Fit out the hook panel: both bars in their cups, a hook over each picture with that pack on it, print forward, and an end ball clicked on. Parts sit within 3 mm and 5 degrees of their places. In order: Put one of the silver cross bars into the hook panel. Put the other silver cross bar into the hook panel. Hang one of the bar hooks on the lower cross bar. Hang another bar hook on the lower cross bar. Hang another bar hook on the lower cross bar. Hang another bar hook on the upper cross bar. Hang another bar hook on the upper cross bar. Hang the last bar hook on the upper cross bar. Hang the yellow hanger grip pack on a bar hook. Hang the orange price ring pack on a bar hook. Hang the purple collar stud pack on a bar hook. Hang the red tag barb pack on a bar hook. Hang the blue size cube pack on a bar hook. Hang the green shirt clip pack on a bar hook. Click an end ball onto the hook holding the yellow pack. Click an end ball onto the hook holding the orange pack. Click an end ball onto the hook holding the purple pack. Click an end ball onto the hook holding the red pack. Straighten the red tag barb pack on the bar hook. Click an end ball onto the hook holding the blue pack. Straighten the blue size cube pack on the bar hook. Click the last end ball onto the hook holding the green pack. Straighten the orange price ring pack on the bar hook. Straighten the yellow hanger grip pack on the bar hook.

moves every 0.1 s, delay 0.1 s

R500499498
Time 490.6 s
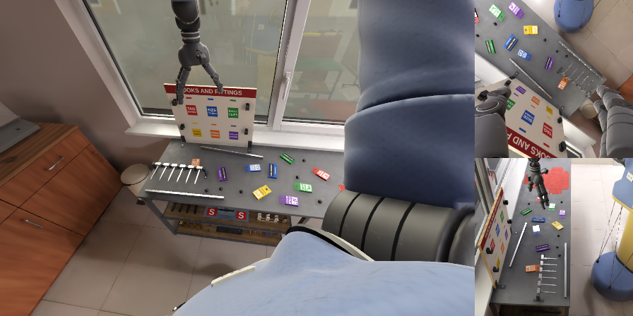C547 R462576412500600500412500453152t500408677i515590678m485590678e562468369

B498505499
B494517498
R498497496 B489531496
B485539495
B485539495
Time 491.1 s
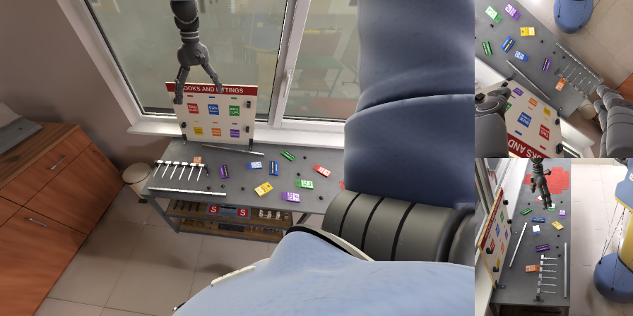C548 R461576411500600499412499453152t500408677i515590678m485590678e561468369

B489530497
B495515498
hold
hold
hold
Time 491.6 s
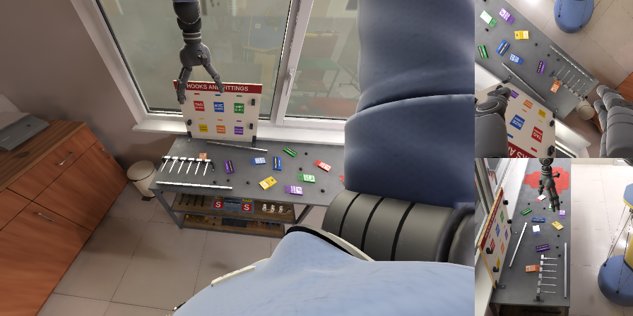C547 R463576413500600500412500453152t500408677i515590678m485590678e563469371

hold
hold
hold
hold
hold
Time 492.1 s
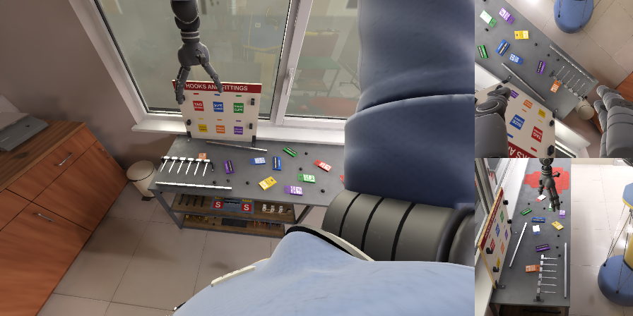C547 R462575412500600500412500453152t500408677i515590678m485590678e562468370

hold
hold
hold
hold
hold
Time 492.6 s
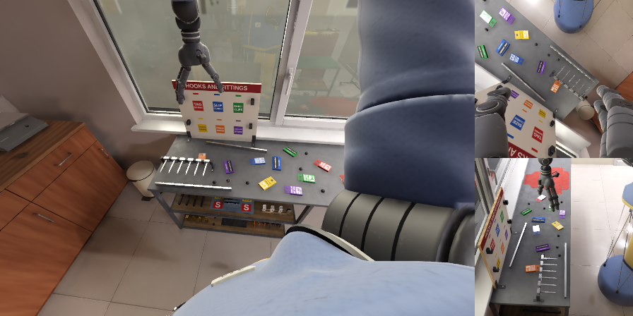C547 R462576412500600500412500453152t500408677i515590678m485590678e562468369

hold
hold
hold
hold
hold
R504506506t500503500i500497500m500497500
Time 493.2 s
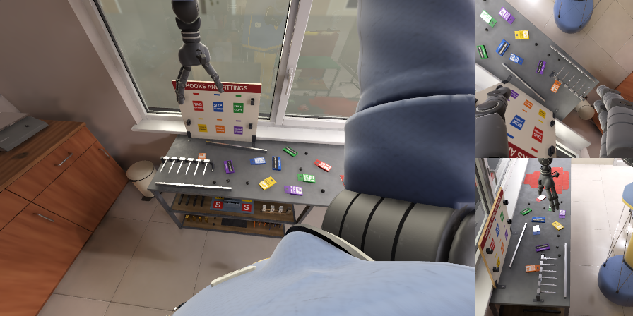C547 R462576412500600500412500453152t500408677i515590678m485590678e562468369

R510517516499499500500t500512500i500489500m500489500
R515533524498492502500i500488500m500488500
R517546528498485504500t500510499i500489499m500489499e512528517
R519553529498485503500t500508499i500490499m500490499e510530518
R518553528498487503500t500507500i500489500m500489500e506531518
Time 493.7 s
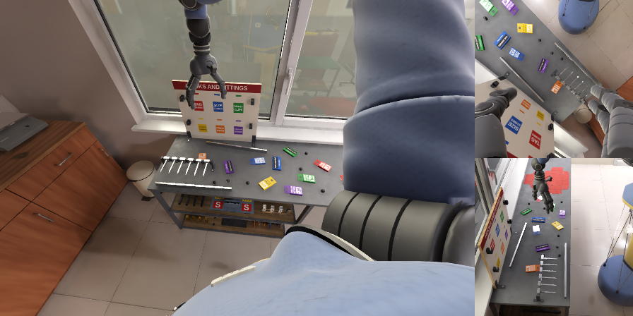C547 R468589422498600497418496443135t500420677i515578678m485578678e566476375

R516553527499489502500t500506500i500488500m500488500
R517554527500490502500t500506500i500487500m500487500
R517554527500491501500t500507500i500488500m500488500e498533517
R517555527500491501500t500508500i500488500m500488500e493532516
R516555526500492501500t500508500i500488500m500488500e491533516
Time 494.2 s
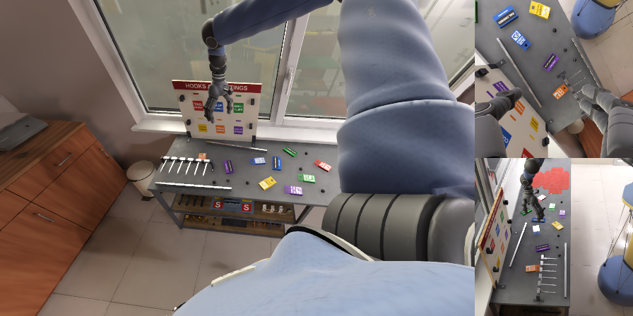C547 R478620437495600492432491428106t500431677i515560678m485560678e566493383

R515555525501492501500t500509500i500488497m500488497e490534515
R515555525502492500500t500509500i500488492m500488492e487535515
R515555525502492500500t500510500i500487486m500487486e487539515
R514553525503491500500t500510500i500489485m500489485e492546515
R515554524503491500500t500510497i500496493m500496493e492549514
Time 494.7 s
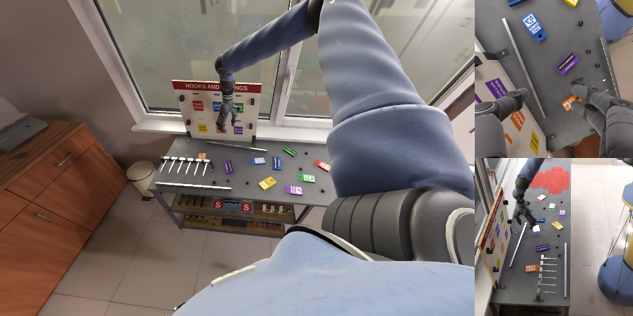C547 R487651452496600491444490418074t500444677i515540670m485540670e561510391

R514554523503490500500t500512490i500497495m500497495e494554513
R513553522504488499500t500512485i500499498m500499498e497558511
R512551519505486500500t500512488i500500499m500500499e500557508
R509546516505484500500t500511498i500495498m500495498e501553505
R506535511504487500500t500499502i500500499m500500499e501546504
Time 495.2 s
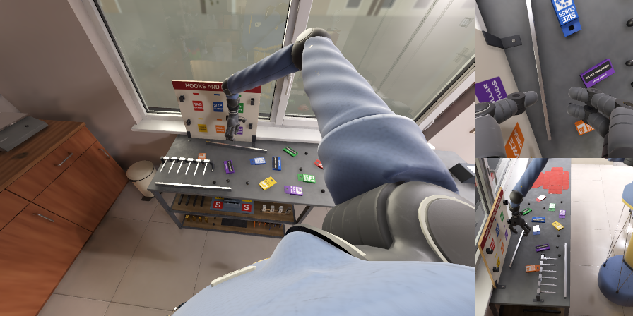C547 R496681465499600495463495407048t500463663i515533660m485533660e559537397

R504523506503492500500t500499496e500535501
R502511502502496500500t500502497i500497499m500497499e499521501
Rt500497499i500501501m500501501
Rt500499499i500500501m500500501
Rt500499497i500502501m500502501
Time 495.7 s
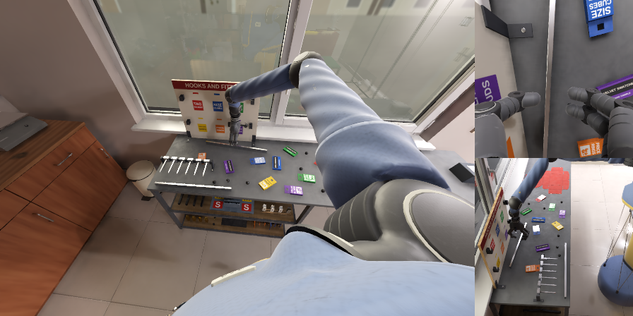C547 R498693469500600498477498403042t500466661i515531659m485531659e561550397

R499499499
Ri500501500m500501500
R500503499
R500514499e494522501
R499524500e492532500
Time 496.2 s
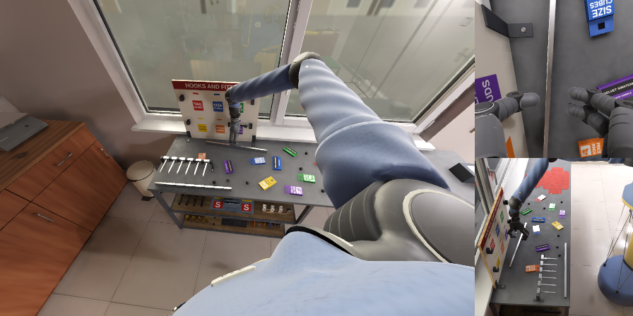C547 R498694469500600498476498403045t500465659i515533660m485533660e560551398

R500531501500500500500
R500531500
R500527499
R499520497
R498510494
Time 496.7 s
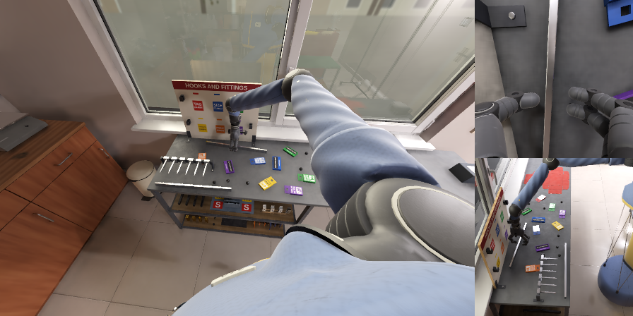C547 R498710469500600498477498403045t500465659i515533660m485533660e556565397

R498501491
R498495490
R498493490
R498494490
R498495491t500501500
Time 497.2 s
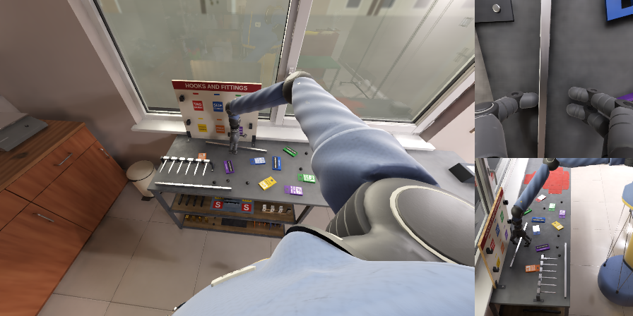C547 R497712466500600498477498403046t500464659i515533660m485533660e558565397

hold
hold
hold
R500498498
R500498498t500501500i500498500m500498500
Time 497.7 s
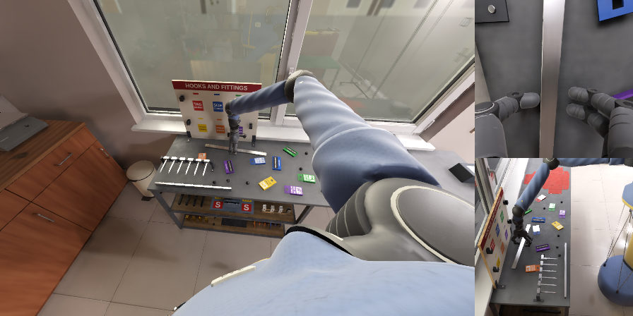C547 R496711464500600498477498403045t500465659i515533660m485533660e559565397

R501499500i500498499m500498499
R501501502t500499500i500498500m500498500
R501502502t500504499i500498499m500498499
R501502502t500509497i500495498m500495498
R501502502500500500500t500502500i500499500m500499500
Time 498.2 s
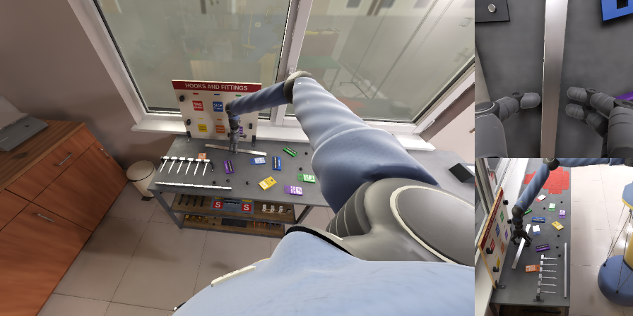C547 R497712465500600498477498403041t500467658i515531660m485531660e559565397

R501502501i500501501m500501501
R500502500
R500503500
R499503499
R500498498
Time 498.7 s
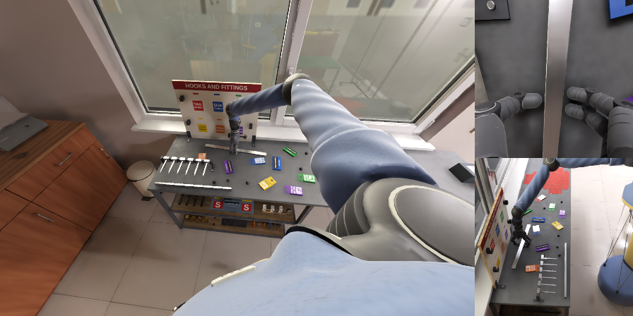C547 R497714466500600498477498403039t500469658i515531660m485531660e557567397

Rt500499501
R499498499
R499498499
hold
hold
Rt500505501i500495500m500495500
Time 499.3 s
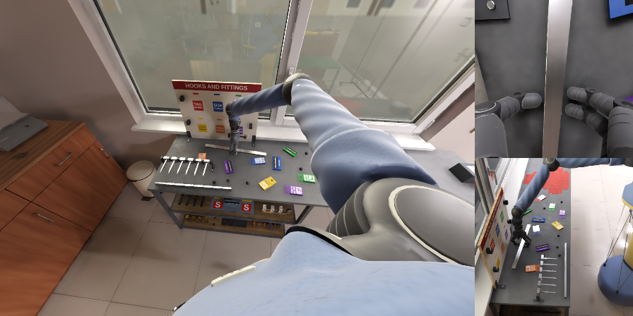C547 R497714466500600498477498403040t500468658i515531660m485531660e558567397

Rt500505500
Ri500495500m500495500
Rt500503500i500495500m500495500
Ri500495500m500495500
Rt500502500i500495500m500495500
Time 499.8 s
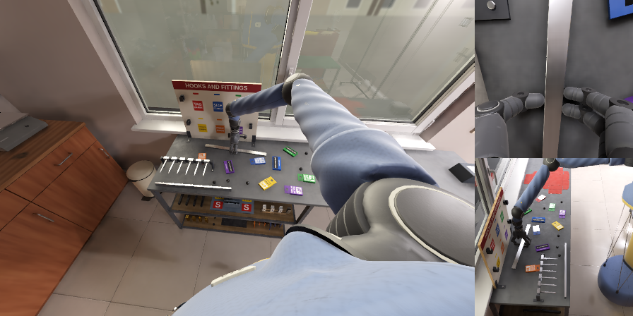C547 R497714466500600498477498403029t500473658i515525660m485525660e558567397

Rt500498500i500499500m500499500
Rt500505497i500495497m500495497
Rt500513493i500490494m500490494
Rt500518491i500486493m500486493
hold
Rt500517492i500485494m500485494
hold
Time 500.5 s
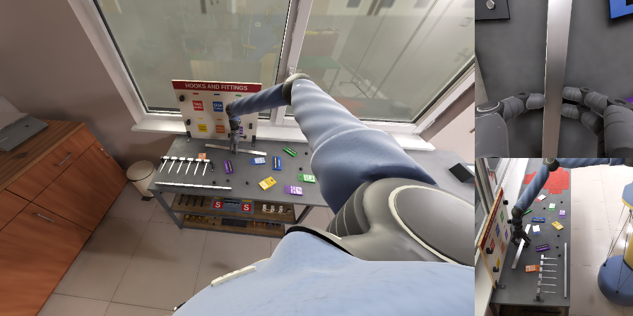C547 R497714466500600498477498403024t500475657i515522659m485522659e558567397

hold
R499497498
R499495498
hold
R500496498
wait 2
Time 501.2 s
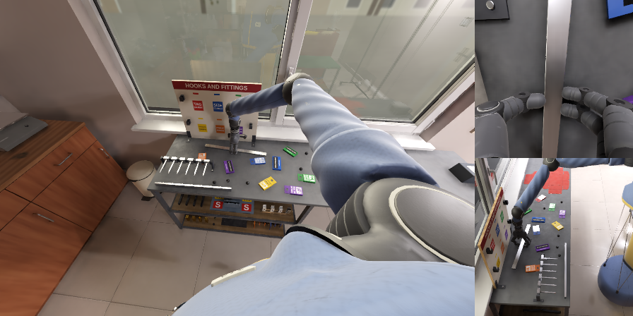C547 R497714465500600498477498403024t500475658i515521660m485521660e558567397

R497484499506499499500
R494471500512499498500
R490461501519499498500
R485457502523498497500
R481454505524498496500e502475501
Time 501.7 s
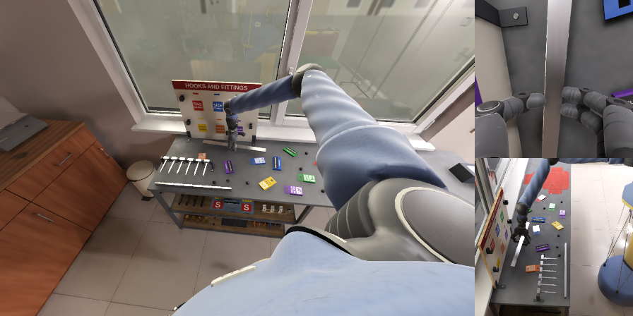C547 R494702467503598519479519404024t500475658i515522660m485521660e565559396

R477454508525498496500
R474455511525498496500e492493502
R473456512525499496500e486499502
R474458514525499496500
R474461515526498496500
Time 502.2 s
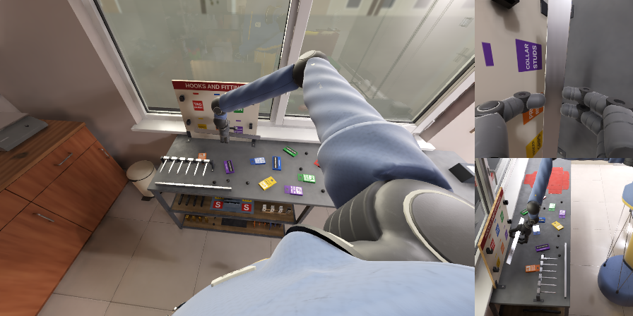C547 R481678474509579561485562423024t500475658i515522660m485522660e564550397

R476467516526498496500
R478473516525498496500
R483481517524499496500e478523501
R488489516523499496500
R495497514518499497500
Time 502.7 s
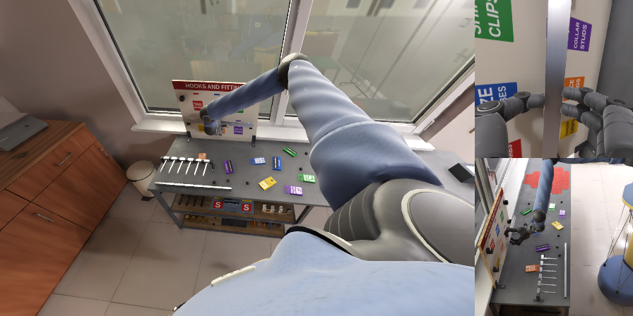C547 R471663486511543589493590457024t500476658i515522660m485522660e551551398

R497499511512499498500
R499500506506499499500
hold
hold
hold
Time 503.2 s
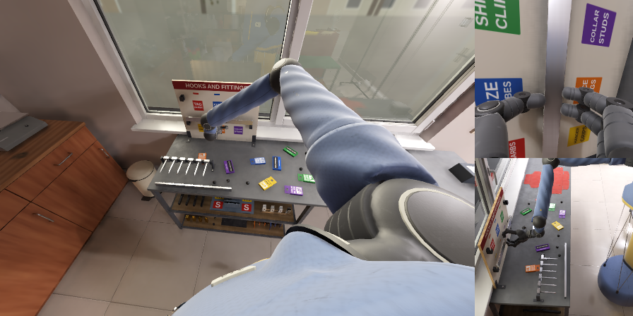C547 R470663490511529595496596471024t500476658i515522660m485522660e544555398

hold
hold
R499498498
hold
R500498498
R500498498
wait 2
R500500503500501500500
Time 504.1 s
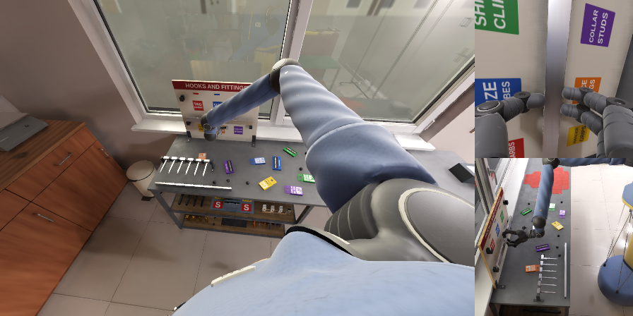C547 R470664490511529595496596471024t500476658i515522660m485522660e544555398

R501503507501502499500
R501504506
R500504502
R501501502
R501499502e501505500
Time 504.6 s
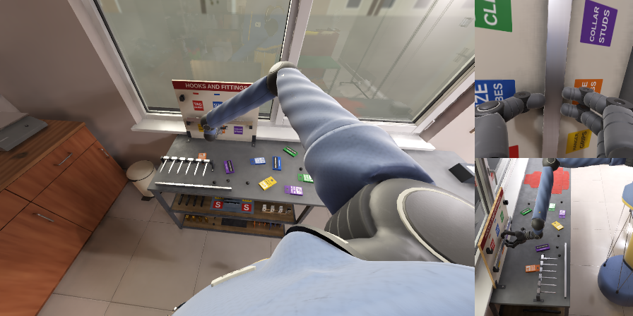C547 R470666493513528595497596472024t500476658i515522660m485522660e542558398

R500499502502500500500e502509499
R500500500504500499500e498510499
R500500500508500499500e489509499
R500501499511500499500
R500502499512500498500
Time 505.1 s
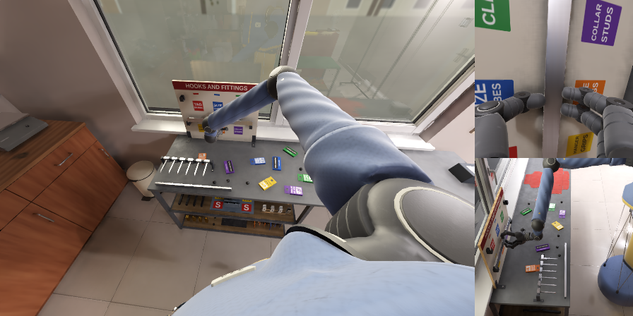C547 R470667494513522597498598478023t500476658i515522660m485522660e542562398

R500502499512500498500
R500502499511500498500
R501501499509500498500
R500500499
hold
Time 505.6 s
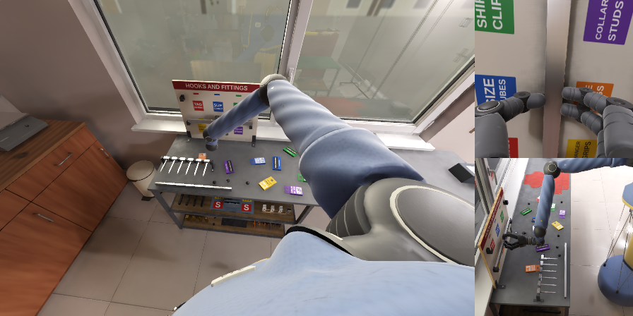C547 R470668494513502599502600497023t500475658i515521660m485522660e535568397

hold
hold
R499497500
R497497500
R495497500
R494497500
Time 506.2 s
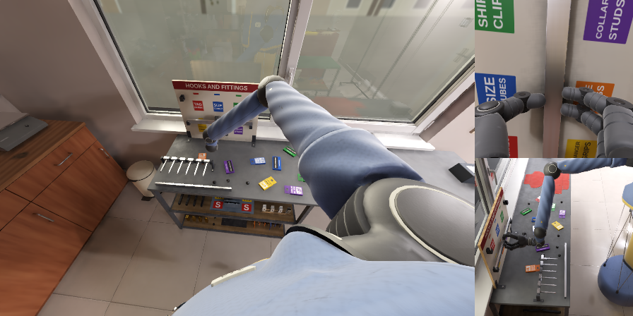C547 R470668494513501599502600498023t500476658i515522660m485522660e534569397

R494497500
R500497498500500500500
R500497499
hold
hold
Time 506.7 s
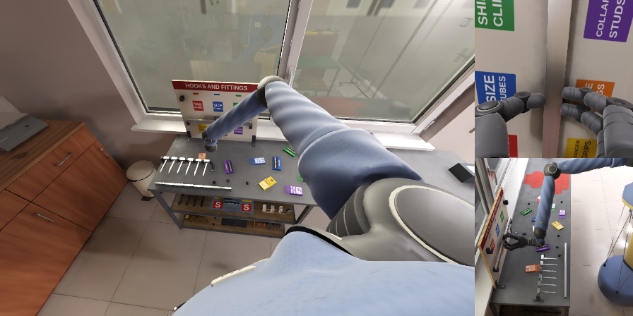C547 R469668494513501599502600498023t500476658i515522660m485522660e533569397

hold
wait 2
R500499499501500501500
R501502499
R501505499
R501506499500500501500
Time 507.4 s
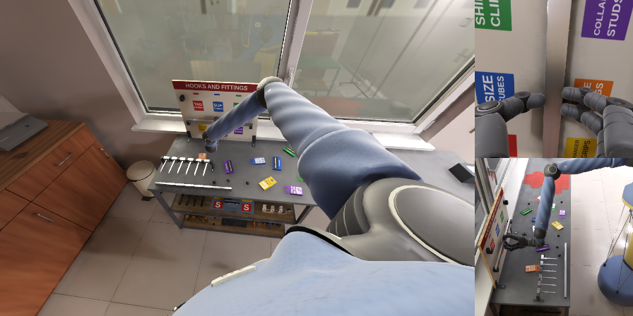C547 R469669494513501599501600499023t500476658i515522660m485522660e533570397

R500505499
R500503499
hold
hold
hold
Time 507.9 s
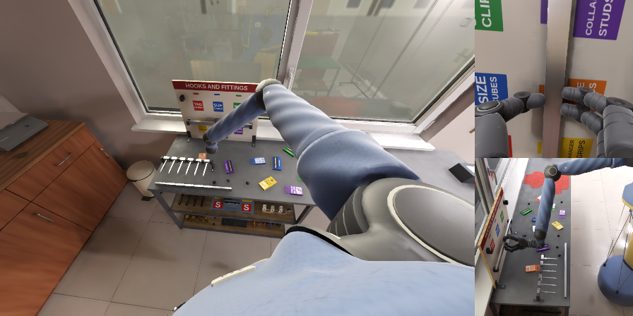C547 R469672494513501599501600499023t500476658i515522660m485522660e532571397

R500499499t500509496i500492497m500492497
Rt500499500i500499500m500499500
Rt500498500i500501500m500501500
Rt500498500i500502500m500503500
Rt500497500i500504500m500504500
R499498497499500500500t500494500i500508500m500507500
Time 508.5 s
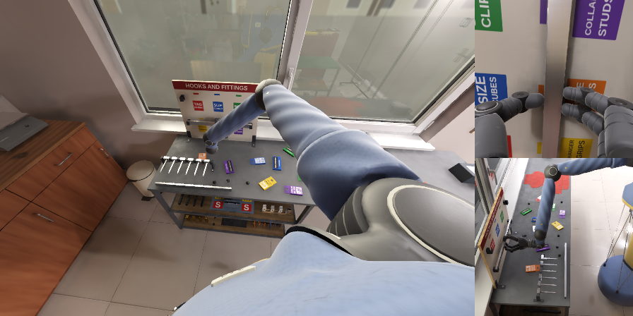C547 R469673494513501599500600499029t500473658i515524660m485524660e531572397

R498498485495498501500t500494500m500507500
R497499472489495503500t500497500m500504500
R496501460480493506500i500501500
R493503452473492508500
R490506444470492508500t500500501
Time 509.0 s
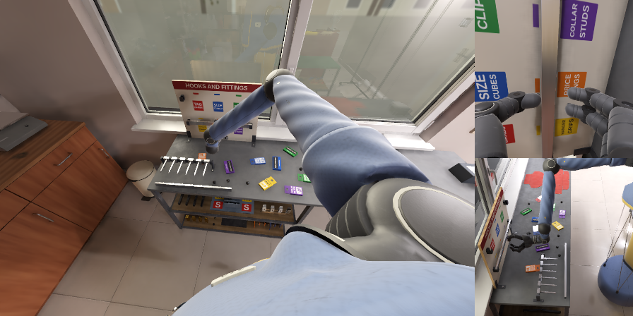C547 R467674481505523597494597477041t500468658i515531660m485530660e540564398

R488509440469491507500
R486511438470492506500e542494498
R484510439471493505500
R485511439472494503500
R483508440473495502500
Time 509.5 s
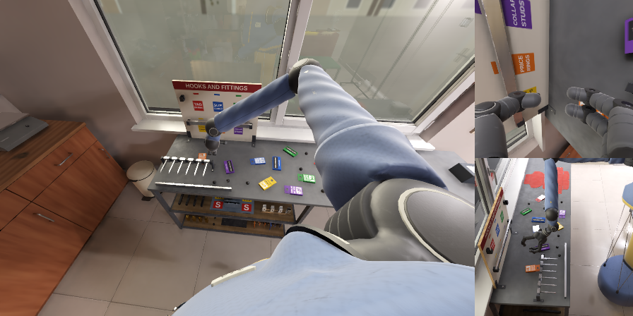C547 R459681449487569571490571430040t500467659i515530660m485530660e561555398

R483508439474496500500e499498501
R483507439474497499500e492498501
R482506439473499498500e487501502
R481505439472500496500e479503502
R481504439472501494500e472504502
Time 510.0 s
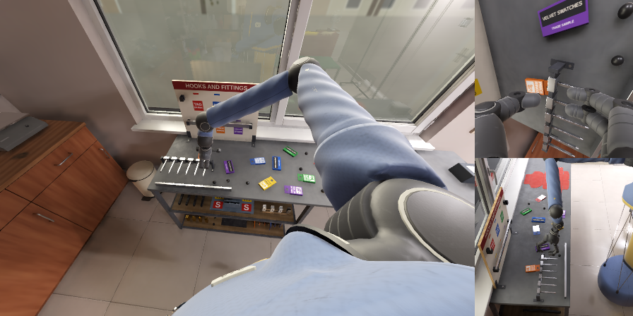C547 R449687416484594531493530405040t500467659i515530660m485530660e560555398

R481504440474503493500
R482504444481503492500
R485507451490502491500
R489510465495502492500
R493511480498502494500
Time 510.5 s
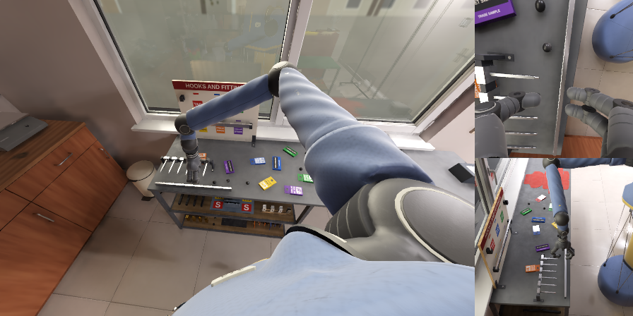C547 R440690387496600500490499400040t500467659i515530660m485530660e542558399

R498507491
R500502496
hold
hold
R499512498t500505500i500496500m500496500
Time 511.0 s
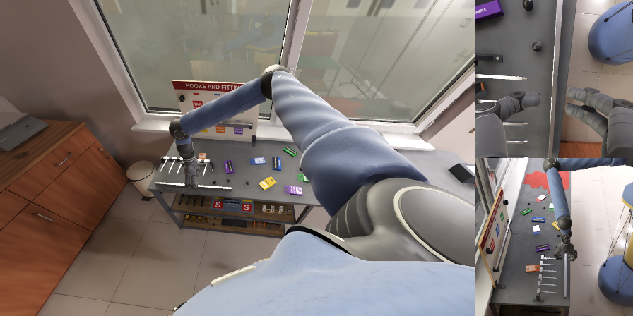C547 R439693384500600498489498401040t500467659i515530660m485530660e535560398

R499525497t500506500i500495500m500495500e494516498
R500532498i500495500m500495500e495518498
R500531498500499500500t500503500i500495500m500495500
R501527498t500502500i500495500m500495500
R500518499t500502500
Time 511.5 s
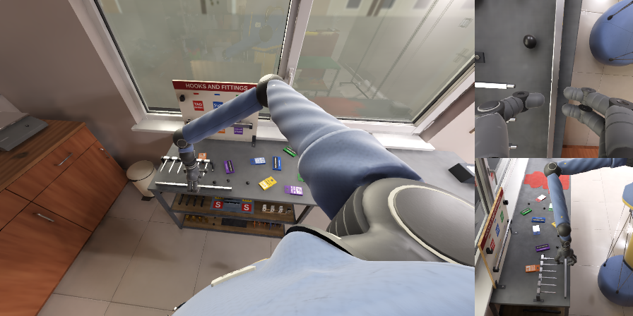C547 R439708383501600498490498401028t500473659i515524660m485524660e532568397

R500509499t500503500
Rt500501499
Rt500504498i500496499m500496499
Rt500500499i500499500m500499500
R500499499t500503500i500496500m500497500
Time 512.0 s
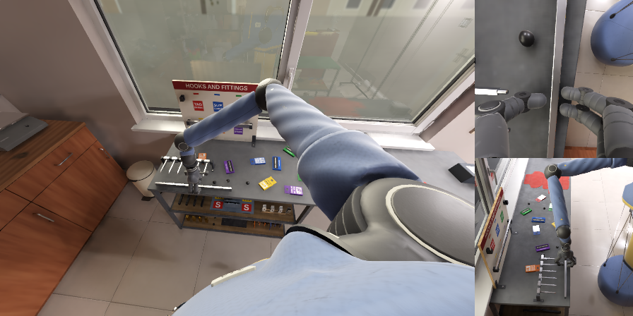C547 R439711384500600498490498401021t500477658i515520660m485520660e532571397

R501499499t500504501i500496501m500496501
hold
Rt500504500i500495500m500495500
R499499499t500504500i500494500m500495500
Rt500504500i500500499m500499499
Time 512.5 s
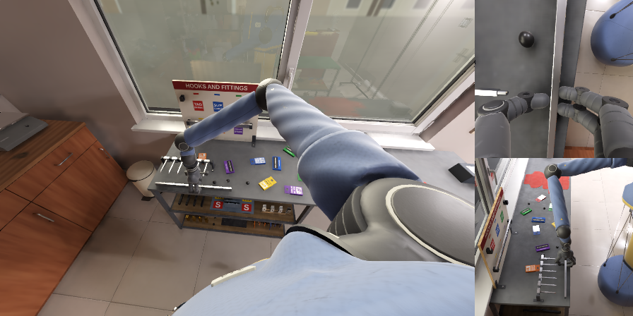C547 R439712383500600498490498401011t500482658i515515661m485515660e532572397

Rt500499500i500499500m500499500
Rt500505496i500494496m500494496
Rt500511492i500487493m500488493
Rt500517489i500484491m500485491
Rt500516490i500486492
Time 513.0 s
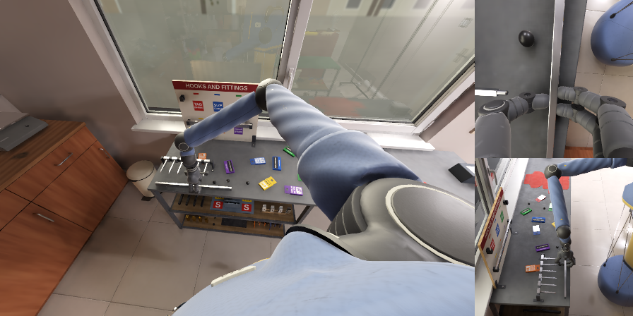C547 R439712384500600498490498401006t500484657i515513659m485513659e532572397

Rt500517491i500486493m500486493
hold
R500497498
R500497499t500516490i500485492
R499497499
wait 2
R500497499
R500496498
R499495496500501501500
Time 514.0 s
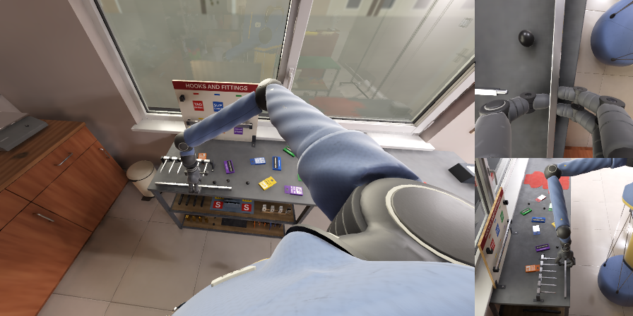C547 R439712383500600498490498401006t500484658i515513660m485513660e532572397

R499496496
R500499497
R500501498
R500499499
hold
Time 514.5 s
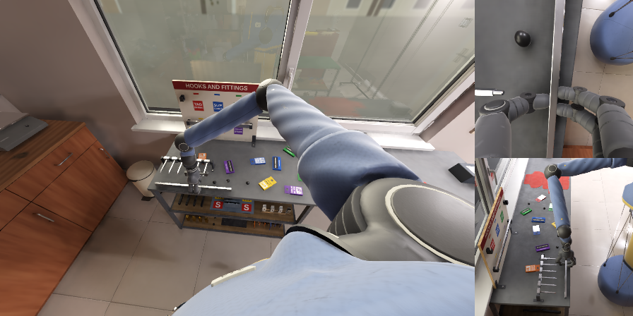C547 R439712382499600498489498401006t500484658i515513660m485513660e532572397

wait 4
R499498499
R500499499
R500498499
R500498499
hold
R500499499t500512493i500489494m500489494
Rt500504498i500496498m500496498
R500500499t500499500i500501500m500501500
Rt500498500i500502500m500502500
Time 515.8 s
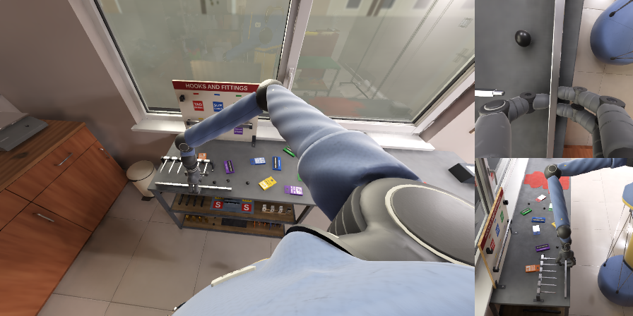C547 R439712383499600498489498401006t500484658i515513660m485513660e532572397

Rt500497500i500503500m500503500
Rt500496500i500504500m500504500
R500497498t500488502i500513500m500513500
R499485499501499501500t500484500i500518500m500518500
R499471500t500487500i500515500m500515500e507482503
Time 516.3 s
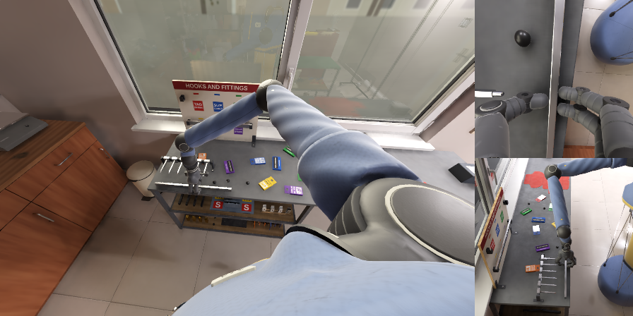C547 R439712382499600498489498401018t500478658i515519660m485519660e533572397

R499460502501499501500e506476503
R498457504500499500500t500498500e505473503
R498469504499500498500e498483501
R498485503499501497500e495493500
R498494501
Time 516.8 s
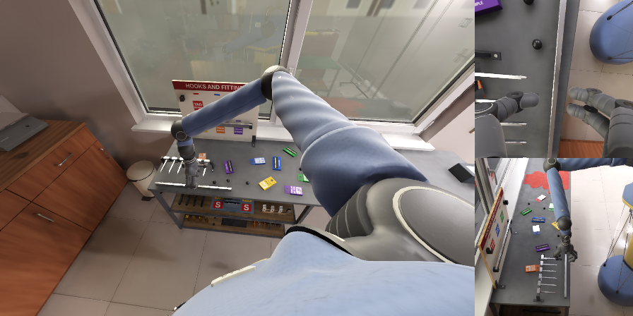C547 R438695385499600499490498401046t500465658i515533660m485533660e535561398

R499498500500501499500
hold
hold
hold
hold
R500510499
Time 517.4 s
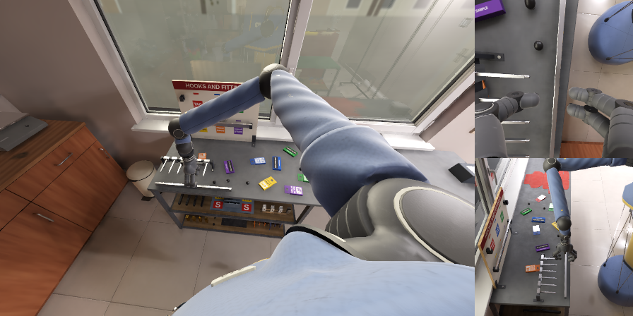C547 R438693385500600498489498401046t500465658i515533660m485533660e534560398

R500523500
R501530500
R501531501500500501500
R501528499
R500523500e497513498
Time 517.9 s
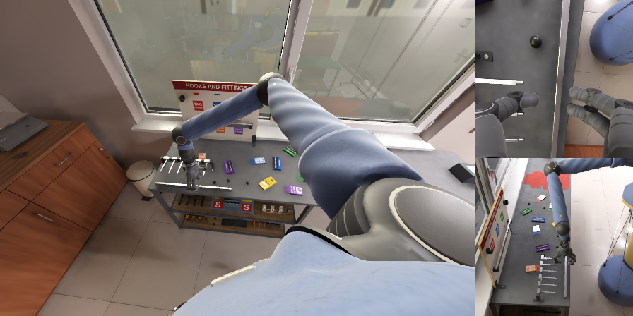C547 R439705386500600497489497401046t500465658i515533660m485533660e533568397

R500513502e497506499
R500502506e501502500
R501497508
R500495508
R500494508
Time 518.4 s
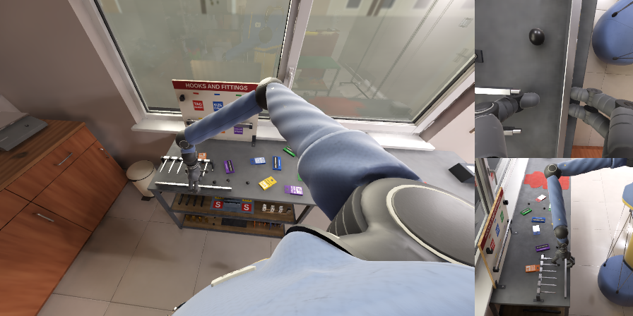C547 R439711388500600498489498401046t500465658i515534660m485534660e532571397

R501494507
R501496504
R500498500
hold
hold
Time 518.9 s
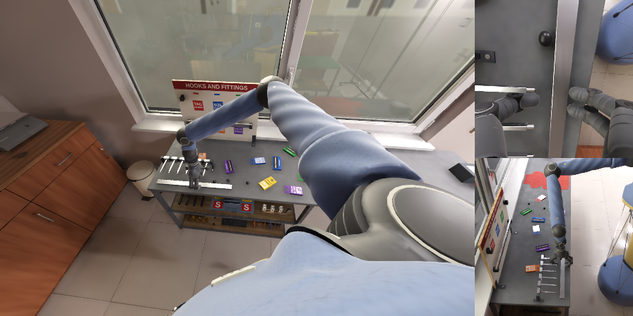C547 R439710391500600498489498401046t500465658i515534660m485534660e533569397

hold
Rt500503500i500497500m500497500
R500500497t500501500i500498499m500498499
R499502495t500506498i500494498m500494498
R499503494501499500500t500504499i500498499m500498499
R499502495t500507498i500496499m500496499
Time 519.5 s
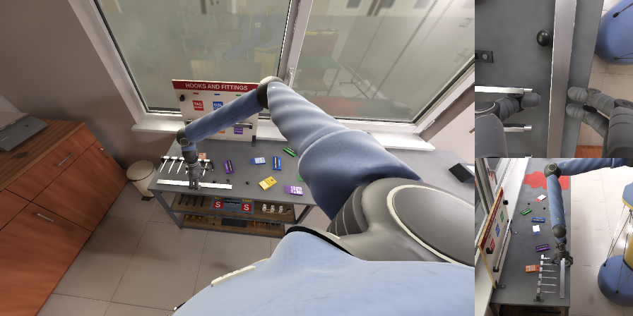C547 R439711390500600498489498401042t500467658i515531659m485531659e533570397

R500502496t500498501i500501501m500501501
R500503496
R500504497
R499504498
R499504499
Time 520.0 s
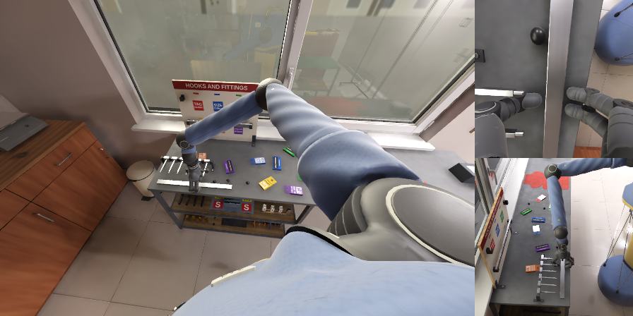C547 R439713389500600498490498401039t500468658i515530660m485530660e532572397

R500504499
R500505499
R500498499t500500501
Ri500500501
hold
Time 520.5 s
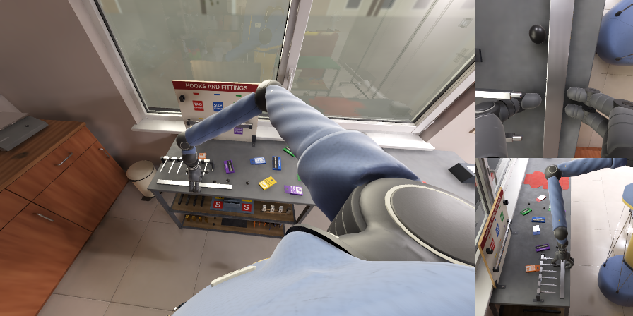C547 R439714389500600499490499401040t500468658i515531659m485531660e532573397

hold
R500499498
hold
Rt500505500i500495500m500495500
hold
Ri500495500
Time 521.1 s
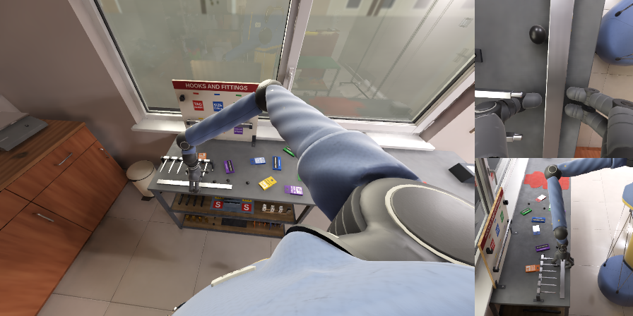C547 R439714389500600499490499401036t500470658i515529660m485529660e532572397

Rt500503500i500495500m500496500
Ri500499500m500496500
Rt500502500m500495500
Rt500503500i500501500m500500501
Rt500505498i500494498m500496498
Rt500511494i500488495m500490495
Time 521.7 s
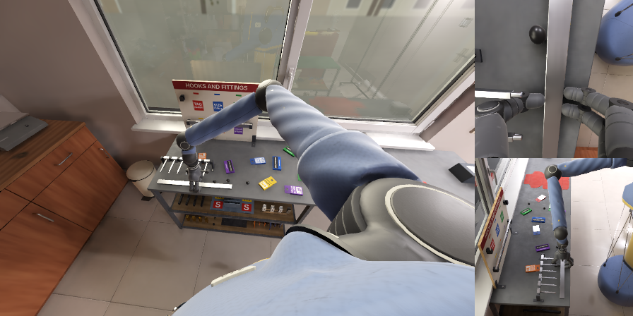C547 R439714389500600499490499401028t500474658i515525660m485524660e532572397

Rt500516490i500484492m500485492
Rt500516491i500486493
Rt500517492i500485494m500485494
Rm500485494
hold
R499496498m500485493
R499486494
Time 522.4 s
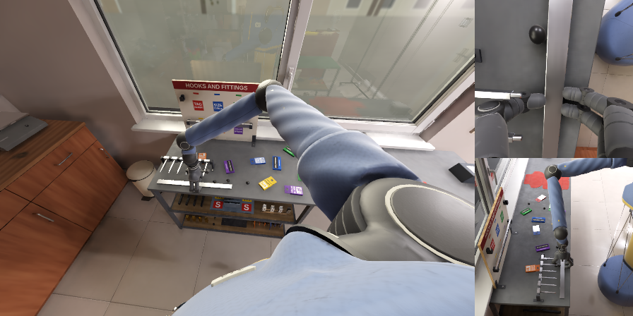C547 R439714389500600499490499401024t500476658i515522659m485522659e532572397

R499472491
R500457494
R501447501e508468504
R505445515501500499500
R510448530503500499500
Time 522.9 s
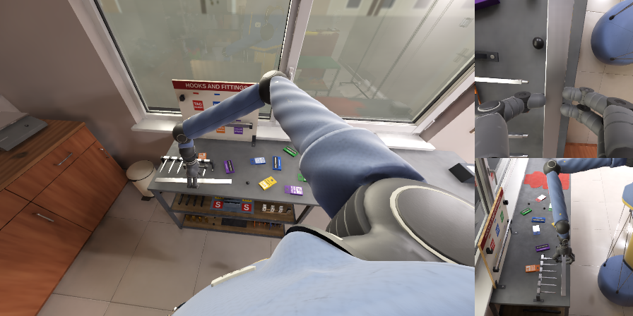C547 R439698387500600499490499401024t500476658i515522659m485522660e535562398

R514451539510500499500
R515454540517500499500
R514455541521500498500e506465499
R515456541522500498500e502466498
R515457541522500498500e501469497
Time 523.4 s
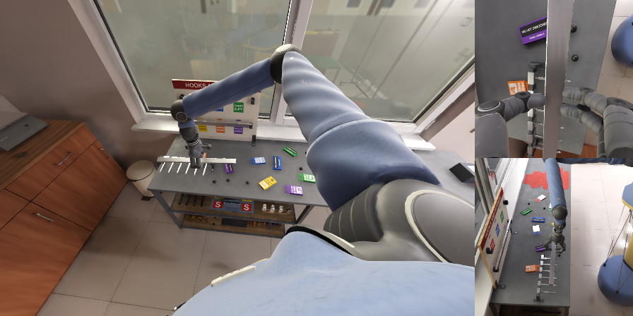C547 R447673407502598521490521403024t500476658i515522659m485522660e542544398

R515458543522500498500
R515458543522500498500
R516458543521501498500
R516458544521501498500
R515460544521500498500e503483497
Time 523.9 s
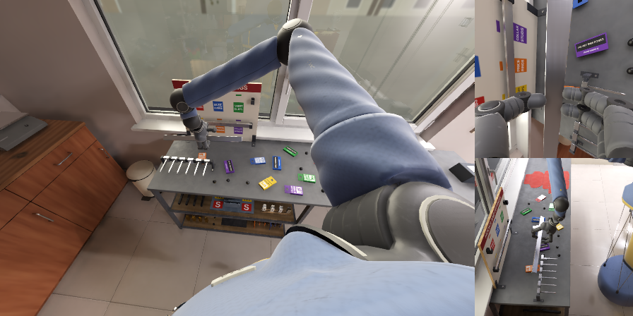C547 R456651432506583556491556418024t500476658i515522659m485522660e544529397

R515460545522500499500e502485497
R516461546523500498500e502489498
R516463546523500498500e501494499
R515463547523500498500e499495499
R515465548523500499500e500497499
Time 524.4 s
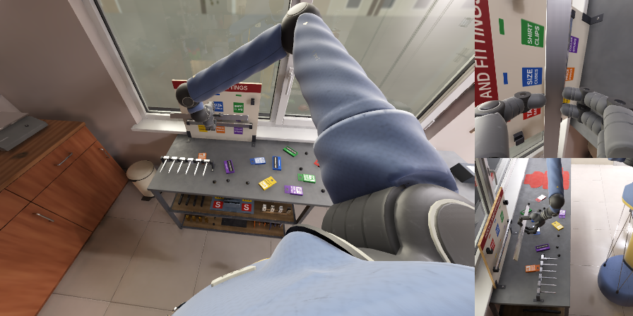C547 R466631458509555583495583445024t500476658i515522659m485522660e546521395

R515466548521500499500e503500500
R514471545514500499500e520505501
R511477540507500500500e536517503
R510485531e537521503
R507492520e527517502
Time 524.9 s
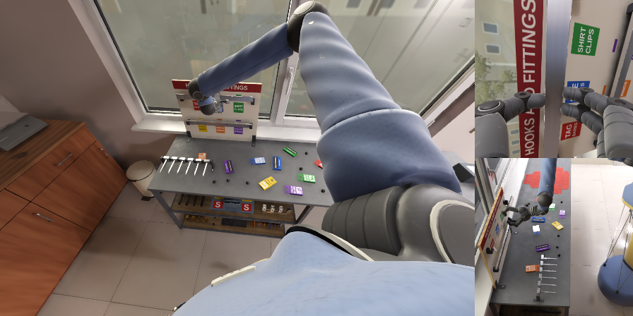C547 R474615484511530595497595470024t500476658i515522660m485522660e554522395

R501495509m500484492e514510501
R498497501e506504500
hold
hold
hold
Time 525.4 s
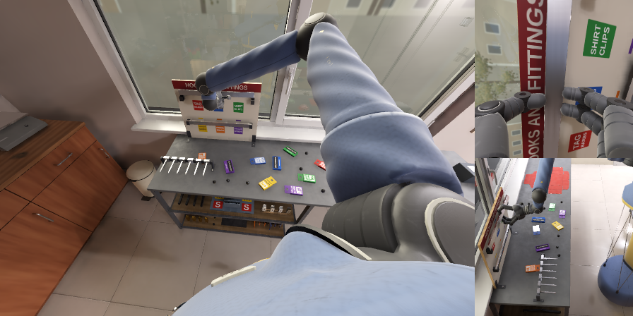C547 R475614490511529595497596471024t500476658i515522660m485522660e560526395

hold
R500497497
hold
hold
hold
R499503501501500501500
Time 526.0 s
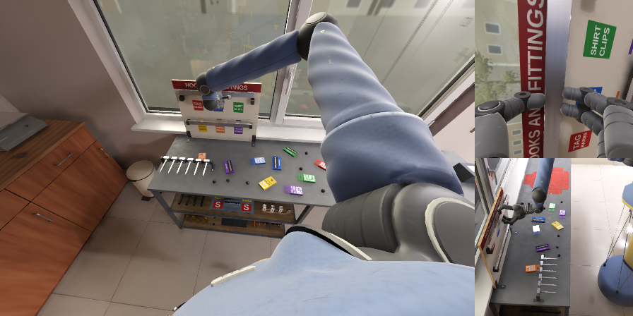C547 R476613490510529595497596471024t500476658i515522660m485522660e560526395

R499509505501500502500
R500510504
R500506501e505510501
R500503501e508512501
R501501502e506510502
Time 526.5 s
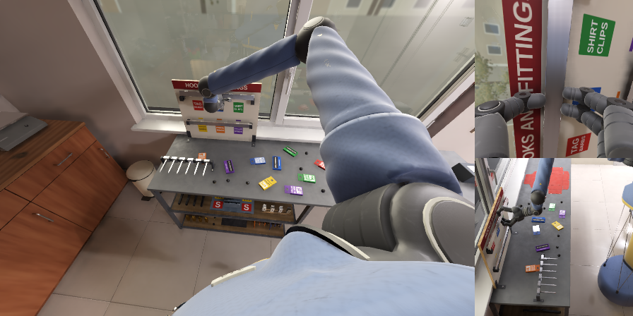C547 R476618492510528595496596472024t500476658i515522660m485522660e561529395

R500499502501500500500e503505500
R499499501503500500500
R499500499508500500500
R500501499511500499500
R500502498512500499500
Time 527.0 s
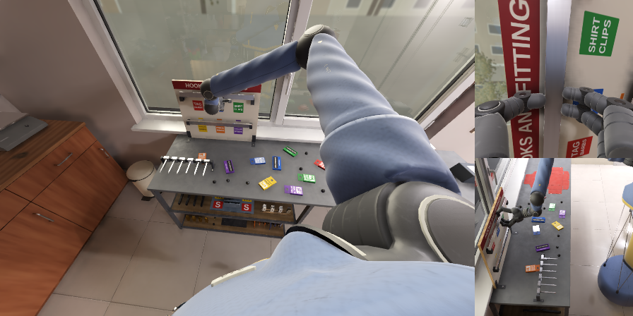C547 R476619494510523597496597478023t500476658i515522660m485522659e561534396

R500502498513500499500
R500502498511500498500
R500500498509500498500
hold
R500497498502500500500
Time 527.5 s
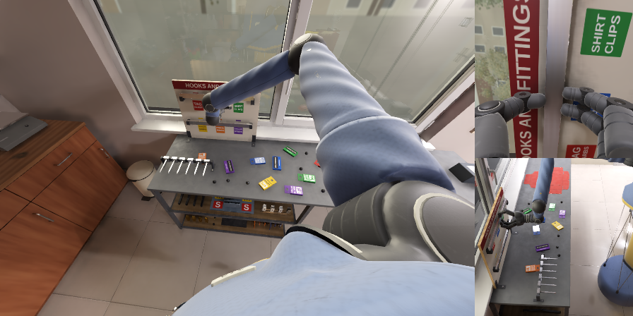C547 R476620493510503599500600497023t500476658i515522660m485522659e557538397

R500497498
hold
hold
R497498499
R494498499
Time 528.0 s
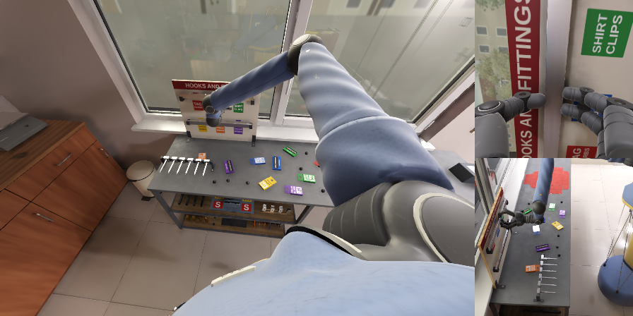C547 R476620493510501599500600499023t500476658i515522660m485522659e556539397

R493498499
R500497498
hold
hold
hold
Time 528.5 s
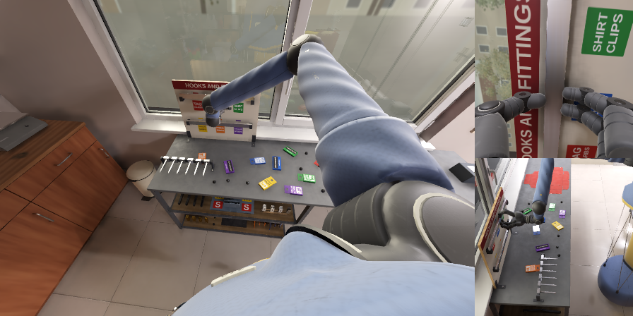C547 R475620493510501599501600499023t500476658i515522660m485522659e556539397

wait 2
R500500498
R501503498
R501506498501500501500
R500506498501500502500
R500505498
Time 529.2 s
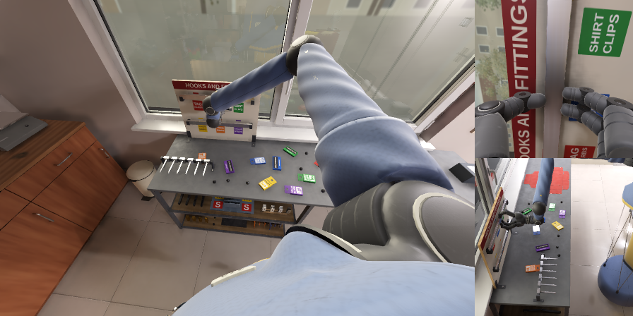C547 R476622493510501599500600499023t500476658i515522660m485522659e555539397

R500503498
hold
R499498498
hold
hold
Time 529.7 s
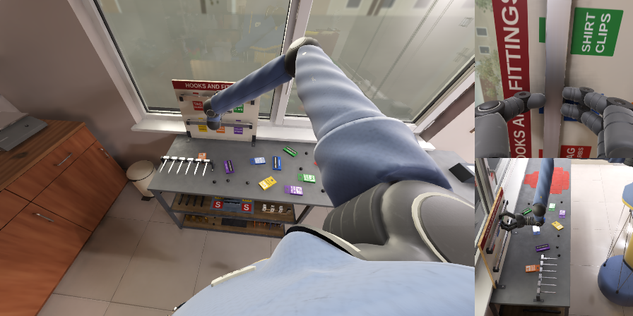C547 R476625493510500599499600500023t500476658i515522660m485522659e555541398

R499499498500500500500t500509496i500493498m500491497
Rt500499500i500499500m500499500
Rt500499500i500501500m500501500
R500499499t500498500i500503500m500503500
Rt500497500i500504500m500504500
R499499497499500500500t500493500i500509500m500508500
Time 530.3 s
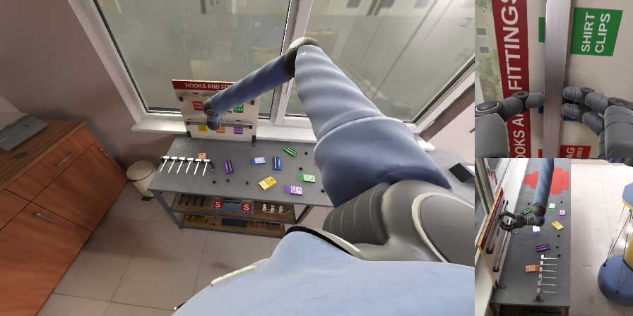C547 R476625493510500599499600500029t500473659i515524660m485524660e554541398

R496499490495498501500t500491500m500508500
R492500481490496503500t500494500
R484505472484494504500t500498500
R475512466479493503500e513491498
R466517464477493502500t500501500e510505500
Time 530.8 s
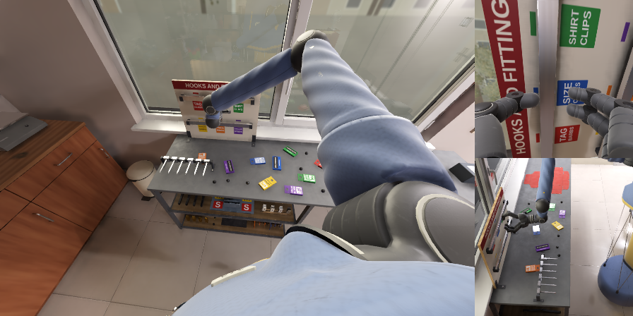C547 R470628484503519598495598481045t500465658i515532660m485533660e559536397

R462522465478494501500e496512503
R458523467480497500500e477513503
R458523469481501499500e461512503
R463520472483505498500e449504501
R469516476485508497500e446504499
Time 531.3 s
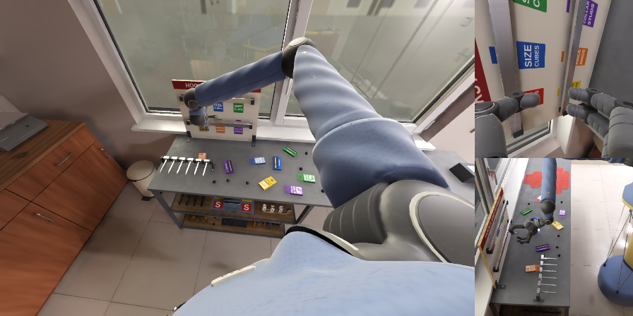C547 R449641467498554584495584446044t500466658i515532660m485533660e551541398

R479510482490508498500e458505498
R487507487494506498500e468501497
R494502493e481499498
Re493500499
hold
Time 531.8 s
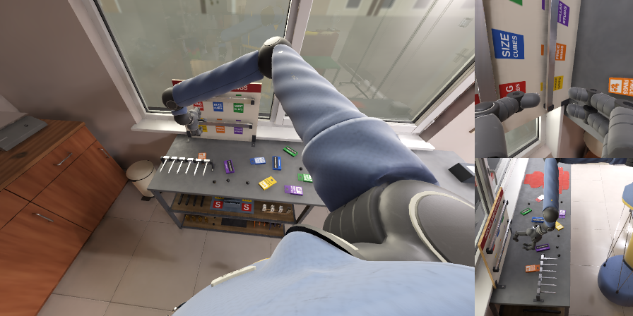C547 R441646461507565576492576436044t500466658i515532660m485533660e532540397

hold
hold
hold
R499498499
hold
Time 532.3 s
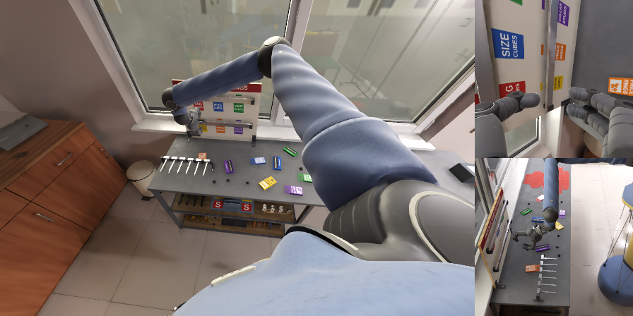C547 R441646461507565576492576436044t500466658i515532660m485533660e531540397

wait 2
Rt500498503i500502503m500502503
Rt500487512i500515512m500514512
Rt500465520i500536519m500535519
Rt500455516i500544515m500544515
Rt500460507i500537507m500538507
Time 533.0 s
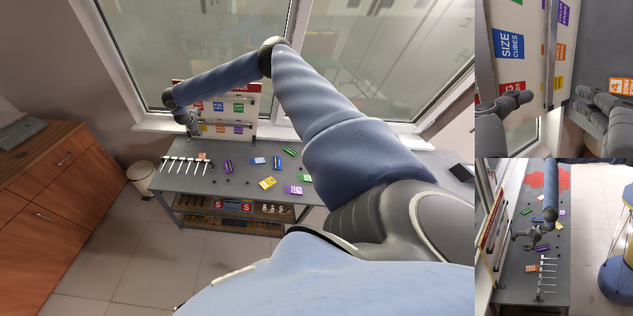C547 R441646461507565576492576436090t500443675i515557676m485556676e531540397

Rt500476500
Rt500487498i500513499m500513499
Rt500494498i500507499
Rm500504499
R496499493t500507499i500491499m500491499e493497499
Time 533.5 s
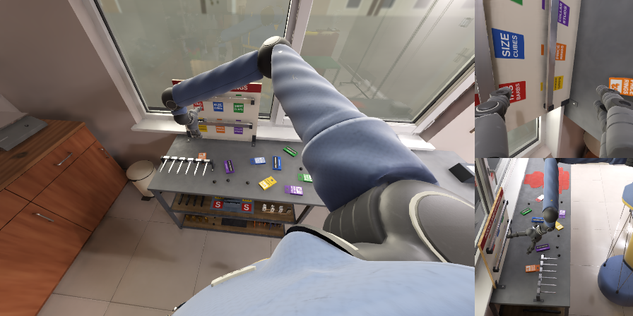C547 R441646461507565576492576436152t500409677i515590678m485590678e531540397

R490501482499499500500t500512500i500488500m500488500e483489497
R480504471498500505500t500512500m500489500e484494497
R469508464496504514500t500510500i500490500m500489500e490508499
R462510461491510520500t500507500i500489500m500489500e487511499
R458511461486517522500t500506500i500490500m500489500e477504496
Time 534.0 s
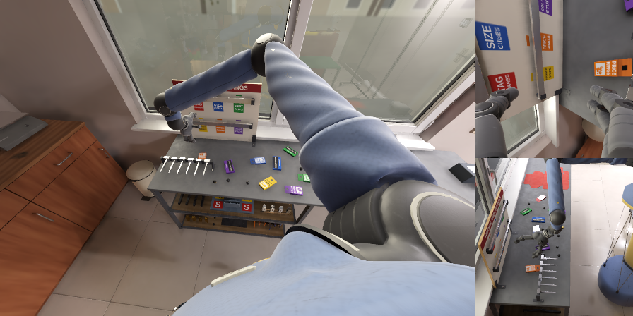C547 R431650449501569573479571433129t500423677i515575679m485574679e525538397

R456512460483521521500t500505499i500490499m500489499e470503494
R455512459482522518500t500506500i500489500m500489500e468501492
R456513458482522516500t500507500i500489500m500489500e465504491
R457512459483522514500t500508500i500488500m500488500e466504490
R459513459483523512500t500509500i500488500m500488500e466512490
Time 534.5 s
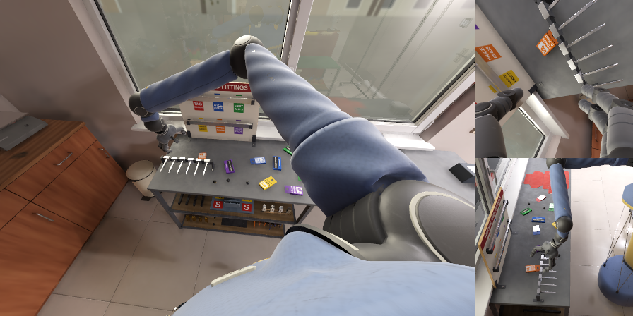C547 R406658427498587550431535436103t500433677i515559678m485558678e508539393

R459512458483524510500t500509500i500488500m500488500e464512488
R460514457483525508500t500509500i500488500m500488500e463514486
R459514457483527507500t500509500i500488500m500488500e465525486
R463515459483528506500t500509500i500488500m500488500e466524484
R467514462484528504500t500510500i500488500m500488500e463510481
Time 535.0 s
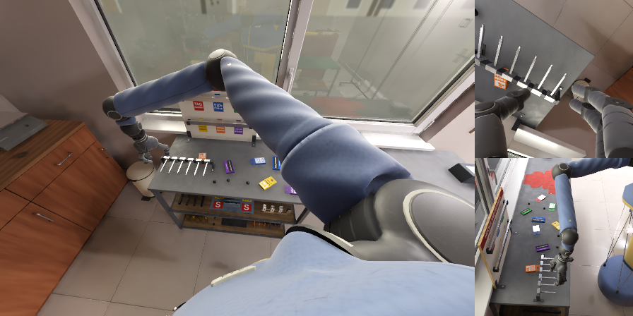C547 R384666404499598521404505472072t500446677i515541678m485540678e489546387

R472513467485526502500t500511500i500488500m500488500e467506483
R478510473488521501500t500512500i500494500m500495500
R485514479492513500500t500512500i500494500m500495500e479509488
R489512485t500512500i500496500m500497500e483504490
R493507491499501500500i500499500m500499500e488504493
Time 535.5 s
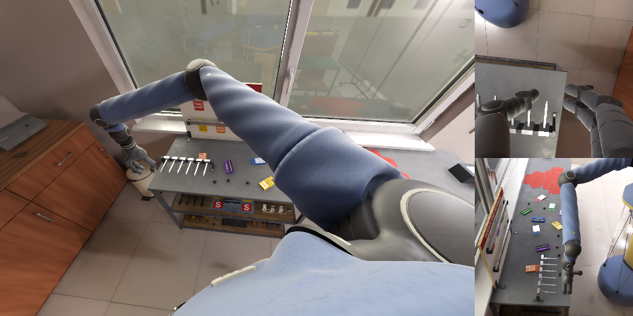C547 R371674390500600500400500509043t500463677i515528678m485528678e473550379

R497503495t500508498i500493498m500493498e494506498
Rt500504500i500499500m500499500
Rt500506498i500495499m500495499
Rt500513496i500491497m500491497
Rt500501500i500501500m500502500
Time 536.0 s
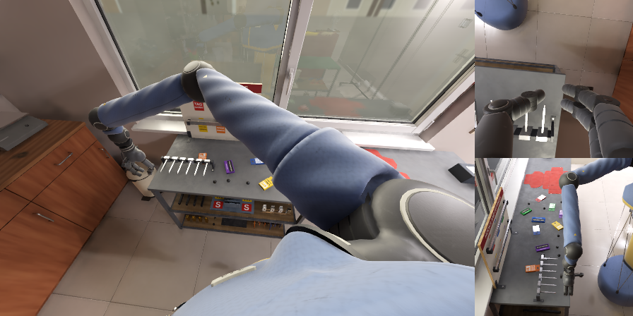C547 R370677388500600499400500509027t500473676i515523677m485523677e471551377

Ri500504501m500504501 B501500500
B506496499
B515489496
B524483494
B531479493
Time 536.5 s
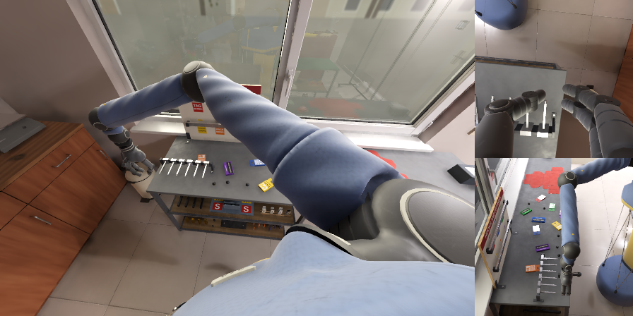C547 R370676389500600500400500509029t500474676i515525678m485525678e471551378

B534476492
B533477492
B529480494
B520486496
B510493497
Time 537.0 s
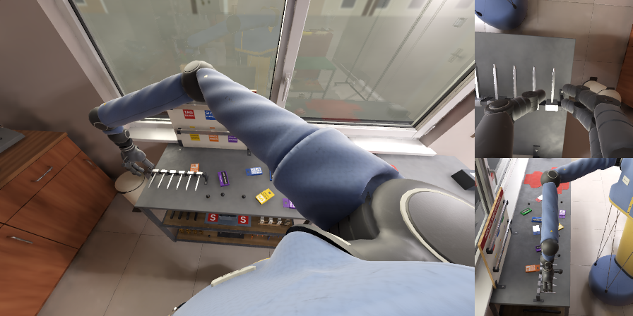C548 R370677387500600499400500509029t500473676i515525678m485525678e471551375

R499497495501500500500
hold
hold
hold
R500499500500499501500
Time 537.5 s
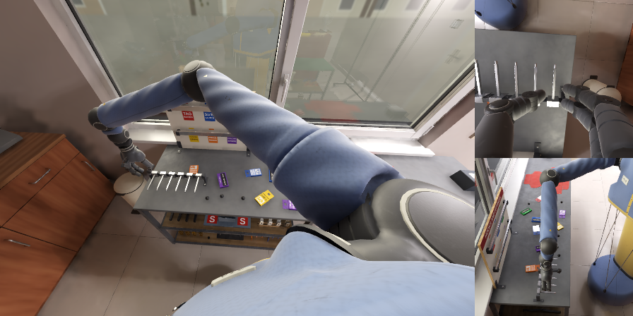C547 R370676388500600500400500509029t500473676i515525678m485525678e471551378

R500500498501498501500
R500514497501499500500
R500529497500501499500
R499530498499502499500
R499520500
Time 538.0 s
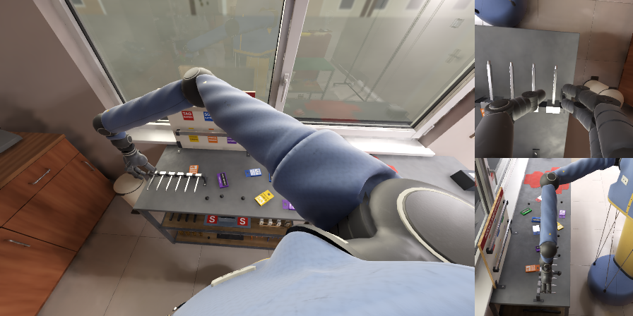C547 R370685387500600500400500509029t500473676i515525678m485525678e470555377

R501509499
hold
hold
hold
R499507499t500503500i500496500m500497500
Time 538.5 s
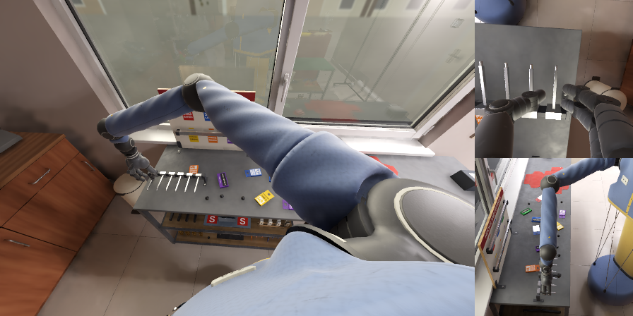C547 R370689387500600499400500509029t500473676i515525678m485525678e470560376

R498514499501500500500t500504500m500496500
R499518499i500496500e491513494
R499516499501499500500t500504500i500496500m500496500e493511494
R499513499t500504500i500496500m500496500e494510494
R500509499500500500500i500496500m500496500
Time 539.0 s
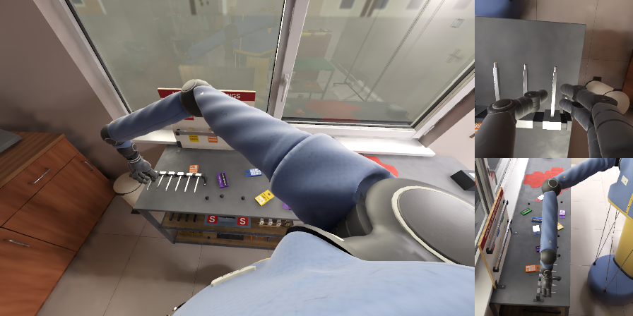C547 R370696388500600500400500508020t500478676i515520678m485521678e468563375

R500504499t500504500i500496500m500496500
R501502498t500504500i500496500m500496500
Ri500496500m500496500
Rt500504500i500495500m500496500
Rt500504500i500495500m500496500
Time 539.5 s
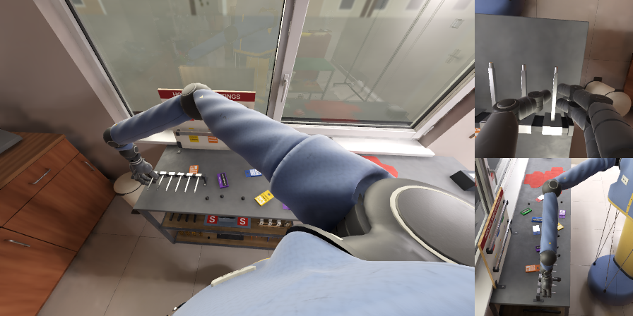C547 R370699388500600500400500509008t500484676i515515678m485515678e467566374

Ri500495500m500496500
Rt500499500i500501500m500499500
Rt500509496i500492496m500493497
Rt500520490i500484492m500485493
Rt500529484i500477489m500478489
R500497499t500527485
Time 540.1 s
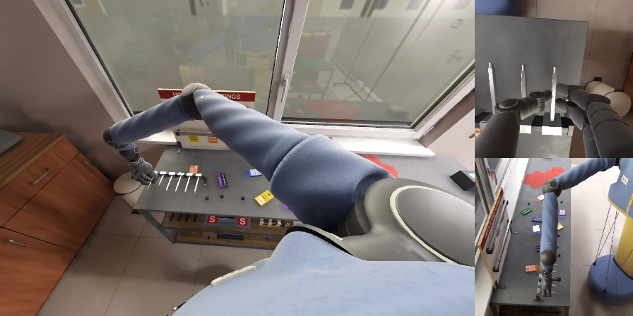C547 R370699388500600500400500509002t500487676i515511677m485512677e467566374

R500487499
R500474499
R500464499
R503459502500499500500
R513457515500496500500e513471511
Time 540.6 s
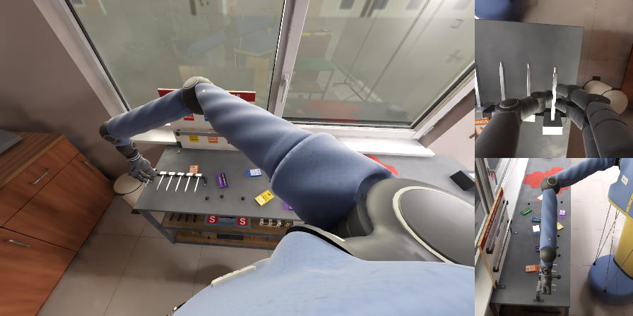C547 R370690388500600500400500509001t500488675i515511677m485511677e469560376

R526459530499494499500
R534466540499495499500
R538472544
R539477545500500499500e527483513
R539479546500501498500
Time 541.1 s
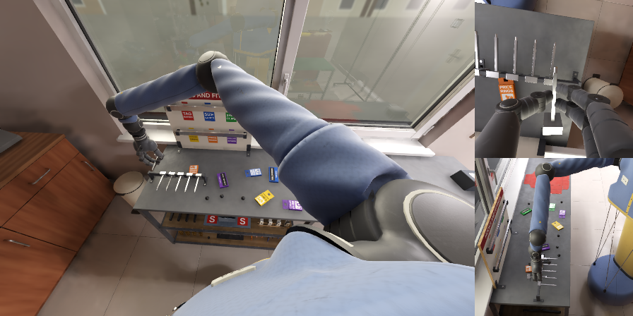C547 R384671404500600500400500501001t500488675i515511677m485511677e484546385

R538480547500502499500
R538482547500502499500
R539484549500503499500
R538487548500504500500e519497507
R534491544500503500500e515498505
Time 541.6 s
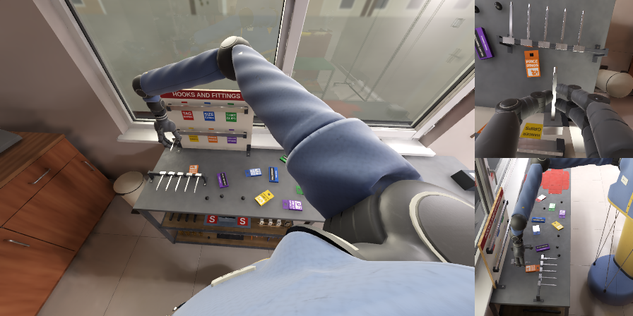C547 R406661430501600499400501505001t500488675i515511677m485511677e500539390

R528494538500502500500e508503503
R519499529500502500500e501507501
R511502519500502501500
R505501509
hold
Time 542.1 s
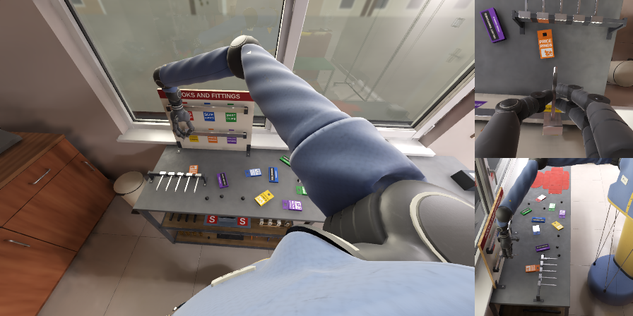C547 R420660449500600497400500510001t500488675i515511677m485511677e506539392

R500498498
hold
hold
hold
R500503502502501502500
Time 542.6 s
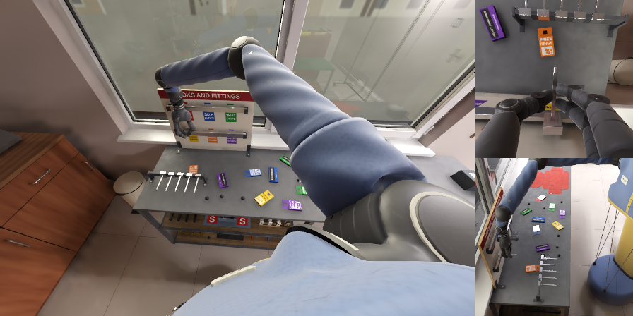C547 R420660450500600497400500510001t500488675i515511677m485511677e507539392

R500507505503501505500
R501507506
R500505505501500502500
R499504502
R500506499
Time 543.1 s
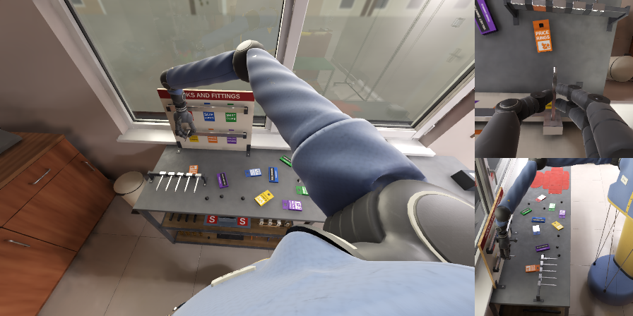C547 R420664452495600500401495511000t500488675i515511677m485511677e510542394

R500508499
R500509498
R500508498
R500507498
R500504498
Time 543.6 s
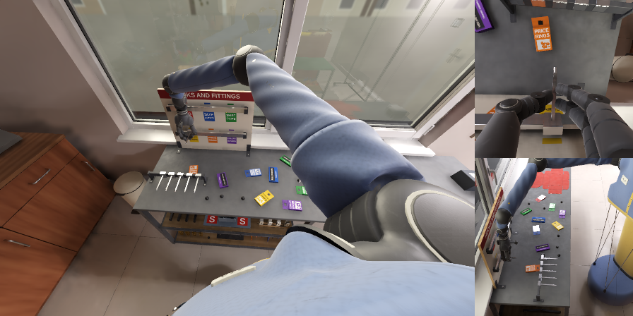C547 R420669452495600500401495511000t500488675i515511677m485512677e510545394

hold
hold
hold
hold
R500499498t500513494i500489496m500489495
Rt500499500i500499500m500499500
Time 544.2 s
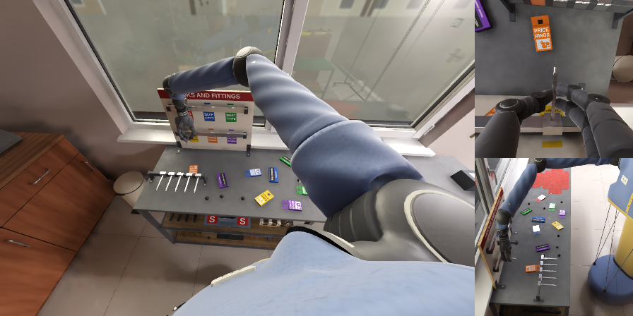C547 R420670452495600500401495511001t500488675i515511677m485511677e511546394

Rt500499500i500501500m500501500
Rt500498500i500503500m500503500
Rt500497500i500504500m500504500
R499497497t500492500i500509500m500509500
R498489489500498501500t500488500i500511500m500511500
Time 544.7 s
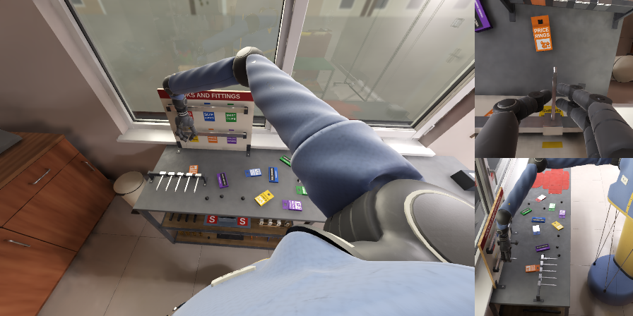C547 R420670452495600500401495511008t500484676i515515678m485515678e511546394

R496480479500496501500t500491500
R490477464500495500500t500495501e502482499
R483482449500495499500t500498501e497486498
R478490442500495498500e491494497
R475499441499495498500e482499495
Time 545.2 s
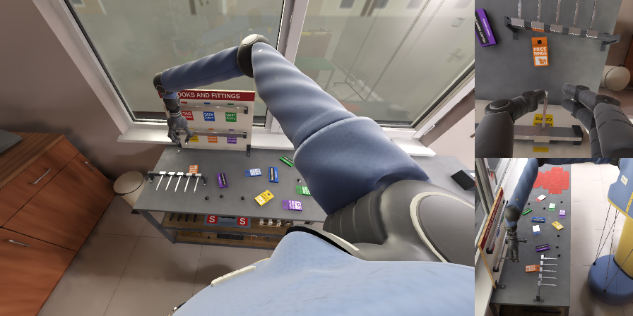C547 R414662435495600501400494503029t500473676i515525678m485525678e514539394

R473507443499495498500
R472511445499496498500
R471516446498498499500
R470521448e467519490
R469526452499502499500
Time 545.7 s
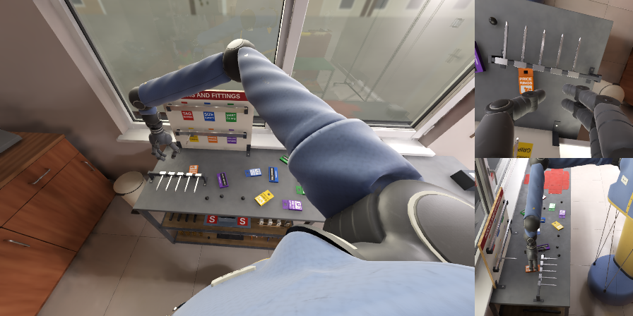C547 R399668405497600499400497497029t500473677i515525678m485525678e503541392

R469529456500504499500
R473533465501506499500
R478533474501507499500
R486527486501506499500e478521488
R494519493501504499500
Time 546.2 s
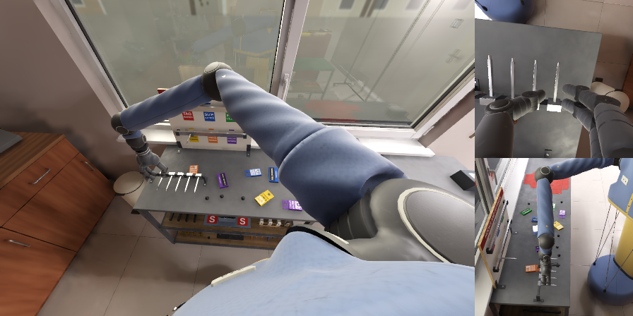C547 R385685387500600499400500506029t500473677i515525678m485525678e485554385

R498509497
R500502498500501501500
hold
hold
R499509499t500504500i500497500m500497500
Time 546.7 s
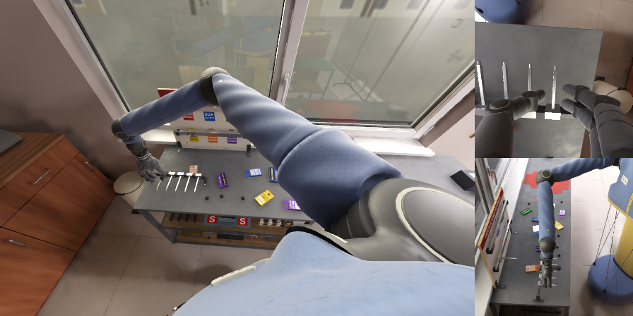C547 R384689387500600500400500509029t500473677i515525678m485525678e482557384

R499520499t500505500i500496500m500496500
R500523499t500505500i500496500
R500518499t500505500i500496500m500496500
R500509498t500505500i500496500m500496500
Rt500505500i500496500
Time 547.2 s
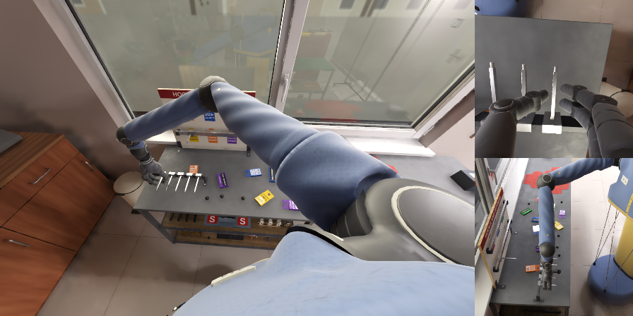C547 R384699387500600500400500509019t500480677i515520678m485521678e481564382

Rt500505500i500496500m500496500
Rt500505500i500496500m500496500
Rt500505500i500496500
Rt500505500i500496500m500496500
Rt500499500i500496500m500496500
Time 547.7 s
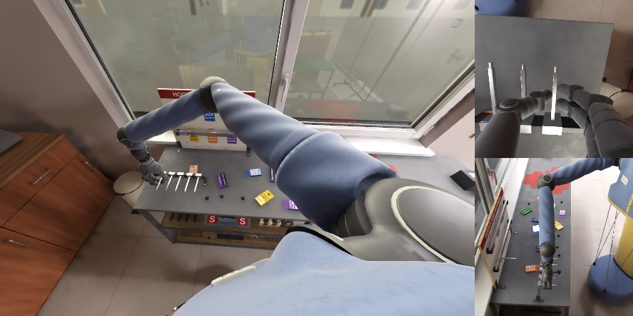C547 R383699387500600500400500509006t500487677i515515678m485516678e481564382

Ri500501500
Rt500506498i500496499m500498499
Rt500519492i500489495m500490496
Rt500528486i500480491m500481491
Rt500529484i500477489m500478489
R500497499i500476489m500477489
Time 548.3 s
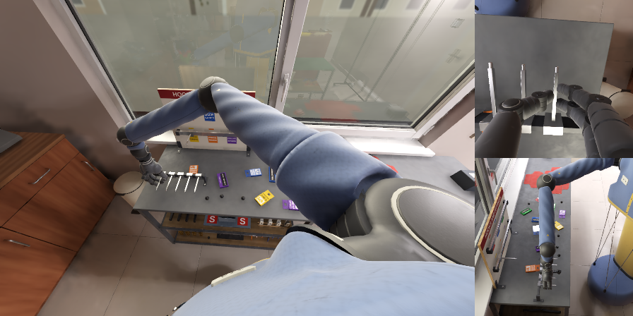C547 R383699387500600500400500509001t500490676i515513678m485513677e481564382

R500487499
R500475499e499483501
R500464499501499500500e502476502
R503458501
R517459512500496500500
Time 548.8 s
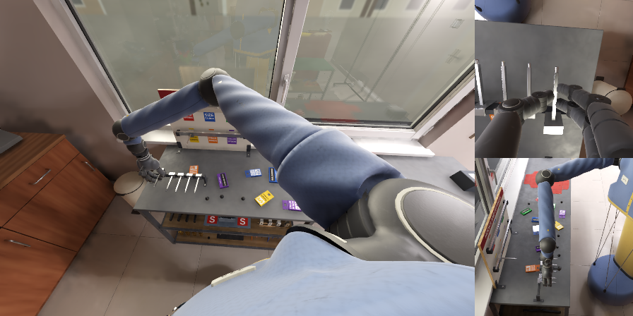C547 R384688387500600501400500508000t500490676i515513678m485513677e482558384

R532463525499493500500
R542469534499494499500e538475516
R545474537499497499500e538479514
R546478538499499498500e539485513
R547481538e537487511
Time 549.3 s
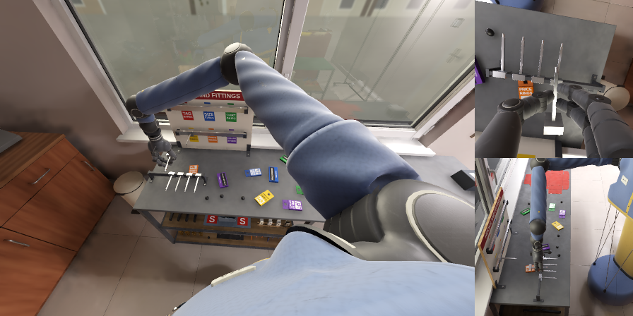C547 R403670402500600500400500500000t500490676i515513678m485513677e501543391

R547483538500501499500e539489510
R546483539e537489508
R547486539500502499500
R546486540500503499500
R546488541500504499500e532495504
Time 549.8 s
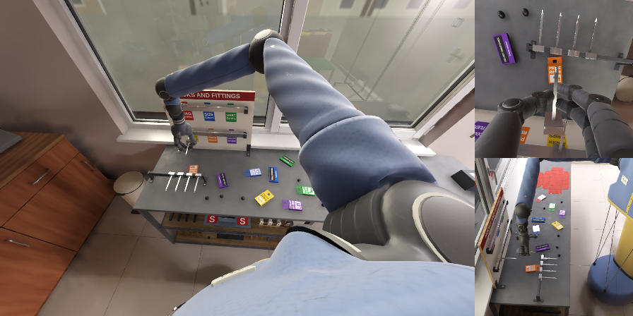C547 R429662423501600499400501503000t500490676i515513678m485513677e524536396

R545490540500504500500e530495503
R541492537500503500500
R535495533500502500500
R523500525
R513502517500501500500
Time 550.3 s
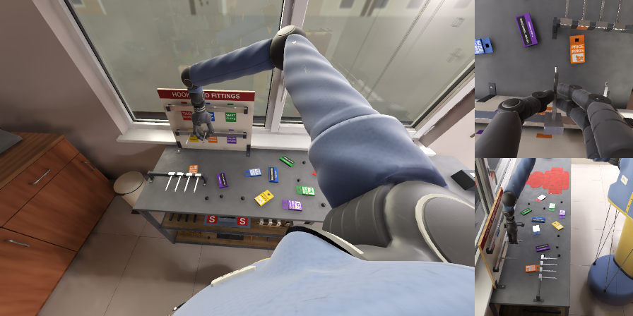C547 R452659444500600497400500508000t500490676i515513678m485513677e541534397

R505501508
hold
R500498498
hold
hold
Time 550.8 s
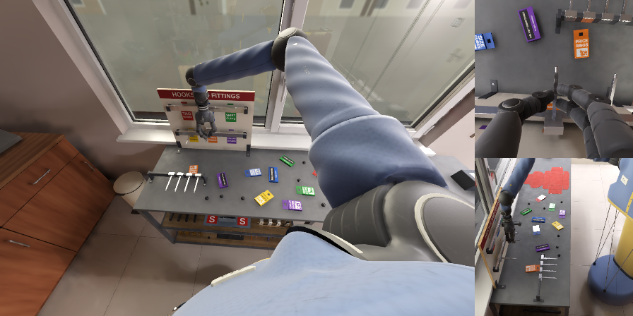C547 R454660447500600497400500509000t500490676i515513678m485513677e542535397

hold
R501503503501501502500
R503507506501502503500
R503508505
R500507502
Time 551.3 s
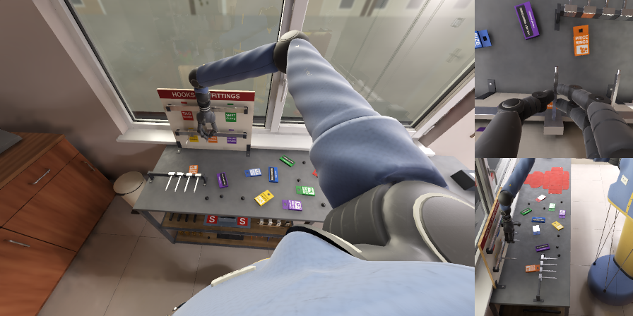C547 R455663449498600498401498510000t500490676i515513678m485513677e545537398

R499508499501500501500
R499509498
R500510498e496509501
R500510498500500500500e493506500
Re494504500
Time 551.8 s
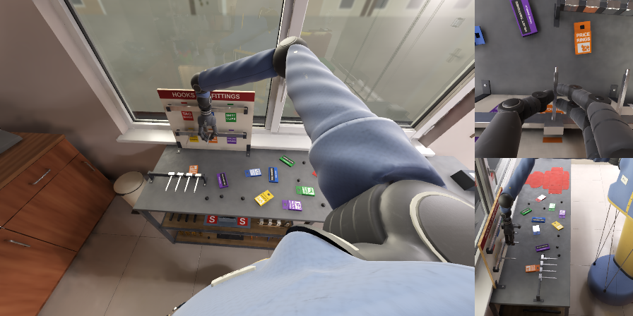C547 R455669449497600498401497510000t500490676i515513678m485513677e545541398

hold
R499496498
hold
hold
R499498499
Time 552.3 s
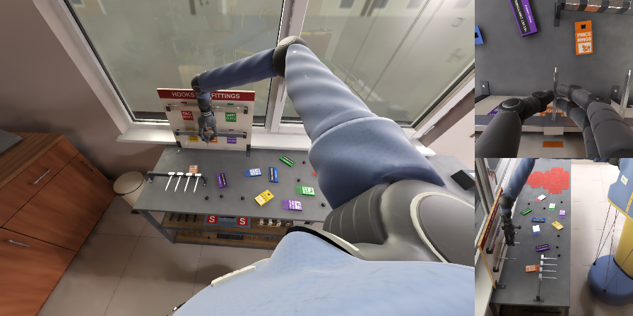C547 R455670449497600498401497510000t500490676i515513678m485513677e544540398

hold
Rt500514493i500487495m500488495
R500499498t500500499i500499500m500499500
Rt500499500i500501500m500501500
Rt500498500i500503500m500503500
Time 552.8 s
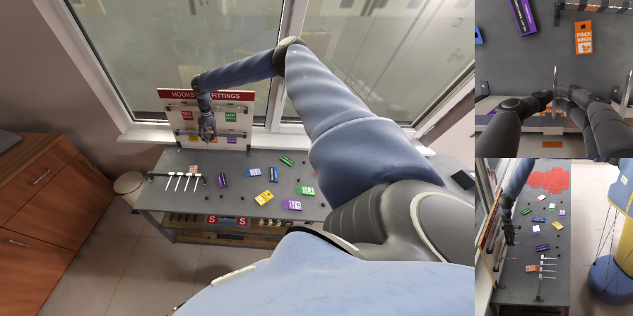C547 R455670449497600498401497510003t500488676i515513678m485514678e544540398

Rt500498500i500504500m500504500
Rt500490500i500508500m500508500
R498494494500499500500t500485500i500511500m500511500
R496485486500498501500t500488500i500508500m500507500
R490479473500497501500
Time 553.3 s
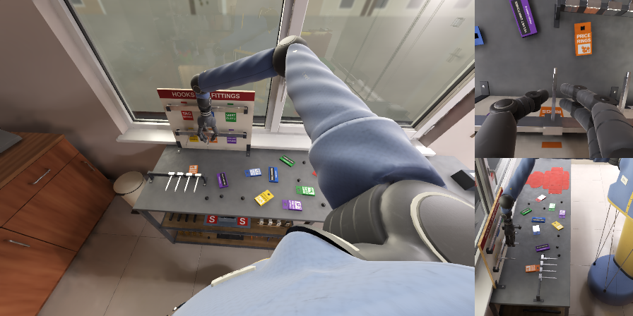C547 R454668447496600498400497509024t500476676i515523678m485523678e544540398

R483478459501496500500m500501500
R475484450500495500500e490492499
R468492448500495499500e481496499
R465500450499495499500e472501499
R463506451499495499500
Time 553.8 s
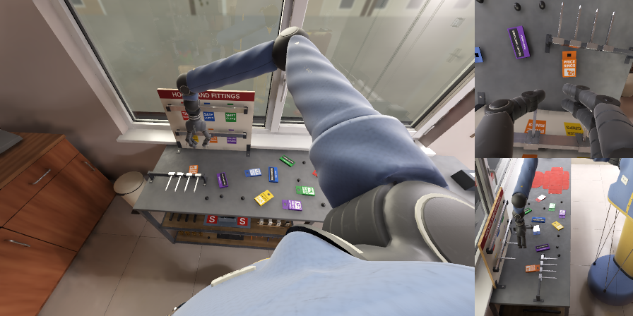C547 R441661425496600499400496501030t500473676i515525678m485525678e543534398

R462509453499496499500
R461512454
R459516455499499500500e457516495
R458518458e455515493
R458522462500501499500e453518491
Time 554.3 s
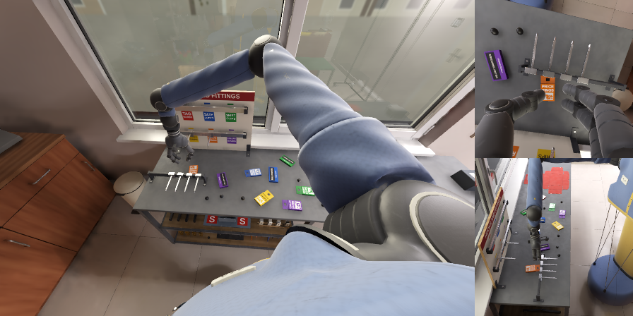C547 R420669401498600498400498496030t500473676i515526678m485525678e523539396

R457526464500503499500
R460528470501505500500
R467529477502507500500
R478526485502507500500
R488521492501505500500e481517494
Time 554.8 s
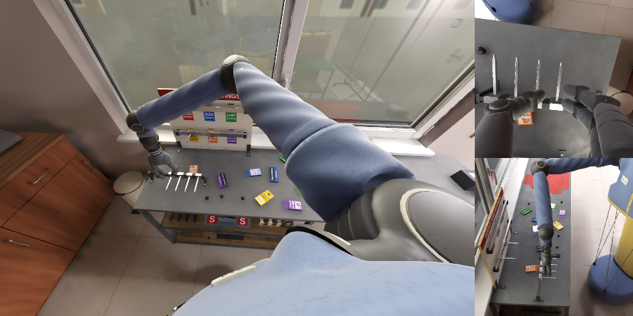C547 R399684386500600499400500505030t500473676i515526678m485525678e500551391

R495513497501503500500
R498504498
hold
hold
hold
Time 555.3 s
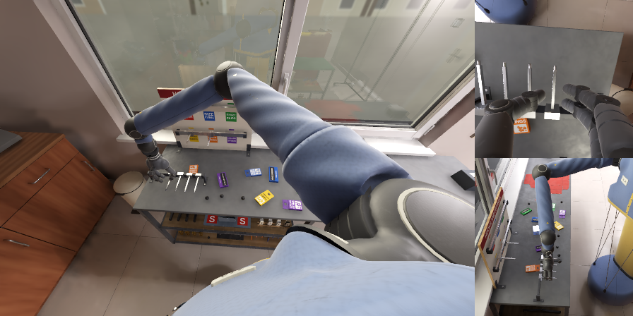C547 R397688385500600500400500509030t500473676i515526678m485525678e494555389

hold
hold
R500499500
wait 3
R501510498t500505500i500495500m500496500
R501520498
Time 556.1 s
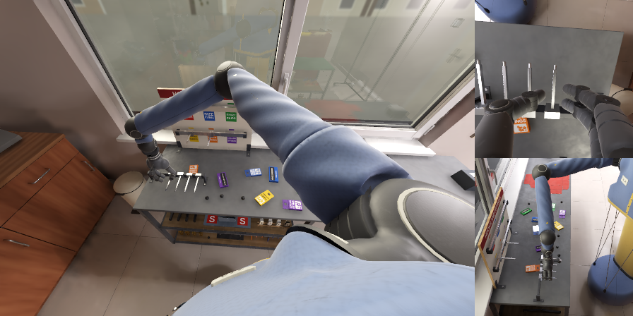C547 R397688385500600500400500509030t500473676i515526678m485525678e495555389

R501523498i500495500m500496500
R500518500t500505500i500495500m500496500
R500510499t500504500i500495500m500496500
Rt500504500i500495500m500496500
Rt500505500i500495500m500496500
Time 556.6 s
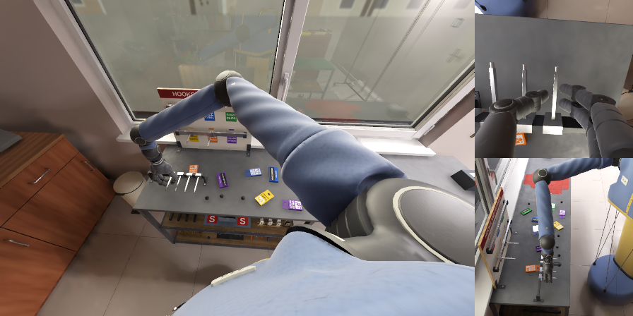C547 R398698385500600500400500509017t500480676i515519678m485520678e494562388

Ri500495500m500496500
Rt500504500i500495500m500496500
Rt500504500i500499499m500496500
Rt500504500m500496500
Rt500499500m500495500
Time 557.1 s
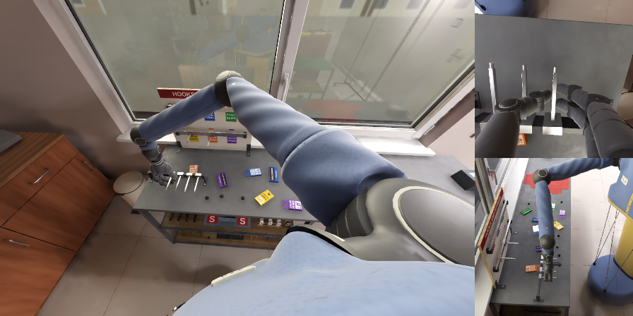C547 R398698385500600500400500509006t500486676i515513679m485514678e494562389

Rt500505498i500495499m500497499
Rt500516492i500486495m500488494
Rt500527486i500479491m500482491
Rt500529484i500478490m500479490
R499496499m500479490
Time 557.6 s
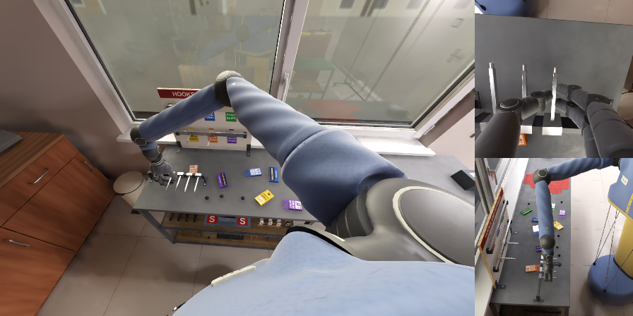C547 R398698385500600500400500509001t500488676i515512677m485512677e494562389

R499486499
R500474499t500527485e500483501
R501464499500499500500
R504458501500498500500
R521458506499494500500
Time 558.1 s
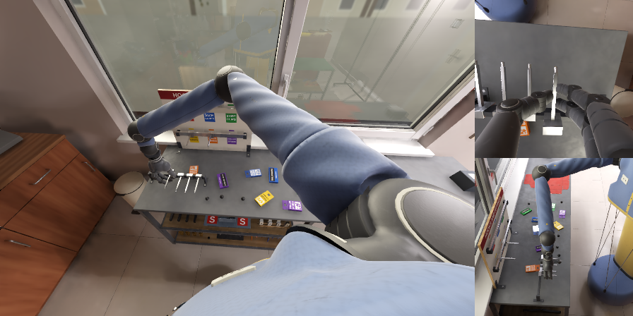C547 R398691385500600500400500508001t500489676i515512677m485512677e495557389

R538459513499490500500e540469513
R551466519499491500500e547472513
R556474523499494499500e551479512
R556479526499496498500i500477489e551484510
R556483528499498498500e549487507
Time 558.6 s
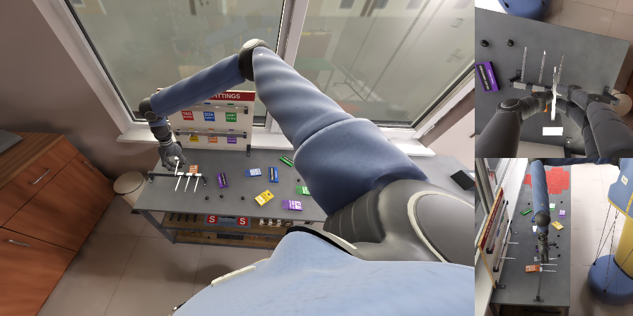C547 R418671393499600499400499495000t500489676i515512677m485512677e518540396

R554484530499500498500e548488505
R555485532499502498500e551492504
R555487533499503499500e550495502
R553488535500503499500e548495500
R552489537501504499500e544494498
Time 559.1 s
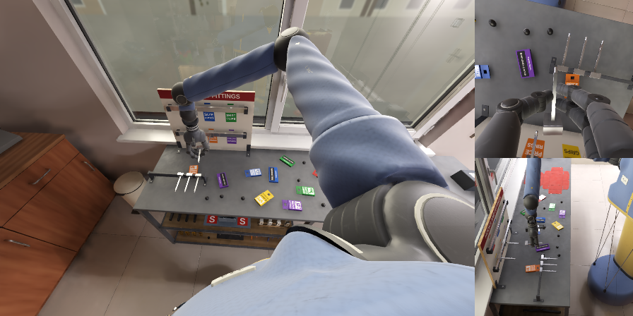C547 R449663409501600497400501496000t500489676i515512677m485512677e547534397

R551490538500505500500e541497497
R550491540500505500500e539500496
R548493541501505500500e535499495
R542497539501505500500e527502496
R535499536500504500500e519503497
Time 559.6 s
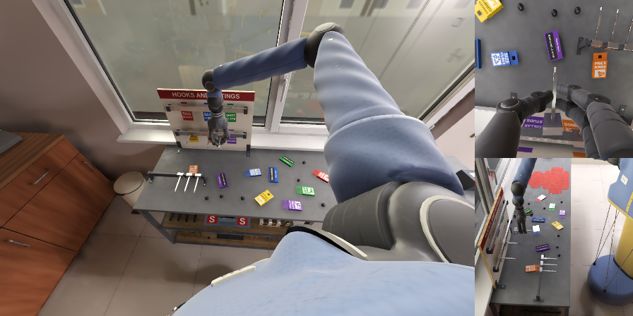C547 R477659430500600497400500504000t500489676i515512677m485512677e570531395

R523502527500503500500
R512503518
R505501508
R501499501
hold
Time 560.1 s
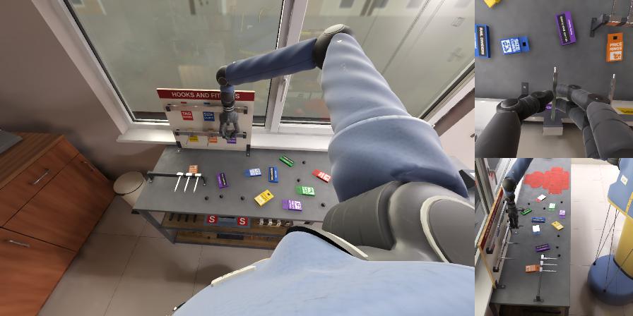C547 R489660444499600496400500509000t500489676i515512677m485512677e575533394

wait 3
R499498498
hold
R499498498
hold
hold
R501503503502501502500
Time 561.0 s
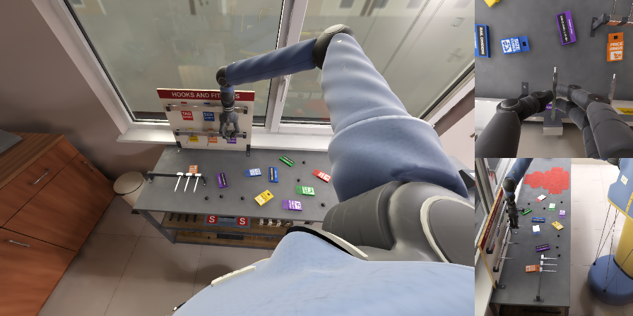C547 R488660444500600497400500509000t500489676i515512677m485512677e575533394

R502507506503502503500
R503508505
R501507502501500501500
R499508500501500501500
R499509499
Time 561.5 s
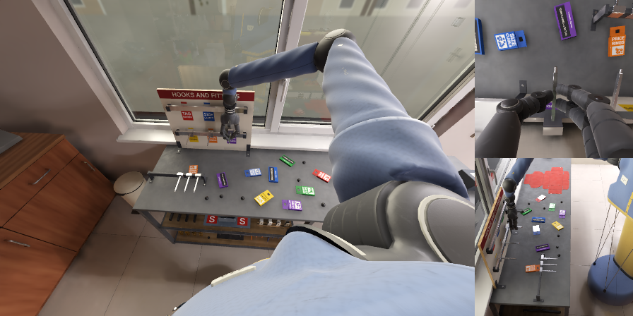C547 R489664446497600499401497510000t500489676i515511677m485512677e577536394

R500510498
R500510498
R500505498
hold
hold
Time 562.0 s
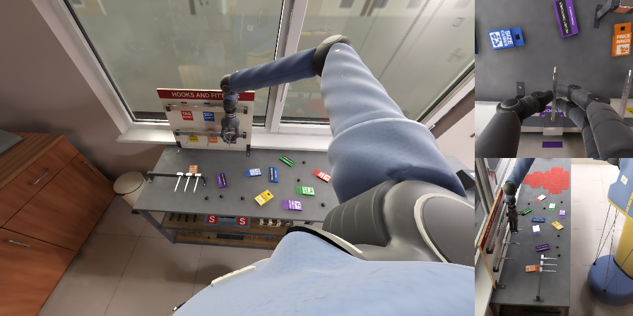C547 R489670446496600499401496510000t500489676i515511677m485512677e577539394

hold
R499498499
R499499499t500514494i500488495m500489495
Rt500501500i500499500m500499500
Rt500499500i500501500m500501500
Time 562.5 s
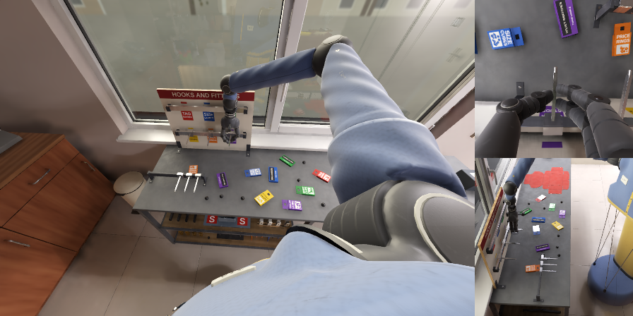C547 R489670446496600500401496510001t500488676i515512677m485512677e577539394

Rt500498500i500503500m500503500
Rt500497499i500503499m500503499
Rt500492500i500508500m500508500
R498493494t500487500i500511500m500511500
R496483487t500490501e501492499
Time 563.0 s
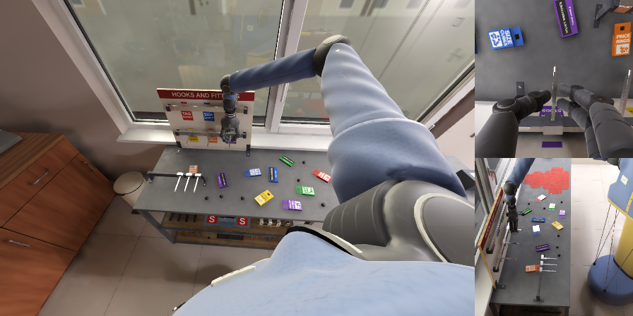C547 R489670446496600500401496510014t500482676i515518678m485518678e577539394

R488476477500498501500t500494500e500489499
R477475466500495502500e499489499
R468480459500493502500e491494501
R460488458499492502500e483497503
R456497458499494501500e470502506
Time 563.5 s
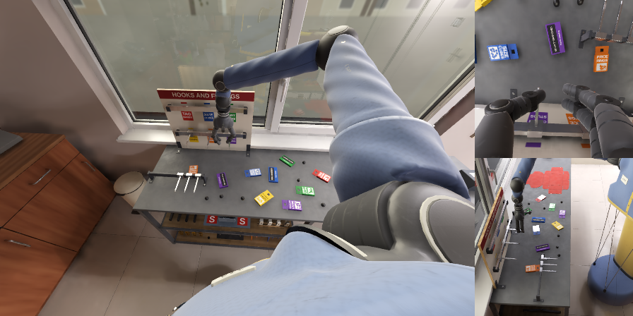C547 R477659431493600500400493503030t500473676i515525678m485526678e577533394

R454504460500497499500e463504507
R452508461e455508507
R452511462500500498500e452510506
R452513463500501498500e448510504
R452516464e448513502
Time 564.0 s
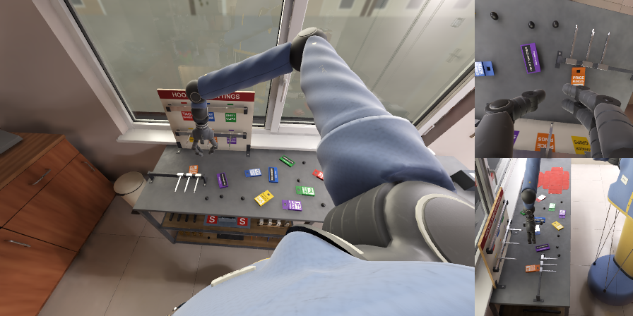C547 R452664410496600500400496499030t500473676i515525678m485526678e557535397

R452518465500502499500e447515500
R453520466501504499500
R454523467501504499500
R455525469501505499500
R458526471501505499500e451523492
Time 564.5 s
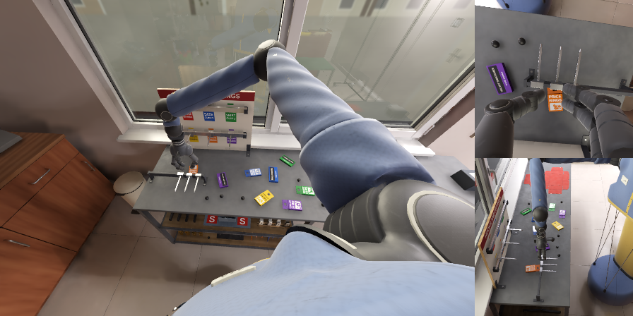C547 R426675393499600500400499505030t500473676i515525678m485526678e528542397

R464526476500503499500e457522491
R473522482499501500500
R485518489
R493510494
R498505497
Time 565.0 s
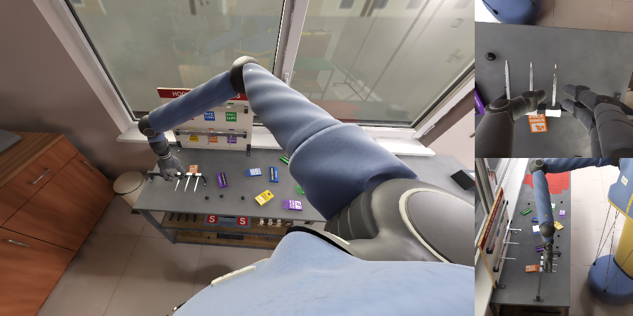C547 R411688384501600499400501509030t500473676i515525678m485526678e508553394

hold
hold
hold
R500509499t500504500i500496500m500496500
R500520499e495513498
R501523499t500504500
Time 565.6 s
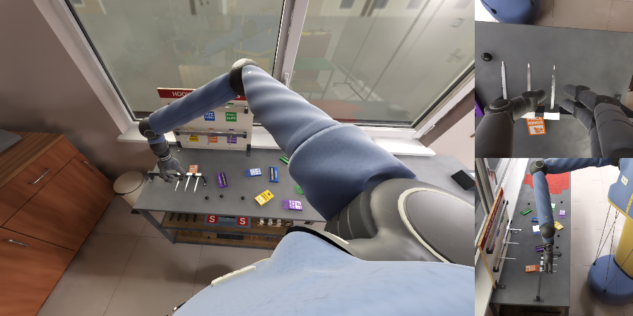C547 R411690384500600500400500509029t500474676i515525678m485525678e507555394

R500518499t500504500i500496500m500496500
R500510499t500504500i500496500m500496500
Rt500504500i500496500m500496500
Rt500504500i500496500m500496500
Rt500504500i500496500m500496500
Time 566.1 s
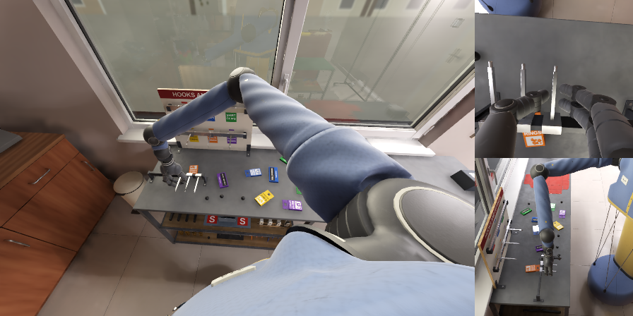C547 R411699384500600500400500509016t500480676i515519678m485519678e505560393

Rt500504500i500496500m500496500
Rt500504500i500496500m500496500
Rt500504500i500496500m500496500
Rt500499500i500496500m500496500
Rt500499500i500501500m500496500
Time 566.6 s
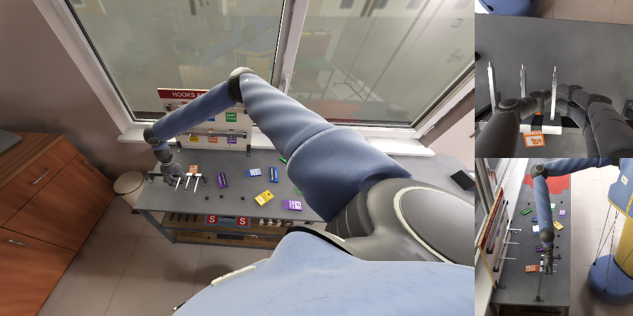C547 R411699384500600500400500509005t500486677i515513678m485513678e505560393

Rt500510496i500493497m500493497
Rt500522489i500485493m500486493
Rt500530483i500478489m500480489
R500497498t500528485m500480490
R500487498
R500475499t500526486
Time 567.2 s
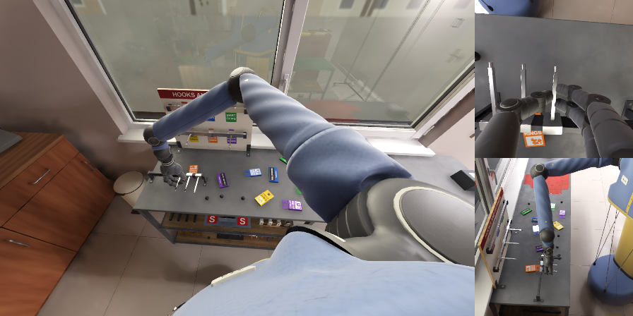C547 R411699384500600500400500509001t500488675i515512677m485511677e506560393

R500464499m500479490e504479502
R500457501500499499500e503472502
R500450511499495498500e502468500
R501446523499493496500e501465499
R502444532499494496500e499463497
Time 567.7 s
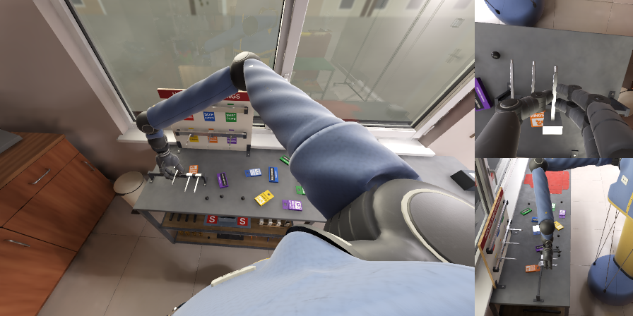C547 R411679386501600499400501505000t500489675i515512677m485511677e508547394

R503446536499496497500
R504449539500497498500
R504449540500499498500
R504450540e496460491
R504451541501501499500e494458489
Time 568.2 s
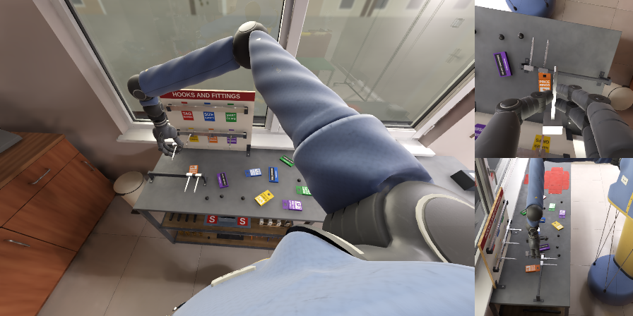C547 R414651406505600498400505498000t500489675i515512677m485512677e511529392

R504450542501502500500e496468491
R505453542500503500500e494469489
R505454544500503501500e491471488
R505456545500503502500e490482491
R505462543500505503500e492493495
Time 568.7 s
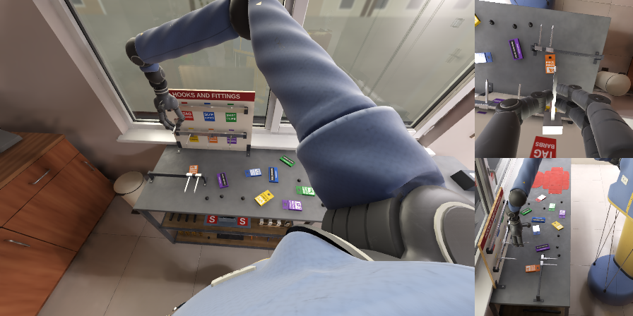C547 R417626430504600497400504502000t500489675i515512677m485512677e509509387

R504469538501506503500e492498497
R503481529501504502500
R501491520
R500497509
hold
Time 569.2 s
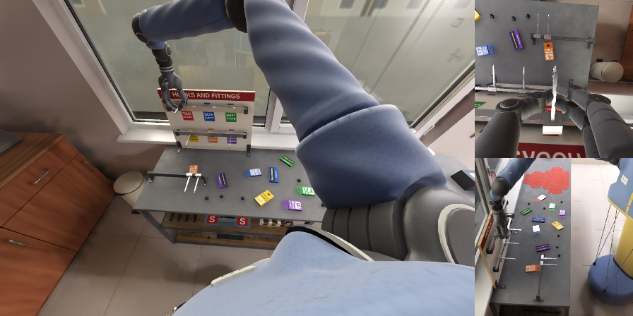C547 R419613449500600496400500509000t500489675i515512677m485512677e506506385

hold
hold
R500499498501500500500
R500499498
R501501500501501501500
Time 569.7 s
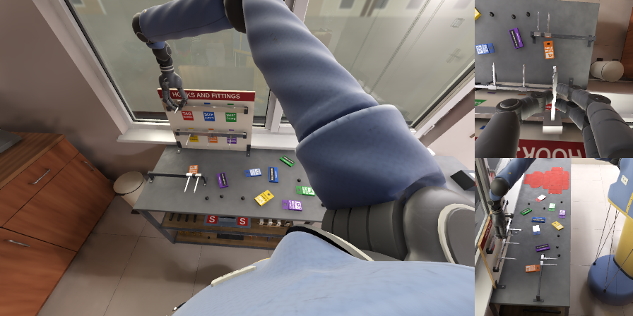C547 R420613450500600497400500509000t500489675i515512677m485512677e506506385

R502505505502501504500
R503508506502501505500
R503508504
R500507501
R498508499
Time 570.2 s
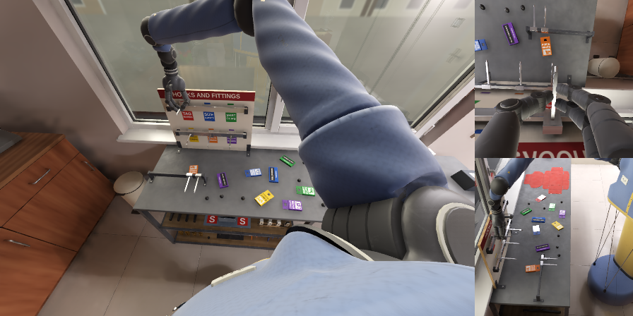C547 R421616453495600499401495510000t500489675i515512677m485512677e512508387

R498510498
R500511497
R501508497
R500503498
hold
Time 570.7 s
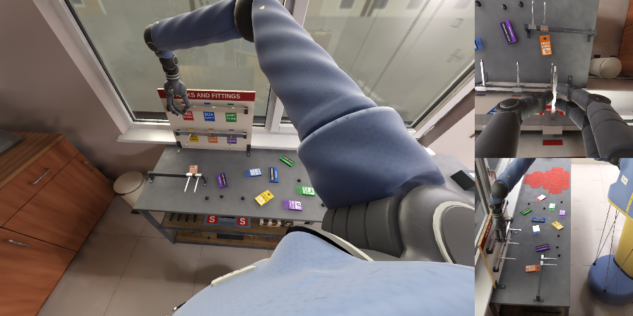C547 R421622453495600499401495510000t500489675i515512677m485512677e513512388

hold
hold
hold
Rt500519490i500483493m500483492
R500499498t500507497i500494498m500494498
Rt500499500i500501500m500501500
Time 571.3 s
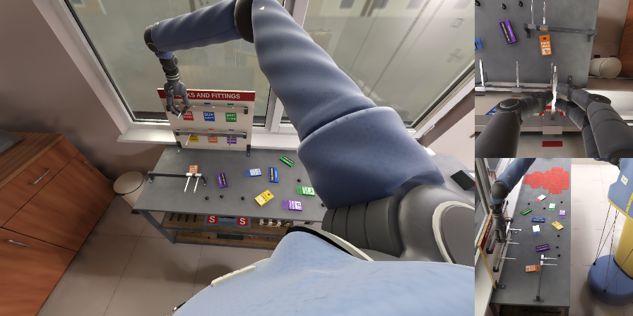C547 R420622453495600499401495510001t500488675i515512677m485512677e512512388

Rt500498500i500502500m500502500
Rt500497500i500503500m500503500
R500497497t500497500i500504500m500504500
R500488490t500488500i500511500m500511500
R500479479501499500500e506486497
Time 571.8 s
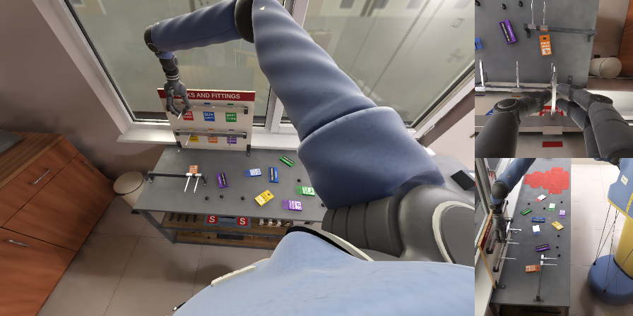C547 R420622452495600499401495510008t500484676i515515677m485515678e513512388

R501477463502494500500t500491501e515479497
R503483449503489499500i500504501e520479497
R503500443503490499500
R504517443503493499500
R504532447501495498500
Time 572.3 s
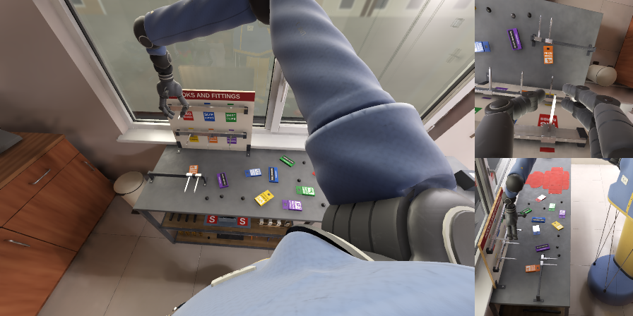C547 R421615432495600504400495498029t500473677i515525678m485525678e523502388

R503539452e500516506
R503545456499499499500
R504546459498499499500
R504549461498500498500
R503551465498501498500e489532507
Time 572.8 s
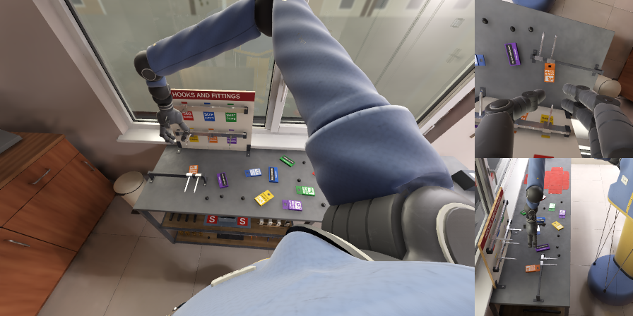C547 R423637407498600504400498493030t500473677i515526678m485525678e525510391

R503553467497502499500e490534507
R503553470498503499500e491537507
R503554472498505500500e490540506
R503556475498506500500e491541505
R502550479499507500500e490537503
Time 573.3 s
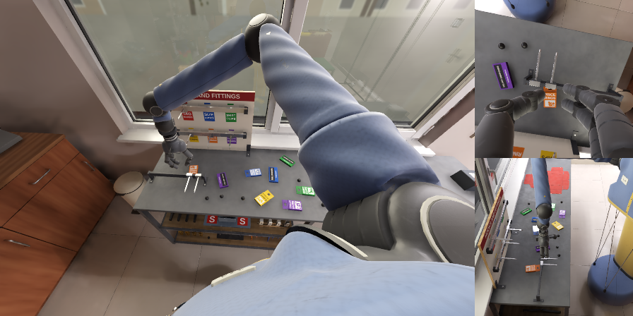C547 R424667390500600500400500498030t500473677i515526678m485525678e519529394

R501543483500507501500
R500532489501505501500
R501521494501503500500
R500509497
R500501498500501500500
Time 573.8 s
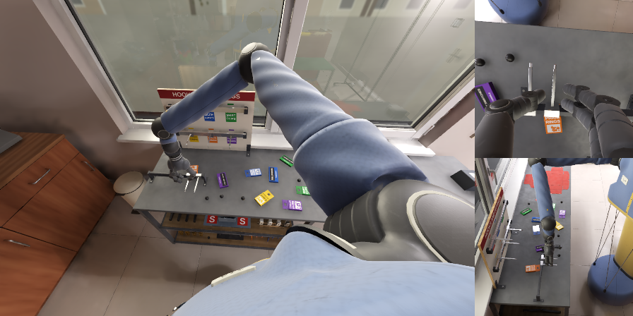C547 R425688383500600500400500508030t500473677i515526678m485525678e515544395

R500498499
hold
hold
hold
R500510499500499500500t500505500i500494500m500496501
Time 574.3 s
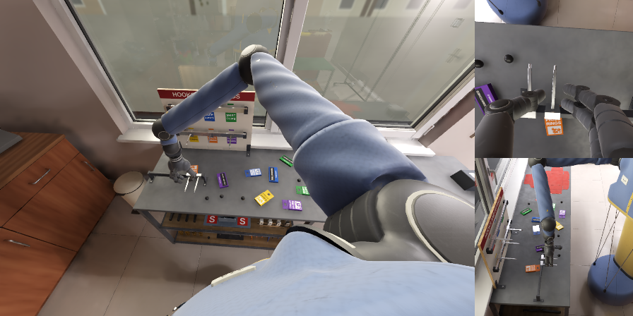C547 R425689383500600500400500509030t500473677i515526678m485525678e515545395

R500520499
R500523499500499501500t500505500i500494500m500495500e497515500
R500517500t500505500i500494500m500494500
R501509499t500505500i500494500m500494500
R500502498t500505500i500494500m500495500
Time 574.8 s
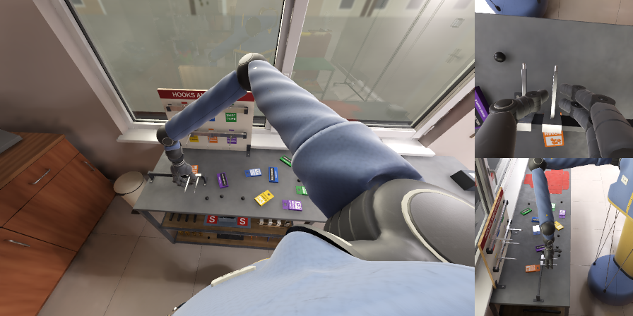C547 R425699383500600500400500508016t500480677i515518678m485519678e514550395

Rt500505500i500494500m500494500
Rt500505500i500494500m500494500
Rt500505500i500499500m500494500
Rt500505500i500500499m500494499
Rt500506497i500494497m500495497
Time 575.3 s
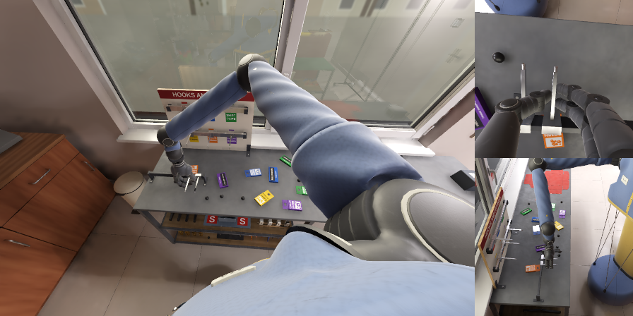C547 R425699383499600500400499508004t500486677i515513679m485512679e514551395

Rt500517491i500484493m500487493
Rt500526485i500476489m500479489
Rt500528484i500476489m500477489
hold
hold
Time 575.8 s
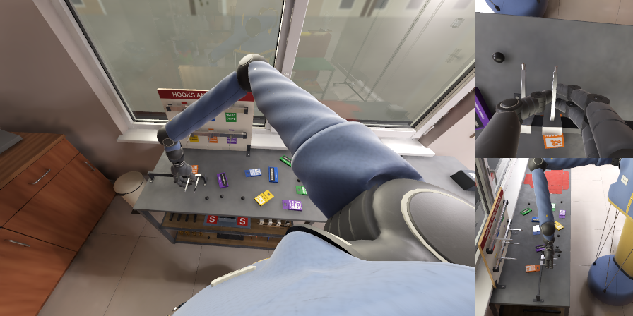C547 R425699383499600500400499508000t500488676i515511678m485511678e514551395

R499486499
R499473499
R500463499
R502457501500499499500e507472500
R505449512500496498500e509464499
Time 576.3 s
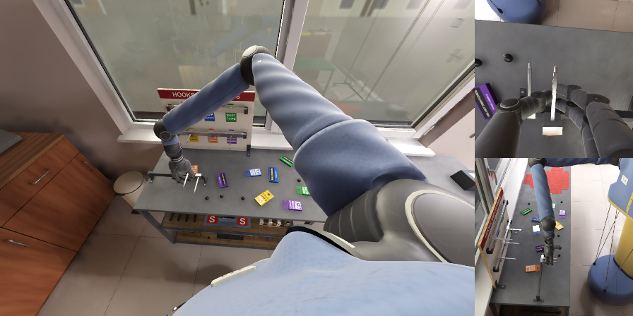C547 R425687383499600500400499508000t500488676i515511678m485511678e516546396

R510445523500493497500e512462498
R515445531500494497500e518462498
R517447535500496498500e521466498
R517449537e522469497
R518450538501500499500e522470496
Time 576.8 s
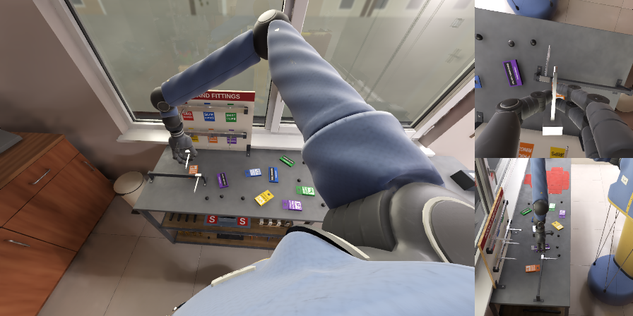C547 R432659398502600500400502499000t500488676i515511678m485511678e526525395

R518450539e521474496
R518450540501501500500e521477496
R518452541501502500500e519478495
R519454542501503500500e517481495
R518454543501504501500e515483495
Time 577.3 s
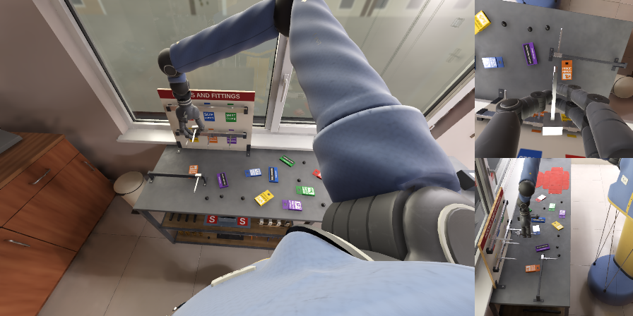C547 R443633420502600501400502501000t500488676i515511678m485511678e539509392

R519456543500504501500e512484495
R517462541499503501500e506488496
R515469538499503501500e500493497
R511481529498503500500
R506491520498502500500
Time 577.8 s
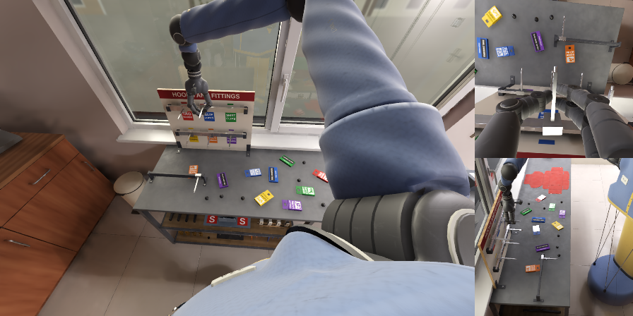C547 R453613443499600498400499507000t500488676i515511678m485511678e545501389

R502497509
hold
hold
hold
hold
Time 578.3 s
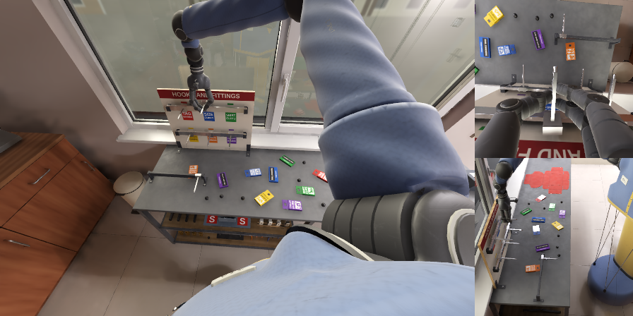C547 R454612447499600497400499509000t500488676i515511678m485511678e544501389

hold
R500504502502501502500
R501508505503502505500
R503507506
R502504505501501502500
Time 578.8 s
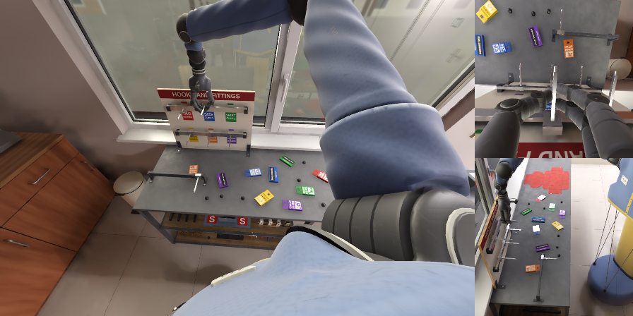C547 R455615449495600499401495510000t500488676i515511678m485511678e548503389

R498505502501500501500
R498507499
R499508499
R500508498
R501508498
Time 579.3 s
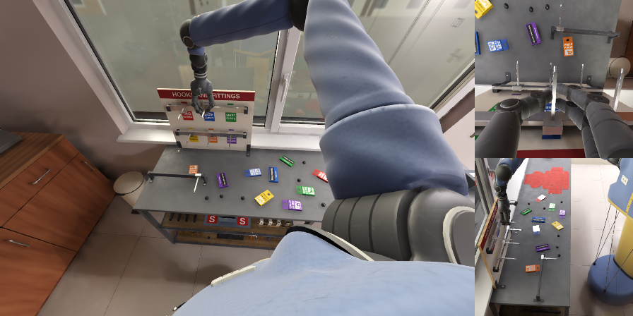C547 R454620450494600500401494510000t500488676i515511678m485511678e549506391

R500507498
R500504498
hold
hold
hold
Rt500514493i500488495m500488495
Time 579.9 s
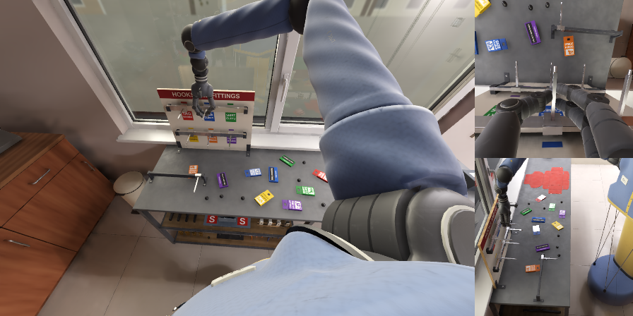C547 R455623450494600500401494510000t500488676i515511678m485511678e549508391

R499499498t500499500i500499500m500499500
Rt500499500i500501500m500501500
Rt500498500i500503500m500503500
Rt500498500i500504500m500504500
R500497497t500492500i500509500m500509500
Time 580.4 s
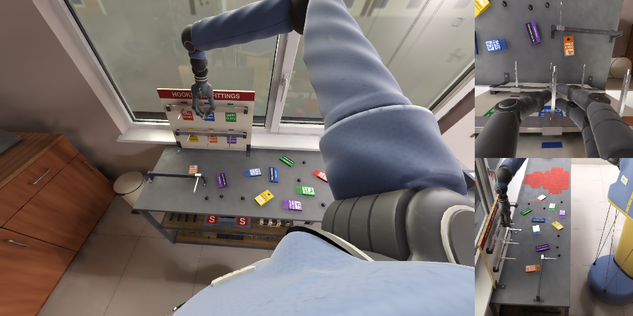C547 R454623449494600500401494510006t500485676i515513678m485513678e549508391

R499488490t500488500i500512500m500512500e500494498
R497479480500499500500t500490500e503488496
R494476463502494501500e512486495
R492483450504490502500m500502500e517488495
R490500444504491501500e511496498
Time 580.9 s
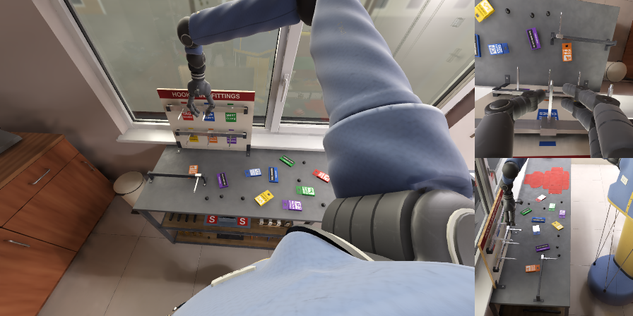C547 R453616438493600502400493504029t500473676i515525678m485525678e553503389

R488517444503494500500e501505502
R487531448501496499500
R488539453500497498500
R490544457499498498500
R491546460498499498500e480523508
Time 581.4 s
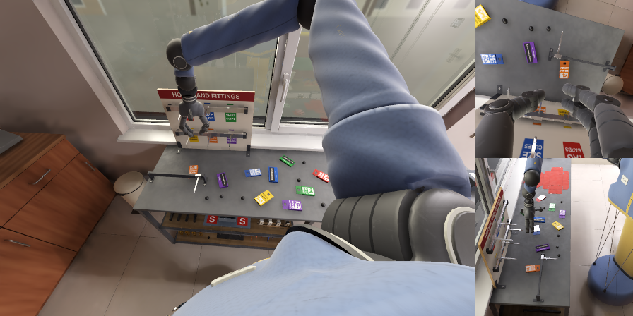C547 R446630411494600506400494494030t500473676i515526678m485525678e553505390

R492548463497501498500e478526508
R492550465e478530508
R492552468498502499500
R493553470497503498500
R493554473498504498500e478539507
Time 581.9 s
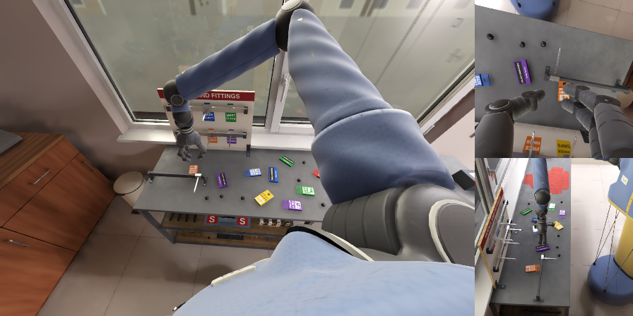C547 R441658393498600502400498497030t500473676i515526678m485525678e540519395

R494554475499505499500e478539505
R495550479500506500500e481536503
R497543484500506500500
R498531489500504500500
R498520494500503500500
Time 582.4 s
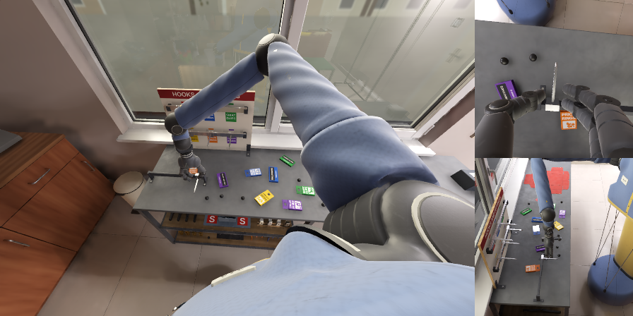C547 R439685382500600500400500507030t500473676i515526678m485525678e529538397

R499509497
hold
R500498499
hold
hold
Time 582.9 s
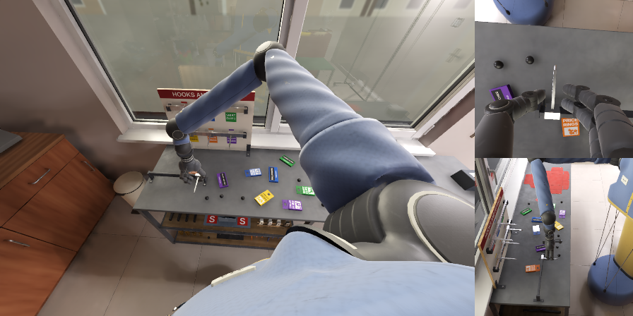C547 R439689381500600500400500509030t500473676i515526678m485525678e527543397

hold
R500509499t500505500i500495500m500495500
R500520499e494513500
R500522498i500495500m500495500e495516500
R499517498t500505500i500495500m500495500e497516500
R500510498t500504500i500495500m500495500e498509500
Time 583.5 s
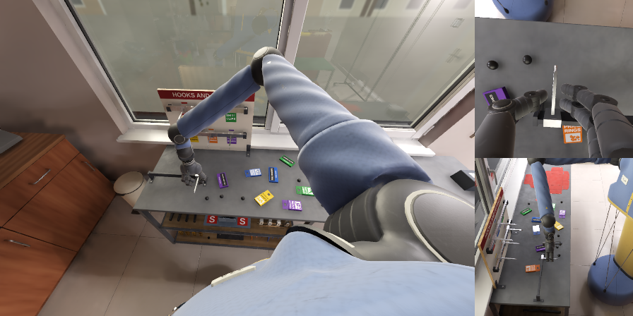C547 R439696381500600500400500509021t500477676i515521678m485521678e526547397

Rt500504500i500495500m500495500e499501500
Rt500504500i500495500m500495500
Rt500504500i500495500m500495500
Rt500504500i500495500m500495500
Rt500504500i500495500m500494500
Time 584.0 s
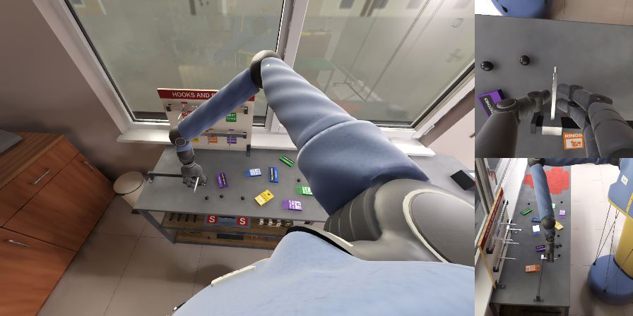C547 R439699381500600500400500509008t500483676i515514678m485514678e525549397

Rt500504501i500494500m500499500
R500499499t500505498i500495498m500495498
Rt500516492i500488494m500487494
Rt500526485i500479489m500479489
Rt500528483i500478488m500477488
Rt500528484i500477488
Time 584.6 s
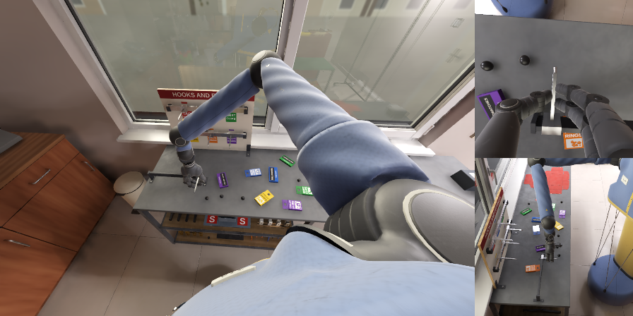C547 R439699381500600500400500509001t500487676i515511678m485511678e525549397

R500497499m500477489
R500487499t500527485i500477489
R500476499
R499466499
R500459501500499500500e507475499
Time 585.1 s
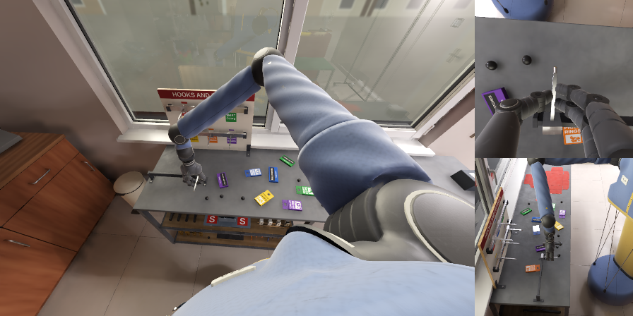C547 R439694381500600500400500509000t500488676i515511678m485511678e527546397

R508453509500496499500e514468499
R516449518500493498500e520464498
R522449526500493497500e524464497
R525452529500495497500e527467496
R527453532500497498500e532471496
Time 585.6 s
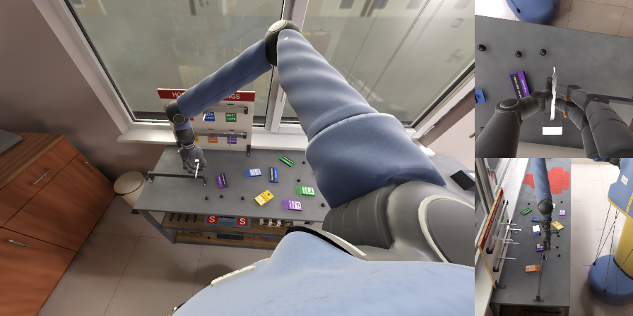C547 R445670389502600500400502501000t500488676i515511678m485511678e536528396

R528454533501499499500e534474495
R528455533e533476494
R528456534501501499500e531478493
R528457535501502499500e530479492
R528458535501502500500e530481491
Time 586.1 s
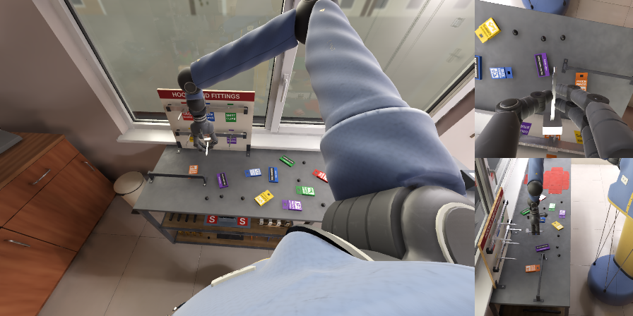C547 R461646407503600501400503499000t500488676i515511678m485511678e555513393

R529458536501503500500e530483491
R529459536501503501500e528486491
R529460537501504501500e525489492
R529463538500504501500e520491493
R526468536499503501500e513492494
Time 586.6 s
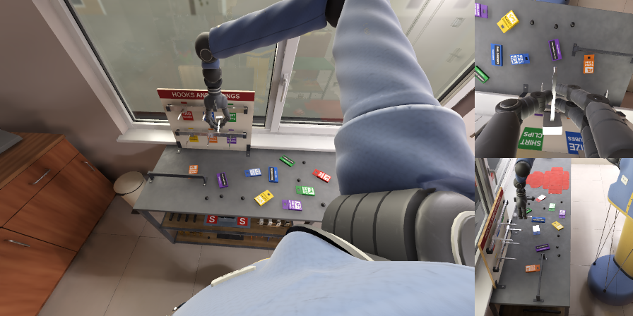C547 R477624427501600502400501504000t500488676i515511678m485511678e572503387

R522475532498503500500e506496497
R515484525498502499500e498499500
R509493517498501499500e494501502
R503497508
hold
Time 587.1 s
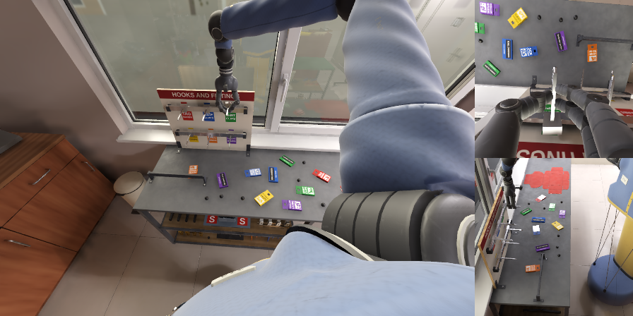C547 R488613443500600497400500509000t500488676i515511678m485511678e576500385

hold
hold
R500499498
hold
hold
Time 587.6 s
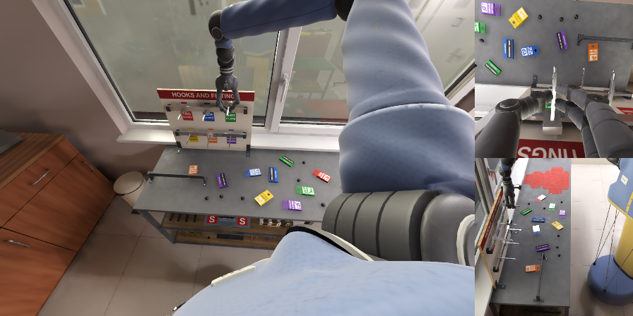C547 R488613444500600497400500509000t500488676i515511678m485511678e575500385

R500499498
hold
hold
hold
R500501501501501504500
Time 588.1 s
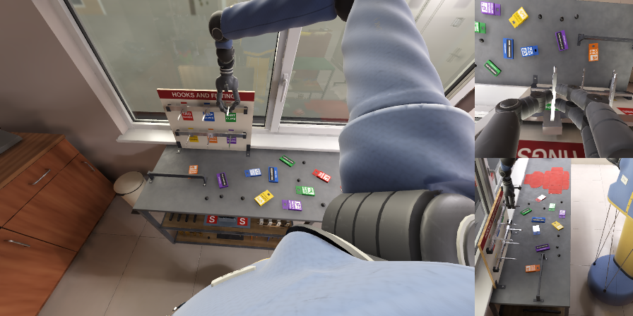C547 R489613444500600497400500509000t500488676i515511678m485511678e576501385

R500504504502502507500
R502505505501501506500
R501504505501500503500
R499504503
R499506500
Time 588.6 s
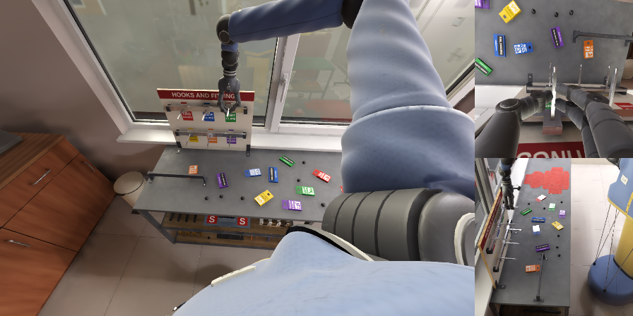C547 R488616446493600499401493510000t500488676i515510678m485511678e581504385

R500508499
R500510499
R500509499
R500508498
R500504498
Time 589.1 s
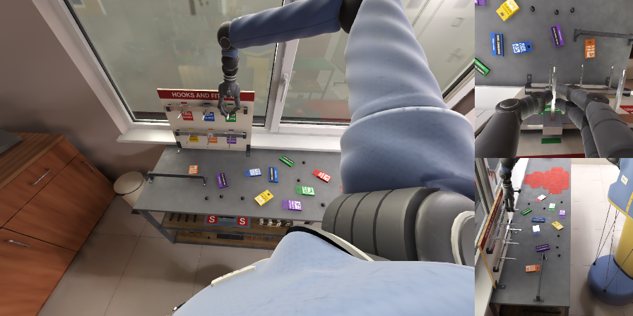C547 R489621446493600499401493510000t500488676i515510678m485511678e582507386

hold
hold
Rt500521490i500482492m500482492
R500499499t500507497i500494498m500494498
Rt500499500i500501500m500501500
Rt500498500i500502500m500502500
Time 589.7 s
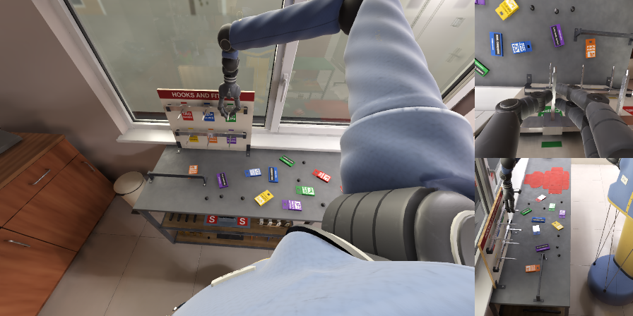C547 R489623446493600499401493510002t500487676i515511678m485511678e582508386

Rt500497500i500503500m500503500
R500497497t500497499i500504499m500504499
R500488489501495501500t500487500i500513500m500513500e507495496
R501479480503489503500t500480501i500520500m500520500e518490491
R504478472505480504500t500474501i500526500m500526500e527491488
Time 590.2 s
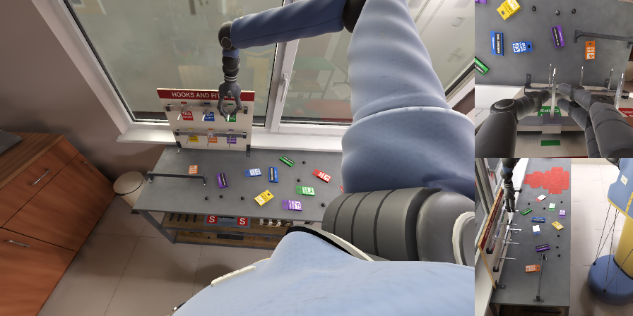C547 R489620443491600500400491505019t500478676i515520678m485520678e584507385

R508483466506472504500t500473500i500528500m500527500e533495487
R513496458507464503500t500476500i500525500m500525500e542511488
R519509453508459502500i500517500e547524489
R524524453506459501500e544525488
R526532456505462500500e538522488
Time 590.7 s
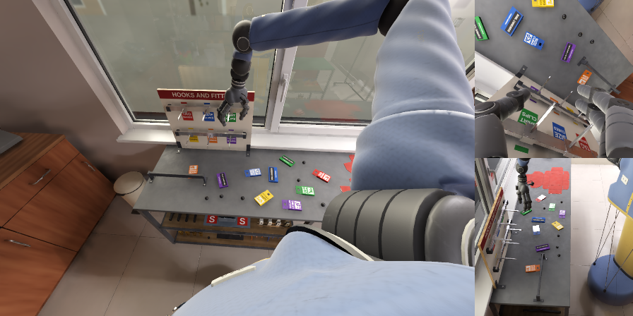C547 R495618423484599506417490445088t500444677i515554678m485554678e604508378

R525539461503467499500e530522491
R526544464502470498500e523524494
R526547469502472497500e519524496
R527549472501473497500e515523497
R527550476500474496500e509522500
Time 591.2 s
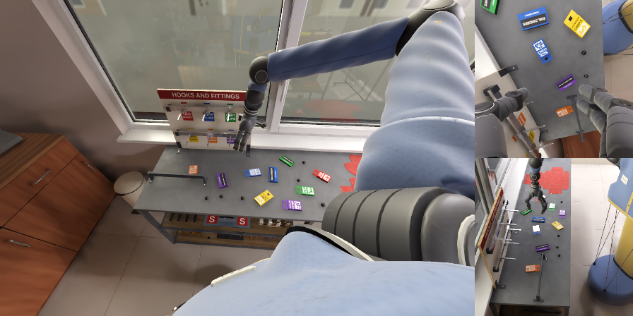C547 R509642404485599502463496407091t500442677i515556678m485556678e619519373

R527551478500475496500e506521501
R526552481501474496500e502520503
R525553483501472495500e498519506
R524551487501470495500e493518508
R521547490502470495500
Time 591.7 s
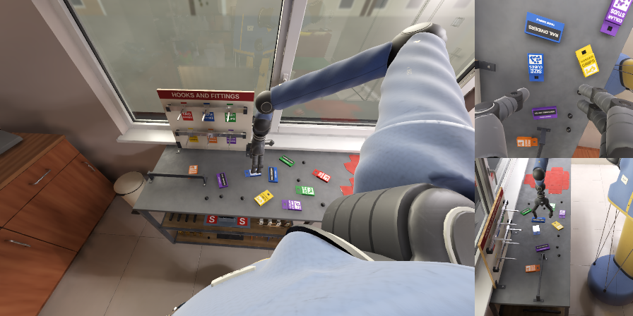C547 R523671393494600497513498401091t500442677i515556678m485556678e620529374

R516537492502473496500e496524506
R510527495502477498500e505529501
R506519497502483499500e507527499
R504513498501490498500e504522500
R501506498e500514501
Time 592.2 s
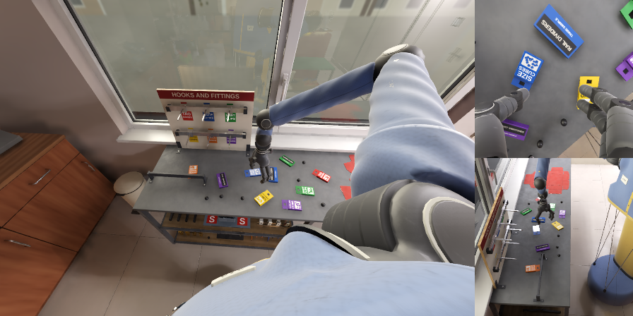C547 R531689391500600498553498415091t500442677i515556678m485556678e619542377

R499501499501499500500
hold
R500498498500500500500
hold
B499500500
B491501501
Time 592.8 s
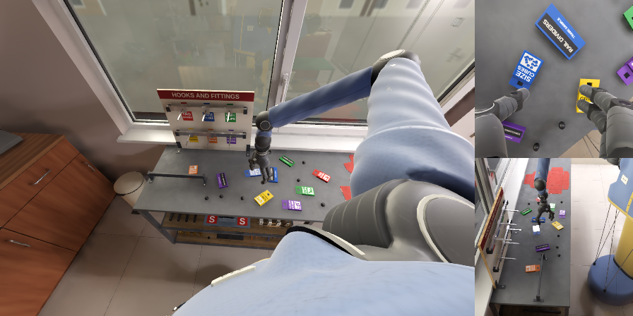C547 R531690391501600498555498417091t500442677i515556678m485556678e619545377

B476504502
B462506502
B453507503
B450507504
B456507503
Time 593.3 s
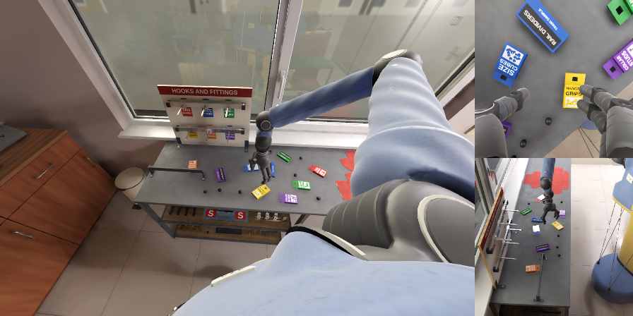C547 R531690389501600498555498417091t500442677i515556678m485556678e620545375

B468505501
B484503500
hold
hold
hold
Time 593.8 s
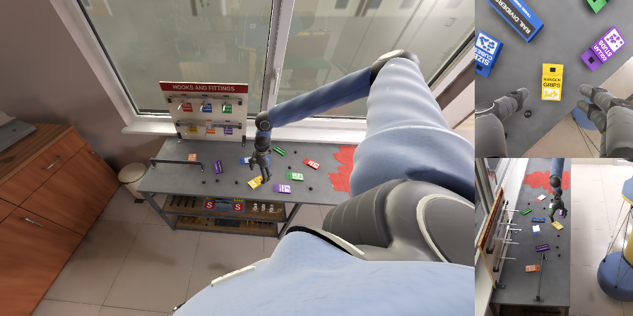C547 R530690392501600499555498417091t500442677i515556678m485556678e618545379

hold
hold
hold
hold
hold
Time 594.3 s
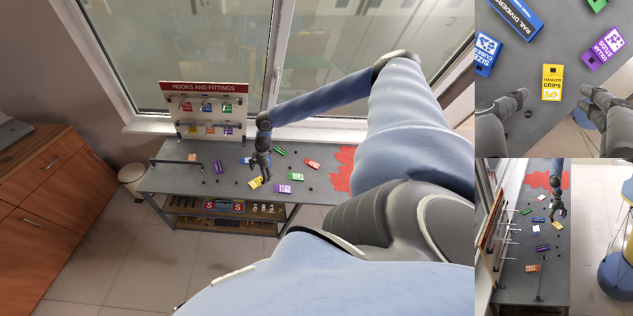C547 R531690391501600498555498417091t500442677i515556678m485556678e619545377

R498512500t500506500i500493500m500494500
R497525499t500512500i500488500m500488500e501531501
R497533499i500488500e502540499
R498533499t500506500i500495500m500495500
R498526499t500508499i500494499m500494499
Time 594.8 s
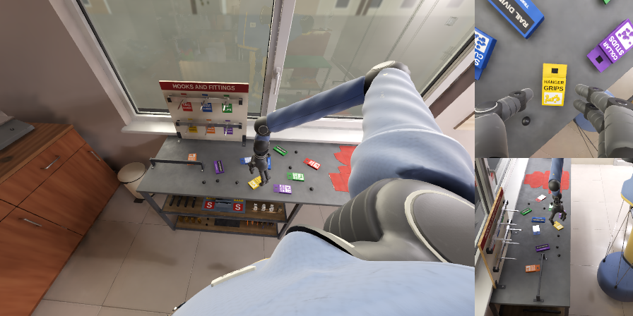C547 R530700391501600498555497417073t500452677i515547678m485547678e618555378

R499518499t500503500i500497500m500497500
R500508499t500508499i500493499m500493499
Rt500518496i500485498m500485498
Rt500504500i500497500m500497500
Rt500495501i500503501m500503501
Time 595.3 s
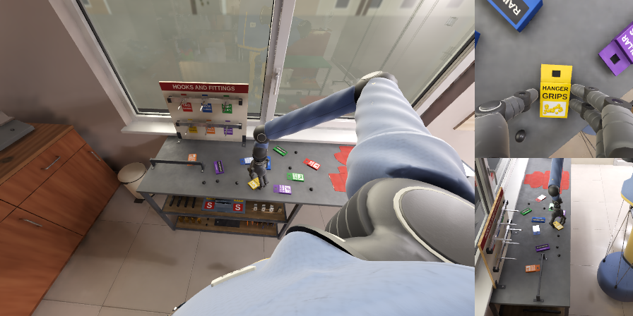C547 R530709391501600498555498417053t500462676i515538677m485538677e616560379

Rt500493502i500505501
Rt500494501
R500498498t500498500i500501500
hold
R500498499
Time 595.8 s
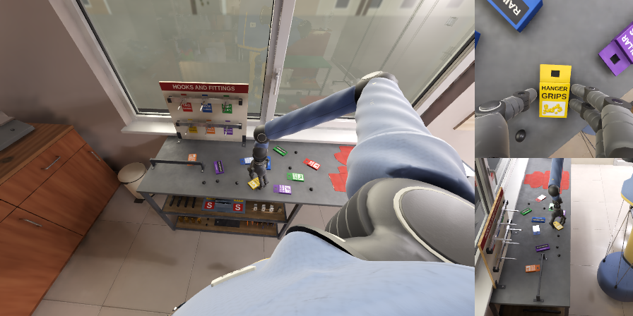C547 R530709391501600498555498417062t500457677i515541678m485541678e616560379

Rt500501500
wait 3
R500500498
R500502498
R499503499
R499502499
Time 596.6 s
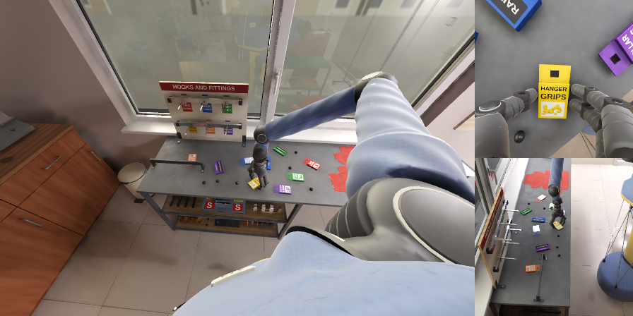C547 R530710391501600498555498417060t500458677i515541678m485541678e616560379

R500498498t500499500
hold
hold
hold
hold
hold
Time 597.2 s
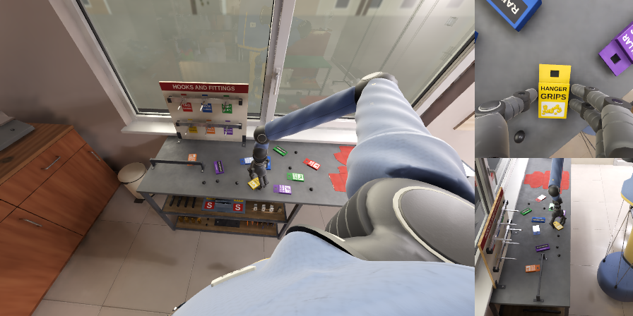C547 R530710391501600498555498417061t500458676i515541678m485541678e616561379

Rt500505500i500495500m500495500
R501499500
R500499500t500505500i500495500m500495500
Rt500501500i500495500m500495500
R499499498t500502500i500499500m500498500
Rt500505499i500497499m500496499
Rt500508499i500495499m500495499
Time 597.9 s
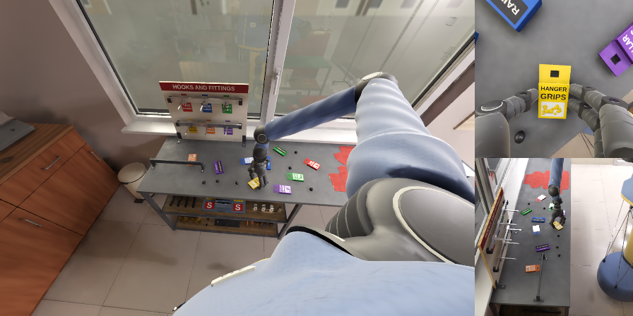C547 R530710391501600498555498417053t500461677i515536678m485536679e616561379

Rt500509498
R499496499t500509498i500494499m500494499
R494486503t500509498
R487475508501498501500m500493499
R474468515505493506500
R462467521509486512500e511490494
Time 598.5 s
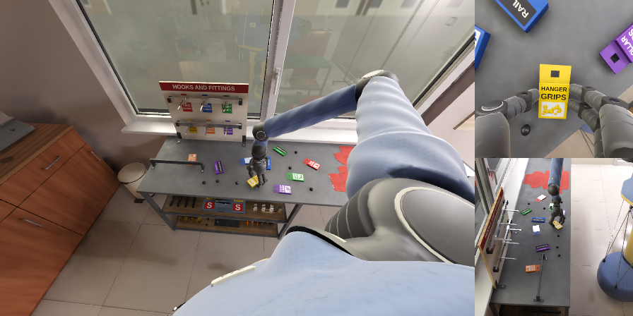C547 R527705393500600499556499417051t500463676i515536678m485536678e616559379

R454470525514477513500e507491496
R450474527518470510500
R446478528523468506500
R444482527527470503500
R443485526529473500500e473503514
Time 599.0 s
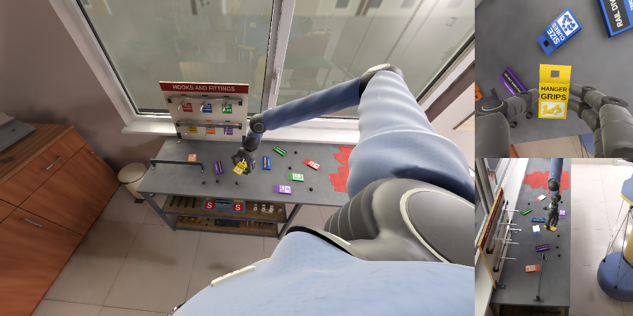C547 R502690408479595521584529453051t500463676i515536678m485536678e615555380

R442487525528476498500e465503517
R441489524528480496500e456506518
R441491523527484494500
R440493523526488493500
R438494523525492493500
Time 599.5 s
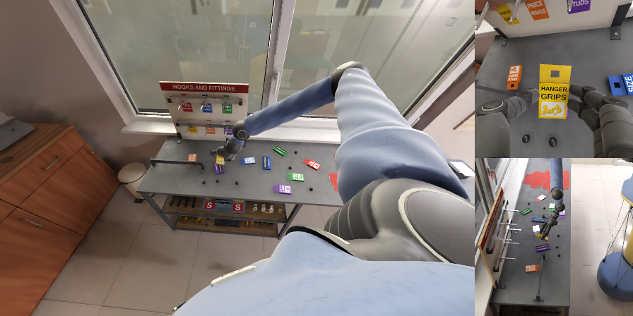C547 R472684424469578554595531508051t500463676i515536678m485536678e593556390

R441496521523497493500
R442498520521500494500
R441499520521505495500
R441501520522509496500
R446502516521512497500
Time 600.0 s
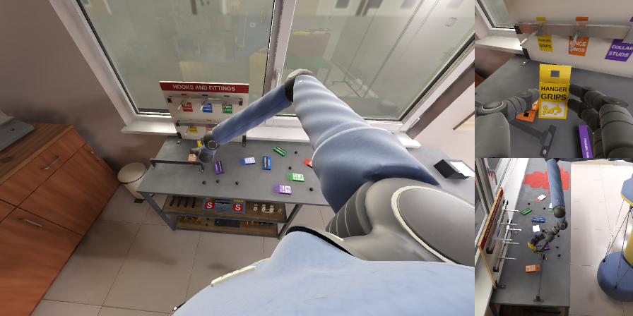C547 R441682439476555580597511522051t500463676i515536678m485536678e555566398

R455503513519514497500
R462504512518515498500
R466504511518515498500
R470503511517515497500
R477503512512511498500
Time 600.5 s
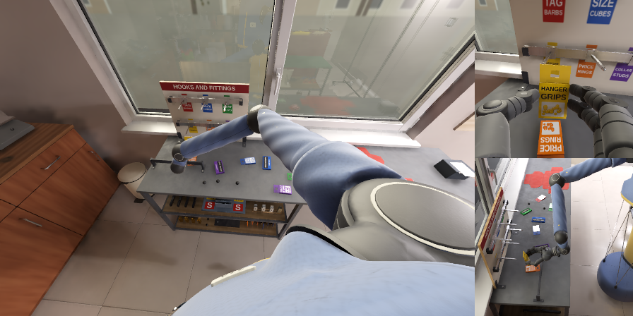C547 R418683449501526597600501498051t500463676i515536678m485536678e521598389

R484502513
R492500510
hold
R499498499500500500500
hold
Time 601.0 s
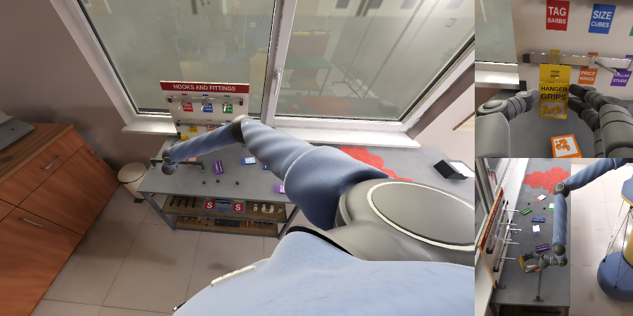C547 R412684455511516598599499489051t500463676i515536678m485536678e507603384

R499499498
R500499504501500500500
R501500511502500500500
R501499515503501500500
R501499514
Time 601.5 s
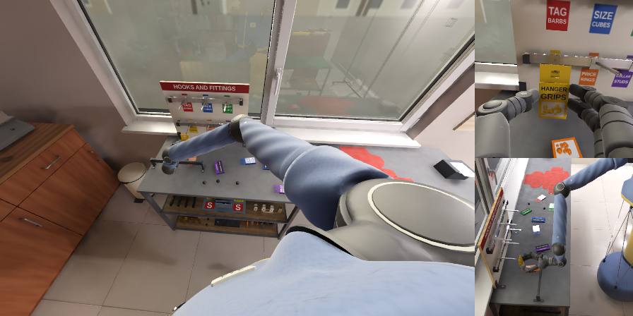C547 R411684458512514598599499488051t500463676i515536678m485536678e505601384

R500499513502500500500
R500498513503500500500
R501499514503500499500
R502499517504500499500
R502499518505500500500
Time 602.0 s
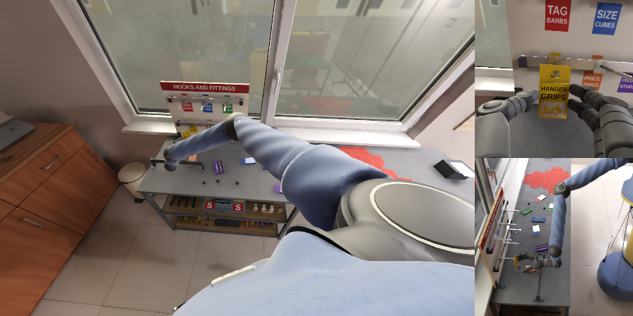C547 R412685467513509599599499487051t500463676i515536678m485536678e500599383

R501499519505500500500
R501499518504500499500
R501498515504499500500
R501498509
R501498503501500500500
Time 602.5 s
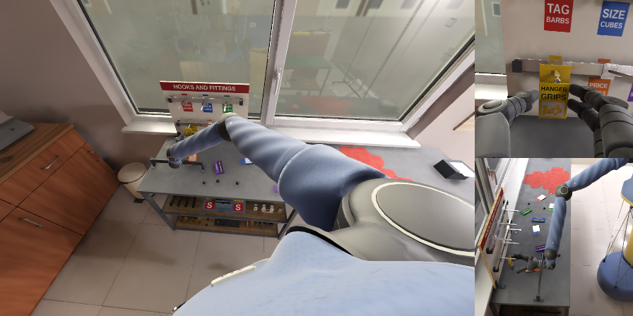C547 R413685477512500599599500488051t500463676i515536678m485536678e493597381

hold
hold
R499499498t500507499
Rt500503500i500497500m500497500
R500499498t500499500i500501500m500501500
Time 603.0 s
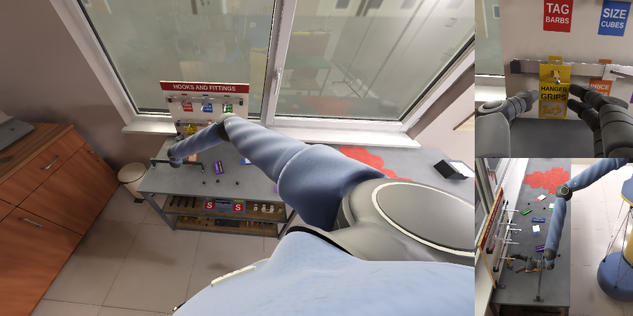C547 R413685478512499599599500488051t500462676i515536678m485536678e492597380

Rt500498500i500502500m500502500
Rt500497500i500503500m500503500
R500499497499499500500t500497500i500504500m500504500
R499497489495496500500t500491500i500509500m500510500
R500494480491492501500t500484500i500517500m500517500e526479518
R502492472484488502500t500485500
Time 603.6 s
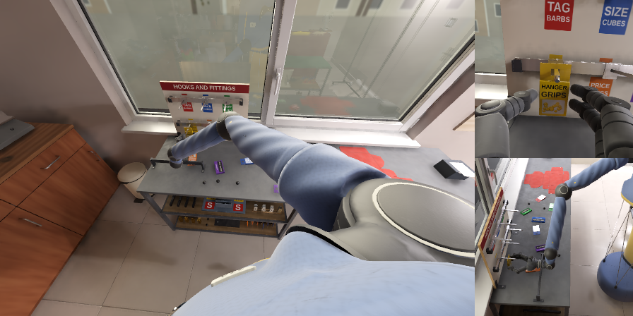C547 R413685476509503600600499491061t500457677i515541678m485541679e494595382

R503491468478485503500i500511500
R503487467473485506500
R503486465469488510500
R503485468467496518500
R504487473465506526500e564506508
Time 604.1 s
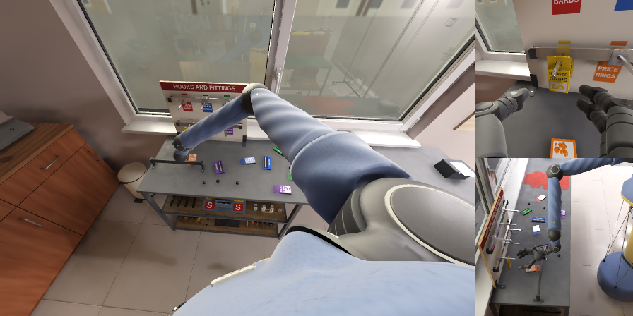C547 R413681459484542589599512512091t500443677i515556678m485556679e521573395

R505490481467516528500
R504492486469524528500
R503496489472529526500
R504497492474533523500e504527494
R503499493475536520500
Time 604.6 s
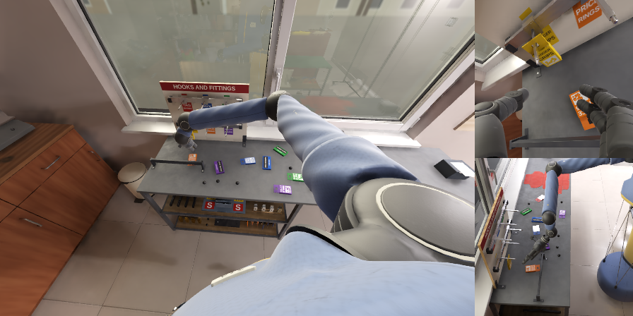C547 R415678449476574562575555463091t500442677i515557678m485556679e543584395

R503500495476538518500
R503503496478539516500
R503504496479541514500
R502505496481542511500
R502506497482543509500
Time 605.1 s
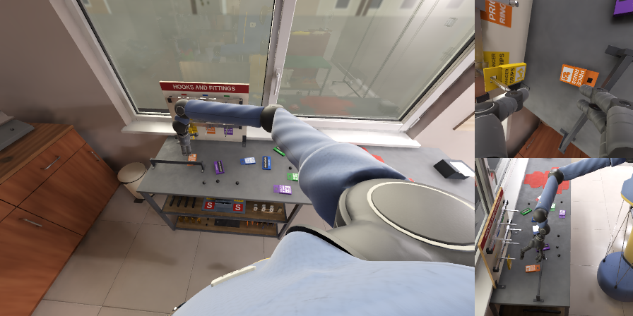C547 R417680446484590541507542410091t500442677i515557678m485556679e537596392

R502507497483542508500e472500497
R501507497484542506500e473480503
R501506499485543504500e471465506
R501506499486544503500e471462505
R502506500488541502500e472467503
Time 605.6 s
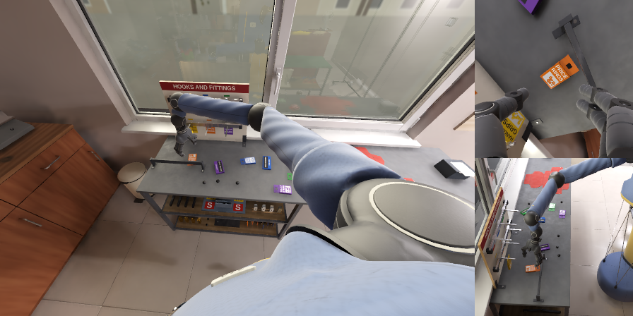C547 R418685444494598519432510427091t500442677i515557678m485556679e524591392

R501505499489535501500e475478499
R501505500491530501500e478485498
R500505499493524500500e480487497
R500505499495517500500e483492497
R500504499497511500500e487498497
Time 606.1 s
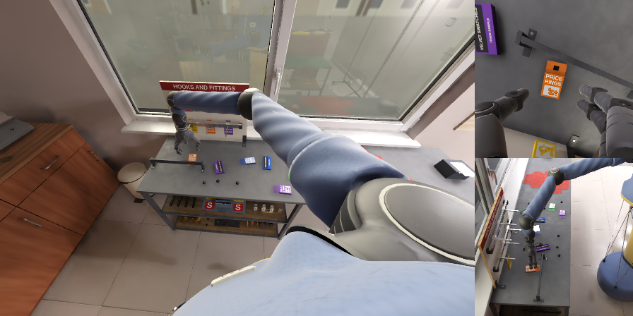C547 R419689444498600502402499481091t500442677i515557678m485556679e514578393

R500502498499506499500e491500496
hold
R500498498500500500500
hold
R500499499t500502500i500498500m500499500
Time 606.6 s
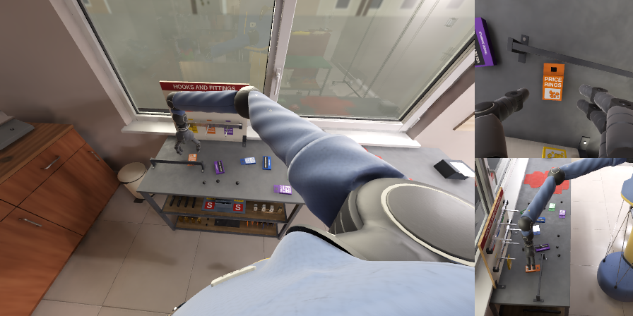C547 R419691444499600500400498493091t500442677i515557678m485556679e511577392

R500509499t500505500i500496500m500496500
R501523498
R501532498t500505500i500495500m500496500
R501535499501500501500t500504500i500495500m500496500
R500528498t500505500i500495500m500496500
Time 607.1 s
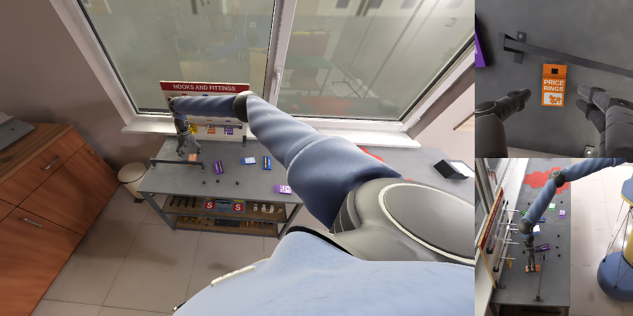C547 R420700444499600499400499492083t500447677i515553678m485552679e509582391

R500520498t500505500i500495500m500495500
R500509499t500505500i500495500m500495500
Rt500505500i500495500m500495500
R500499498500500500500t500505500i500495500m500495500
Rt500505500i500495500m500495500
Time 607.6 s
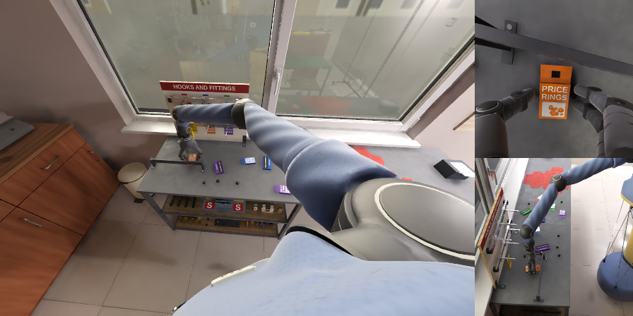C547 R420710444498600500400498492070t500454677i515546678m485546679e508588389

Rt500505500i500495500m500494500
Rt500505500i500495500m500494500
Rt500505500i500495500m500494500
Rt500505500i500494500m500494500
Rt500505500i500494500m500494500
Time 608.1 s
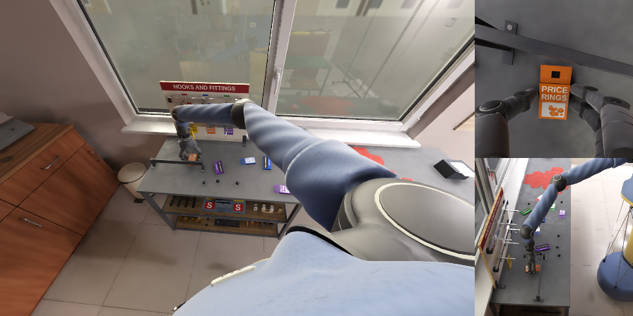C547 R420710444498600500400498492057t500459677i515539678m485538679e507588389

Rt500501500i500494500m500494500
Rt500503499i500498499m500498499
Rt500506499i500497499m500497499
Rt500510498i500496498m500495498
Ri500495499
Rt500510498i500494499m500494498
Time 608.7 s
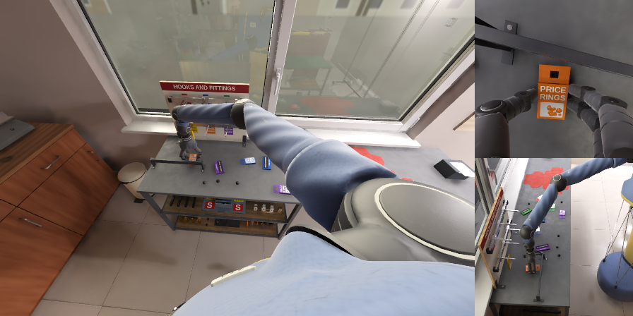C547 R420710444498600500400498492052t500461677i515535678m485534678e507588389

R500492499501495502500
R501485500502488503500
R503482501503479504500
R503484500505471505500e521485510
R504485502508463505500
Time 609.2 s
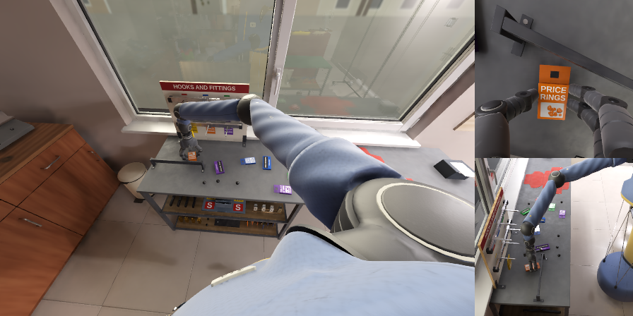C547 R420705444494600503405495469051t500461676i515535678m485535678e514584391

R505486502510457505500
R506486502514454503500
R507486502518454500500e525476508
R507486502520455497500e521474506
R508488502522456496500e521475505
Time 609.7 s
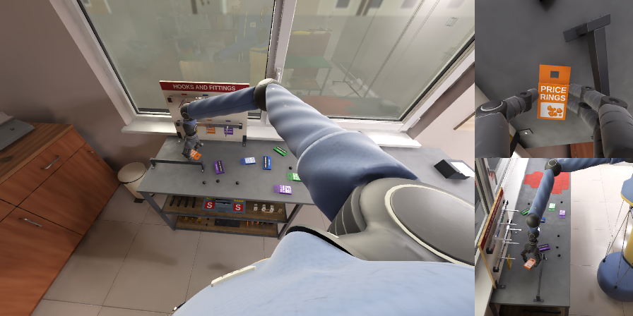C547 R423698447483597518459510409051t500461676i515535678m485535678e530572396

R509489502524457493500
R510489502525458491500
R511490501525459488500
R512490501526460486500e505474502
R511490500527463483500
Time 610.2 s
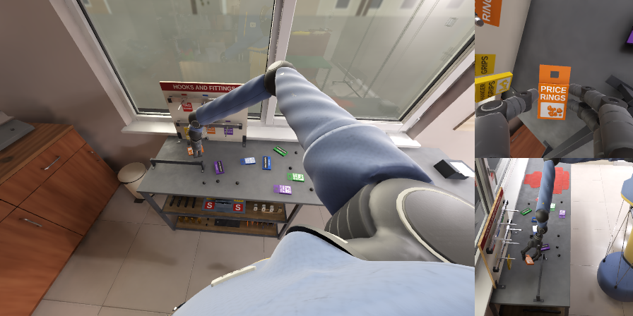C547 R428693449475587543539550423051t500461676i515535678m485535678e539557398

R512491500528465481500
R512491499528468478500e497494501
R515491499529472474500e500506500
R518493497530479472500e494516501
R519493496532486471500e493533500
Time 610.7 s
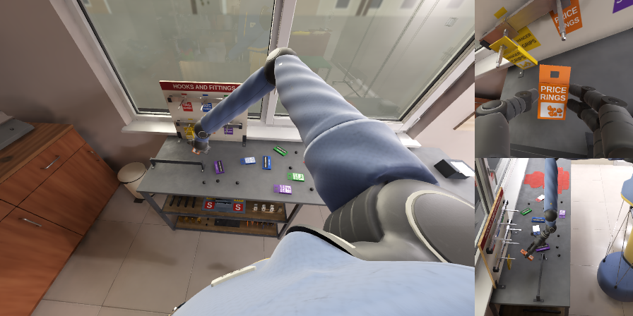C547 R436687450475569568590543490051t500461676i515535678m485535678e538547399

R514493496528496477500e495549500
R510496497521504485500e493556497
R508496498517508491500e490556495
R507498498516508493500e493562491
R505498499516508494500
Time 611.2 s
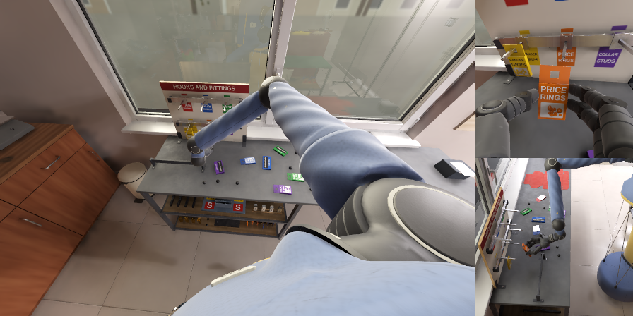C547 R443685449493542591599510503051t500461676i515535678m485535678e536570397

R504500501515508495500
R504501502514508495500e502563482
R504501504513508495500e499547484
R504501505511507496500e492528489
R501499504507504498500e488510495
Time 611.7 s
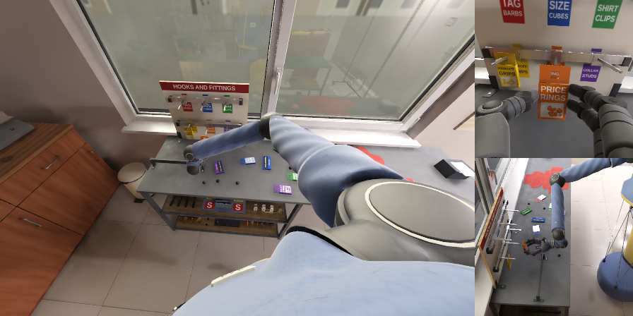C547 R446684451509519598600500491051t500461676i515535678m485535678e538603389

hold
hold
hold
R501499507503500500500
R501499515506499499500
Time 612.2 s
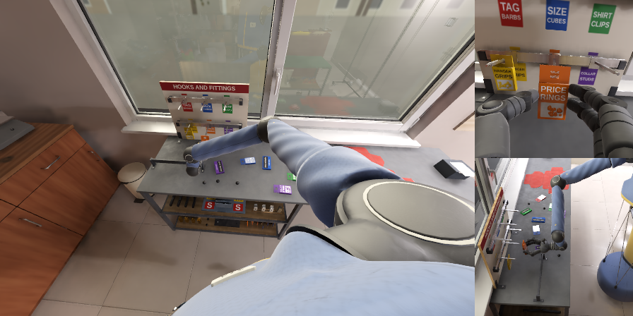C547 R446684453512515598599499488051t500461676i515535678m485535678e536606388

R501498517505499499500
R501498516503500500500
R502499516503501500500
R501500517504500500500
R501499520505500499500
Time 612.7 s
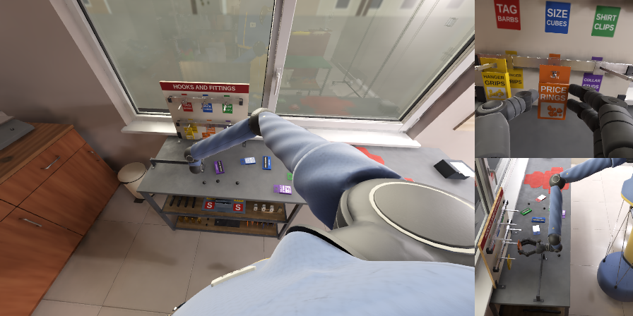C547 R447685463511506599599499489051t500461676i515535678m485535678e527598390

R501498522505500499500
R501499520505500500500
R501499516504500500500
R501498509502501500500
hold
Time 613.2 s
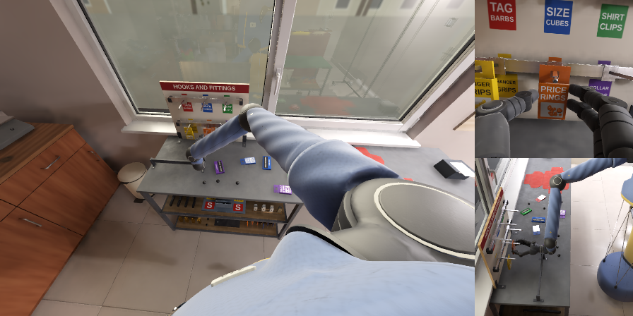C547 R448684474511496599599499489051t500461676i515535678m485535678e516593390

hold
hold
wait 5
Rt500504499i500497499m500497499
R499499498t500501500i500499500m500499500
Rt500498500i500502500m500501500
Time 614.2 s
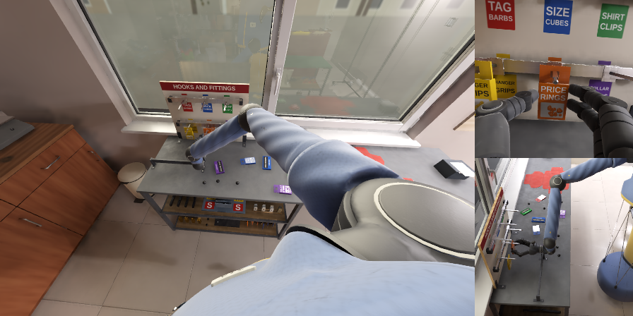C547 R448684474512497599599499488051t500461676i515535678m485535678e515593390

Rt500497500i500503500m500503500
Rt500496500i500504500m500504500
R501498497499499500500t500492500i500509500m500509500
R503497487495498502500t500485500i500516500m500516500
R505497477488497504500t500486500i500516500m500517500
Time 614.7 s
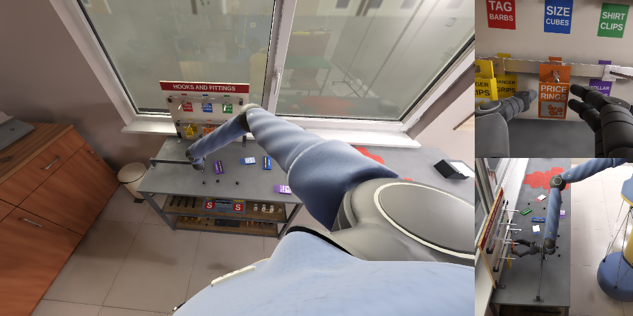C547 R448685474511497599599499489061t500456677i515540678m485540678e515592390

R511498469480497507500t500490500i500512500
R518499465474497511500
R527500464470500513500e554460515
R534501464469502514500e562462510
R539502465470506516500e570473505
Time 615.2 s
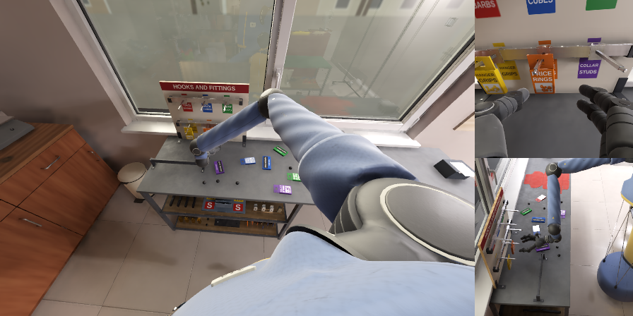C547 R456686458504535593599513491091t500442677i515556678m485556678e539579396

R541502467473510519500e574485499
R544501469475515522500e576494492
R547501469476521525500e577499487
R549500470477527527500e575502482
R548500471479533527500e569504480
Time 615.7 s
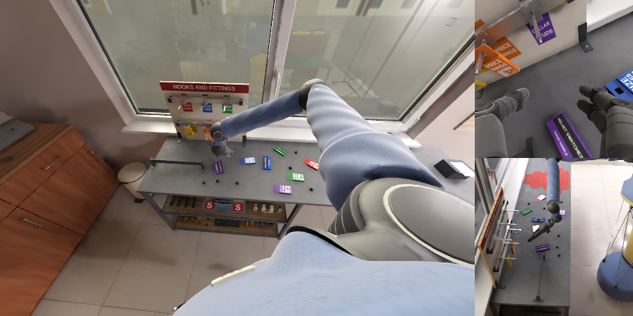C547 R478689440499575566582539458092t500442677i515557678m485556678e578571393

R546500473480537526500e562502479
R543500475481539524500e555502478
R542500476482540522500e551500477
R541498476482542520500
R541498476482543518500
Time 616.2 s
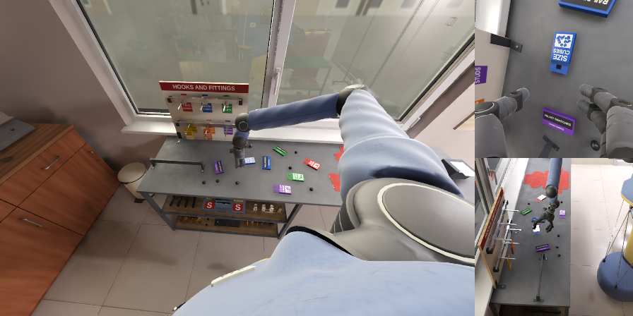C547 R502689425494591540513541410092t500442677i515557678m485556678e609572382

R541498476483544515500
R541498477483544513500
R541498476484545511500e538493475
R541498475486546509500e535491475
R541497475489547507500
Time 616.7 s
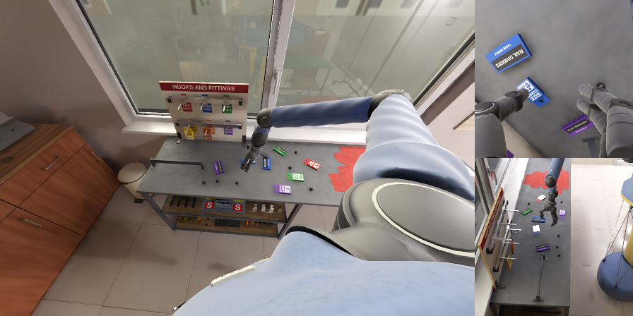C547 R523689411490598518432507427092t500442677i515557678m485556678e630570368

R541497473490547505500
R540496474492548504500
R538497474493548503500
R535497476494548502500
R533497476494548502500
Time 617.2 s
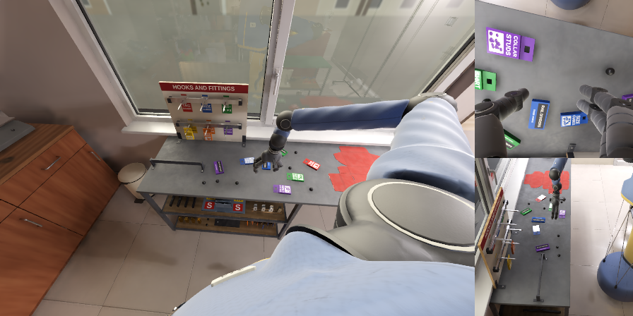C547 R545688397492599511401491508092t500442677i515557678m485556678e647566353

R531497477494548502500
R528498479495548501500
R524499482496547501500
R521500484496545501500
R517500487497541500500
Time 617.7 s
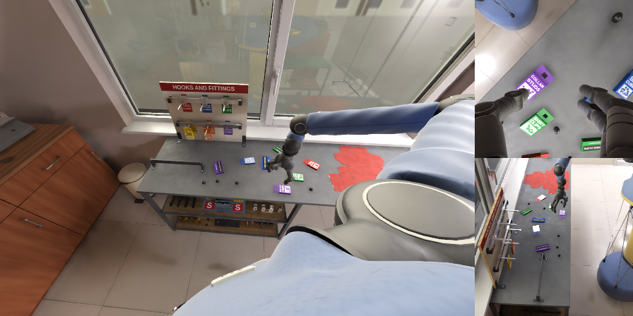C547 R561688386496600507446492584092t500442677i515557678m485556678e656562342

R512501489497536500500
R508501492498529500500
R506501494498522499500
R506504494498515499500
R504506495499509499500
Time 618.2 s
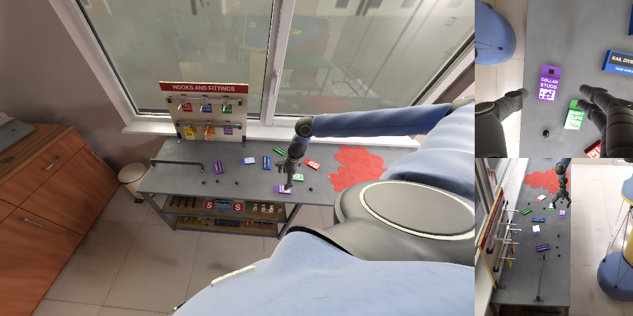C547 R568689381499600504506496600092t500442677i515557678m485556678e659561339

R502503496
R500499498
hold
hold
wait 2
R500499500
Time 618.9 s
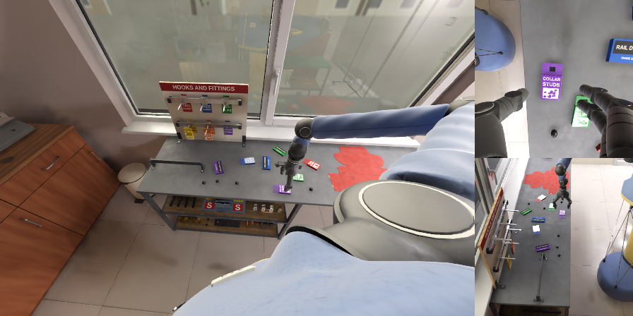C547 R569691379501600503514497599092t500442677i515557678m485556678e659561339

hold
hold
R498512496499501500500t500502500i500498500m500497500
R498526494t500505500i500496500m500495500e495505508
R499533495m500495500
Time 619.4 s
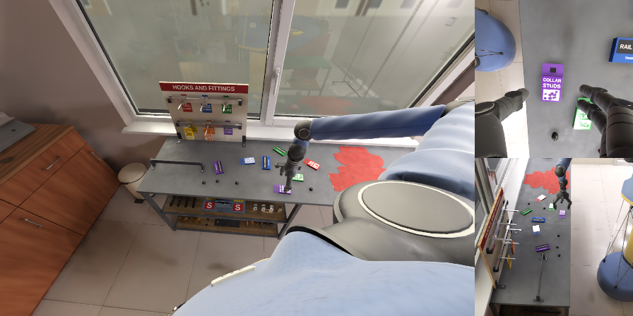C547 R569695379501600502514498599090t500443677i515556678m485555678e658562340

R499534496t500505500i500495500m500495500
R499529496500501500500t500505500i500495500m500495500
R500518497t500505500i500495500m500495500
R500507499t500505500i500495500m500495500
R500501498t500505500i500495500m500495500
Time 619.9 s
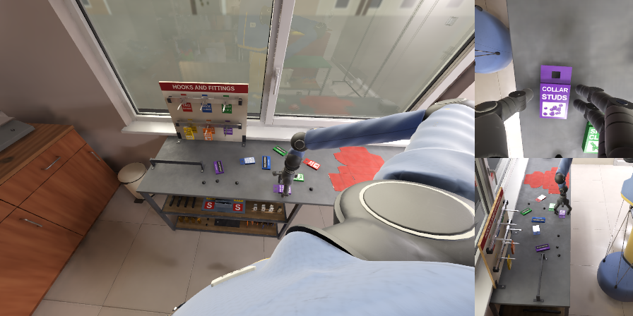C547 R569710377501600501515499599075t500451677i515549678m485548678e654566344

Rt500505500i500495500m500495500
Rt500505500i500495500m500495500
Rt500505500i500495500m500495500
Rt500505500i500495500m500495500
Rt500505500i500495500m500495500
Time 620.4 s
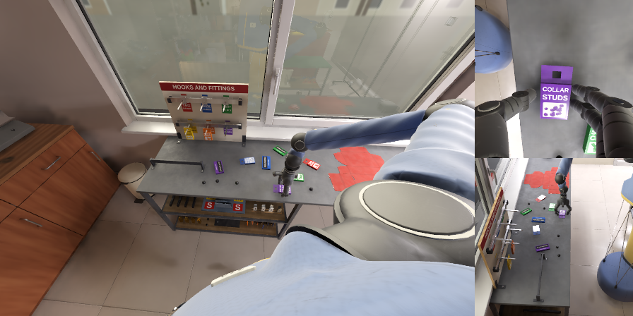C547 R569710378501600501515499599063t500456677i515542678m485541678e654567344

Rt500505500i500495500m500495500
Rt500505500i500494500m500495500
Rt500505500i500494500m500495500
Rt500501500i500494500m500499500
Rt500503499i500498499m500499499
Rt500506499i500497499m500496499
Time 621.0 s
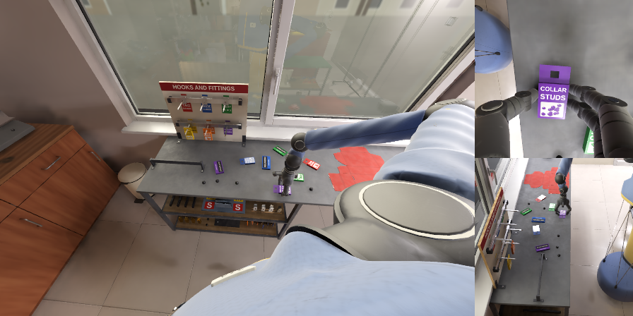C547 R569710378500600501515499599053t500460677i515536679m485536678e654567344

Rt500510498i500495498m500494499
R499498499501499500500
R497492501502494501500i500494499m500494499
R495487502503487502500
R494486503503479502500
R493488503503471501500
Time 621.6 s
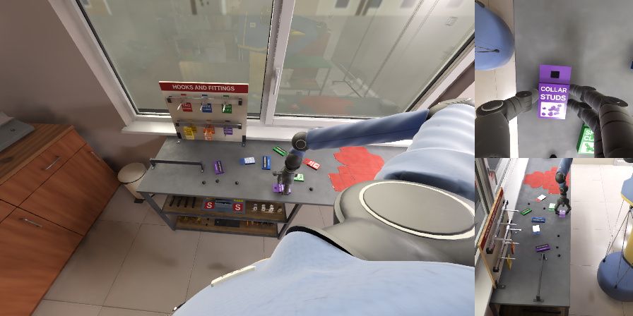C547 R567707378499600503506497600051t500462677i515536678m485535678e655565343

R490489505504463501500
R486488508505457501500
R483487510507454501500
R480488511508453501500
R478489513509453500500
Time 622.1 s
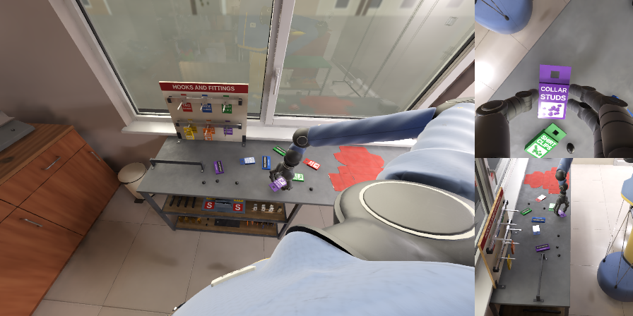C547 R561701383492599509439488579051t500462677i515536678m485535678e657564341

R476488515509453499500e495498507
R475489516510453499500
R472489518511453499500
R472490517512454497500
R470489519514454497500
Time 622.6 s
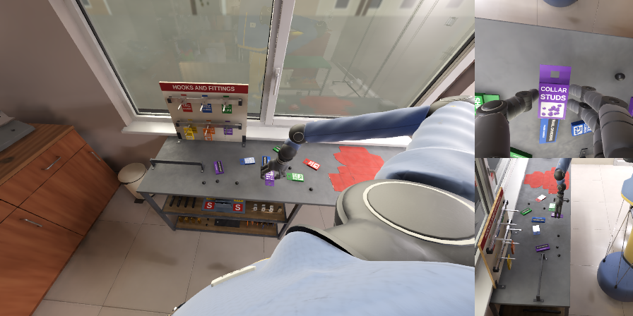C547 R548697392483597515401483499051t500462677i515536678m485535678e654565345

R469490520514454497500
R468490520514455496500e487503514
R467490521516455495500e486502515
R467491522517455494500e486503515
R467492521517455494500
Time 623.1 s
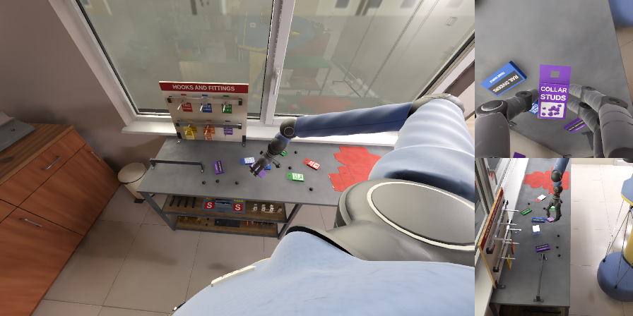C547 R531692404475594522437501422051t500462677i515536678m485535678e647567353

R467492521518456492500
R469492521521459489500
R469493519523461486500
R470493518525463483500e473503521
R471494517526465480500e472503522
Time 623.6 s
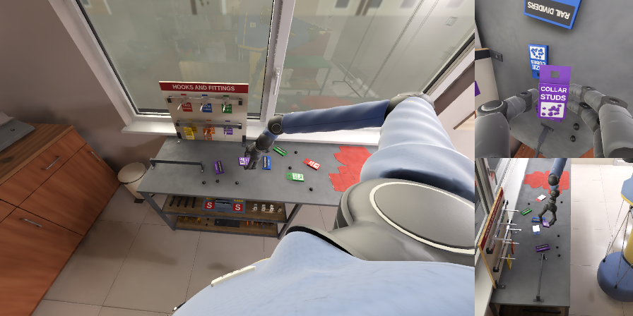C547 R514688417472590532516537409051t500462677i515536678m485535678e636570363

R471494518527467478500
R472495518527469475500
R470495520527472472500
R467496522528477471500e447509529
R466496523529485472500e440514529
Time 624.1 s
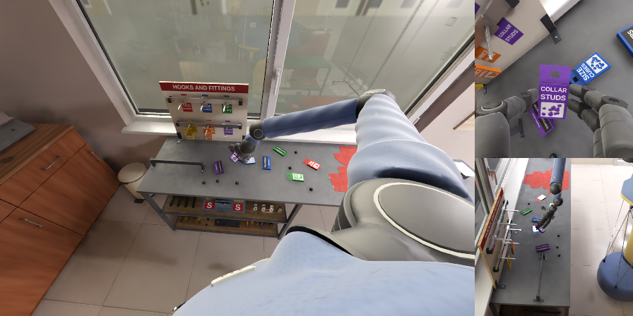C547 R499686429483579559580546461051t500462677i515536678m485535678e618573376

R468497522529492474500e437521526
R472498519529497477500
R477499517529501481500
R483499515527503485500
R488499512524503487500
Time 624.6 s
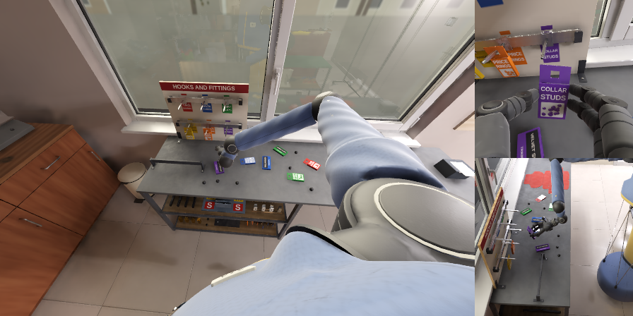C547 R484684443502544590599513491051t500462677i515536678m485535678e584582390

R492499509519503490500
R495500507513503494500
R498500505507502497500
hold
R500498499501500500500
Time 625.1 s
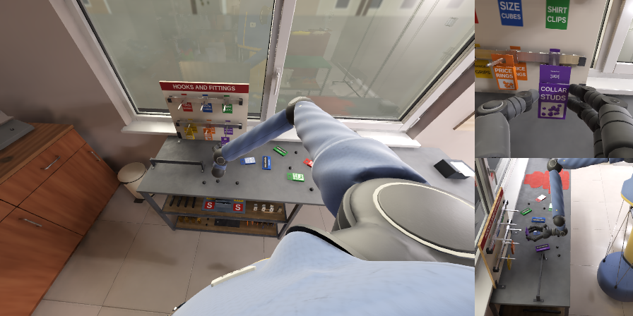C547 R481684449511516598599499489051t500462677i515536678m485535678e565588393

hold
hold
R500498504501500499500
R501498512502500498500
R501498516503500499500
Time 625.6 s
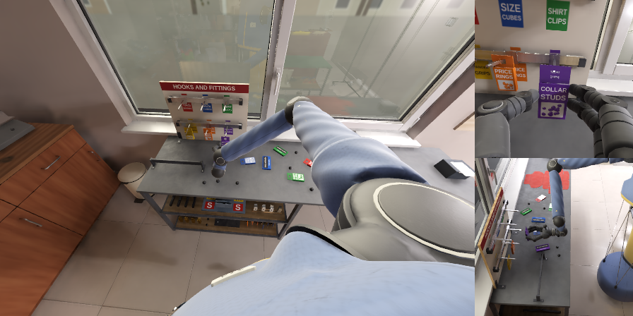C547 R481684450511515598599499489051t500462677i515536678m485535678e563587393

R500499516503500499500
R501499516503500499500
R502498517504500500500
R502499519505501500500
R502499522505501499500
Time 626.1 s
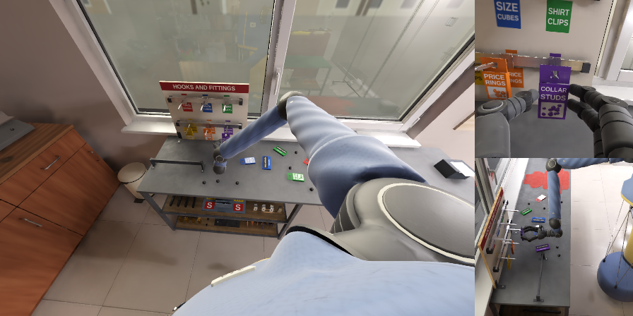C547 R482684460511508599599498489051t500462677i515536678m485535678e555582395

R501499521505500500500
R501498519505500500500
R500498512
R500498504501500500500
R500498499
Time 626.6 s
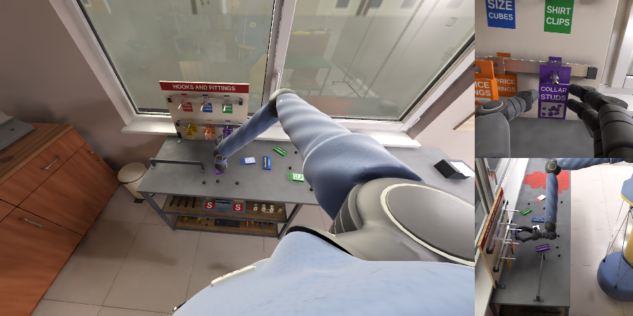C547 R483684471512499599599498488051t500462677i515536678m485535678e546580396

hold
hold
hold
R499499500
hold
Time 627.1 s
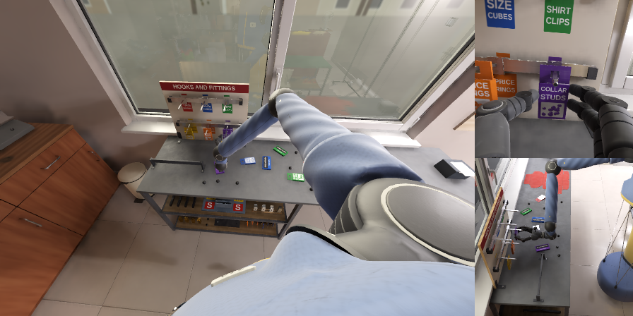C547 R483684471511499599599498489051t500462677i515536678m485535678e546580396

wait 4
R500498498
hold
hold
hold
Rt500504499i500497499m500497499
R500499499t500499500i500501500m500501500
Rt500498500i500502500m500502500
Rt500497500i500503500m500503500
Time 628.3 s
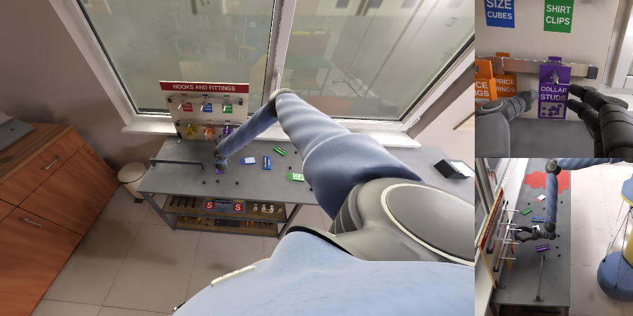C547 R483684471511499599599498489053t500461677i515537678m485536678e546580396

Rt500496500i500504500m500504500
R500498496t500492500i500509500m500509500
R502497487495499502500t500485500i500516500m500516500
R506497478488498506500t500486500i500516500m500516500
R512497472480499511500t500490500
R518499469474500514500
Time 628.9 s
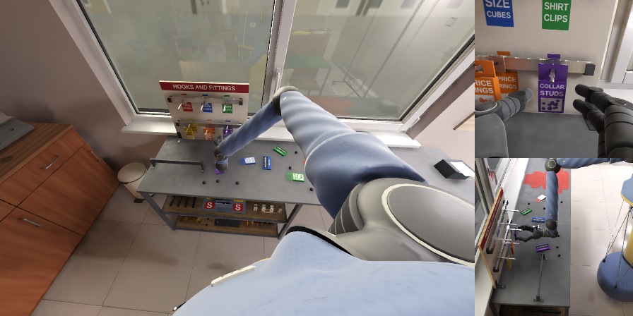C547 R484684466510508599599502490082t500446677i515551678m485551678e552577396

R525499470472501516500
R530500472473502517500e575480488
R533501473474504518500e574484483
R537501476476508521500e570488478
R541500478478512523500e571490474
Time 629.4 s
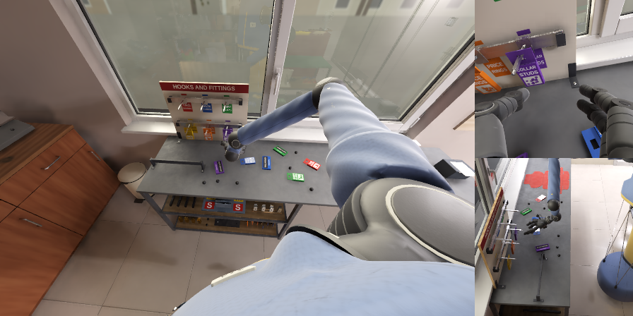C547 R497686451503554584594526480091t500442677i515556678m485556678e589568391

R546501479478518526500e571494469
R551501481478525530500e569496463
R553501483479531531500e564496462
R552501485480535530500e557495463
R549500487481537528500e547495465
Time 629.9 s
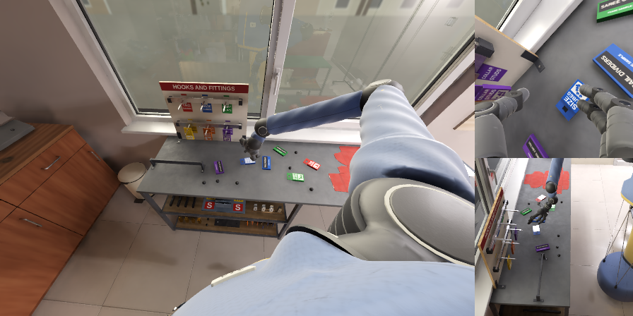C547 R521688439494581558555551434091t500442677i515556678m485556678e624565373

R548499490481539525500
R549500491481541523500
R549499491481541521500
R549499492482542519500
R548498494482543518500
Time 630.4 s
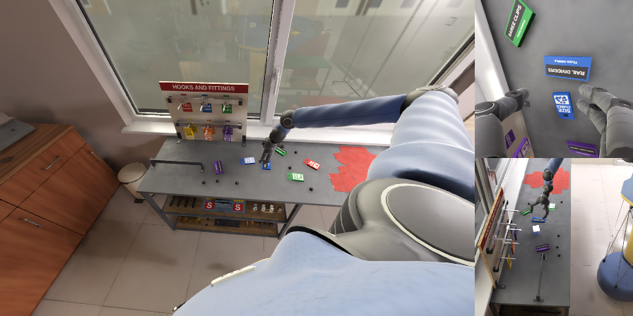C547 R547689433487592536471531409091t500442677i515556678m485556678e646562355

R547498494481542516500
R547497496481543514500
R548497496482544512500
R548497496483546510500
R547497497485547507500
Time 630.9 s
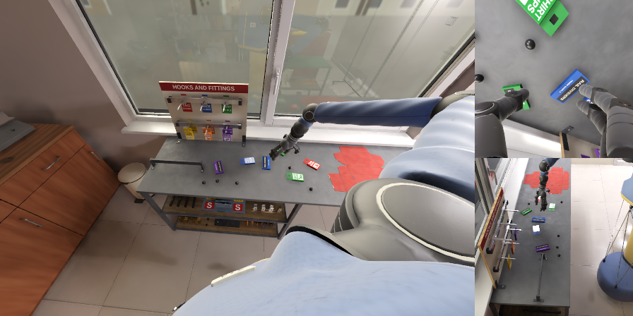C547 R573689429480596518409488460091t500442677i515556678m485556678e657559341

R547496497488547503500
R546496497489548501500
R545496499490549500500
R543497499491548500500
R541496500492548500500
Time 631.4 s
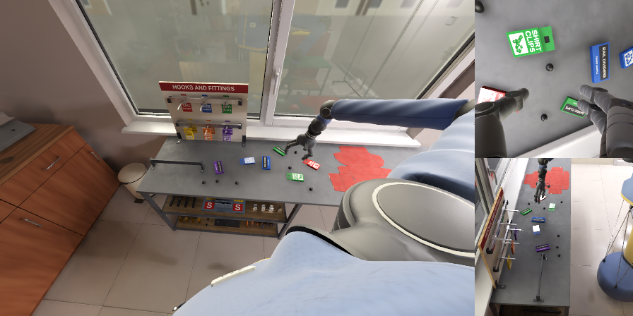C547 R599688428485598512415481550091t500442677i515556678m485556678e663557333

R538496501493549500500
R535497501494549500500
R532498500494549499500
R529498501495548499500
R523499502496545499500
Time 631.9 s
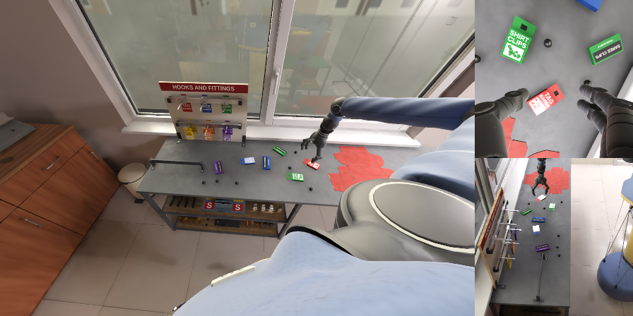C547 R620687428494599509490491599091t500442677i515556678m485556678e664556330

R519500501496541499500
R514501500497535499500
R510501500498528499500
R507502500498520498500
R506504500498513498500
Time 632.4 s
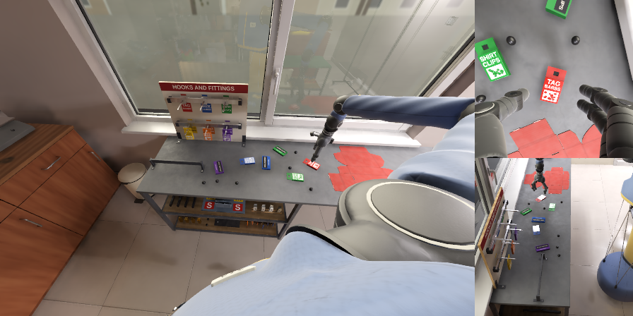C547 R630688429499600504558497581091t500442677i515556678m485556678e663556332

R504504500499507498500
R502501499499503499500
hold
hold
R499507497t500505500i500495500m500495500
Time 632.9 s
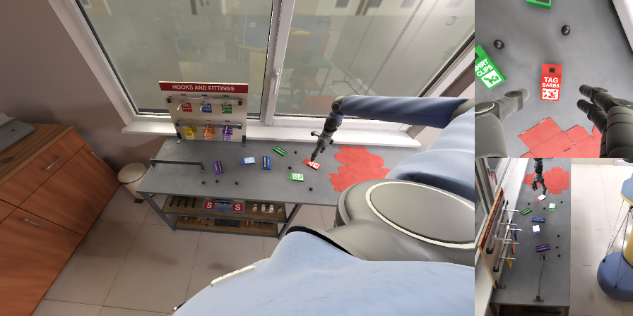C547 R632690429502600502569498573091t500442677i515556678m485556678e662557334

R499518495
R498525495500501500500t500505500i500495500m500495500
R498528496t500505500i500495500m500495500
R498527496t500505500i500495500m500495500
R499523497t500505500i500495500m500495500
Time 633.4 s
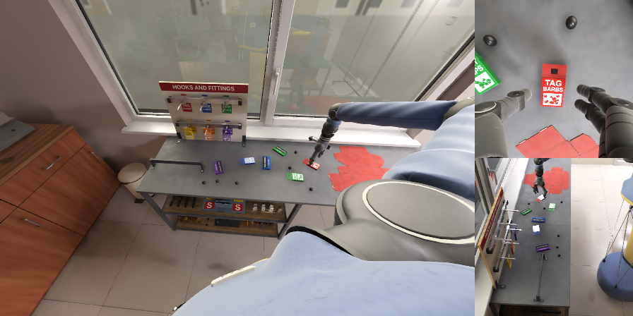C547 R631701428502600501569498572081t500448677i515551678m485551678e660560337

R499516498t500505500i500495500m500495500
R499510499t500505500i500495500m500495500
R500504498t500505500i500495500m500495500
Rt500505500i500495500m500495500
R500499499501500500500t500505500i500495500m500495500
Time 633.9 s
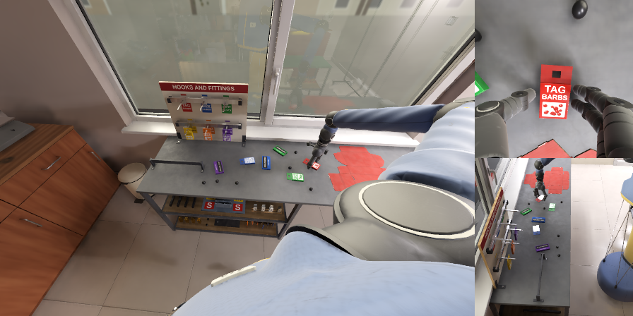C547 R631710427502600501569498572066t500455677i515544678m485544678e658563339

Rt500505500i500495500m500495500
Rt500505500i500495500m500495500
Rt500505500i500495500m500495500
Rt500505500i500495500m500495500
Rt500505500i500495500m500495500
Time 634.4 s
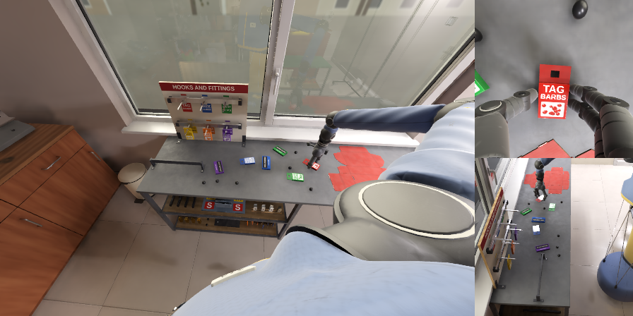C547 R631710427501600501569498572056t500459677i515537678m485537678e658563339

Rt500501500i500499500m500499500
Rt500504499i500498499m500498499
Rt500508498i500496499m500496499
Rt500510498i500494499m500495499
R499498499501499500500m500495499
R495492499502494501500i500494499m500494499
R490485500504487502500
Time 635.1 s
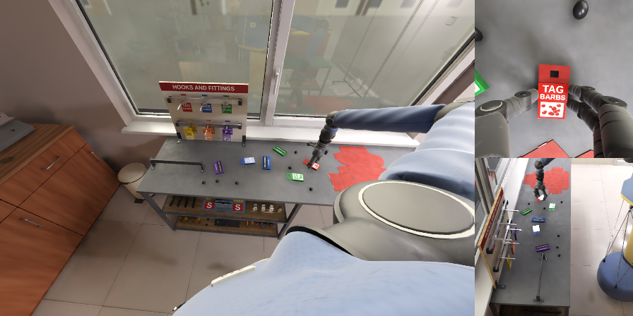C547 R631710427501600502568498573051t500461676i515535678m485535678e658563339

R486482499505477502500
R483484498505469502500
R478485500506461502500
R473484501508455502500
R467482501509451501500
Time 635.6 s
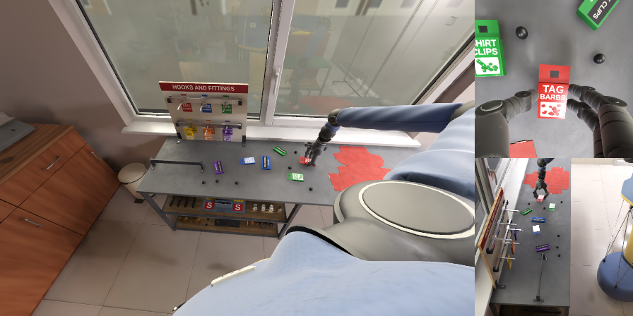C547 R621702428494599510519491598051t500461676i515535678m485535678e662559334

R464481500510451501500
R459480501512452501500
R455480501513452500500
R452480501514452499500
R450479502515452499500
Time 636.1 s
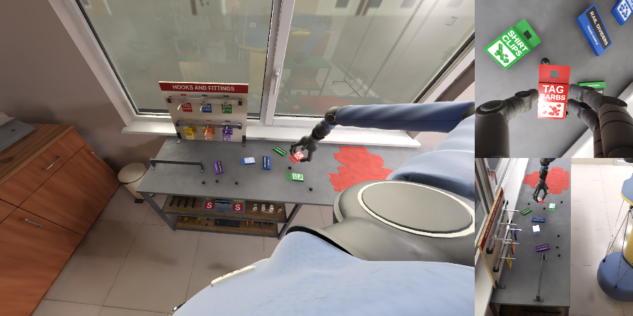C547 R599692430480596519434472570051t500461676i515535678m485535678e664556330

R447479502517453499500
R444479502518453499500
R442479502519454498500
R440479503521455498500
R439479503522456498500
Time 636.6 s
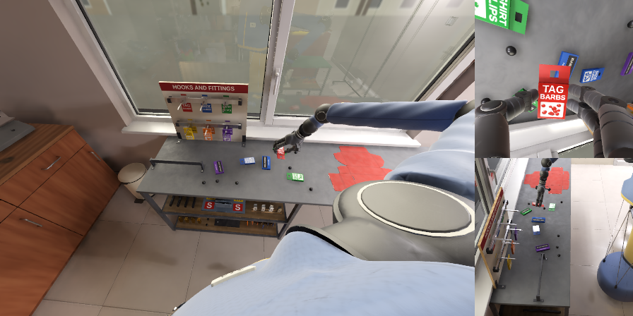C547 R569681433464590526407468484051t500461676i515535678m485535678e662557333

R439479503523456497500e488506518
R438479503524458497500e486505520
R437478504525459498500
R438480504525461498500
R438480504526462497500
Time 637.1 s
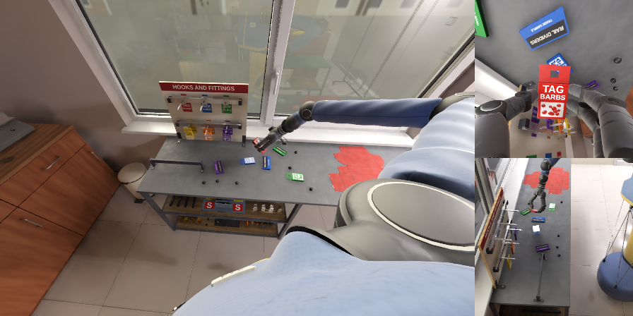C547 R535671436448581528450497413051t500461676i515535678m485535678e656561343

R438480503528463496500
R437480503530465496500
R438481503532468494500e475506525
R437480503534470491500
R436480504538473487500
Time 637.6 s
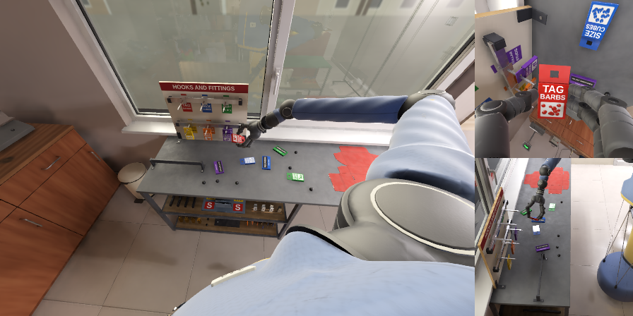C547 R501661440438572531515550415051t500461676i515535678m485535678e644565356

R437482503540475484500
R437481502541477482500
R437481503541479480500e456506531
R437482503541481477500e448505533
R438483504539484475500e443508532
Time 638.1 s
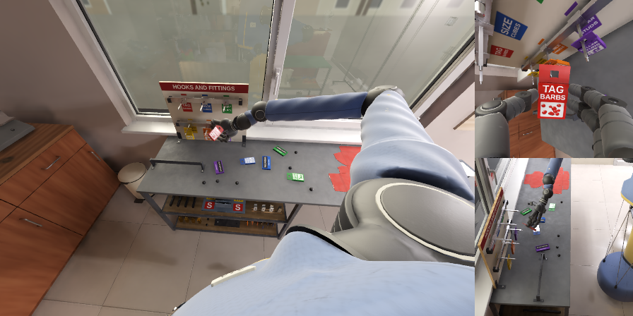C547 R466651444442562553565574484051t500461676i515535678m485535678e624569373

R439483504537488474500e438512530
R440484504534492474500e431506530
R444486504528499477500e423504527
R450486505523505482500
R454488505520509485500
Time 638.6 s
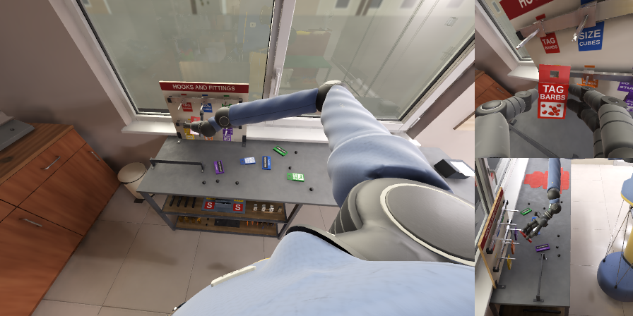C547 R435643448459547578590531529051t500461676i515535678m485535678e588571390

R459489505518515488500
R463490505516519491500
R467492505515520492500
R473494505515520493500
R480496505513519495500
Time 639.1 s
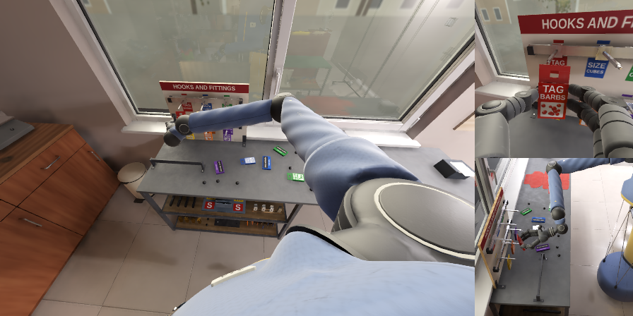C547 R416638453492527596600504507051t500461676i515535678m485535678e548584395

R487497504510515496500
R493498503506509497500
R498497502503504499500
R500498500
hold
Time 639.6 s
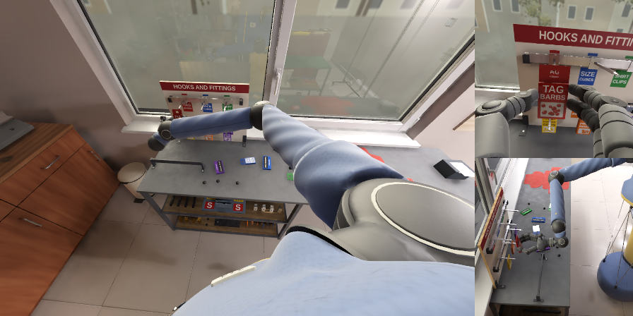C547 R412636455511515598599499489051t500461676i515535678m485535678e527591392

hold
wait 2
R500499499
hold
R500499499
hold
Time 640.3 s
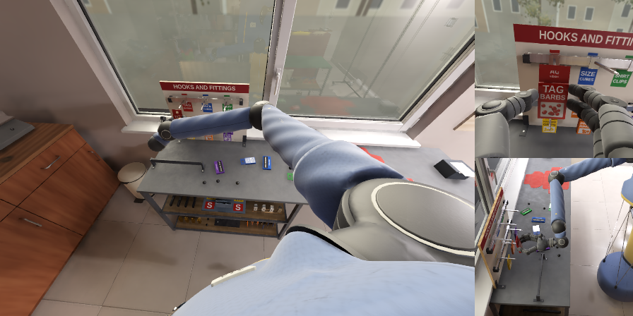C547 R412637456511515598599499489051t500461676i515535678m485535678e527591392

hold
R500498506502501500500
R501498514504502499500
R501498515
R501499513502501500500
R501498512503500500500
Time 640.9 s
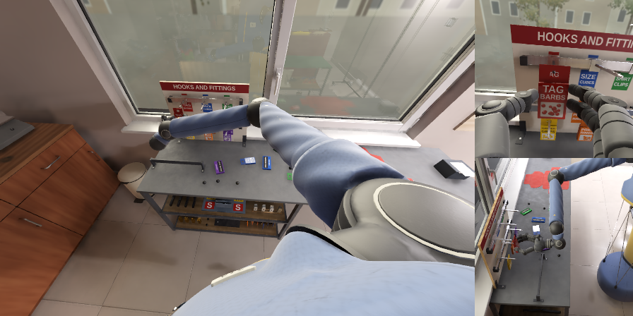C547 R412637461513511599599498487051t500461676i515535678m485535678e524588393

R501499513503500500500
R501499515503500500500
R501499517504500500500
R501499518505500499500
R502499519505500499500
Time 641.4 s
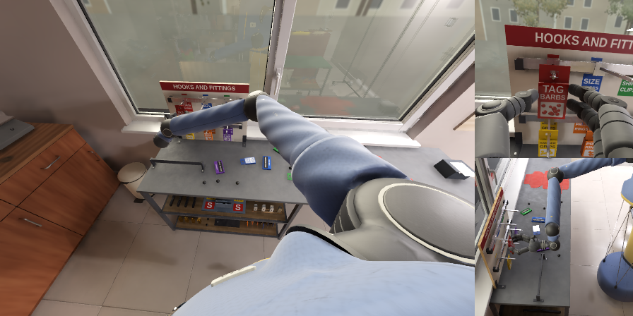C547 R413637469513505599599499487051t500461676i515535678m485535678e520581394

R502499516504500500500
R501498513503500500500
R500498507502500500500
R500498501
hold
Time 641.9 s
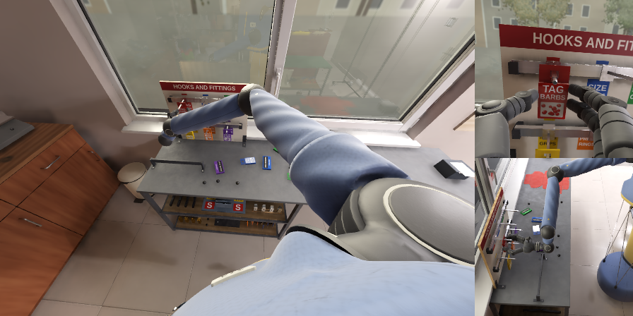C547 R414637478513497599599499486051t500461676i515535678m485535678e515575393

hold
hold
hold
R499498498
R498499498
hold
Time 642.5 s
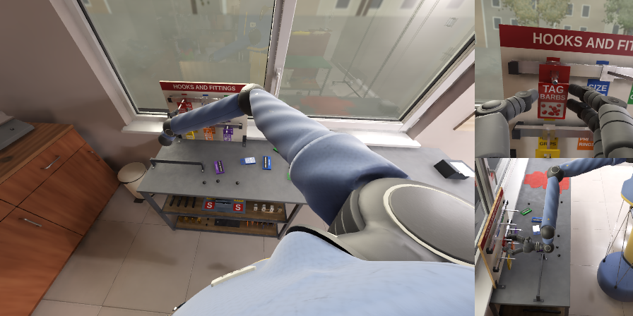C547 R414637478513497599599499487051t500461676i515535678m485535678e515575393

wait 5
R499497498
Rt500507499i500493498
R500498498
hold
Rt500506499i500495499m500495499
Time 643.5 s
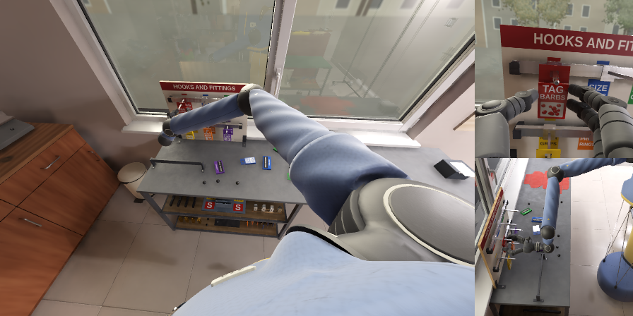C547 R414637478513497599599499487051t500461676i515534678m485534678e515575393

Rt500502500i500499500m500499500
R499499499t500499500i500501500m500501500
Rt500498500i500502500m500503500
R500499498t500497500i500503500m500504500
Rt500496500i500504500m500505500
R500498497499499500500t500489500i500513500m500513500
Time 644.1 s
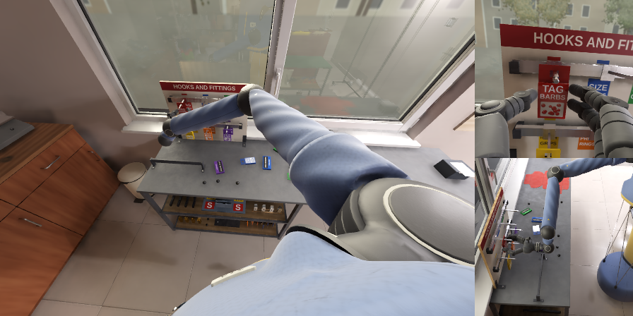C547 R414637478513497599599499487057t500458677i515537678m485537678e515575393

R502498489496495500500t500484500i500519500m500518500
R506499480492490501500t500487500
R514501475486485502500
R522503472481481503500m500504500e567471513
R531507472478481504500e571465509
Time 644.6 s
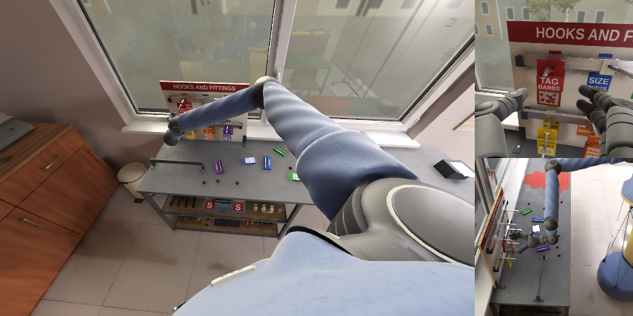C547 R418639469496513599600501504091t500442677i515556678m485555678e528570397

R539511473476483504500e571463504
R545515475473489510500e570466500
R551518476470496518500e570467495
R552519479468506525500e567482492
R550518483467514528500e567504487
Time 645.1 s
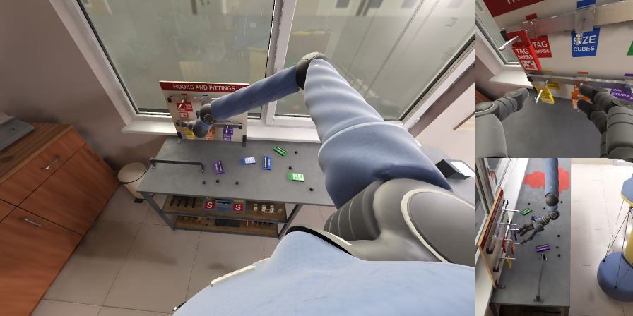C547 R440648455469550581594531516092t500442677i515556678m485556678e566551397

R545518486468520528500e559518486
R541515489469525527500e549521486
R537514491470528526500e539517486
R534512492471531524500
R533513492472533522500
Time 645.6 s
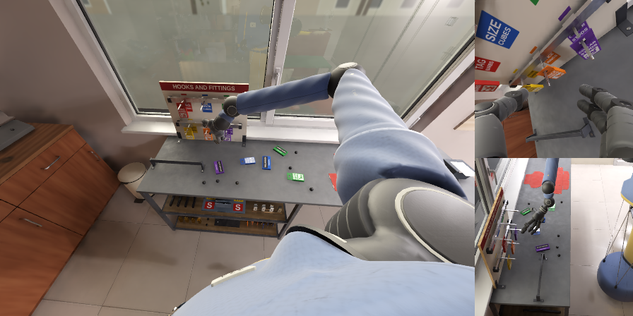C547 R462657448466572560557567452092t500442677i515556678m485556678e594556389

R532512493473534521500
R532513494474535519500e521510490
R531513494474536517500e518506492
R530512495475537515500e516505493
R529512495476538514500
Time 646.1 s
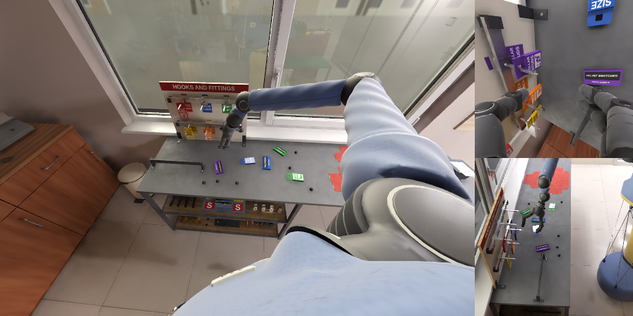C547 R479666444470585542486540409092t500442677i515556678m485556678e607562384

R529511495476539512500
R528512495476540510500
R526511497477540509500
R526512496478541507500e505505497
R525511496479542505500e501504499
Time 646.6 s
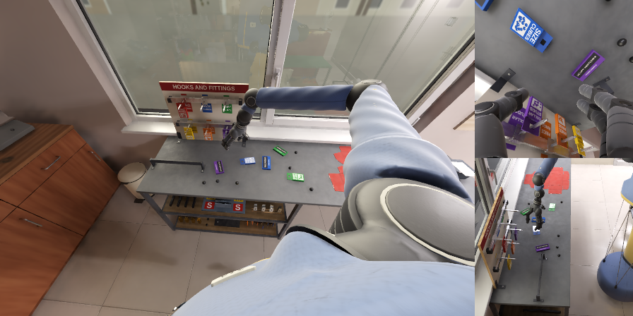C547 R495673442474594524420493440092t500442677i515556678m485556678e613567380

R523511497481543504500e500507499
R522511497483544502500e500508499
R522511496485545501500e498509500
R520511496487546499500e496509501
R519511497489546498500e494509502
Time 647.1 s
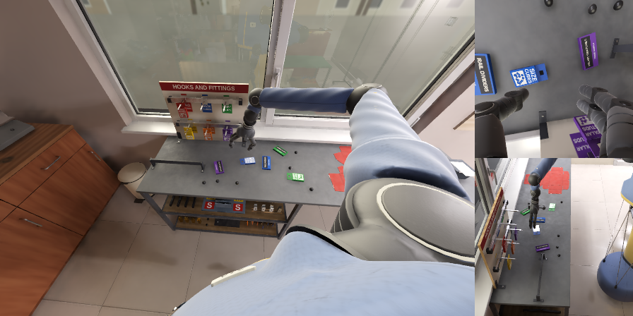C547 R508680440482598510405480523092t500442677i515556678m485556678e614570379

R517510497491546497500e492509503
R515509497492545496500e490509504
R511508497494542496500e490508504
R509507498496538496500
R507505498497531496500
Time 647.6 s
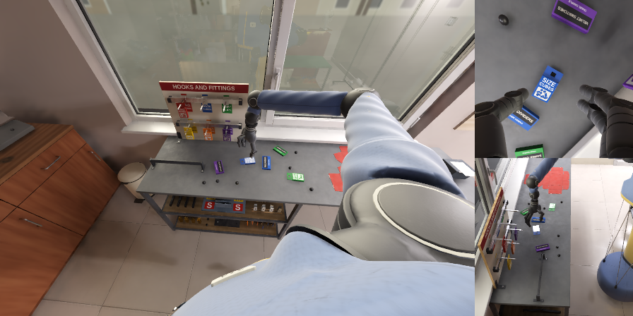C547 R517686439494600505454492588092t500442677i515556678m485556678e611573380

R505504498497525497500e491502504
R504505499498518498500e491497505
R504506499499512498500e493497504
R502504499500507498500e494499503
R501501499
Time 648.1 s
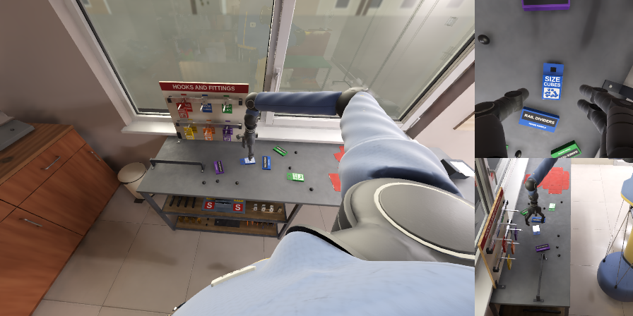C547 R520690438500600502489498599092t500442677i515556678m485556678e608574382

hold
hold
R499512497t500502500i500498500m500499500
R499526496500499501500t500505500i500495500m500495500
R499534496
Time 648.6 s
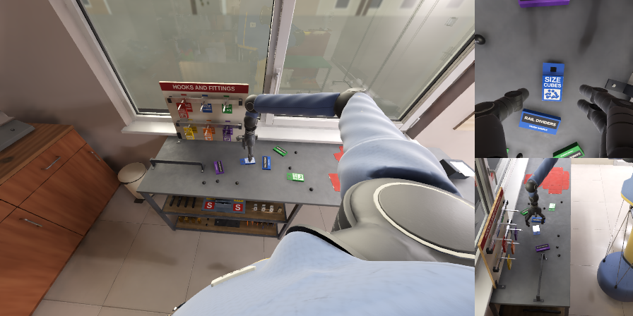C547 R520695438500600502490498599091t500442677i515556678m485556678e607575382

R499534497t500504500i500495500m500495500
R499527498500500500500t500504500i500495500m500495500e492513501
R500518498t500504500i500495500m500495500e495506501
R500507498t500505500i500495500m500495500e496505501
R500501498t500505500i500495500m500495500
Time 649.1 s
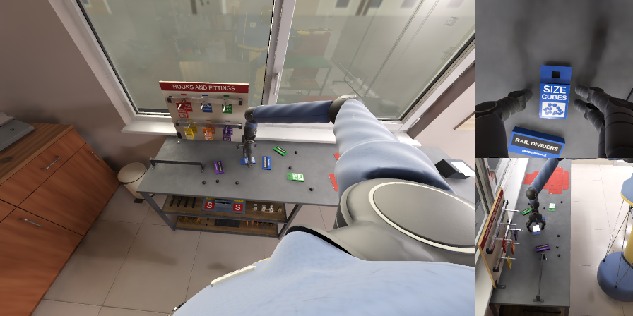C547 R520710437500600502489498599077t500449677i515548678m485549678e604581382

Rt500505500i500495500m500495500
Rt500505500i500495500m500495500
Rt500505500i500495500m500495500
Rt500505500i500495500m500495500
Rt500505500i500495500m500495500
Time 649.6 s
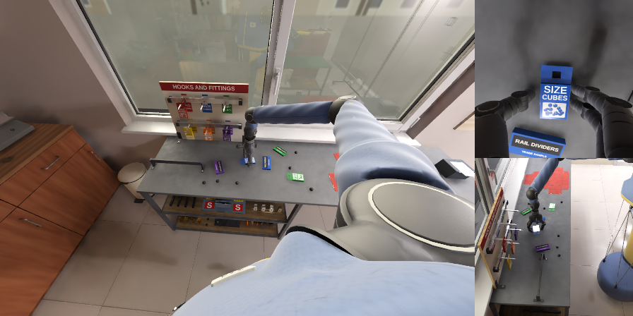C547 R520710437500600502489498599064t500455677i515541678m485542678e604582382

Rt500505500i500495500m500495500
Rt500505500i500495500m500495500
Rt500506500i500495500m500494500
Rt500506500i500495500m500494500
Rt500502500i500499500m500499500
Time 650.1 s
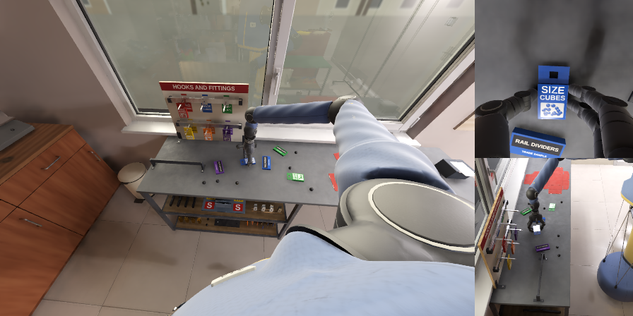C547 R520710437500600501489499599053t500460677i515535678m485535679e604582382

Rt500505499i500498499m500497499
Rt500508498i500496499m500495498
R499498499501499500500t500509498i500494499m500494498
R498491499502494501500i500494499
R497485499503487503500i500493499m500493499
R496483499504478504500t500508498
R495485499505470504500
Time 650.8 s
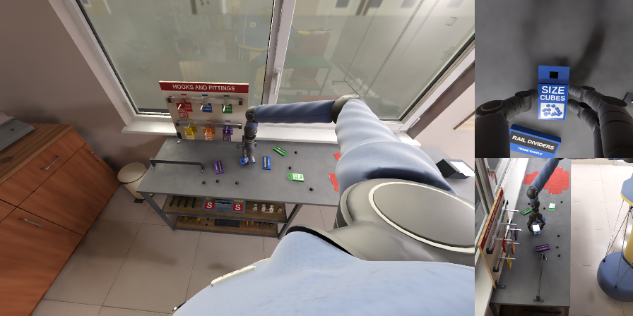C547 R519707437498600504480496598051t500461677i515534678m485535678e606580381

R493485498507462504500e514489495
R492484499508456504500e516487494
R491483499510454504500e515489494
R489482499511454503500e516490493
R488482498513455502500e515491493
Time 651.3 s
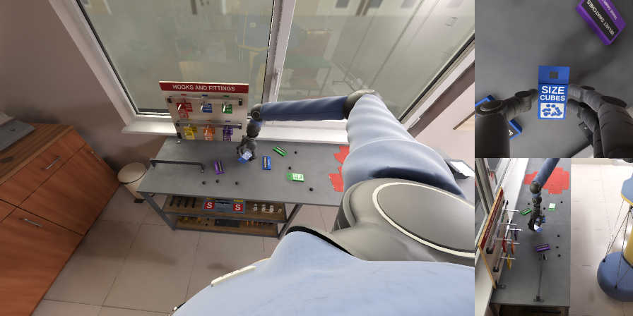C547 R514699438485598511421482558051t500461676i515534678m485535678e614574378

R486481499514456502500e513490494
R486481499515456501500
R484479500517456501500
R483480499518456500500
R482479499520456499500
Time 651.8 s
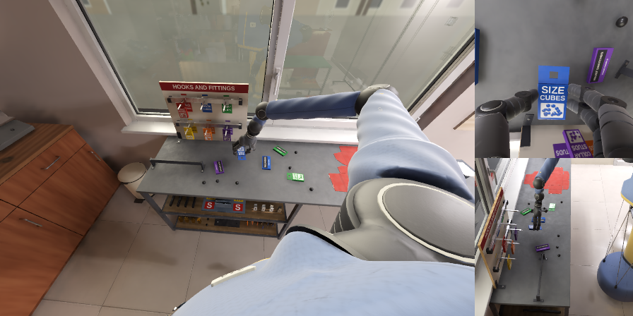C547 R507690438471594519406476474051t500461676i515534678m485535678e621568375

R480478500522456499500e507493496
R480478500523457498500e506491497
R480478500525458496500e504493498
R479478500528460494500e502494499
R478479499530462491500
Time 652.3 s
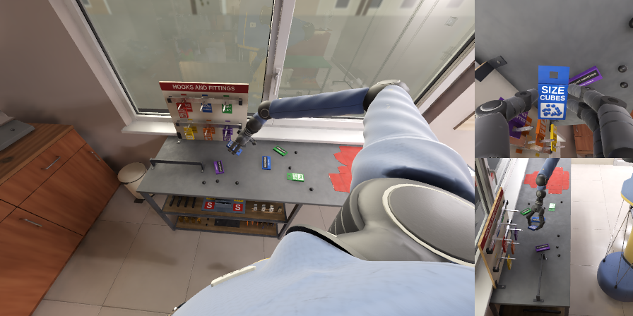C547 R496679439457586526457506410051t500461676i515534678m485535678e624564373

R478479499532464489500
R478480499533466487500
R478479499534468485500
R477479499534470482500e490495507
R478480500533472481500e486493508
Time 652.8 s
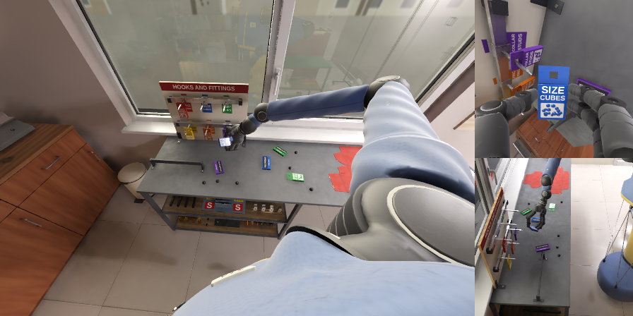C547 R484668440453576544527560425051t500461676i515534678m485535678e623562375

R476480500532474479500
R476480500532476477500
R474478500533477475500
R471476502534479472500e468491518
R466473502533486470500e455498522
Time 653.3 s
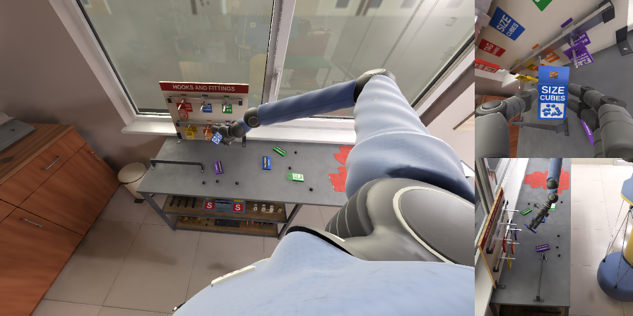C547 R471657442457563565578562492051t500461676i515534678m485535678e613558381

R459469505533495470500e444520523
R460471505529503475500e442538519
R468478505522511484500e445548514
R475482505517515492500e450550508
R479485505516516494500e450543505
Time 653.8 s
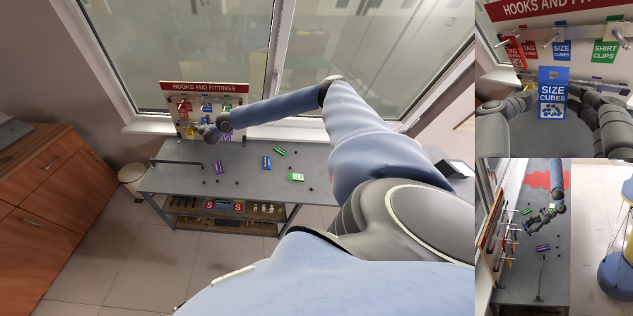C547 R454642447479540589598513518051t500461676i515534678m485535678e586570391

R483489505516517494500
R486491505514516494500
R490494506510512496500
R495496505507508498500
R499497502
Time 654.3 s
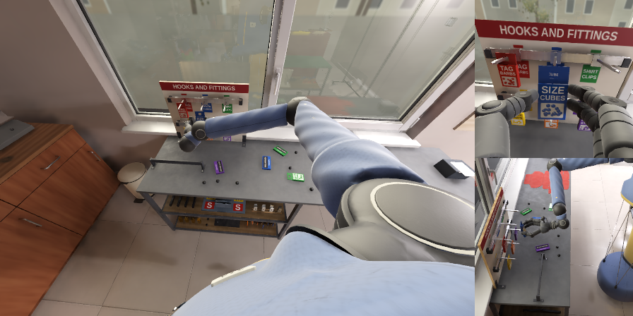C547 R446637451508518598600500492051t500461676i515534678m485535678e563588393

hold
hold
hold
hold
hold
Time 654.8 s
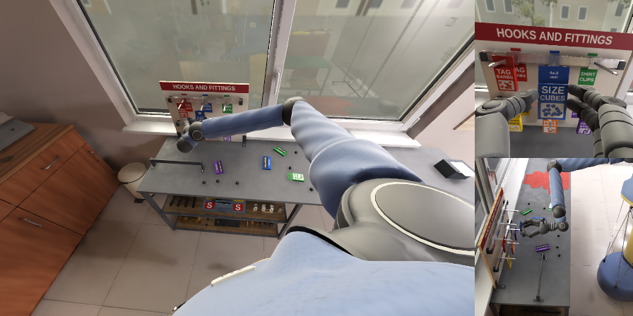C547 R446636452511515598599499489051t500461676i515534678m485535678e559588393

R499499499
hold
hold
R501498506502501500500
R502498513504502500500
R501498515504502501500
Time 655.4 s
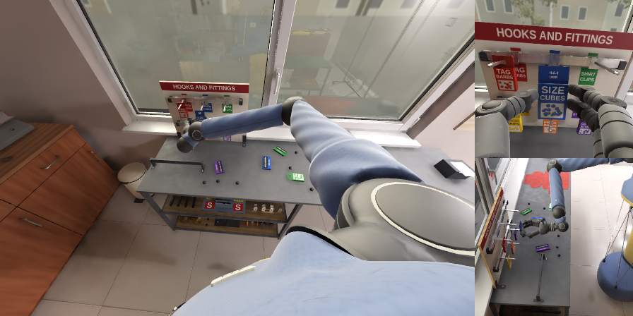C547 R446636453511514598599500488051t500461676i515534678m485535678e559587394

R500499513503501500500
R501498513503500500500
R501498513503500500500
R501498515503500500500
R501500517503500499500
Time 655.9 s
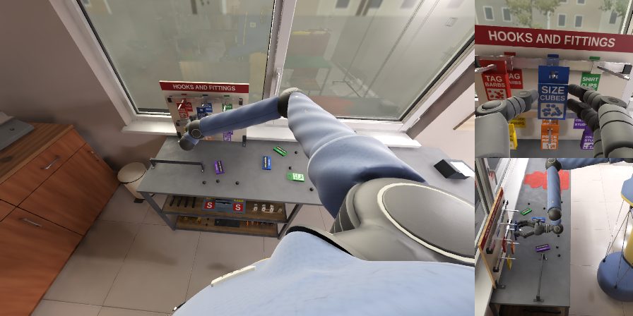C547 R447636462513507599599501487051t500461676i515534678m485535678e554579396

R501499519504500499500
R501499518505500500500
R501498516505500500500
R501498513503500500500
R500498506501500500500
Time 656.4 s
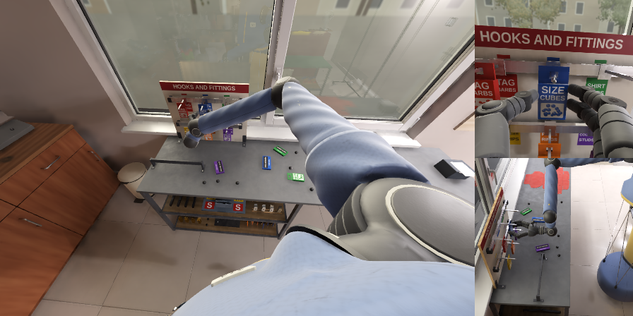C547 R448636472513498599599501487051t500461676i515534678m485535678e547570398

R501498501
hold
hold
hold
hold
R499499499t500504499i500497499m500497499
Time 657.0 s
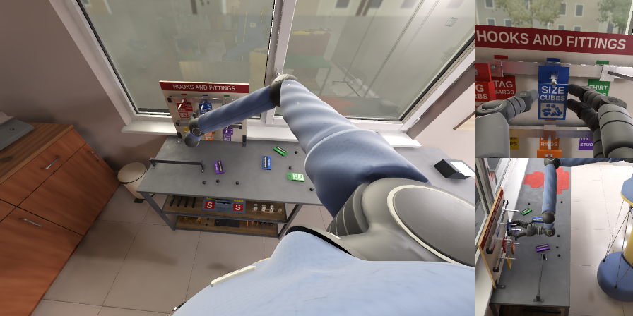C547 R449636474513497599599501487051t500461676i515534678m485535678e546568398

Rt500501500i500499500m500499500
R499499498t500499500i500502500m500502500
Rt500497500i500503500m500503500
Rt500496500i500504500m500504500
R500499497500499500500t500492500i500510500m500509500
R503499489496496502500t500485500i500517500m500516500
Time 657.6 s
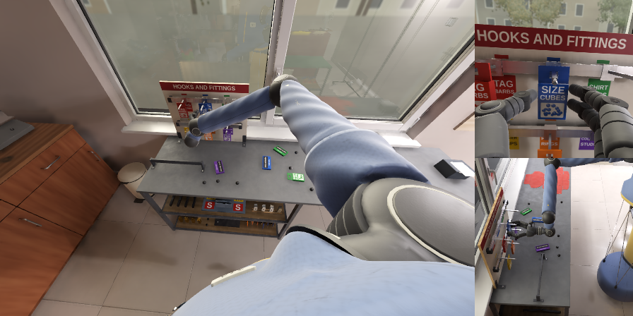C547 R448637474513497599599501487057t500458676i515537678m485538678e546568398

R506499480490493505500t500486500i500517500m500517500
R512500475483490508500
R517503473477487511500
R523506475475487513500
R528509476475488514500
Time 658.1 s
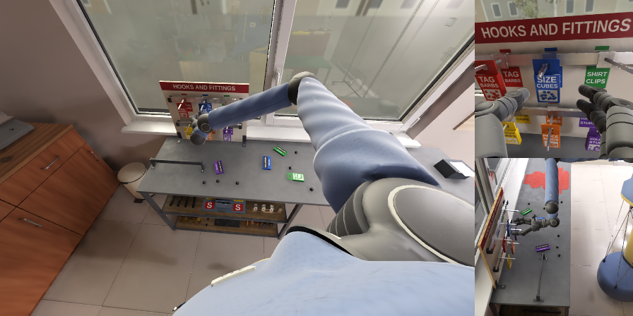C547 R453639465497521598599512500091t500442677i515555678m485555678e567566396

R532511478474491517500i500501500
R537512479473495521500e576496475
R542514479472499524500
R545514480470506527500
R548516481467513529500
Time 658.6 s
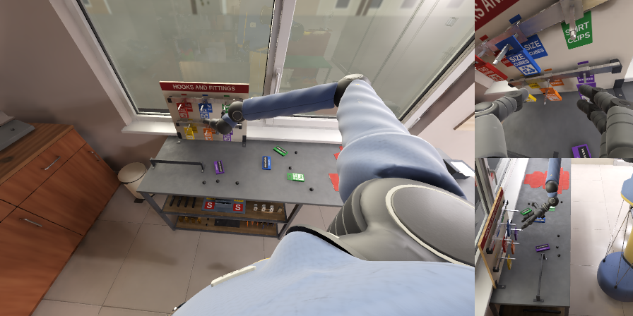C547 R470647452471557577588548498092t500442677i515556678m485556678e606565384

R547515483466519529500
R547515484466522527500e548496469
R546515485465524524500
R547514485465526522500
R548515485466529520500
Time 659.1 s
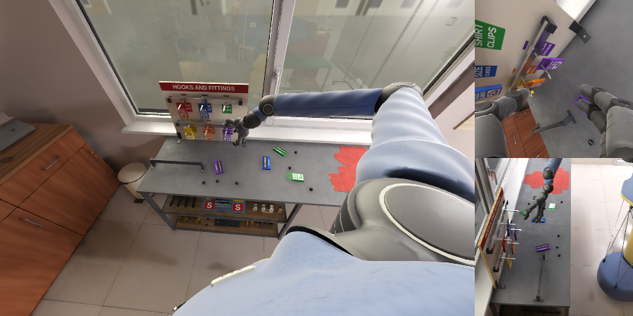C547 R494657442458576550542565437092t500442677i515556678m485556678e632564367

R550515484467531517500
R552515482469535513500
R553515482472538510500
R554515481475540507500
R554515481476542505500
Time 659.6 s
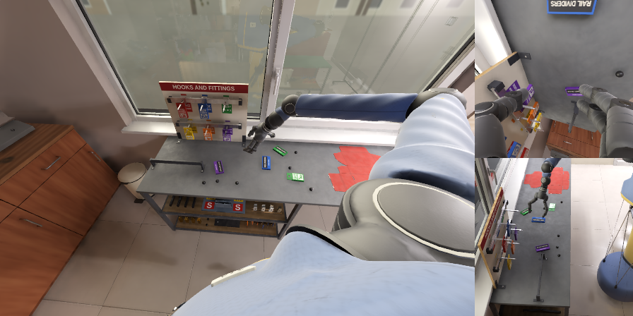C547 R521666433456585531474521406092t500442677i515556678m485556678e648563352

R553514481478543504500
R552514481479543503500
R550512481481544503500
R549512481482544503500
R548511482483545502500
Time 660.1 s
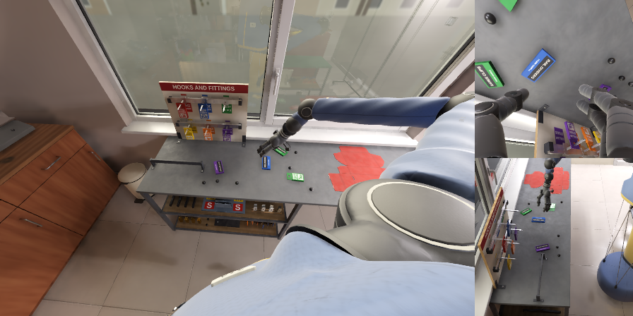C547 R550674422470592525412484455092t500442677i515556678m485556678e658559340

R546511482484546502500
R542510483486546502500
R541509483487546501500
R538509484488546500500
R535509484488546500500
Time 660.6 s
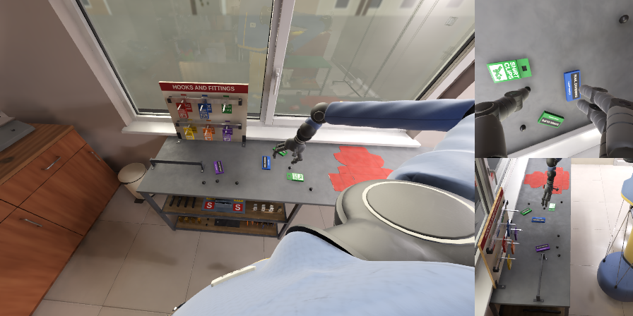C547 R575681412484597518412478542092t500442677i515556678m485556678e664555331

R531509485489546500500
R527507487491546499500
R521506489493542498500
R516506491494536498500
R511505494496529498500
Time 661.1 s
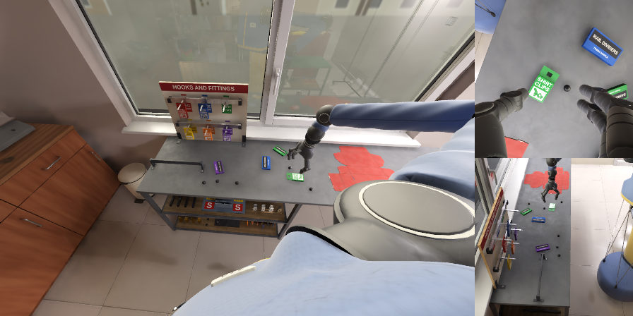C547 R592686405495600509476490597092t500442677i515556678m485556678e666554328

R508504495497523498500
R507506495497516498500
R507507496497510498500
R504504497499505499500
hold
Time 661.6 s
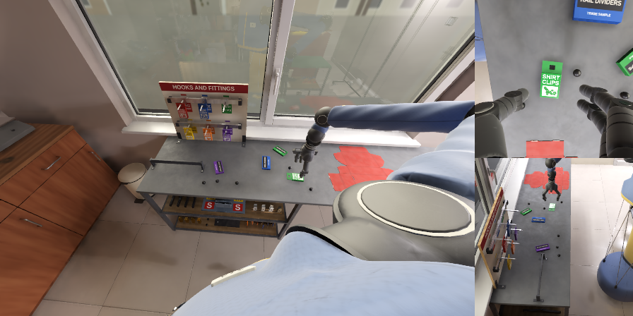C547 R597690402500600503515497599092t500442677i515556678m485556678e664556331

hold
R499498499
R499501499t500504500i500496500m500496500
R499512497500501500500t500505500i500495500m500495500
R499525495499501500500t500505500
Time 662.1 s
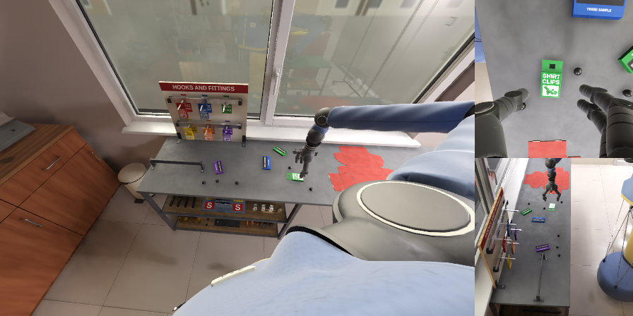C547 R597691402501600503516497599091t500442677i515556678m485556678e664556331

R499534495t500505500i500495500m500495500
R499535496500501500500t500505500i500495500m500495500
R499527497t500505500i500495500m500495500
R499518498t500505500i500495500m500495500
R500508498t500505500i500495500m500495500
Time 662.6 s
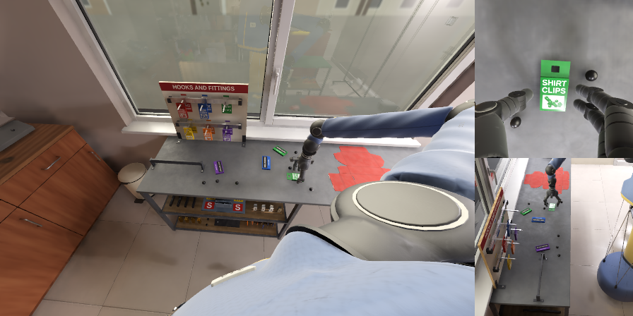C547 R597708400501600501518498598075t500450677i515548678m485548678e661561335

Rt500505500i500495500m500495500
R500499499t500505500i500495500m500495500
Rt500505500i500495500m500495500
Rt500505500i500495500m500495500
Rt500505500i500495500m500495500
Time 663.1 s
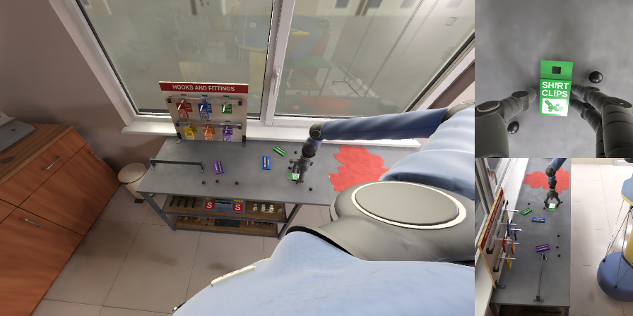C547 R597710400501600501518499598063t500456677i515542678m485541678e660562336

Rt500505500i500495500m500494500
Rt500505500i500494500m500494500
Rt500505500i500494500m500494500
Rt500501500i500494500m500499500
Rt500503499i500498499m500498499
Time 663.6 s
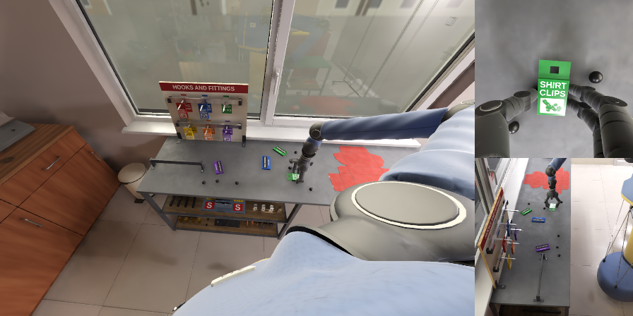C547 R597710400501600501518499598053t500459677i515535679m485534679e660562336

Rt500507499i500497499m500496499
Rt500510498i500496498m500494498
Ri500495499
R499498500501499500500m500494499
R496490501502494501500i500494499
R494483502504487502500
R492482502505478502500
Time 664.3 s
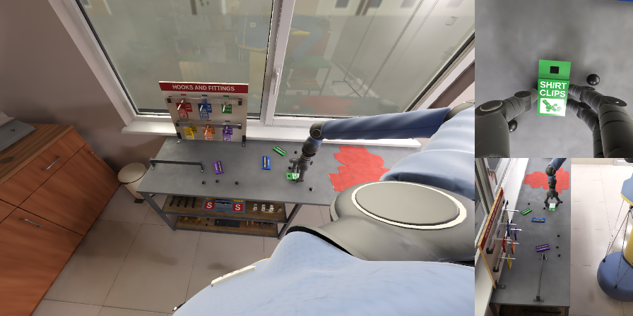C547 R596708401499600503511497599051t500460676i515534678m485534678e661561335

R490485503505470501500
R486485506506461501500
R483484508507455501500
R479483509509453500500
R475482510510452500500
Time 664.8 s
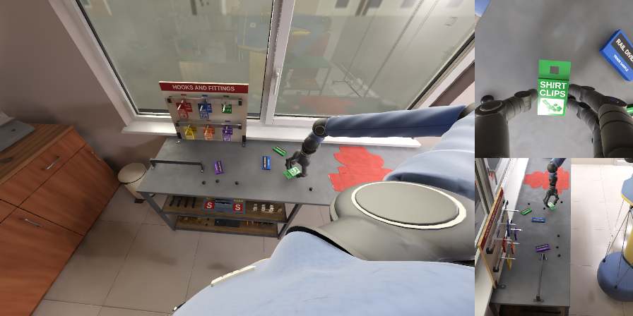C547 R589700405492599511446486583051t500460676i515534678m485534678e663558332

R472482511511452499500
R471483512512452499500
R468482513513453498500
R467481513515453497500
R464481513516453497500
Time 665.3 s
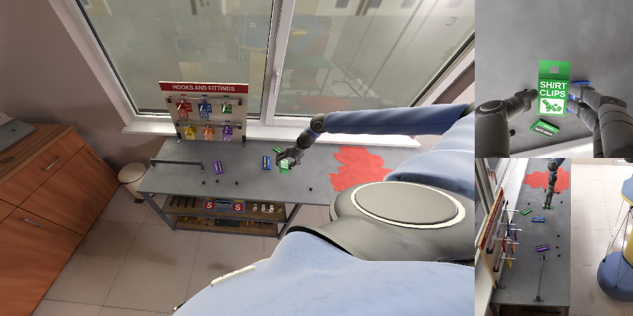C547 R573691412481596521402479505051t500460676i515534678m485534678e663557332

R463481513517454496500
R462480513518455495500
R461479514519455495500
R460479513521455494500
R459478513522456494500e493503511
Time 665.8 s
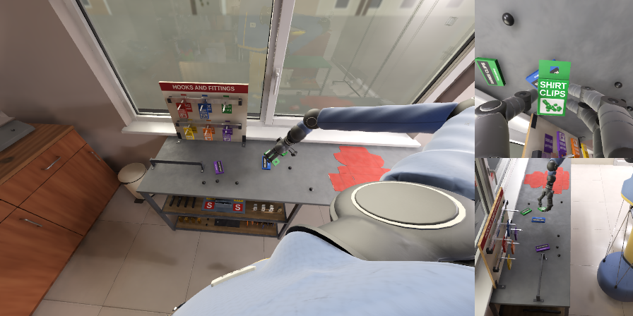C547 R552681421468590529434501425051t500460676i515534678m485534678e661560336

R459477513523457493500
R455475514526454492500
R456477512527457489500
R459478510529462486500
R460478509531467483500
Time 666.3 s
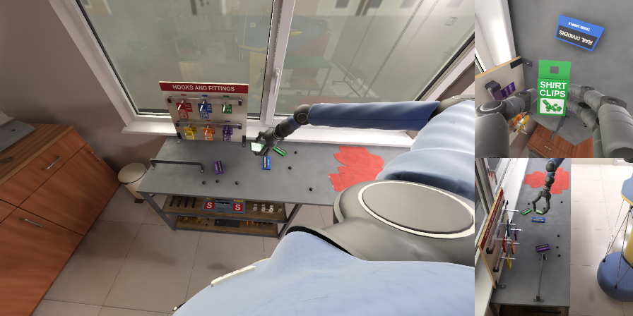C547 R530669429457582537510545411051t500460676i515534678m485534678e656563343

R462478508533470480500
R462479507533472476500e481509521
R462479507533474474500e477510523
R462478507532477472500e475512525
R462478507531480471500e470512527
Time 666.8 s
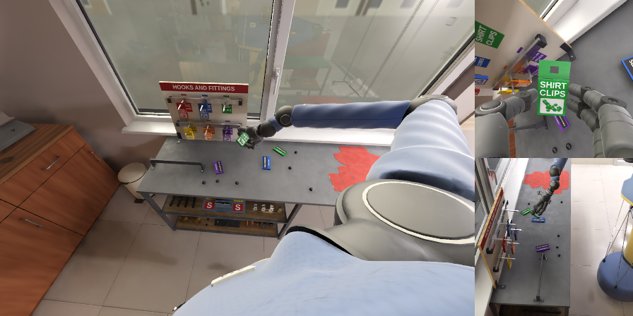C547 R510658436465571561572562470051t500460676i515534678m485534678e646568354

R459475509531486470500
R455473509531492469500
R461478507525499476500
R474484505518504486500
R483488503514506491500
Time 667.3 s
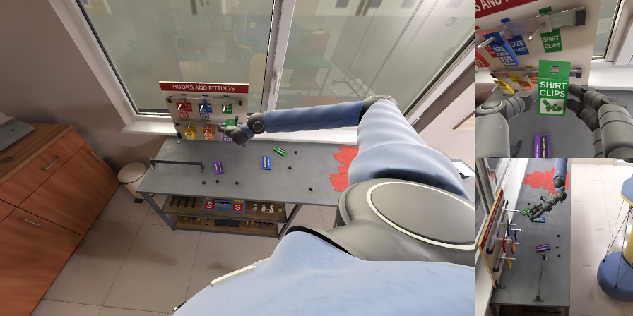C547 R490646442483548586597522507051t500460676i515534678m485534678e624576372

R485489502513507493500
R484490504513508492500
R483488507515509491500e442479530
R483490508516510491500
R488492508513509492500
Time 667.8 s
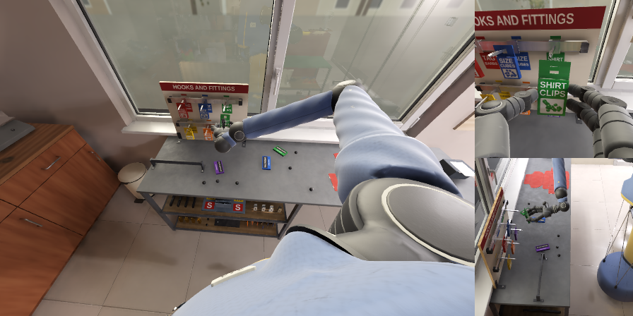C547 R482640446502526597600505497051t500460676i515534678m485534678e600570386

R494495506509507495500
R499497503
R499498500
hold
hold
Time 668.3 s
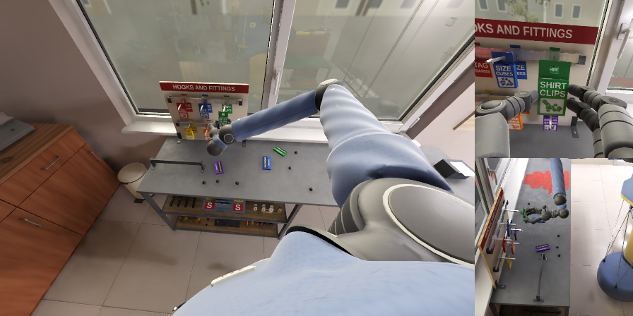C547 R480639448511515598599500489051t500460676i515534678m485534678e587570391

hold
R499498500501500499500
R500498506
R501498512502500499500
R501498514502500499500
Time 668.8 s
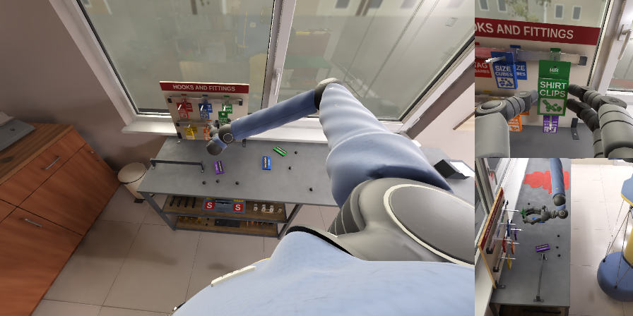C547 R480639451511514598599499489051t500460676i515534678m485534678e586570391

R500498514502501499500
R501499513502501499500
R501499513503500500500
R501499515504500500500
R500498518504500499500
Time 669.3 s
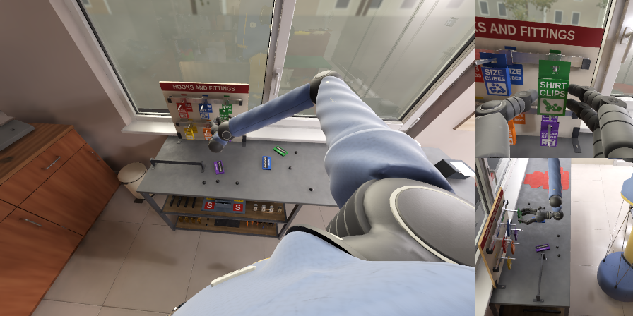C547 R481639459512509599599498489051t500460676i515534678m485534678e581564393

R501499519504500499500
R501499519505500500500
R501498517504500500500
R501498513503500500500
R501498507
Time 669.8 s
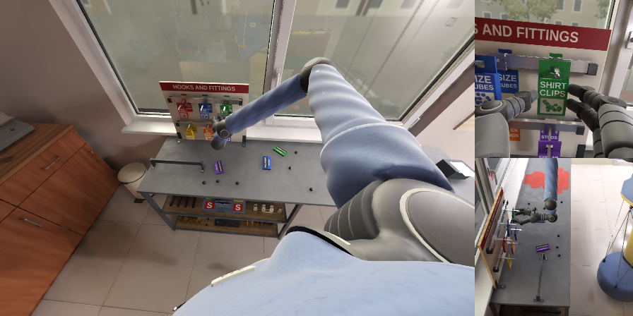C547 R482639470511500599599498489051t500460676i515534678m485534678e571554396

hold
hold
hold
hold
R500499498t500506499i500496499m500495499
R500500498t500502500i500499500m500498500
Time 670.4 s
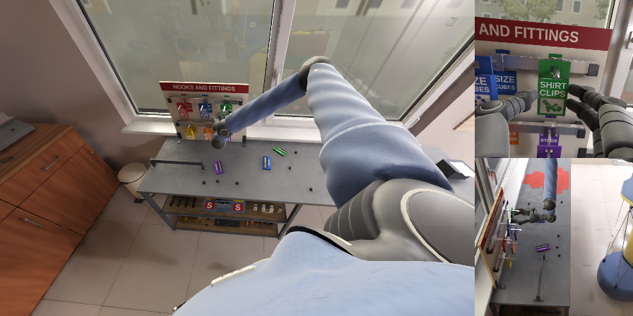C547 R482639471511500599599498489051t500460676i515534678m485534678e570553396

Rt500499500i500501500m500501500
Rt500498500i500502500m500502500
Rt500497500i500503500m500504500
R499498497t500496500i500504500m500504500
R498497487t500494500i500508500m500508500
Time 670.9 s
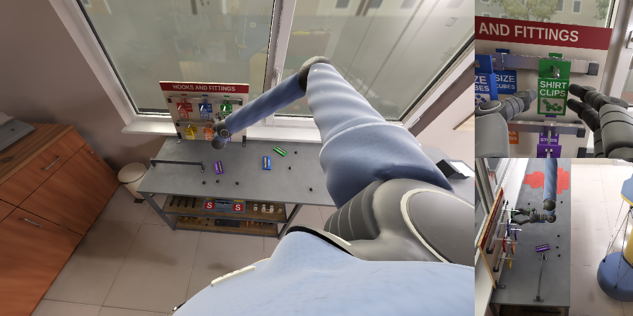C547 R483640471511500599599498489057t500457677i515537678m485537678e569554396

R498497475t500497500e505506499
R497499465t500499500e506511499
R497498462501500500500t500501500e504512500
R498498469
R498498479
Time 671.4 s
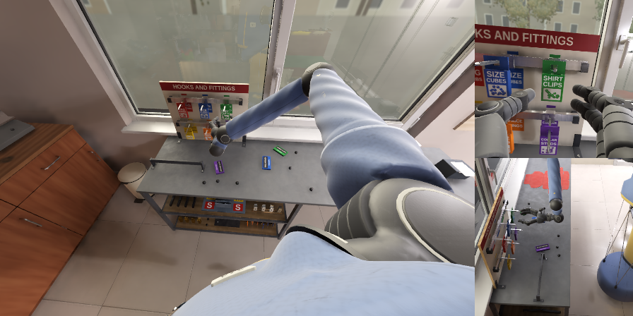C547 R481639456511500599599498489067t500454677i515544678m485544678e573558396

R498499489
hold
hold
hold
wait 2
R500498497
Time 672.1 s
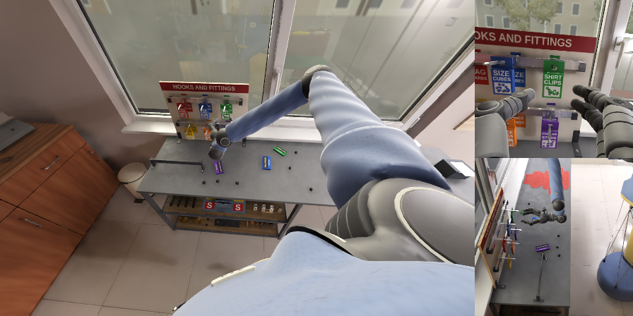C547 R481639453511499599599498489067t500454677i515544678m485544678e573560396

hold
hold
R499498499
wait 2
R497508488499499500500t500508500i500492500m500491500
R493518478496498500500t500512500i500488500m500488500
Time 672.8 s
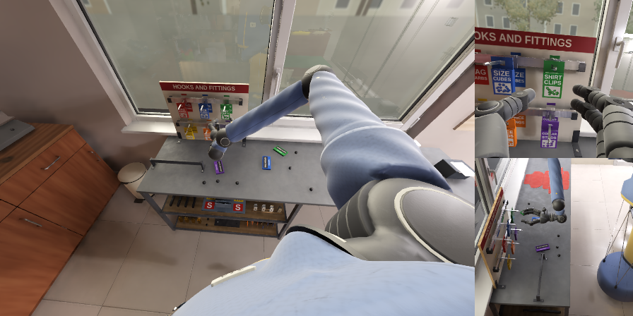C547 R481639452511499599599498489067t500454677i515544678m485544678e573560396

R490529474488492500500t500508500i500493500m500494500
R488537475478486501500t500508499i500494499m500494499
R485542471472483502500t500503500i500497500m500497500
R482544468470483503500t500508498i500493498m500493498e522490495
R478544465470483503500t500516496i500487497m500486497e520492496
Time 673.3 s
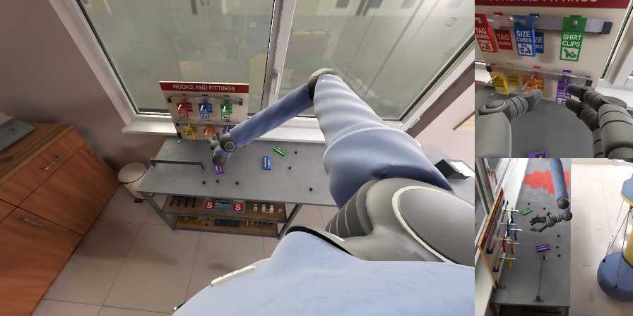C547 R473660438491532594600501510044t500467676i515533678m485533678e579562394

R476543462470483502500t500503500i500498500m500497500e517495497
R474538458470483500500t500495502i500503502m500504502e510496499
R473533456470483498500m500507502e500496499
R473528453469484493500e484492505
R473523452469486488500e464490509
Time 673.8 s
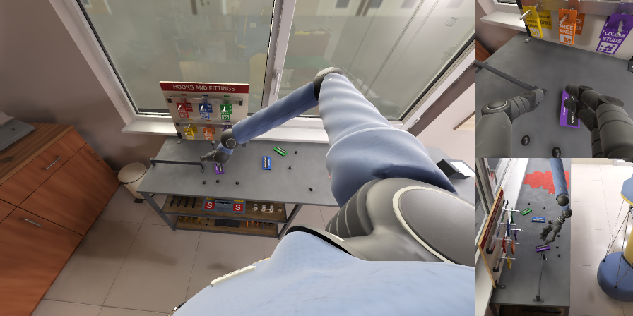C547 R459683416467574558593514535040t500468677i515531678m485530678e583561393

R474519455469491484500i500501500e444488511
R478517461471497480500
R484514472476502480500
R489513481481505483500
R494514488486505487500
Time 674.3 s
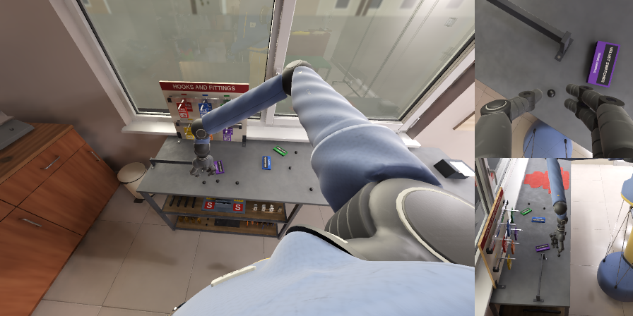C547 R448694395489599511593506536041t500467677i515532678m485531678e555557398

R496513493492504491500
R498507497496502495500
R499501498499501498500
hold
hold
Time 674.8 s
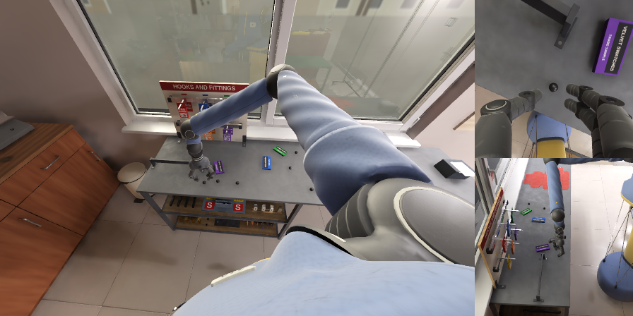C547 R447699393500600500595500531041t500467677i515532678m485531678e541560398

hold
hold
R500499500
hold
hold
R500499499
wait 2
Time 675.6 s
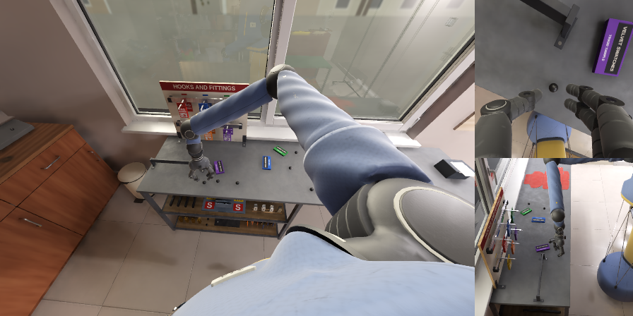C547 R447700393500600500595500531041t500467677i515532678m485531678e541560399

R498506498t500505500i500494500m500495500
R497514498
R498518498t500505500i500494500m500495500
R499517499t500505500i500494500m500495500
R500514499t500505500i500494500m500495500
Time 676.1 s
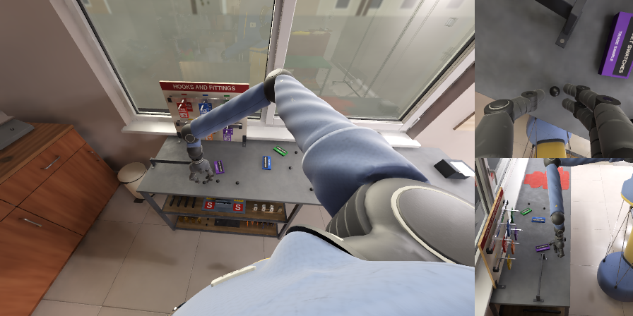C547 R447706393500600500595500531031t500472677i515526678m485526678e539564398

R500510499t500505500i500494500m500495500
Rt500505500i500494500m500495500
Rt500505500i500494500m500495500
Rt500505500i500494500m500495500
Rt500505500i500494500m500494500
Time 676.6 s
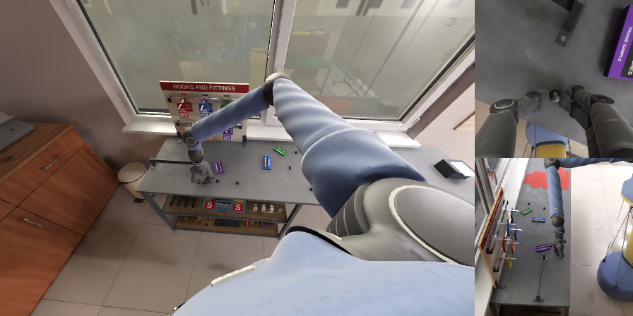C547 R447710393500600500595500531016t500480677i515517679m485519678e538567398

Rt500501500i500499500m500494500
Rt500502499i500497499m500499499
Rt500507497i500494497m500496498
Rt500512495i500491496m500493497
hold
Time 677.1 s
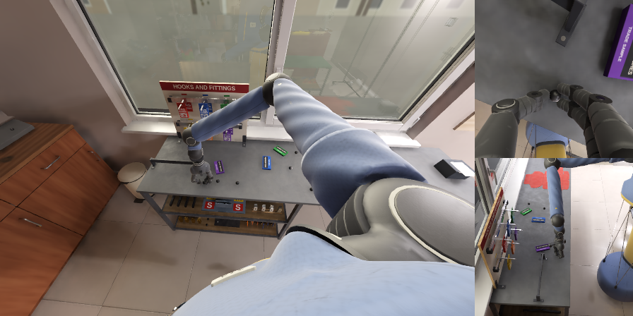C547 R447710393500600500595500531011t500482677i515515678m485516678e539567398

R500499499
R500498499500499501500m500493497
R498490501504497504500i500491497
R496480504509495509500t500511496m500492497e522487502
R491472510516495515500
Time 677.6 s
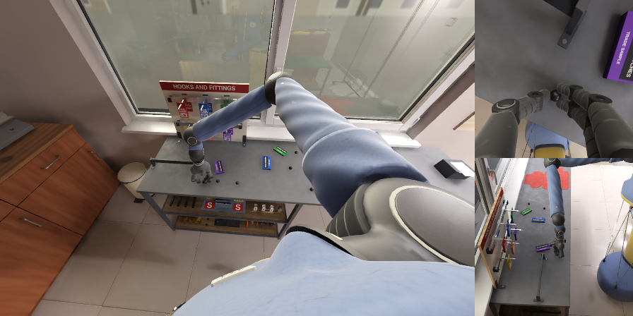C547 R446707393496600504594503534010t500483676i515515678m485516678e541566398

R485469517522496519500t500512496
R476468526527500520500t500513495i500489496m500491497
R469468535529504520500
R465471541529507517500m500490496e500510500
R464474544529510514500e480511500
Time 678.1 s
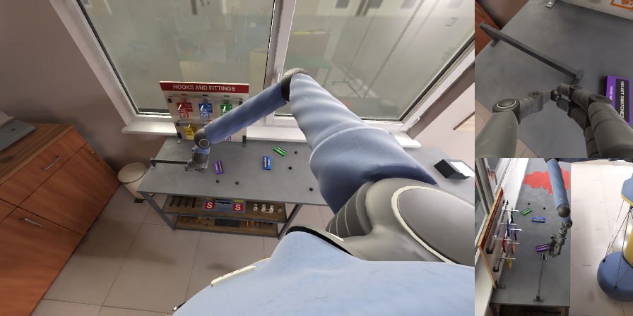C547 R433691409466582546591515539009t500483676i515514678m485516678e554563398

R463477546530513510500
R465480547530515506500
R467482547531517503500
R470486545532519501500
R475490541532520499500
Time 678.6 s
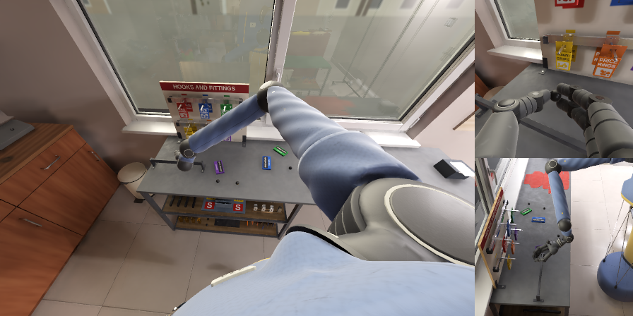C547 R416680437477541588597508521009t500483676i515514678m485516678e534574397

R481493535531520498500
R487495529527519498500
R492496524521516498500
R497497521513510498500
R500497518507504499500
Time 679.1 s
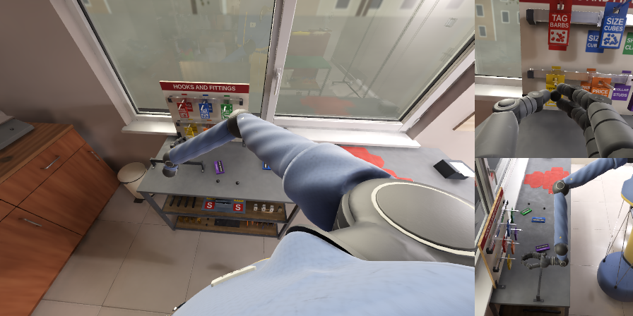C547 R411676455510498600600500490009t500483676i515514678m485516678e504596385

R501497511
hold
R499499499
hold
hold
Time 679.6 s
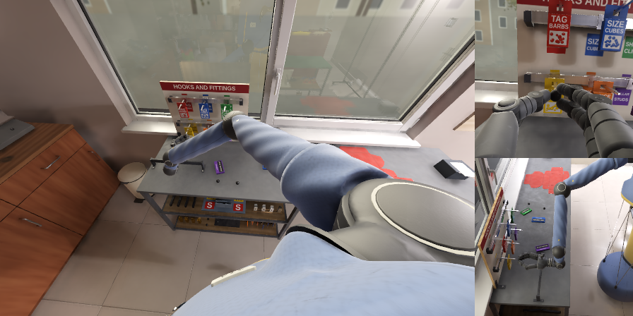C547 R411676460511494599599500489009t500483676i515514678m485516678e499597383

R500497500
R501496503
R501497504
R501498504
R500498503
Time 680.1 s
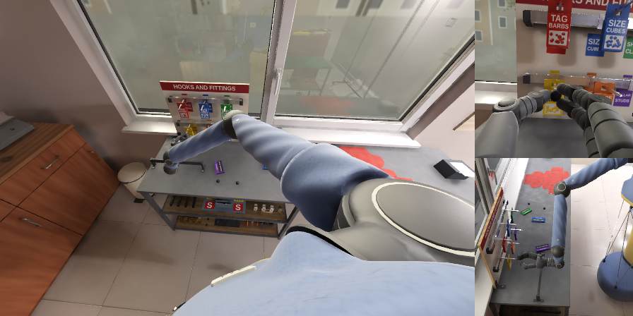C547 R411675461511494599599500489009t500483676i515514678m485516678e499596384

R500498503
R500500502
R500500502
R500500501
hold
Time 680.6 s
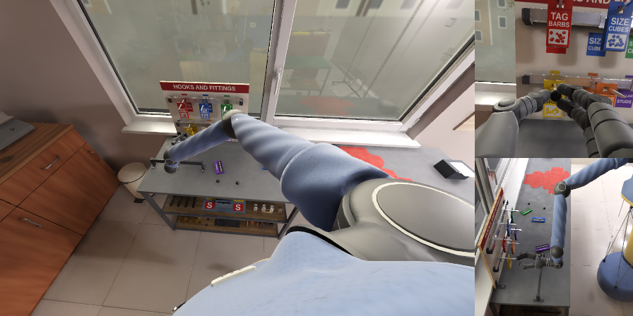C547 R411675464511494599599500489009t500483676i515514678m485516678e498596384

hold
R500499502
R500499505
R501498507
R501498506
R501499506
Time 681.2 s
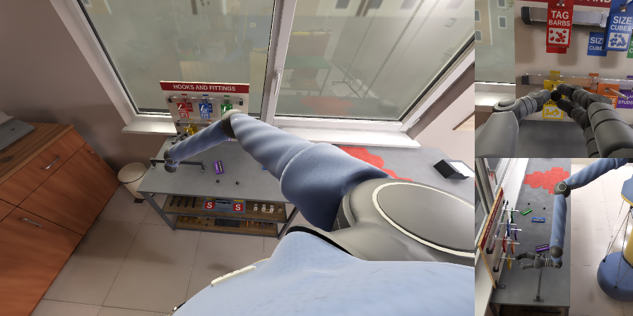C547 R411675465511493599599500489009t500483676i515514678m485516678e498595384

R501499505
R501499501
R500499497
R500499497
R500499497
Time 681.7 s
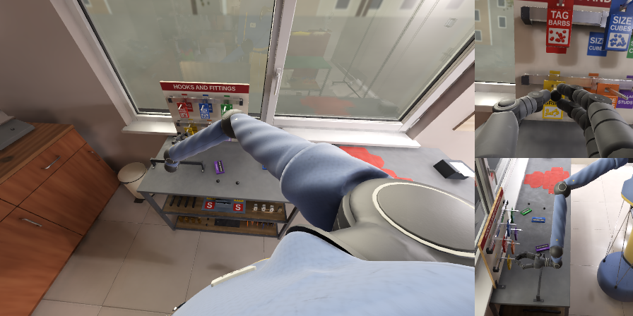C547 R411675465512494599599500488009t500483676i515514678m485516678e498595384

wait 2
R500499498t500506497i500495498m500495498
R500500499t500500499i500499500m500499500
Rt500498500i500502500m500502500
Rt500498500i500503500m500503500
Rt500497500i500504500m500504500
R500499497499499500500t500492500i500510500m500508500
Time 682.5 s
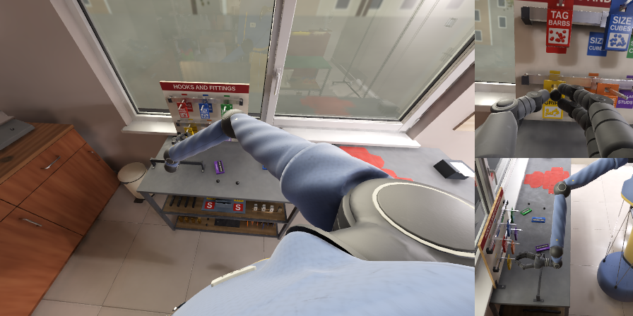C547 R411675465511494599599500489014t500481676i515517678m485518678e498595384

R501498488496496500500t500487500i500517499m500513500
R503498479491492501500i500517499
R507497472485488502500i500508500
R513497469479486503500i500501500e551466524
R521499466474485502500e563462525
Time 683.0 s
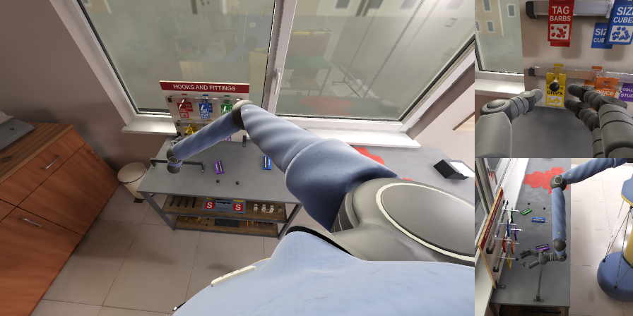C547 R413676455497511599600501503042t500468676i515534678m485531678e508589389

R529501463472484501500i500498500e569460520
R536503461472486501500
R542506461472488500500
R545507461473489497500
R545508462474490495500e560481499
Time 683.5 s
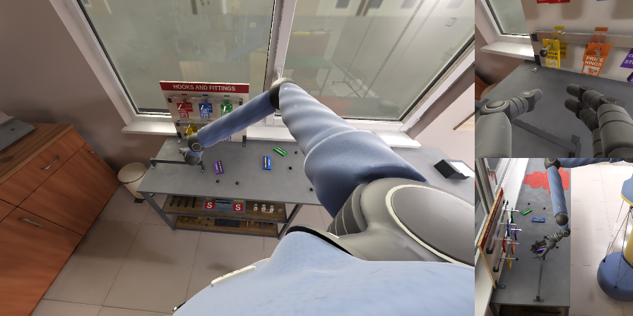C547 R430680435474556578596511524042t500467676i515532678m485531678e545571398

R544509463476492494500e551483498
R544511463477493492500
R543512462477493489500
R541513462476494487500
R538515463475496486500e507491499
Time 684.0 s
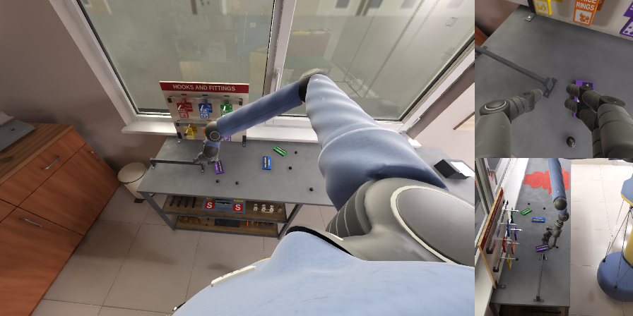C547 R453687413474586544594511533042t500467676i515532678m485531678e570563396

R534517465475497484500e496493502
R526516472478499485500e486497503
R517515480481501487500
R509514488486502490500
R504512493491502493500
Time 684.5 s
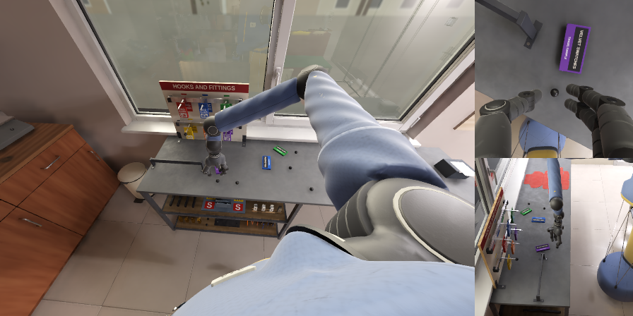C547 R467696397495600506595503532042t500467676i515532678m485531678e568560397

R502506496496501496500
hold
hold
R500499499
R499500499t500503500i500497500m500496500
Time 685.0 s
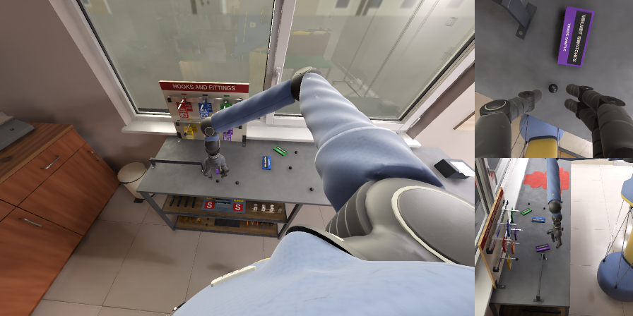C547 R468699396499600500595500531042t500467676i515532678m485531678e564562397

R498507497t500504500i500496500
R497514496499500500500t500504500i500496500m500496500
R498519496t500504500i500496500m500496500
R500519498t500504500i500496500m500496500
R500514499t500504500i500496500m500496500
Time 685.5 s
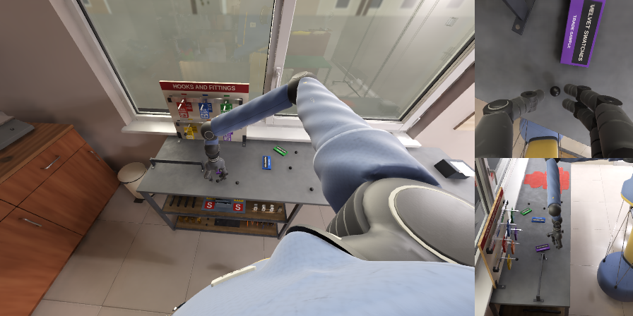C547 R468706395500600499595500531032t500472676i515527678m485526678e562566397

R500509499t500504500i500496500m500496500
R500504498t500504500i500496500m500496500
Rt500504500i500496500m500496500
Rt500504500i500496500m500496500
Rt500504500i500496500m500496500
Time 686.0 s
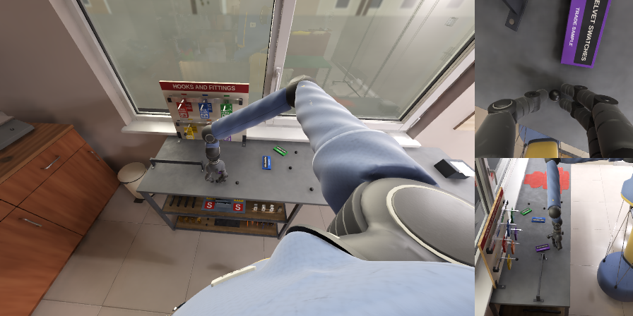C547 R468710395500600499595501531020t500478676i515521678m485521678e561569397

Rt500504500i500496500m500496500
Rt500504500i500496500m500496500
Rt500501500i500496500m500496500
Rt500499500i500501500m500499500
Rt500504498i500497499m500497499
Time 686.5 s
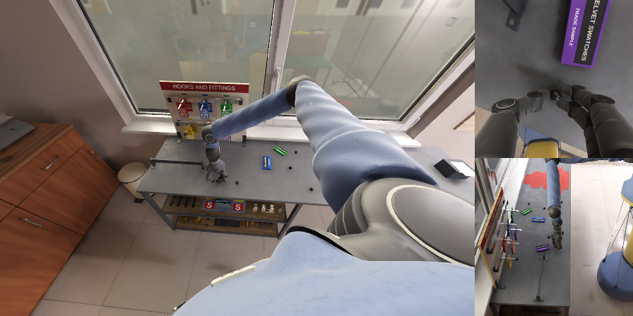C547 R468710395500600499595501531013t500482677i515518678m485516678e561569397

Rt500510496i500494497m500494497
Rt500514494i500490496m500491496
hold
R499498499501500500500t500511496
R499490501505499504500
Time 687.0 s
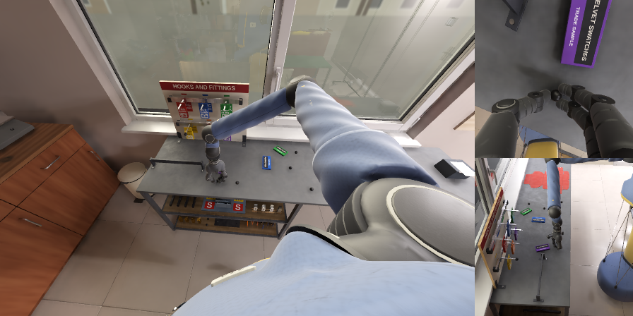C547 R468710395500600499595501531010t500484675i515517677m485515677e561569397

R498480504510498508500
R496474509516500514500
R491472514521503518500e544496492
R486470524525507519500
R481469532527510519500
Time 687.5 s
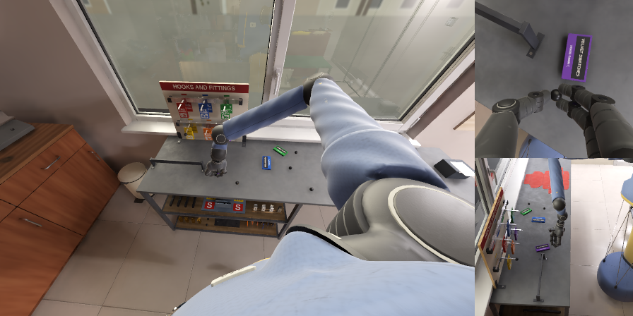C547 R464699402479594527594512531010t500484676i515517677m485515677e575566395

R479471538529512516500
R476471544531514512500
R474475547532514507500
R475479547532514502500e449512508
R477482544533515498500e434515507
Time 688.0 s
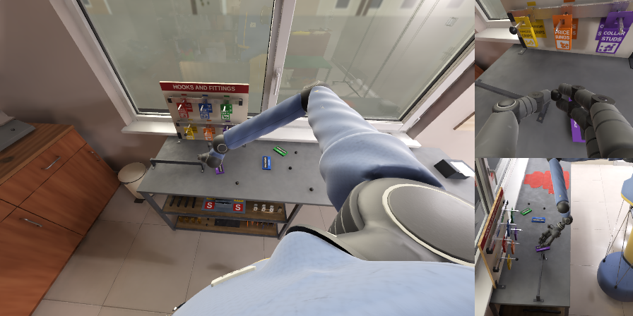C547 R452684427475560576597517518010t500484676i515517677m485515677e575573394

R479485540533515496500
R482488535532515495500
R485492530531515494500
R490496524527514494500
R494497519521511495500
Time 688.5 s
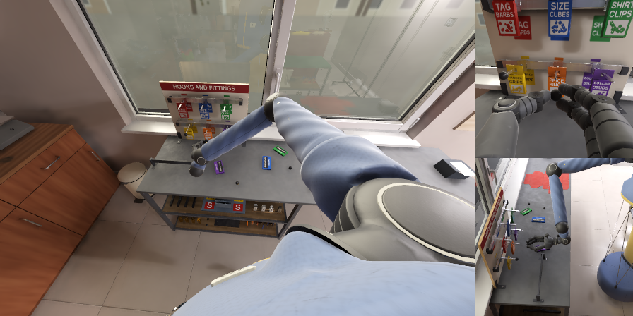C547 R445676448503510599600502497010t500484676i515517677m485515677e542584395

R498497517513507497500
R499497516506503499500
R500498510502501500500
hold
hold
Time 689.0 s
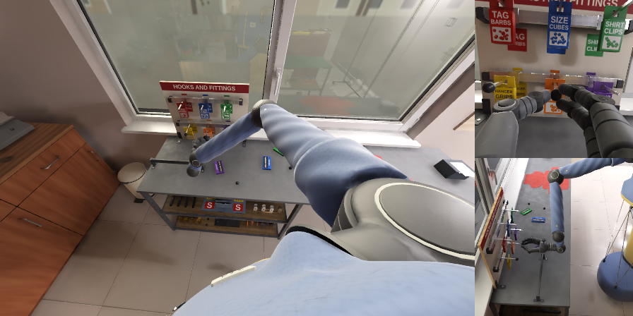C547 R445675456512494599599500488010t500484676i515517677m485515677e529590393

hold
R500498501
R501498503
R501498504
R500498504
R500498504
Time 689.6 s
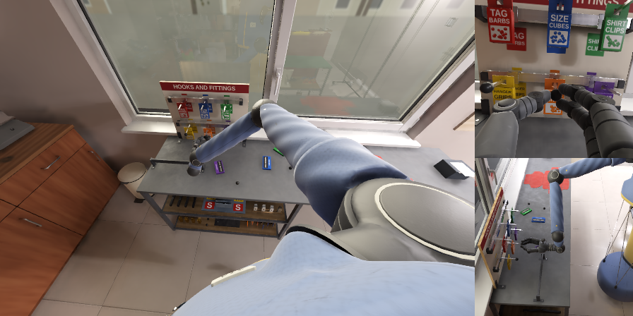C547 R445675458512494599599499488010t500484676i515517677m485515677e529590393

R500498503
R500499502
R499500502
hold
R500499500
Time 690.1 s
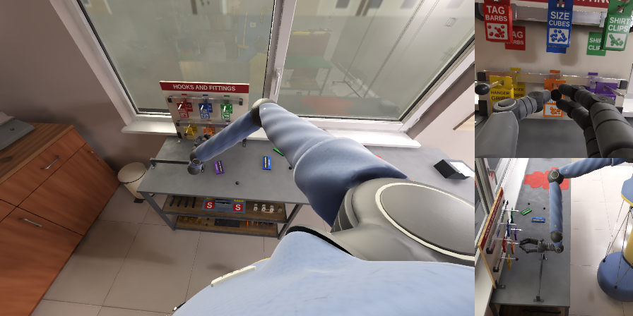C547 R445676460512494599599500488010t500484675i515517677m485515677e528589393

hold
hold
R500499502
R500498505
R500498507
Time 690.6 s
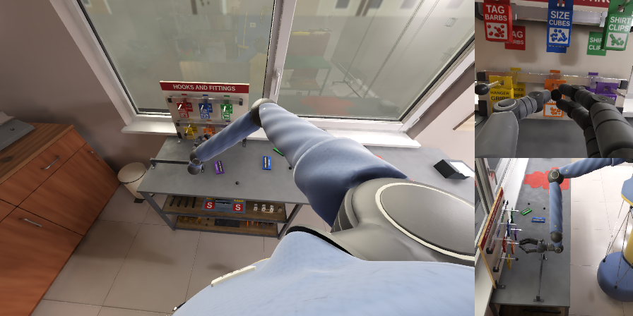C547 R445676461512494599599500488009t500484675i515517677m485515677e528589393

R501499506
R501499505
hold
R500499500
R500499496
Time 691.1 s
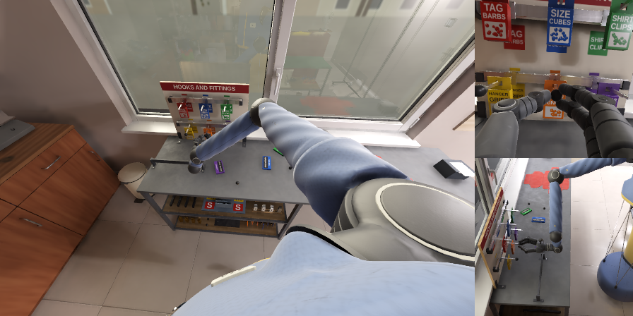C547 R445676462512494599599500488009t500484675i515518677m485515677e528589394

R500499496
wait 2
Rt500505498i500495498m500497499
R500499498t500501500i500501500m500499500
Rt500499500i500502500m500502500
Rt500497500i500503500m500503500
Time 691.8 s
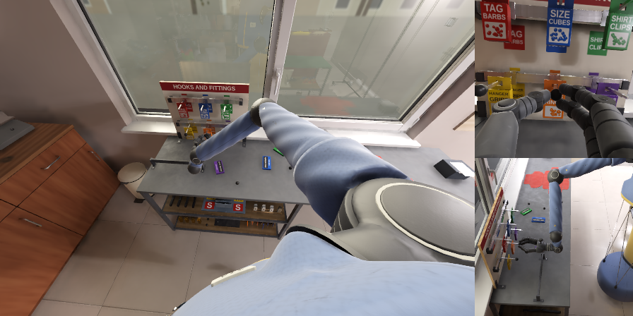C547 R446675461512494599599500488011t500483676i515519677m485515677e528589393

Rt500496500i500503500m500504500
R500499497499500500500t500490500i500508500m500509500
R501499487495497501500t500487500i500514500m500513501
R503499475489493502500i500511500m500512501
R508501469481489504500i500505501
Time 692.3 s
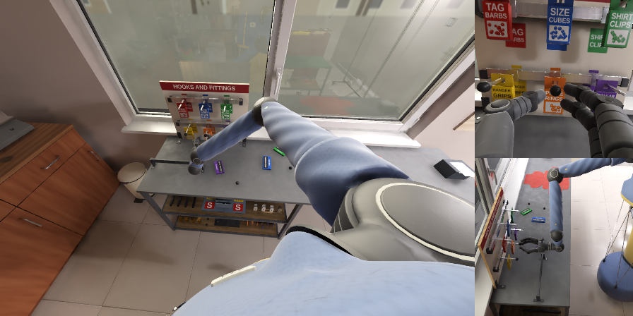C547 R446676457509500600600500491033t500472676i515529677m485526677e531588393

R514505466474487506500t500497500
R523510463470487506500
R531514460467488506500i500499500e572469502
R538515460467489505500e578473495
R543515460469490503500e577476491
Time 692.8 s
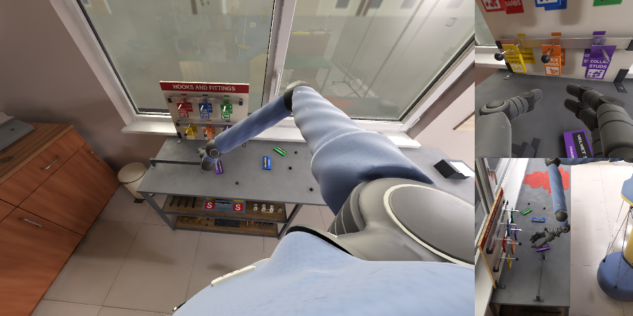C547 R456683438485548587599513510042t500467676i515532678m485531678e560574396

R545514459470490500500e572479487
R546513458471490498500e564480484
R547510458471491495500e552478485
R547508457471490491500
R545506457470490488500
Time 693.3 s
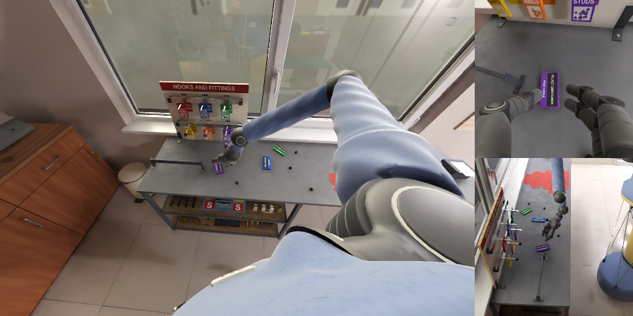C547 R479692414475584547596519518042t500467676i515532678m485531678e594562389

R541506458469491487500
R533506464474492485500
R524507471481492484500e475491510
R515509479489493486500e470494512
R508511487494495489500
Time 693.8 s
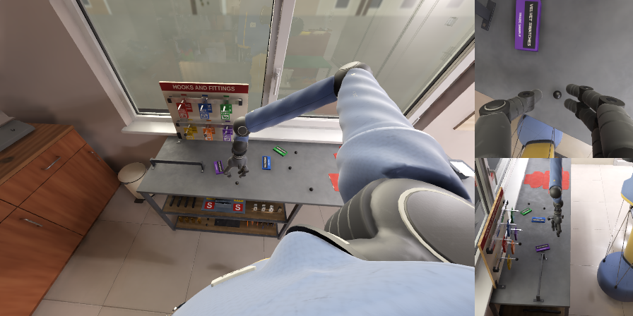C547 R497697394492600503596506528042t500467676i515532678m485531678e598556388

R505507493
R502501498
R501499499500500499500
hold
R498499498t500502500i500496500m500497500
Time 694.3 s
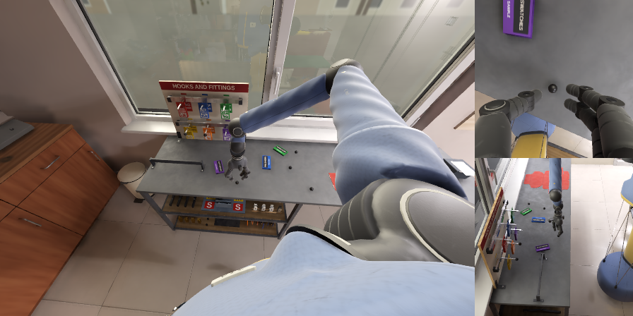C547 R500698392499600500595501531042t500467676i515532678m485531678e591554391

R497506497t500504500i500495500m500495500
R496513496i500495500
R497518497t500504500i500495500m500495500
R499519498t500504500i500495500m500495500
R501515498i500495500m500495500
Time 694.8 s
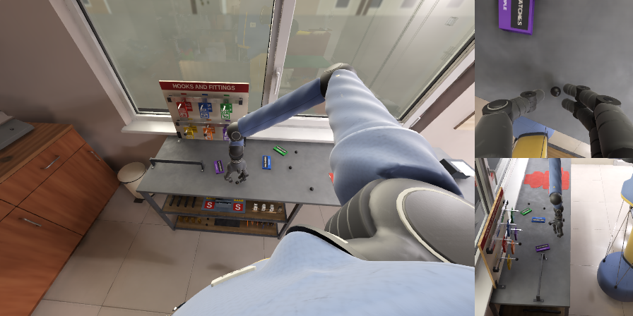C547 R498705391500600500595500531031t500472676i515526678m485525678e588558392

R500510499t500504501i500495500m500495500
R499504499t500504501i500495500m500495500
Rt500504500i500495500m500495500
Rt500505500i500495500m500495500
R500499499t500506500i500495500m500495500
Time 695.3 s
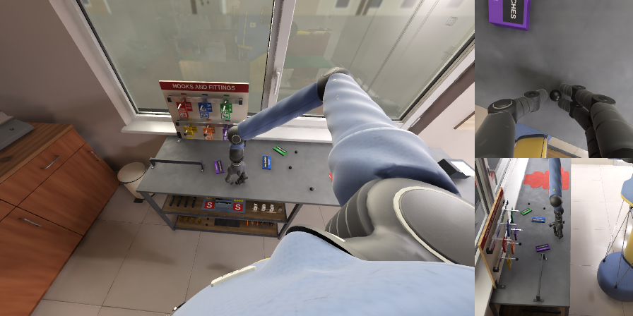C547 R498709391500600500595500531019t500477677i515518678m485518678e587561392

Ri500495500m500495500
Rt500501500i500495500m500495500
Rt500503499i500498499m500498499
Rt500509496i500495497m500495497
Rt500514494i500491496m500492496
Rt500515494i500490496m500491496
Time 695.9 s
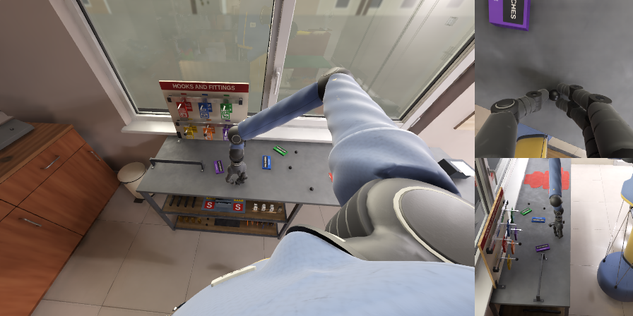C547 R498709391500600500595500531012t500480677i515515678m485514678e587561392

Rt500513495
hold
R500497499
R499487501503500502500
R499475503507501505500
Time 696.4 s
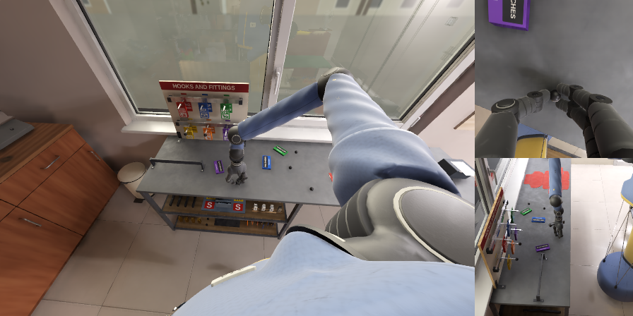C547 R499709391500600500595500531009t500482676i515514678m485514677e588561392

R498467510514506510500e535489487
R495465518520510513500e542492486
R491469529525514515500e534501485
R486475540529517515500e520509491
R482481547531517512500e498515500
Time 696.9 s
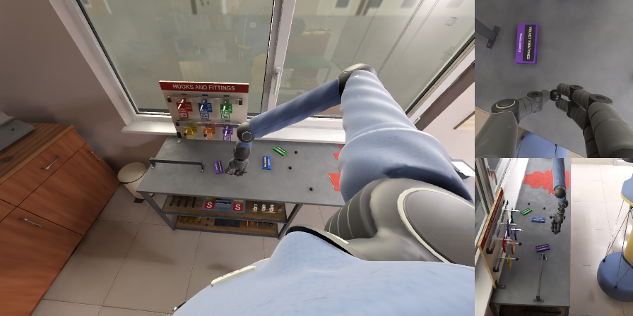C547 R496694401484594530598510519009t500482676i515514678m485514677e603557386

R479484549532516508500e478521508
R477485548533513503500e463523514
R478485545533510499500e451522515
R479484539534508496500e445524514
R480484534535508494500e442528512
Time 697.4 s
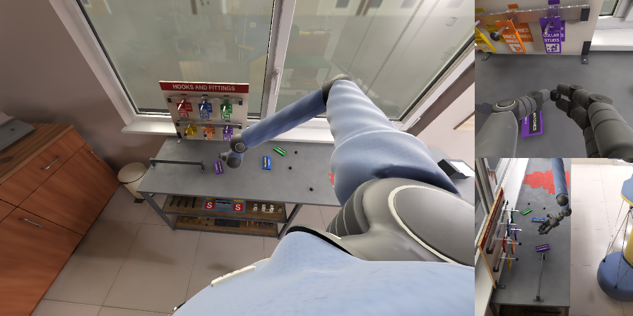C547 R486684428490560579599514502009t500482676i515514678m485514677e590567391

R483484528534508493500e439527509
R486486524532508493500e439526507
R489489521529508493500e447524502
R494493518523507494500e459523500
R497495517515505496500e472513499
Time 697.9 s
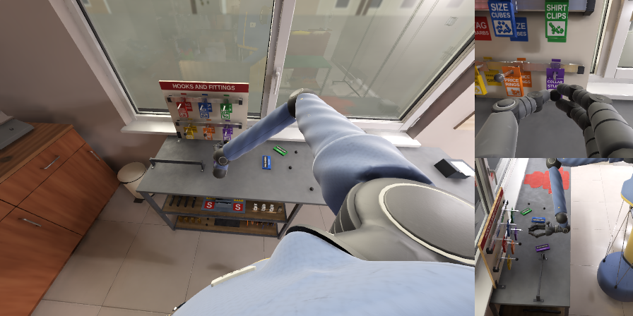C547 R480675445508508599600502492009t500482676i515514678m485514677e563581395

R500497516
R500498510
R500498503
hold
hold
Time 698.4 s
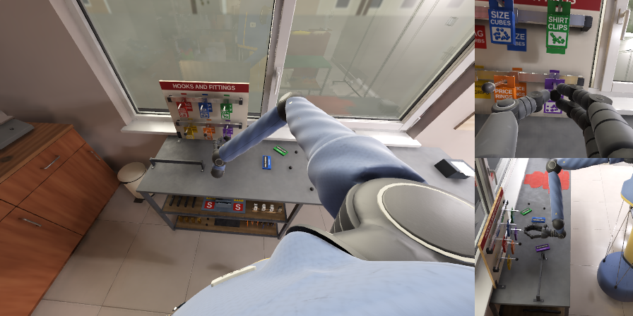C547 R480674452512494599599500488009t500482676i515514678m485514677e556584395

R500499501
R501499504
R501499504
R500498503
R500498503
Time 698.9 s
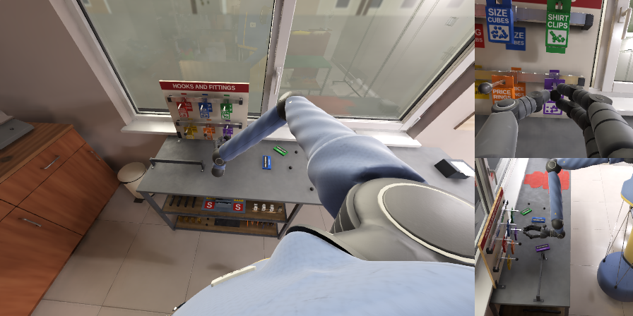C547 R480674454512494599599500488009t500482676i515514678m485514677e555583395

R500498504
R500499503
R500499503
hold
hold
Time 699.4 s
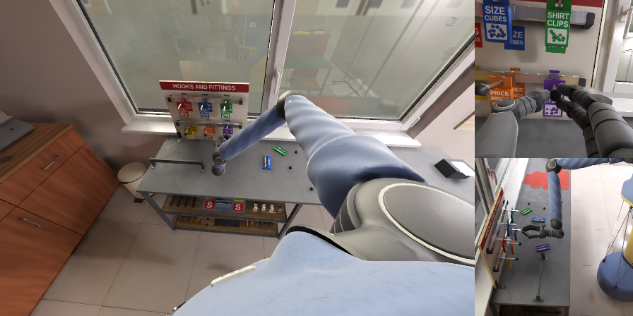C547 R480674457512494599599500488009t500482676i515514678m485514677e555582395

R500499500
hold
hold
R500499502
R500499505
R500498506
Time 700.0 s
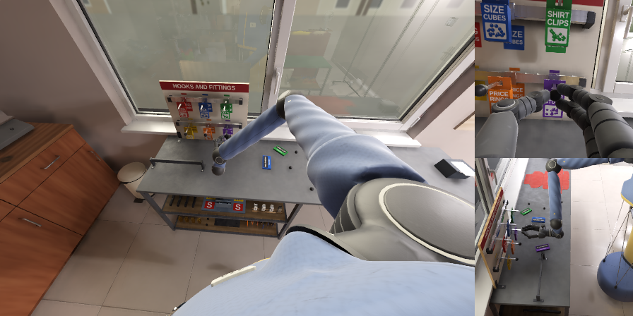C547 R480674458512494599599500488009t500482676i515514678m485514677e554582396

R500498506
R500499506
R501499505
R500499501
R500499497
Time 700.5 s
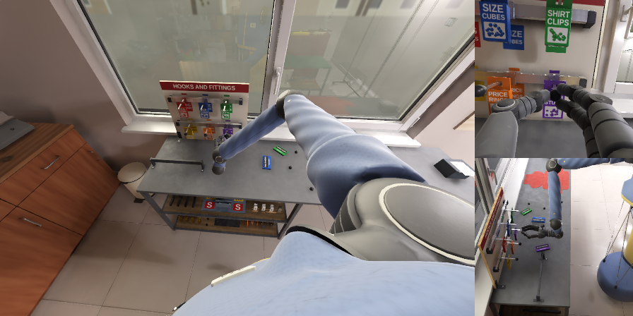C547 R480674459512494599599500488009t500483676i515514677m485514677e554582396

R500499497
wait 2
Rt500506498i500495498m500496499
Rt500501500i500499500m500499500
R500499499t500499500i500502500m500501500
Rt500497500i500503500m500503500
Rt500496500i500504500m500504500
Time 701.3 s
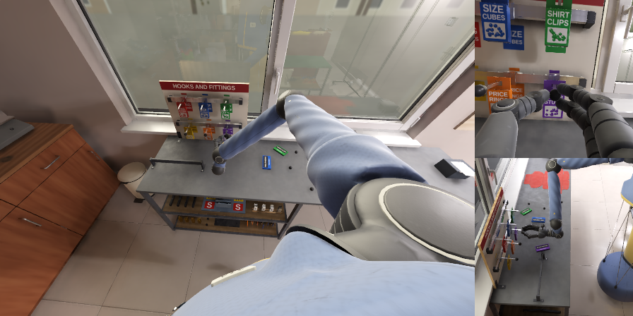C547 R481674458512494599599500488011t500481677i515515678m485514677e555582396

R500499498t500492500i500510500m500510500
R501499492495499502500t500487500i500517500m500515501
R504499485489498505500t500490500
R510499483482497508500i500508500
R515501483476496511500i500501500
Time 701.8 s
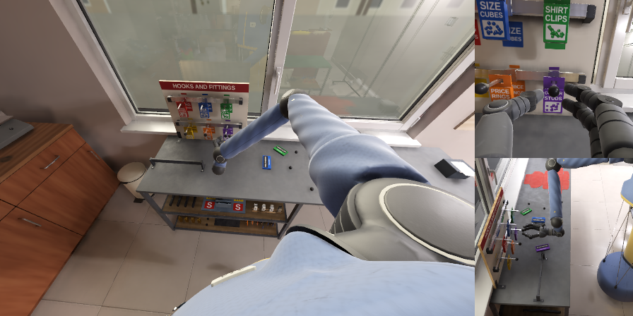C547 R482675455511503599599502489038t500469677i515530678m485528678e560580395

R523503483472497514500
R529505483470498515500
R537508483470499514500
R542509482470499513500
R546508483472500513500
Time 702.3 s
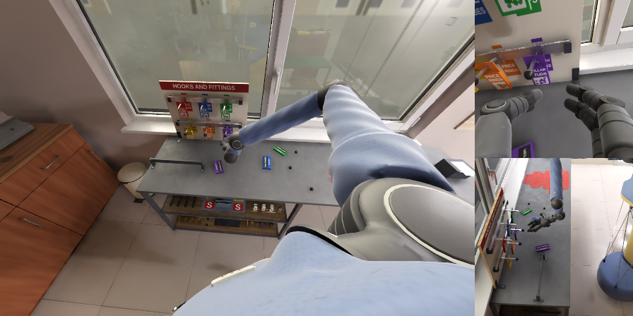C547 R495680446500551586597522487042t500467677i515532678m485531678e594569389

R551508484473500511500
R556509485473500509500
R559509486474500508500
R559508488476501507500
R560508488476502507500e543491466
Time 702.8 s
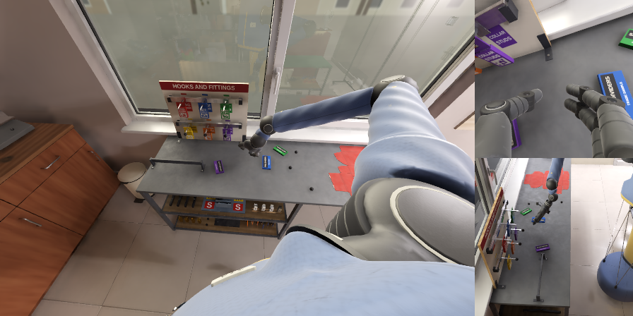C547 R522686436486584552591532472042t500467677i515531678m485531678e630560370

R561507489477503507500
R561506489478503506500
R562506488482504502500
R561505488488504497500
R560504488493503493500
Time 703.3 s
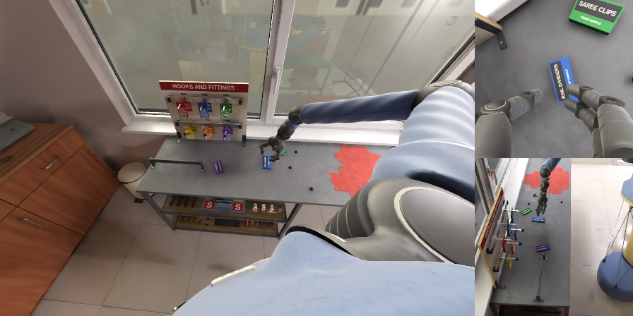C547 R554691428477596518585528456042t500467677i515531678m485531678e648557352

R560504489494502491500
R555505489494502490500
R549507491493501489500
R537510493494500489500e492498511
R523511496495500491500e488499514
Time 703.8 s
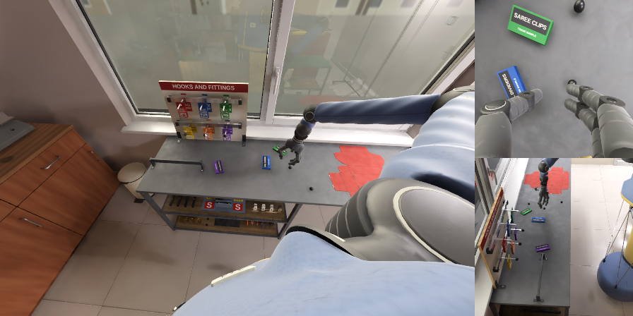C547 R584694422492599507586511450042t500467677i515531678m485531678e655557345

R511508499497500494500
R505504499
hold
hold
hold
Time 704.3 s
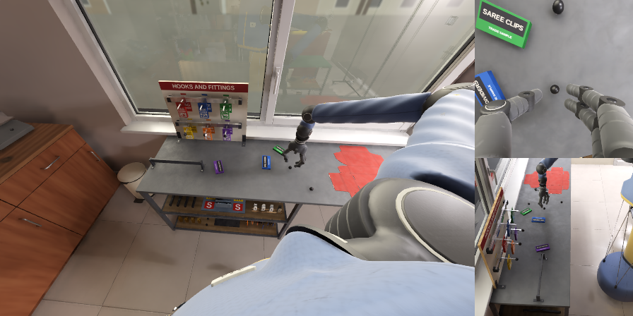C547 R591698420500600501587501450042t500467677i515531678m485531678e652557348

hold
R499506497499499500500t500504500i500496500m500495500
R498514495t500505500
R498518497t500505500i500496500m500495500
R499518499t500505500i500496500m500495500
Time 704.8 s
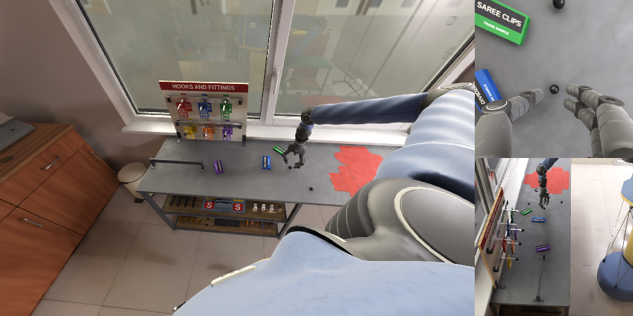C547 R590701420500600500587500451036t500470677i515529678m485528678e651558349

R500514499t500505500i500496500m500495500
R500510498t500505500i500496500m500495500
Rt500505500i500496500m500495500
Rt500505500i500496500m500495500
Rt500505500i500496500m500495500
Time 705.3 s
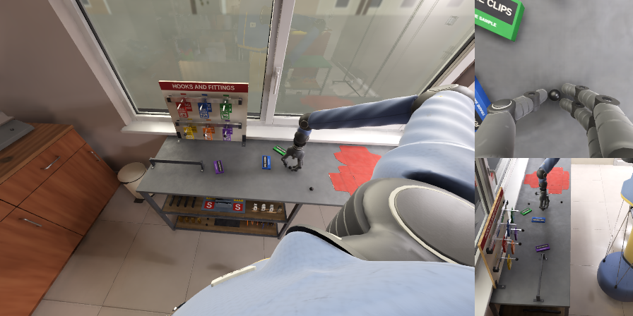C547 R590709419500600500587500451023t500477677i515524678m485521678e648560352

Rt500505500i500496500m500495500
Rt500505500i500496500m500495500
Rt500501500i500496500m500499500
Rt500499499i500496500
Rt500502499i500500499m500497499
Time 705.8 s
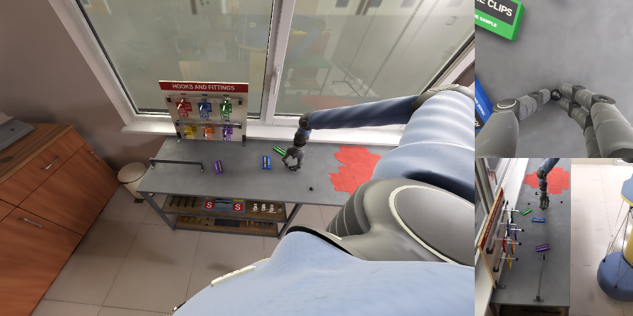C547 R590709420500600500587500451013t500482677i515518678m485517679e649560352

Rt500508498i500498499m500494498
Rt500512496i500495498m500491497
Ri500494498
Ri500493498m500491497
R499497499501500501500
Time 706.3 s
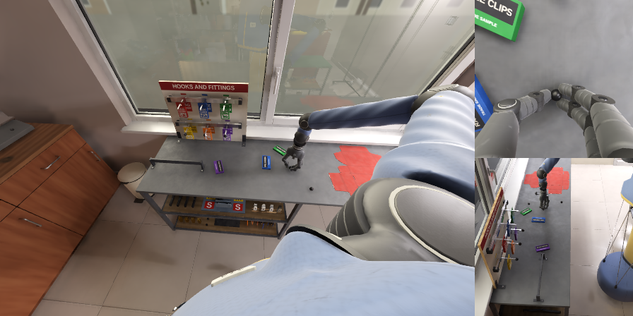C547 R590709420500600500587500451010t500484676i515518678m485516678e649560352

R494489500505497502500t500509496m500490496
R486479501510494503500t500510496i500492497
R472472504517490503500
R460471506521486503500t500511496i500491497
R451473508521485502500t500512495i500490497m500489496
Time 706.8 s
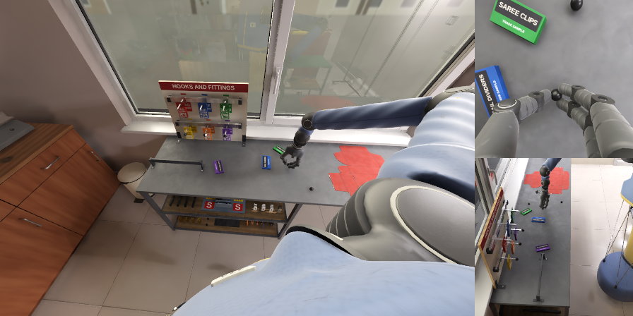C547 R584702421496599515591510459009t500484676i515517677m485515678e654558345

R446475510520486501500
R442476510519487500500e491499511
R442477510517488500500
R441477510515489500500
R442478508514490499500
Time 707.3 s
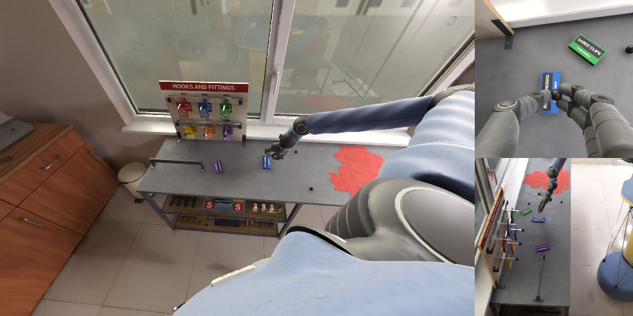C547 R555688429488588546598519489009t500484676i515517678m485515678e652558348

R441478507514491499500
R441478507513492500500
R442478507513493500500e472502526
R442477507512494500500
R441477507512495500500
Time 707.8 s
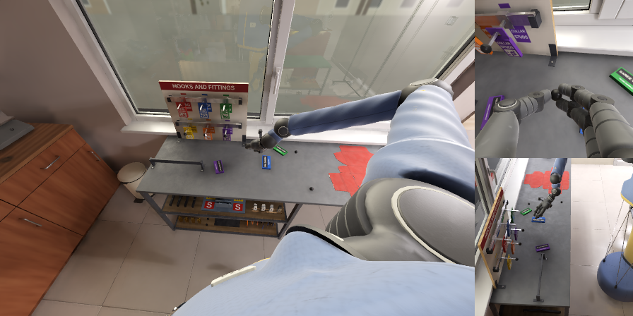C547 R523677435481575564598516510009t500484676i515517678m485515678e639559362

R441477506512495499500
R441477505511496499500e459502529
R441476505511497500500e457502527
R441475506511498500500e454502526
R442475505511498500500e453502524
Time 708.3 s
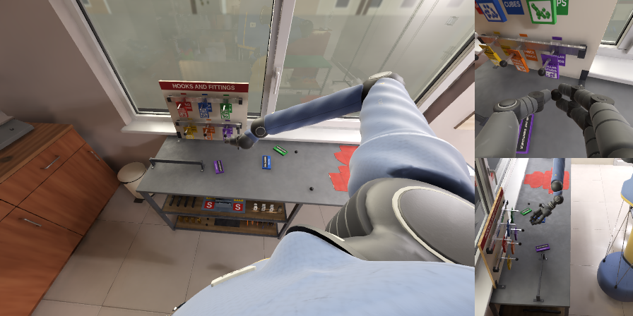C547 R492664440477560576597511520009t500484676i515517678m485515678e617560378

R442476505511499500500e450502523
R443476504511500500500
R442474503512501500500
R442474504512502500500
R442474504512503500500
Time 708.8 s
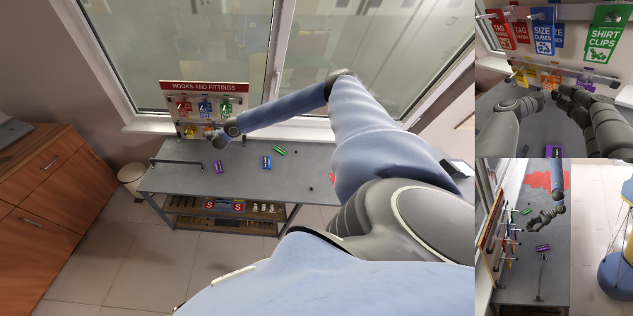C547 R460651445477544587597506523009t500484676i515517678m485515678e589562391

R442473503513504500500
R442473503514506500500
R442473504515508501500
R444473505516511501500
R447474506517513501500
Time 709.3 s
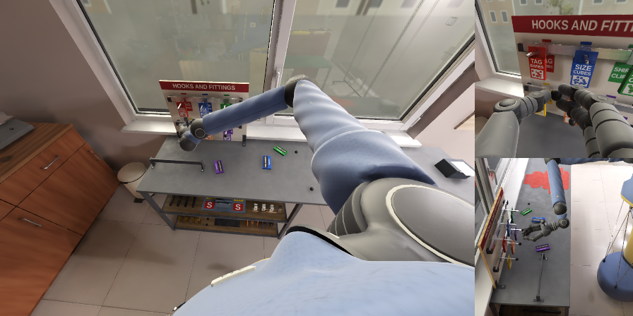C547 R430637449486522596599501514009t500484676i515517678m485515678e555569397

R456479509517515500500e423507492
R467482512516516499500
R482487515511511500500
R494493516505505500500
R502495512502502500500i500490495m500490496
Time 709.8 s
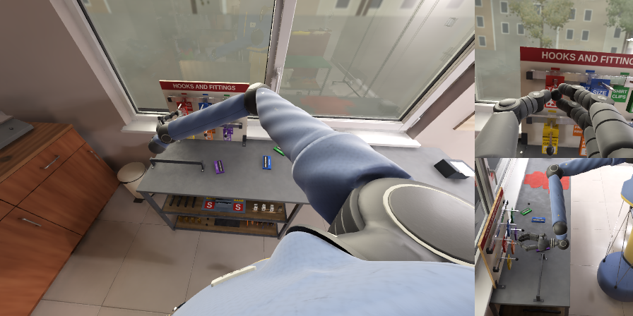C547 R410627456510496599599499489009t500484676i515517678m485515678e520575395

R501497504
hold
hold
hold
hold
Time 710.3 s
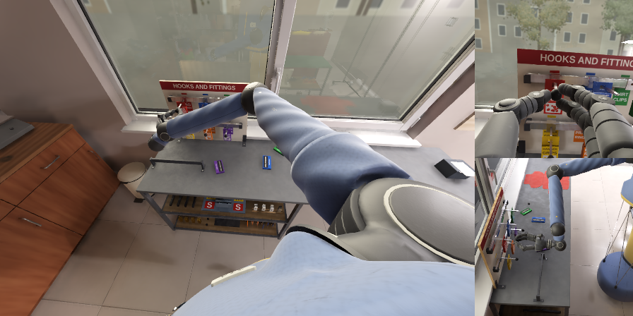C547 R410626459512494599599499488009t500484676i515517677m485515678e518574394

R502500501
R502500503
R501500504
R500499504
R500498503
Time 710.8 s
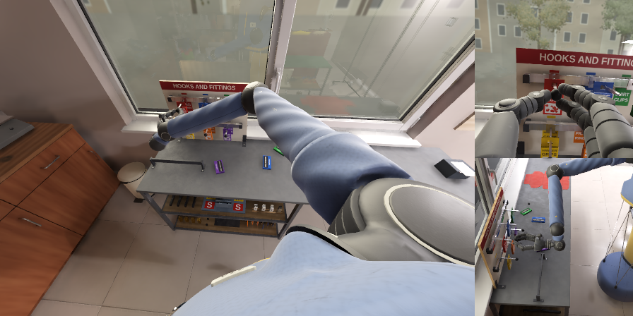C547 R411627461512494599599500488009t500484676i515517677m485515678e518574395

R500498503
R500499503
R500500502
Rt500510496i500492497m500492497
Rt500509497i500493498m500493498
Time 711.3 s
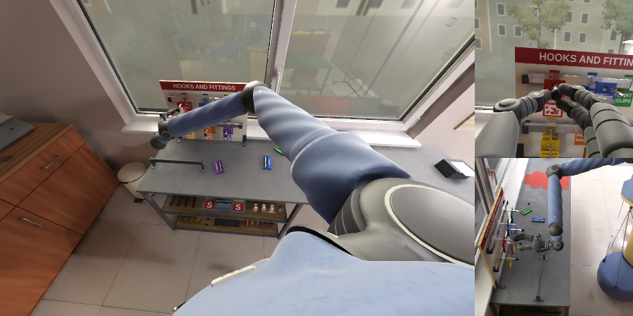C547 R411627463512494599599500488009t500484676i515517677m485515678e518573395

R500499500t500510496i500492497m500492497
Rt500512495i500491497m500491497
Ri500490497
R501499502
R501499505
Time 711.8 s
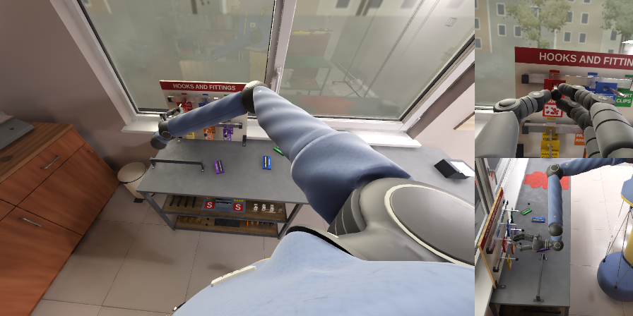C547 R411627464512494599599499488009t500484676i515517677m485515678e518573395

R501499506
R501499506
R501499506
R501499505
R501499501
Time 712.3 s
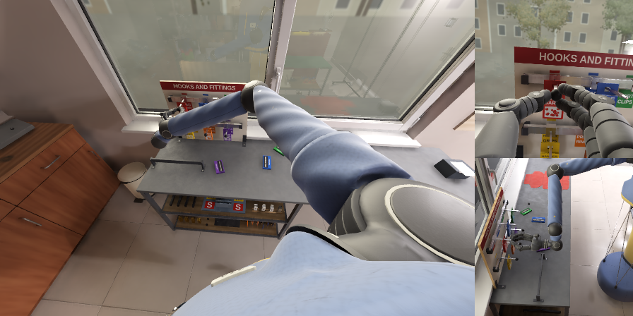C547 R411627466512494599599499488008t500484676i515517677m485514678e518573395

R500499497
R500499497
hold
hold
hold
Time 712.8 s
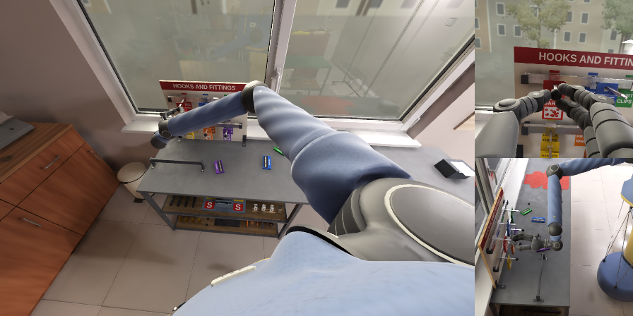C547 R411627465512494599599500488009t500484676i515517677m485514678e518573395

hold
hold
hold
hold
Rt500510496i500492497m500494498
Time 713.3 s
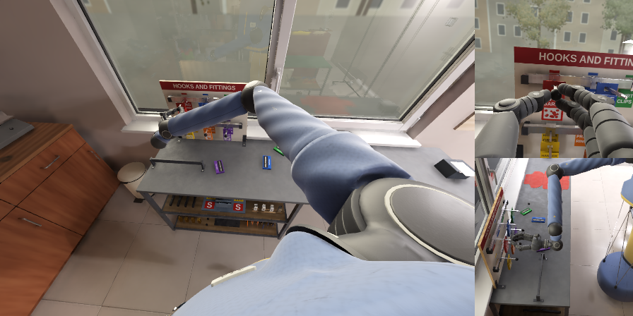C547 R411627465512494599599500488009t500484676i515516677m485514678e518573395

Rt500504499i500497499m500498499
Rt500499500i500501500m500501500
Rt500498500i500502500m500502500
R500499499t500497500i500503500m500503500
R500500500t500496500i500504500m500504500
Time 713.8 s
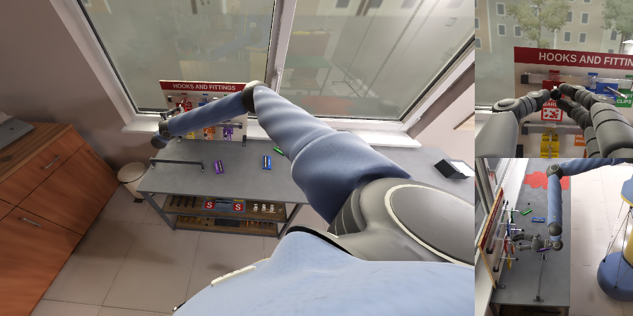C547 R411627465512494599599499488013t500482677i515518677m485515678e518573395

R500502504t500488499i500513500m500513500
R501505508499499500500t500480499i500524500m500520500
R501510509498499500500t500475500i500531500m500526500
R502514509497499500500i500519500m500520500
R502516508497499500500i500507500
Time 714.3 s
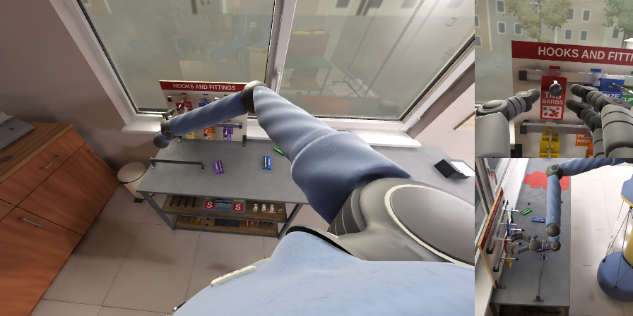C547 R412631468511496599599499489060t500459676i515545678m485538678e518573395

R502512506497499500500t500496500
R501506503m500502500
hold
Rm500501500
hold
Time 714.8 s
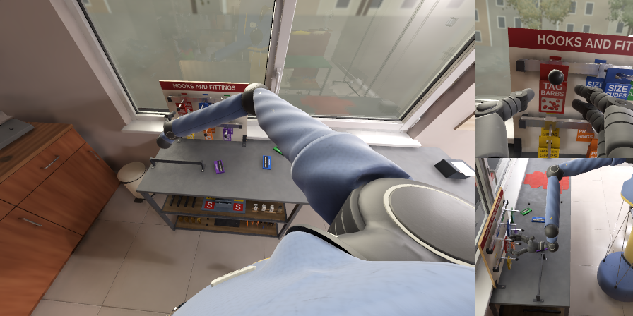C547 R413636471510500599599499490072t500452677i515547678m485546678e519575394

hold
hold
R499498498
hold
hold
R500498498
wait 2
R499498504t500501500m500499500
R498498510500499501500t500508499i500494500m500494500
R499499512t500503500i500497500m500497500
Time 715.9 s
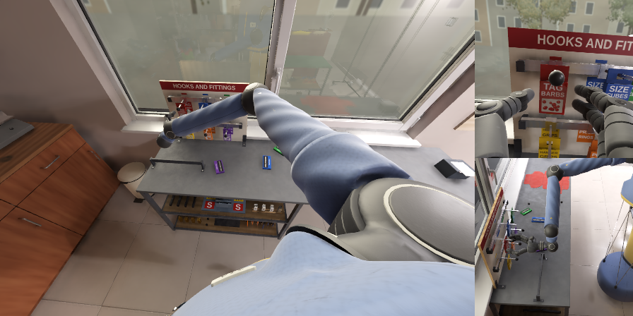C547 R413636473510500599599499490071t500453677i515547678m485546678e518575394

R500498511t500507500i500494500m500495500
R500498506t500499500i500499500m500499500
Rt500499500i500499500
Rm500501500
hold
Rt500504500i500496500m500496500
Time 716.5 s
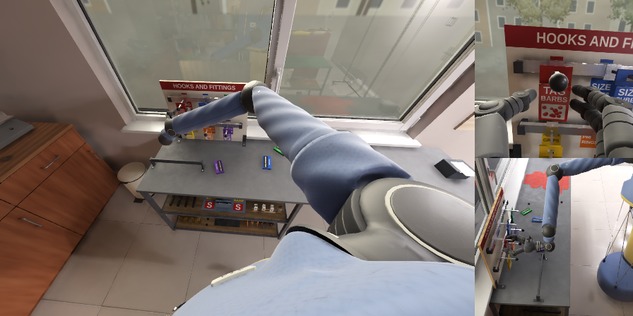C547 R413636477509500600600500491063t500456676i515542678m485542678e518573394

Ri500495500m500495500
Rt500505500
Rt500505500i500495500m500495500
Rt500505500i500495500m500495500
Rt500500501i500499500m500499500
Rt500503499i500498499m500498499
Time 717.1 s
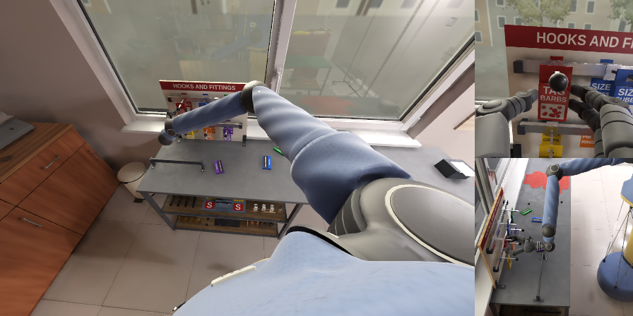C547 R413636477509500600600500491053t500461677i515537678m485537678e518573394

Rt500506498i500496499m500496499
Rt500509498i500495499m500495499
hold
Ri500494499m500494499
Ri500493499m500493499
R502497498499499499500
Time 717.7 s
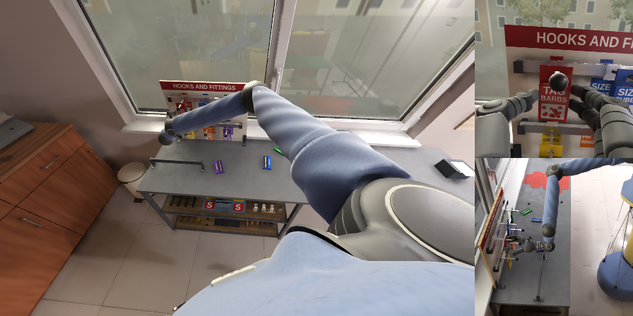C547 R413636477509500600600500491051t500463676i515537678m485537678e518573394

R503496499
R503497504500499499500
R501499508
R500499506
hold
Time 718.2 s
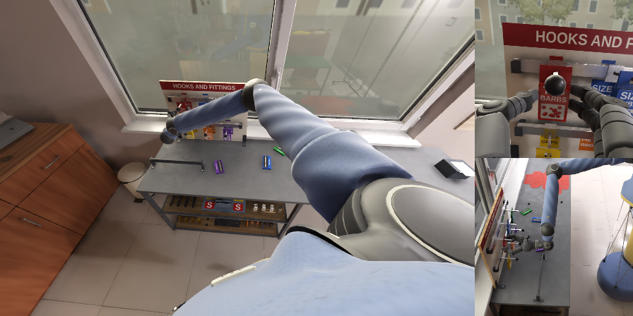C547 R414636479508500600600498492051t500462676i515536678m485536678e519571395

hold
Rt500506499i500496499m500496499
Rt500502500i500499500m500499500
R500499499t500499500i500501500m500501500
Rt500498500i500502500m500502500
Rt500497500i500503500m500503500
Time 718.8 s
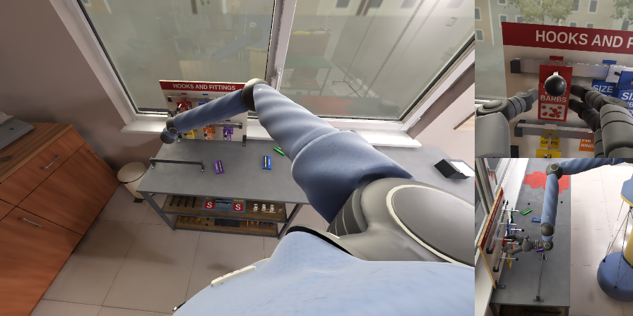C547 R414636480508501600600499492053t500462677i515537678m485537678e519571395

R500498496t500496500i500504500m500504500
R499497486t500494500i500506500m500506500
R498497475
R497498466
R497499462501500500500
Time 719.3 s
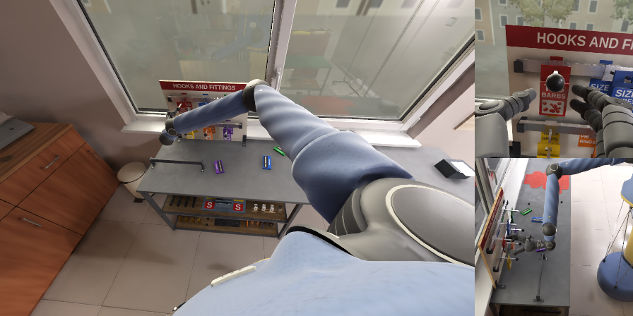C547 R413636474508501600600498492065t500455677i515543678m485543678e520572395

R497499468
R498498478
R498499489
hold
hold
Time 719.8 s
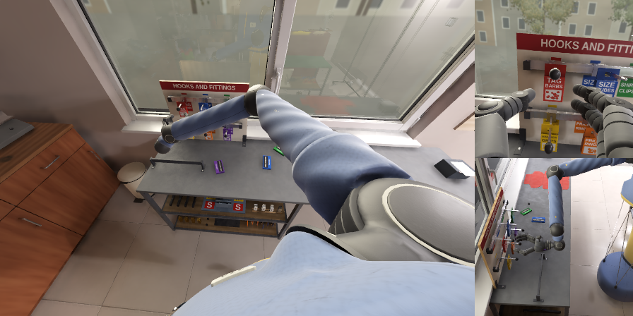C547 R412636461508500600600499492067t500454677i515544678m485544678e521576395

R500498498
R502498497t500504500i500496500m500496500
R512501493499499500500t500512500i500488500m500488500
R524505489497498499500t500512500m500488500
R541509490495497499500t500504500i500497500m500497500e544494507
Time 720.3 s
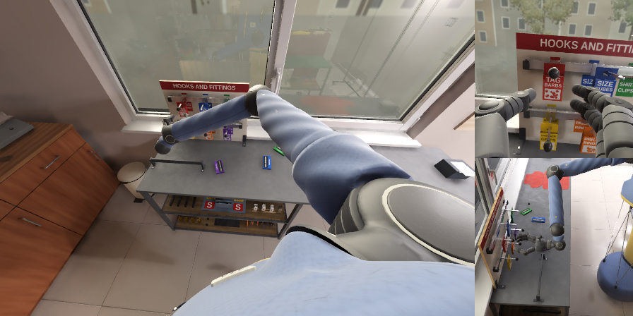C547 R414636460507501600600498493060t500458677i515541678m485540678e524576395

R552511493492495500500t500514497i500489498m500489498
R555510496488492501500t500504499i500498499m500497499
R552509497485490502500t500512497i500491498m500490498
R549508498483489503500t500496501i500502501m500502501
R548509498481489504500e579485491
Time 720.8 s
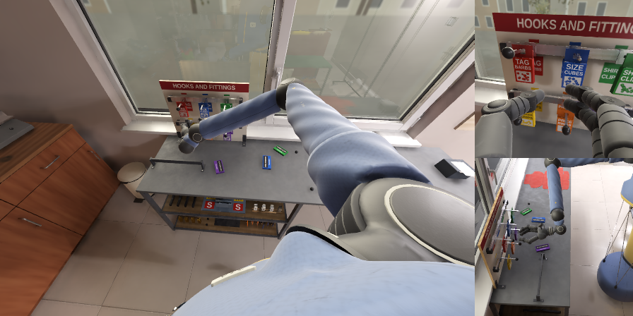C547 R439643456495519598600500505035t500472675i515530677m485529677e556571397

R548509499481490504500e578488486
R551509500481491505500t500497501e578487481
R553510501481492505500
R557512501480493505500
R560513501480494506500
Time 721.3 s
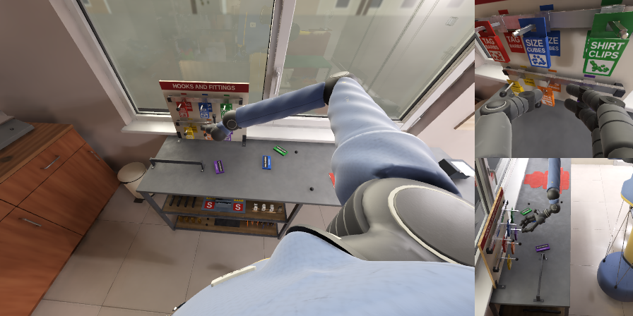C547 R466650455476549584597513520041t500467676i515531678m485531678e597563388

R561513502480496506500
R561513503480497505500
R561514503480499505500e546491470
R561514503480500505500
R561513504480501505500
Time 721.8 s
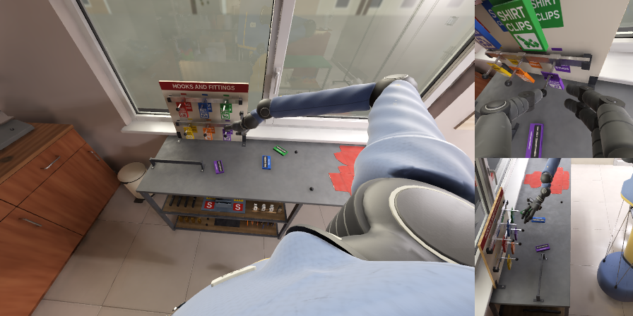C547 R498659455464571560593532518042t500467677i515532678m485531678e628559371

R562515503480502506500
R560515503480503506500
R561516503480504505500
R560515504482506503500
R560515503485508502500
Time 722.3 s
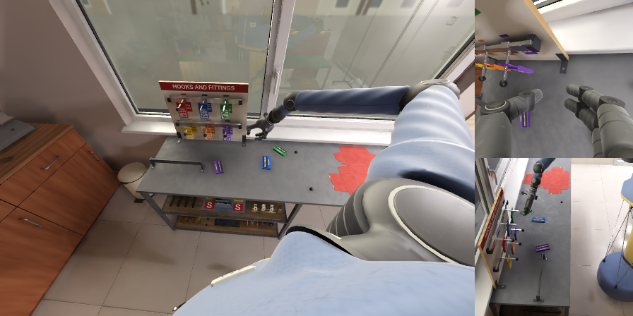C547 R530669455457584533589546500042t500467677i515532678m485531678e643559357

R559516502488509499500e508499493
R558516502491510495500e505497494
R557515503492511493500
R558517502492512492500
R558518502493512491500
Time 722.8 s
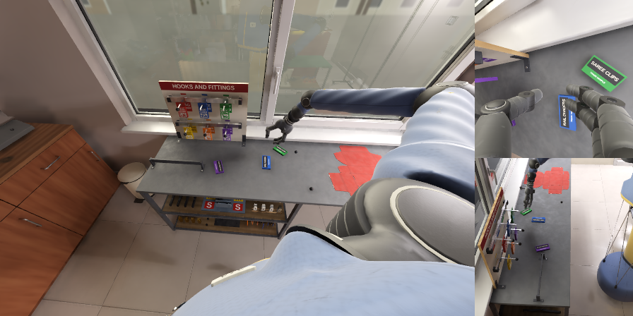C547 R563678456463591521587542474042t500467677i515532678m485531678e649558352

R557518502493512490500
R556519502492513490500
R555519503491514489500
R550519503490514488500e478505523
R542519503490514487500e471506529
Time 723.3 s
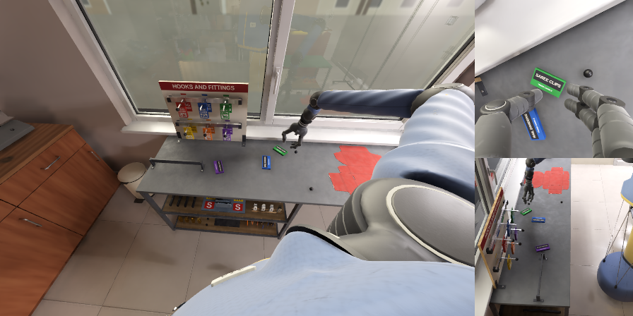C547 R595690457482598513583522448042t500467677i515532678m485531678e647559353

R531516503492511488500e471506526
R519513501495506491500
R509507500498503495500
hold
hold
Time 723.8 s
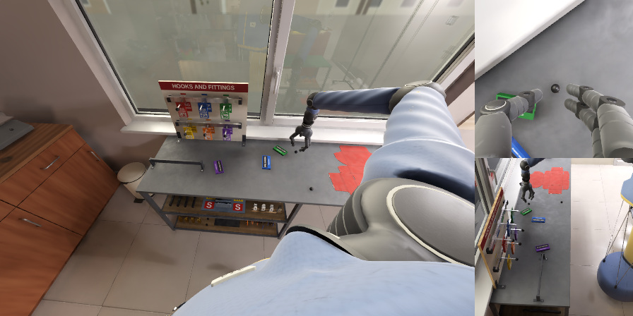C547 R611698457499600501574502433042t500467677i515532678m485531678e638561362

hold
hold
hold
R499498500
hold
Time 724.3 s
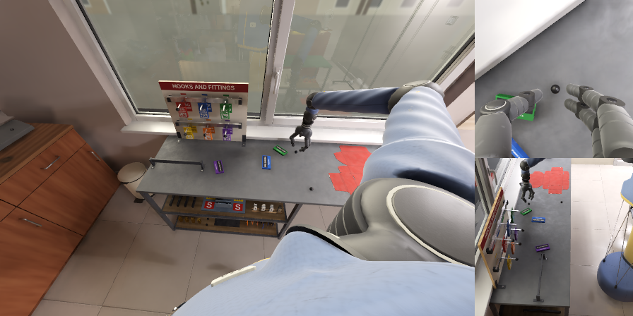C547 R611698458499600501574501433042t500467677i515532678m485531678e638561362

hold
R499505496t500502500i500499500m500498500
R499513494500500499500t500505500i500495500m500495500
R499518495
R499518498500500500500t500505500m500495500
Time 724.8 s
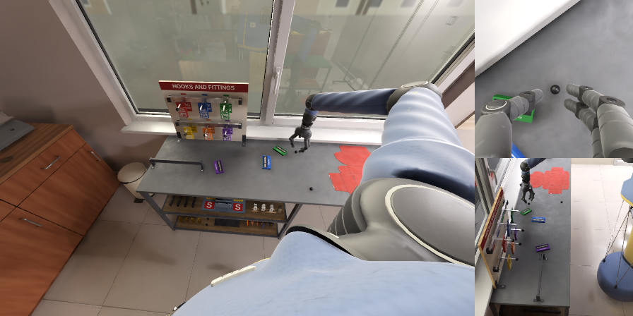C547 R611701457500600501574501433039t500469677i515531678m485530678e637562363

R500514499t500505500i500495500m500495500
R500509498t500505500m500495500
Rt500505500i500496500m500495500
R499499499t500505500i500495500m500495500
Rt500505500m500495500
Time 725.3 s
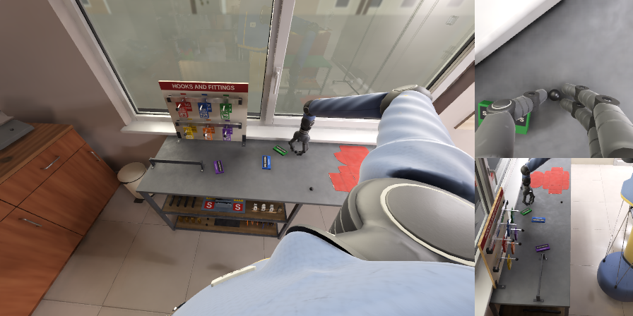C547 R611709456500600501574501433024t500477676i515524678m485522678e635565364

Rt500505500i500496500m500495500
Rt500505500i500495500m500495500
R500498498t500505500m500495500
Rt500499500i500495500m500500499
Rt500503498i500498499m500498499
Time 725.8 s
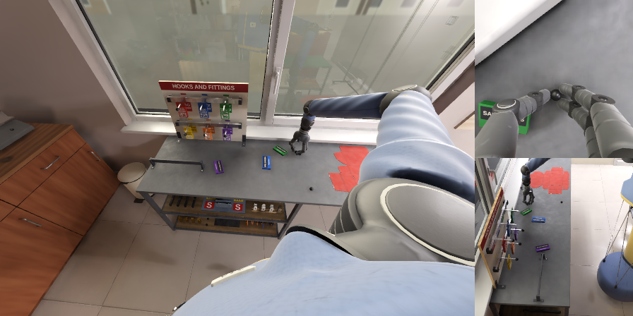C547 R611709457500600501574501433013t500482677i515518678m485517678e635565365

Rt500509496i500495497m500494497
Rt500514494i500492496m500490496
Rt500512495i500492497m500491497
hold
Rt500510496
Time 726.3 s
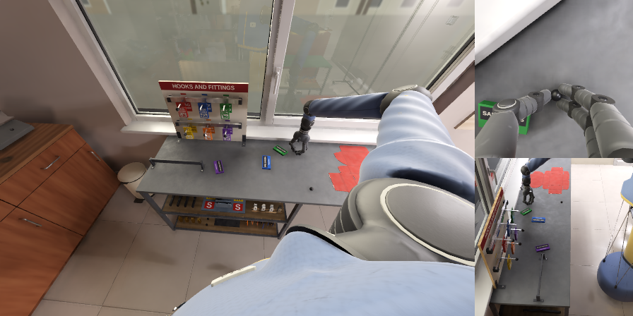C547 R611709457500600501574501433010t500484676i515518677m485516677e635565364

Ri500491497
Rt500511496
R501498498m500491497
hold
Ri500490497
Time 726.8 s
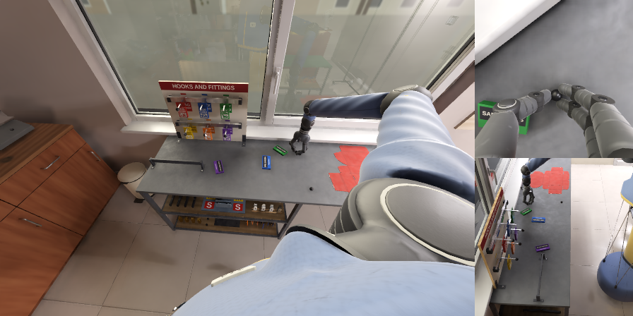C547 R611709456500600501574501433010t500484676i515517677m485516678e635565364

Rt500512495
hold
R496493499501498502500
R490484499505495505500
R483479498510491506500
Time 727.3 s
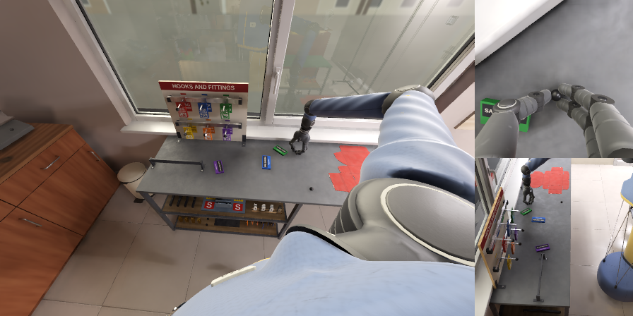C547 R610707456498600502576503435010t500484676i515517678m485516678e636565363

R474479498517485503500
R463481498523481498500
R452482497527481491500
R445483496528483488500
R440483495528487487500e500501501
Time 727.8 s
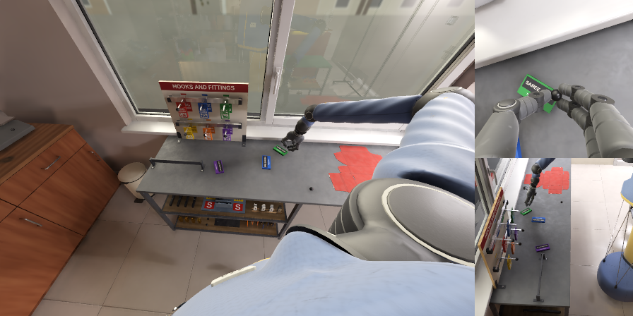C547 R591697458498593538592516465010t500484676i515517678m485516678e649561351

R438482495527490487500
R438481495524493487500
R438482494521495488500
R437481494520497488500
R438481493519498488500e457513536
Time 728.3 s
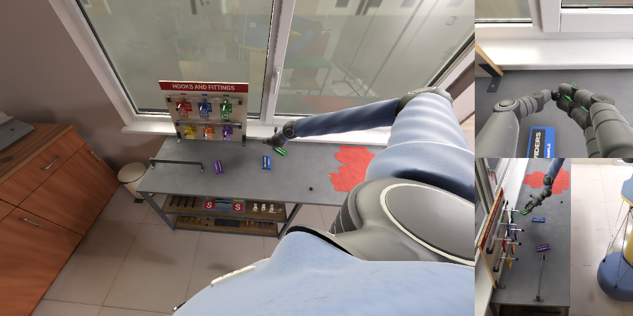C547 R559687458510567573599502484010t500484676i515517678m485516678e642564358

R438480493518499488500e449513538
R438478494519500488500
R439479492519502488500
R440477492520503489500
R440476492521503490500
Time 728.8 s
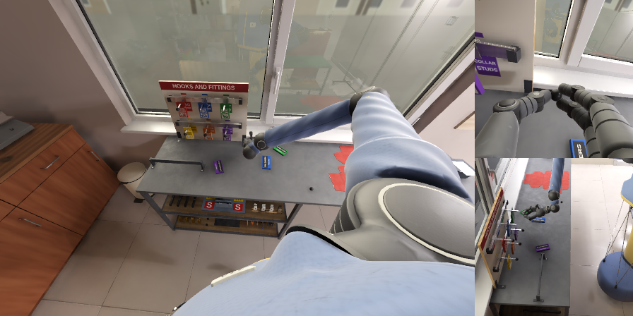C547 R527676455522537590597485483010t500484676i515517678m485516678e617572377

R439473493521502491500e421508531
R440474492518502493500e427509524
R442472492515501497500
R443470491510498501500
R445468491506496504500
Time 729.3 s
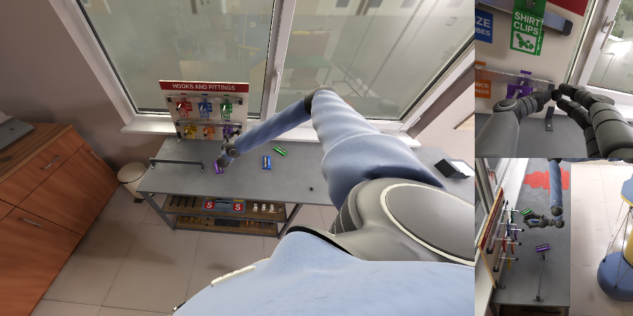C547 R496661453526505596595481475010t500484676i515517678m485516678e581576392

R447467492503494505500
R446466492503494505500e470487506
R447466493503494505500e469486506
R447465493504494505500e468486505
R449463494504495505500e469486504
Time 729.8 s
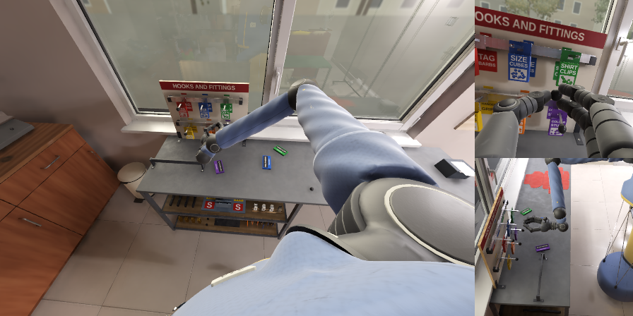C547 R466644450516501599598491484010t500484676i515517678m485516678e564572396

R452463497504496504500
R459466503504497504500
R469473508504499503500
R484484513
R496493513
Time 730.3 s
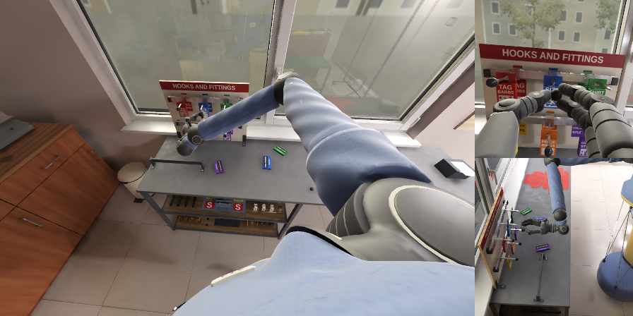C547 R445627453512495599599499487010t500484676i515517678m485516678e549566398

R501497507501499501500
R500498500t500511496i500489496
hold
hold
hold
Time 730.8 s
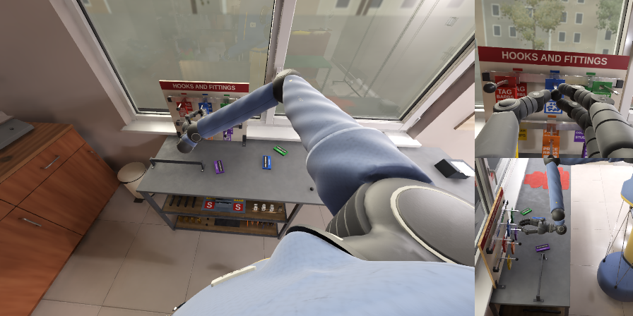C547 R445627456512494599599500488010t500484676i515517678m485516678e548564398

hold
R500499498
R500499498
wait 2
R500499501
R500499504
R500498505
R500497504
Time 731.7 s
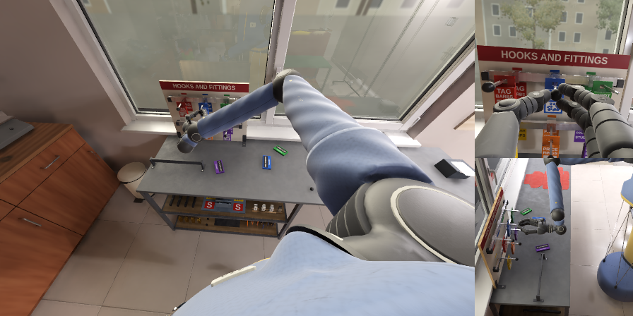C547 R445627457512494599599500488010t500484676i515517678m485515678e548564398

R500498503
R500498503
R500499503
R500499503
hold
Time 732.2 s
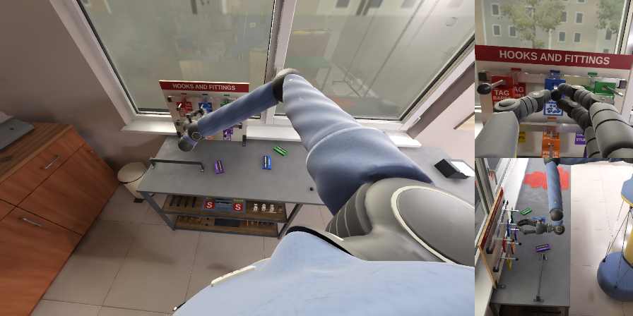C547 R445627459512494599599500488009t500484676i515517678m485515678e547564398

R500499503
hold
hold
R500498499
R500497495
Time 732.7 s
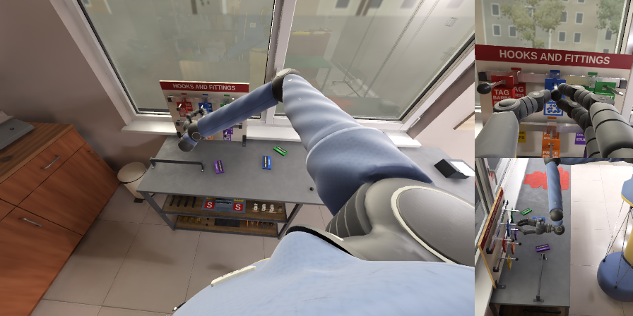C547 R445627460512494599599500488009t500484676i515517677m485515678e547564399

hold
hold
R499497499
R499498501
R500499503
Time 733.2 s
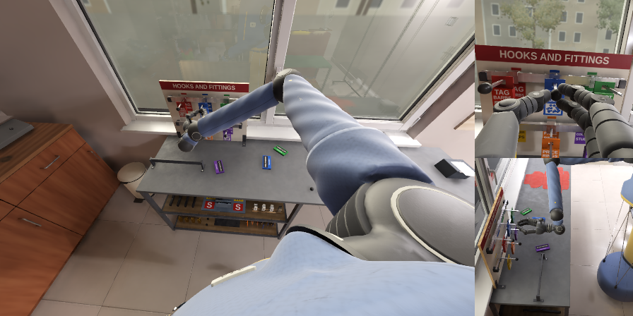C547 R445627458512494599599500488009t500484676i515517678m485515678e548564398

R500500503
hold
hold
hold
hold
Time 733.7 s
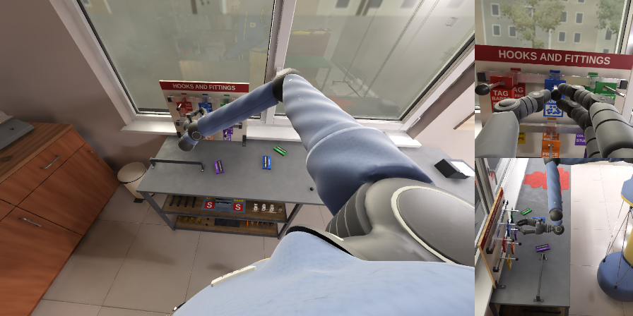C547 R445627460512494599599500488009t500484676i515517678m485515677e547563399

hold
R500499502
R500499505
R500499507
R500498506
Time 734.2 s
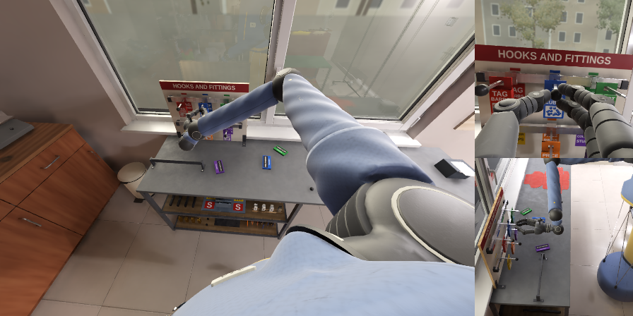C547 R445627461512494599599500488009t500484676i515517678m485515677e547563399

R501499505
hold
R500499500
R500499497
R500500496
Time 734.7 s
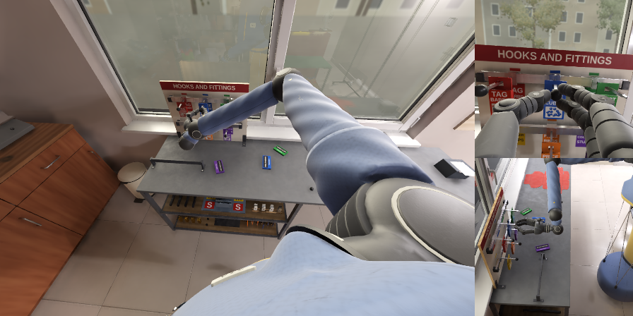C547 R445627462512494599599500488009t500484676i515517678m485515677e547563399

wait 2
R500499498t500509496i500492496m500495498
Rt500503499i500497499m500498500
Rt500499500i500501500m500501500
Rt500498500i500502500m500502500
Rt500497500i500503500m500503500
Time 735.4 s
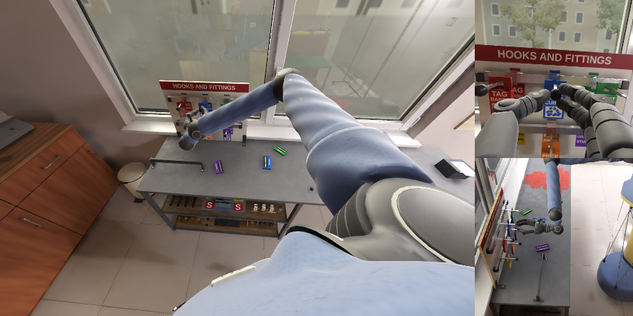C547 R445627461512494599599500488012t500482677i515518678m485516678e548563398

R499499500t500496500i500504500m500505500
R500502504499500500500t500487500i500513500m500512500
R501506508t500480500i500524500m500520500
R502511511498499500500t500475500i500531499m500526500
R502514510497499500500i500518500
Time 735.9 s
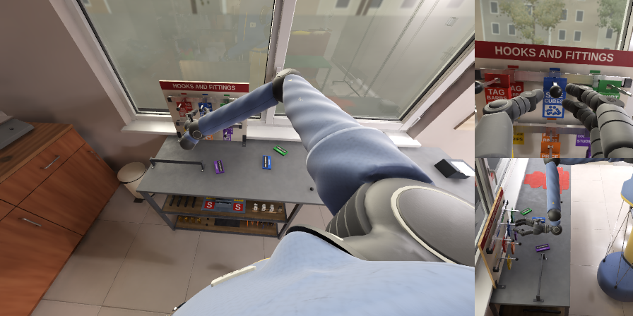C547 R446630464512495599599500488044t500466677i515535678m485531678e548564398

R503514509497499500500i500507500m500512500
R502513507497499500500i500499500
R501506503i500498500
R500501500
hold
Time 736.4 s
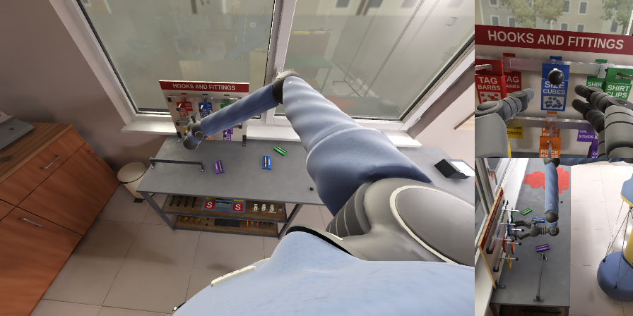C547 R447636468510500599599500490072t500453677i515547678m485546678e548565398

hold
hold
hold
R500498504t500501500m500499500
R501498509t500508499i500494500m500494500
R501498510t500503500i500497500m500497500
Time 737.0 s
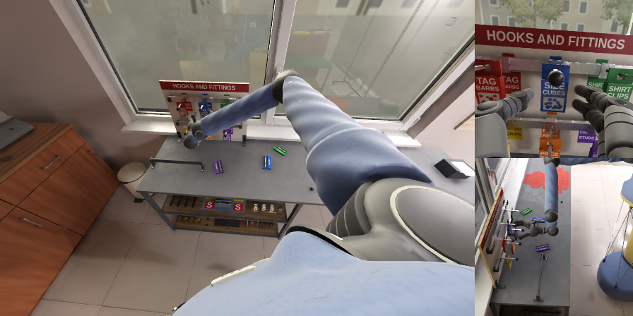C547 R447636470510500599599500490071t500453677i515547678m485546678e548565398

R500498509t500507499i500495500m500495500
R500498508t500499500i500499500m500499500
R500498507
R500498503m500501500
hold
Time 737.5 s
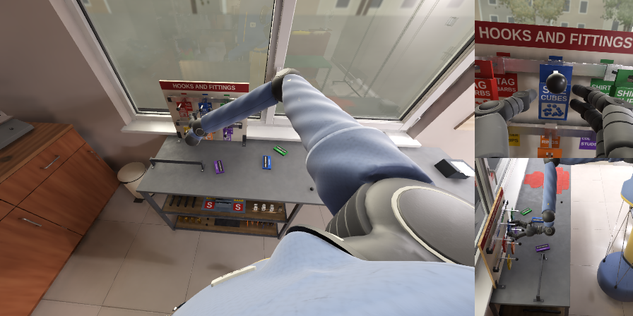C547 R448636475510500599599499490063t500457676i515543678m485542678e547563398

hold
hold
hold
R499497498
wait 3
Rt500505500i500495500m500495500
hold
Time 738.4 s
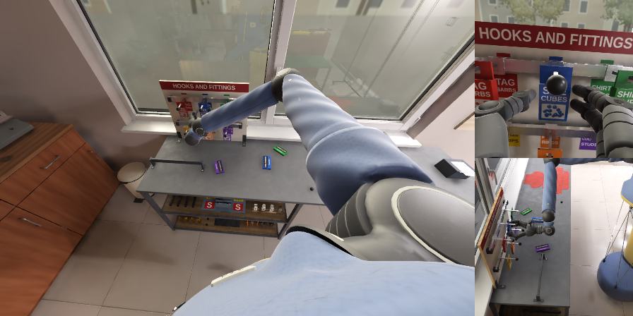C547 R448636475510500599599500490064t500456676i515543678m485542678e547563398

Rm500495500
Rt500505500i500495500m500495500
Ri500495500m500495500
Rt500500501i500499500m500499500
Rt500503500i500498500m500498500
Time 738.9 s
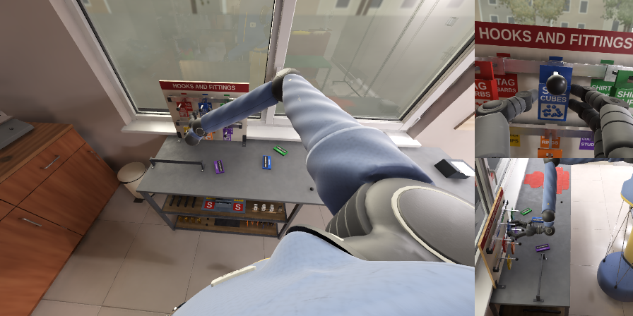C547 R448636475510500599599500490053t500461677i515537678m485537678e547563398

Rt500506498i500497499m500496499
Rt500509498i500495499m500495499
hold
Rt500508499i500493499m500493499
R500497498498500499500
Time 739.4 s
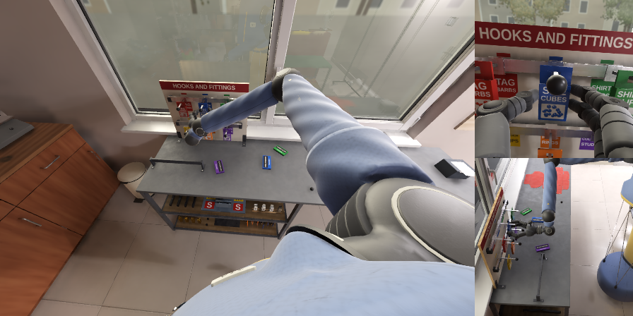C547 R448636475510500599599500490051t500463676i515537678m485537678e547563398

R500496498497500499500
R501497500t500508498
R500499502
R500499501501500499500
hold
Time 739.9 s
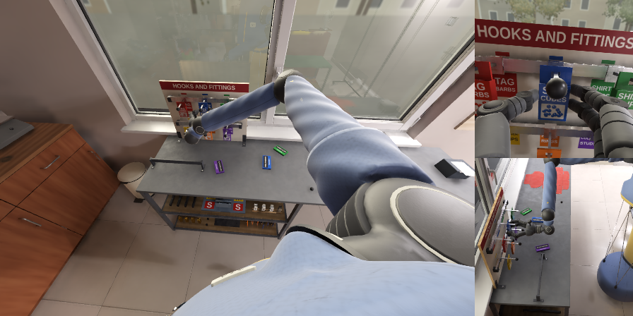C547 R448636476510502599599498490051t500463676i515537678m485536678e549565398

hold
Rt500506499i500495499m500495499
R500499498t500502500i500498500m500498500
Rt500499500i500501500m500501500
R499499499t500498500i500502500m500502500
Rt500497500i500504500m500504500
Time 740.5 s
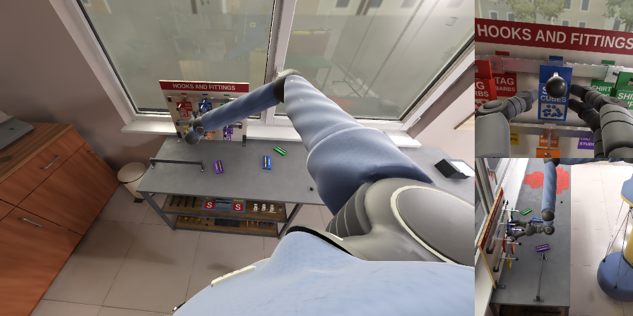C547 R448636476510502599599498490054t500461677i515538678m485537678e549564398

R499498496t500496500i500504500m500504500
R499498486t500494500i500506500m500506500
R498497475i500504500e502504501
R497497466
R497498463
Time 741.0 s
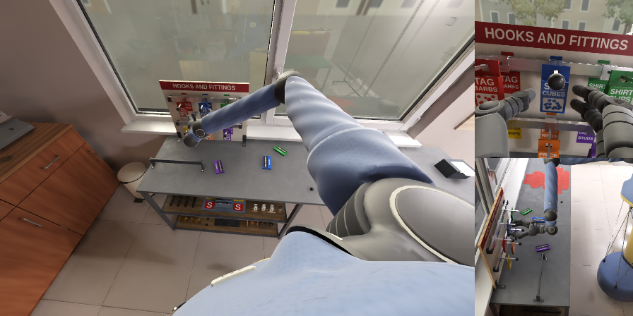C547 R447636469510502599599498490066t500455677i515543678m485543678e550565398

R497499469
R498499478
R499499489
hold
R499498499
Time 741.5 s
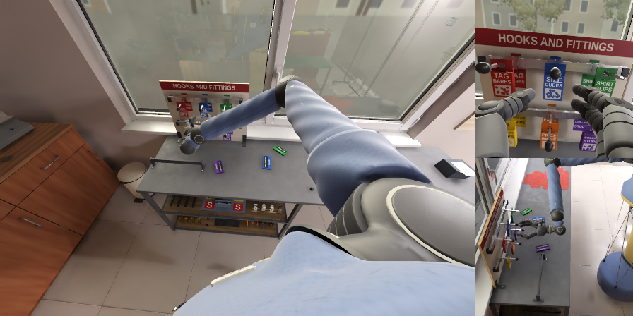C547 R446636457510502599599498490067t500455677i515544678m485544678e551569398

hold
R500498497499499501500t500504500i500496500m500496500
R505501492495497503500t500512500i500488500m500488500
R511504487490494505500t500508499i500494499m500494499
R519509485485490508500t500502500i500498500m500498500
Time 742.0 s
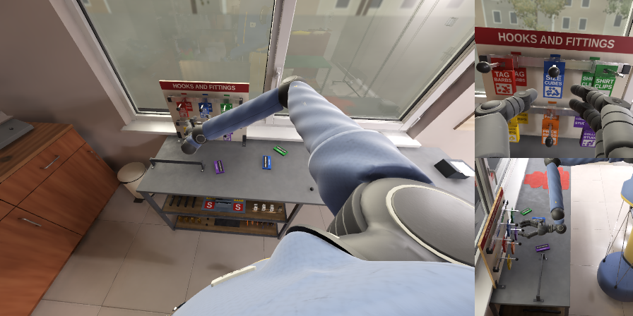C547 R448637455507508599600500493054t500461677i515538678m485538678e554570397

R525511485482488511500t500501500i500499500m500499500
R531514484480488511500t500513497i500490498m500490498
R537518482481489510500t500503500i500497500m500497500
R543522481482490510500t500505499i500496499m500496499
R548522480482491510500t500513497i500489498m500489498
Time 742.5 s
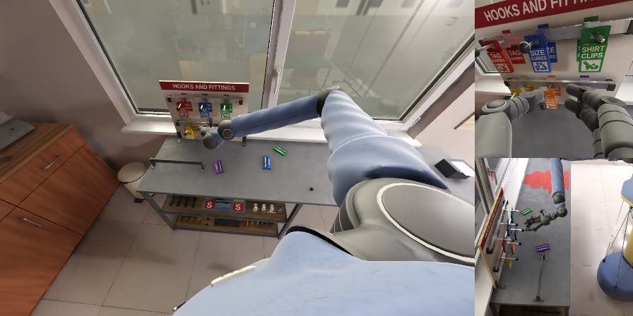C547 R463646446484539591598520509040t500469675i515531677m485532677e590576389

R553523480483491508500t500499501i500500501m500500501
R556524479484492507500
R558524478484494506500
R557523478485495505500
R558523479485496503500
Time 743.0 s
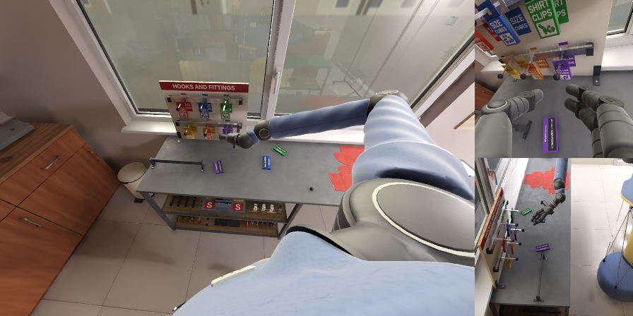C547 R491660435466559573592537512040t500468677i515531678m485531678e627572370

R558521479485497502500t500499500
R558519478485498502500
R559519477485498501500
R559518477485499501500
R559517477484500501500
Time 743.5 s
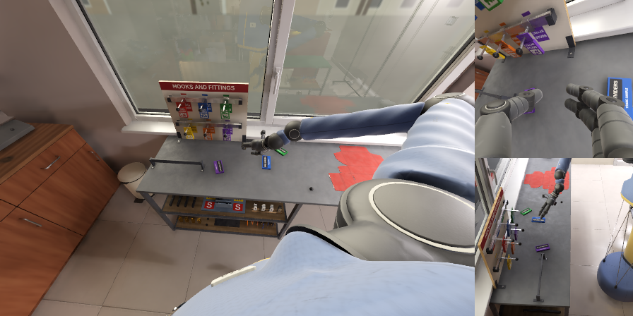C547 R522672422460574554590544505042t500467677i515531678m485532678e652564348

R559515476484501500500
R559514476484501499500
R559513476484502498500
R558512475486504496500
R558512474488506494500
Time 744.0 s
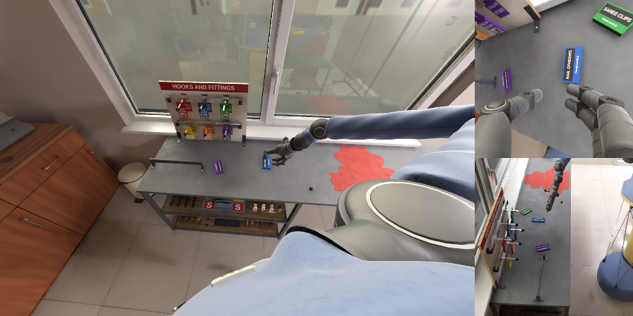C547 R553680409461586532589544490042t500467677i515531678m485532678e666556328

R558512473489507492500
R558511472491508491500
R557510472491508490500
R557509472491508490500e511499478
R557510472490509489500e509503480
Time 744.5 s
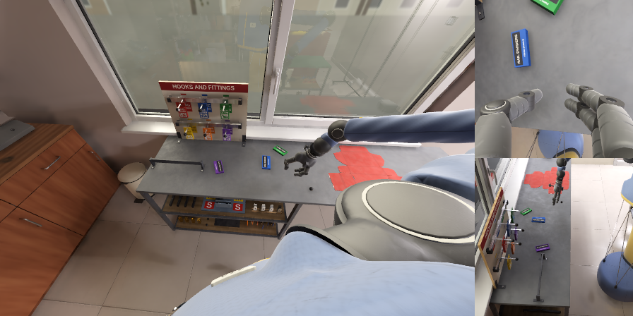C547 R584687393477595520592528471042t500467677i515531678m485532678e672549315

R559512469489511488500
R551514472489511489500
R540517477490509490500
R527517485492506492500
R515515491495504495500
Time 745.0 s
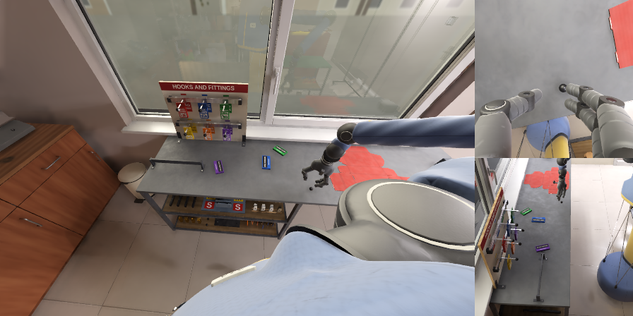C547 R610695379496600505588505452042t500467677i515532678m485532678e675548309

R505509496497502497500
R501502498
hold
hold
R498506497t500504500i500495500m500495500
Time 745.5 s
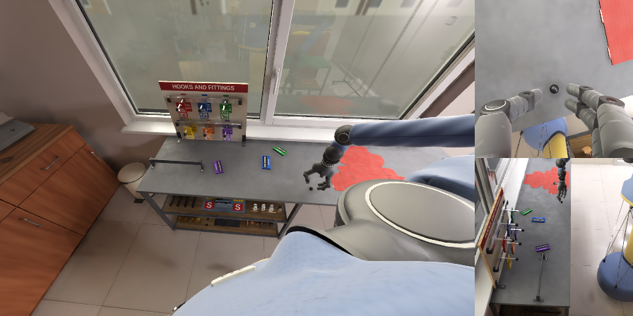C547 R613698378500600501587501450042t500467677i515532678m485532678e673549312

R497515496t500505500m500494500
R498519498t500505500i500495500
R499518499t500505500i500495500m500494500
R500514499t500505500i500495500m500494500
R500509498t500505500i500495500m500494500
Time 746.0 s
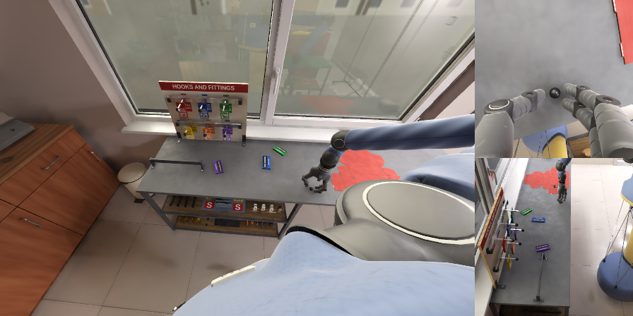C547 R612707377500600500587500450029t500473677i515525678m485525678e672551316

R499503499t500505500i500495500m500494500
Rt500505500i500495500m500494500
Rt500505500i500495500m500494500
Rt500505500i500495500m500494500
Rt500505500i500495500m500494500
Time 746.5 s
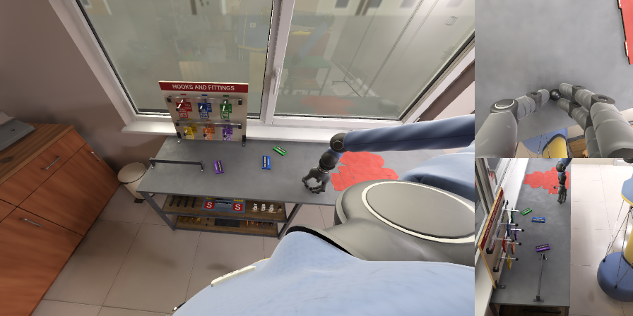C547 R612709377500600500587500450014t500481677i515518678m485517678e671552318

Rt500501500i500499500m500499500
Rt500505498i500495498m500496498
R500500499t500510495i500492496m500492496
Rt500514494i500489496m500489496
Rm500491496
Ri500489496m500491497
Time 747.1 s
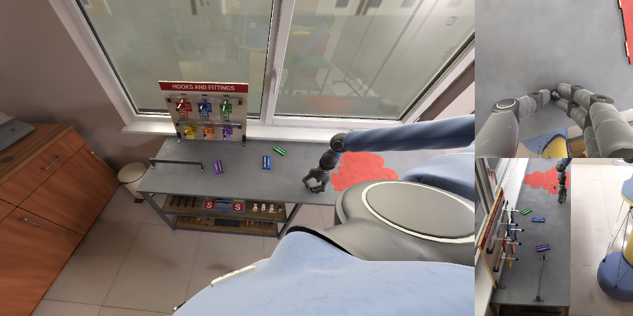C547 R612709377500600501587500450010t500483676i515517678m485514678e671552318

hold
R498497499
R492488502
R482477507502499501500
R466473513506496506500
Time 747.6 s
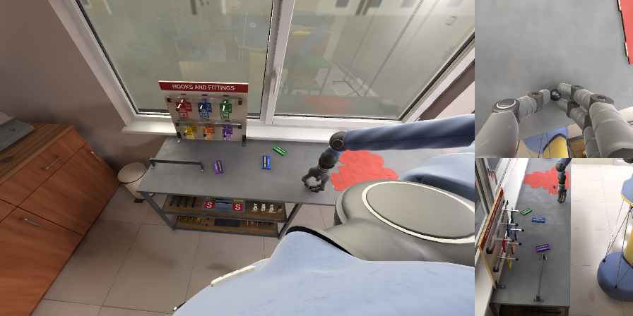C547 R610706378500600501587501450009t500483676i515516678m485514678e671552318

R453474518510493511500e505500493
R446475521510492512500e502503497
R444477522510492511500
R443478523509493510500
R443477523509493509500
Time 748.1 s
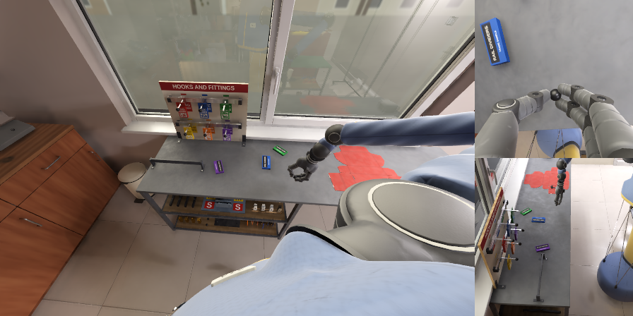C547 R583693390482597517590523464009t500483676i515516678m485514678e671552317

R444476523512493506500
R444475522516493503500
R443475521520494498500
R443474521523496495500
R444472521524498493500
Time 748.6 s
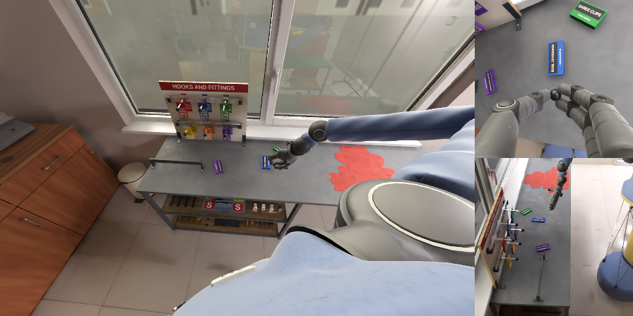C547 R553680405475588540593533484009t500483676i515516678m485514678e666556328

R445471520524499493500
R445470520524500492500e465516546
R446470521524501491500e457518550
R446468522525501490500e452519550
R450470519524502490500e451518545
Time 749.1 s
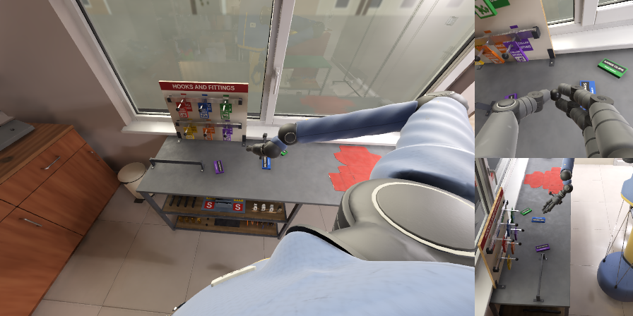C547 R525664418487567573597522497009t500483676i515516678m485514678e648565352

R463476513518502493500e462506534
R479486506511502496500e474492522
R488489503508502497500e476482521
R488488503507501497500e471475524
R486488505507501497500e469476523
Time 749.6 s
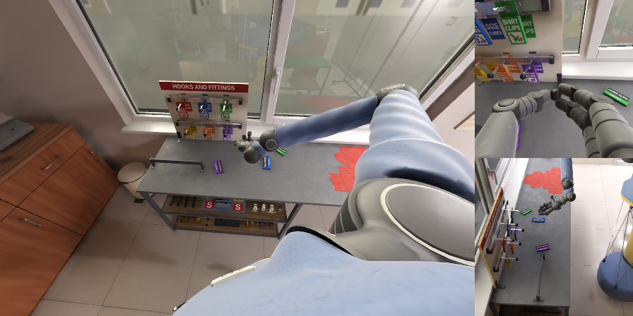C547 R511656425495548588599512499009t500483676i515516678m485514678e629566369

R487490505507501497500e470483521
R488492504506501497500e475491516
R488491504506501497500e479497513
R489491504507502497500e479503513
R481485508513504495500e462507519
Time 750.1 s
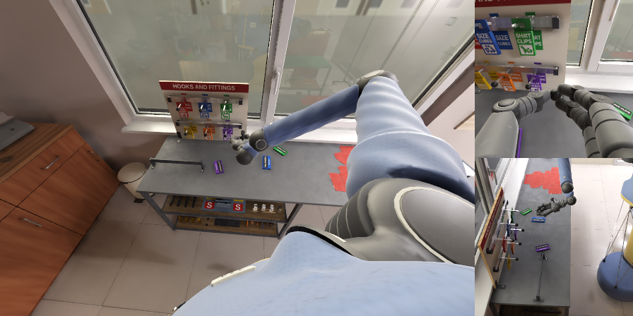C547 R505651428499537593600507499009t500483676i515516678m485514678e616559379

R469477514521506493500e444519524
R460472519525506493500e437527524
R457468522524506496500
R459465524521506499500
R465465526512503500500
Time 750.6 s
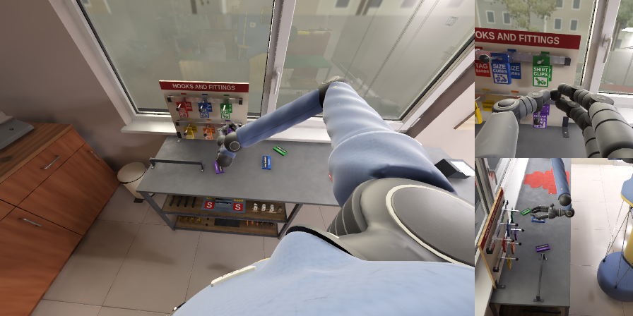C547 R488637439510501599599499490009t500483676i515516678m485514678e589568390

R474470527504501500500
R487481524
R497492518e495487502
R500498509
R499498501
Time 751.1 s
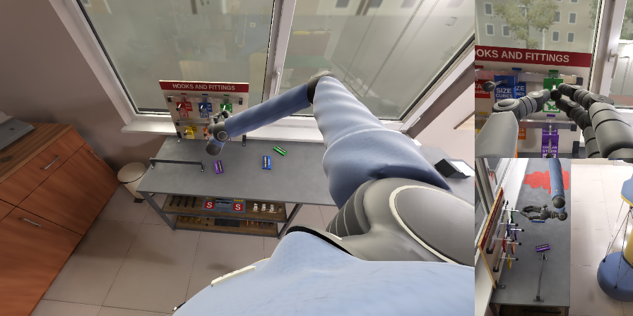C547 R480627452513494599599500487009t500483676i515516678m485514678e578564394

hold
hold
R500499501
R500499504
R500498505
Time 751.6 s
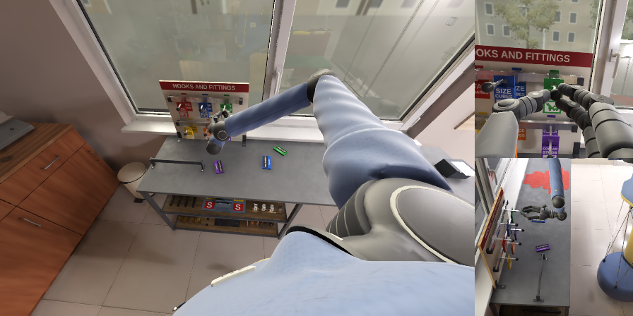C547 R480627453512494599599500488009t500483676i515516678m485514678e578563394

R500498504
R500498503
R500498503
R499499503
R499499502
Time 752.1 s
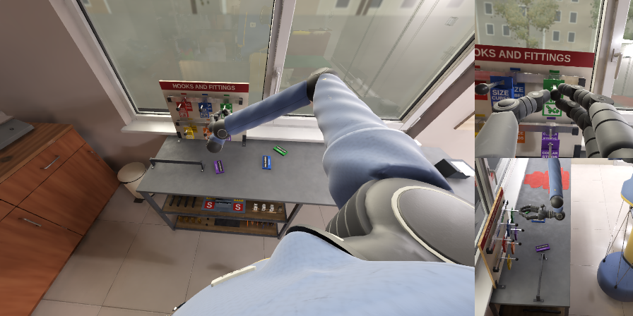C547 R480627456512494599599500488009t500483676i515516678m485514678e578562394

hold
R500499499
hold
hold
R500499502
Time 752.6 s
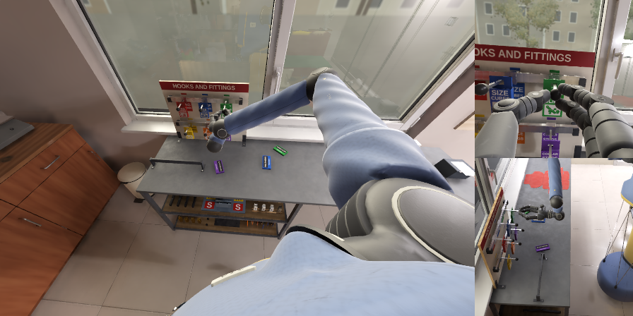C547 R480627457512494599599500488009t500483676i515516678m485513678e577562395

R500498505
R500498506
R500498506
hold
hold
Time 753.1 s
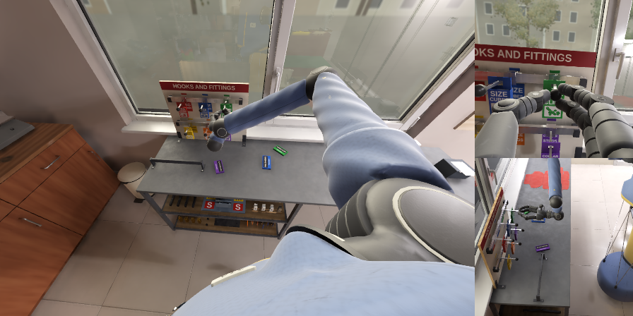C547 R480627459512494599599500488009t500483676i515516678m485513677e577561395

R500499500
R500499496
R500499496
hold
hold
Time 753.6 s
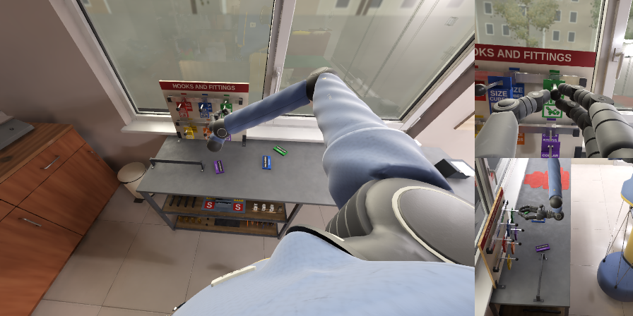C547 R480627457512494599599500488009t500483676i515516678m485513678e577561395

Rt500506498i500494498m500496499
R500499498t500501500i500499500m500499500
Rt500499500i500502500m500501500
Rt500497500i500503500m500503500
Rt500497499i500504499m500504499
R499498497t500492500i500508500m500511500
R498498487t500484500i500517500m500518500
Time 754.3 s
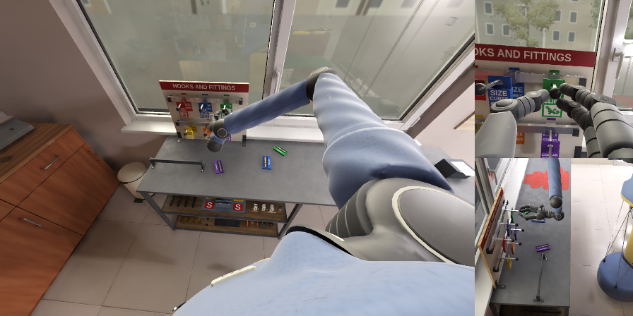C547 R480627457512494599599500488016t500479676i515520678m485516678e577561395

R496498476t500477500i500522500m500524500
R490499467499500500500t500480500i500520500m500522500
R483500463497499500500e497519499
R475501464495499501500e493522499
R469501467494499501500t500498500e488526499
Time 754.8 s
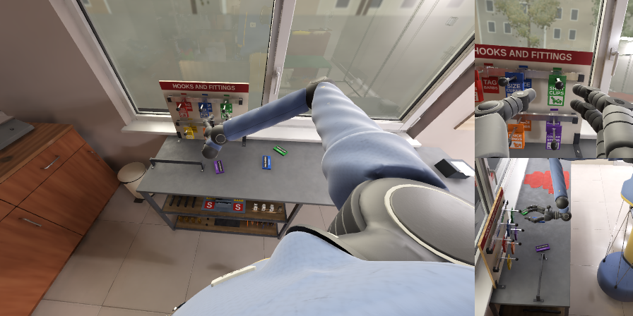C547 R474628443512498599599499488067t500454676i515544678m485544678e578569394

R468502470494499501500e485527499
R471501474494499501500
R478501481496498500500
R486500487498499500500
R493498493499499500500
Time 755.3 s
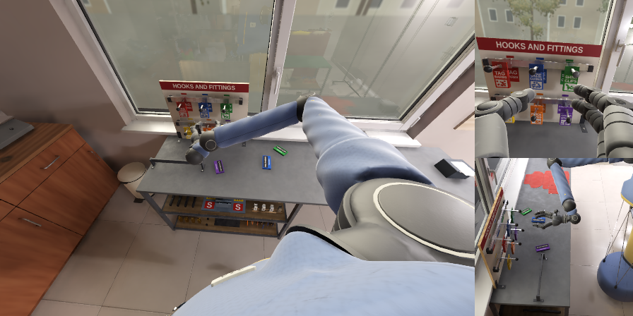C547 R460629431510509599599500490069t500453676i515546678m485545678e572583393

hold
R499498498
hold
hold
hold
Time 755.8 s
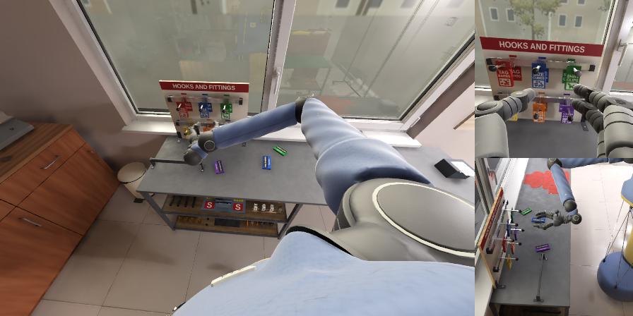C547 R459629430510510599600500490069t500453676i515546678m485545678e571585393

R497509498500499500500t500499500i500501500m500502500
R494520499499499500500
R490533509499498500500
R489542521500498501500t500499500e478492505
R488546528e471490506
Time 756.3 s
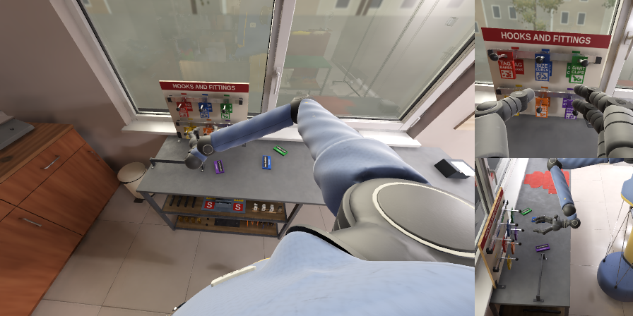C547 R456641433507510599600500492071t500453676i515546678m485547678e567586393

R488545531501500500500
R489545532501501499500
R489544534501502499500
R489544535502502499500
R490542535503501499500
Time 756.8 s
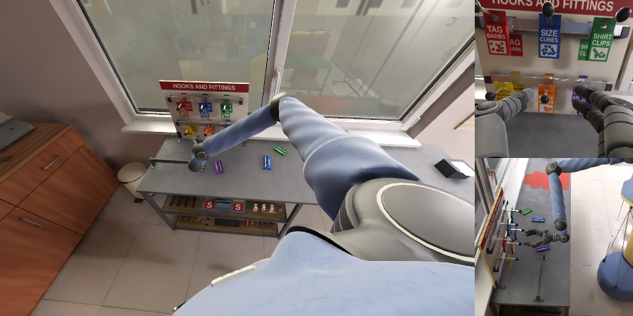C547 R450666451509506599600500491072t500452676i515546678m485547678e548584395

R491536532503501499500
R493529529503500500500
R496519522
R498509515501500500500
R499503506
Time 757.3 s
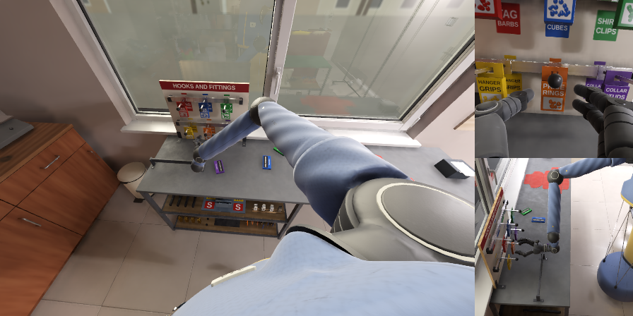C547 R447683468510499599599499490072t500452676i515546678m485547678e528588393

R500500501
hold
hold
R500499504t500504500i500496500m500496500
R501499509t500506500i500495500m500495500
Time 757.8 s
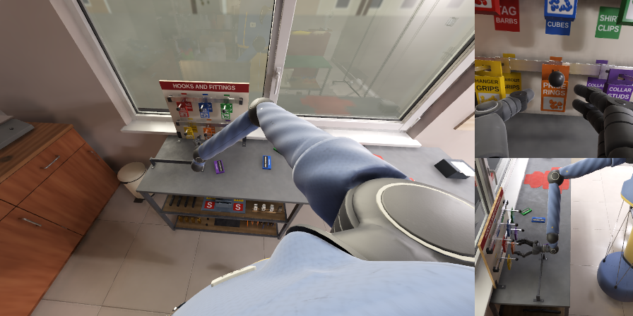C547 R447683469510499599599499490072t500452676i515546678m485547678e526588393

R501498510499499500500t500503500i500497500m500497500
R500498509t500508499i500494499m500494499
R500498508t500499500i500500501m500499500
R500499507t500499500i500501500
R500498504m500502501
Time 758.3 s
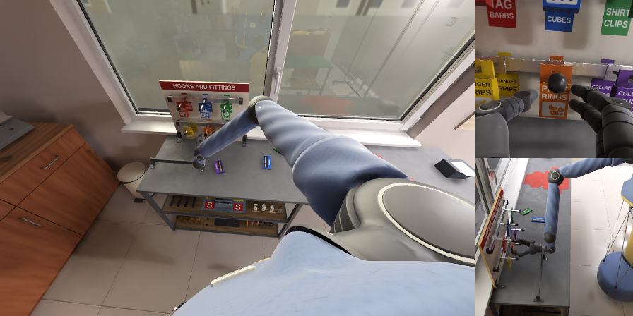C547 R448684475510500600600499490060t500458676i515541678m485541677e525586393

Ri500501500
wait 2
Rt500505500i500495500m500495500
hold
Ri500495500m500495500
Rt500505500i500495500m500495500
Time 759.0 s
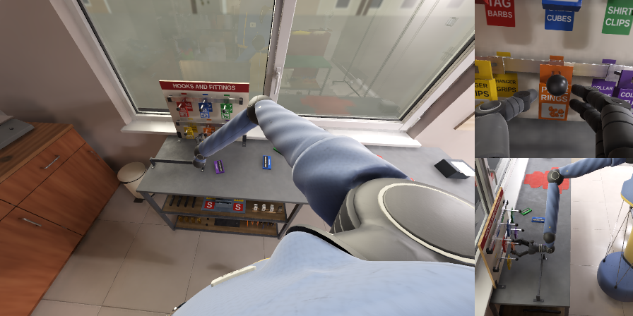C547 R448684476509500600600499491058t500460676i515540678m485540678e524586393

Rt500505500i500495500m500495500
Rt500500501i500499500m500499500
Rt500503499i500498499m500498499
Rt500506499i500495499m500496499
Rt500509498i500494499m500494499
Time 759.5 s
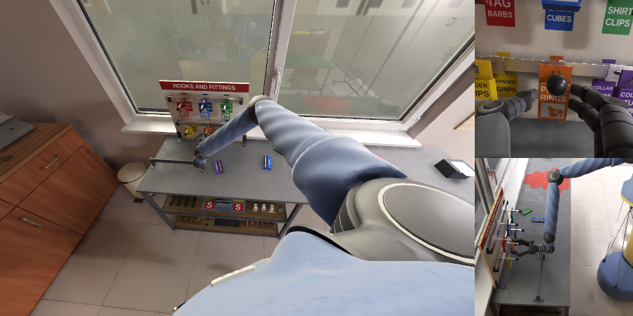C547 R448684476509500600600499491053t500461677i515537678m485537678e524586393

Rt500508498i500494499m500494499
Rt500509498i500493499m500493499
R500497498499499500500t500508498
R501496498498499500500
R502497499499499500500
R501499500500499500500
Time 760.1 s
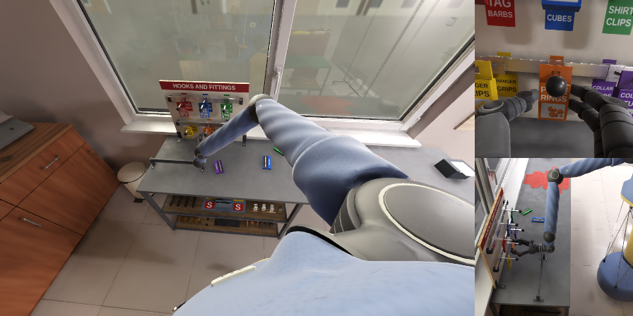C547 R448683476509502600600499491051t500463676i515537678m485536678e525585394

hold
hold
R500498499
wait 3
R499498498
R499498497
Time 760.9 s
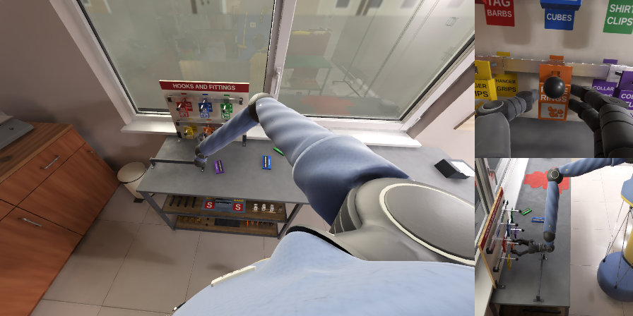C547 R448683476508502600600499492051t500463676i515537678m485536678e525584394

hold
hold
hold
R500499499t500504499i500496499m500497499
Rt500501500i500499500m500499500
Rt500499500i500502500m500502500
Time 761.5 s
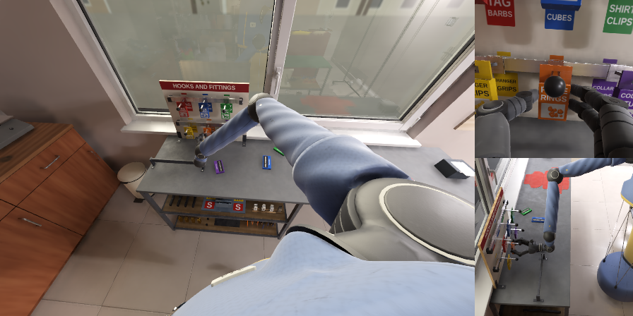C547 R448683476508502600600499492052t500462676i515537678m485536678e525584394

Rt500497500i500503500m500503500
Rt500496500i500504500m500504500
R499498496500499500500t500492500i500508500m500508500
R498498484498497500500t500492500
R497497470495495501500m500506500
R495496453491493501500
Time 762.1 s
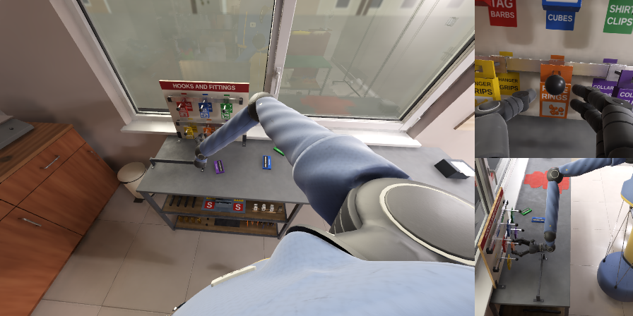C547 R448683473506503600600499494067t500455677i515544678m485544678e526582394

R490496442490491501500t500499500
R481497439490490502500
R471498445492491501500
R457498470497495500500
R448500500503500500500
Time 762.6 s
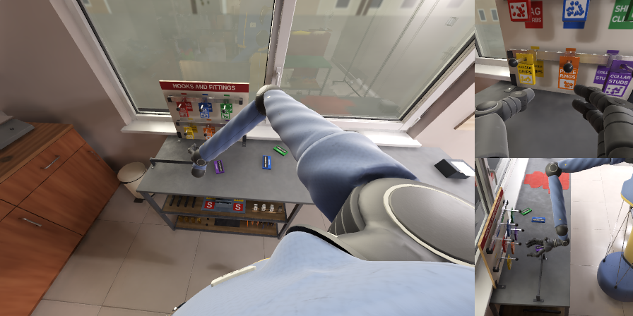C547 R438683445489520597599502510072t500452676i515546678m485547678e532577396

R450501528507505500500e454522487
R458500544509508500500e453524484
R470499549510510499500
R477498546510510499500
R486498535508509499500
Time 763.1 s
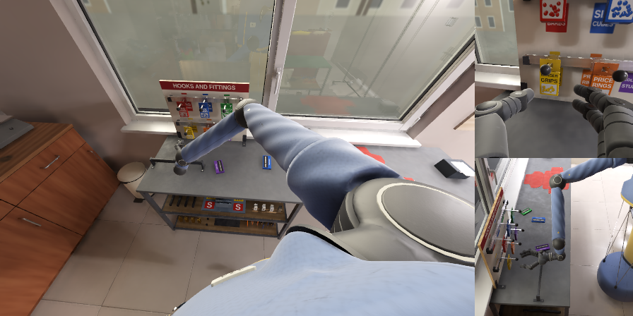C547 R416683461500508600600500500072t500452676i515546678m485547678e510589389

R493498523506506500500
R498498511503503500500
R500497503
hold
hold
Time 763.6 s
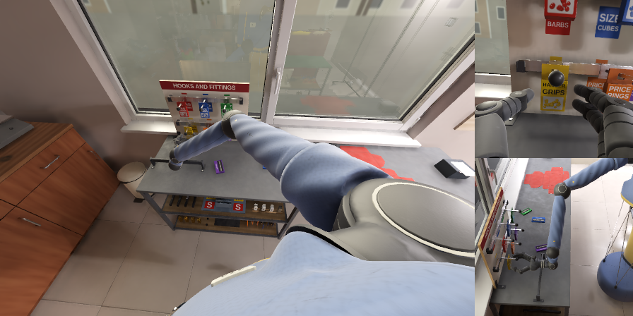C547 R413683472510499599599500490072t500452676i515546678m485547678e498596383

hold
hold
R500499499
R500499500
hold
hold
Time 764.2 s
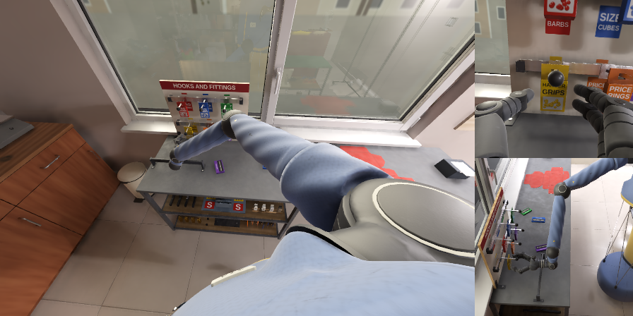C547 R413683473510499600600500490072t500452676i515546678m485547678e498596383

hold
R499498506t500502500i500498500m500498500
R499498513t500511499i500492499m500492499
R500497514t500503500i500498500m500498500
R501498511t500512498i500490499m500490499
R501498506t500498500i500501500m500501500
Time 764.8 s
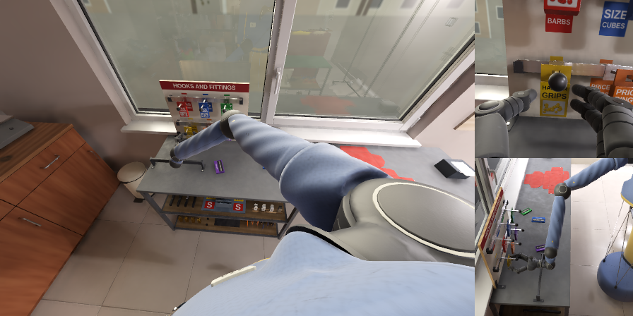C547 R413683478510499600600500490061t500458676i515541678m485542678e496596383

Rm500501500
Rt500494501
hold
hold
hold
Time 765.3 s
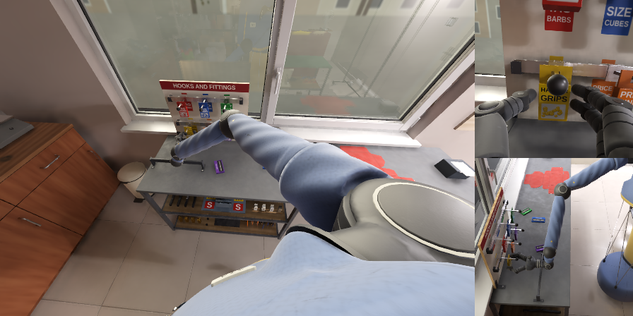C547 R413683479510499600600500490063t500456676i515542678m485542678e496595383

hold
Rt500505500i500495500m500495500
R500497499
Rt500505500
R499498498t500505500i500496500m500495500
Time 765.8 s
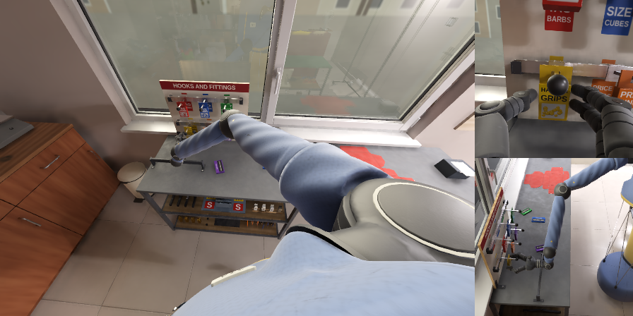C547 R413683479510500600600500490058t500459676i515539678m485539678e496595383

R499499498t500505500i500495500m500495500
Rt500501500i500500501m500501500
Rt500503500i500498500m500499500
Rt500506498i500496499m500496499
Rt500508498i500494498m500493499
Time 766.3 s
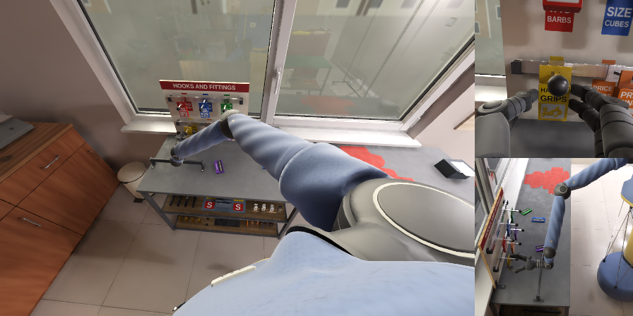C547 R413683479510499600600500490054t500461677i515538678m485538678e496595383

hold
R500498499500501500500t500508499i500493499m500493499
R501497498499501500500
R501497497498501500500
R502497499
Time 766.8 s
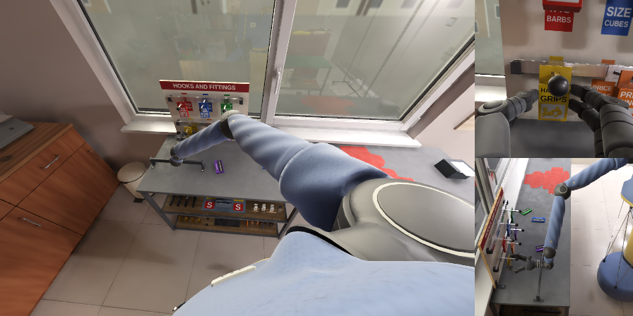C547 R413683479511500599599500489051t500463677i515536678m485536678e496596383

R502499501500501500500
hold
hold
R499498499
hold
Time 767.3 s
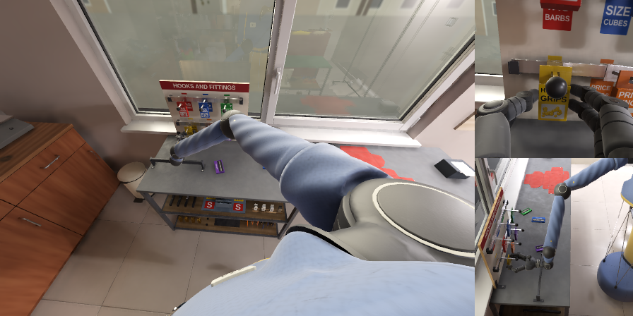C547 R414683480512501599599499488051t500463677i515536678m485536678e497596383

R500498499t500506499i500495499m500495499
Rt500502500i500498500m500498500
R500499498t500499500i500501500m500501500
Rt500498500i500502500m500502500
Rt500497500i500504500m500504500
R500499499t500496500i500504500m500504500
R500498497t500492500i500507500m500507500
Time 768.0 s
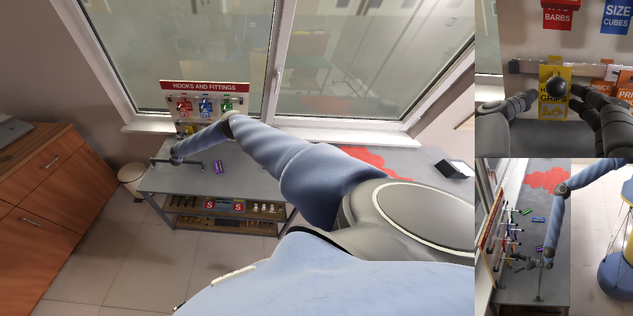C547 R414683480512501599599499488057t500460677i515539678m485539678e497596383

R499497486t500494500
R498497474
R497498464
R497498460
R498496457500500500500
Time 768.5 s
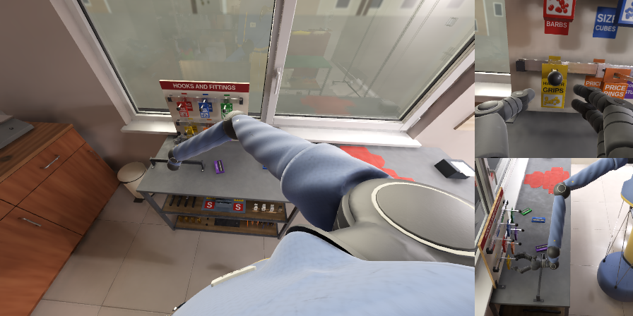C547 R413683468512502599599499488069t500453677i515545678m485545678e500597383

R501492456499500500500
R508485459497500500500
R514477461496500500500e536504509
R520470465495500501500e544503510
R522468466494500501500e546507508
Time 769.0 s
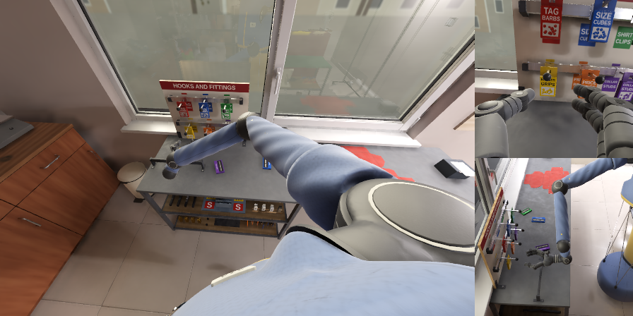C547 R416676446511508599599499489069t500453677i515545678m485545678e513601386

R521468469494500500500
R519470472495500500500
R515477479496500501500
R510484486498500500500
R504492492
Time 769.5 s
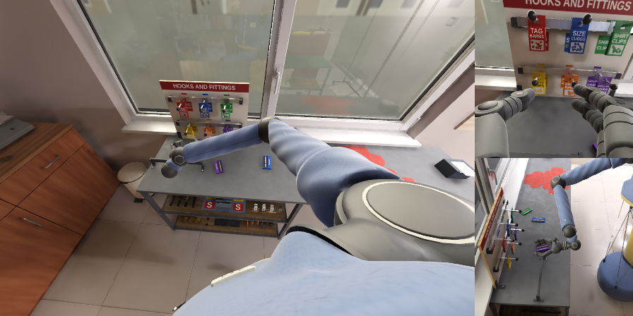C547 R425662432510520597600500490069t500453677i515545678m485545678e536607388

hold
hold
hold
hold
hold
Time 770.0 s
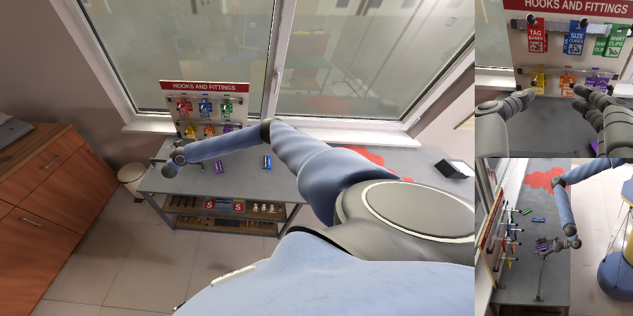C547 R426661431510520598599500490069t500453677i515545678m485545678e538608388

hold
hold
hold
hold
hold
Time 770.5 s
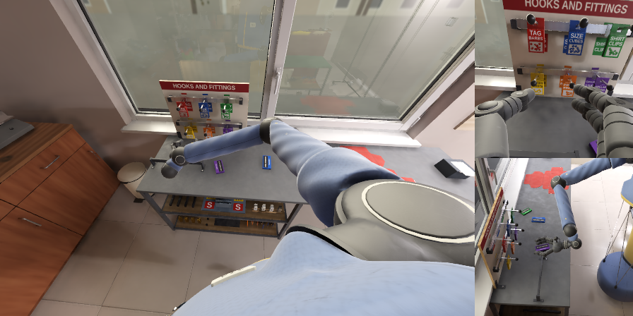C547 R426661431510519598599500490069t500453677i515545678m485545678e538608388

done
